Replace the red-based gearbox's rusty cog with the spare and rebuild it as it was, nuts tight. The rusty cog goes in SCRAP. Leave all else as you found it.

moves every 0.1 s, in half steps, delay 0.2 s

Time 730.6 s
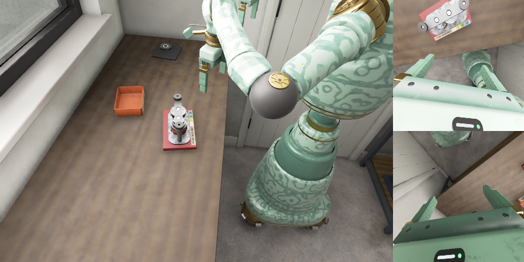C547 R551616501500600500446500416110e601563554 L516625416500600499554500584110e539582349

hold
B501501503
B503503511
L500500500 B506506521
B509509532
B512512542
B514515552
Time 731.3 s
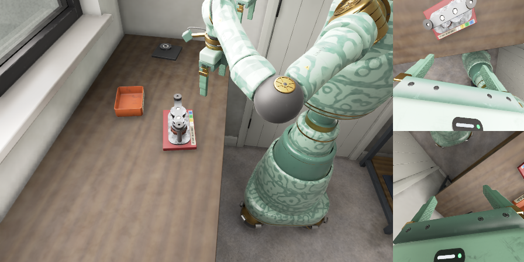C547 R545616496500600500451500413110e592564551 L515625408500600499549501587110e542582343

R501498498 B516517560
B518519567
B519521572
B520522575
B521523579
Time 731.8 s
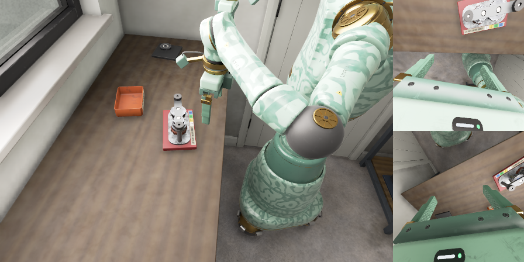C547 R524616469500600500472500404110e557563533 L514625377500600499528500596110e556582320

B522524581
B521524580
B521523577
B520522575
B519520570
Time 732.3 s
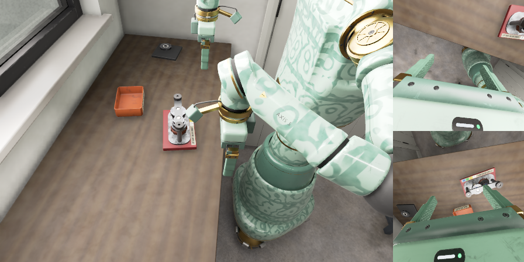C547 R506616428500600500501500400110e519563500 L524625338501600500498500600110e581582295

B517519565
B515516557
B513514549
B511511538
B508508529
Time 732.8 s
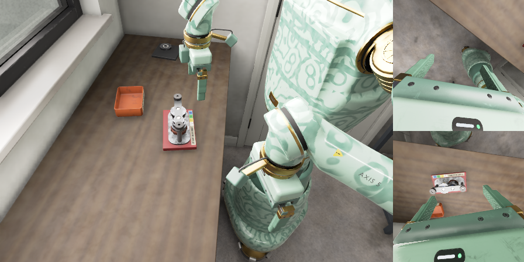C547 R502616395500600500524500403110e498563467 L539625310501600500476500597110e604582282

B505505518
hold
hold
hold
hold
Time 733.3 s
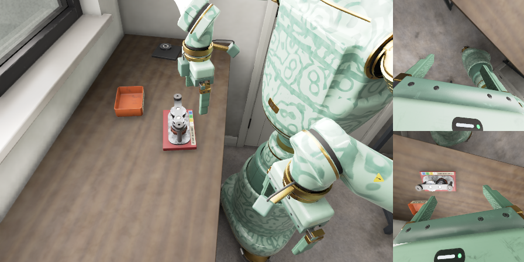C547 R502616386500600500530500404110e493563458 L544625304501600500470500595110e611582279

hold
R499498502500546500460
R496498505500592500460
R494502505499612502460
R494506505499612502500e499534502
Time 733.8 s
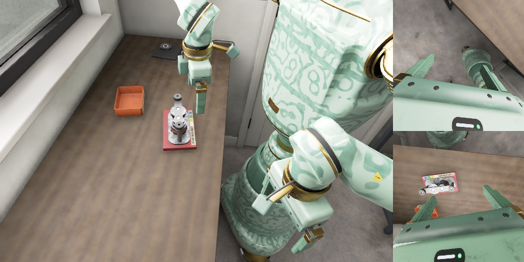C547 R501616387500600500497500400110e493565458 L544625304501600500470500595110e611582279

R492510507500612500500e499540504
R490514507500612500500e499538504
R488518509500612500460e501538506
R487520511500612500500e501540508
R487522511500612500500e503542510
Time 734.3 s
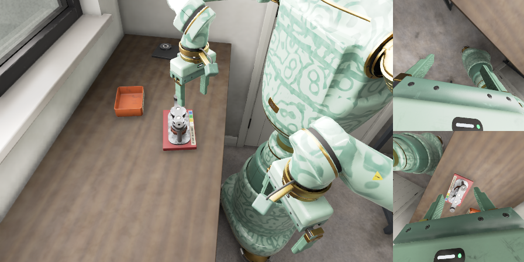C547 R499619388500600500412500452062e493575460 L544625304501600500470500595110e611582279

R487526511500612500500e502530511
R485526511499610502500e501520513
R485526511499610502500e501518513
R487528511500612500500e502518511
R487528511500614500500e502514511
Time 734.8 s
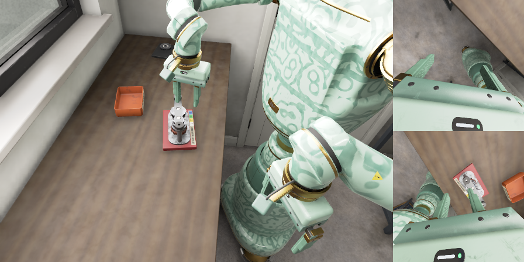C547 R495626391500600500414500551043e494582463 L544625304501600500470500595110e611582279

R487528511500614500500e502512511
R487528511500612500500e502512511
R488528509500612500500e503514510
R490528507500612500500e502516507
R494524505500612500500e502514507
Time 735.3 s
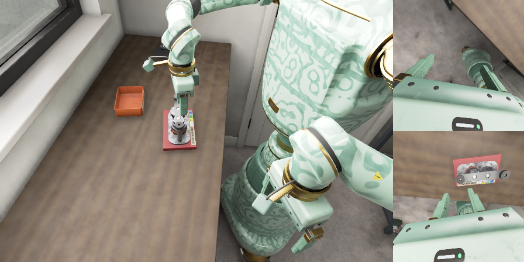C547 R491634394500600500501500600043e494586466 L544625304501600500470500595110e611582279

R495522504500612500500e502512504
R496520505500612500500e502512504
R498518503500610500500e502512504
R499514502499592502500e502504501
R500510500500568500500e502500501
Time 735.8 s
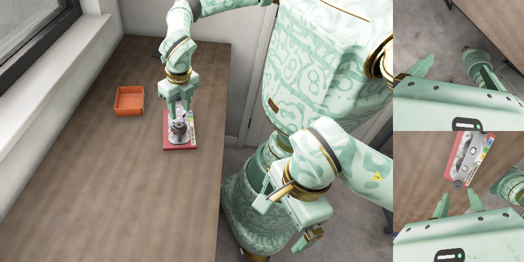C547 R490640395500600500586500551043e495590467 L544625304501600500470500595110e611582279

R502504501500536500500
R502502501500514500500
hold
hold
hold
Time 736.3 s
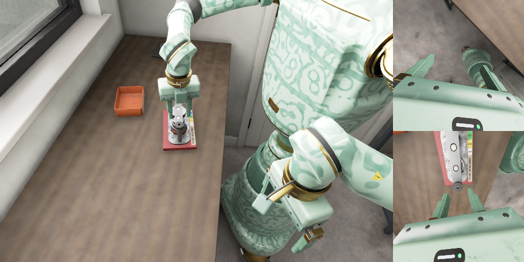C547 R489641395500600500598500520043e495590467 L544625304501600500470500595110e611582279

R500524500500536500494
R497550500500572500500
R497560500500586500500
R499552502500582500500
R502530501499552502500
R502510501499520502500
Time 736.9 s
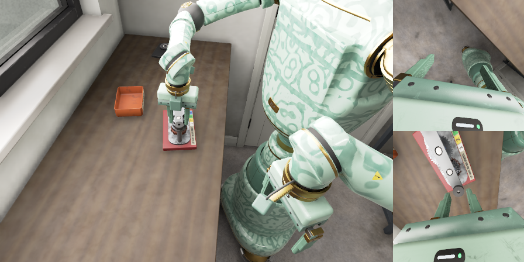C547 R489651395500600500596500471037e499601466 L544625304501600500470500595110e611582279

hold
hold
R502498501500452500477
R502498501500408500500
R500498500500390500500
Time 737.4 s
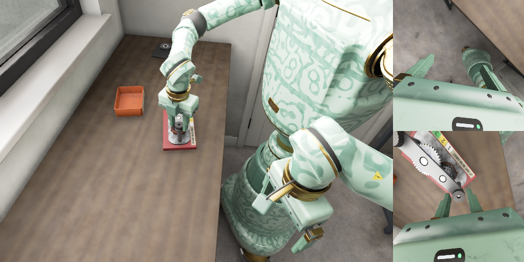C547 R489654395500600500591500459037e499601467 L544625304501600500470500595110e611582279

R503498500500388500500e483454500
R503498500500388500500
R503498500500390500500
R503498500500390500500
R504498501502388501500
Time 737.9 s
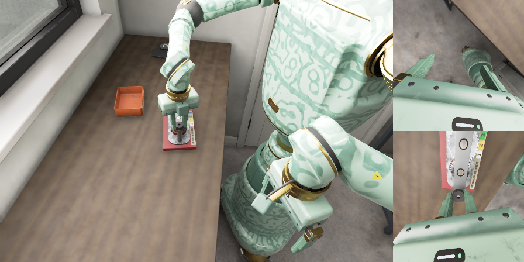C547 R489654395500600500583500556026e495591467 L544625304501600500470500595110e611582279

R504500501502390501500
R504500501500390500500
R504500501500388500500
R503500502502390501500
R503500502502390501500
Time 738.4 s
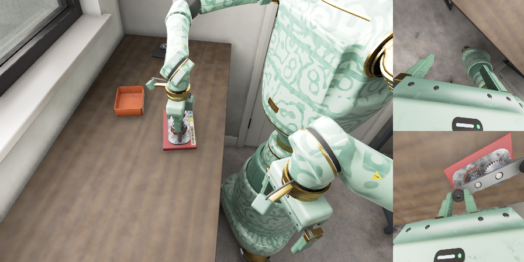C547 R489654395500600500496500600026e494584466 L544625304501600500470500595110e611582279

R503500502500390500500e498486496
R503500502500388500500
R503500502500388500500
R503500502500390500500
R503500502500390500500
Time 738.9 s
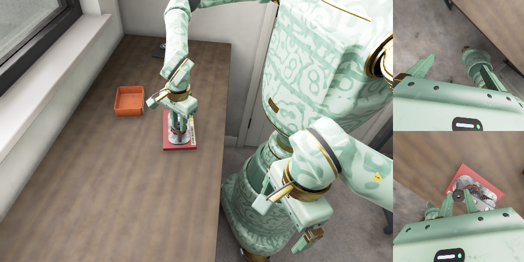C547 R489654395500600500412501547026e493578464 L544625304501600500470500595110e611582279

R503500502500390500500
R503500502500390500500
R503500502500390500500
R502500504500390500500
R502500504500390500500
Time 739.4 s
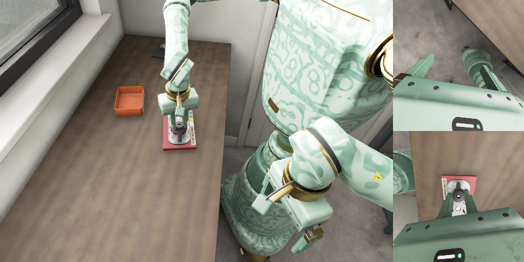C547 R489653395500600500414500449026e493572462 L544625304501600500470500595110e611582279

R502500504500390500500
R503500502500390500500
R503500502500390500500e500492500
R503500502498388499500
R503500502498388499500
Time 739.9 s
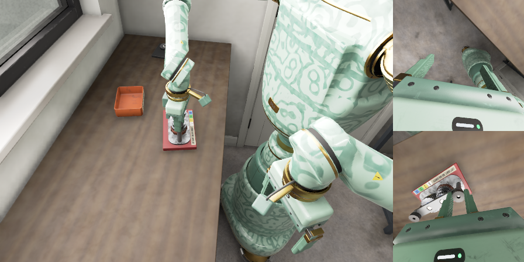C547 R489653395500600500498500400026e493568460 L544625304501600500470500595110e611582279

R503500502498388499500
R503500502500398500500
R503500502501436498500
R503500502501476498500
hold
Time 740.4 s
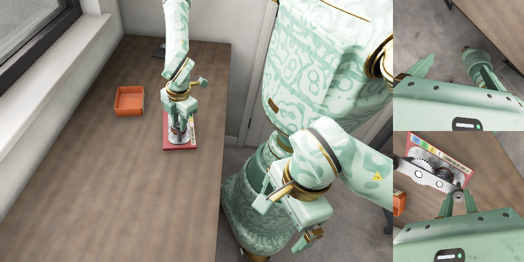C547 R489653395499600500581500442026e493565459 L544625304501600500470500595110e611582279

hold
R503500502501522498510
R503500502501546498500
R502500501500574500500
R500500500500596500500
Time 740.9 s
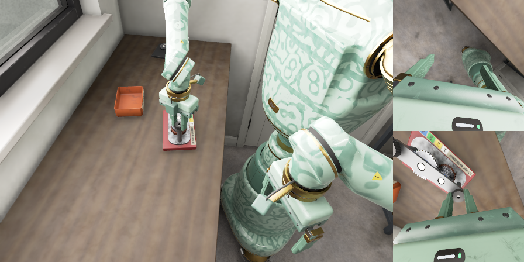C547 R489653395500600500578500437036e493566459 L544625304501600500470500595110e611582279

R500500500500606500500
R500498500500608500500
R500498500499608502500
R501500498499608502500
R502500501500608500500
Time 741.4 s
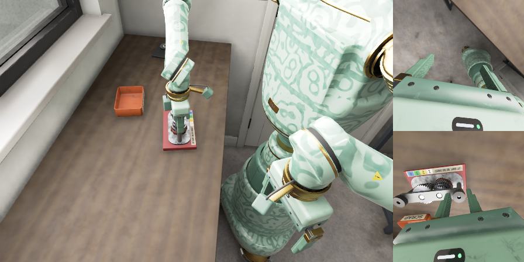C547 R489653395500600500499500400036e493569461 L544625304501600500470500595110e611582279

R500498500500608500500
R502500501500606500500
R500500500500606500500
R500500500500606500500
R500500500499608502500
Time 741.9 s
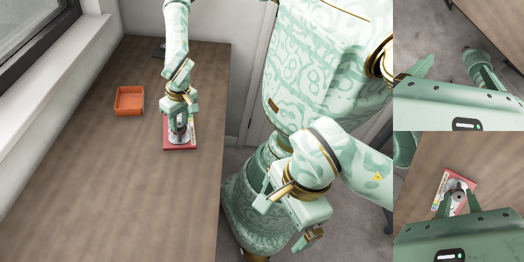C547 R489654395500600500421500438036e493572462 L544625304501600500470500595110e611582279

R502500501499606502500
R502500501500606500500
R500498500500608500500e502528507
R500500500500608500500
R500500500500608500500
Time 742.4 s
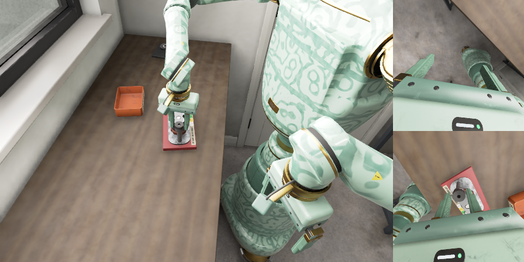C547 R489654395500600500409500541036e493579465 L544625304501600500470500595110e611582279

R500500500500606500500
R502500501500608500500
R502498501502608501500
R500498500502608501500
R500500500500608500500
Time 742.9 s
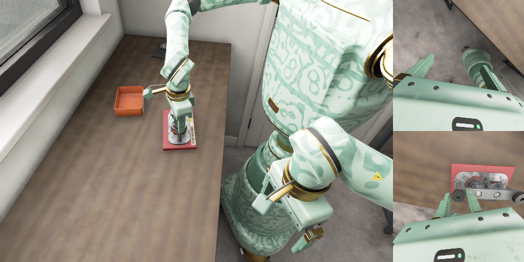C547 R489654395500600500485500599036e494585466 L544625304501600500470500595110e611582279

R500500500500606500500
R500500500500606500500
R500500500499606502500
R500500500499608502500
R502500501500608500500
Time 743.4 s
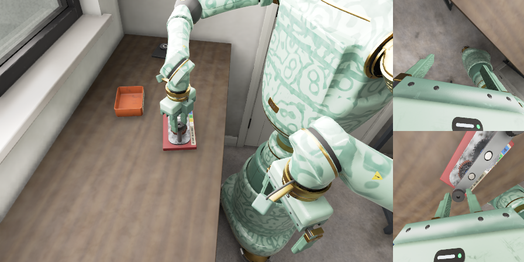C547 R489654395500600500568500573036e495591467 L544625304501600500470500595110e611582279

R502500501500606500500
R502500501500606500500
R500498500500600500500
R500498500500562500500
R502500501500522500500
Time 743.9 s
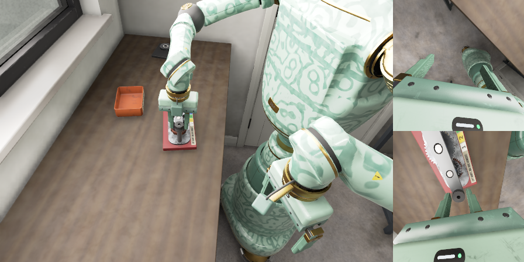C547 R489654395500600500596500473036e498600467 L544625304501600500470500595110e611582279

hold
R500500500500500500500
hold
R501498498500492500478
R502498501500454500500
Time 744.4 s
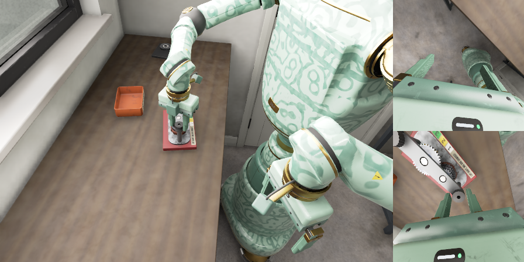C547 R489654395500600500590500456036e499601467 L544625304501600500470500595110e611582279

R500500500500412500500
R502500501500392500500
R502500501500390500500
R502500501500390500500
R502500501500390500500
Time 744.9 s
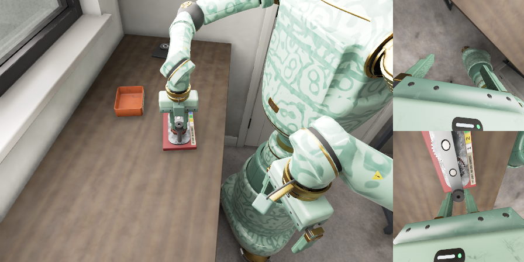C547 R489654395500600500598500518027e497596467 L544625304501600500470500595110e611582279

R502500501500388500500
R502500501500390500500
R502500501502390501500
R502500501502390501500
R502500501500388500500
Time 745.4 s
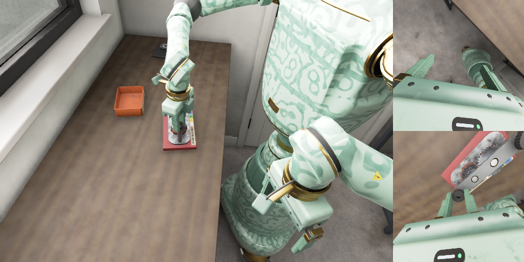C547 R489654395500600500526500596027e494587466 L544625304501600500470500595110e611582279

R502500501500388500500e496482495
R502500501500390500500
R502500501500390500500
R502500501500390500500
R502500501500390500500
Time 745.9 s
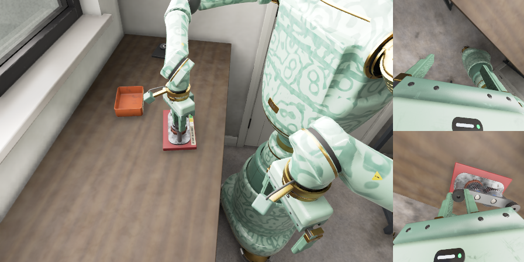C547 R489654395500600500431500572027e493580465 L544625304501600500470500595110e611582279

R502500501500390500500
R502500501500388500500
R502500501500390500500
R502500501500388500500
R502500501500390500500
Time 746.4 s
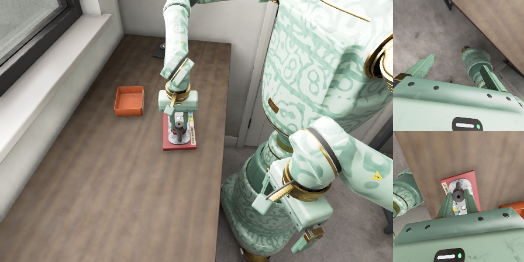C547 R489653395500600500402500478027e493574463 L544625304501600500470500595110e611582279

R502500501500390500500
R503500502500388500500
R503500502500388500500
R503500502500390500500
R503500502500388500500
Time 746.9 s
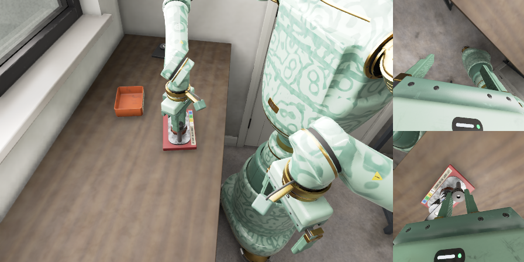C547 R489653395500600500468500405027e493569461 L544625304501600500470500595110e611582279

R503500502500388500500
R503500502500390500500
R503500502501388498500
R503500502501396498500
R503500502500436500500
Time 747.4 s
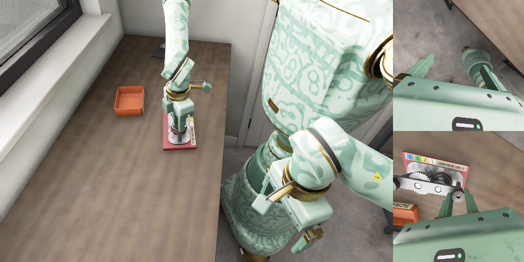C547 R489653395500600500565500424027e493565459 L544625304501600500470500595110e611582279

R503500502500476500500
hold
hold
R502498501500500500500
hold
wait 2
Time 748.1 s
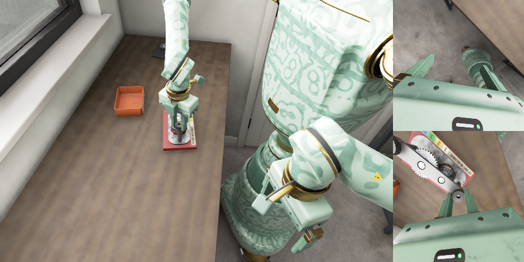C547 R489653395499600500585500447027e493564459 L544625304501600500470500595110e611582279

R502498501500500500500
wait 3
R502500501500506500510
R502500501501524498509
R502500501501546498500
R500500500500574500500
R500500500499596502500
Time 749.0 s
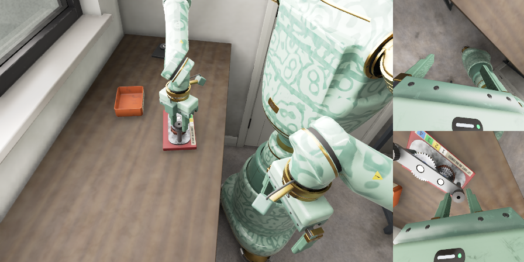C547 R489653395500600500578500437036e493565459 L544625304501600500470500595110e611582279

R500498500499606502500
R500498500500606500500
R502500501500608500500
R502500501500608500500
R500498500500606500500
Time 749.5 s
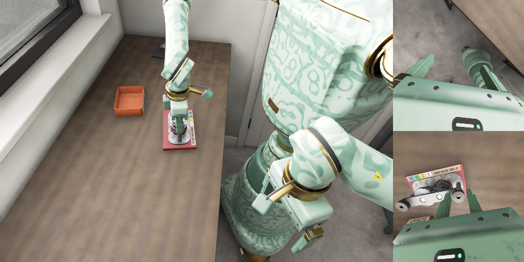C547 R489654395500600500489500401036e493568460 L544625304501600500470500595110e611582279

R500498500500608500500
R500500500500608500500
R500500500499606502500
R502500501500608500500
R502498501500608500500
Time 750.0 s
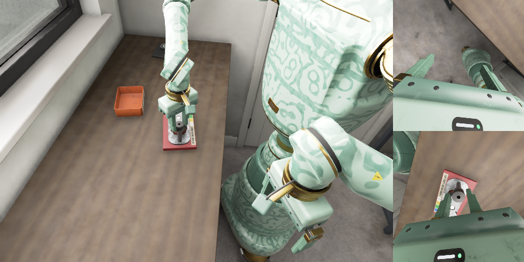C547 R489654395500600500411500455036e493572462 L544625304501600500470500595110e611582279

R500498500500606500500
R500500500500608500500
R500500500502608501500
R502500501502608501500
R502498501500606500500
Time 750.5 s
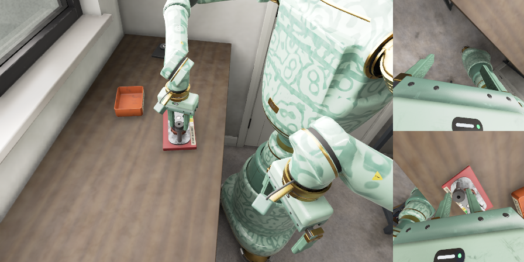C547 R489654395500600500414500551036e493577464 L544625304501600500470500595110e611582279

R502500501499608502500
R500500500499608502500
R500500500500608500500
R500498500500606500500
R500498500500606500500
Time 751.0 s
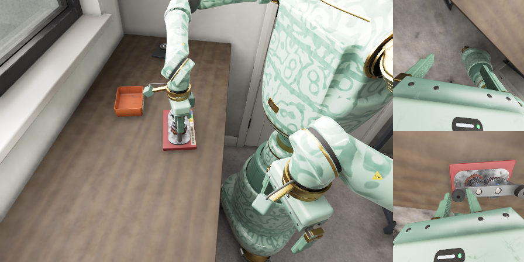C547 R489654395500600500496500600036e493582465 L544625304501600500470500595110e611582279

R502500501500608500500
R502500501500606500500
R502500501500608500500
R502500501500606500500
R500498500500608500500
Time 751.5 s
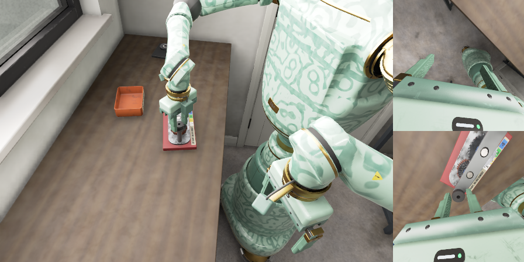C547 R489653395500600500581500558036e495589467 L544625304501600500470500595110e611582279

R500498500500608500500
R500500500500606500500
R500500500500600500500
R502500501500562500500
R502500501500522500500
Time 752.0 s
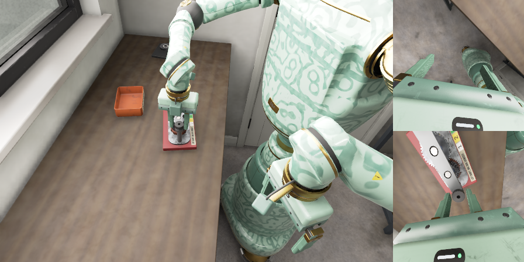C547 R489653395500600500596500473036e496595467 L544625304501600500470500595110e611582279

hold
R500498500500500500500
R500498500500492500478
R500498500500454500500
R502500501500414500500
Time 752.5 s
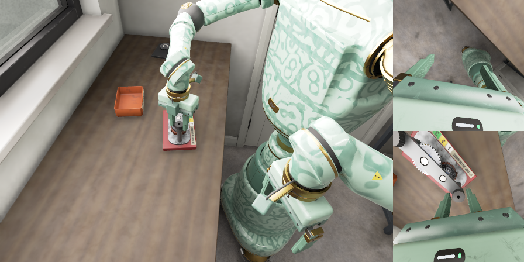C547 R489653395500600500591500458031e497597467 L544625304501600500470500595110e611582279

R502500501500394500500
R502500501500390500500
R502500501500388500500
R502500501500388500500
R502500501500390500500
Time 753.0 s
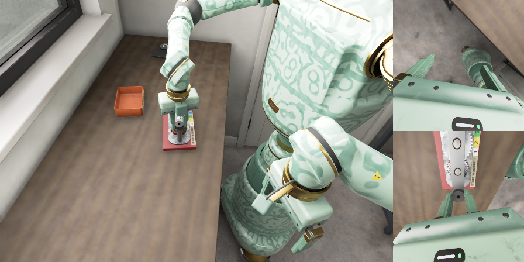C547 R489653395500600500593500537028e495591467 L544625304501600500470500595110e611582279

R502500501500390500500
R502500501500388500500
R502500501500388500500
R502500501500390500500
R502500501500390500500
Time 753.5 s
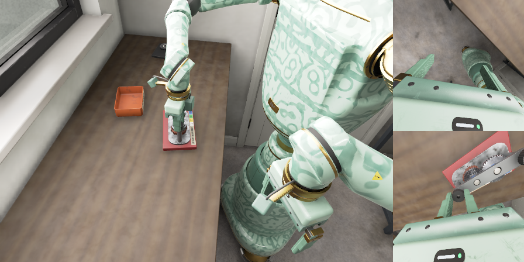C547 R489653395500600500505500600028e493582465 L544625304501600500470500595110e611582279

R502500501500388500500
R502500501500388500500
R502500501500390500500
R502500501500390500500
R502500501500388500500
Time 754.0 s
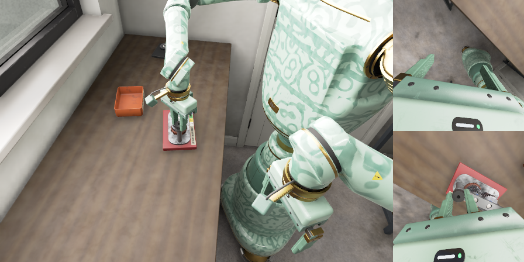C547 R489653395500600500418500557028e493576464 L544625304501600500470500595110e611582279

R502500501500390500500
R502500501500390500500
R502500501500390500500
R502500501500390500500
R502500501500388500500
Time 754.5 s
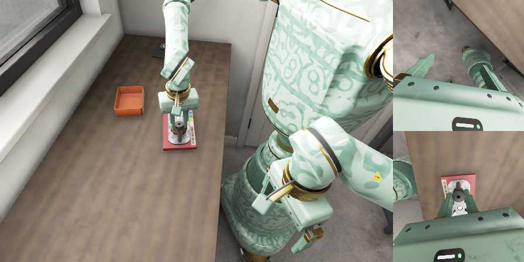C547 R489653395500600500405500469028e493572462 L544625304501600500470500595110e611582279

R502500501500390500500
R502500501500390500500
R502502501500390500500e501494496
R502502501500388500500
R502502501500388500500
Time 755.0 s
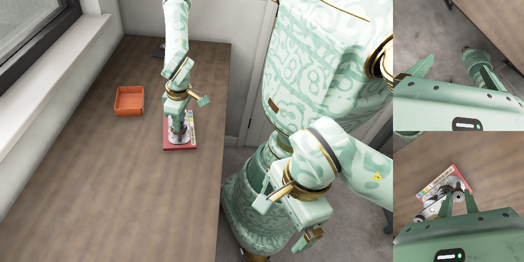C547 R489653395500600500488500401028e493567460 L544625304501600500470500595110e611582279

R502502501500390500500
R502502501500390500500
R502502501500396500500
R502502501500434500500
R502502501500476500500
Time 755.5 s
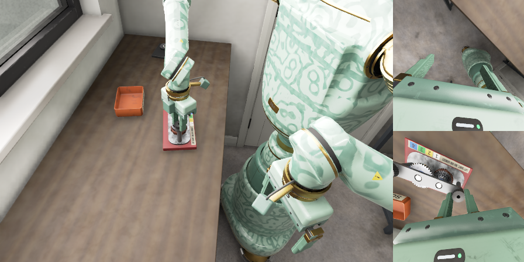C547 R489653395500600500571500430028e493564459 L544625304501600500470500595110e611582279

hold
hold
R500500500500500500500
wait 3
R502500501500524500510
R502502501500548500509
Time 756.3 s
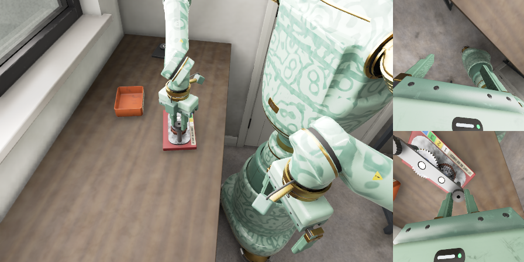C547 R489653395500600500584500446028e493563458 L544625304501600500470500595110e611582279

R502500501500574500500
R500500500500594500500
R500500500500606500500
R500498500500606500500
R500498500500606500500
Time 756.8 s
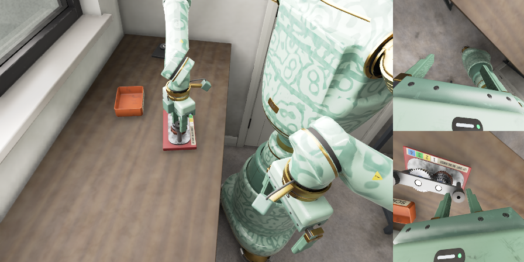C547 R489653395500600500547500411037e493565459 L544625304501600500470500595110e611582279

R502500501500608500500
R502500501500608500500
R500498500500608500500
R500498500500608500500
R500500500499606502500
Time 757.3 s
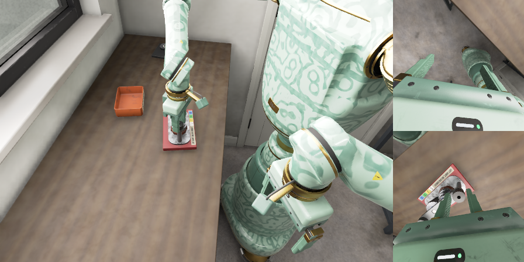C547 R489653395500600500443500418037e493569461 L544625304501600500470500595110e611582279

R502500501499606502500
R502500501500608500500
R500498500500608500500
R500498500500608500500
R502500501500606500500
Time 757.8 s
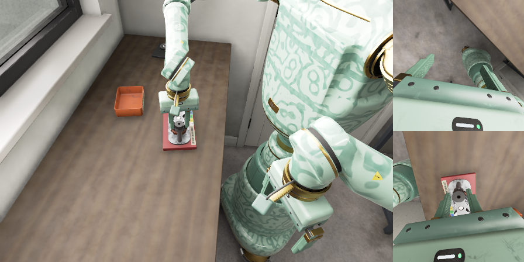C547 R489653395500600500400500504037e493573463 L544625304501600500470500595110e611582279

R502500501500606500500
R502500501500606500500
R500498500500608500500
R500500500500606500500
R500500500500606500500
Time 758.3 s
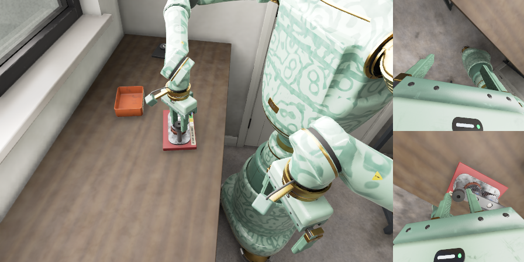C547 R489653395500600500449500586037e493579465 L544625304501600500470500595110e611582279

R502500501500608500500
R502498501500606500500
R502498501500606500500
R500500500500606500500
R500500500500608500500
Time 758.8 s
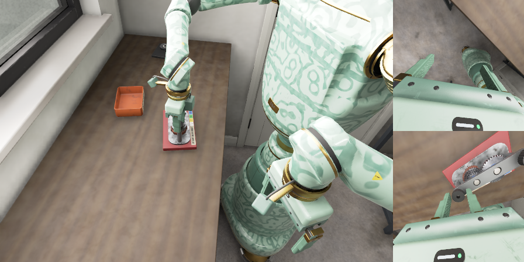C547 R489653395500600499544500590037e494585466 L544625304501600500470500595110e611582279

R502500501500608500500
R502500501500606500500
R500498500500606500500
R500498500500606500500
R502500501500602500500
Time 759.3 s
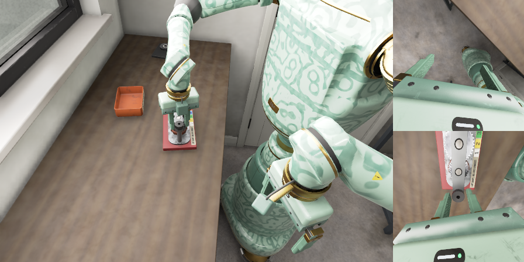C547 R489653395500600500599500513037e495592467 L544625304501600500470500595110e611582279

R502500501500564500500
R500500500500522500500
hold
hold
R502498501500454500477
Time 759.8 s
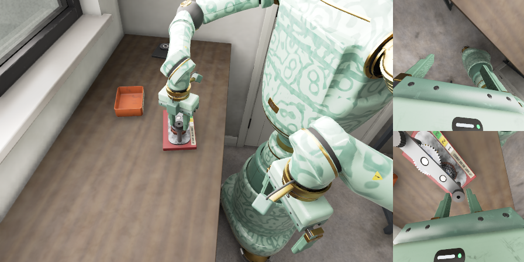C547 R489653395500600500590500455037e497596467 L544625304501600500470500595110e611582279

R502498501500408500500
R502498501500390500500
R502500501500388500500
R502500501500388500500
R502498501500390500500
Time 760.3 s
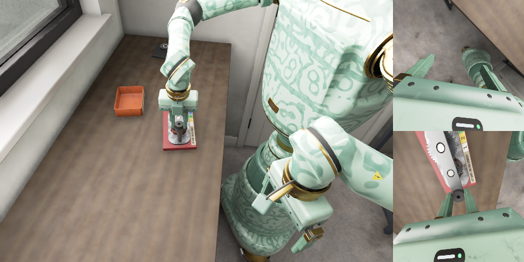C547 R489653395500600500598500518027e495590467 L544625304501600500470500595110e611582279

R503498500500390500500
R503498500500388500500
R503498500500390500500
R502498501500388500500
R502498501500388500500
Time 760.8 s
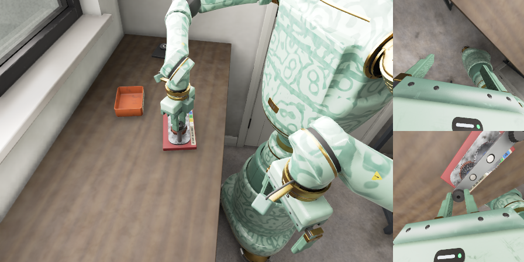C547 R489653395500600500536500593027e493583466 L544625304501600500470500595110e611582279

R502498501500390500500
R502498501500388500500
R502498501500390500500
R502496501500390500500
R502496501500388500500
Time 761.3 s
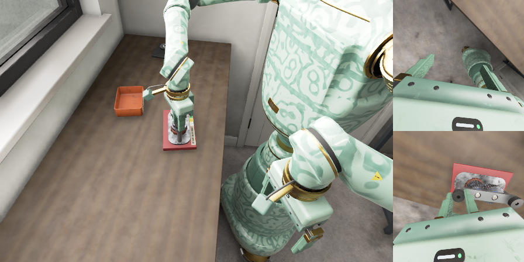C547 R489653395500600500439500579027e493576464 L544625304501600500470500595110e611582279

R502496501500388500500
R502496501500390500500
R502496501500390500500
R502496501500390500500
R502496501500388500500
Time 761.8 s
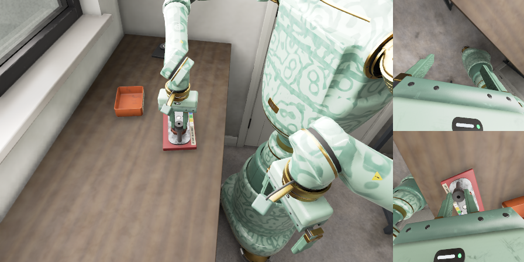C547 R489653395500600500401500489027e493571462 L544625304501600500470500595110e611582279

R502496501500388500500
R502496501500390500500
R502496501500388500500
R502496501498390499500
R502496501498390499500
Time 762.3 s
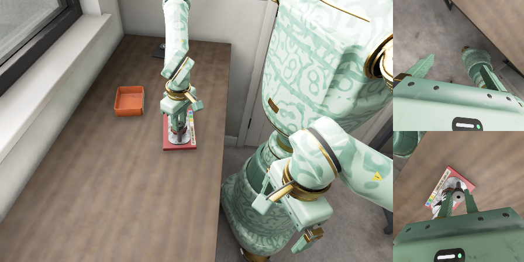C547 R489653395500600500450500414027e493567460 L544625304501600500470500595110e611582279

R502496501500390500500
R502496501500388500500
R502496501500388500500
R500496500500396500500
R500496500500436500500
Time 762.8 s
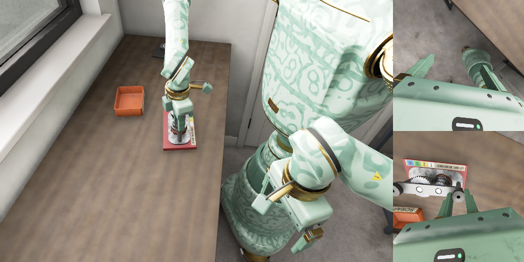C547 R489653395500600500556500417027e493563458 L544625304501600500470500595110e611582279

R502496501500476500500
hold
hold
R500498500500522500510
R500498500500546500509
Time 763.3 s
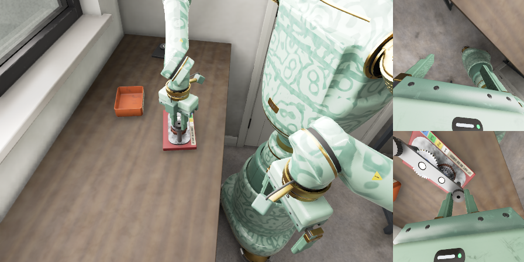C547 R489653395500600500584500445027e494562458 L544625304501600500470500595110e611582279

R500498500500574500500
R502500501500594500500
R502500501500606500500
R502500501500608500500
R500498500500608500500
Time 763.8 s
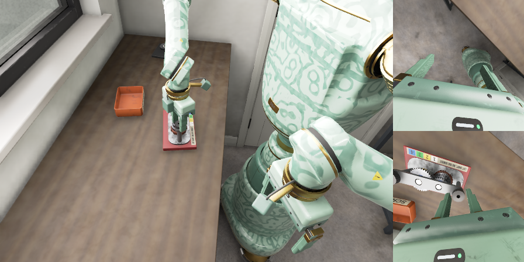C547 R489652395500600500538500408036e493564459 L544625304501600500470500595110e611582279

R502498501500606500500
R500500500500606500500
R502500501500608500500
R502500501500608500500e498518509
R500498500500606500500
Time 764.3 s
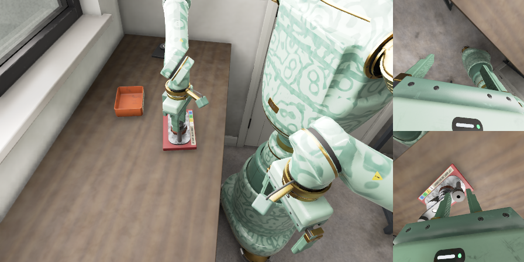C547 R489652395500600500443500418036e493567460 L544625304501600500470500595110e611582279

R500500500500606500500
R500500500502608501500
R502500501502608501500
R502500501499608502500
R502498501499608502500
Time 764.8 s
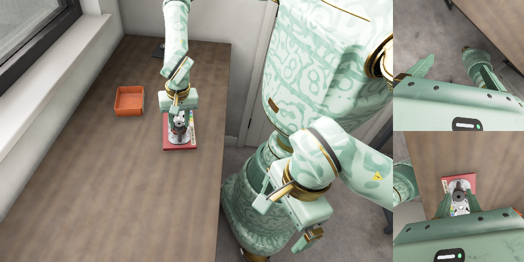C547 R489652395500600500400500503036e493572462 L544625304501600500470500595110e611582279

R502500501500606500500
R500500500500606500500
R500500500500606500500
R500498500500608500500
R502500501500608500500
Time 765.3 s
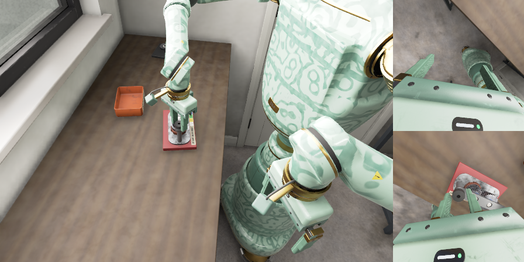C547 R489653395500600500440500580036e493576464 L544625304501600500470500595110e611582279

R502500501500606500500
R502500501500608500500
R500498500500608500500
R500498500500606500500
R500500500500606500500
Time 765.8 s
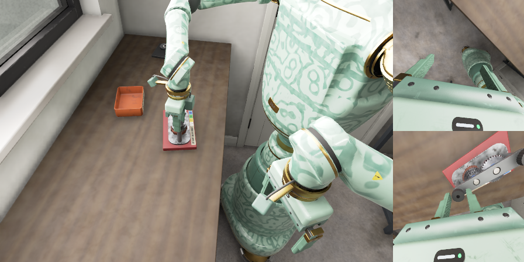C547 R489653395500600500544500590036e494583466 L544625304501600500470500595110e611582279

R500500500500606500500
R502500501500606500500
R502500501500606500500
R502500501500606500500
R500500500500600500500
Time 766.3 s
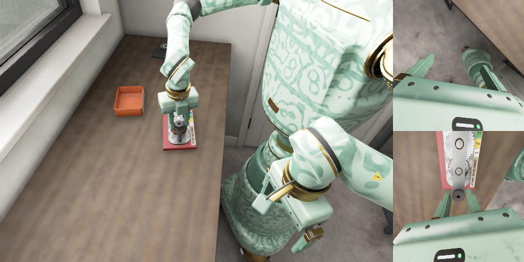C547 R489653395500600500598500522036e495589467 L544625304501600500470500595110e611582279

R500500500500562500500
R500500500500524500500
hold
R502498501
R502498501500490500478
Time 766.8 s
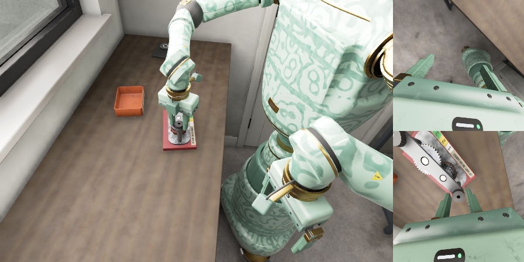C547 R489653395500600500589500455036e496594467 L544625304501600500470500595110e611582279

R502498501500452500500
R500500500500412500500
R503500500500392500500
R503500500500388500500
R503500500500390500500
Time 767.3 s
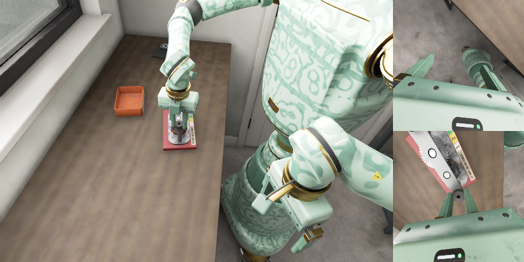C547 R489653395500600500600500497026e495590467 L544625304501600500470500595110e611582279

R503498500500390500500
R503498500500390500500
R503498500500388500500
R503498500500388500500
R503498500500388500500
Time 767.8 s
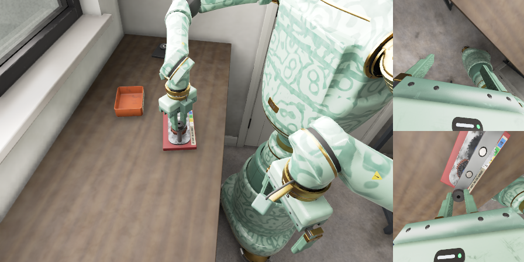C547 R489652395500600500563500578026e494584466 L544625304501600500470500595110e611582279

R502498501500388500500
R502496501500388500500
R502496501500390500500
R502496501500388500500
R502496501500390500500
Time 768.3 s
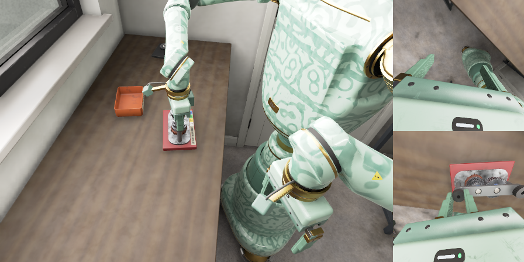C547 R489652395500600500456500590026e493576464 L544625304501600500470500595110e611582279

R502496501500390500500
R502496501500390500500
R502496501500390500500
R502496501500390500500
R502496501500390500500
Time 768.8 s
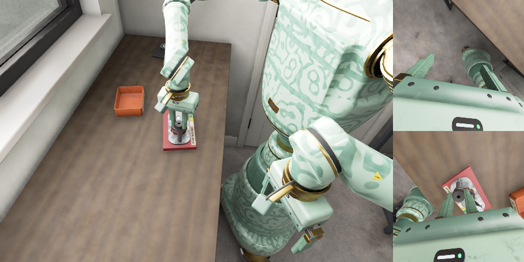C547 R489652395500600500400500509026e493571462 L544625304501600500470500595110e611582279

R502498501500390500500
R502498501500390500500
R502498501500388500500
R502498501501390498500
R500498500501390498500
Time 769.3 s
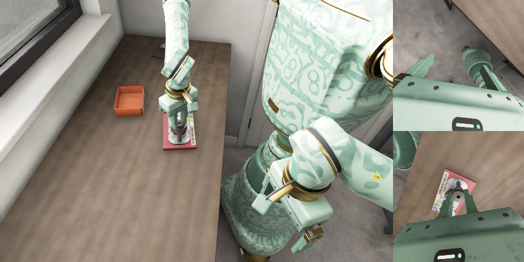C547 R489652395500600500441500419026e493566460 L544625304501600500470500595110e611582279

R500500500500390500500
R499498502500390500500
R500498503500388500500
R500498500500388500500
R500498500500396500500
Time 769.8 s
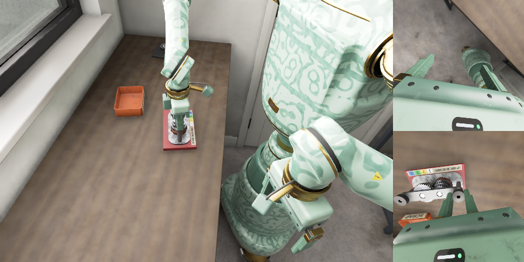C547 R489652395500600500538500408026e493563459 L544625304501600500470500595110e611582279

R500498500500436500500
R502500501500476500500
R502500501
hold
hold
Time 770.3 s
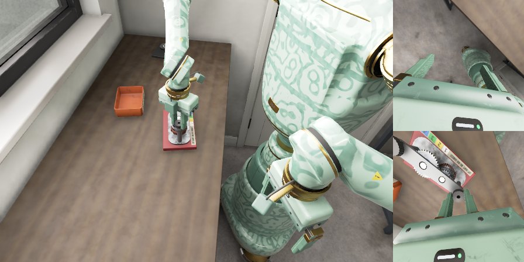C547 R489652395500600500584500446026e494562458 L544625304501600500470500595110e611582279

R500490500
R501480498500508500500
R504472491500546500500
R508470479500588500500
R517482460500608500500
R524496443500610500500
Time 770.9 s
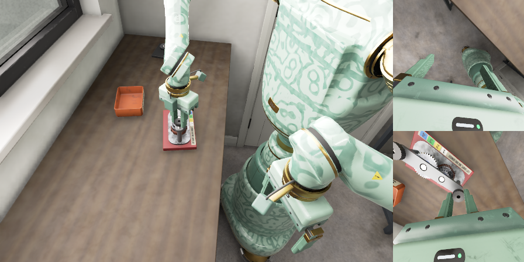C547 R489647393500600500569500427026e494559457 L544625304501600500470500595110e611582279

R526516435500610500500
R525532436499612502500
R523546445499612502500e515556449
R520556453499612502500
R514566463499612502500
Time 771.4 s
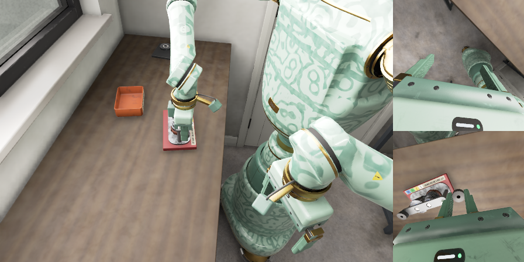C547 R495651378500600501473501404026e498568443 L544625304501600500470500595110e611582279

R511572471499612502500
R509572482499612502500
R505568489499612502500
R502554497499612502500
R500538500499604502500
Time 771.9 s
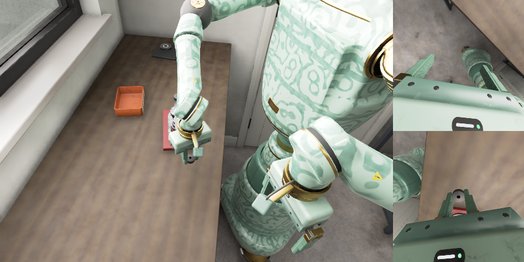C547 R498669370500600501403501474026e503585435 L544625304501600500470500595110e611582279

R499520502499564502500
R500506500500524500500
R502502501
hold
R500500500
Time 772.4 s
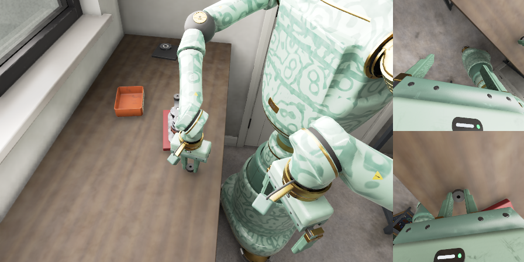C547 R498676369500600500406500534026e504590435 L544625304501600500470500595110e611582279

hold
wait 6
R500498500500500500515
hold
hold
R499480504500528500500
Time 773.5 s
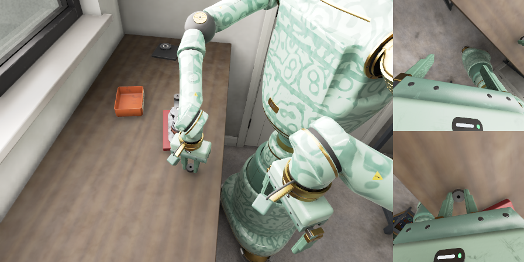C547 R498676369500600500406500534041e504590435 L544625304501600500470500595110e611582279

R500446510500574500500
R496420522500604500500
R492410538500610500500
R489412556500612500500
R485422571501612498500
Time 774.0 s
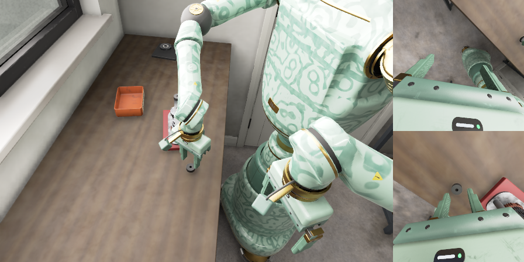C547 R498664372500600499438500579041e499582443 L544625304501600500470500595110e611582279

R484434583501612498500
R481444593503612500500
R481456597501612498500
R480466602501614498500
R480478605501612498500
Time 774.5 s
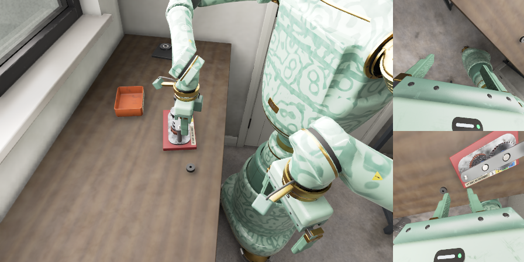C547 R494645393500600499536501593041e492575467 L544625304501600500470500595110e611582279

R479486606501612498500
R479500606501612498500
R479512603501612498500
R484526583501590498500
R490536550503556500500
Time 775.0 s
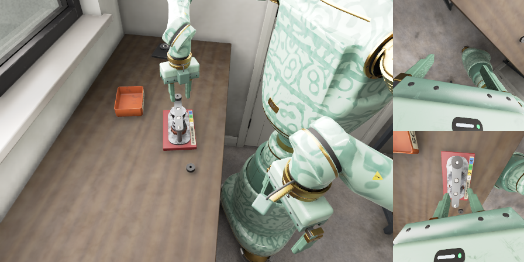C547 R488642420500600499599500516041e496579495 L544625304501600500470500595110e611582279

R496530522503526500500
R500514507500510500500
R500502503500502500500
hold
R500498500500500500497
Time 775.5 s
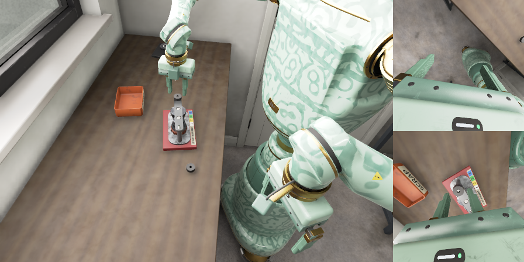C547 R486648430500600500598500478041e499583501 L544625304501600500470500595110e611582279

R501508498500516500500
R500522500500542500500
R500528500500558500500e512548501
R500526500499562502500e528594499
R500518503500550500500e535598496
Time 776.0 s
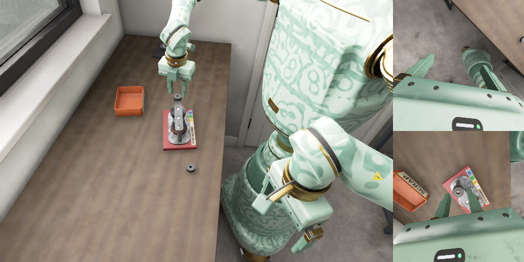C547 R486651430500600500591500459038e500589501 L544625304501600500470500595110e611582279

R500508503500526500500e522554497
R500502500
hold
R502500501
R502498501500474500476
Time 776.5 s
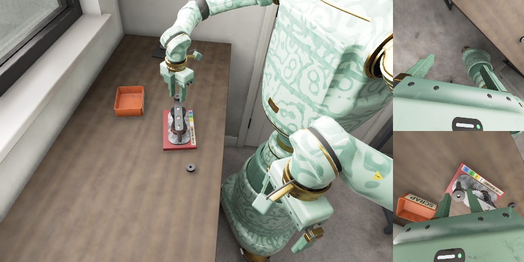C547 R486654430500600500576500435038e505602500 L544625304501600500470500595110e611582279

R502498501502432501500
R502498501502400501500
R502498501502390501500
R502498501502390501500
R502498501502390501500
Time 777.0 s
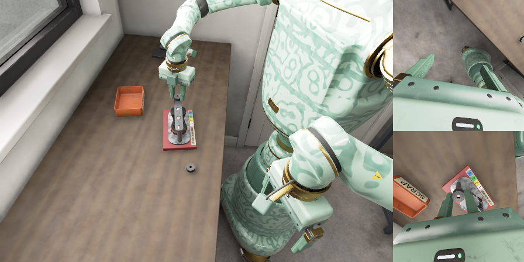C547 R486654430500600500599500483028e503597501 L544625304501600500470500595110e611582279

R502498501502390501500
R502498501502388501500
R502498501502390501500
R502500501500390500500
R502500501500388500500
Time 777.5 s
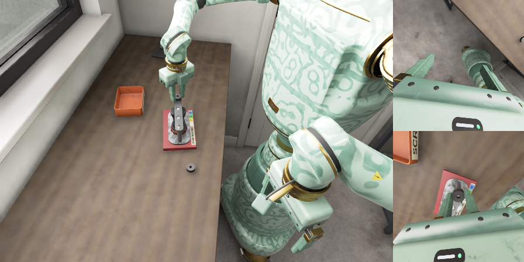C547 R486654430500600500566500575028e500589501 L544625304501600500470500595110e611582279

R503500502500388500500
R503500502500390500500
R503500502500390500500
R503500502500390500500
R503500502500388500500
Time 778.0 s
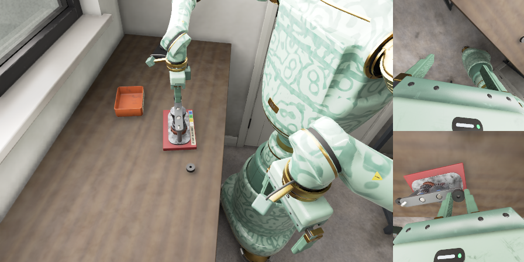C547 R486654430500600500470500595028e499583500 L544625304501600500470500595110e611582279

R503500502500388500500
R503500502500390500500
R503500502500390500500
R503500502500388500500
R503500502500390500500
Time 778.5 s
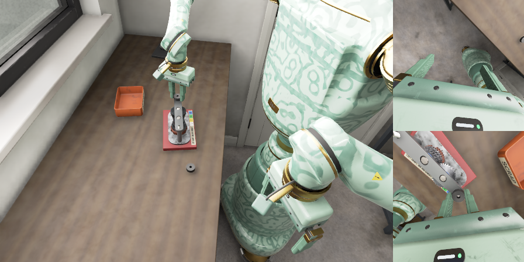C547 R486654430500600500406500534028e497578499 L544625304501600500470500595110e611582279

R503500502500388500500
R503500502500388500500
R503500502500388500500
R503500502500390500500
R503500502500390500500
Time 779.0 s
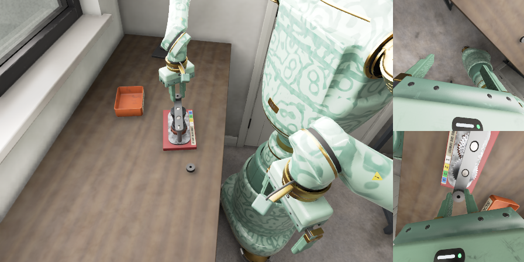C547 R486654430500600500430500429028e496571496 L544625304501600500470500595110e611582279

R503500502500390500500
R503500502500390500500
R503500502500390500500
R503500502500388500500
R503500502500412500500
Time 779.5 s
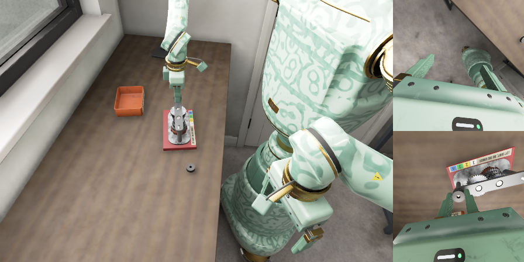C547 R486654430500600500524500403028e495565494 L544625304501600500470500595110e611582279

R503500502500456500500
hold
hold
R502498501500500500500
hold
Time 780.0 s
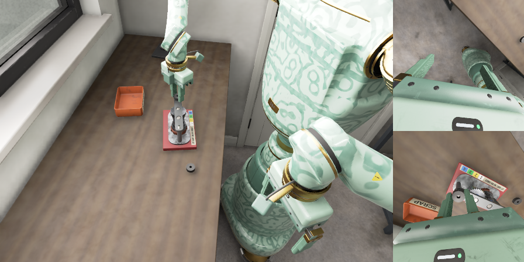C547 R486653430500600500568500427028e495563493 L544625304501600500470500595110e611582279

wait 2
R502500501500524500510
R503500502500548500508
R503500500500576500500
R501500498500596500500
R500498500500606500500
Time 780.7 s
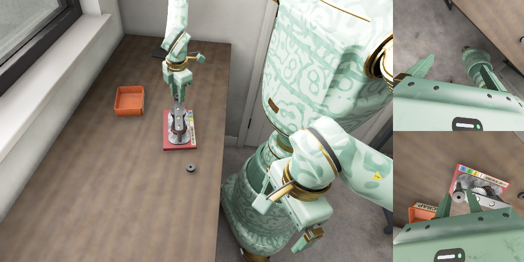C547 R486654431500600500549500413036e495565494 L544625304501600500470500595110e611582279

R500498500500606500500
R500500500500608500500
R500500500500608500500
R500500500500606500500
R500500500499606502500
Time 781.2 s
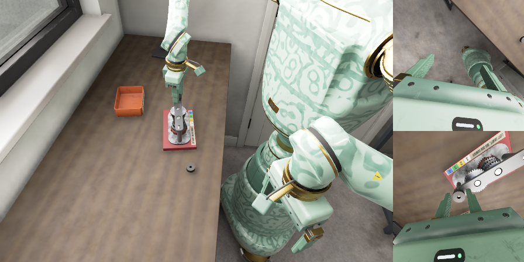C547 R486654430500600500455500411036e496570496 L544625304501600500470500595110e611582279

R502500501499608502500
R502498501500608500500
R500500500500606500500
R500500500500606500500
R500500500500608500500
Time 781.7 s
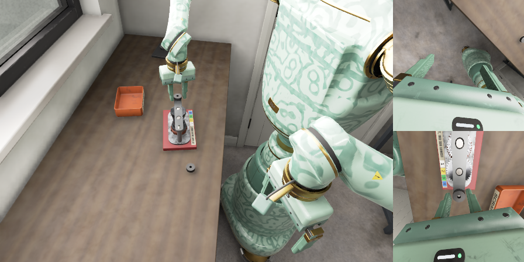C547 R486654430500600500401500488036e497576498 L544625304501600500470500595110e611582279

R500500500500608500500
R500500500502608501500
R502498501502606501500
R503498500499606502500
R501500498499608502500e505518504
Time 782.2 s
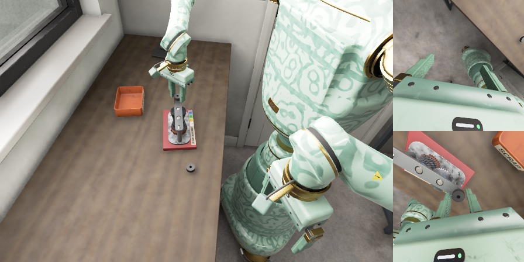C547 R486654430500600500436500577036e498582500 L544625304501600500470500595110e611582279

R500500500500608500500
R500500500500608500500
R502500501500608500500
R502500501500606500500
R500500500500606500500
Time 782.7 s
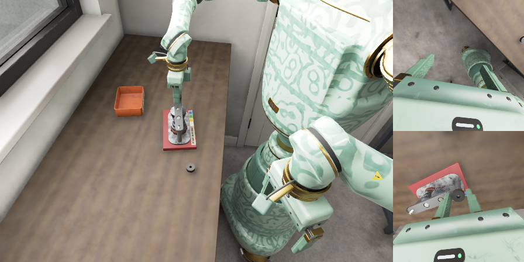C547 R486654430500600500521500598036e500587500 L544625304501600500470500595110e611582279

R500500500500606500500
R500500500500606500500
R500498500500606500500
R500498500500606500500
R502500501500608500500
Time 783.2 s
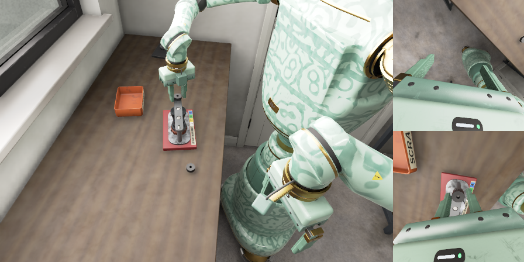C547 R486654430500600500596500527036e503596501 L544625304501600500470500595110e611582279

R502502501500608500500
R500500500499598502500
R500500500500562500500
R500500500500524500500
hold
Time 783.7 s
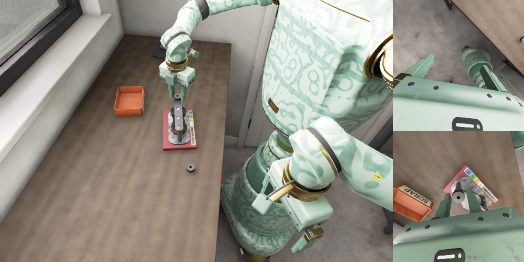C547 R486654431500600500579500439036e505603500 L544625304501600500470500595110e611582279

hold
R502498501502452501478
R502498501502408501500
R500498500500390500500
R500498500500388500500
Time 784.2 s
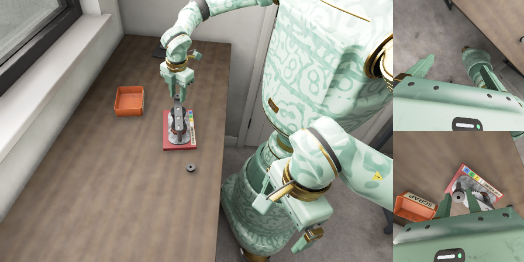C547 R486654431500600500584500445027e505602500 L544625304501600500470500595110e611582279

R501498498500390500500
R503498500500390500500
R503498500500390500500
R503498500502388501500
R503498500502388501500
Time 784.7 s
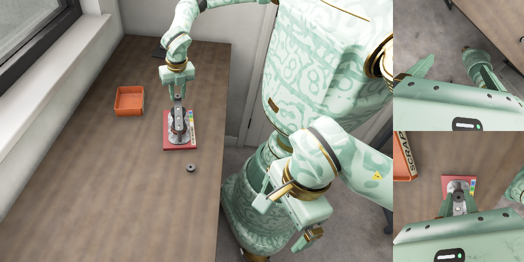C547 R486654431500600500586500552027e502592501 L544625305501600500470500595110e611582279

R503498500500388500500
R503498500501390498500
R503498500501390498500
R504498501500390500500
R504498501502390501500
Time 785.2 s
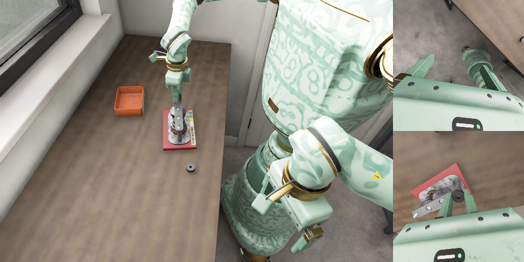C547 R486654430500600500500500600027e499585500 L544625304501600500470500595110e611582279

R504498501502388501500
R503498502501388498500
R503498502503388500500
R503498502503390500500
R503498502502390501500
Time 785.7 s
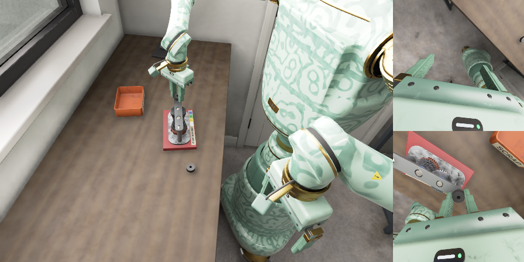C547 R486654430500600500414500552027e498579499 L544625304501600500470500595110e611582279

R503498502502390501500
R503498502502388501500
R503498502502388501500
R503500502502390501500
R503500502502390501500
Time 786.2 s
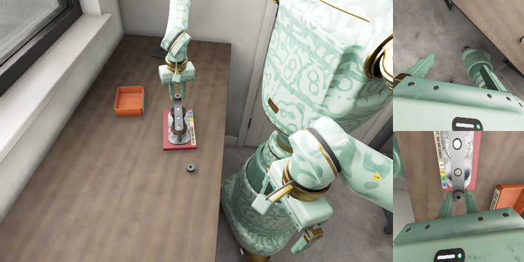C547 R486654430500600500411500453027e496573497 L544625304501600500470500595110e611582279

R503500502500390500500
R503500502500390500500
R503500502500388500500
R502500501500388500500
R502500501500390500500
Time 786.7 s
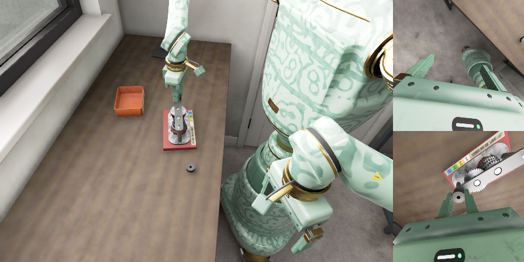C547 R486654430500600500483500401027e496568495 L544625304501600500470500595110e611582279

R502500501500396500500
R502500501500434500500
R502500501500476500500
hold
hold
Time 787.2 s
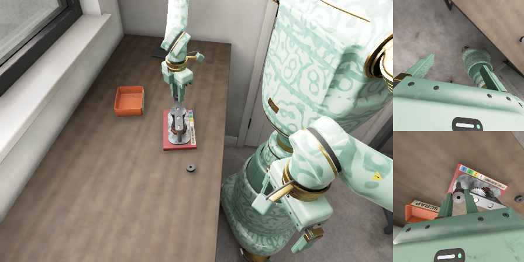C547 R486654430500600500567500426027e495564493 L544625304501600500470500595110e611582279

R503500500500522500510
R503500500500546500500
R500498500500574500500e500506503
R499498502500596500500
R500498500500606500500
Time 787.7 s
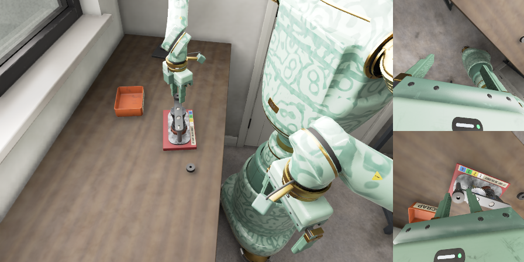C547 R486654430500600500555500417037e495565493 L544625304501600500470500595110e611582279

R500500500500606500500
R500500500500608500500
R500500500500608500500
R500498500500606503500
R502500501500606503500
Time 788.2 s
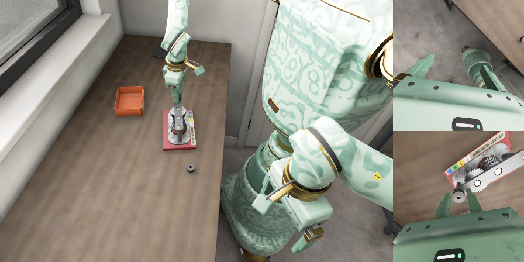C547 R486654430501600500455500411037e496570496 L544625304501600500470500595110e611582279

R502500501500608500500
R500498500500608500500
R500498500500606500500
R500500500499606502500
R500500500499608502500
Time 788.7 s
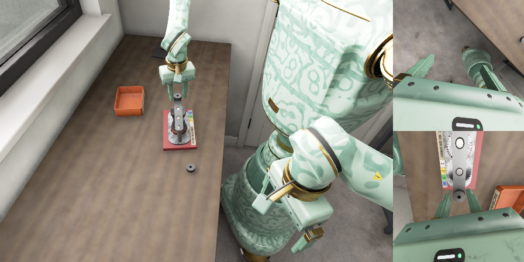C547 R486653430500600501401500488037e497576498 L544625304501600500470500595110e611582279

R502500501500608500500
R500500500500608500500
R500500500500606500500
R502500501500606500500
R502498501500608500500
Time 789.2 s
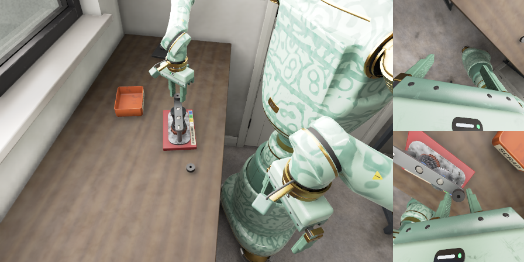C547 R486654430500600500429500571037e498581499 L544625304501600500470500595110e611582279

R500498500500608500500
R500500500500608500500e504518501
R500500500502608501500
R500500500502606501500
R501500498499606502500
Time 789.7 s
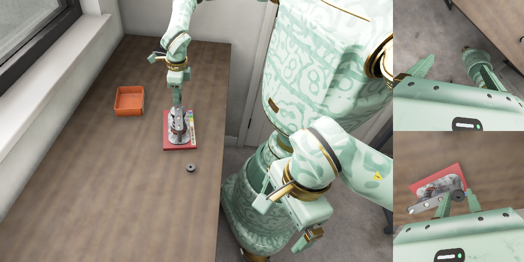C547 R486654430500600500530500595037e500588501 L544625304501600500470500595110e611582279

R500500500499608502500
R502500501500606500500
R502500501500606500500
R500498500500608500500
R500498500500608500500
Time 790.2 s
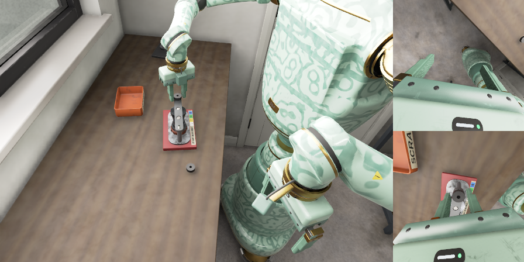C547 R486654430500600500596500527037e502595501 L544625304501600500470500595110e611582279

R500500500500608500500
R500500500500600500500
R500500500499564502500
hold
R502500501500502500500
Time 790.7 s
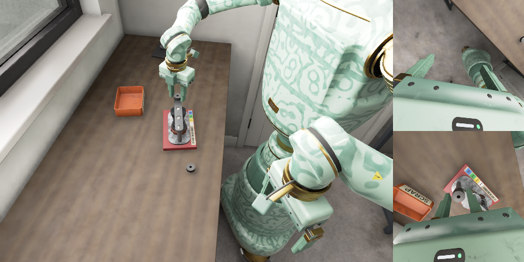C547 R486654430500600500578500438037e505602500 L544625304501600500470500595110e611582279

hold
R500498500500492500477
R502498501500454500500
R502498501500412500500
R502498501501394498500
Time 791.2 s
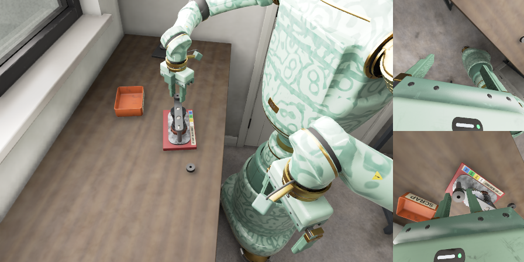C547 R486654430500600500580500440026e505601500 L544625304501600500470500595110e611582279

R502498501500388500500
R502498501500388500500
R502498501501390498500
R502498501502388501500
R502500501502388501500
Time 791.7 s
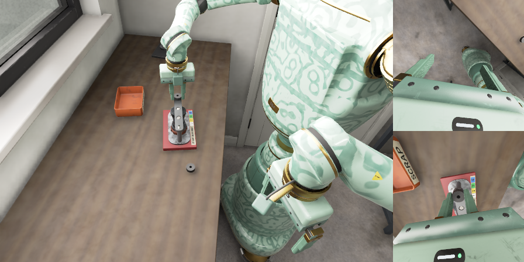C547 R486654430500600500594500533026e502593501 L544625304501600500470500595110e611582279

R502500501502388501500
R502500501500390500500
R502500501502388501500
R502500501502388501500
R500500500500390500500
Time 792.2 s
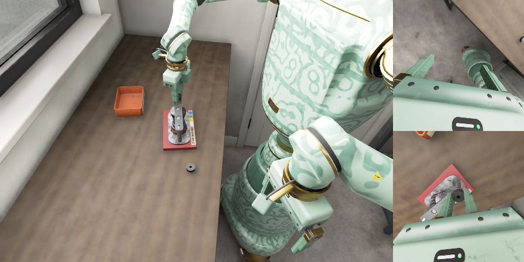C547 R486653430500600500521500598026e500586501 L544625304501600500470500595110e611582279

R500500500502390501500
R500500500502388501500
R500500500500388500500
R500500500500390500500
R501500498500390500500
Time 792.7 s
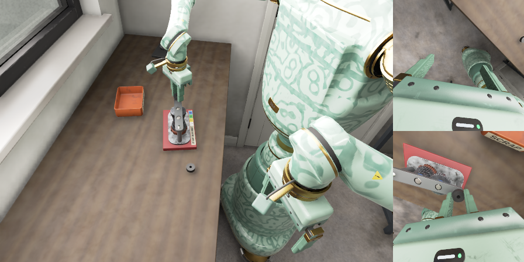C547 R486653430500600500427500568026e498580499 L544625304501600500470500595110e611582279

R501500498500390500500
R503500500500388500500
R503500500500388500500e494470491
R503500500500388500500
R503500500500388500500
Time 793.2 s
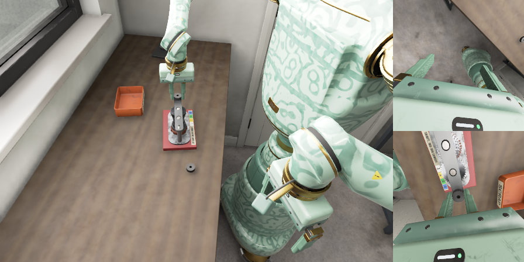C547 R486653430500600500404500473026e496573497 L544625304501600500470500595110e611582279

R503500500500390500500
R503500500500390500500
R503500500500390500500
R503500500500388500500
R503500500500390500500
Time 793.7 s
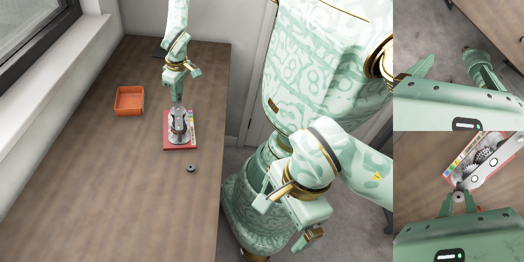C547 R486653430500600500474500404026e496567495 L544625304501600500470500595110e611582279

R503500500500388500500
R503500500501396498500
R503500500501436498500
R503500500500476500500
hold
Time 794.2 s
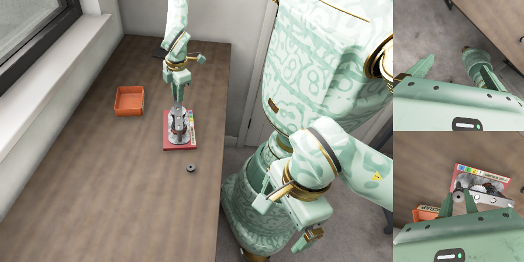C547 R486653430500600500564500423026e495563492 L544625304501600500470500595110e611583279

hold
R502500501500522500510
R502500501500548500500
R500500500500574500500
R500498500500596500500
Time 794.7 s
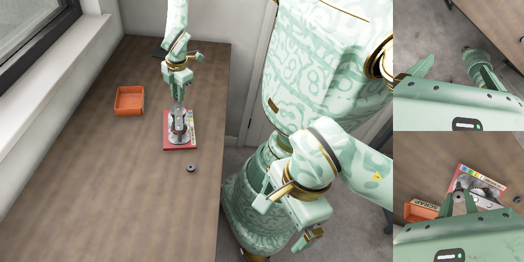C547 R486653430500600500560500420036e495563493 L544625304501600500470500595110e611583279

R500500500500606500500
R500500500500606500500
R502500501500608500500
R500498500499606502500
R500500500499606502500
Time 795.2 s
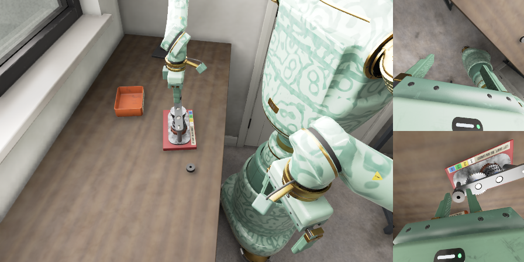C547 R486653430500600501474501403036e496568495 L544625304501600500470500595110e611582279

R502500501500608500500
R500500500500608500500
R501500498500606500500
R500500500500606500500
R502498501500608500500
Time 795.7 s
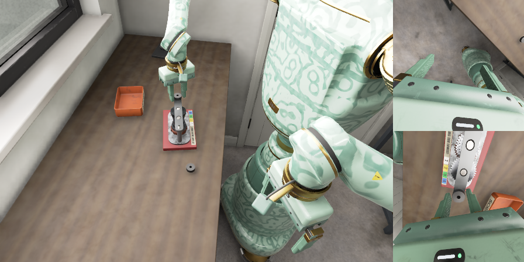C547 R486653430500600500405500469036e497574497 L544625304501600500470500595110e611582279

R502500501500608500500
R502500501500608503500
R500500500502606501500
R500500500500606500500
R500500500500606500500
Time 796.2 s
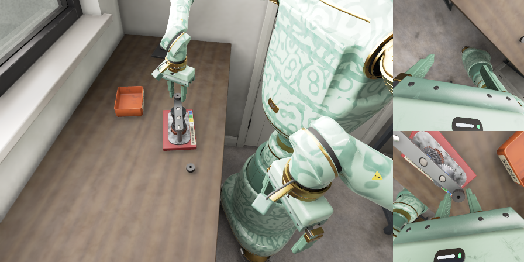C547 R486653430500600500422500563036e498580499 L544625304501600500470500595110e611582279

R502500501500606500500e505516504
R502500501500608500500
R500498500499608502500
R500500500500606500500
R502500501500608500500
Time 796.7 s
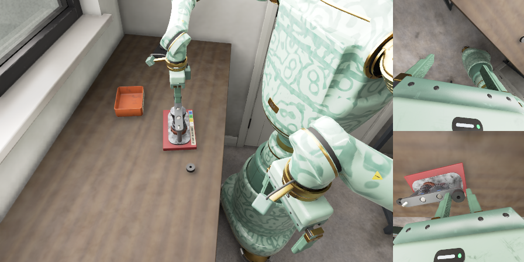C547 R486653430500600500511500599036e500586501 L544625304501600500470500595110e611582279

R502500501500606500500
R500500500500608500500
R500500500500608500500
R503500500500606500500
R503498500500606500500
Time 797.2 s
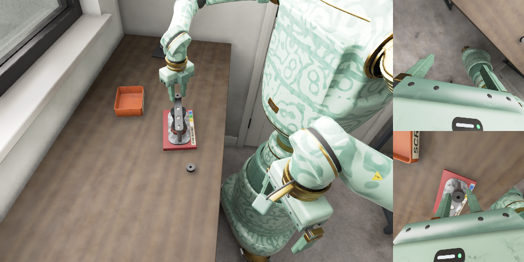C547 R486654430500600500589500545036e502593501 L544625304501600500470500595110e611582279

R500498500500608500500
R500500500500608500500
R500500500500600500500
R502500501500562500500
hold
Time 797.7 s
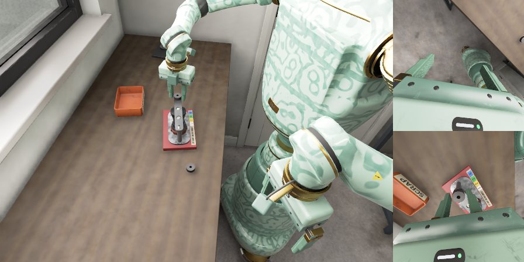C547 R486654430500600500587500450036e505601500 L544625304501600500470500595110e611582279

hold
R500500500500500500500
hold
R500498500500492500478
R502498501500454500500
R500498500500412500500
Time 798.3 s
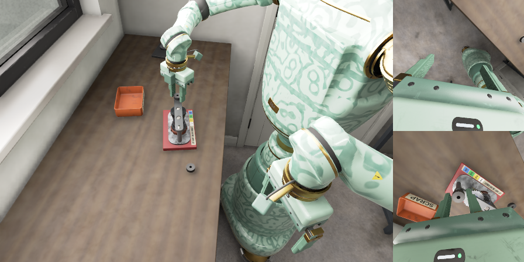C547 R486654430500600500576500435036e505602500 L544625304501600500470500595110e611582279

R500498500500394500500
R500498500500390500500
R500498500502388501500
R500498500500390500500
R500498500500390500500
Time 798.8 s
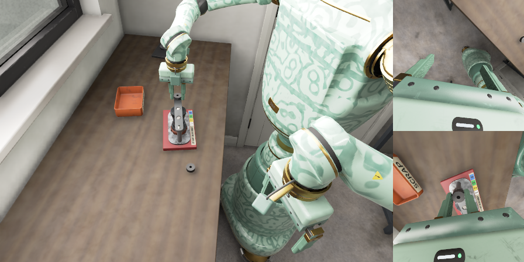C547 R486654430500600500600500503027e503596501 L544625304501600500470500595110e611582279

R500498500500390500500
R500498500500390500500
R500496500500390500500
R500496500500390500500
R500496500500390500500
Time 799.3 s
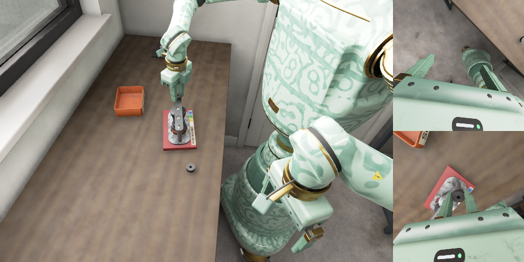C547 R486653430500600500540500592027e500587501 L544625304501600500470500595110e611582279

R500496500500388500500
R500496500500388500500
R500494500500388500500
R500494500500390500500
R500494500500388500500
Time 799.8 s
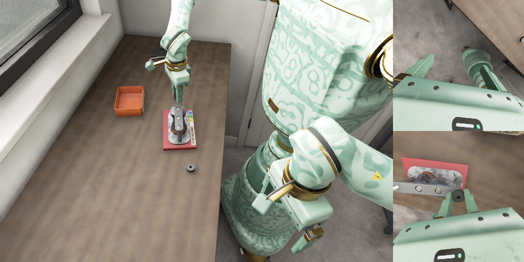C547 R486653430500600500442500582027e498581499 L544625304501600500470500595110e611582279

R500494500500388500500
R500494500500390500500
R500494500500390500500
R500494500500388500500
R500494500500388500500
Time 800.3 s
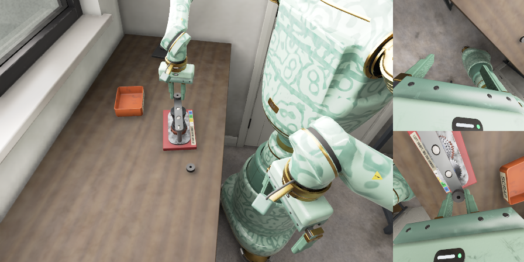C547 R486653430500600500400500493027e497575498 L544625304501600500470500595110e611582279

R500494500500390500500
R500494500500390500500
R500494500500388500500
R500494500500388500500
R500494500500390500500
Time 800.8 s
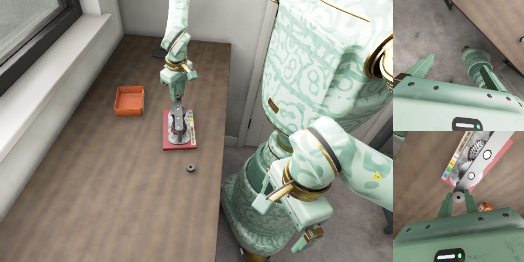C547 R486653430500600500454500411027e496569496 L544625304501600500470500595110e611582279

R500494500500390500500
R500494500500388500500
R500494500501398498500
R500494500501436498500
R500494500500476500500
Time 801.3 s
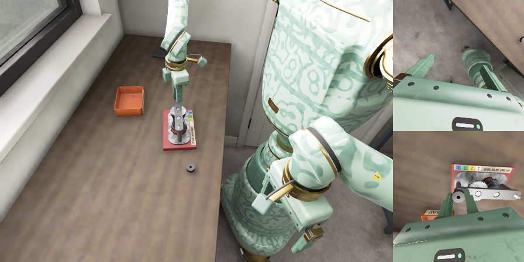C547 R486653430500600500552500415027e495564493 L544625304501600500470500595110e611582279

hold
R500494500500500500500
hold
R502498501
hold
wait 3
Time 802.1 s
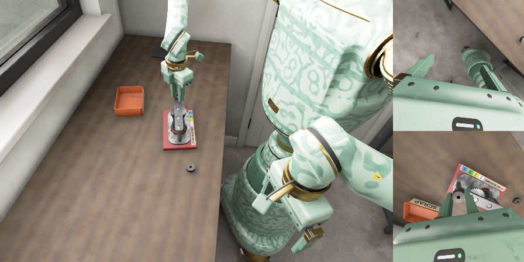C547 R486653430500600500568500426027e495563493 L544625304501600500470500595110e611582279

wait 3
R502498501500504500510
R502496501500522500509
R500494500500544500500
R500498500500572500500
R502500501500596500500
R500500500500606500500
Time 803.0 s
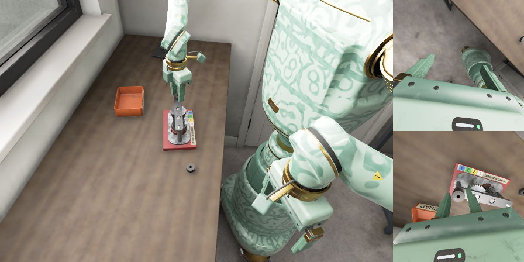C547 R486652430500600500541500409036e495565494 L544625304501600500470500595110e611582279

R502500501500606500500
R500500500500606500500
R503500500500608500500
R500498500499608502500
R502498501499606502500
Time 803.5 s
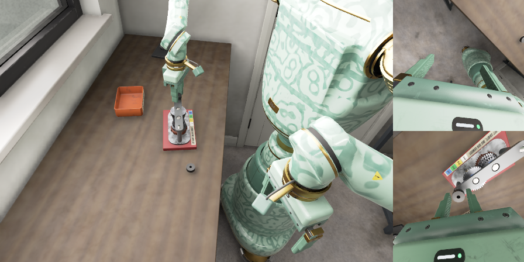C547 R486653430501600500446500416036e496570496 L544625304501600500470500595110e611582279

R502500501500608500500
R500500500500608500500
R500500500500606500500
R502500501500606500500
R500500500500608500500
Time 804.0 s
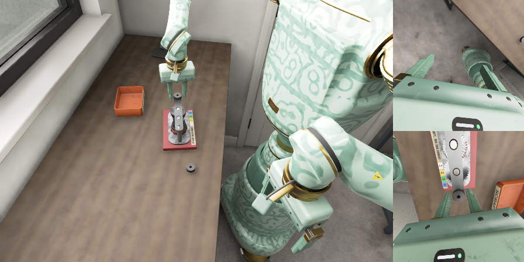C547 R486653430500600500400500498036e497576499 L544625304501600500470500595110e611582279

R500500500500608500500
R500500500502608501500
R502500501502606501500
R502500501500608500500
R500500500499608502500
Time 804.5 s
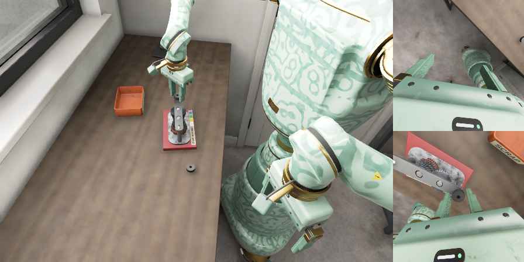C547 R486653430500600501444500583036e498582500 L544625304501600500470500595110e611582279

R500500500499606502500
R502500501500606500500e504516501
R502500501500606500500
R500500500500606500500
R500500500500608500500
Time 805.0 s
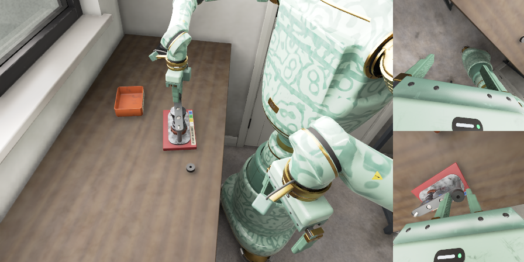C547 R486653430500600500539500592036e500588501 L544625304501600500470500595110e611582279

R500500500500606500500
R502500501500606500500
R502500501500606500500
R501500498500608500500
R501500498500608500500
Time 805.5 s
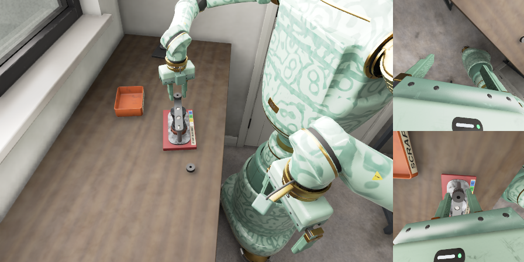C547 R486653431500600500599500517036e503595501 L544625304501600500470500595110e611582279

R500500500500608500500
R502500501499598502500
R502500501500562500500
R500498500500522500500
hold
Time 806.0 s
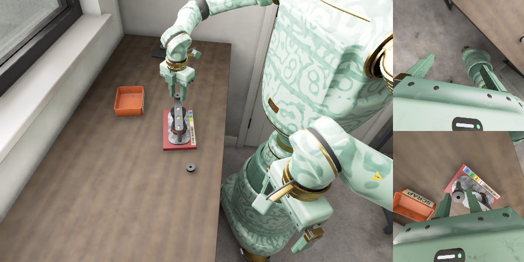C547 R486653430500600500579500438036e505601500 L544625304501600500470500595110e611582279

hold
R502500501500454500478
R502500501500408500500
R500498500500390500500
R502498501500390500500
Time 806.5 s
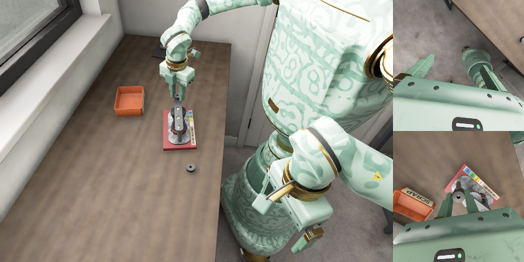C547 R486653430500600500593500463028e504600501 L544625304501600500470500595110e611582279

R502498501502390501500
R502498501502388501500
R500498500500390500500
R500498500500390500500
R500498500502390501500
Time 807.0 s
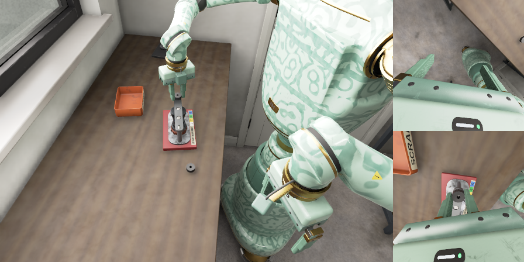C547 R486653430500600500580500560028e501592501 L544625304501600500470500595110e611582279

R500498500502388501500
R502496501500390500500
R502496501500390500500
R502496501500390500500
R500496500500390500500
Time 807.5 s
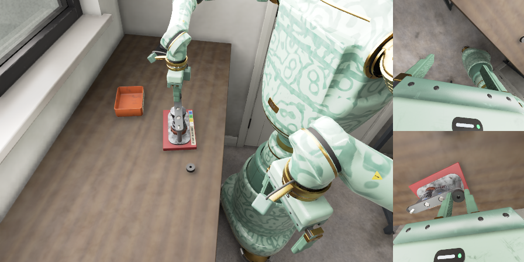C547 R486653430500600500490500599028e499585500 L544625304501600500470500595110e611582279

R500496500500390500500
R501496498500388500500
R501494498500390500500
R503494500500390500500
R502496501500388500500
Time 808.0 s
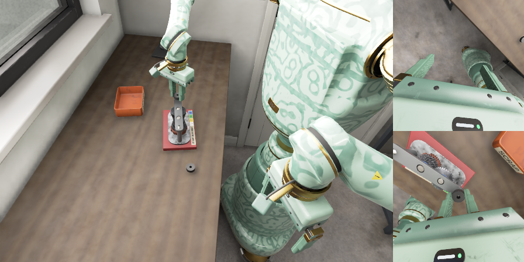C547 R486653430500600500410500543028e498579499 L544625304501600500470500595110e611582279

R500500500500388500500
R500500500500390500500
R502498501500390500500
R502498501500390500500
R502498501500388500500
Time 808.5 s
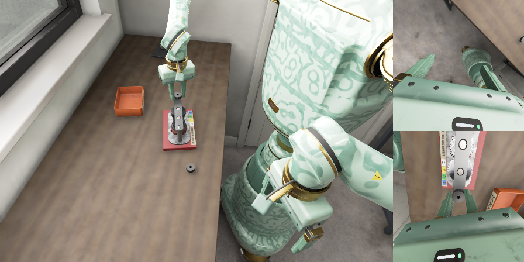C547 R486653430500600500411500454028e497574498 L544625304501600500470500595110e611582279

R500498500500390500500
R500498500500390500500
R500500500501390498500
R500498500500390500500
R502498501500390500500
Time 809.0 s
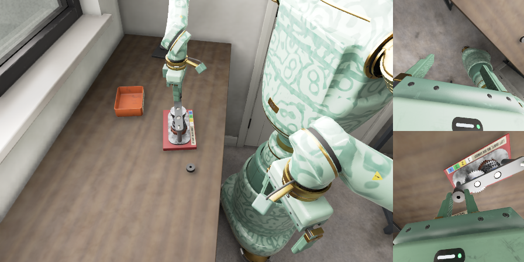C547 R486652430500600500504500400028e496567495 L544625304501600500470500595110e611582279

R502498501500396500500
R500500500500436500500
R500498500500476500500
hold
hold
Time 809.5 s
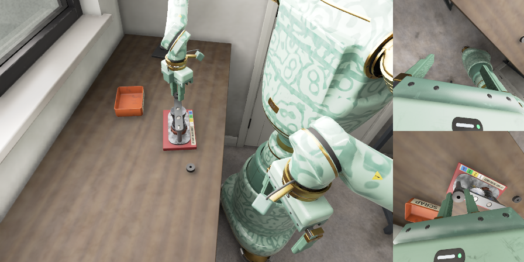C547 R486652430500600500567500426028e495563494 L544625304501600500470500595110e611582279

R502500501
hold
R500494500
R500484500
R500476507500512500500
R497472520502536501500
R495482541500552500500
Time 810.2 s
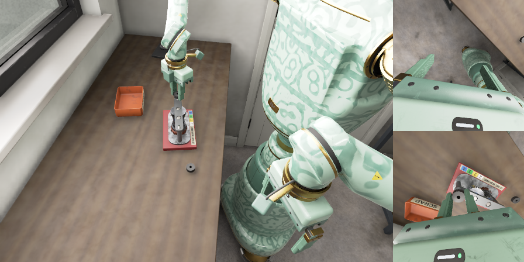C547 R486650430500600500567500426028e496562495 L544625304501600500470500595110e611582279

R489504566500556500500
R485528581500556500500
R486544584500556500500
R487554582500558500500
R488560578502558501500
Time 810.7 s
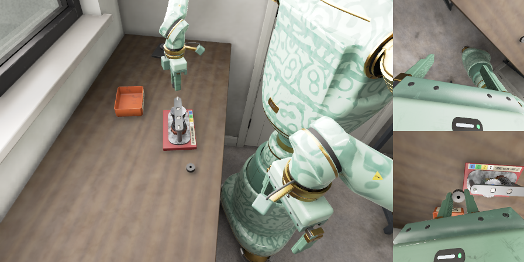C547 R483651446500600500525500403028e502565510 L544625304501600500470500595110e611582279

R489568569502556501500
R491576560500556500500e516538522
R492572544500548500500e507530508
R496558522500530500500e501528498
R500538507499514502500e498522493
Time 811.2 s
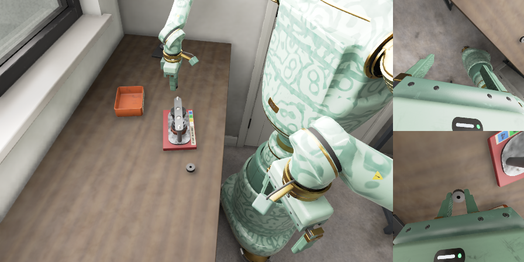C547 R480670464501600500472500404028e507575517 L544625304501600500470500595110e611582279

R502516501e500510497
hold
hold
hold
R500500500500500500513
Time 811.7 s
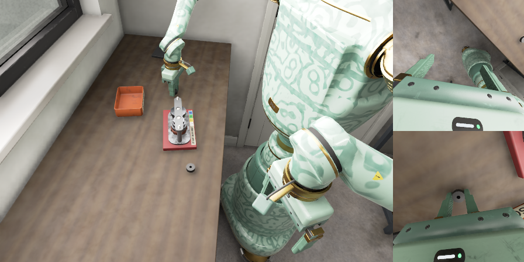C547 R480676466500600500463500407028e507577517 L544625304501600500470500595110e611582279

hold
hold
hold
R502482494500510500500
R503452485502530501500
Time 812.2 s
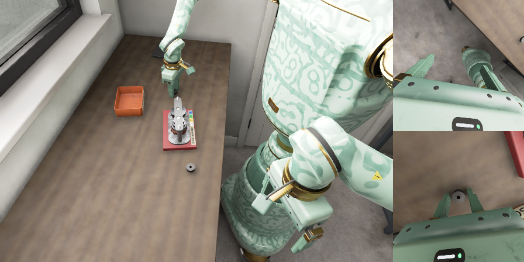C547 R480677466500600500463500407041e507578517 L544625304501600500470500595110e611582279

R505430466502544501500
R507422446500548500500
R511428428501548498500
R512434417501548498500
R512444409500548500500
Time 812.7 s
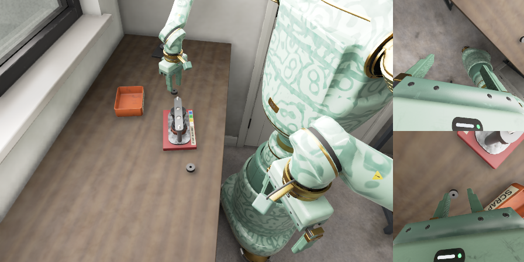C547 R481660455500600500432500427041e505572515 L544625304501600500470500595110e611582279

R514452406499548502500
R515460405500546500500
R515466399498548499500
R513480401498548499500
R514498406500548500500
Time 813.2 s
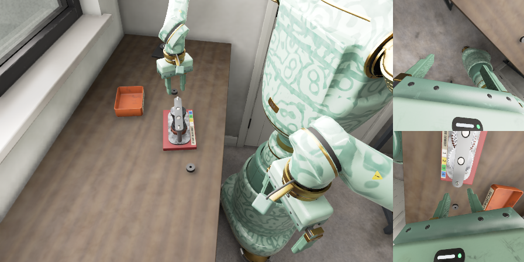C547 R485647429500600500407500463041e496570497 L544625304501600500470500595110e611582279

R513516425499540502500
R509532454499526502500
R504530481497512500500
R501516496
hold
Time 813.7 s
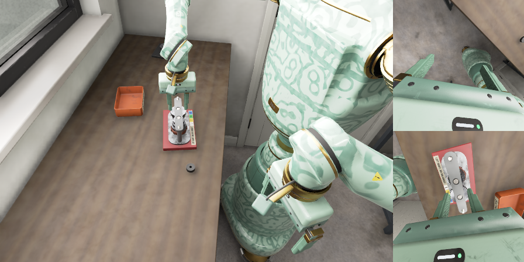C547 R487652413500600500400500493041e493576481 L544625304501600500470500595110e611582279

hold
hold
R502504501
R503508500
R503516500
R500520500
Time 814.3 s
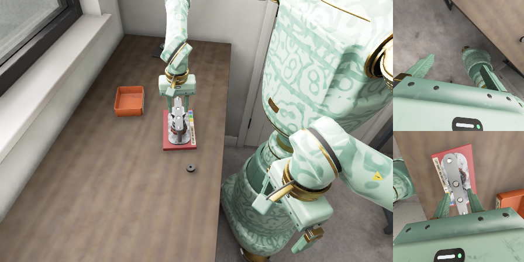C547 R487653413500600500400500493041e493577482 L544625304501600500470500595110e611582279

R500514500
R500506500
R502502501
hold
R502500501500500500472
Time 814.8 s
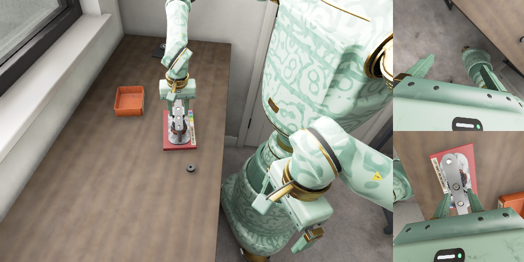C547 R487656412500600500400500493041e493579481 L544625304501600500470500595110e611582279

hold
hold
hold
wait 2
R499474502
R503452502
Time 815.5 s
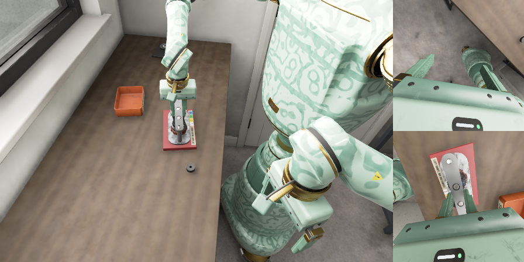C547 R487657412500600500400500493025e493579481 L544625304501600500470500595110e611582279

R519452511502500501500
R539468521
R561498535
R580526546
R584550547
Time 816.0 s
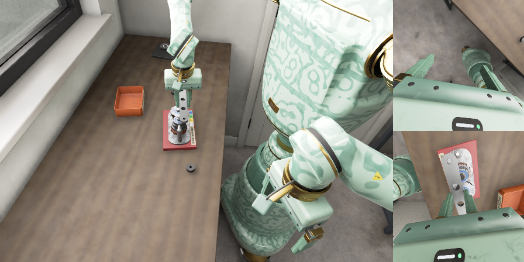C547 R495649417499600500400499493025e494574486 L544625304501600500470500595110e611582279

R576566541
R559584531500500497500
R542592524e510554503
R525584513
R511562505
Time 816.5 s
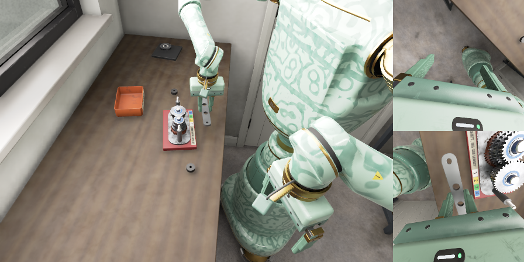C547 R513668427500600501400500493025e496586491 L544625304501600500470500595110e611582279

R503532502
R502510501
hold
hold
R500500500500500500514
hold
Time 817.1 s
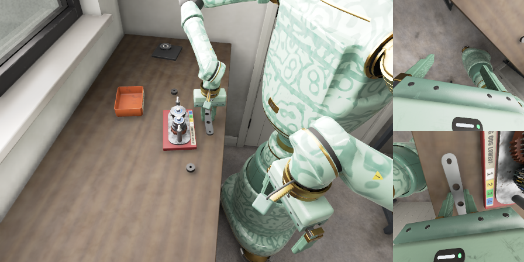C547 R514677427500600500400500493025e497591490 L544625304501600500470500595110e611582279

hold
hold
R497482500
R494450498
R482422494
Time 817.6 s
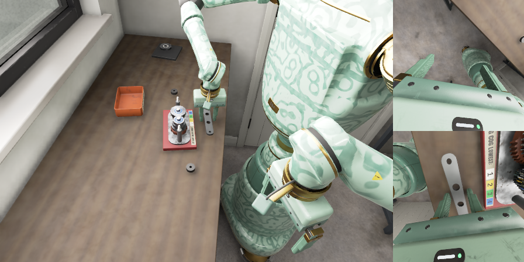C547 R514676427500600500400500493039e497590491 L544625304501600500470500595110e611582279

R465410487
R446414483500500500528
R429424478
R420444474
R415466470
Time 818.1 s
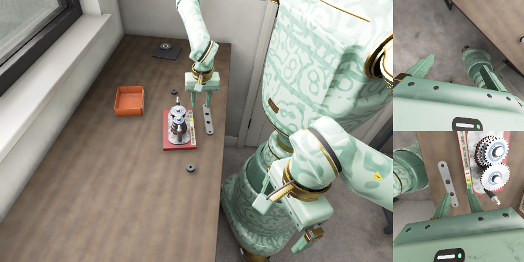C547 R503654424500600500400500493067e495576492 L544625304501600500470500595110e611582279

R427490474
R455514484
R478520493
hold
R500502500
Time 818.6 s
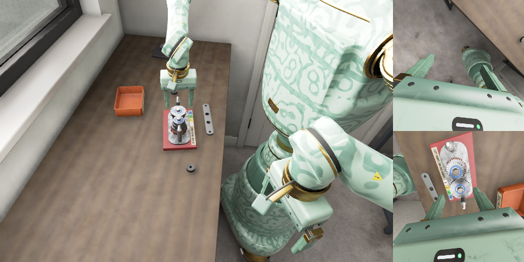C547 R487652418500600500400500493067e494575487 L544625304501600500470500595110e611582279

hold
hold
R502514501
R502528501
R500532500
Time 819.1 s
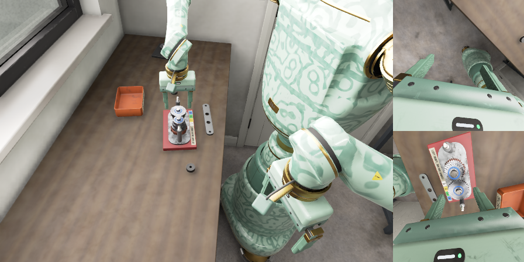C547 R487654418500600500400500493067e494576486 L544625304501600500470500595110e611582279

R500526500
R502516501
R502508501
hold
R500500500
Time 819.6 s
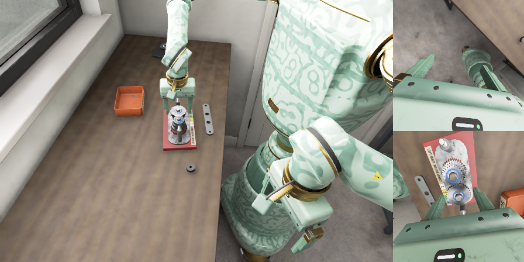C547 R487660418500600500400500493067e494579486 L544625304501600500470500595110e611582279

R500500500500500500472
hold
hold
hold
hold
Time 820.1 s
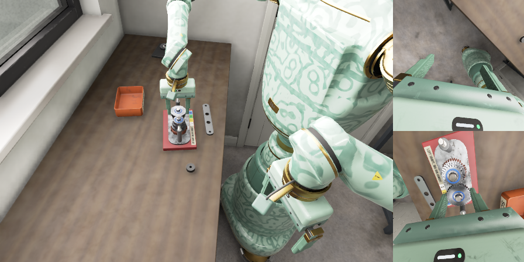C547 R487660418500600500400500493053e494579485 L544625304501600500470500595110e611582279

hold
R502472501
R500446503
R499434519
R496440542
R496454569
R494476590
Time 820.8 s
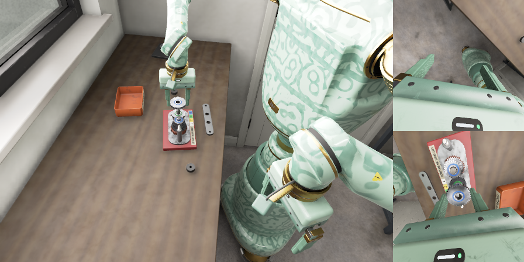C547 R487650421500600500400500493053e494574488 L544625304501600500470500595110e611582279

R494510592
R494540585
R496568566
R499586549
R500594530
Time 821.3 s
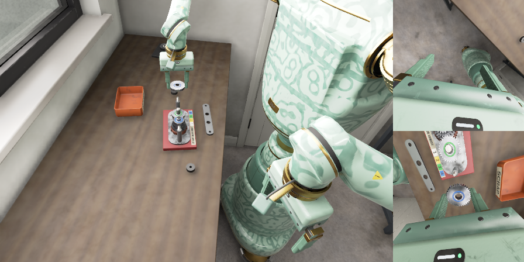C547 R485654444500600500400500493053e502573510 L544625304501600500470500595110e611582279

R500594517
R500578507
R502556501
R502528501
hold
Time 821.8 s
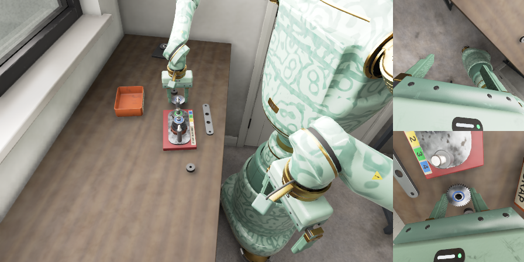C547 R485676449500600500400500493053e503584509 L544625304501600500470500595110e611582279

R500502500
hold
R500498500
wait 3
R500500500500500500513
hold
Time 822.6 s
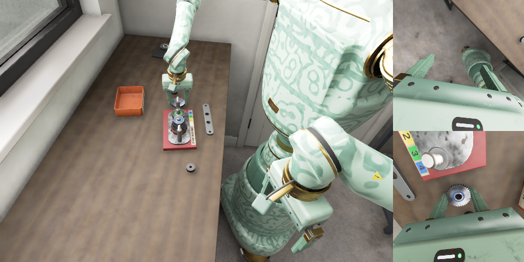C547 R485677449500600500400500493053e503585509 L544625304501600500470500595110e611582279

hold
hold
R501496498
R503474490
R502446477
R504428458
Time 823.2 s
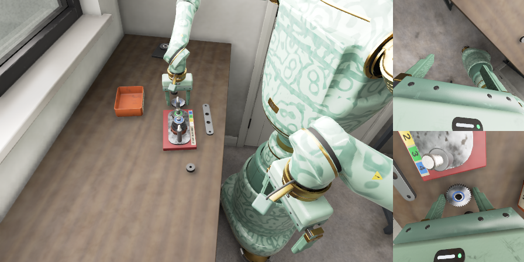C547 R485675448500600500400500493066e503584508 L544625304501600500470500595110e611582279

R505424439500498500495
R506430425
R506434418
R508446419
R507460423
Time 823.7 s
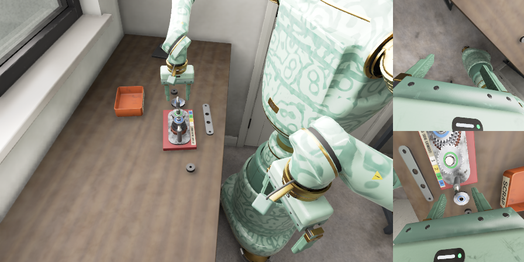C547 R486658434500600500400500492061e499578502 L544625304501600500470500595110e611582279

R505484439
R503508465
R502514487500500500500
R500506497
hold
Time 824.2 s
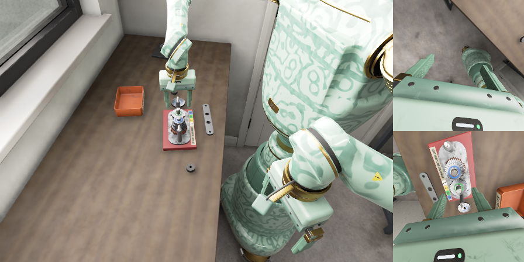C547 R487653418500600500400500492061e494576487 L544625304501600500470500595110e611582279

hold
R502526501
R502550501
R502548501
R500530500
R500516500
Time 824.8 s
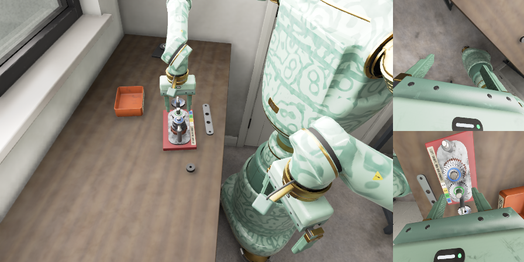C547 R487658418500600500400500492061e494579486 L544625304501600500470500595110e611582279

R502508501
hold
hold
R500498500500500500472
hold
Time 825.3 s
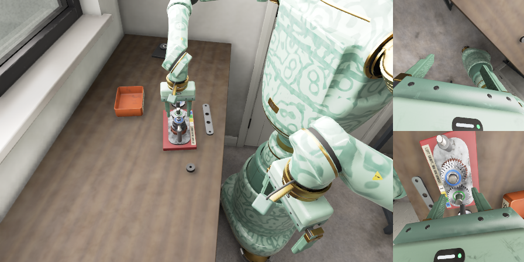C547 R487663418500600500400500492061e494582485 L544625304501600500470500595110e611582279

hold
hold
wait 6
R502480501
R502460501
R500450500
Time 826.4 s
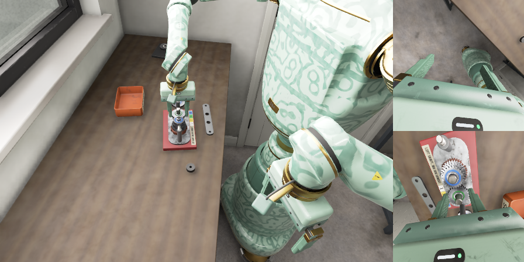C547 R487663418500600500400500492046e494581485 L544625304501600500470500595110e611582279

R497450500500502500500
R487456501
R472466501
R446488500
R423510500
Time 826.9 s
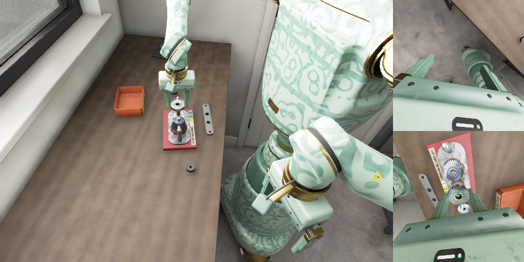C547 R485651418500600500400500493046e494574487 L544625304501600500470500595110e611582279

R413530500
R412542502
R417552501
R423560500
R433568500
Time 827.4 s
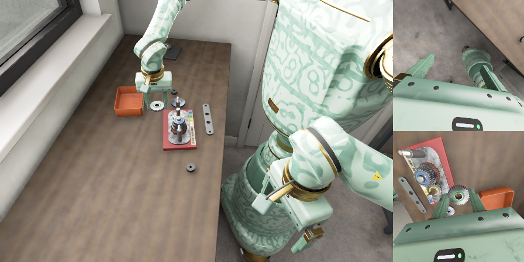C547 R464657419501600500400501493046e493579479 L544625304501600500470500595110e611582279

R446572500
R467564501
R484550501
R496528502
hold
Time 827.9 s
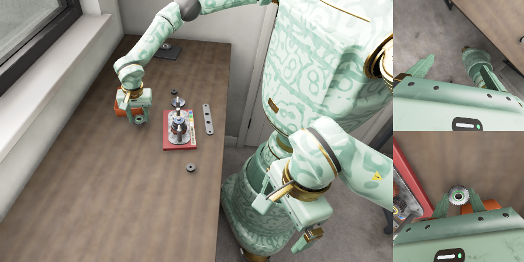C547 R450674419500600500400500493046e495591467 L544625304501600500470500595110e611582279

hold
hold
hold
R502502501500500500513
hold
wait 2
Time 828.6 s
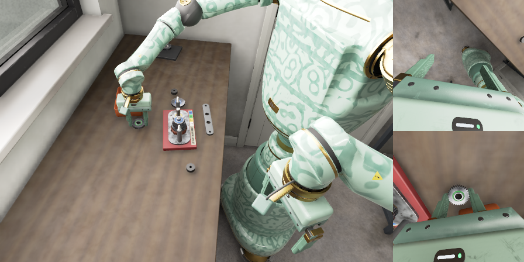C547 R450676419500600500400500493059e495592467 L544625304501600500470500595110e611582279

R506482499
R513452499
R529432501
R550424500
R567428500500500500495
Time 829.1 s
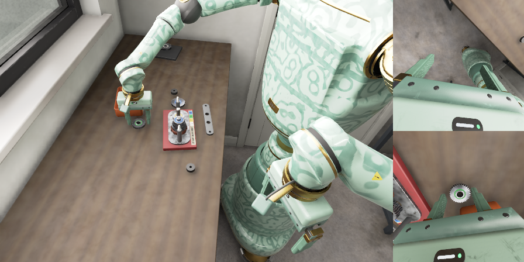C547 R452670419499600500400499493059e494586472 L544625304501600500470500595110e611582279

R574434500
R582442500
R587448500
R589462501
R584478500
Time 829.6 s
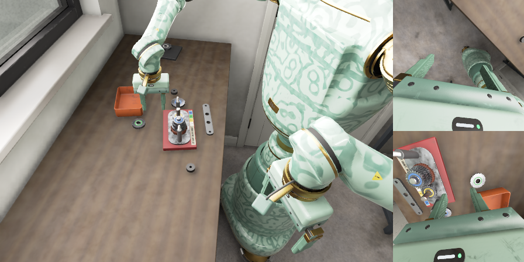C547 R470653418499600500400499493054e493575485 L544625304501600500470500595110e611582279

R566498499
R538518498
R517524500
R507514500
hold
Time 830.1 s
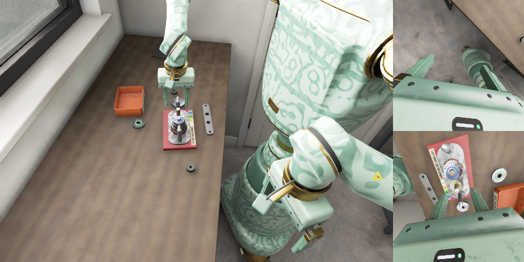C547 R487651418499600500400499493054e494575487 L544625304501600500470500595110e611582279

hold
hold
R500518500
R500538500
R500546500
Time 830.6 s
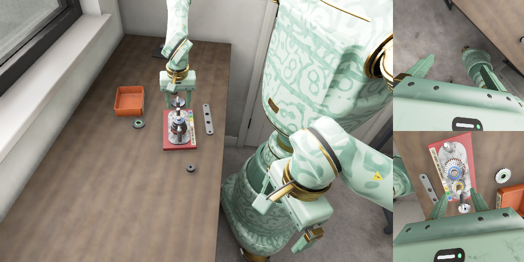C547 R487654418500600500400500493054e494576486 L544625304501600500470500595110e611582279

R502544501
R502538501
R502528501
R502516501
R500506500
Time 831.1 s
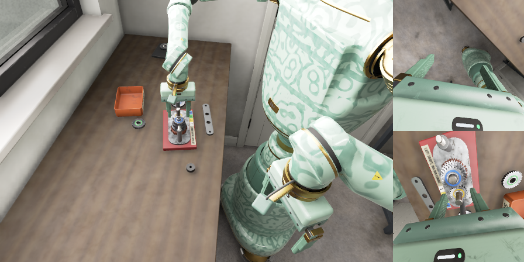C547 R487665418500600500400500493054e494583485 L544625304501600500470500595110e611582279

R500502500
R500500500
R500500500500500500471
hold
hold
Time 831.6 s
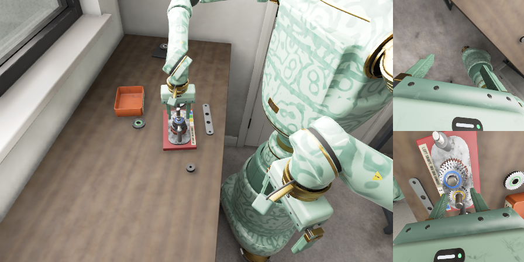C547 R487666418500600500400500493039e494583485 L544625304501600500470500595110e611582279

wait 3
R502474501
R502448501
R500436500
R499436504
R490440517
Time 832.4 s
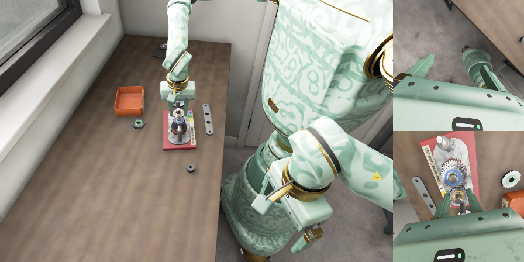C547 R487661418500600500400500493039e494580486 L544625304501600500470500595110e611582279

R478450536
R462468562
R450490582
R445514589
R446534587
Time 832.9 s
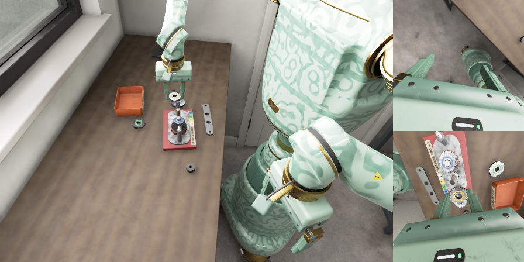C547 R481647428500600500400500493039e497571498 L544625304501600500470500595110e611582279

R452554579
R459570566
R468584551
R478594536
R490582520
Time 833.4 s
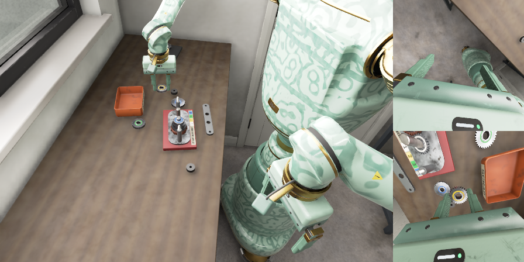C547 R468660449500600500400500493039e501578507 L544625304501600500470500595110e611582279

R498562506
R500532500
R501508498500500500500
hold
hold
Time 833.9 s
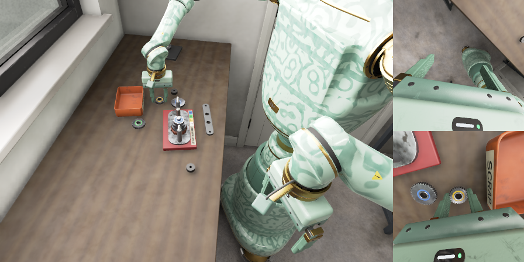C547 R466676453500600500400500493039e501585505 L544625304501600500470500595110e611582279

R500500500
hold
hold
hold
R500500500500500500513
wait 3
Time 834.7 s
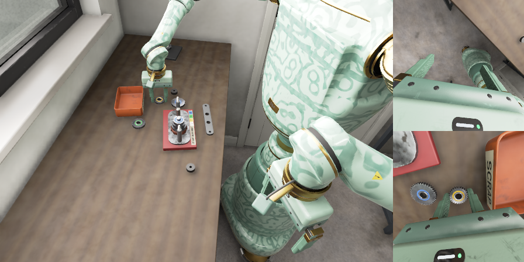C547 R466676453500600500400500493052e501585504 L544625304501600500470500595110e611582279

R503486500
R505456494
R509426484
R515412469
R524412453500500500512
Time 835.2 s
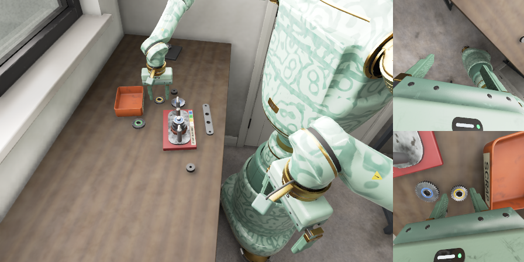C547 R467668451500600500400500493052e501581506 L544625304501600500470500595110e611582279

R532420436
R536432424
R540446418
R545460412
R546472407
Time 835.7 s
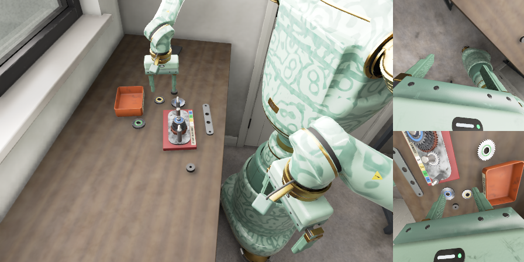C547 R475648433500600500400500493064e497572499 L544625304501600500470500595110e611582279

R546486407
R544506410
R538526424
R524540453
R511540478
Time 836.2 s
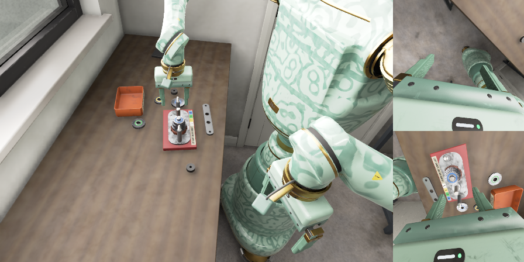C547 R486647410500600501400500493064e493573479 L544625304501600500470500595110e611582279

R505522494
hold
R502500501
hold
hold
hold
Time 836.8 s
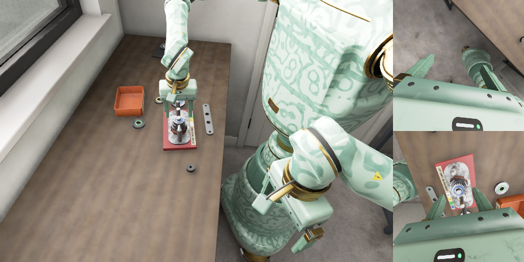C547 R488653407500600500400500493064e493577476 L544625304501600500470500595110e611582279

R499498502
hold
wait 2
R502520501
R502538501
R502546501
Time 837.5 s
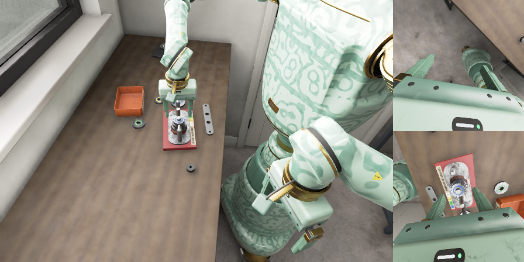C547 R488653407500600500400500493064e493577476 L544625304501600500470500595110e611582279

R501544498
R501538498
R502528501
R502516501
R500506500
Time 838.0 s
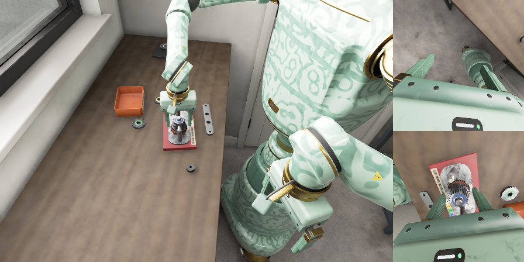C547 R488665407500600500400500493064e494584474 L544625304501600500470500595110e611582279

hold
hold
R502500501500500500471
hold
hold
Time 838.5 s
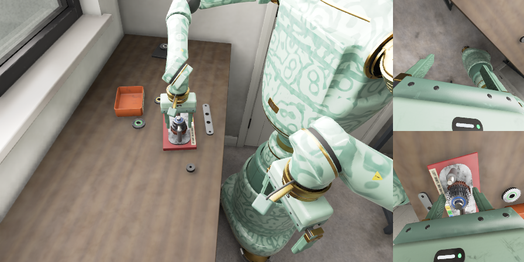C547 R488666407500600500400500493050e494585474 L544625304501600500470500595110e611582279

hold
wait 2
R500474500
R500450500
R500434500
R500432500
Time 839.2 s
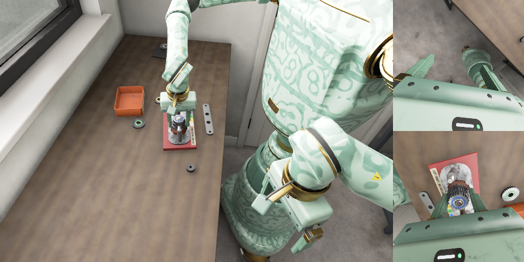C547 R488661407500600500400500493049e493582475 L544625304501600500470500595110e611582279

R493446500
R483466500
R465482497
R448492494
R438506494
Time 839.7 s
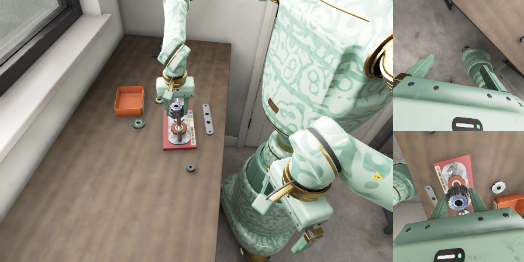C547 R484650407500600500400500493049e492575476 L544625304501600500470500595110e611582279

R432520495
R434534496
R439546495
R449556495
R459562495
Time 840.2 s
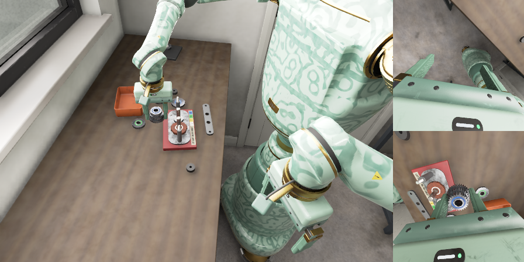C547 R466657405501600500400501493049e493580469 L544625304501600500470500595110e611582279

R472564497
R484564498
R493552500
R498538499
R500518500
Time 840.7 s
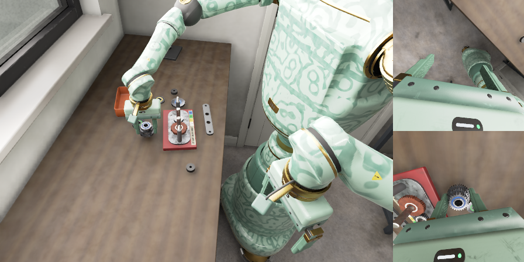C547 R459674405500600500400500493049e496590461 L544625304501600500470500595110e611582279

R502504501
R502500501
hold
R500496500
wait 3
R502500501500500500513
hold
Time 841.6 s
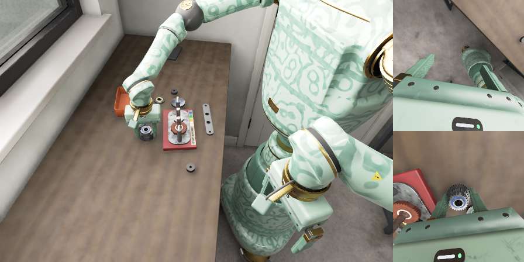C547 R459676404500600500400500493049e496592459 L544625304501600500470500595110e611582279

hold
hold
R500496500
R504470501
R509438502
R522414504
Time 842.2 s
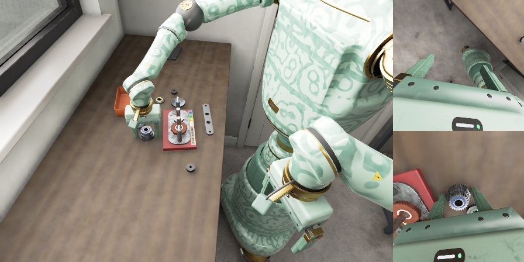C547 R459675404500600500400500493062e496591460 L544625304501600500470500595110e611582279

R536404504500500500509
R557410507
R576424508
R592450510
R597478509
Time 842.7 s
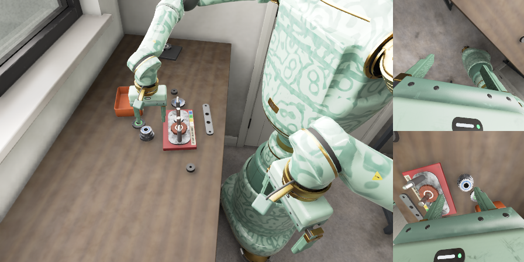C547 R469653405499600500400499493071e492576472 L544625304501600500470500595110e611582279

R578506508
R548526506
R523526502
hold
hold
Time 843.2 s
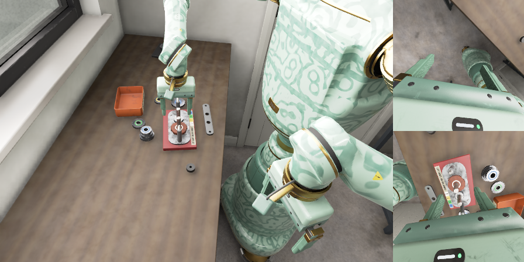C547 R488652407499600500400499493071e492576476 L544625304501600500470500595110e611582279

hold
R502526501
R500552500
R500562500
R500556500
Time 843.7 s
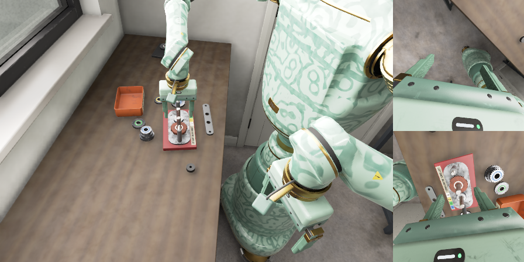C547 R488656407500600500400500493071e493579475 L544625304501600500470500595110e611582279

R503544500
R503532500
R500516500
R500506500
hold
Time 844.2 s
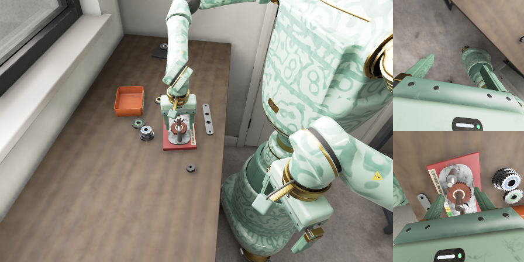C547 R488669407500600500400500493071e494586473 L544625304501600500470500595110e611582279

R502500501
R502500501498498499471
hold
R500498500500500500500
hold
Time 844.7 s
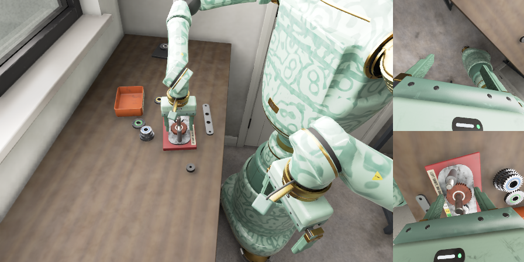C547 R488669407500600500400500492055e494586474 L544625304501600500470500595110e611582279

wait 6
R503478500
R503460500
R501442498
R502424501
R502422501
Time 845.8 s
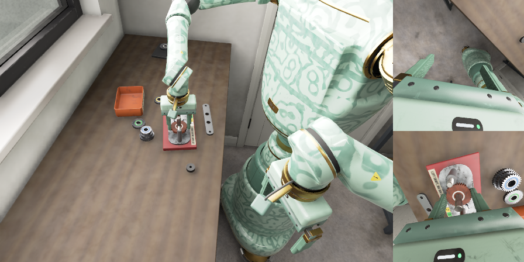C547 R488665407500600500400500492056e493583474 L544625304501600500470500595110e611582279

R499430502500496500500
R485440514500480500500
R466450530500462500500
R443482547501452498500
R425496562503450500500
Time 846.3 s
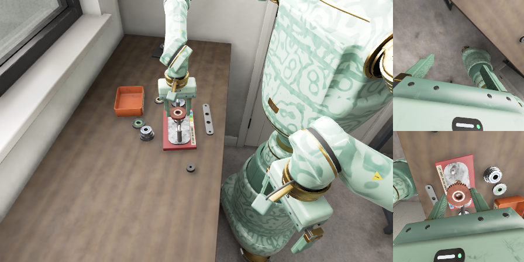C547 R487650408500600499401500486056e492574477 L544625304501600500470500595110e611582279

R417500568500452500500
R416502570500450500500
R417510568500450500500
R416516567502450501500
R416522567500450503500
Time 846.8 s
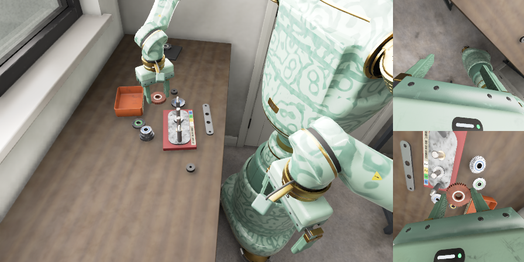C547 R465648425501600500420501440056e494569488 L544625305501600500470500595110e611582279

R420528565499450502500
R425540562500450500500
R433550555502454501500
R456554537502466501500
R480548517500480500500
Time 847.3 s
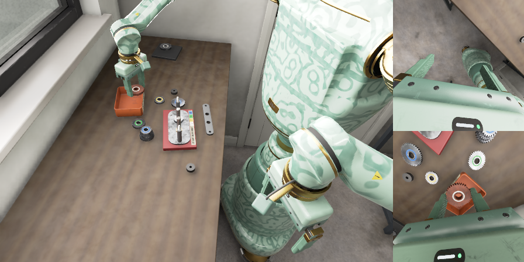C547 R444656443501600500454500411056e494576487 L544625305501600500470500595110e611582279

R494528505499490502500
R500508500
hold
hold
hold
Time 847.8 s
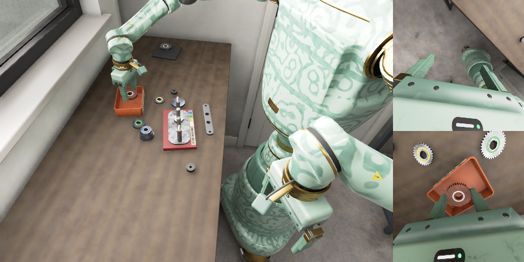C547 R439665447500600499467499406056e494581484 L544625304501600500470500595110e611582279

hold
R501500498
R501506498
R500508500
R500510500
R500510500
R500510500
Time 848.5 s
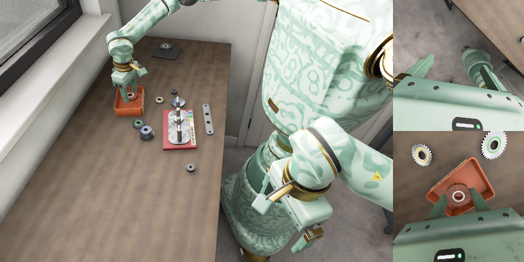C547 R439667446500600499467499406056e494582483 L544625304501600500470500595110e611582279

R500508500
R501508498
R503508500
R502510501
R502510501
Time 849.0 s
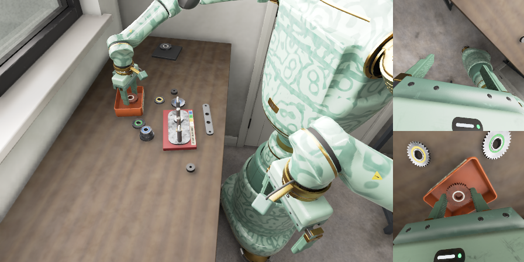C547 R439670446500600499467499406056e494584482 L544625304501600500470500595110e611582279

R500510500
R500508500
R500508500
R502510501
R502510501
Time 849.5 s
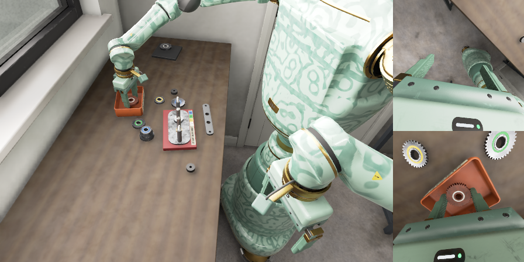C547 R439673446500600499466499406056e494586481 L544625304501600500470500595110e611582279

R500508500
R500508500
R502510501
R502498501
hold
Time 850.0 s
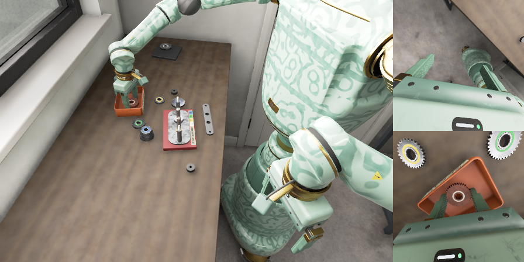C547 R439675446500600499467499406056e495588480 L544625304501600500470500595110e611582279

hold
hold
hold
hold
R500498500500500500510
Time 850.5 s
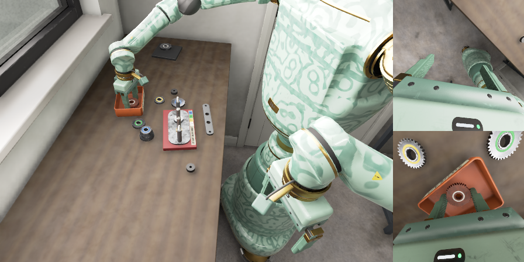C547 R439675446500600499466499406056e495588480 L544625304501600500470500595110e611582279

R500498500500500500509
hold
hold
R502496501
R502478501
R502458504503502500500
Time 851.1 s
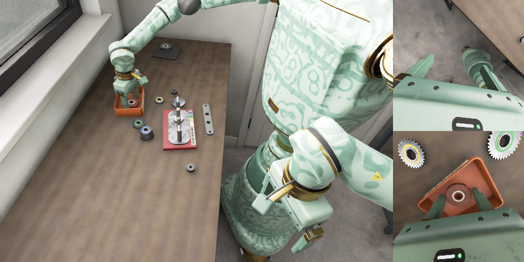C547 R439675446500600499466499406065e495588480 L544625304501600500470500595110e611582279

R505444521503514500500
R511440543500526500500
R518444570500530500500
R522454591500530500506
R525464601500530500500
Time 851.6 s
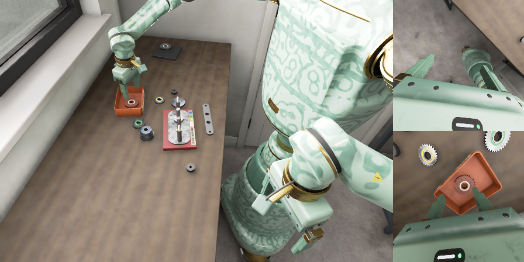C547 R441661455500600501453500412065e495577493 L544625304501600500470500595110e611582279

R527472602500530500500
R527478605500530500500
R526482606501530498500
R526486606500530497500
R527490605501530498500
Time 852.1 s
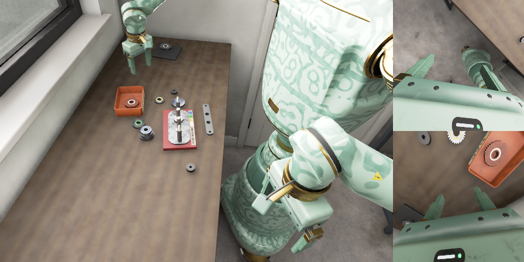C547 R448654483499600500430500429071e506571516 L544625304501600500470500595110e611582279

R528492607500530500500
R528496607500530500500
R528498607500530500500
R526500606501530498500
R526504606501530498500
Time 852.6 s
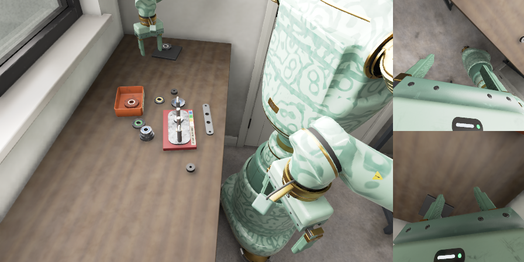C547 R455653508500600500414500449071e517571529 L544625304501600500470500595110e611582279

R528510607500530500500
R528514607502530501500
R526520603502530501500
R525530598500530500500
R522540588500528500500
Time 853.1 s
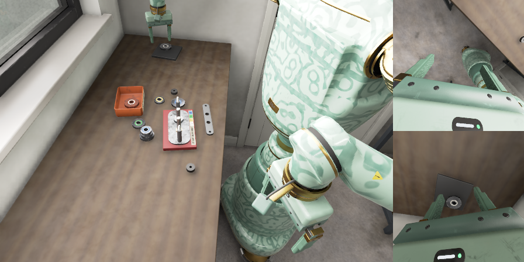C547 R463656540500600500403500477071e530573538 L544625305501600500470500595110e611582279

R515548561503520500500
R510546534503510500500
R503528512
hold
hold
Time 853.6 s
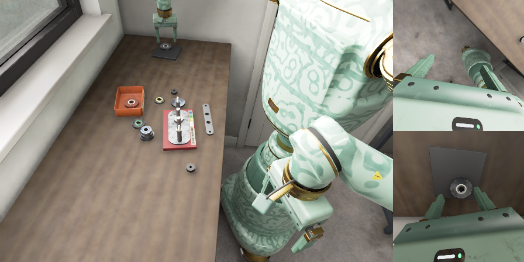C547 R466666554500600501400500493071e528577537 L544625304501600500470500595110e611582279

R500500500
R494512495
R489522492497500500500
R492528494
R497526498
R500518500
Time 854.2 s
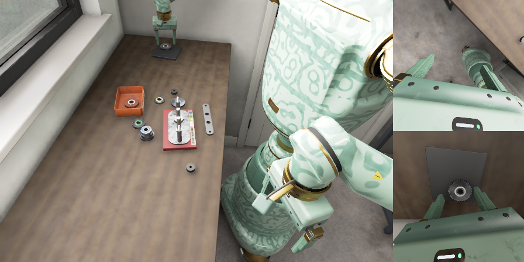C547 R465669553500600500400500492071e525578535 L544625304501600500470500595110e611582279

hold
R500502500
hold
R500500500500500500472
hold
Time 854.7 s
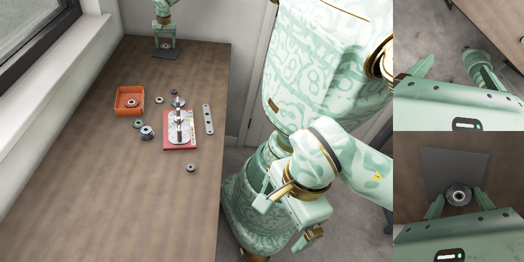C547 R464673553500600500400500492071e523581533 L544625304501600500470500595110e611582279

hold
hold
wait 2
R505476484
R506452465
R511442438
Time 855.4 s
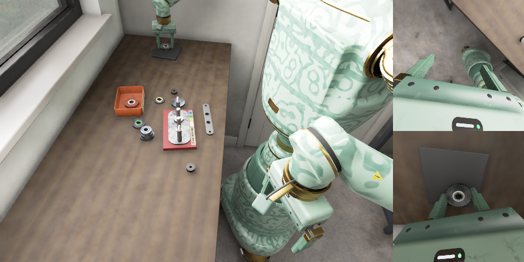C547 R465673553500600500400500492055e525579534 L544625304501600500470500595110e611582279

R515442412
R517450399500500500500
R517458396
R517464393
R518466391
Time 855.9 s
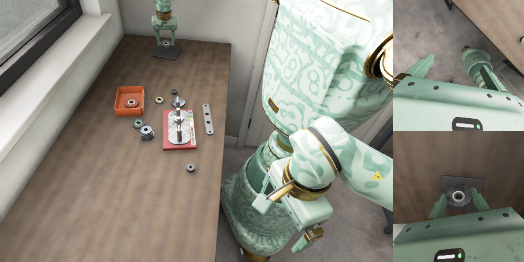C547 R468659532500600500400500492055e533573541 L544625304501600500470500595110e611582279

R519470390e485490494
R519472390500500500500e477488488
R517474389e469488482
R519478390
R520478388
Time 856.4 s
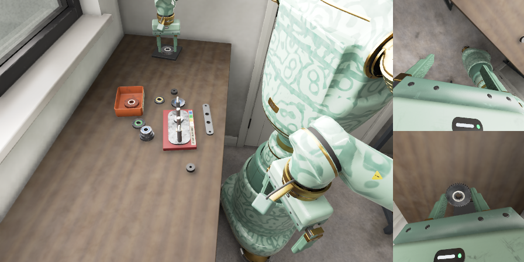C547 R472651503500600501400500493055e529571538 L544625304501600500470500595110e611582279

R520480388
R519482390
R520482388
R520484388e441490439
R517486389e441490432
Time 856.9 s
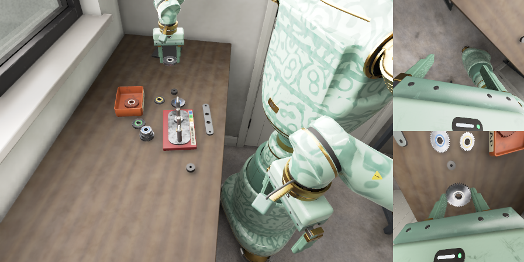C547 R477646473500600501400500493055e516569527 L544625304501600500470500595110e611582279

R517488389e445494430
R520492388e446500418
R520494388e452502417
R519496387e456504411
R517500389e463508406
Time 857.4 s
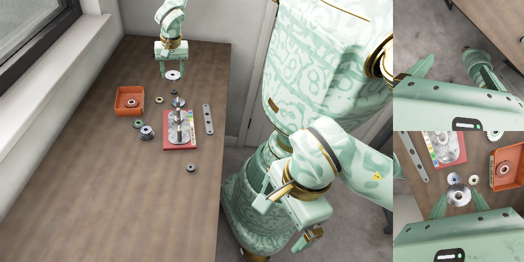C547 R482644443500600501400500493055e500568507 L544625304501600500470500595110e611582279

R519506390e469512400
R518516394e477518403
R517526403e485524409
R510536433
R505538466
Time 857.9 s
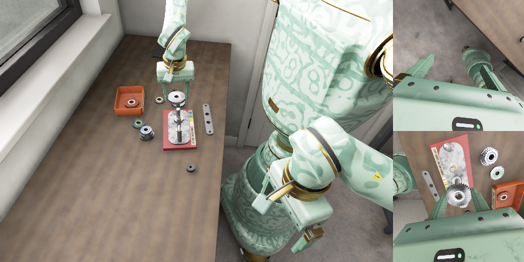C547 R487646414501600501400501493055e493572480 L544625304501600500470500595110e611582279

R502526491497500500500
R499510502
R499500502
R500498500
hold
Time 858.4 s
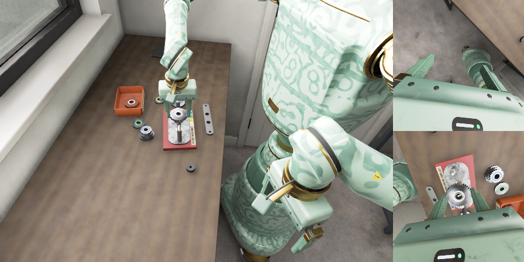C547 R488653407500600500400500493055e492576476 L544625305501600500470500595110e611582279

hold
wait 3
R500500500
R500504500
R502506501
R502508501
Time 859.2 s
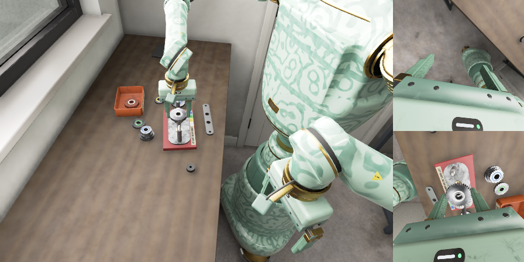C547 R487653407500600500400500493055e492576475 L544625304501600500470500595110e611582279

R502508501
R502510501
R500512500
R500510500
R500508500
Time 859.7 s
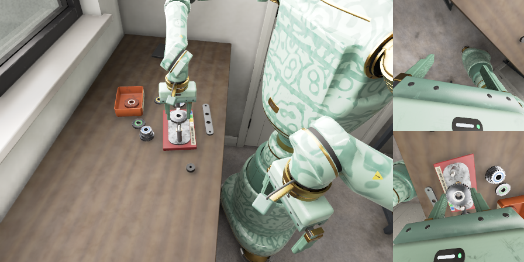C547 R488656407500600500400500493055e493578475 L544625304501600500470500595110e611582279

R500510500
R500510500
R500510500
R500508500
R500508500
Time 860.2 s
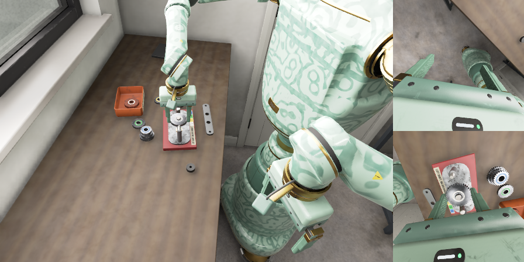C547 R488659407500600500400500493055e493580475 L544625304501600500470500595110e611582279

R500510500
R500510500
R500508500
R500510500
R500510500
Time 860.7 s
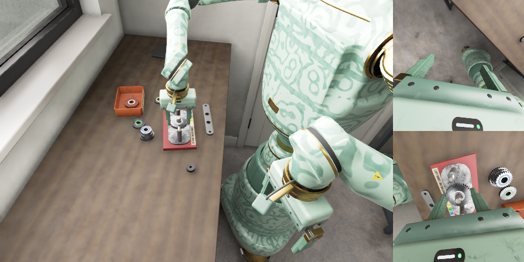C547 R488662407500600500400500493055e493582474 L544625304501600500470500595110e611582279

R500510500
R500508500
R500510500
R500510500
R500510500
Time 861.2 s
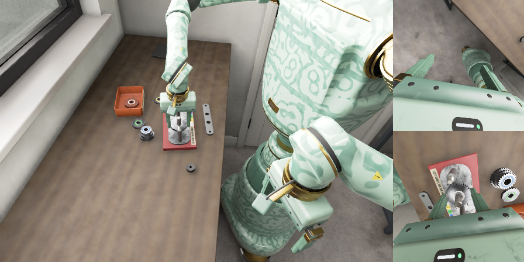C547 R488665407500600500400500493055e493584474 L544625304501600500470500595110e611582279

R500510500
R500510500
R500508500
R500508500
R500510500
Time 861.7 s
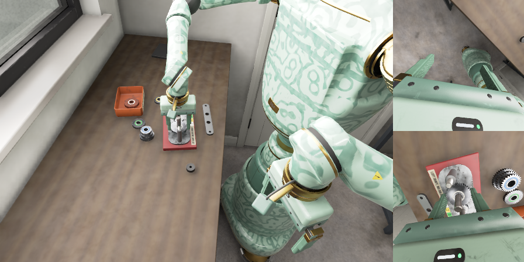C547 R488668407500600500400500493055e494586473 L544625304501600500470500595110e611582279

R500508500
hold
hold
R500500500
hold
hold
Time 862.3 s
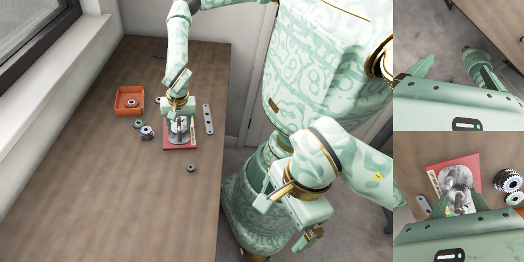C547 R488669407500600500400500493055e494586473 L544625304501600500470500595110e611582279

hold
hold
hold
R500500500500500500513
hold
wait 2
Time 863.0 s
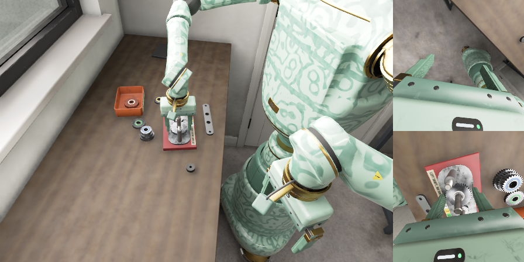C547 R488669407500600500400500493068e494586473 L544625304501600500470500595110e611582279

R500488500
R500460500499500502500
R497436500
R493430500
R478436499
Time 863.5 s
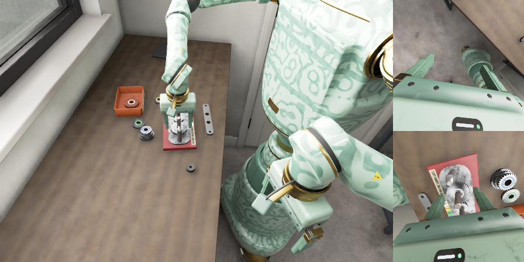C547 R487662407500600499400500493068e493581475 L544625304501600500470500595110e611582279

R456446495
R435464494502500501495
R420492494
R413518493
R418542494500500500500
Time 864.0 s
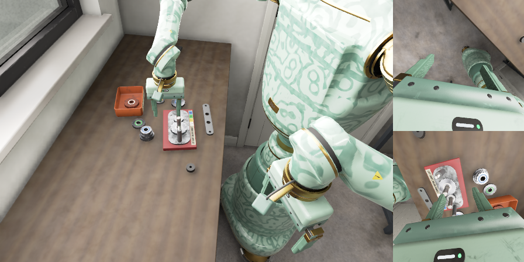C547 R474650405499600500400499493063e492575472 L544625304501600500470500595110e611582279

R434554496
R460554498
R483542500
R496524499
hold
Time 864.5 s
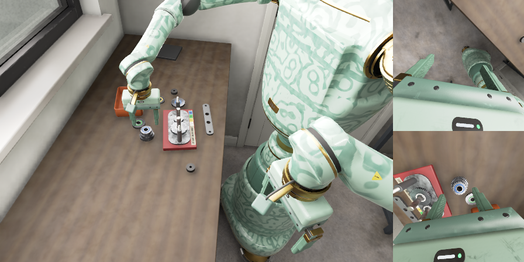C547 R459662404500600500400500493063e494583463 L544625304501600500470500595110e611582279

hold
R500518500500500500500
R500534500
R501544498
R501540498500500500500
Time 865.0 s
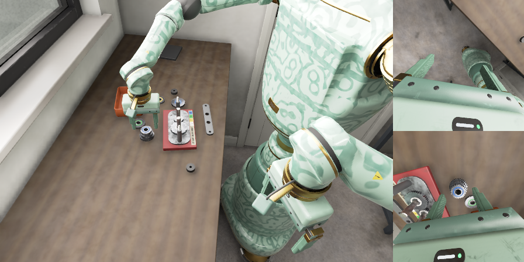C547 R459667404500600500400500493063e494586462 L544625304501600500470500595110e611582279

R503534500
R502526501
R500516503
R500508500
hold
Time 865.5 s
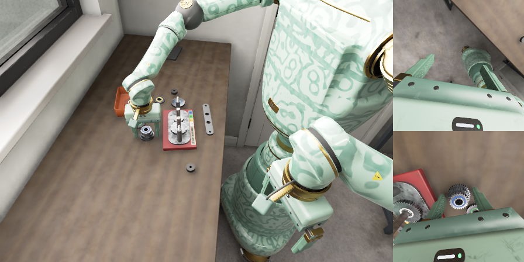C547 R459675404500600500400500493063e496591459 L544625304501600500470500595110e611582279

hold
R500498500500500500472
hold
hold
hold
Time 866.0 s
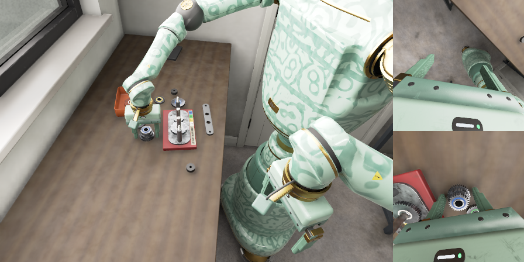C547 R459676404500600500400500493049e496591459 L544625304501600500470500595110e611582279

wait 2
R502480501
R506458502
R513434502
R524424505
R534424505
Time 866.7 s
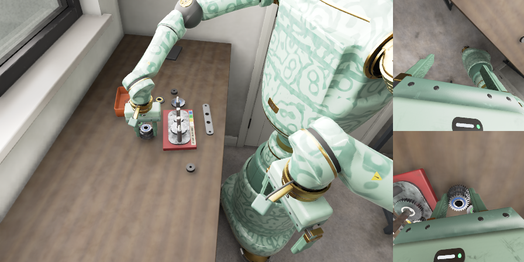C547 R460670404500600500400500493049e494586462 L544625304501600500470500595110e611582279

R545430506
R558440505
R567448507
R571460508
R571472508
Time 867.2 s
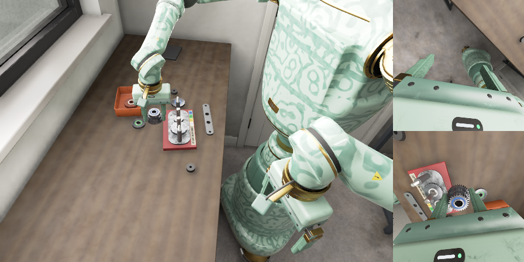C547 R472653405500600500400500493049e492575472 L544625304501600500470500595110e611582279

R562490506
R548504506
R529516504
R512520501
R506512499
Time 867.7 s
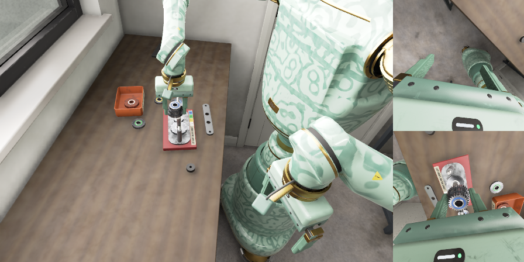C547 R487650407500600500400500493049e492574476 L544625304501600500470500595110e611582279

R503502500
hold
hold
R502498501
R500500500
R500502500
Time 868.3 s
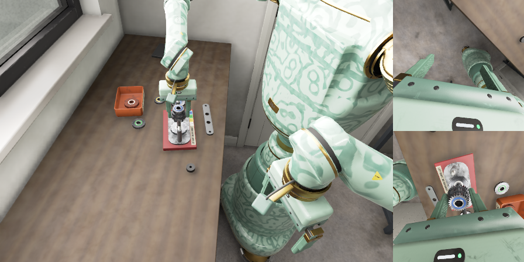C547 R488653407500600500400500493049e492575475 L544625304501600500470500595110e611582279

R500504500
R502506501
R502506501
R502508501
R500510503
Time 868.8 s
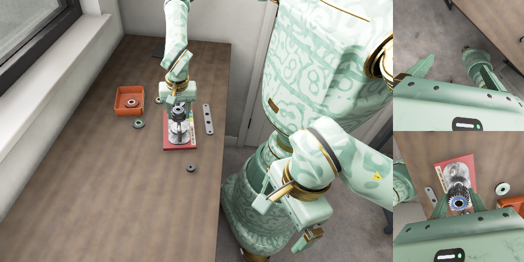C547 R488654407500600500400500493049e492576475 L544625304501600500470500595110e611582279

R500510503
R500510503
R500510503
R500508503
R502508501
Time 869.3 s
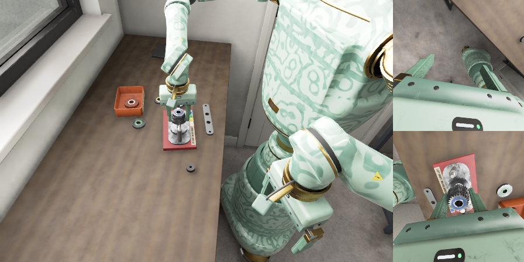C547 R488658407500600500400500493049e493578475 L544625304501600500470500595110e611582279

R502508501
R500510503
R500508503
R500508503
R500508503
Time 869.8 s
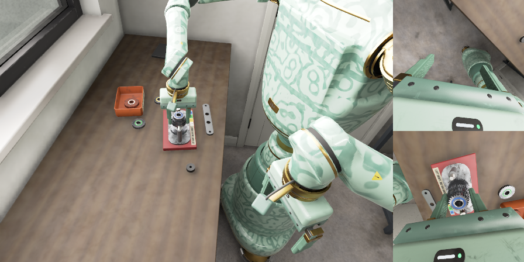C547 R488661407500600500400500493049e493580474 L544625304501600500470500595110e611582279

R502510501
R502508501
R500508503
R500508503
R502510501
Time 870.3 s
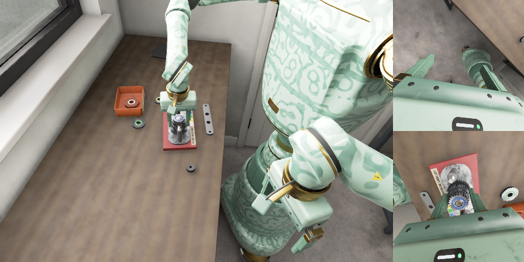C547 R488664407500600500400500493049e493582474 L544625304501600500470500595110e611582279

R502508501
R500508503
R500512503
R500498500
hold
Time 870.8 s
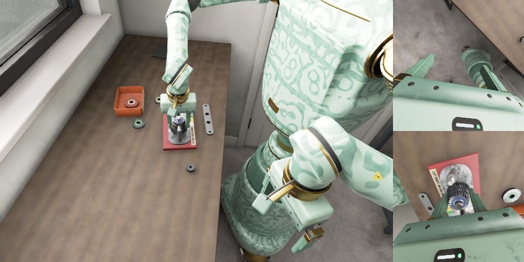C547 R488666407500600500400500493049e493583473 L544625304500600500470500595110e611582279

hold
hold
hold
hold
R502500501500500500513
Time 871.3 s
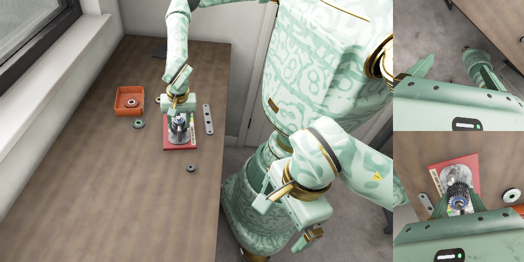C547 R488666407500600500400500493049e493583473 L544625304501600500470500595110e611582279

hold
hold
hold
R499496502
R499482502
R500464503497500500500
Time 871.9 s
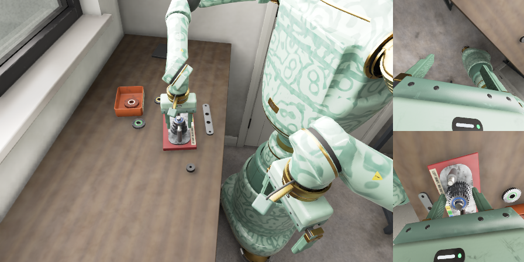C547 R488666407500600500400500493062e493583473 L544625304501600500470500595110e611582279

R497446508
R491434518
R482434541
R470440565501500498492
R461460583
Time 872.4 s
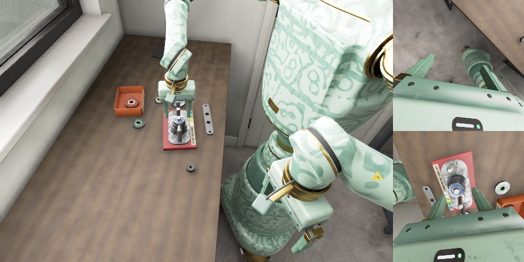C547 R486652411500600499400499493062e493574480 L544625304501600500470500595110e611582279

R457482592
R455504596
R454520593502500501500
R458536588
R461550583
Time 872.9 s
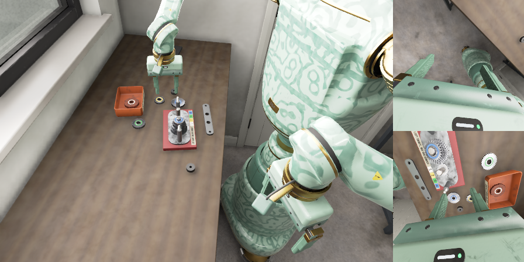C547 R474648435500600499400500493054e497570500 L544625304501600500470500595110e611582279

R468566571
R473576557
R481574536
R491560516
R500534503
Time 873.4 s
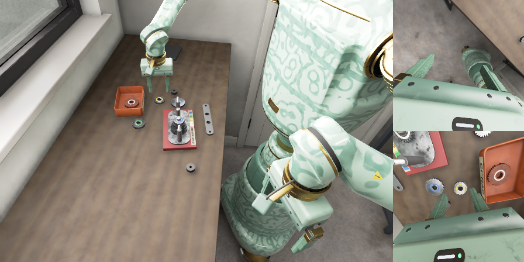C547 R466664452500600500400500493054e501576507 L544625304501600500470500595110e611582279

R503512500
hold
R500498500
R500500500
R500508500
R500518497
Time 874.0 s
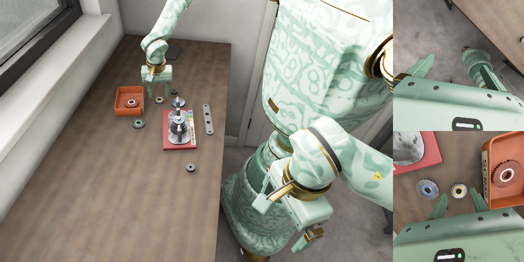C547 R466670453500600500400500493054e501581506 L544625304501600500470500595110e611582279

R500524497
R500524500
R502516501
R502508501
hold
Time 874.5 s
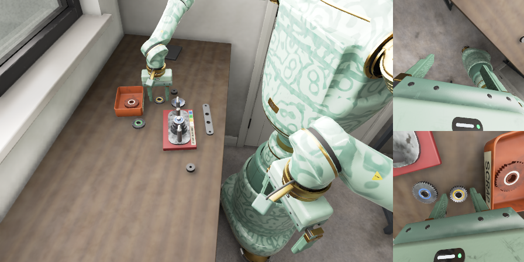C547 R466675452500600500400500493054e501584504 L544625304501600500470500595110e611582279

R500500500
R500500500500500500471
hold
hold
hold
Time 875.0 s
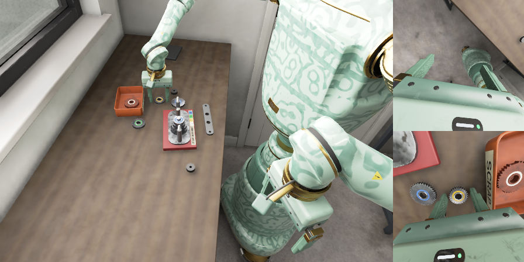C547 R466676453500600500400500493039e501584504 L544625304501600500470500595110e611582279

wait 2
R501476498
R504450495501500498500
R509428487
R516416475
R524414461
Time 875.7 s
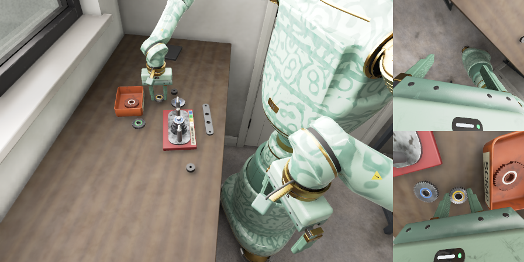C547 R466670452500600500400500493039e501579506 L544625304501600500470500595110e611582279

R532422449
R540436435
R545450429
R548464424
R551478421
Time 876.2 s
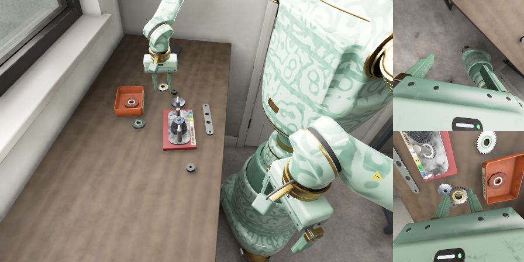C547 R473651441500600500400500493039e499572503 L544625304501600500470500595110e611582279

R548500424
R543518435
R528528459
R513532482
R504522495
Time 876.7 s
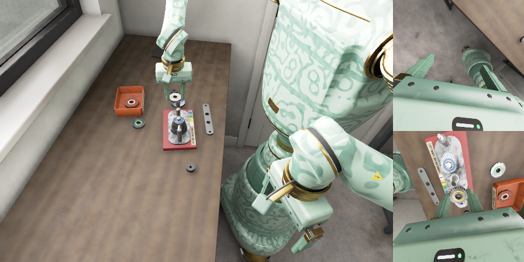C547 R486649419501600501400501493039e494573487 L544625304501600500470500595110e611582279

hold
hold
hold
R502500501
R502502501499500502500
R502504501
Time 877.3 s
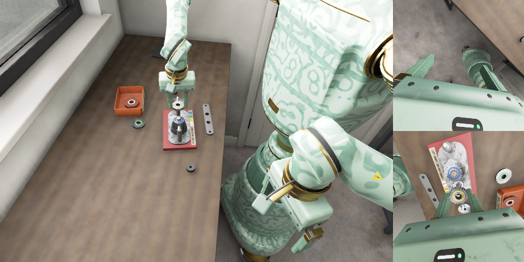C547 R487653418501600500400501493039e494575486 L544625304501600500470500595110e611582279

R500506500
R500508500
R500508500
R502510501
R502510501
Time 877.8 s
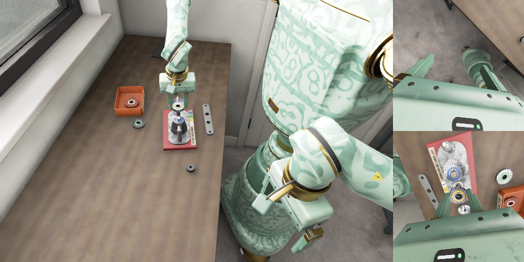C547 R487655418500600500400500493039e494576486 L544625304501600500470500595110e611582279

R502510501
R500510500
R500510500
R500510500
R502510501
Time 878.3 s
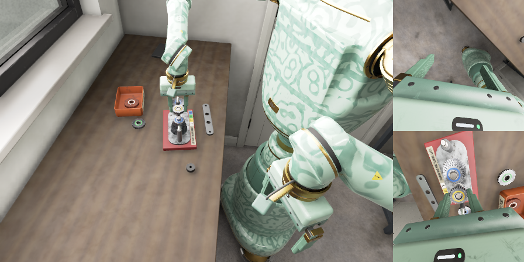C547 R487658418500600500400500493039e494578486 L544625304501600500470500595110e611582279

R502510501
R502510501
R500510500
R500510500
R500510500
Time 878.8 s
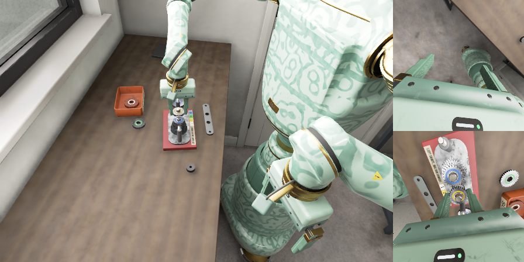C547 R487661418500600500400500493039e494580485 L544625304501600500470500595110e611582279

R503510500
R503510500
R500510500
R500510500
R500508500
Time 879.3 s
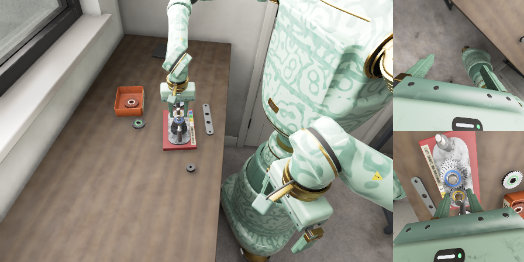C547 R487664418500600500400500493039e494582485 L544625304501600500470500595110e611582279

R502508501
R502510501
R502512501
R502514501
R500500500
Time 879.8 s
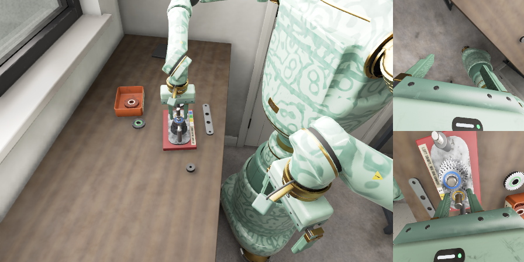C547 R487666418500600500400500493039e494583484 L544625304500600500470500595110e611582279

hold
hold
hold
hold
hold
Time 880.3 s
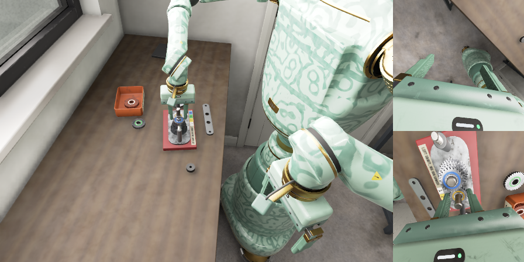C547 R487666418500600500400500493039e494583484 L544625304501600500470500595110e611582279

R502500501500500500513
hold
hold
hold
R502490501
R502472501
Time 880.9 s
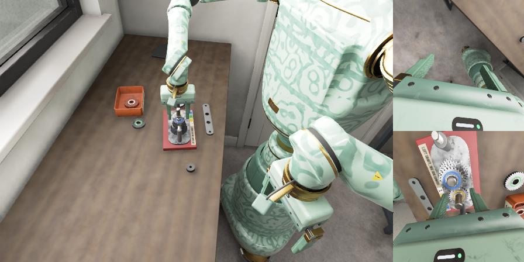C547 R487666418500600500400500493052e494583484 L544625304501600500470500595110e611582279

R497454500
R488442499
R470440500
R444450501
R424466502501500498509
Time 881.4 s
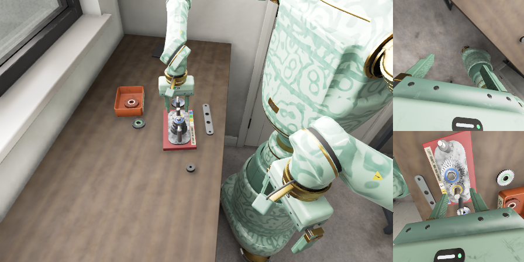C547 R484654418500600500400500493052e494576486 L544625304501600500470500595110e611582279

R410488501
R406510500
R408532500
R419550502
R434566501
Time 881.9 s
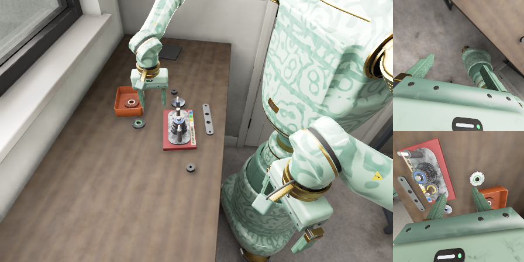C547 R461653418501600500400501493061e493576479 L544625304501600500470500595110e611582279

R453572500
R474566501
R492548501
R500522500
hold
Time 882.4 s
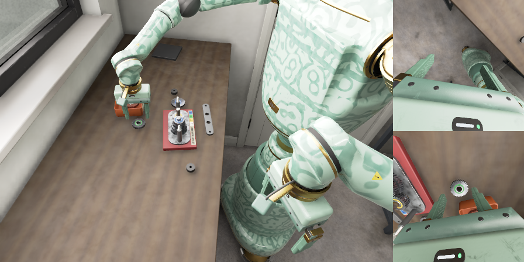C547 R450668419501600500400501493061e494585470 L544625304501600500470500595110e611582279

R500500500
hold
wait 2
R502510501
R500522500
R500526500
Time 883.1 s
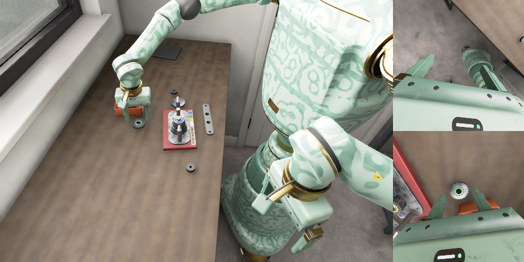C547 R450670419500600500400500493061e494588469 L544625304501600500470500595110e611582279

R500524500
R500516500
R500506500
R503502500
hold
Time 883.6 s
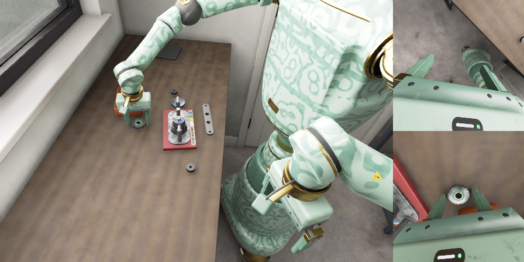C547 R450676419500600500400500493061e495591466 L544625304501600500470500595110e611582279

R502500501500500500471
hold
hold
hold
hold
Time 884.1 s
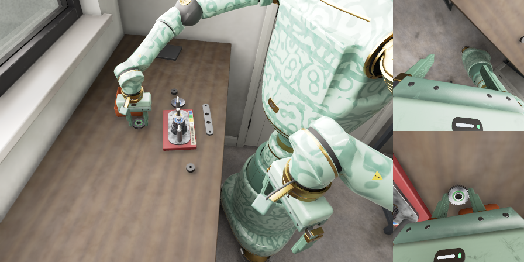C547 R450676419500600500400500493046e495591466 L544625304501600500470500595110e611582279

hold
R507474500
R517450500
R536430502
R557422500500500500500
R572422501
R582430500
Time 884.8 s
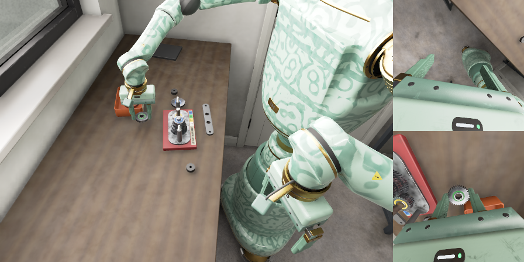C547 R457663419499600500400499493046e493582476 L544625304501600500470500595110e611582279

R589442501
R592452500
R587468500
R577488500
R553512499
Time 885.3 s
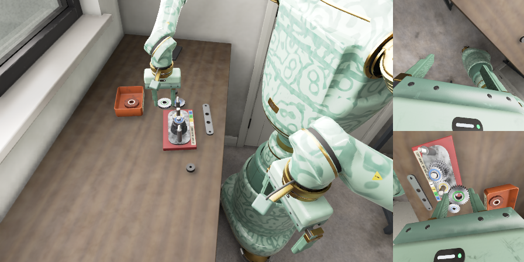C547 R480649418499600500400499493046e493572486 L544625304501600500470500595110e611582279

R527526500
R510520500
hold
hold
hold
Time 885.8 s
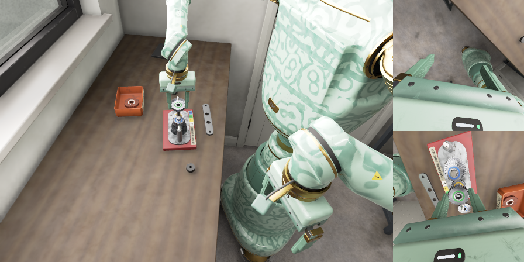C547 R487653418500600500400500493046e494575486 L544625304501600500470500595110e611582279

R500500500
R500502500
R500504500
R502506501
R502508501
R500508500
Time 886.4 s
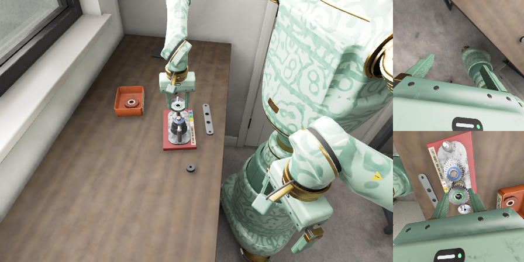C547 R487654418500600500400500493046e494575486 L544625304501600500470500595110e611582279

R502510501
R502510501
R502510501
R502510501
R502510501
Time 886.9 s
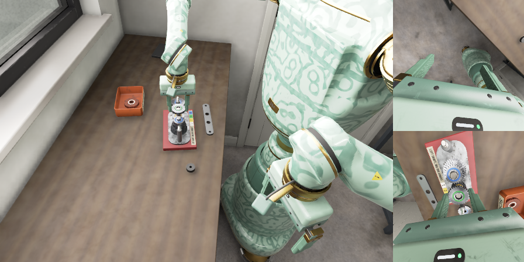C547 R487657418500600500400500493046e494577486 L544625304501600500470500595110e611582279

R502510501
R502510501
R502508501
R502508501
R502510501
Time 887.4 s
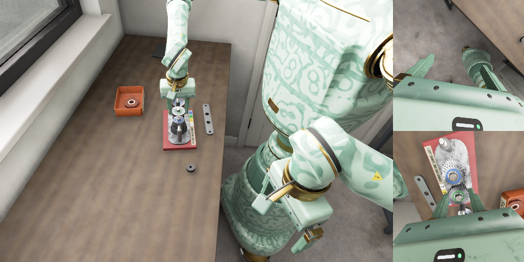C547 R487660418500600500400500493046e494579485 L544625304501600500470500595110e611582279

R502512501
R502510501
R502508501
R502510501
R502512501
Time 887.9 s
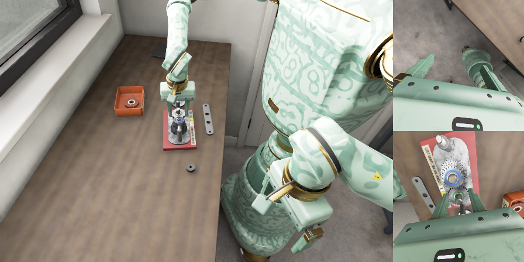C547 R487663418500600500400500493046e494580485 L544625304501600500470500595110e611582279

R500498500
hold
hold
hold
hold
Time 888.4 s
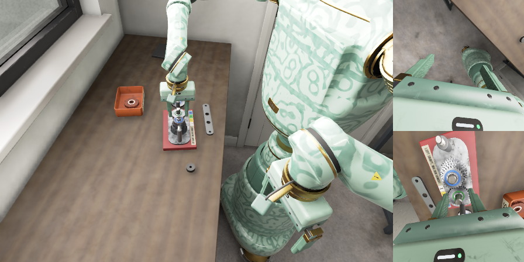C547 R487663418500600500400500493046e494580485 L544625304501600500470500595110e611582279

hold
R500500500499500502513
R502500501
R502500501500500500500
hold
R500498500
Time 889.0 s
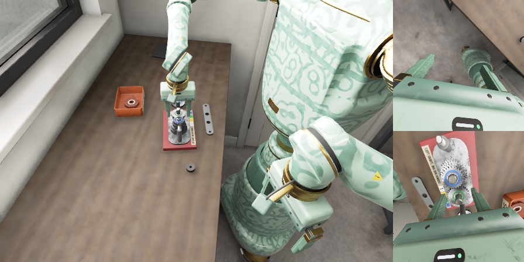C547 R487663418499600500400499493059e494580485 L544625304501600500470500595110e611582279

R500494500
R500486503
R499476522
R497472545
R496484576
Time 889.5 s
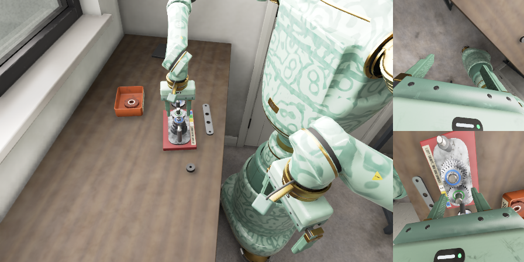C547 R487661419500600500400500493059e494579487 L544625304501600500470500595110e611582279

R494502600500500500508
R493524607
R495540598
R496552569
R499552539500500500500
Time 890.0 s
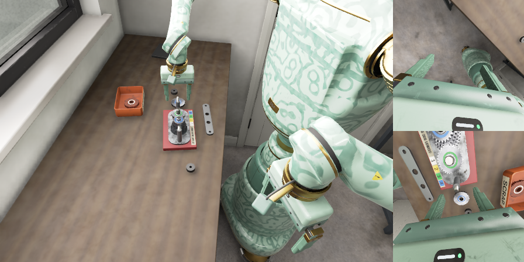C547 R485661441499600500400499493067e501577508 L544625305501600500470500595110e611582279

R500534517
R501512506
R500500500
hold
R500500500
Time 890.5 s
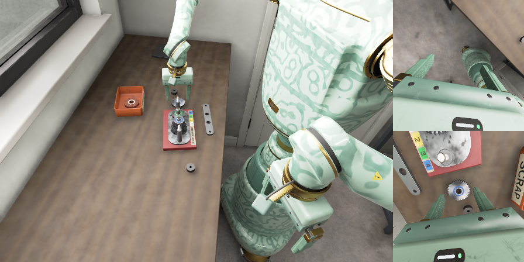C547 R485670449500600500400500493067e503581510 L544625304501600500470500595110e611582279

R498510499
R500520497
R501524498
R500524500
R500518500500500500500
hold
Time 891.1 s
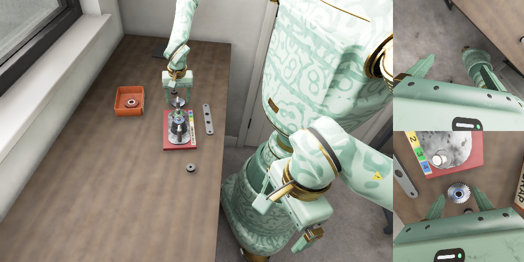C547 R485675449500600500400500493067e503583509 L544625304501600500470500595110e611582279

R500502500
R500500500500500500472
hold
hold
hold
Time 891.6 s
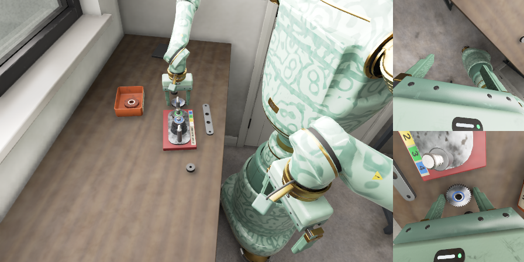C547 R485677449500600500400500493052e503584508 L544625304501600500470500595110e611582279

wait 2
R500470500
R500438497
R502412491
R503398482
R503394465
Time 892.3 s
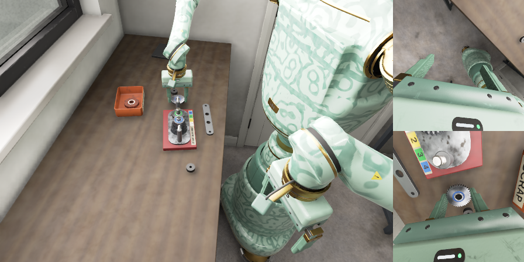C547 R485668448500600500400500493053e503579511 L544625304501600500470500595110e611582279

R503402448
R506424428
R506452410e465474420
R508490402e466498408
R508524409e474522411
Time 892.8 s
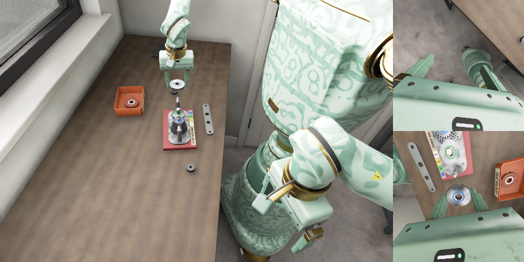C547 R486645435500600500400500493053e498568501 L544625304501600500470500595110e611582279

R505546439e485534437
R504550471e493532465
R502532491
hold
R502500501
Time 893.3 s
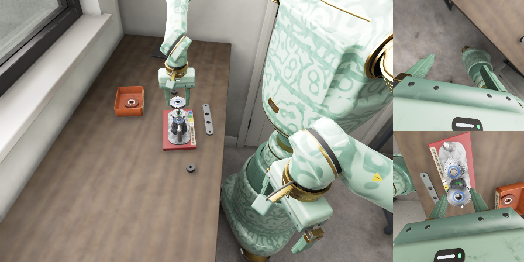C547 R487652418500600500400500493053e494574486 L544625304501600500470500595110e611582279

hold
hold
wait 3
R500500500
R500502500
R502504501
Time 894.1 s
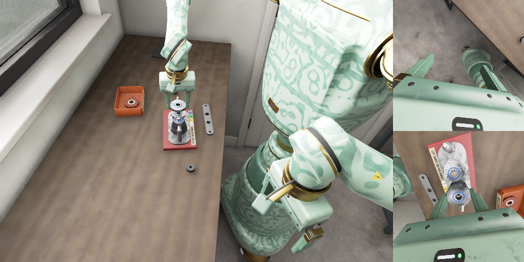C547 R487653418500600500400500493053e494575486 L544625304501600500470500595110e611582279

R502506501
R502508501
R500510500
R500510500
R500510500
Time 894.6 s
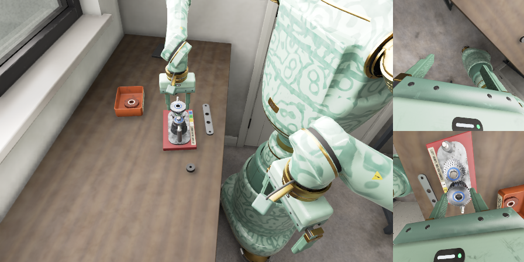C547 R487655418500600500400500493053e494576486 L544625304501600500470500595110e611582279

R502510501
R502510501
R500508500
R500508500
R500510500
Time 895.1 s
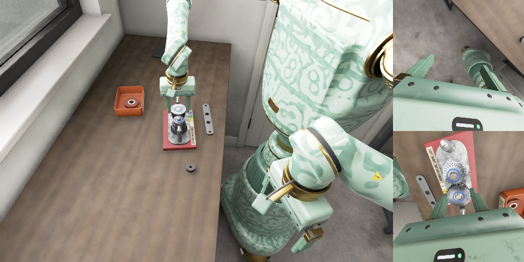C547 R487658418500600500400500493053e494578486 L544625304501600500470500595110e611582279

R500510500
R502510501
R502514501
R500500500
hold
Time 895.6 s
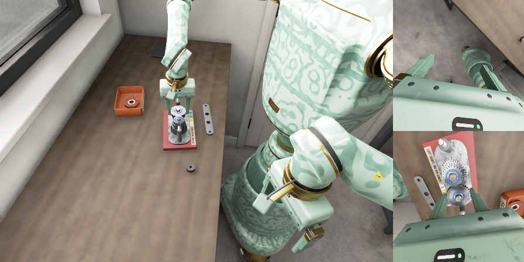C547 R487660418500600500400500493053e494579485 L545625304500600500470500595110e611582279

hold
hold
hold
hold
R500498500
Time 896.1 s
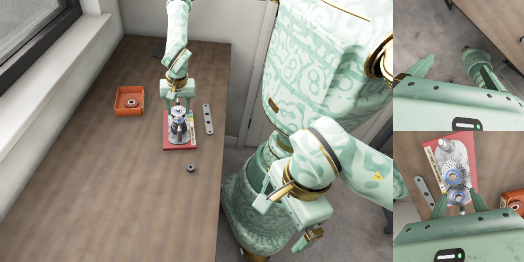C547 R487660418500600500400500493053e494579485 L544625304501600500470500595110e611582279

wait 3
R500500500500500500513
hold
R502498501
R509480504
R521454508
R545448516
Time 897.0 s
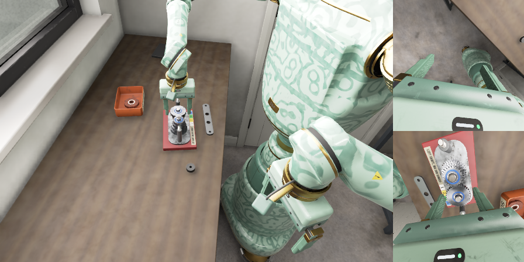C547 R487660418500600500400500493066e494578486 L544625304501600500470500595110e611582279

R573462526500500500475
R586492531
R589524531
R578556525
R557578520
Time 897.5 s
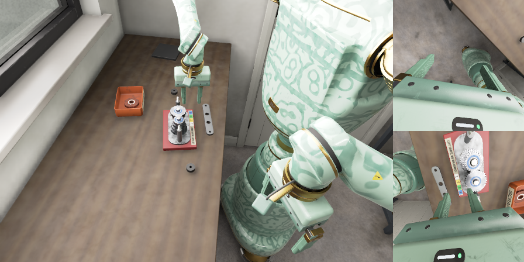C547 R503652424499600500400499493041e495576492 L544625304501600500470500595110e611582279

R536580512
R516566505
R508542503
hold
hold
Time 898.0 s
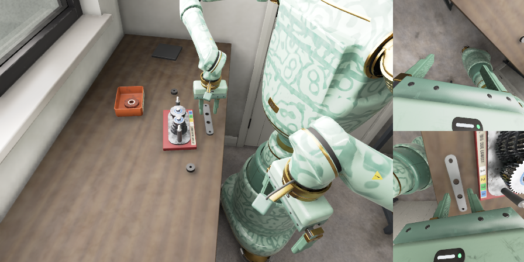C547 R514670427500600500400500493041e497587491 L544625304501600500470500595110e611582279

hold
R500508500
R500516500
R500522500
R499522502
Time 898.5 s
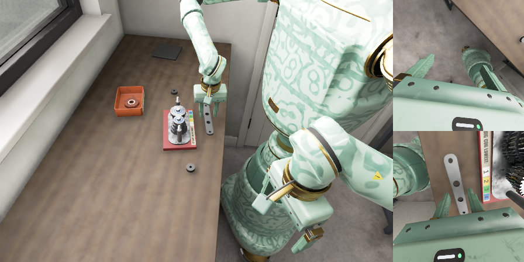C547 R514673427500600500400500493041e497589491 L544625304501600500470500595110e611582279

R502516501
R500508500
hold
hold
R502498501500500500473
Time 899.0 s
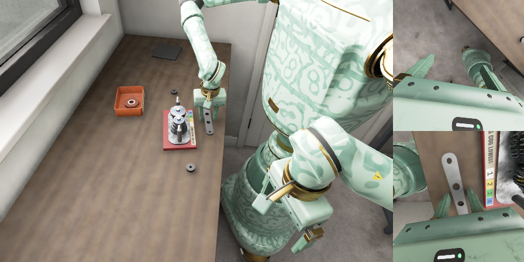C547 R514677427500600500400500493041e497591491 L544625304501600500470500595110e611582279

hold
R500500500
hold
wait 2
R497476498
R489452495
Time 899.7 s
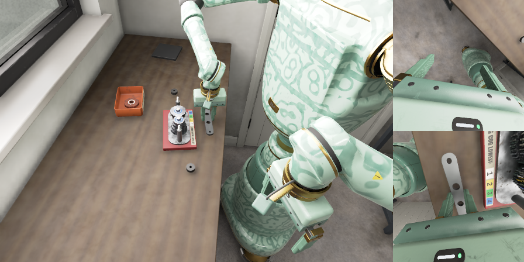C547 R514677427500600500400500493025e497591491 L544625304501600500470500595110e611582279

R475432487
R461420479
R449420472
R442424467
R436432463
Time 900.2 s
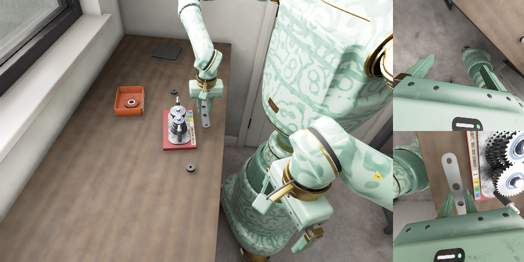C547 R508661424500600500400500493025e495580490 L544625304501600500470500595110e611582279

R433442463
R436462465
R445484470
R467508481
R484524491
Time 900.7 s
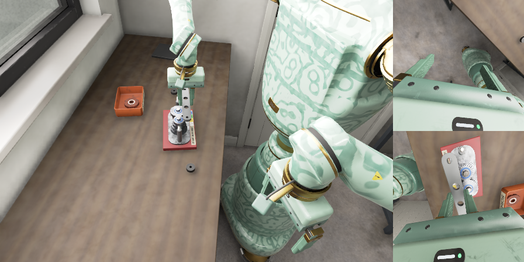C547 R491647414501600500400501493025e493572483 L544625304501600500470500595110e611582279

R497520498
hold
R502500501
hold
hold
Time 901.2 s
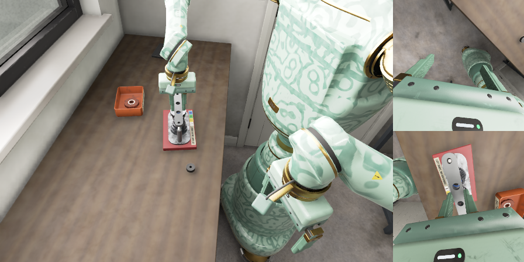C547 R487650412500600500400500493025e493574482 L544625304501600500470500595110e611582279

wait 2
R500502500
R500504500
R502506501
R502508501
R502510501
R500510500
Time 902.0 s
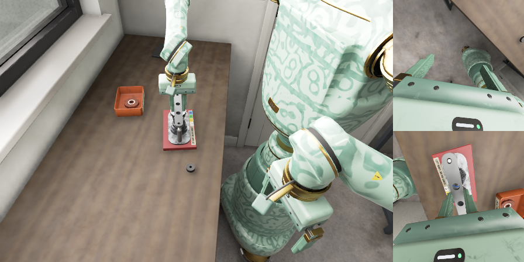C547 R487652413500600500400500493025e493575481 L544625304501600500470500595110e611582279

R500510500
R500510500
R500510500
R502510501
R502510501
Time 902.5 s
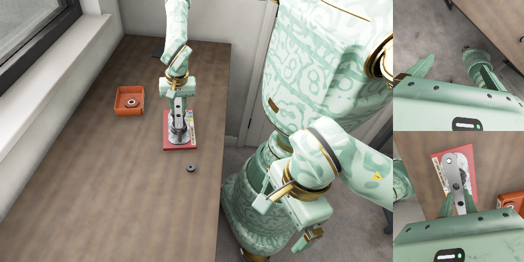C547 R487655413500600500400500493025e493577481 L544625304501600500470500595110e611582279

R500510500
R500510500
R500498500
hold
hold
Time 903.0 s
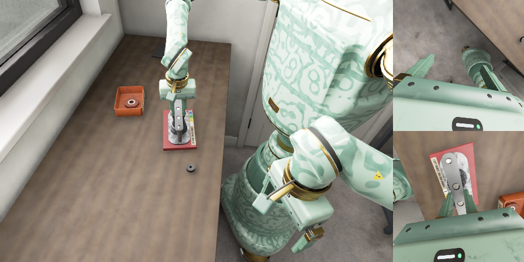C547 R487656413500600500400500493025e493578481 L545625305500600500470500595110e611582279

hold
hold
hold
R502500501500500500514
hold
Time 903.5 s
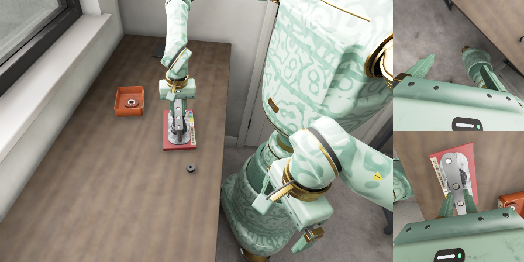C547 R487656413500600500400500493025e493578481 L544625304501600500470500595110e611582279

R500496503500498500500
R499476512500484500500
R498456523502468501500
R493454550502460501500
R489468579500458500504
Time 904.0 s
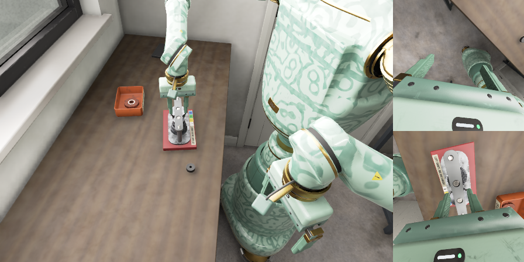C547 R487652415500600500402500481039e493574483 L544625304501600500470500595110e611582279

R487486595500458500500
R487502599501458498500
R487516599501458498500
R488526598500458500500
R487534595500458500500
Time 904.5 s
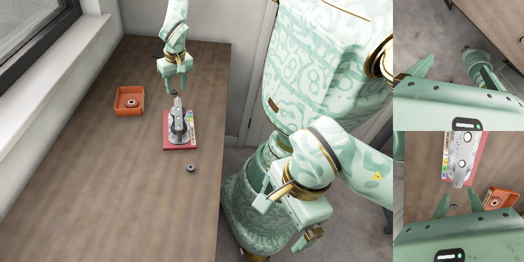C547 R484649439500600500416500445043e499568505 L544625304501600500470500595110e611582279

R487540592501458498500
R489552586503458500500
R490560575502460501500
R494560552500470500500
R497552528500482500500
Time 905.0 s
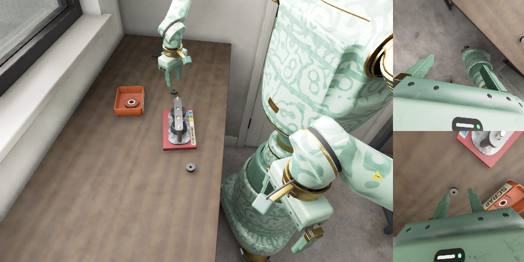C547 R480662462500600500443500418043e508571519 L544625304501600500470500595110e611582279

R500530510
R500510503
hold
hold
R501510498
R501522498
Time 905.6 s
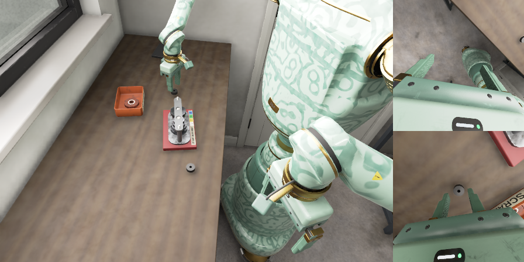C547 R480669466500600500450500413043e509574520 L544625304501600500470500595110e611582279

R501530498
R501530498
R500520500
R500508500
hold
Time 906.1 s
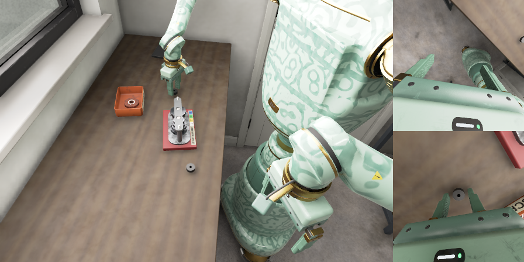C547 R480675466500600500450500413043e507578517 L544625304501600500470500595110e611582279

hold
R500498500500500500471
hold
hold
R502500501
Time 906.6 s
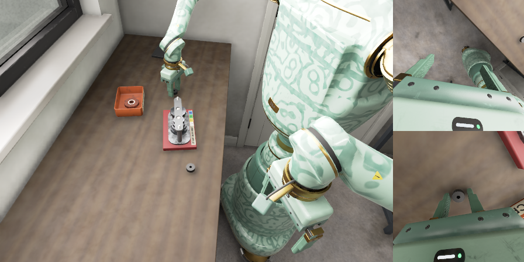C547 R480676466500600500450500413028e507578517 L544625304501600500470500595110e611582279

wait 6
R501476496500474500500
R501450488500450500500
R504428471500442500500
R510420453500442500500
R513422435501442498500e478452469
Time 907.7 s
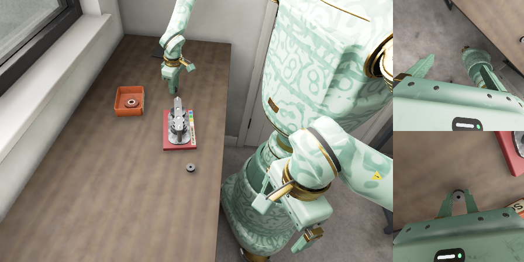C547 R480669464500600500472500404028e507573518 L544625304501600500470500595110e611582279

R514430423501442498500e470454450
R514440416501444498500
R517452413500442500500
R517466413500442500500
R515482422500446500500
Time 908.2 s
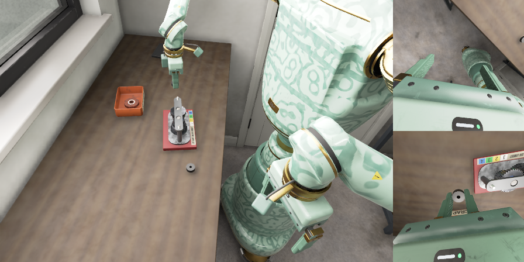C547 R483652447500600500520500402028e502563509 L544625304501600500470500595110e611582279

R511504448498462499500
R505520476498478499500
R502518494498490499500
hold
hold
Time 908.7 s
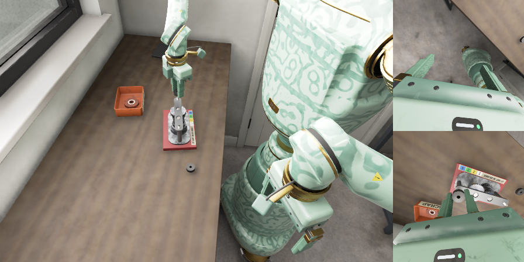C547 R486650430500600500558500419028e496562494 L544625304501600500470500595110e611582279

hold
R500500500
R498502499
R498504499
R500506500
R502508501
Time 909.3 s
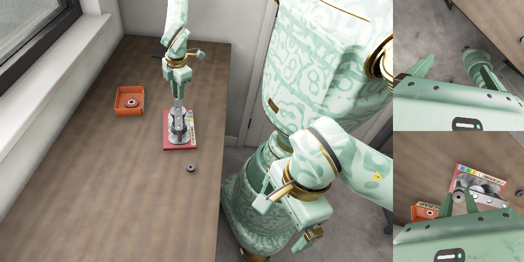C547 R486651430500600500558500419028e495562493 L544625304501600500470500595110e611582279

R500510500499500502500
R500512500
R500510500
R500498500500500500500
hold
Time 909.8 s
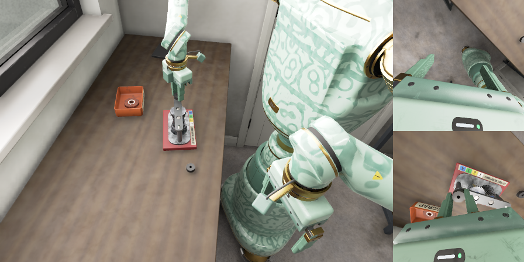C547 R486652430500600500558500419028e495563493 L544625305500600500470500595110e611582279

hold
hold
hold
hold
R498500499499544502500
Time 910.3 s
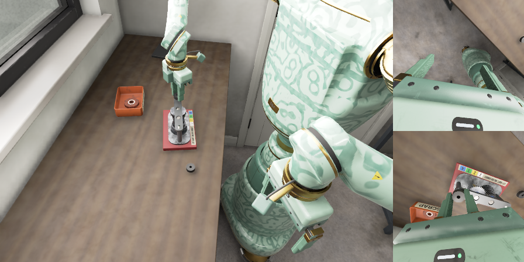C547 R486652430500600500558500419028e495563493 L544625304501600500470500595110e611582279

R498500499499588502500
R498500499499606502500
R497502498499608502500
R497502498499608502500
R497502498499608502500
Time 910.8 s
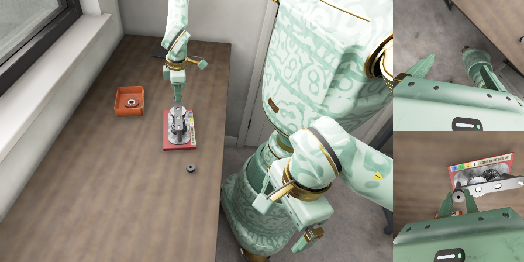C547 R486652430500600500491500400028e496567495 L544625304501600500470500595110e611582279

R498502499499608502500
R498502499499610502500
R498502499500608500500
R498502499500608500500
R498502499499610502500
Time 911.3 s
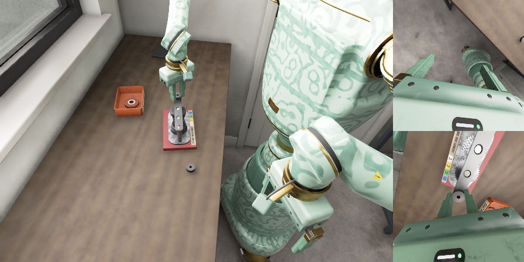C547 R486653430500600500412500453028e496573497 L544625304501600500470500595110e611582279

R498502499499610502500
R498502499500608500500
R498502499500606500500
R498502499499606502500
R498502499499608502500
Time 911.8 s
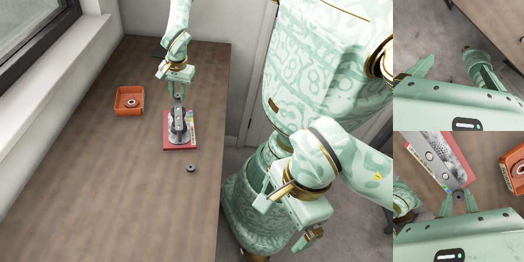C547 R486653430500600500413500549028e498579499 L544625305501600500470500595110e611582279

R498502499499608502500
R498502499499608502500e505520504
R498502499499608502500
R498502499499610502500
R500500497499608502500
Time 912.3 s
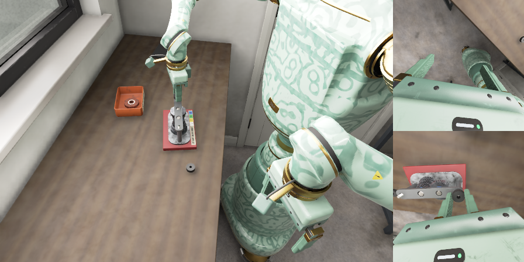C547 R486653430500600500494500600028e499584500 L544625305501600500470500595110e611582279

R500500497499608502500
R498500496499608502500
R498500496499608502500
R498500496499608502500
R498500496497608500500
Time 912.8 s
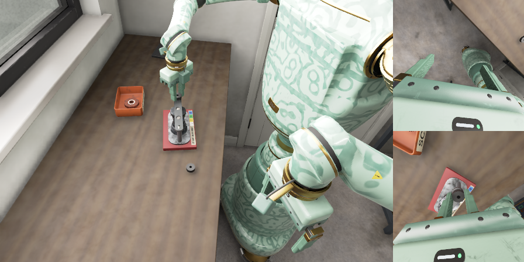C547 R486653431500600501581500559028e501592501 L544625305501600500470500595110e611582279

R498498496497608500500
R498498496499608502500
R496498495499608502500
R496498495498600503500
R495498496498564503500
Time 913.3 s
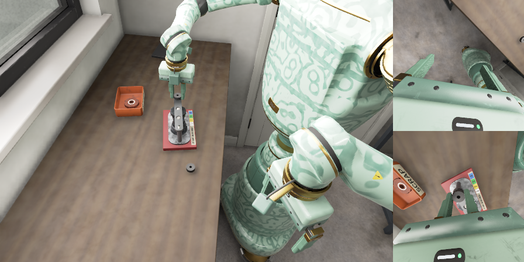C547 R486653431501600501593500464028e504599500 L544625305501600500470500595110e611582279

hold
hold
R495498496499500502500
hold
R500500500500500500500
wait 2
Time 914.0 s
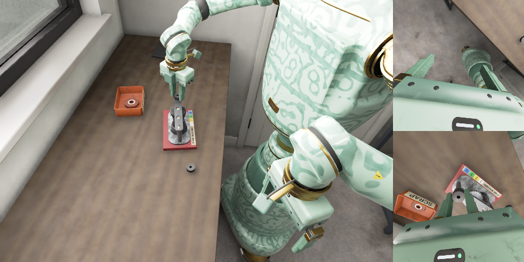C547 R486653431501600501579500439028e505601500 L544625305501600500470500595110e611582279

hold
R500500500500500500500
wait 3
R500498500500496500510
R498498499499478502509
R497498498499454502500
R498500499499426502500
R500498500500404500500
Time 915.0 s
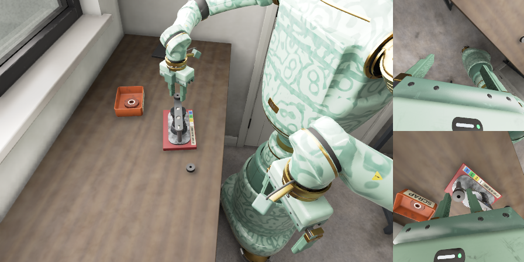C547 R486653430500600500585500448037e504600500 L544625304501600500470500595110e611582279

R502498501502394501500
R502500501502394501500
R502500501500392500500
R500498500500394500500
R500498500500394500500
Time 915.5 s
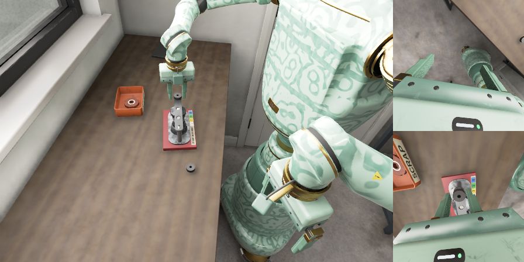C547 R486653430499600500594501535037e502593501 L544625304501600500470500595110e611582279

R500500500500392500500
R502500501500392500500
R502498501502394501500
R500498500502394501500
R501500498500394500500
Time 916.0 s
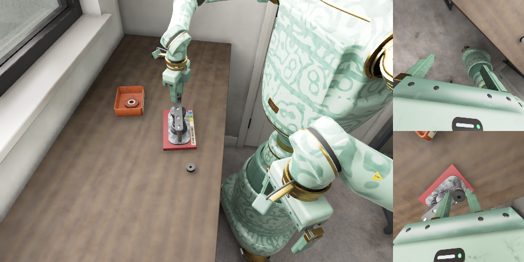C547 R486653430500600500522500598037e500586501 L544625304501600500470500595110e611582279

R500500500500394500500
R502498501500392500500
R500498500500394500500
R500500500500392500500
R500500500502392501500
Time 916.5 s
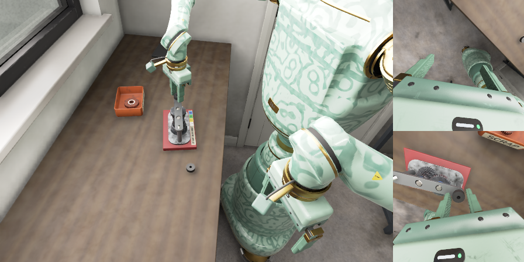C547 R486653430500600500430500572037e498580500 L544625304501600500470500595110e611582279

R502498501502392501500
R503498500501392498500
R500498500501394498500
R500500500500394500500
R502500501500392500500
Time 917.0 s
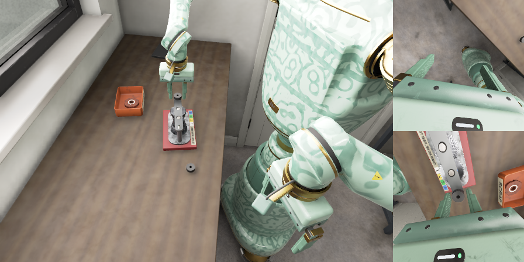C547 R486653430500600500402500481037e497574498 L544625304501600500470500595110e611582279

R502498501500392500500
R500498500500392500500
R500500500500394500500
R500500500500394500500
R502500501500394500500
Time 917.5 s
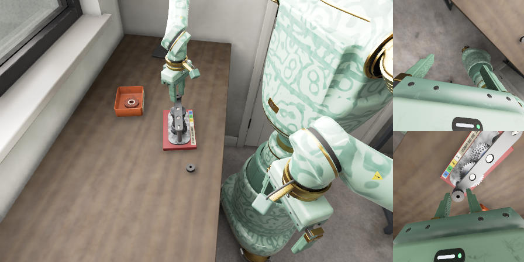C547 R486653430499600500463499407037e496569496 L544625304501600500470500595110e611582279

R500498500502392501500
R500498500502392501500
R500500500501400498500
R502500501501436498500
hold
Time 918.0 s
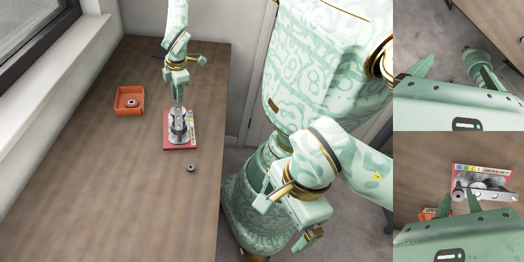C547 R486653430499600500557500418037e495564493 L544625304501600500470500595110e611582279

hold
hold
R500498500499546502478
R500498500499592502500
R502500501500610500500
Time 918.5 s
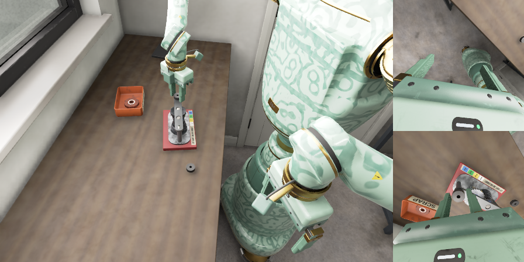C547 R486653430500600500569500428034e495564493 L544625304501600500470500595110e611582279

R502500501500610500500
R503500500500612500500
R503500500498612499500
R503500500497612500500
R501500498500610500500
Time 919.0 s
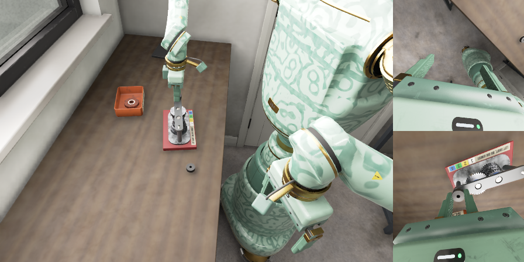C547 R486653430500600500475500403026e496569496 L544625304501600500470500595110e611582279

R501500498498610499500
R501500498497610500500e504518508
R501500498499610502500
R501500498499612502500
R500500497499612502500
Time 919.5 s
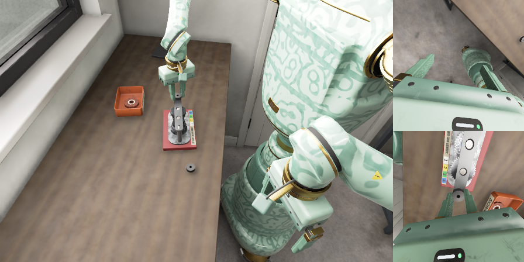C547 R486653431500600500404500470026e497574498 L544625304501600500470500595110e611582279

R500500497499610502500
R500500497499610502500
R500500497499612502500
R500498497499612502500
R498498499499612502500
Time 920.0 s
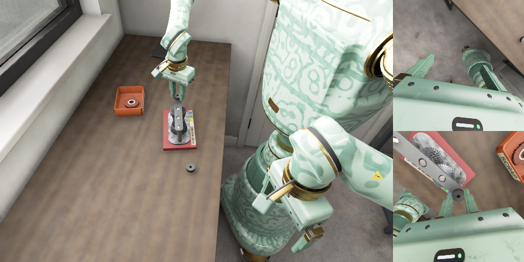C547 R486653431500600500425500567026e498581500 L544625305501600500470500595110e611582279

R498498499499612502500
R498498499500610503500
R498498499500610503500
R498498499500612503500
R497498500499610502500
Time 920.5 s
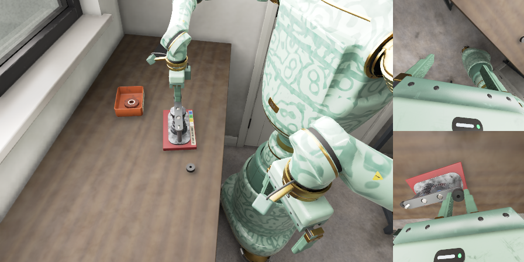C547 R486653430501600500519500598026e500588501 L544625304501600500470500595110e611582279

R497498500499612502500e506520502
R497498500500612500500
R499498502500610500500
R499498502499610502500
R499498502500612500500
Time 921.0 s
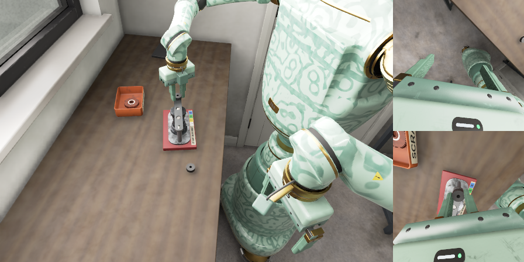C547 R486653430500600500594500535026e502595501 L544625304501600500470500595110e611582279

R499498502500612500500
R500498500499604502500
R502498501500564500500
hold
R502498501
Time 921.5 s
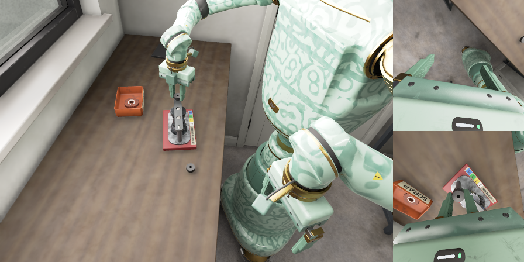C547 R486653430500600500582500442026e505602500 L544625304501600500470500595110e611582279

R502498501500500500500
R502498501500496500510
R502498501500478500500
R502498501500456500500
R500500500500428500500
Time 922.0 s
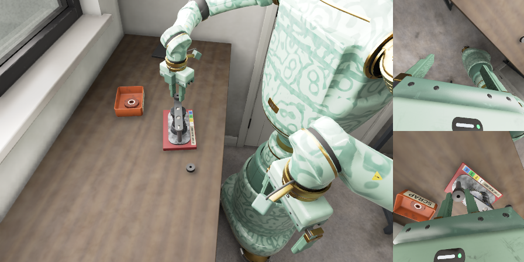C547 R486653430500600500581500442036e505601500 L544625304501600500470500595110e611582279

R500500500500404500500
R500500500502394501500
R500498500502394501500
R500498500500392500500
R500500500500392500500
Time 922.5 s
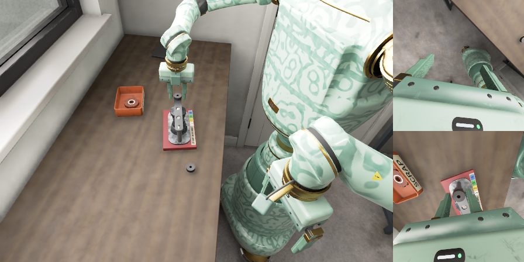C547 R486653430499600500599500515036e502595501 L544625304501600500470500595110e611582279

R502500501500394500500
R502498501500392500500
R500498500500392500500
R500500500500394500500
R500500500500394500500
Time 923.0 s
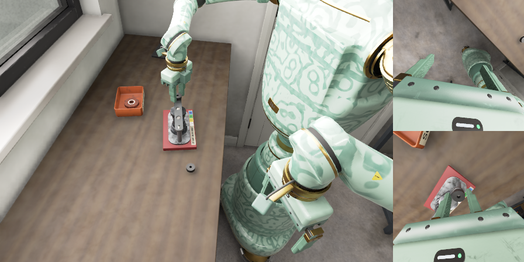C547 R486653430500600500541500591036e500588501 L544625304501600500470500595110e611582279

R502498501500394500500
R502498501502394501500
R500498500502394501500
R500498500500392500500
R500500500500394500500
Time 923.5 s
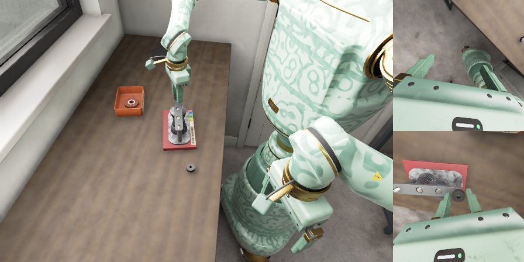C547 R486653430499600500446499584036e498581500 L544625304501600500470500595110e611582279

R500500500500392500500
R500498500500392500500
R500498500500392500500
R503500500501394498500
R502500501501392498500
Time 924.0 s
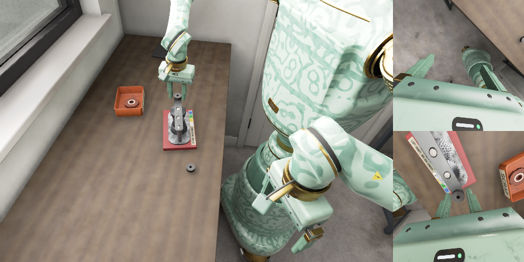C547 R486653430499600500400499500036e497575498 L544625304501600500470500595110e611582279

R500498500500394500500
R500498500500392500500
R502500501500392500500
R502500501500392500500
R500498500500392500500
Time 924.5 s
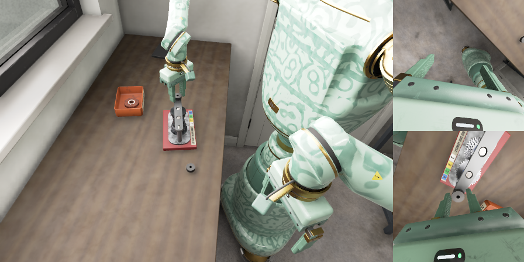C547 R486653430500600500437500422036e496571497 L544625304501600500470500595110e611582279

R500498500500394500500
R500498500502394501500
R502500501502392501500
R502500501500398500500
R500498500500436500500
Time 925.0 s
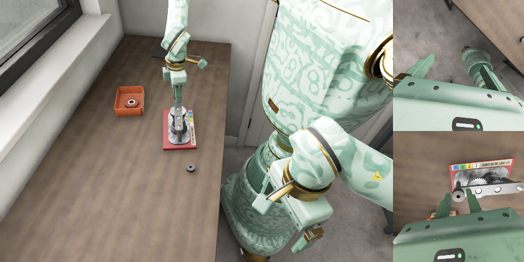C547 R486653430499600500540500408036e495565494 L544625304501600500470500595110e611582279

hold
hold
hold
R502500501500546500478
R502500501501592498500
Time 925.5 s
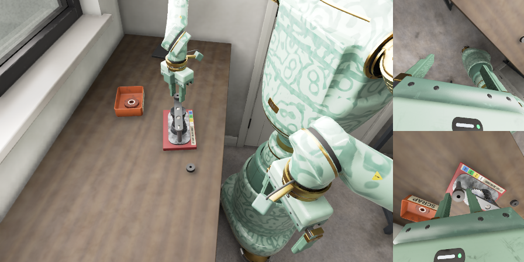C547 R486653430499600500572500430036e495563493 L544625304501600500470500595110e611582279

R502500501500610500500
R502500501500612500500
R502500501500610500500e501512506
R502500501500610500500
R503500500500610500500
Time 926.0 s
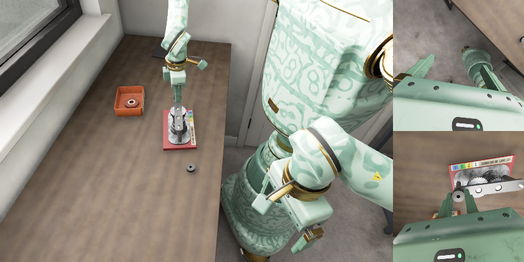C547 R486653430500600500495500400027e496567495 L544625304501600500470500595110e611583279

R501500498499610502500
R501500498499612502500
R501500498499610502500
R501502498499610502500
R501502498499612502500
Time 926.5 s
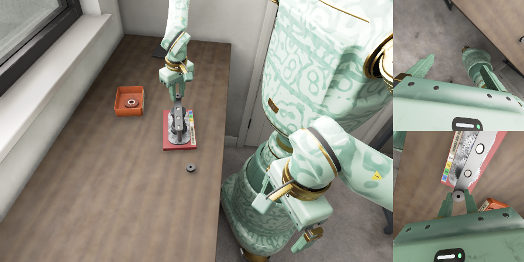C547 R486653431500600501412500452027e496573497 L544625305501600500470500595110e610583279

R501502498499610502500
R501502498499612502500
R501502498499610502500
R500502497499610502500
R498502499499610502500
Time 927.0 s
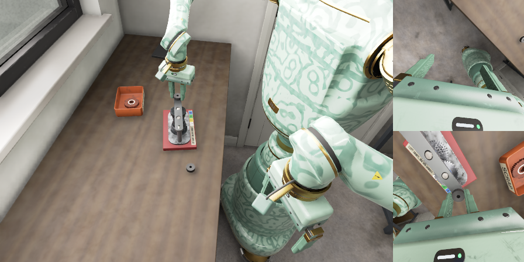C547 R486653431500600500414500551027e498580499 L544625304501600500470500595110e611583279

R498502499499610502500
R498502499500612500500
R498502499500610500500
R498502499502610501500
R498502499502612501500
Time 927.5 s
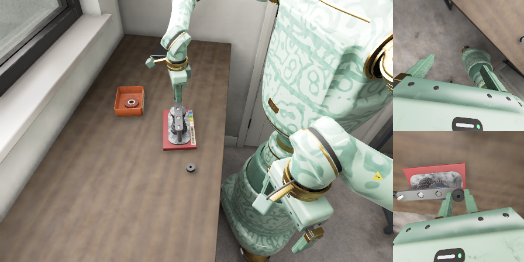C547 R486653430500600500498500600027e499586501 L544625304501600500470500595110e611583279

R500502500500610500500
R500502500500610500500
R500502500500610500500
R500502500500612500500e508522499
R500502500500612500500
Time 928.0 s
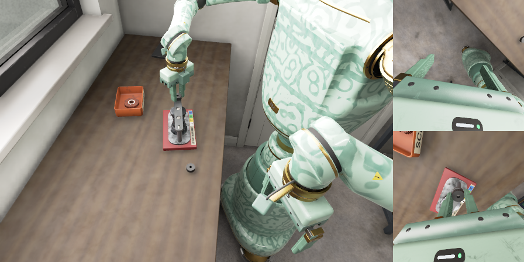C547 R486653430500600500584500553027e502594501 L544625304501600500470500595110e611583279

R500502500500610500500
R500502500500610500500
R500502500500604500500
R500502500500564500500
R502502501499524502500
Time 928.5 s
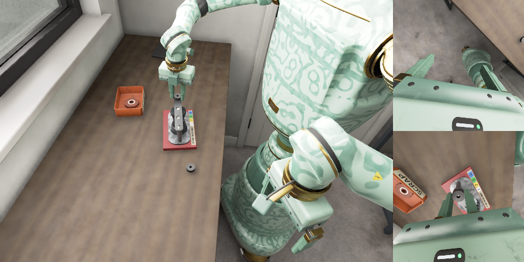C547 R486654430500600500589500455027e504600500 L544625304501600500470500595110e611582279

hold
hold
R502502501500476500510
R500502500500452500509
R500500500500424500500
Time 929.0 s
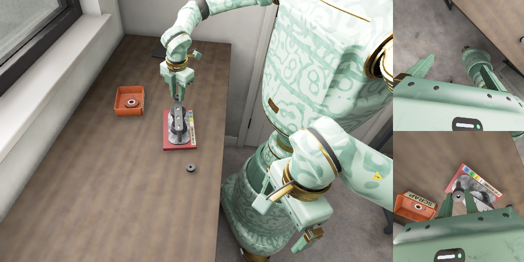C547 R486654430500600500579500438027e505601500 L544625304501600500470500595110e611582279

R500498500500404500500
R500498500500394500500
R502500501500394500500
R502500501502392501500
R500498500502392501500
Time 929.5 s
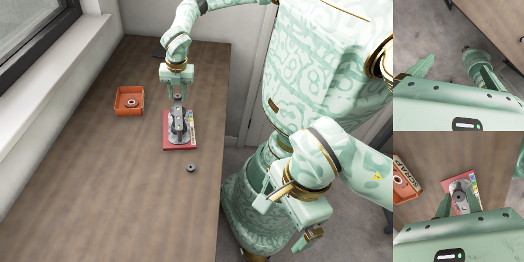C547 R486654430500600500599500515036e502595501 L544625304501600500470500595110e611582279

R500498500500394500500
R500498500500394500500
R502498501500394500500
R502498501500392500500
R500500500500392500500
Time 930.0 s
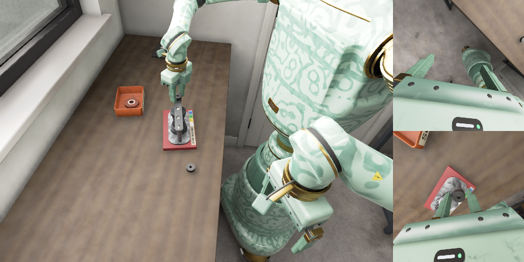C547 R486654430500600500542500591036e500588501 L544625304501600500470500595110e611582279

R500500500500392500500
R500498500500392500500
R502498501500392500500
R502498501500394500500
R500498500500394500500
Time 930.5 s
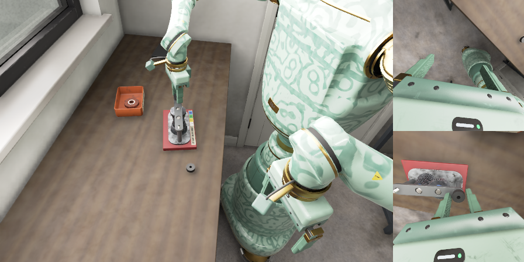C547 R486654430500600500446500584036e498581500 L544625304501600500470500595110e611582279

R500500500500394500500
R500500500500392500500
R500498500500392500500
R500498500500394500500
R502498501500394500500
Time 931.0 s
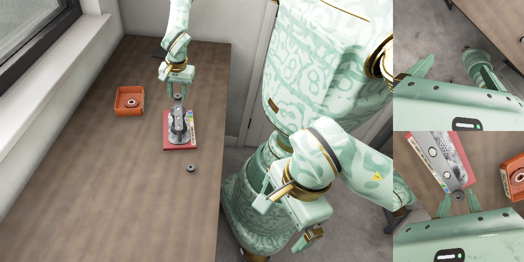C547 R486654430500600500400500501036e497575498 L544625304501600500470500595110e611582279

R502500501500394500500
R500500500500392500500
R500500500500392500500
R502498501500394500500
R502498501500394500500
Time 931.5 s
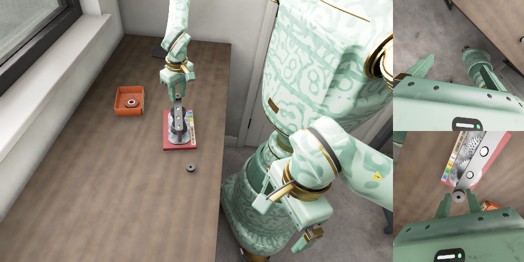C547 R486654430500600500445500416036e496570496 L544625304501600500470500595110e611582279

R500498500500392500500
R500498500502392501500
R502500501502392501500
R503500500501402498500
R500498500501438498500
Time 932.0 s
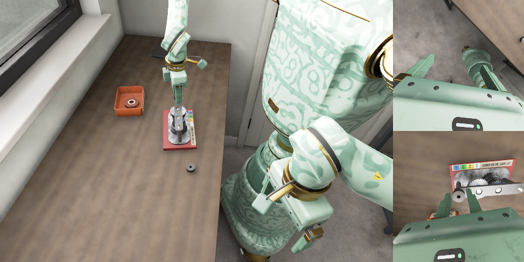C547 R486653430499600500541500409036e495565494 L544625304501600500470500595110e611582279

R500498500500476500500
hold
hold
R500500500500546500478
R500500500500590500500
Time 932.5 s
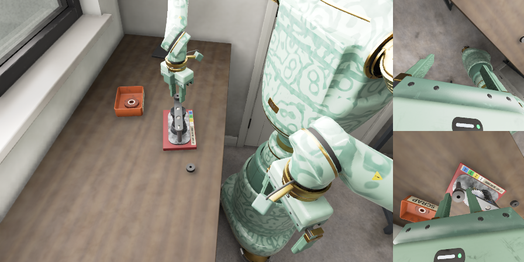C547 R486653430500600500572500430036e495563493 L544625304501600500470500595110e611582279

R502500501500608500500
R502500501500606500500
R502500501500608500500e501514506
R500500500500608500500
R500500500500608500500
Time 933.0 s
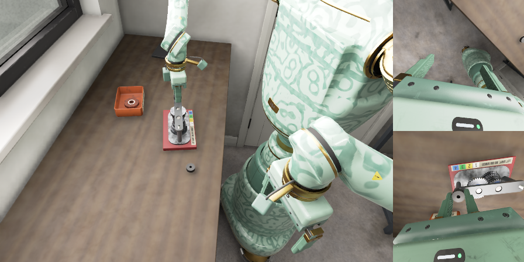C547 R486654430500600500498500400028e496568495 L544625304501600500470500595110e611583279

R500500500500608500500
R500500500500608500500
R500500500500608500500
R500500500500608500500
R500500500500606500500
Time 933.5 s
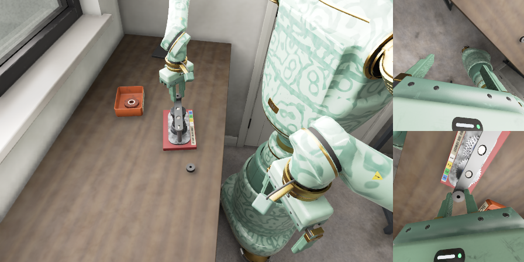C547 R486654430500600500415500448028e496573497 L544625304501600500470500595110e611583279

R500500500500606500500
R500500500500608500500
R500500500500608500500
R500500500500608500500
R500500500500608500500
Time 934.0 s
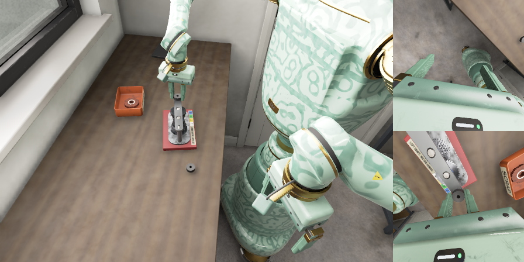C547 R486654430500600500410500543028e498579499 L544625304501600500470500595110e611583279

R498500499500608500500
R498500499500608500500
R498500499500608500500
R498498499500608500500
R500498500500608500500
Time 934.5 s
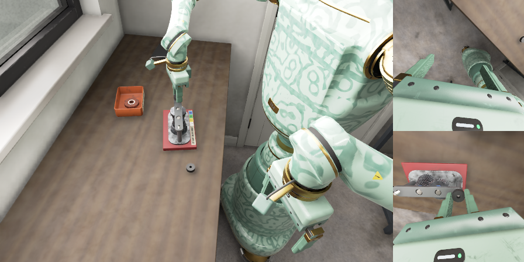C547 R486654430500600500478500598028e499584500 L544625304501600500470500595110e610583279

R500498500500608500500
R500498500500608500500e507518500
R500498500500608500500
R500498500500608500500
R500498500500608500500
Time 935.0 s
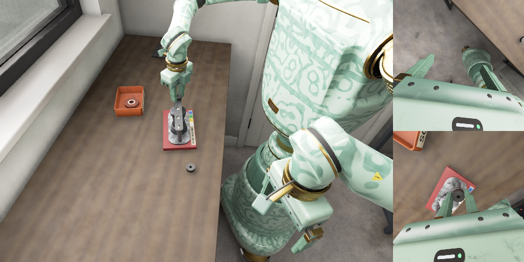C547 R486654430500600500577500564028e501592501 L544625304501600500470500595110e611582279

R500498500500606500500
R500498500500594500500
R500498500500582500500
R500498500499578502500
R500498500499570502500
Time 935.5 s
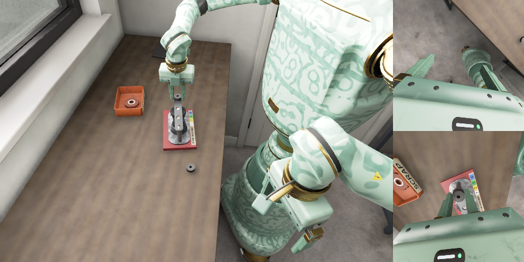C547 R486654430500600500597500476028e504599500 L544625304501600500470500595110e611582279

R500498500499544502500
R500498500499516502500
hold
hold
hold
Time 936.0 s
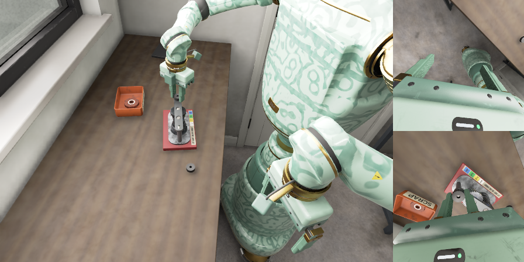C547 R486654430500600500579500439028e505601500 L544625304501600500470500595110e611582279

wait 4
R500496500500478500510
R500496500500454500508
R500498500499426502500
R502500501499404502500
R502500501500396500500
R501500498501394498500
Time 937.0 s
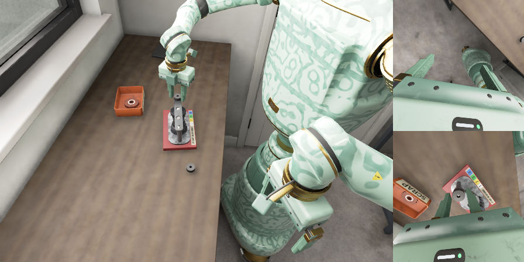C547 R486654430500600500597500476036e503597501 L544625304501600500470500595110e611582279

R500500500500392500500
R502498501500392500500
R502498501500394500500
R500498500500394500500
R500500500500394500500
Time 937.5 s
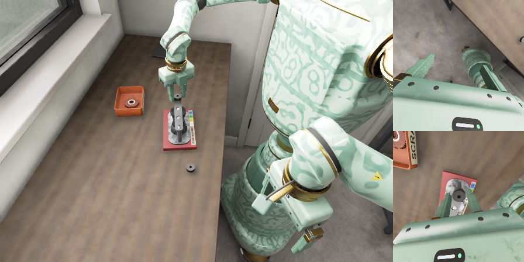C547 R486654430500600500573500568036e501590501 L544625304501600500470500595110e611582279

R500500500500392500500
R500498500500392500500
R502498501500394500500
R502500501500394500500
R500500500500392500500
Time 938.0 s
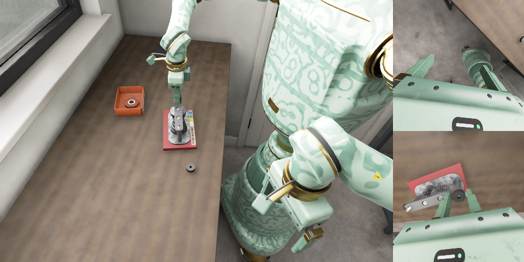C547 R486654430500600500493500600036e499585500 L544625304501600500470500595110e611582279

R500498500500392500500
R500498500500394500500
R502500501500392500500
R502500501500392500500
R500498500500392500500
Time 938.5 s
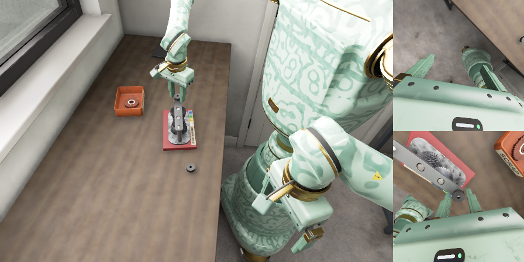C547 R486654430500600500408500540036e497578498 L544625304501600500470500595110e611582279

R500498500498394499500
R500500500500394500500
R502500501500394500500
R502498501500394500500
R500498500500394500500
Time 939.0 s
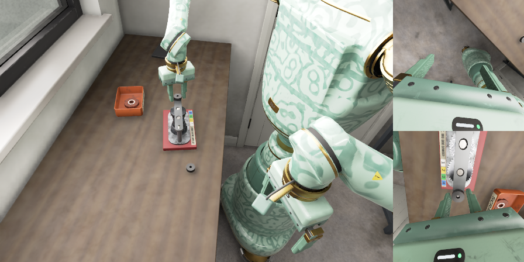C547 R486654430500600500417500444036e496572497 L544625304501600500470500595110e611582279

R500498500500392500500
R500500500500392500500
R502500501501392498500
R500498500500394500500
R500498500500394500500
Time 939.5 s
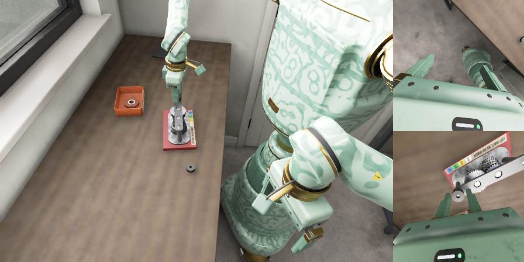C547 R486654430500600500502500400036e496567494 L544625304501600500470500595110e611582279

R502500501500400500500
R500500500500438500500
R500500500500476500500
hold
R502498501
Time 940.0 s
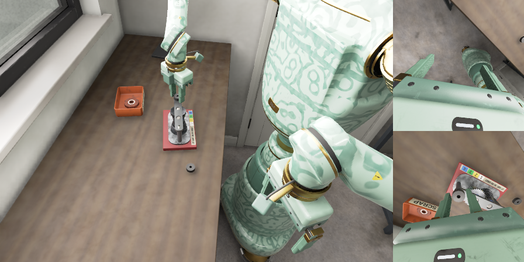C547 R486654430500600500571500430036e495563493 L544625304501600500470500595110e611582279

hold
R500500500500506500478
R500500500500534500500
R502500501500564500500
R502500501500576500500e500506503
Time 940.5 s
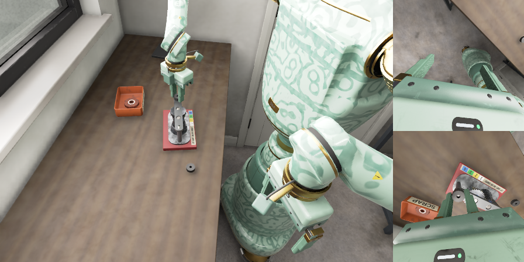C547 R486654430500600500564500423027e495564493 L544625304501600500470500595110e611582279

R502500501500578500500
R502500501500580500500
R502500501500578500500
R500500500500580500500
R501500498500580500500
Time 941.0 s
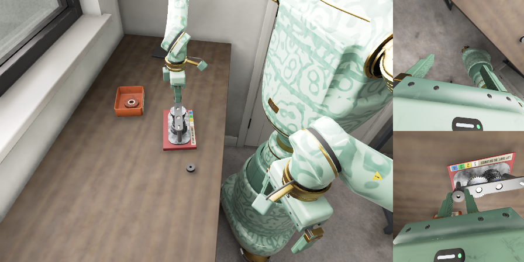C547 R486654430500600500498500400027e496567495 L544625304501600500470500595110e611582279

R501500498500580500500
R501500498500578500500
R501500498500578500500
R501500498500578500500
R501500498500578500500
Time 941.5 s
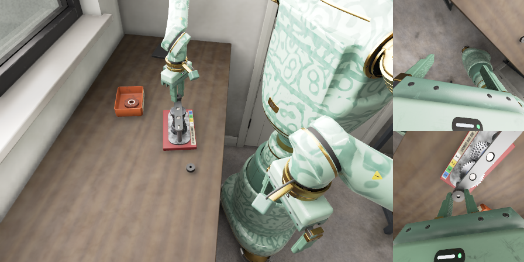C547 R486654430500600500436500423027e496570496 L544625305501600500470500595110e611582279

R501500498500578500500
R501500498500578500500
R501500498500580500500
R501500498500578500500
R500500497500578500500
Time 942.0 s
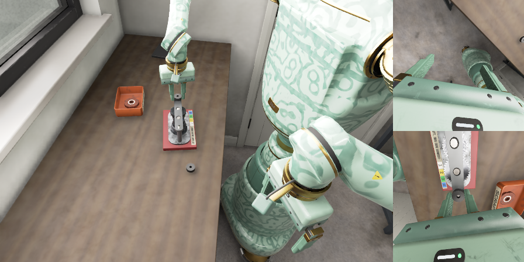C547 R486654431500600500400500492027e497575498 L544625305501600500470500595110e611582279

R500500497500578500500
R500500497500580500500
R500500497500580500500
R500500497500580500500
R500500497500578500500
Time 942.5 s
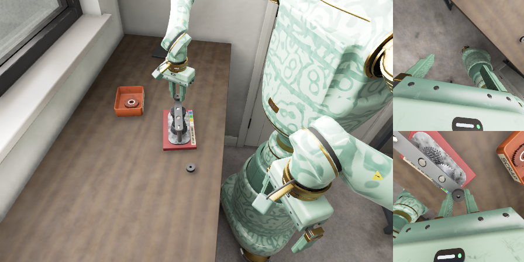C547 R486654431500600500421500561027e498580499 L544625305501600500470500595110e611582279

R498500499500578500500
R498500499499578502500e503512502
R498500499499578502500
R498500499500580500500
R502500501500484500500
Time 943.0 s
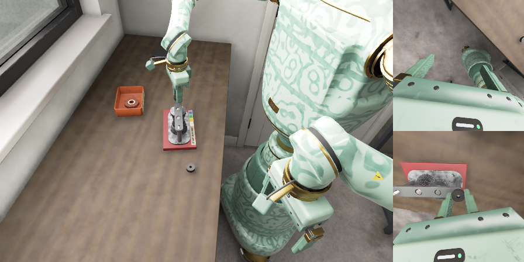C547 R486654430500600500481500598028e499584500 L544625304501600500470500595110e611582279

hold
hold
hold
hold
R504500501500522500500
R504500501500542500500
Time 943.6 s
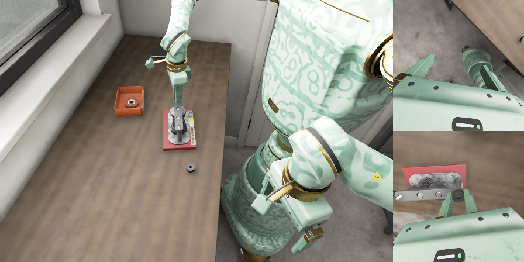C547 R486654430500600500475500597026e499583500 L544625304501600500470500595110e611582279

R504500501500532500500
hold
hold
R504500501500518500500
R504500501498532499500
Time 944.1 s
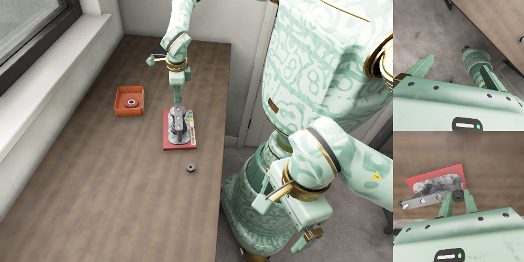C547 R486654430500600500495500600026e499585500 L544625304501600500470500595110e611582279

R504500501498526499500
hold
hold
R503500500500504500515
hold
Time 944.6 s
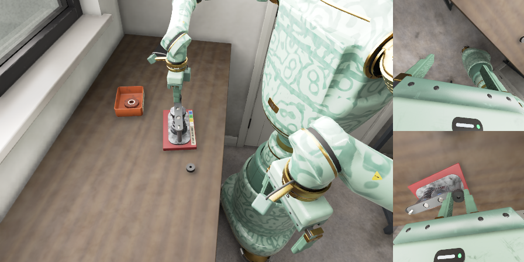C547 R486654430500600500509500600026e499586500 L544625304501600500470500595110e611582279

hold
hold
R500494500498496499500
R503470492500470500500
R507444478500444500500
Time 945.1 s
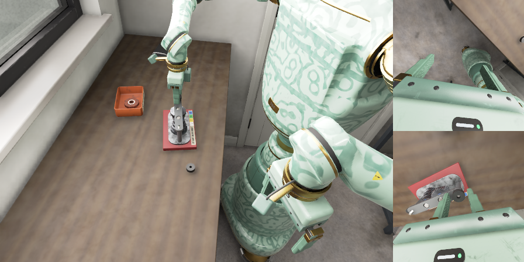C547 R486654430500600500511500599041e499586500 L544625304501600500470500595110e611582279

R512440449500432500500
R517452423501430498503
R520470405501428498500
R523488401500430500500
R525506399500430500500
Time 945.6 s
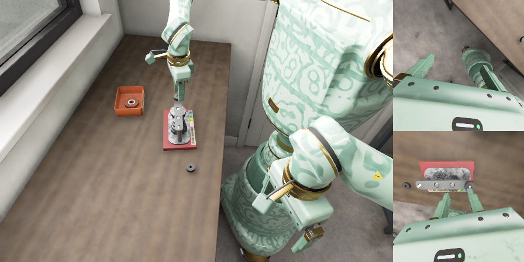C547 R488643420500600500465500594044e495578492 L544625305501600500470500595110e611582279

R523516398499430502500
R523526401498430499500
R523536405498430499500
R522548409497430500500
R520556415497430500500
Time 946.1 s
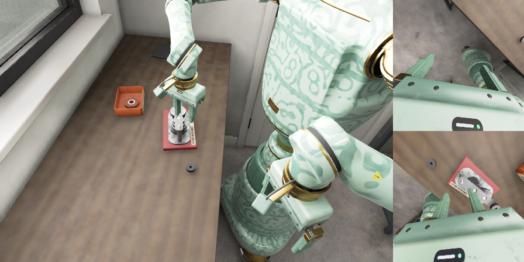C547 R495645390501600501411500546044e494577458 L544625304501600500470500595110e611582279

R518568429497430500500
R514578441499434502500
R510574463499452502500
R505560484497472500500
R500534497497488500500
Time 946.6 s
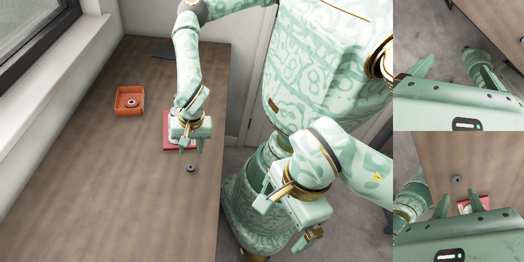C547 R499663371500600501401500486044e501586438 L544625304501600500470500595110e611582279

hold
R500500500500500500500
R502500501
hold
hold
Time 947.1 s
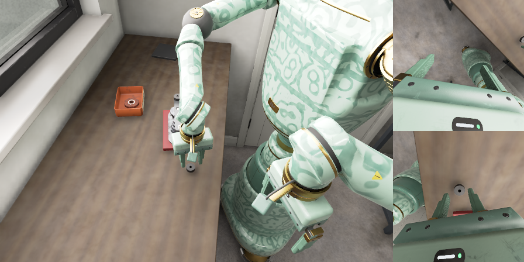C547 R499669370500600500403500477044e503589437 L544625304501600500470500595110e611582279

hold
hold
R500500500
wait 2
R502500501
hold
R499506502
R497516500
R498524499500502500500
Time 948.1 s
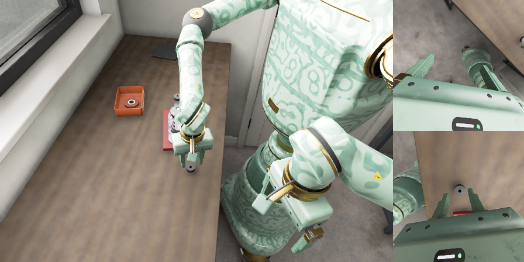C547 R499669370500600500403500477044e503589437 L544625304501600500470500595110e611582279

R501530498
R500526500
R500514500
R500504500
hold
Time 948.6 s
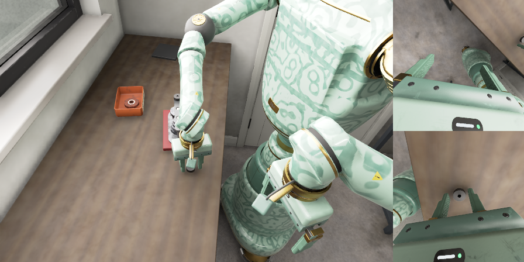C547 R499676369500600500402500478044e505593436 L544625304501600500470500595110e611582279

hold
R502498501500500500470
hold
hold
hold
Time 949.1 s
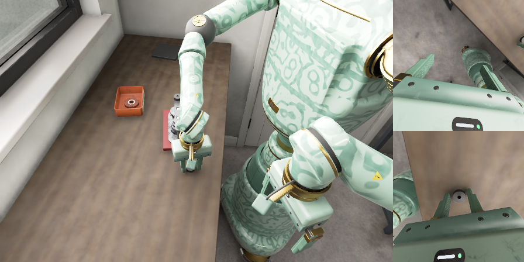C547 R499676369500600500402500478027e505593436 L544625304501600500470500595110e611582279

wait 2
R498476503499454502500
R498452506499408502500
R494430515500388500500
R490420527501388498500
R484418543501388498500e470432545
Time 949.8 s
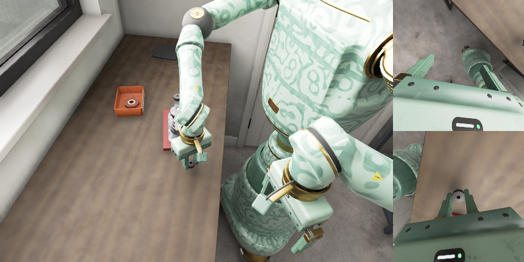C547 R498667371499600499428499431027e501585438 L544625304501600500470500595110e611582279

R478424553501388498500
R474434565501388498500
R472446571503390500500
R472468571502388501500
R473488564500392500500
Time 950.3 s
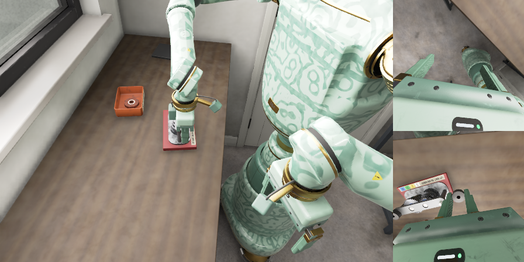C547 R492649385500600499523500403027e494567453 L544625304501600500470500595110e611582279

R484510543501420498500
R493520520501452498500
R498518506502478501500
hold
R502500501500498500500
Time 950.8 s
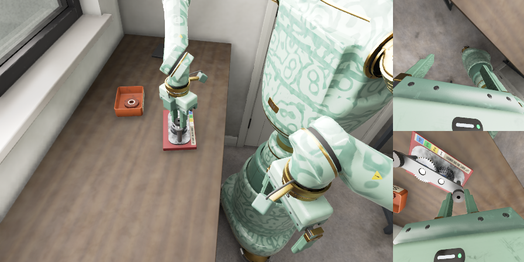C547 R488650395500600500575500434027e493565461 L544625304501600500470500595110e611582279

R502498501
hold
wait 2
R500502500
R501504498
R503506500
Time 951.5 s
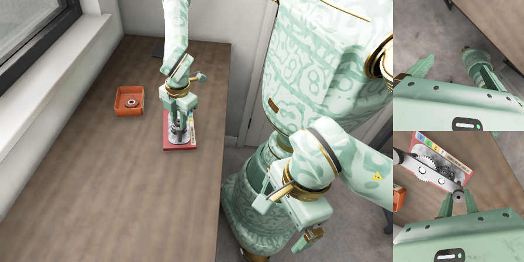C547 R488650395500600500576500435027e493565460 L544625304501600500470500595110e611582279

R502508501
R500510500
R500512500
R500512500
R500514500
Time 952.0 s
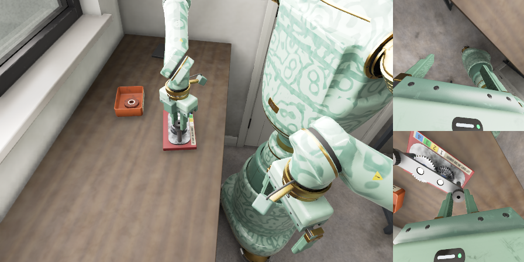C547 R489653395500600500576500435027e493566460 L544625304501600500470500595110e611582279

R500500500
hold
hold
hold
hold
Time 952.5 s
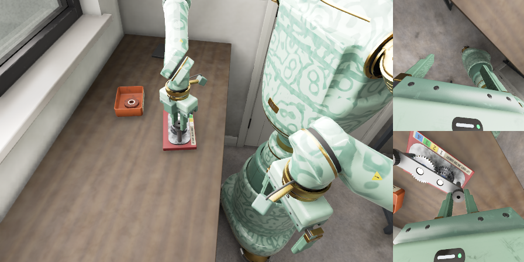C547 R489653395500600500576500435027e493566460 L544625304501600500470500595110e611582279

hold
R499500502500546500500
R497500500500592500500
R497502500502610501500
R497502500500610503500
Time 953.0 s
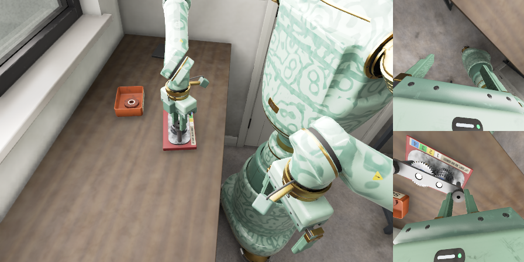C547 R489653395500600500551500414027e493567460 L544625304501600500470500595110e611582279

R497502500500610500500
R497502500500612500500
R497500500502612501500
R497500500500612500500
R497500500500610500500
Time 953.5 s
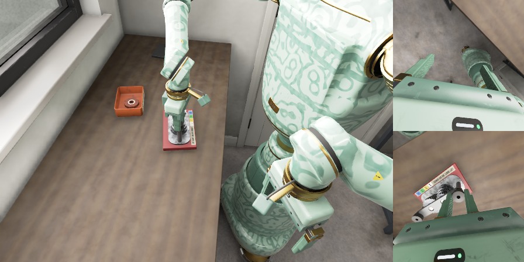C547 R489653395500600500453500412027e493571462 L544625304501600500470500595110e611582279

R497500500500610500500
R497500500500612500500
R497500500500612500500
R497500500500612500500
R499500502500610500500e502530507
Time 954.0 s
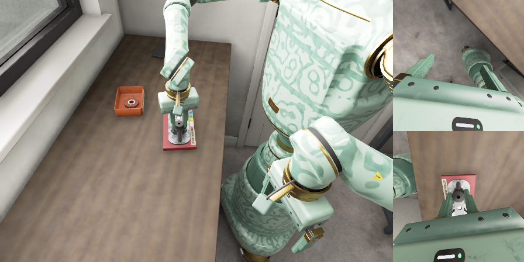C547 R489653395500600500400500495027e493576464 L544625304501600500470500595110e611582279

R499500502500612500500
R497500500500612500500
R497500500500610500500
R497500500500612500500
R497500500500610500500
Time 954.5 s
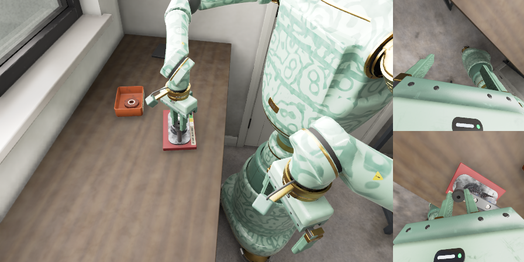C547 R489653395500600500444500583027e494583466 L544625304501600500470500595110e611582279

R497500500499610502500
R497500500499612502500
R497500500500612500500
R498498499500610500500
R498498499499610502500
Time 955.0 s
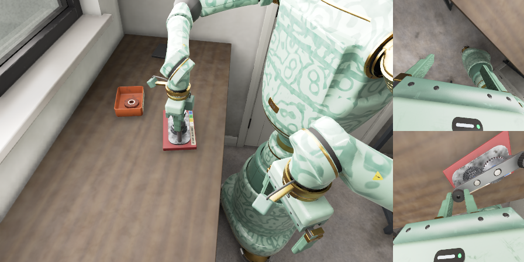C547 R489653395500600500542500591027e495590467 L544625304501600500470500595110e611582279

R498498499499610502500
R498498499499612502500e507520500
R497498498499610502500
R496496499499610502500
R496496499499612502500
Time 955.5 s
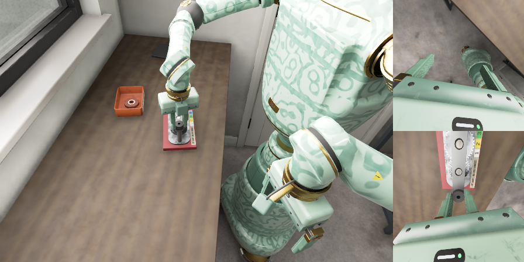C547 R489653395500600500599500512027e497596467 L544625304501600500470500595110e611582279

R496496499499604502500
R496496499499564502500
R496496499499524502500
hold
hold
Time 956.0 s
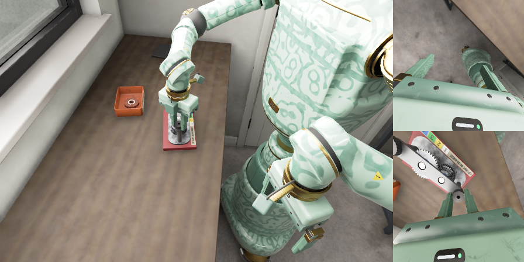C547 R489653395501600500583500445027e499602466 L544625304501600500470500595110e611582279

R500500500500500500500
hold
hold
hold
R500500500500500500500
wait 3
R500498500500496500510
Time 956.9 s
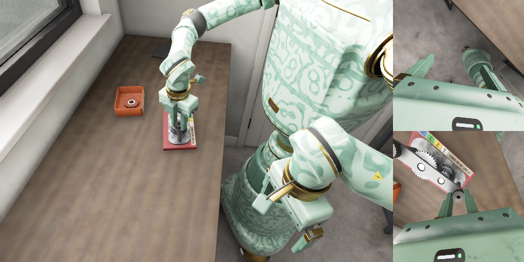C547 R489653395501600500583500444027e499602466 L544625304501600500470500595110e611582279

R498498499499476502500
R497498500499454502500
R499498502500426500500
R502498501500404500500
R501498498500394500500
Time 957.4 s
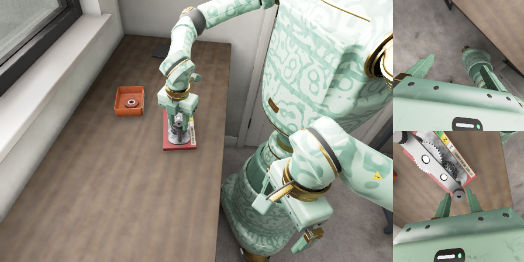C547 R489653395500600500594500465037e499601467 L544625304501600500470500595110e611582279

R500498500502392501500
R502498501502394501500
R502498501500392500500
R502500501500392500500
R500500500500394500500
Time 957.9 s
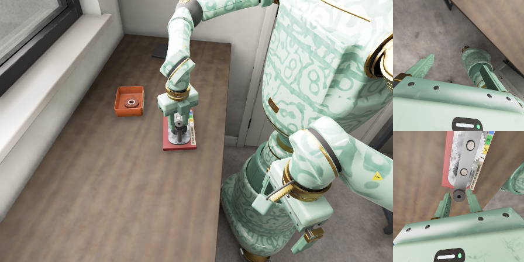C547 R489653395499600500575500566037e495591467 L544625304501600500470500595110e611582279

R500498500501394498500
R502498501501394498500
R502500501500394500500
R502500501500392500500
R500498500500392500500
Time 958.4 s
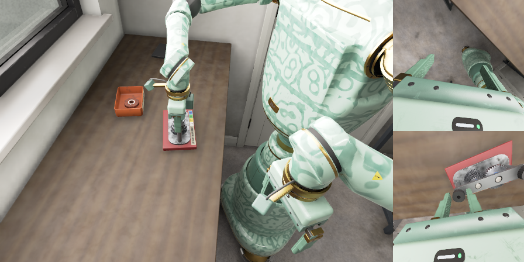C547 R489653395500600500487500599037e494584466 L544625304501600500470500595110e611582279

R500498500500392500500
R500500500500392500500
R502500501500392500500
R502498501500394500500
R500498500500394500500
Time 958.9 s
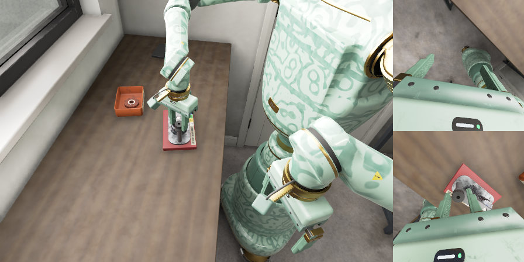C547 R489653395500600500414500551037e493578464 L544625304501600500470500595110e611582279

R500500500500394500500
R500500500500392500500e500488497
R502498501501392498500
R502498501501392498500
R502500501500394500500
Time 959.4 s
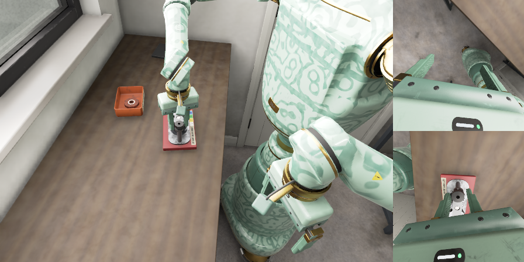C547 R488653395500600500415500447037e493573462 L544625304501600500470500595110e611582279

R500500500500394500500
R499498502500392500500
R500498503500394500500
R502498501500394500500
R502500501501394498500
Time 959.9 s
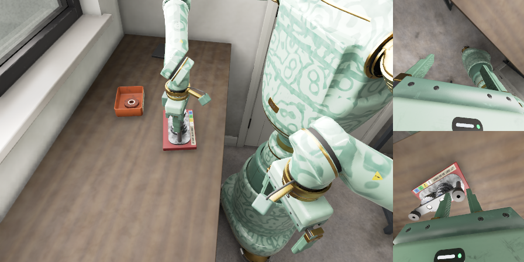C547 R488653395499600500499500400037e493568461 L544625304501600500470500595110e611582279

R500500500501392498500
R500500500500398500500
R500498500500438500500
R500498500500476500500
hold
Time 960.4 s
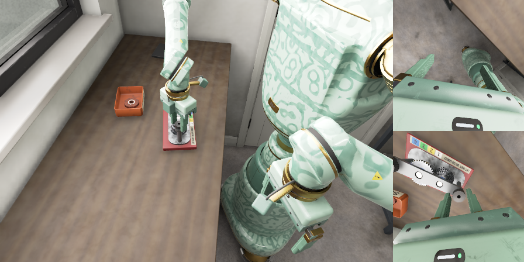C547 R488653395500600500575500434037e493565459 L544625304501600500470500595110e611582279

hold
R502500501500548500477
R502500501500594500500
R502500501500610500500
R500500503500610500500
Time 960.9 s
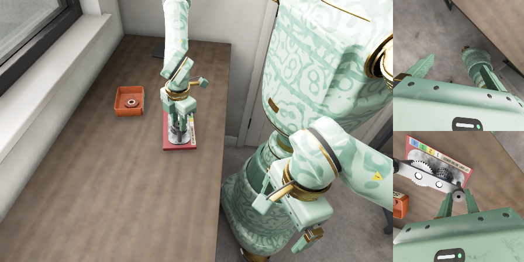C547 R489653395500600500551500414028e493566459 L544625304501600500470500595110e611582279

R502500501500612500500
R502500501502612501500e499520512
R502500501500610500500
R502500501500610500500
R502500501500610500500
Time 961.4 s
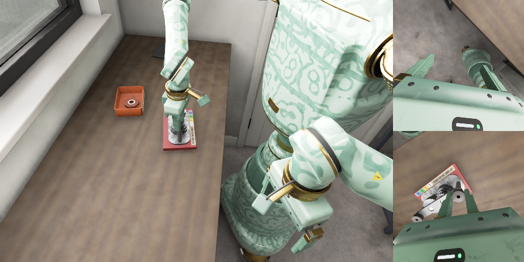C547 R489653395500600500453500412028e493570462 L544625304501600500470500595110e611582279

R502500501500612500500
R500500500500612500500
R500500500500610500500
R500500500500610500500
R500500500500612500500
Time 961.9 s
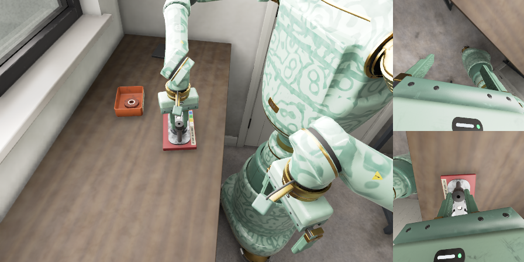C547 R489653395500600500400500495028e493575464 L544625304501600500470500595110e611582279

R500500500500610500500
R500500500500610500500
R500500500500612500500
R500500500500612500500
R500500500500610500500
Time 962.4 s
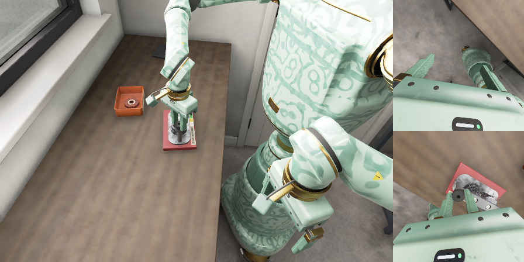C547 R489653395500600500444500583028e493581465 L544625304501600500470500595110e611582279

R500500500500610500500
R500500500499610502500
R500500500499610502500
R500500500500610500500
R500500500500612500500
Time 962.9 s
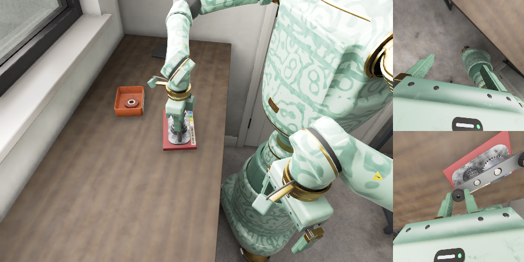C547 R489653395500600500542500591028e494588466 L544625304501600500470500595110e611582279

R499500502499612502500
R499500502499610502500
R499500502499610502500
R500500500499612502500
R500500500499610502500
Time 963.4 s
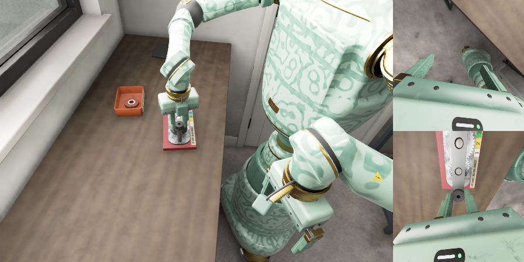C547 R489653395500600500599500511028e497595467 L544625304501600500470500595110e611582279

R500500500499602502500e516536499
R500500500499566502500
hold
hold
hold
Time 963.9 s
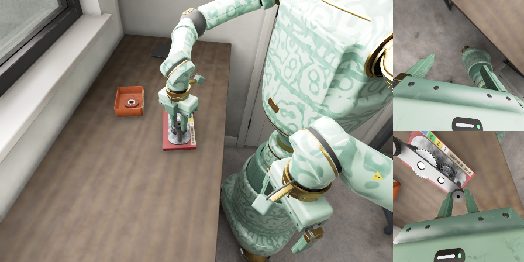C547 R489653395500600500583500444028e499602466 L544625304501600500470500595110e611582279

R502500501500478500510
R502500501500454500508
R502500501499426502500
R500500500499404502500
R500498500500394500500
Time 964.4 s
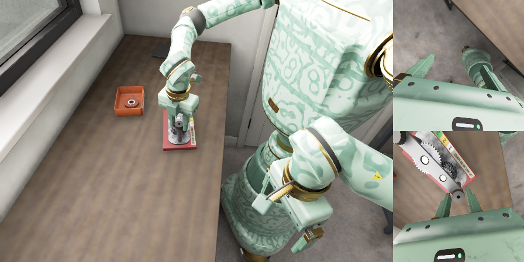C547 R489654395500600500594500465036e499600467 L544625304501600500470500595110e611582279

R500498500502394501500
R502500501502392501500
R502500501500394500500
R500498503501394498500
R499498502500394500500
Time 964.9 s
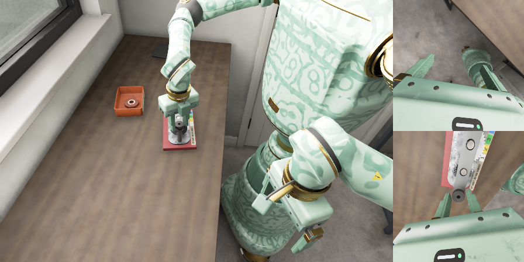C547 R489654395499600500575500566036e495591467 L544625304501600500470500595110e611582279

R500498500500392500500
R502498501500394500500
R502498501500392500500
R500500500500394500500
R500500500500394500500
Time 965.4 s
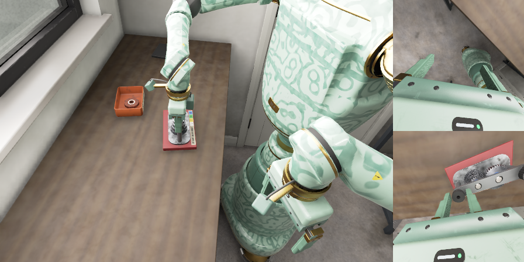C547 R489653395500600500496500600036e494585466 L544625304501600500470500595110e611582279

R502500501500394500500
R502498501500392500500
R502498501502392501500
R500498500500394500500
R500498500501394498500
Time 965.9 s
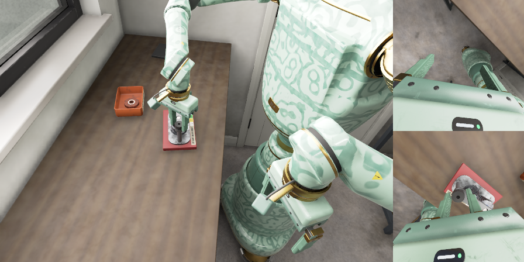C547 R489653395499600500409499542036e493577464 L544625304501600500470500595110e611582279

R502500501500394500500
R500498500500392500500
R500498500500392500500e500488497
R500498500500392500500
R502500501500392500500
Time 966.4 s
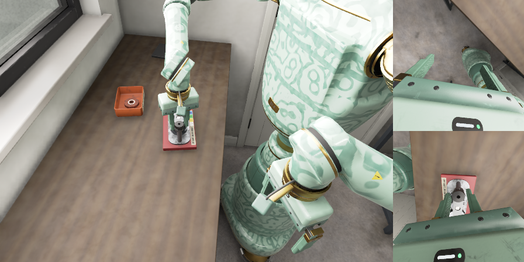C547 R489653395500600500415500447036e493572462 L544625304501600500470500595110e611582279

R502498501500394500500
R502498501500392500500
R502500501501392498500
R500500500501394498500
R500500500500392500500
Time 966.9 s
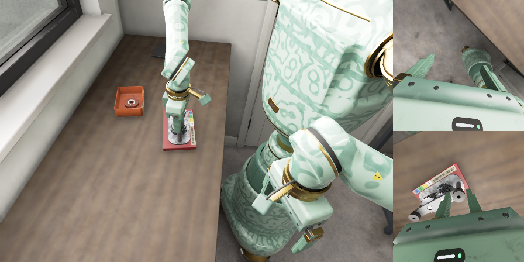C547 R489653395500600500498500400036e493568461 L544625304501600500470500595110e611582279

R500498500500392500500
R500498500500400500500
R499498502500438500500
R500498503500478500500
hold
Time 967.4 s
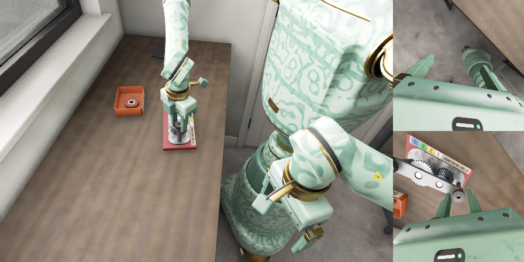C547 R489653395500600500575500434036e493565459 L544625304501600500470500595110e611582279

R500500500
hold
R501500498500508500478
R501498498500546500500
R500498500502586501500
R500500500500606500500
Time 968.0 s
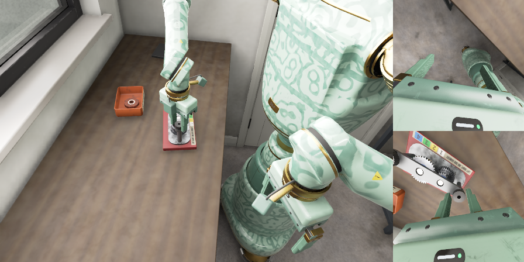C547 R489653395500600500572500430028e493565459 L544625304501600500470500595110e611582279

R500500500499610502500
R500500500500612503500
R500500500500610500500
R500500500500612500500
R500500500500610500500
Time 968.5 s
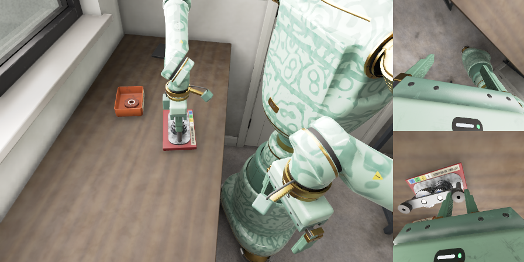C547 R489653395500600500481500402027e493569461 L544625304501600500470500595110e611582279

R500500500500610500500e500522507
R500500500500610500500
R500500500500610500500
R500500500500606500500
R500500500500582500500
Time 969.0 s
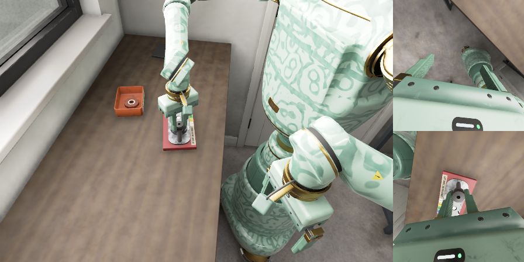C547 R489653395500600500407500464027e493574463 L544625304501600500470500595110e611582279

R500500500500554500500
R500500500500540500500
R500500500500536500500
R500500500500536500500
R500500500500540500500
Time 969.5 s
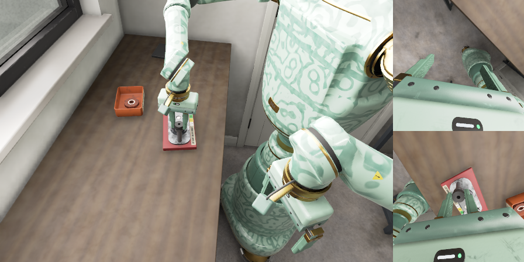C547 R489653395500600500403500525027e493577464 L544625304501600500470500595110e611582279

R500500500500566500500
R500500500500594500500
R500500500500608500500
R500500500500612500500
R500500500500610500500
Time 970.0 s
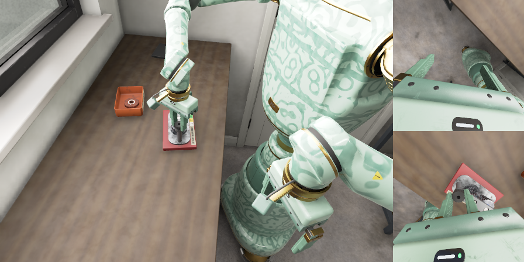C547 R489654395500600500436500577027e493580465 L544625304501600500470500595110e611582279

R500500500500610500500
R500500500500610500500
R500500500500612500500e506534505
R501500498499610502500
R501500498500610500500
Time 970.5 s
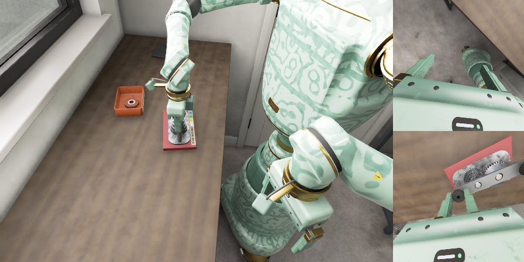C547 R489654395500600500532500595027e494588466 L544625304501600500470500595110e611582279

R501500498500612500500
R501500498499612502500
R501500498499612502500
R501500498497610500500
R501500498497610500500
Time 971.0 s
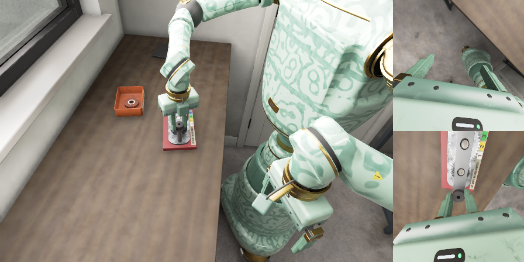C547 R489654395500600501598500521027e497595467 L544625304501600500470500595110e611582279

R501500498499602502500
R501500498499564502500
R501500498499524502500
hold
hold
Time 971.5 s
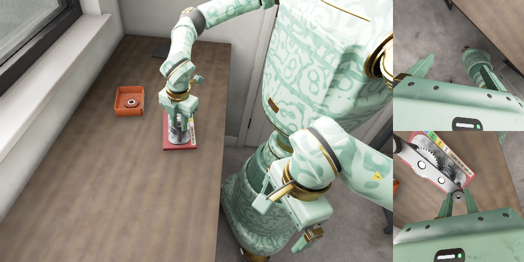C547 R489654395500600500583500445027e499601466 L544625304501600500470500595110e611582279

R500500500499478502510
R500500500499454502509
R500500500500426500500
R500498500500404500500
R500498500500394500500
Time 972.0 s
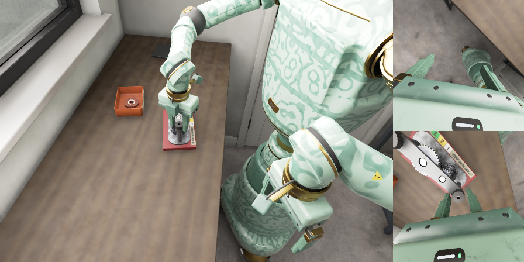C547 R489654395500600500594500465036e498599467 L544625304501600500470500595110e611582279

R502498501500394500500
R502498501500394500500
R500498500500392500500
R499500502500394500500
R500500500500394500500
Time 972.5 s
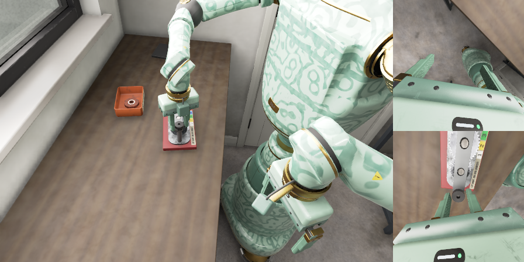C547 R489654395500600500582500558036e495591466 L544625304501600500470500595110e611582279

R502498501500392500500
R500498500500392500500
R500498500500394500500
R502498501500394500500
R502498501500392500500
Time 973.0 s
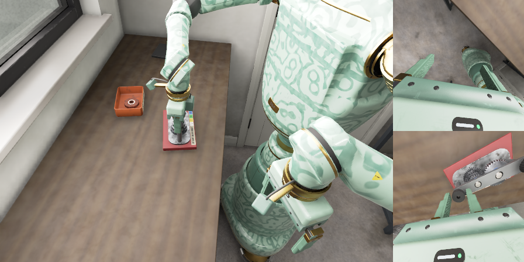C547 R489654395500600500496500600036e494583465 L544625304501600500470500595110e611582279

R500500500500392500500
R500500500500392500500
R500498500500392500500
R502498501500394500500e500486497
R502498501500394500500
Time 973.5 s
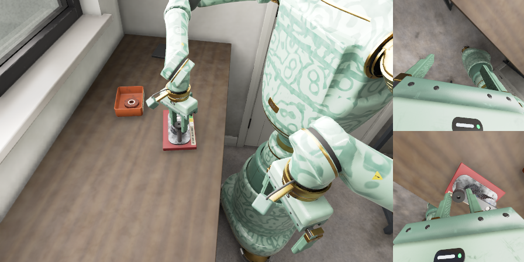C547 R489654395500600500414500551036e493577464 L544625304501600500470500595110e611582279

R500500503500394500500
R500500500500392500500
R500500500500392500500
R500498500500392500500
R502498501501394498500
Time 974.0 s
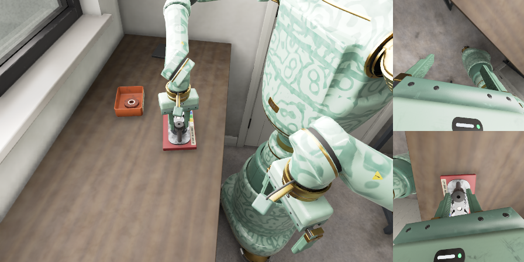C547 R489654395499600500410499456036e493572462 L544625304501600500470500595110e611582279

R502498501501394498500
R500498500500394500500
R500498500500392500500
R502500501500392500500
R500500500500392500500
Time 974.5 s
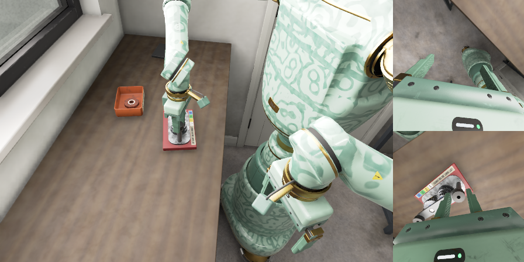C547 R489654395500600500478500403036e493569461 L544625304501600500470500595110e611582279

R500498500500392500500
R500498500500400500500
R502500501500438500500
hold
R500498500500496500500
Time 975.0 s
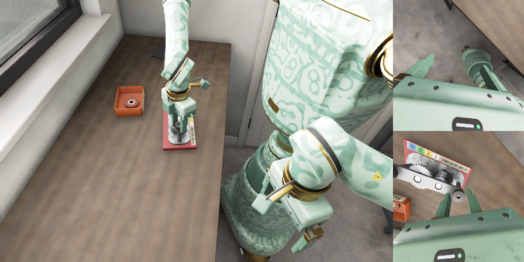C547 R489654395500600500573500432036e493565459 L544625304501600500470500595110e611582279

hold
hold
R502500501500546500478
R502500501500592500500
R502500501500610500500
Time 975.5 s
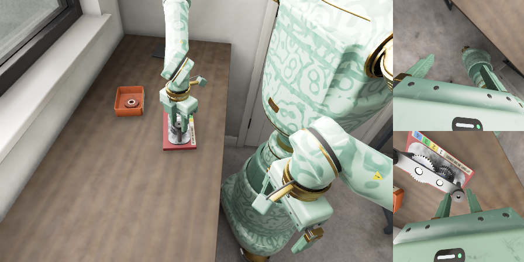C547 R489653395500600500576500435036e493565459 L544625304501600500470500595110e611582279

R502500501500612500500
R502500501500610500500
R502500501500610500500e498520509
R502500501500612500500
R502500501500612500500
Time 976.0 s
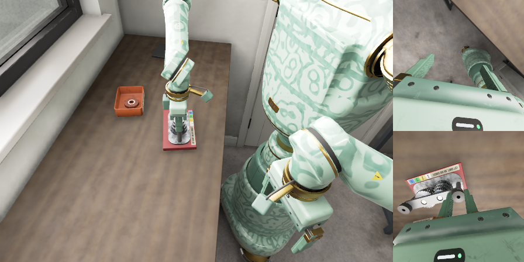C547 R489654395500600500482500402026e493569461 L544625304501600500470500595110e611582279

R502500501500610500500
R502500501500610500500
R502500501500612500500
R500500500500610500500
R500498500500610500500
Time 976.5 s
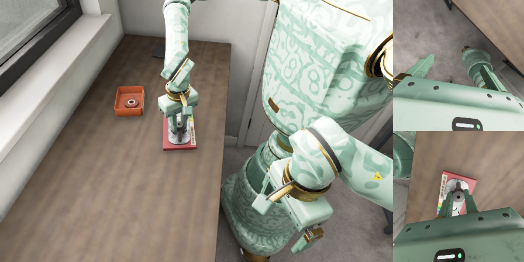C547 R489654395500600500406500465026e493574463 L544625304501600500470500595110e611582279

R500498500500612500500
R500498500499612502500
R500498500499612502500
R500498500500610500500
R500498500500610500500
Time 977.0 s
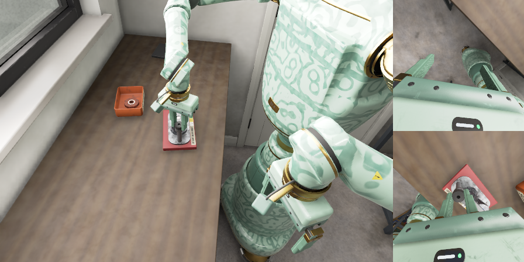C547 R489654395500600500422500562026e493579464 L544625304501600500470500595110e611582279

R500498500500610500500
R500498500502612501500
R500498500502610501500
R500498500502610501500
R500498500500612500500
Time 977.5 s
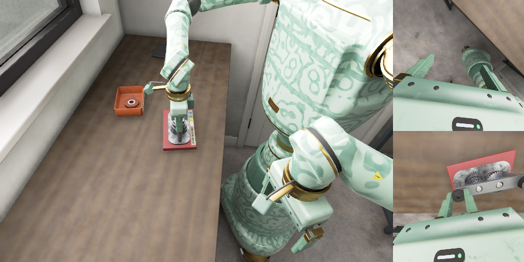C547 R489654395500600500512500599026e494586466 L544625304501600500470500595110e611582279

R500498500500610500500e508534503
R500498500500610500500
R500498500500610500500
R500498500500610500500
R500498500500610500500
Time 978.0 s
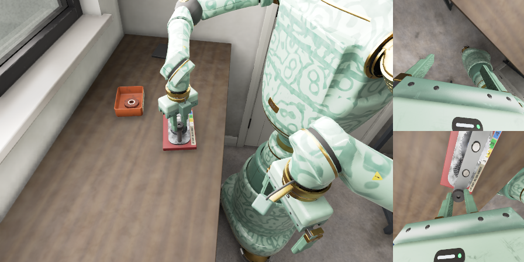C547 R489654395500600500591500541026e496594467 L544625304501600500470500595110e611582279

R500498500500612500500
R500498500500604500500
R500498500500566500500
hold
hold
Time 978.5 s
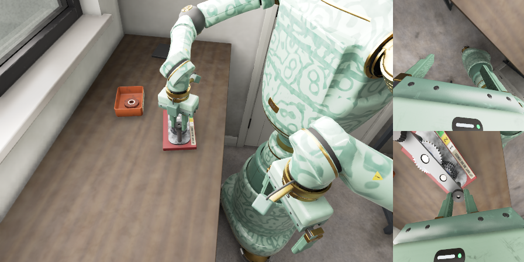C547 R489654395500600500585500448026e499601467 L544625304501600500470500595110e611582279

hold
R502498501500478500510
R502498501500452500500
R502498501500424500500
R502500501500404500500
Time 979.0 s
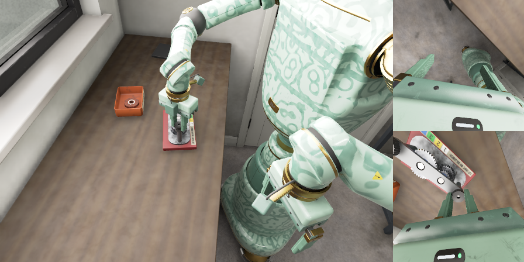C547 R489654395500600500588500453036e498599467 L544625304501600500470500595110e611582279

R502500501500396500500
R502500501500394500500
R500498500500394500500
R500498500500394500500e494478498
R502498501500392500500
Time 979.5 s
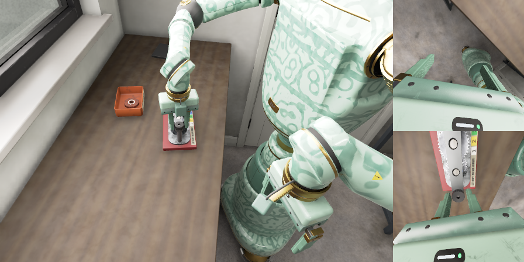C547 R489654395500600500592500540036e496592467 L544625304501600500470500595110e611582279

R502500501500392500500
R500498500500394500500
R500498500500394500500
R500498500500392500500
R502500501500392500500
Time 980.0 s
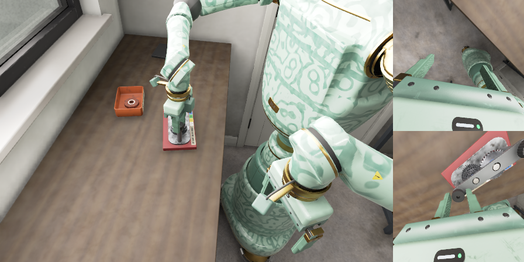C547 R489654395500600500516500599036e494585466 L544625304501600500470500595110e611582279

R502500501500392500500
R502498501500392500500
R500498500500392500500
R500498500500394500500
R500498500500394500500
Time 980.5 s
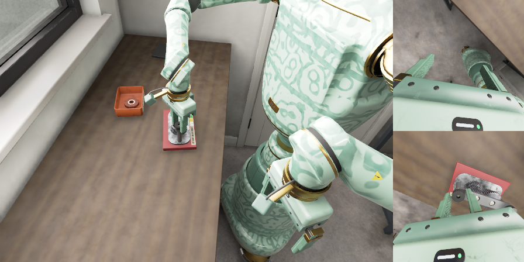C547 R489654395500600500426500567036e493578464 L544625304501600500470500595110e611582279

R500498500500394500500
R502500501500394500500
R502500501500392500500
R500498500501392498500
R500498500501392498500
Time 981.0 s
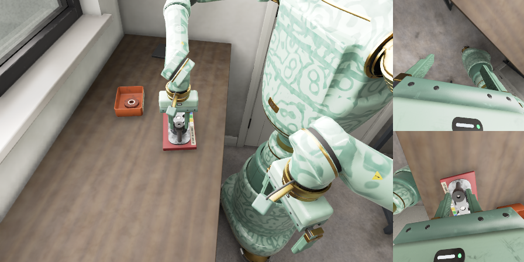C547 R489654395499600500403499474036e493573462 L544625304501600500470500595110e611582279

R500498500500392500500
R500498500500394500500
R502500501500394500500
R502500501500394500500
R502500501501392498500e501494496
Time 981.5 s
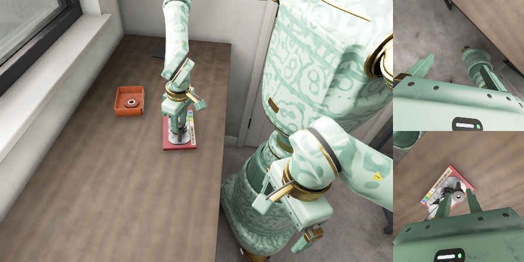C547 R489654395499600500469500405036e493568460 L544625304501600500470500595110e611582279

R500498500501392498500
R499498502500392500500
R499498502500400500500
R502500501500438500500
R500500500500476500500
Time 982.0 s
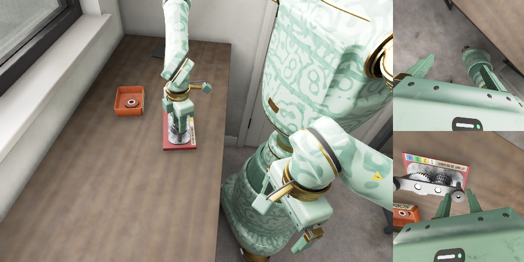C547 R489654395500600500562500422036e493565459 L544625304501600500470500595110e611582279

hold
hold
R502498501500546500478
R503498500500590500500
R500498500500608500500
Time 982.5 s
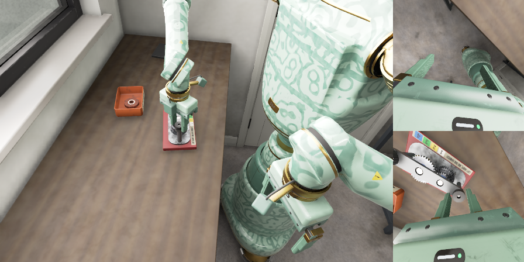C547 R489654395500600500576500435036e493565459 L544625304501600500470500595110e611582279

R500498500500608500500
R500498500500610500500
R500498500500610500500
R500498500500608500500
R502498501500606500500
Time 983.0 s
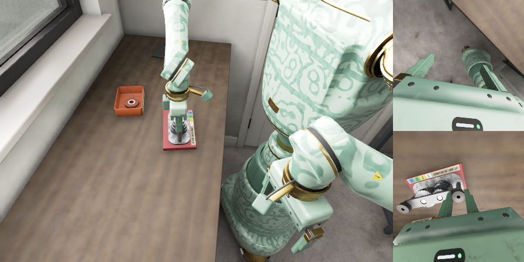C547 R489654395500600500494500400028e493568460 L544625304501600500470500595110e611582279

R502498501500596500500
R502498501500580500500
R502498501502556501500
R502498501502536501500
R502498501500526500500
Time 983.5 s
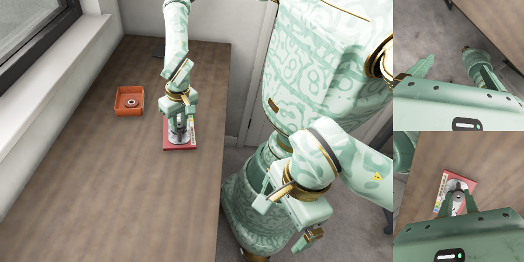C547 R489654395500600500415500447028e493572462 L544625304501600500470500595110e611582279

R502498501500526500500
R502498501500526500500
R502498501500528500500
R502498501500546500500
R502498501500566500500
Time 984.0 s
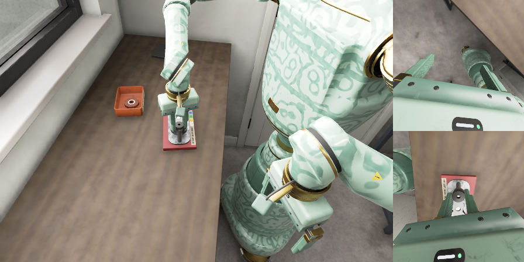C547 R489654395500600500404500471028e493573462 L544625304501600500470500595110e611582279

R502498501500574500500
R502498501500576500500
R502498501500576500500
R502498501500576500500
R502498501500576500500
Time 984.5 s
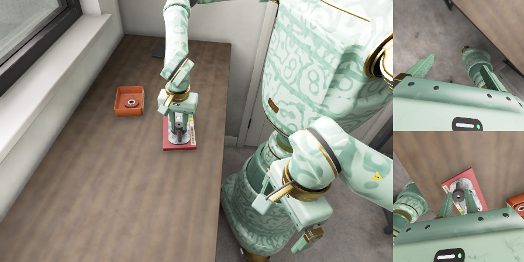C547 R489654395500600500405500532028e493577464 L544625304501600500470500595110e611582279

R502498501500576500500
R502498501500578500500
R502498501500576500500e502520507
R502498501500576500500
R502498501500500500500
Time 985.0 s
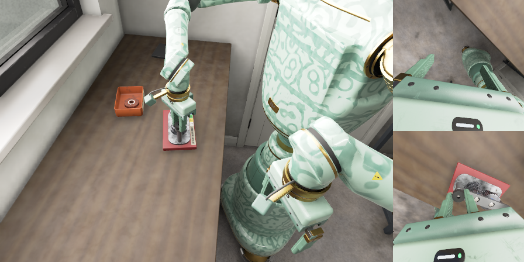C547 R489654395500600500449500586028e493581465 L544625304501600500470500595110e611582279

hold
hold
hold
hold
R502498501500502500500
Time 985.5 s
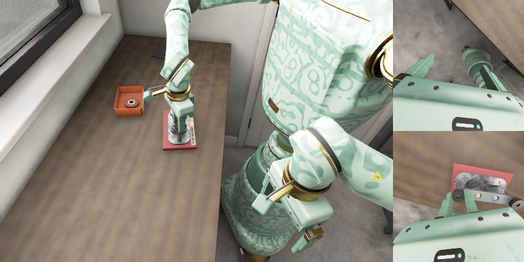C547 R489654395500600500455500590027e493581465 L544625304501600500470500595110e611582279

R502498501500522500500
R502498501500542500500
R500498500500536500500
hold
hold
hold
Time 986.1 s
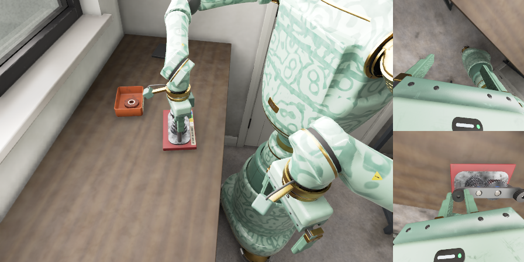C547 R489654395500600500472500596027e493582465 L544625304501600500470500595110e611582279

hold
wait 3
R500498500500504500514
hold
hold
hold
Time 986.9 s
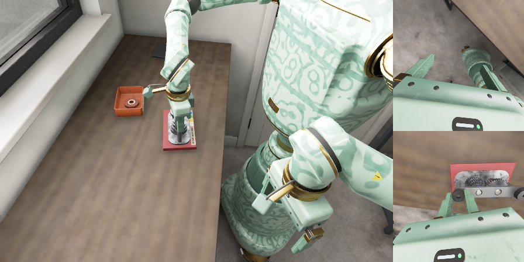C547 R489654395500600500474500596041e493582465 L544625304501600500470500595110e611582279

R505482504500492500500
R510454510500474500500
R522430521500462500500
R535422533500458500500
R544426542500456500500
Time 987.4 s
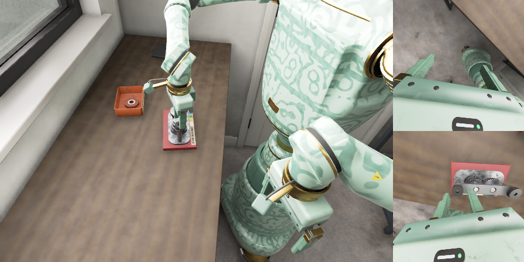C547 R491645397500600500459500591041e492576468 L544625304501600500470500595110e611582279

R546438546501456498500
R539464538501464498500
R527492525501476498500
R515508513501488498500
hold
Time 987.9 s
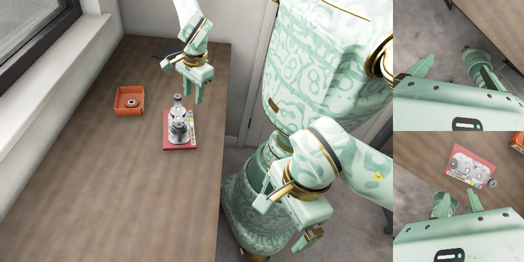C547 R501633406500600499431500572041e492567478 L544625304501600500470500595110e611582279

hold
hold
hold
hold
hold
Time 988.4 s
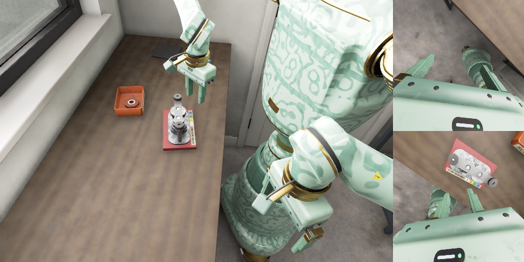C547 R501634407500600500430500571041e492567478 L544625304501600500470500595110e611582279

hold
hold
hold
hold
hold
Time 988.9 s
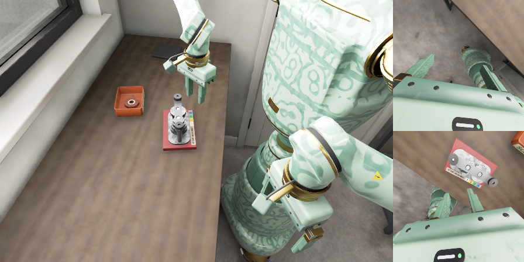C547 R501634407500600500430500571041e492567478 L544625304501600500470500595110e611582279

done
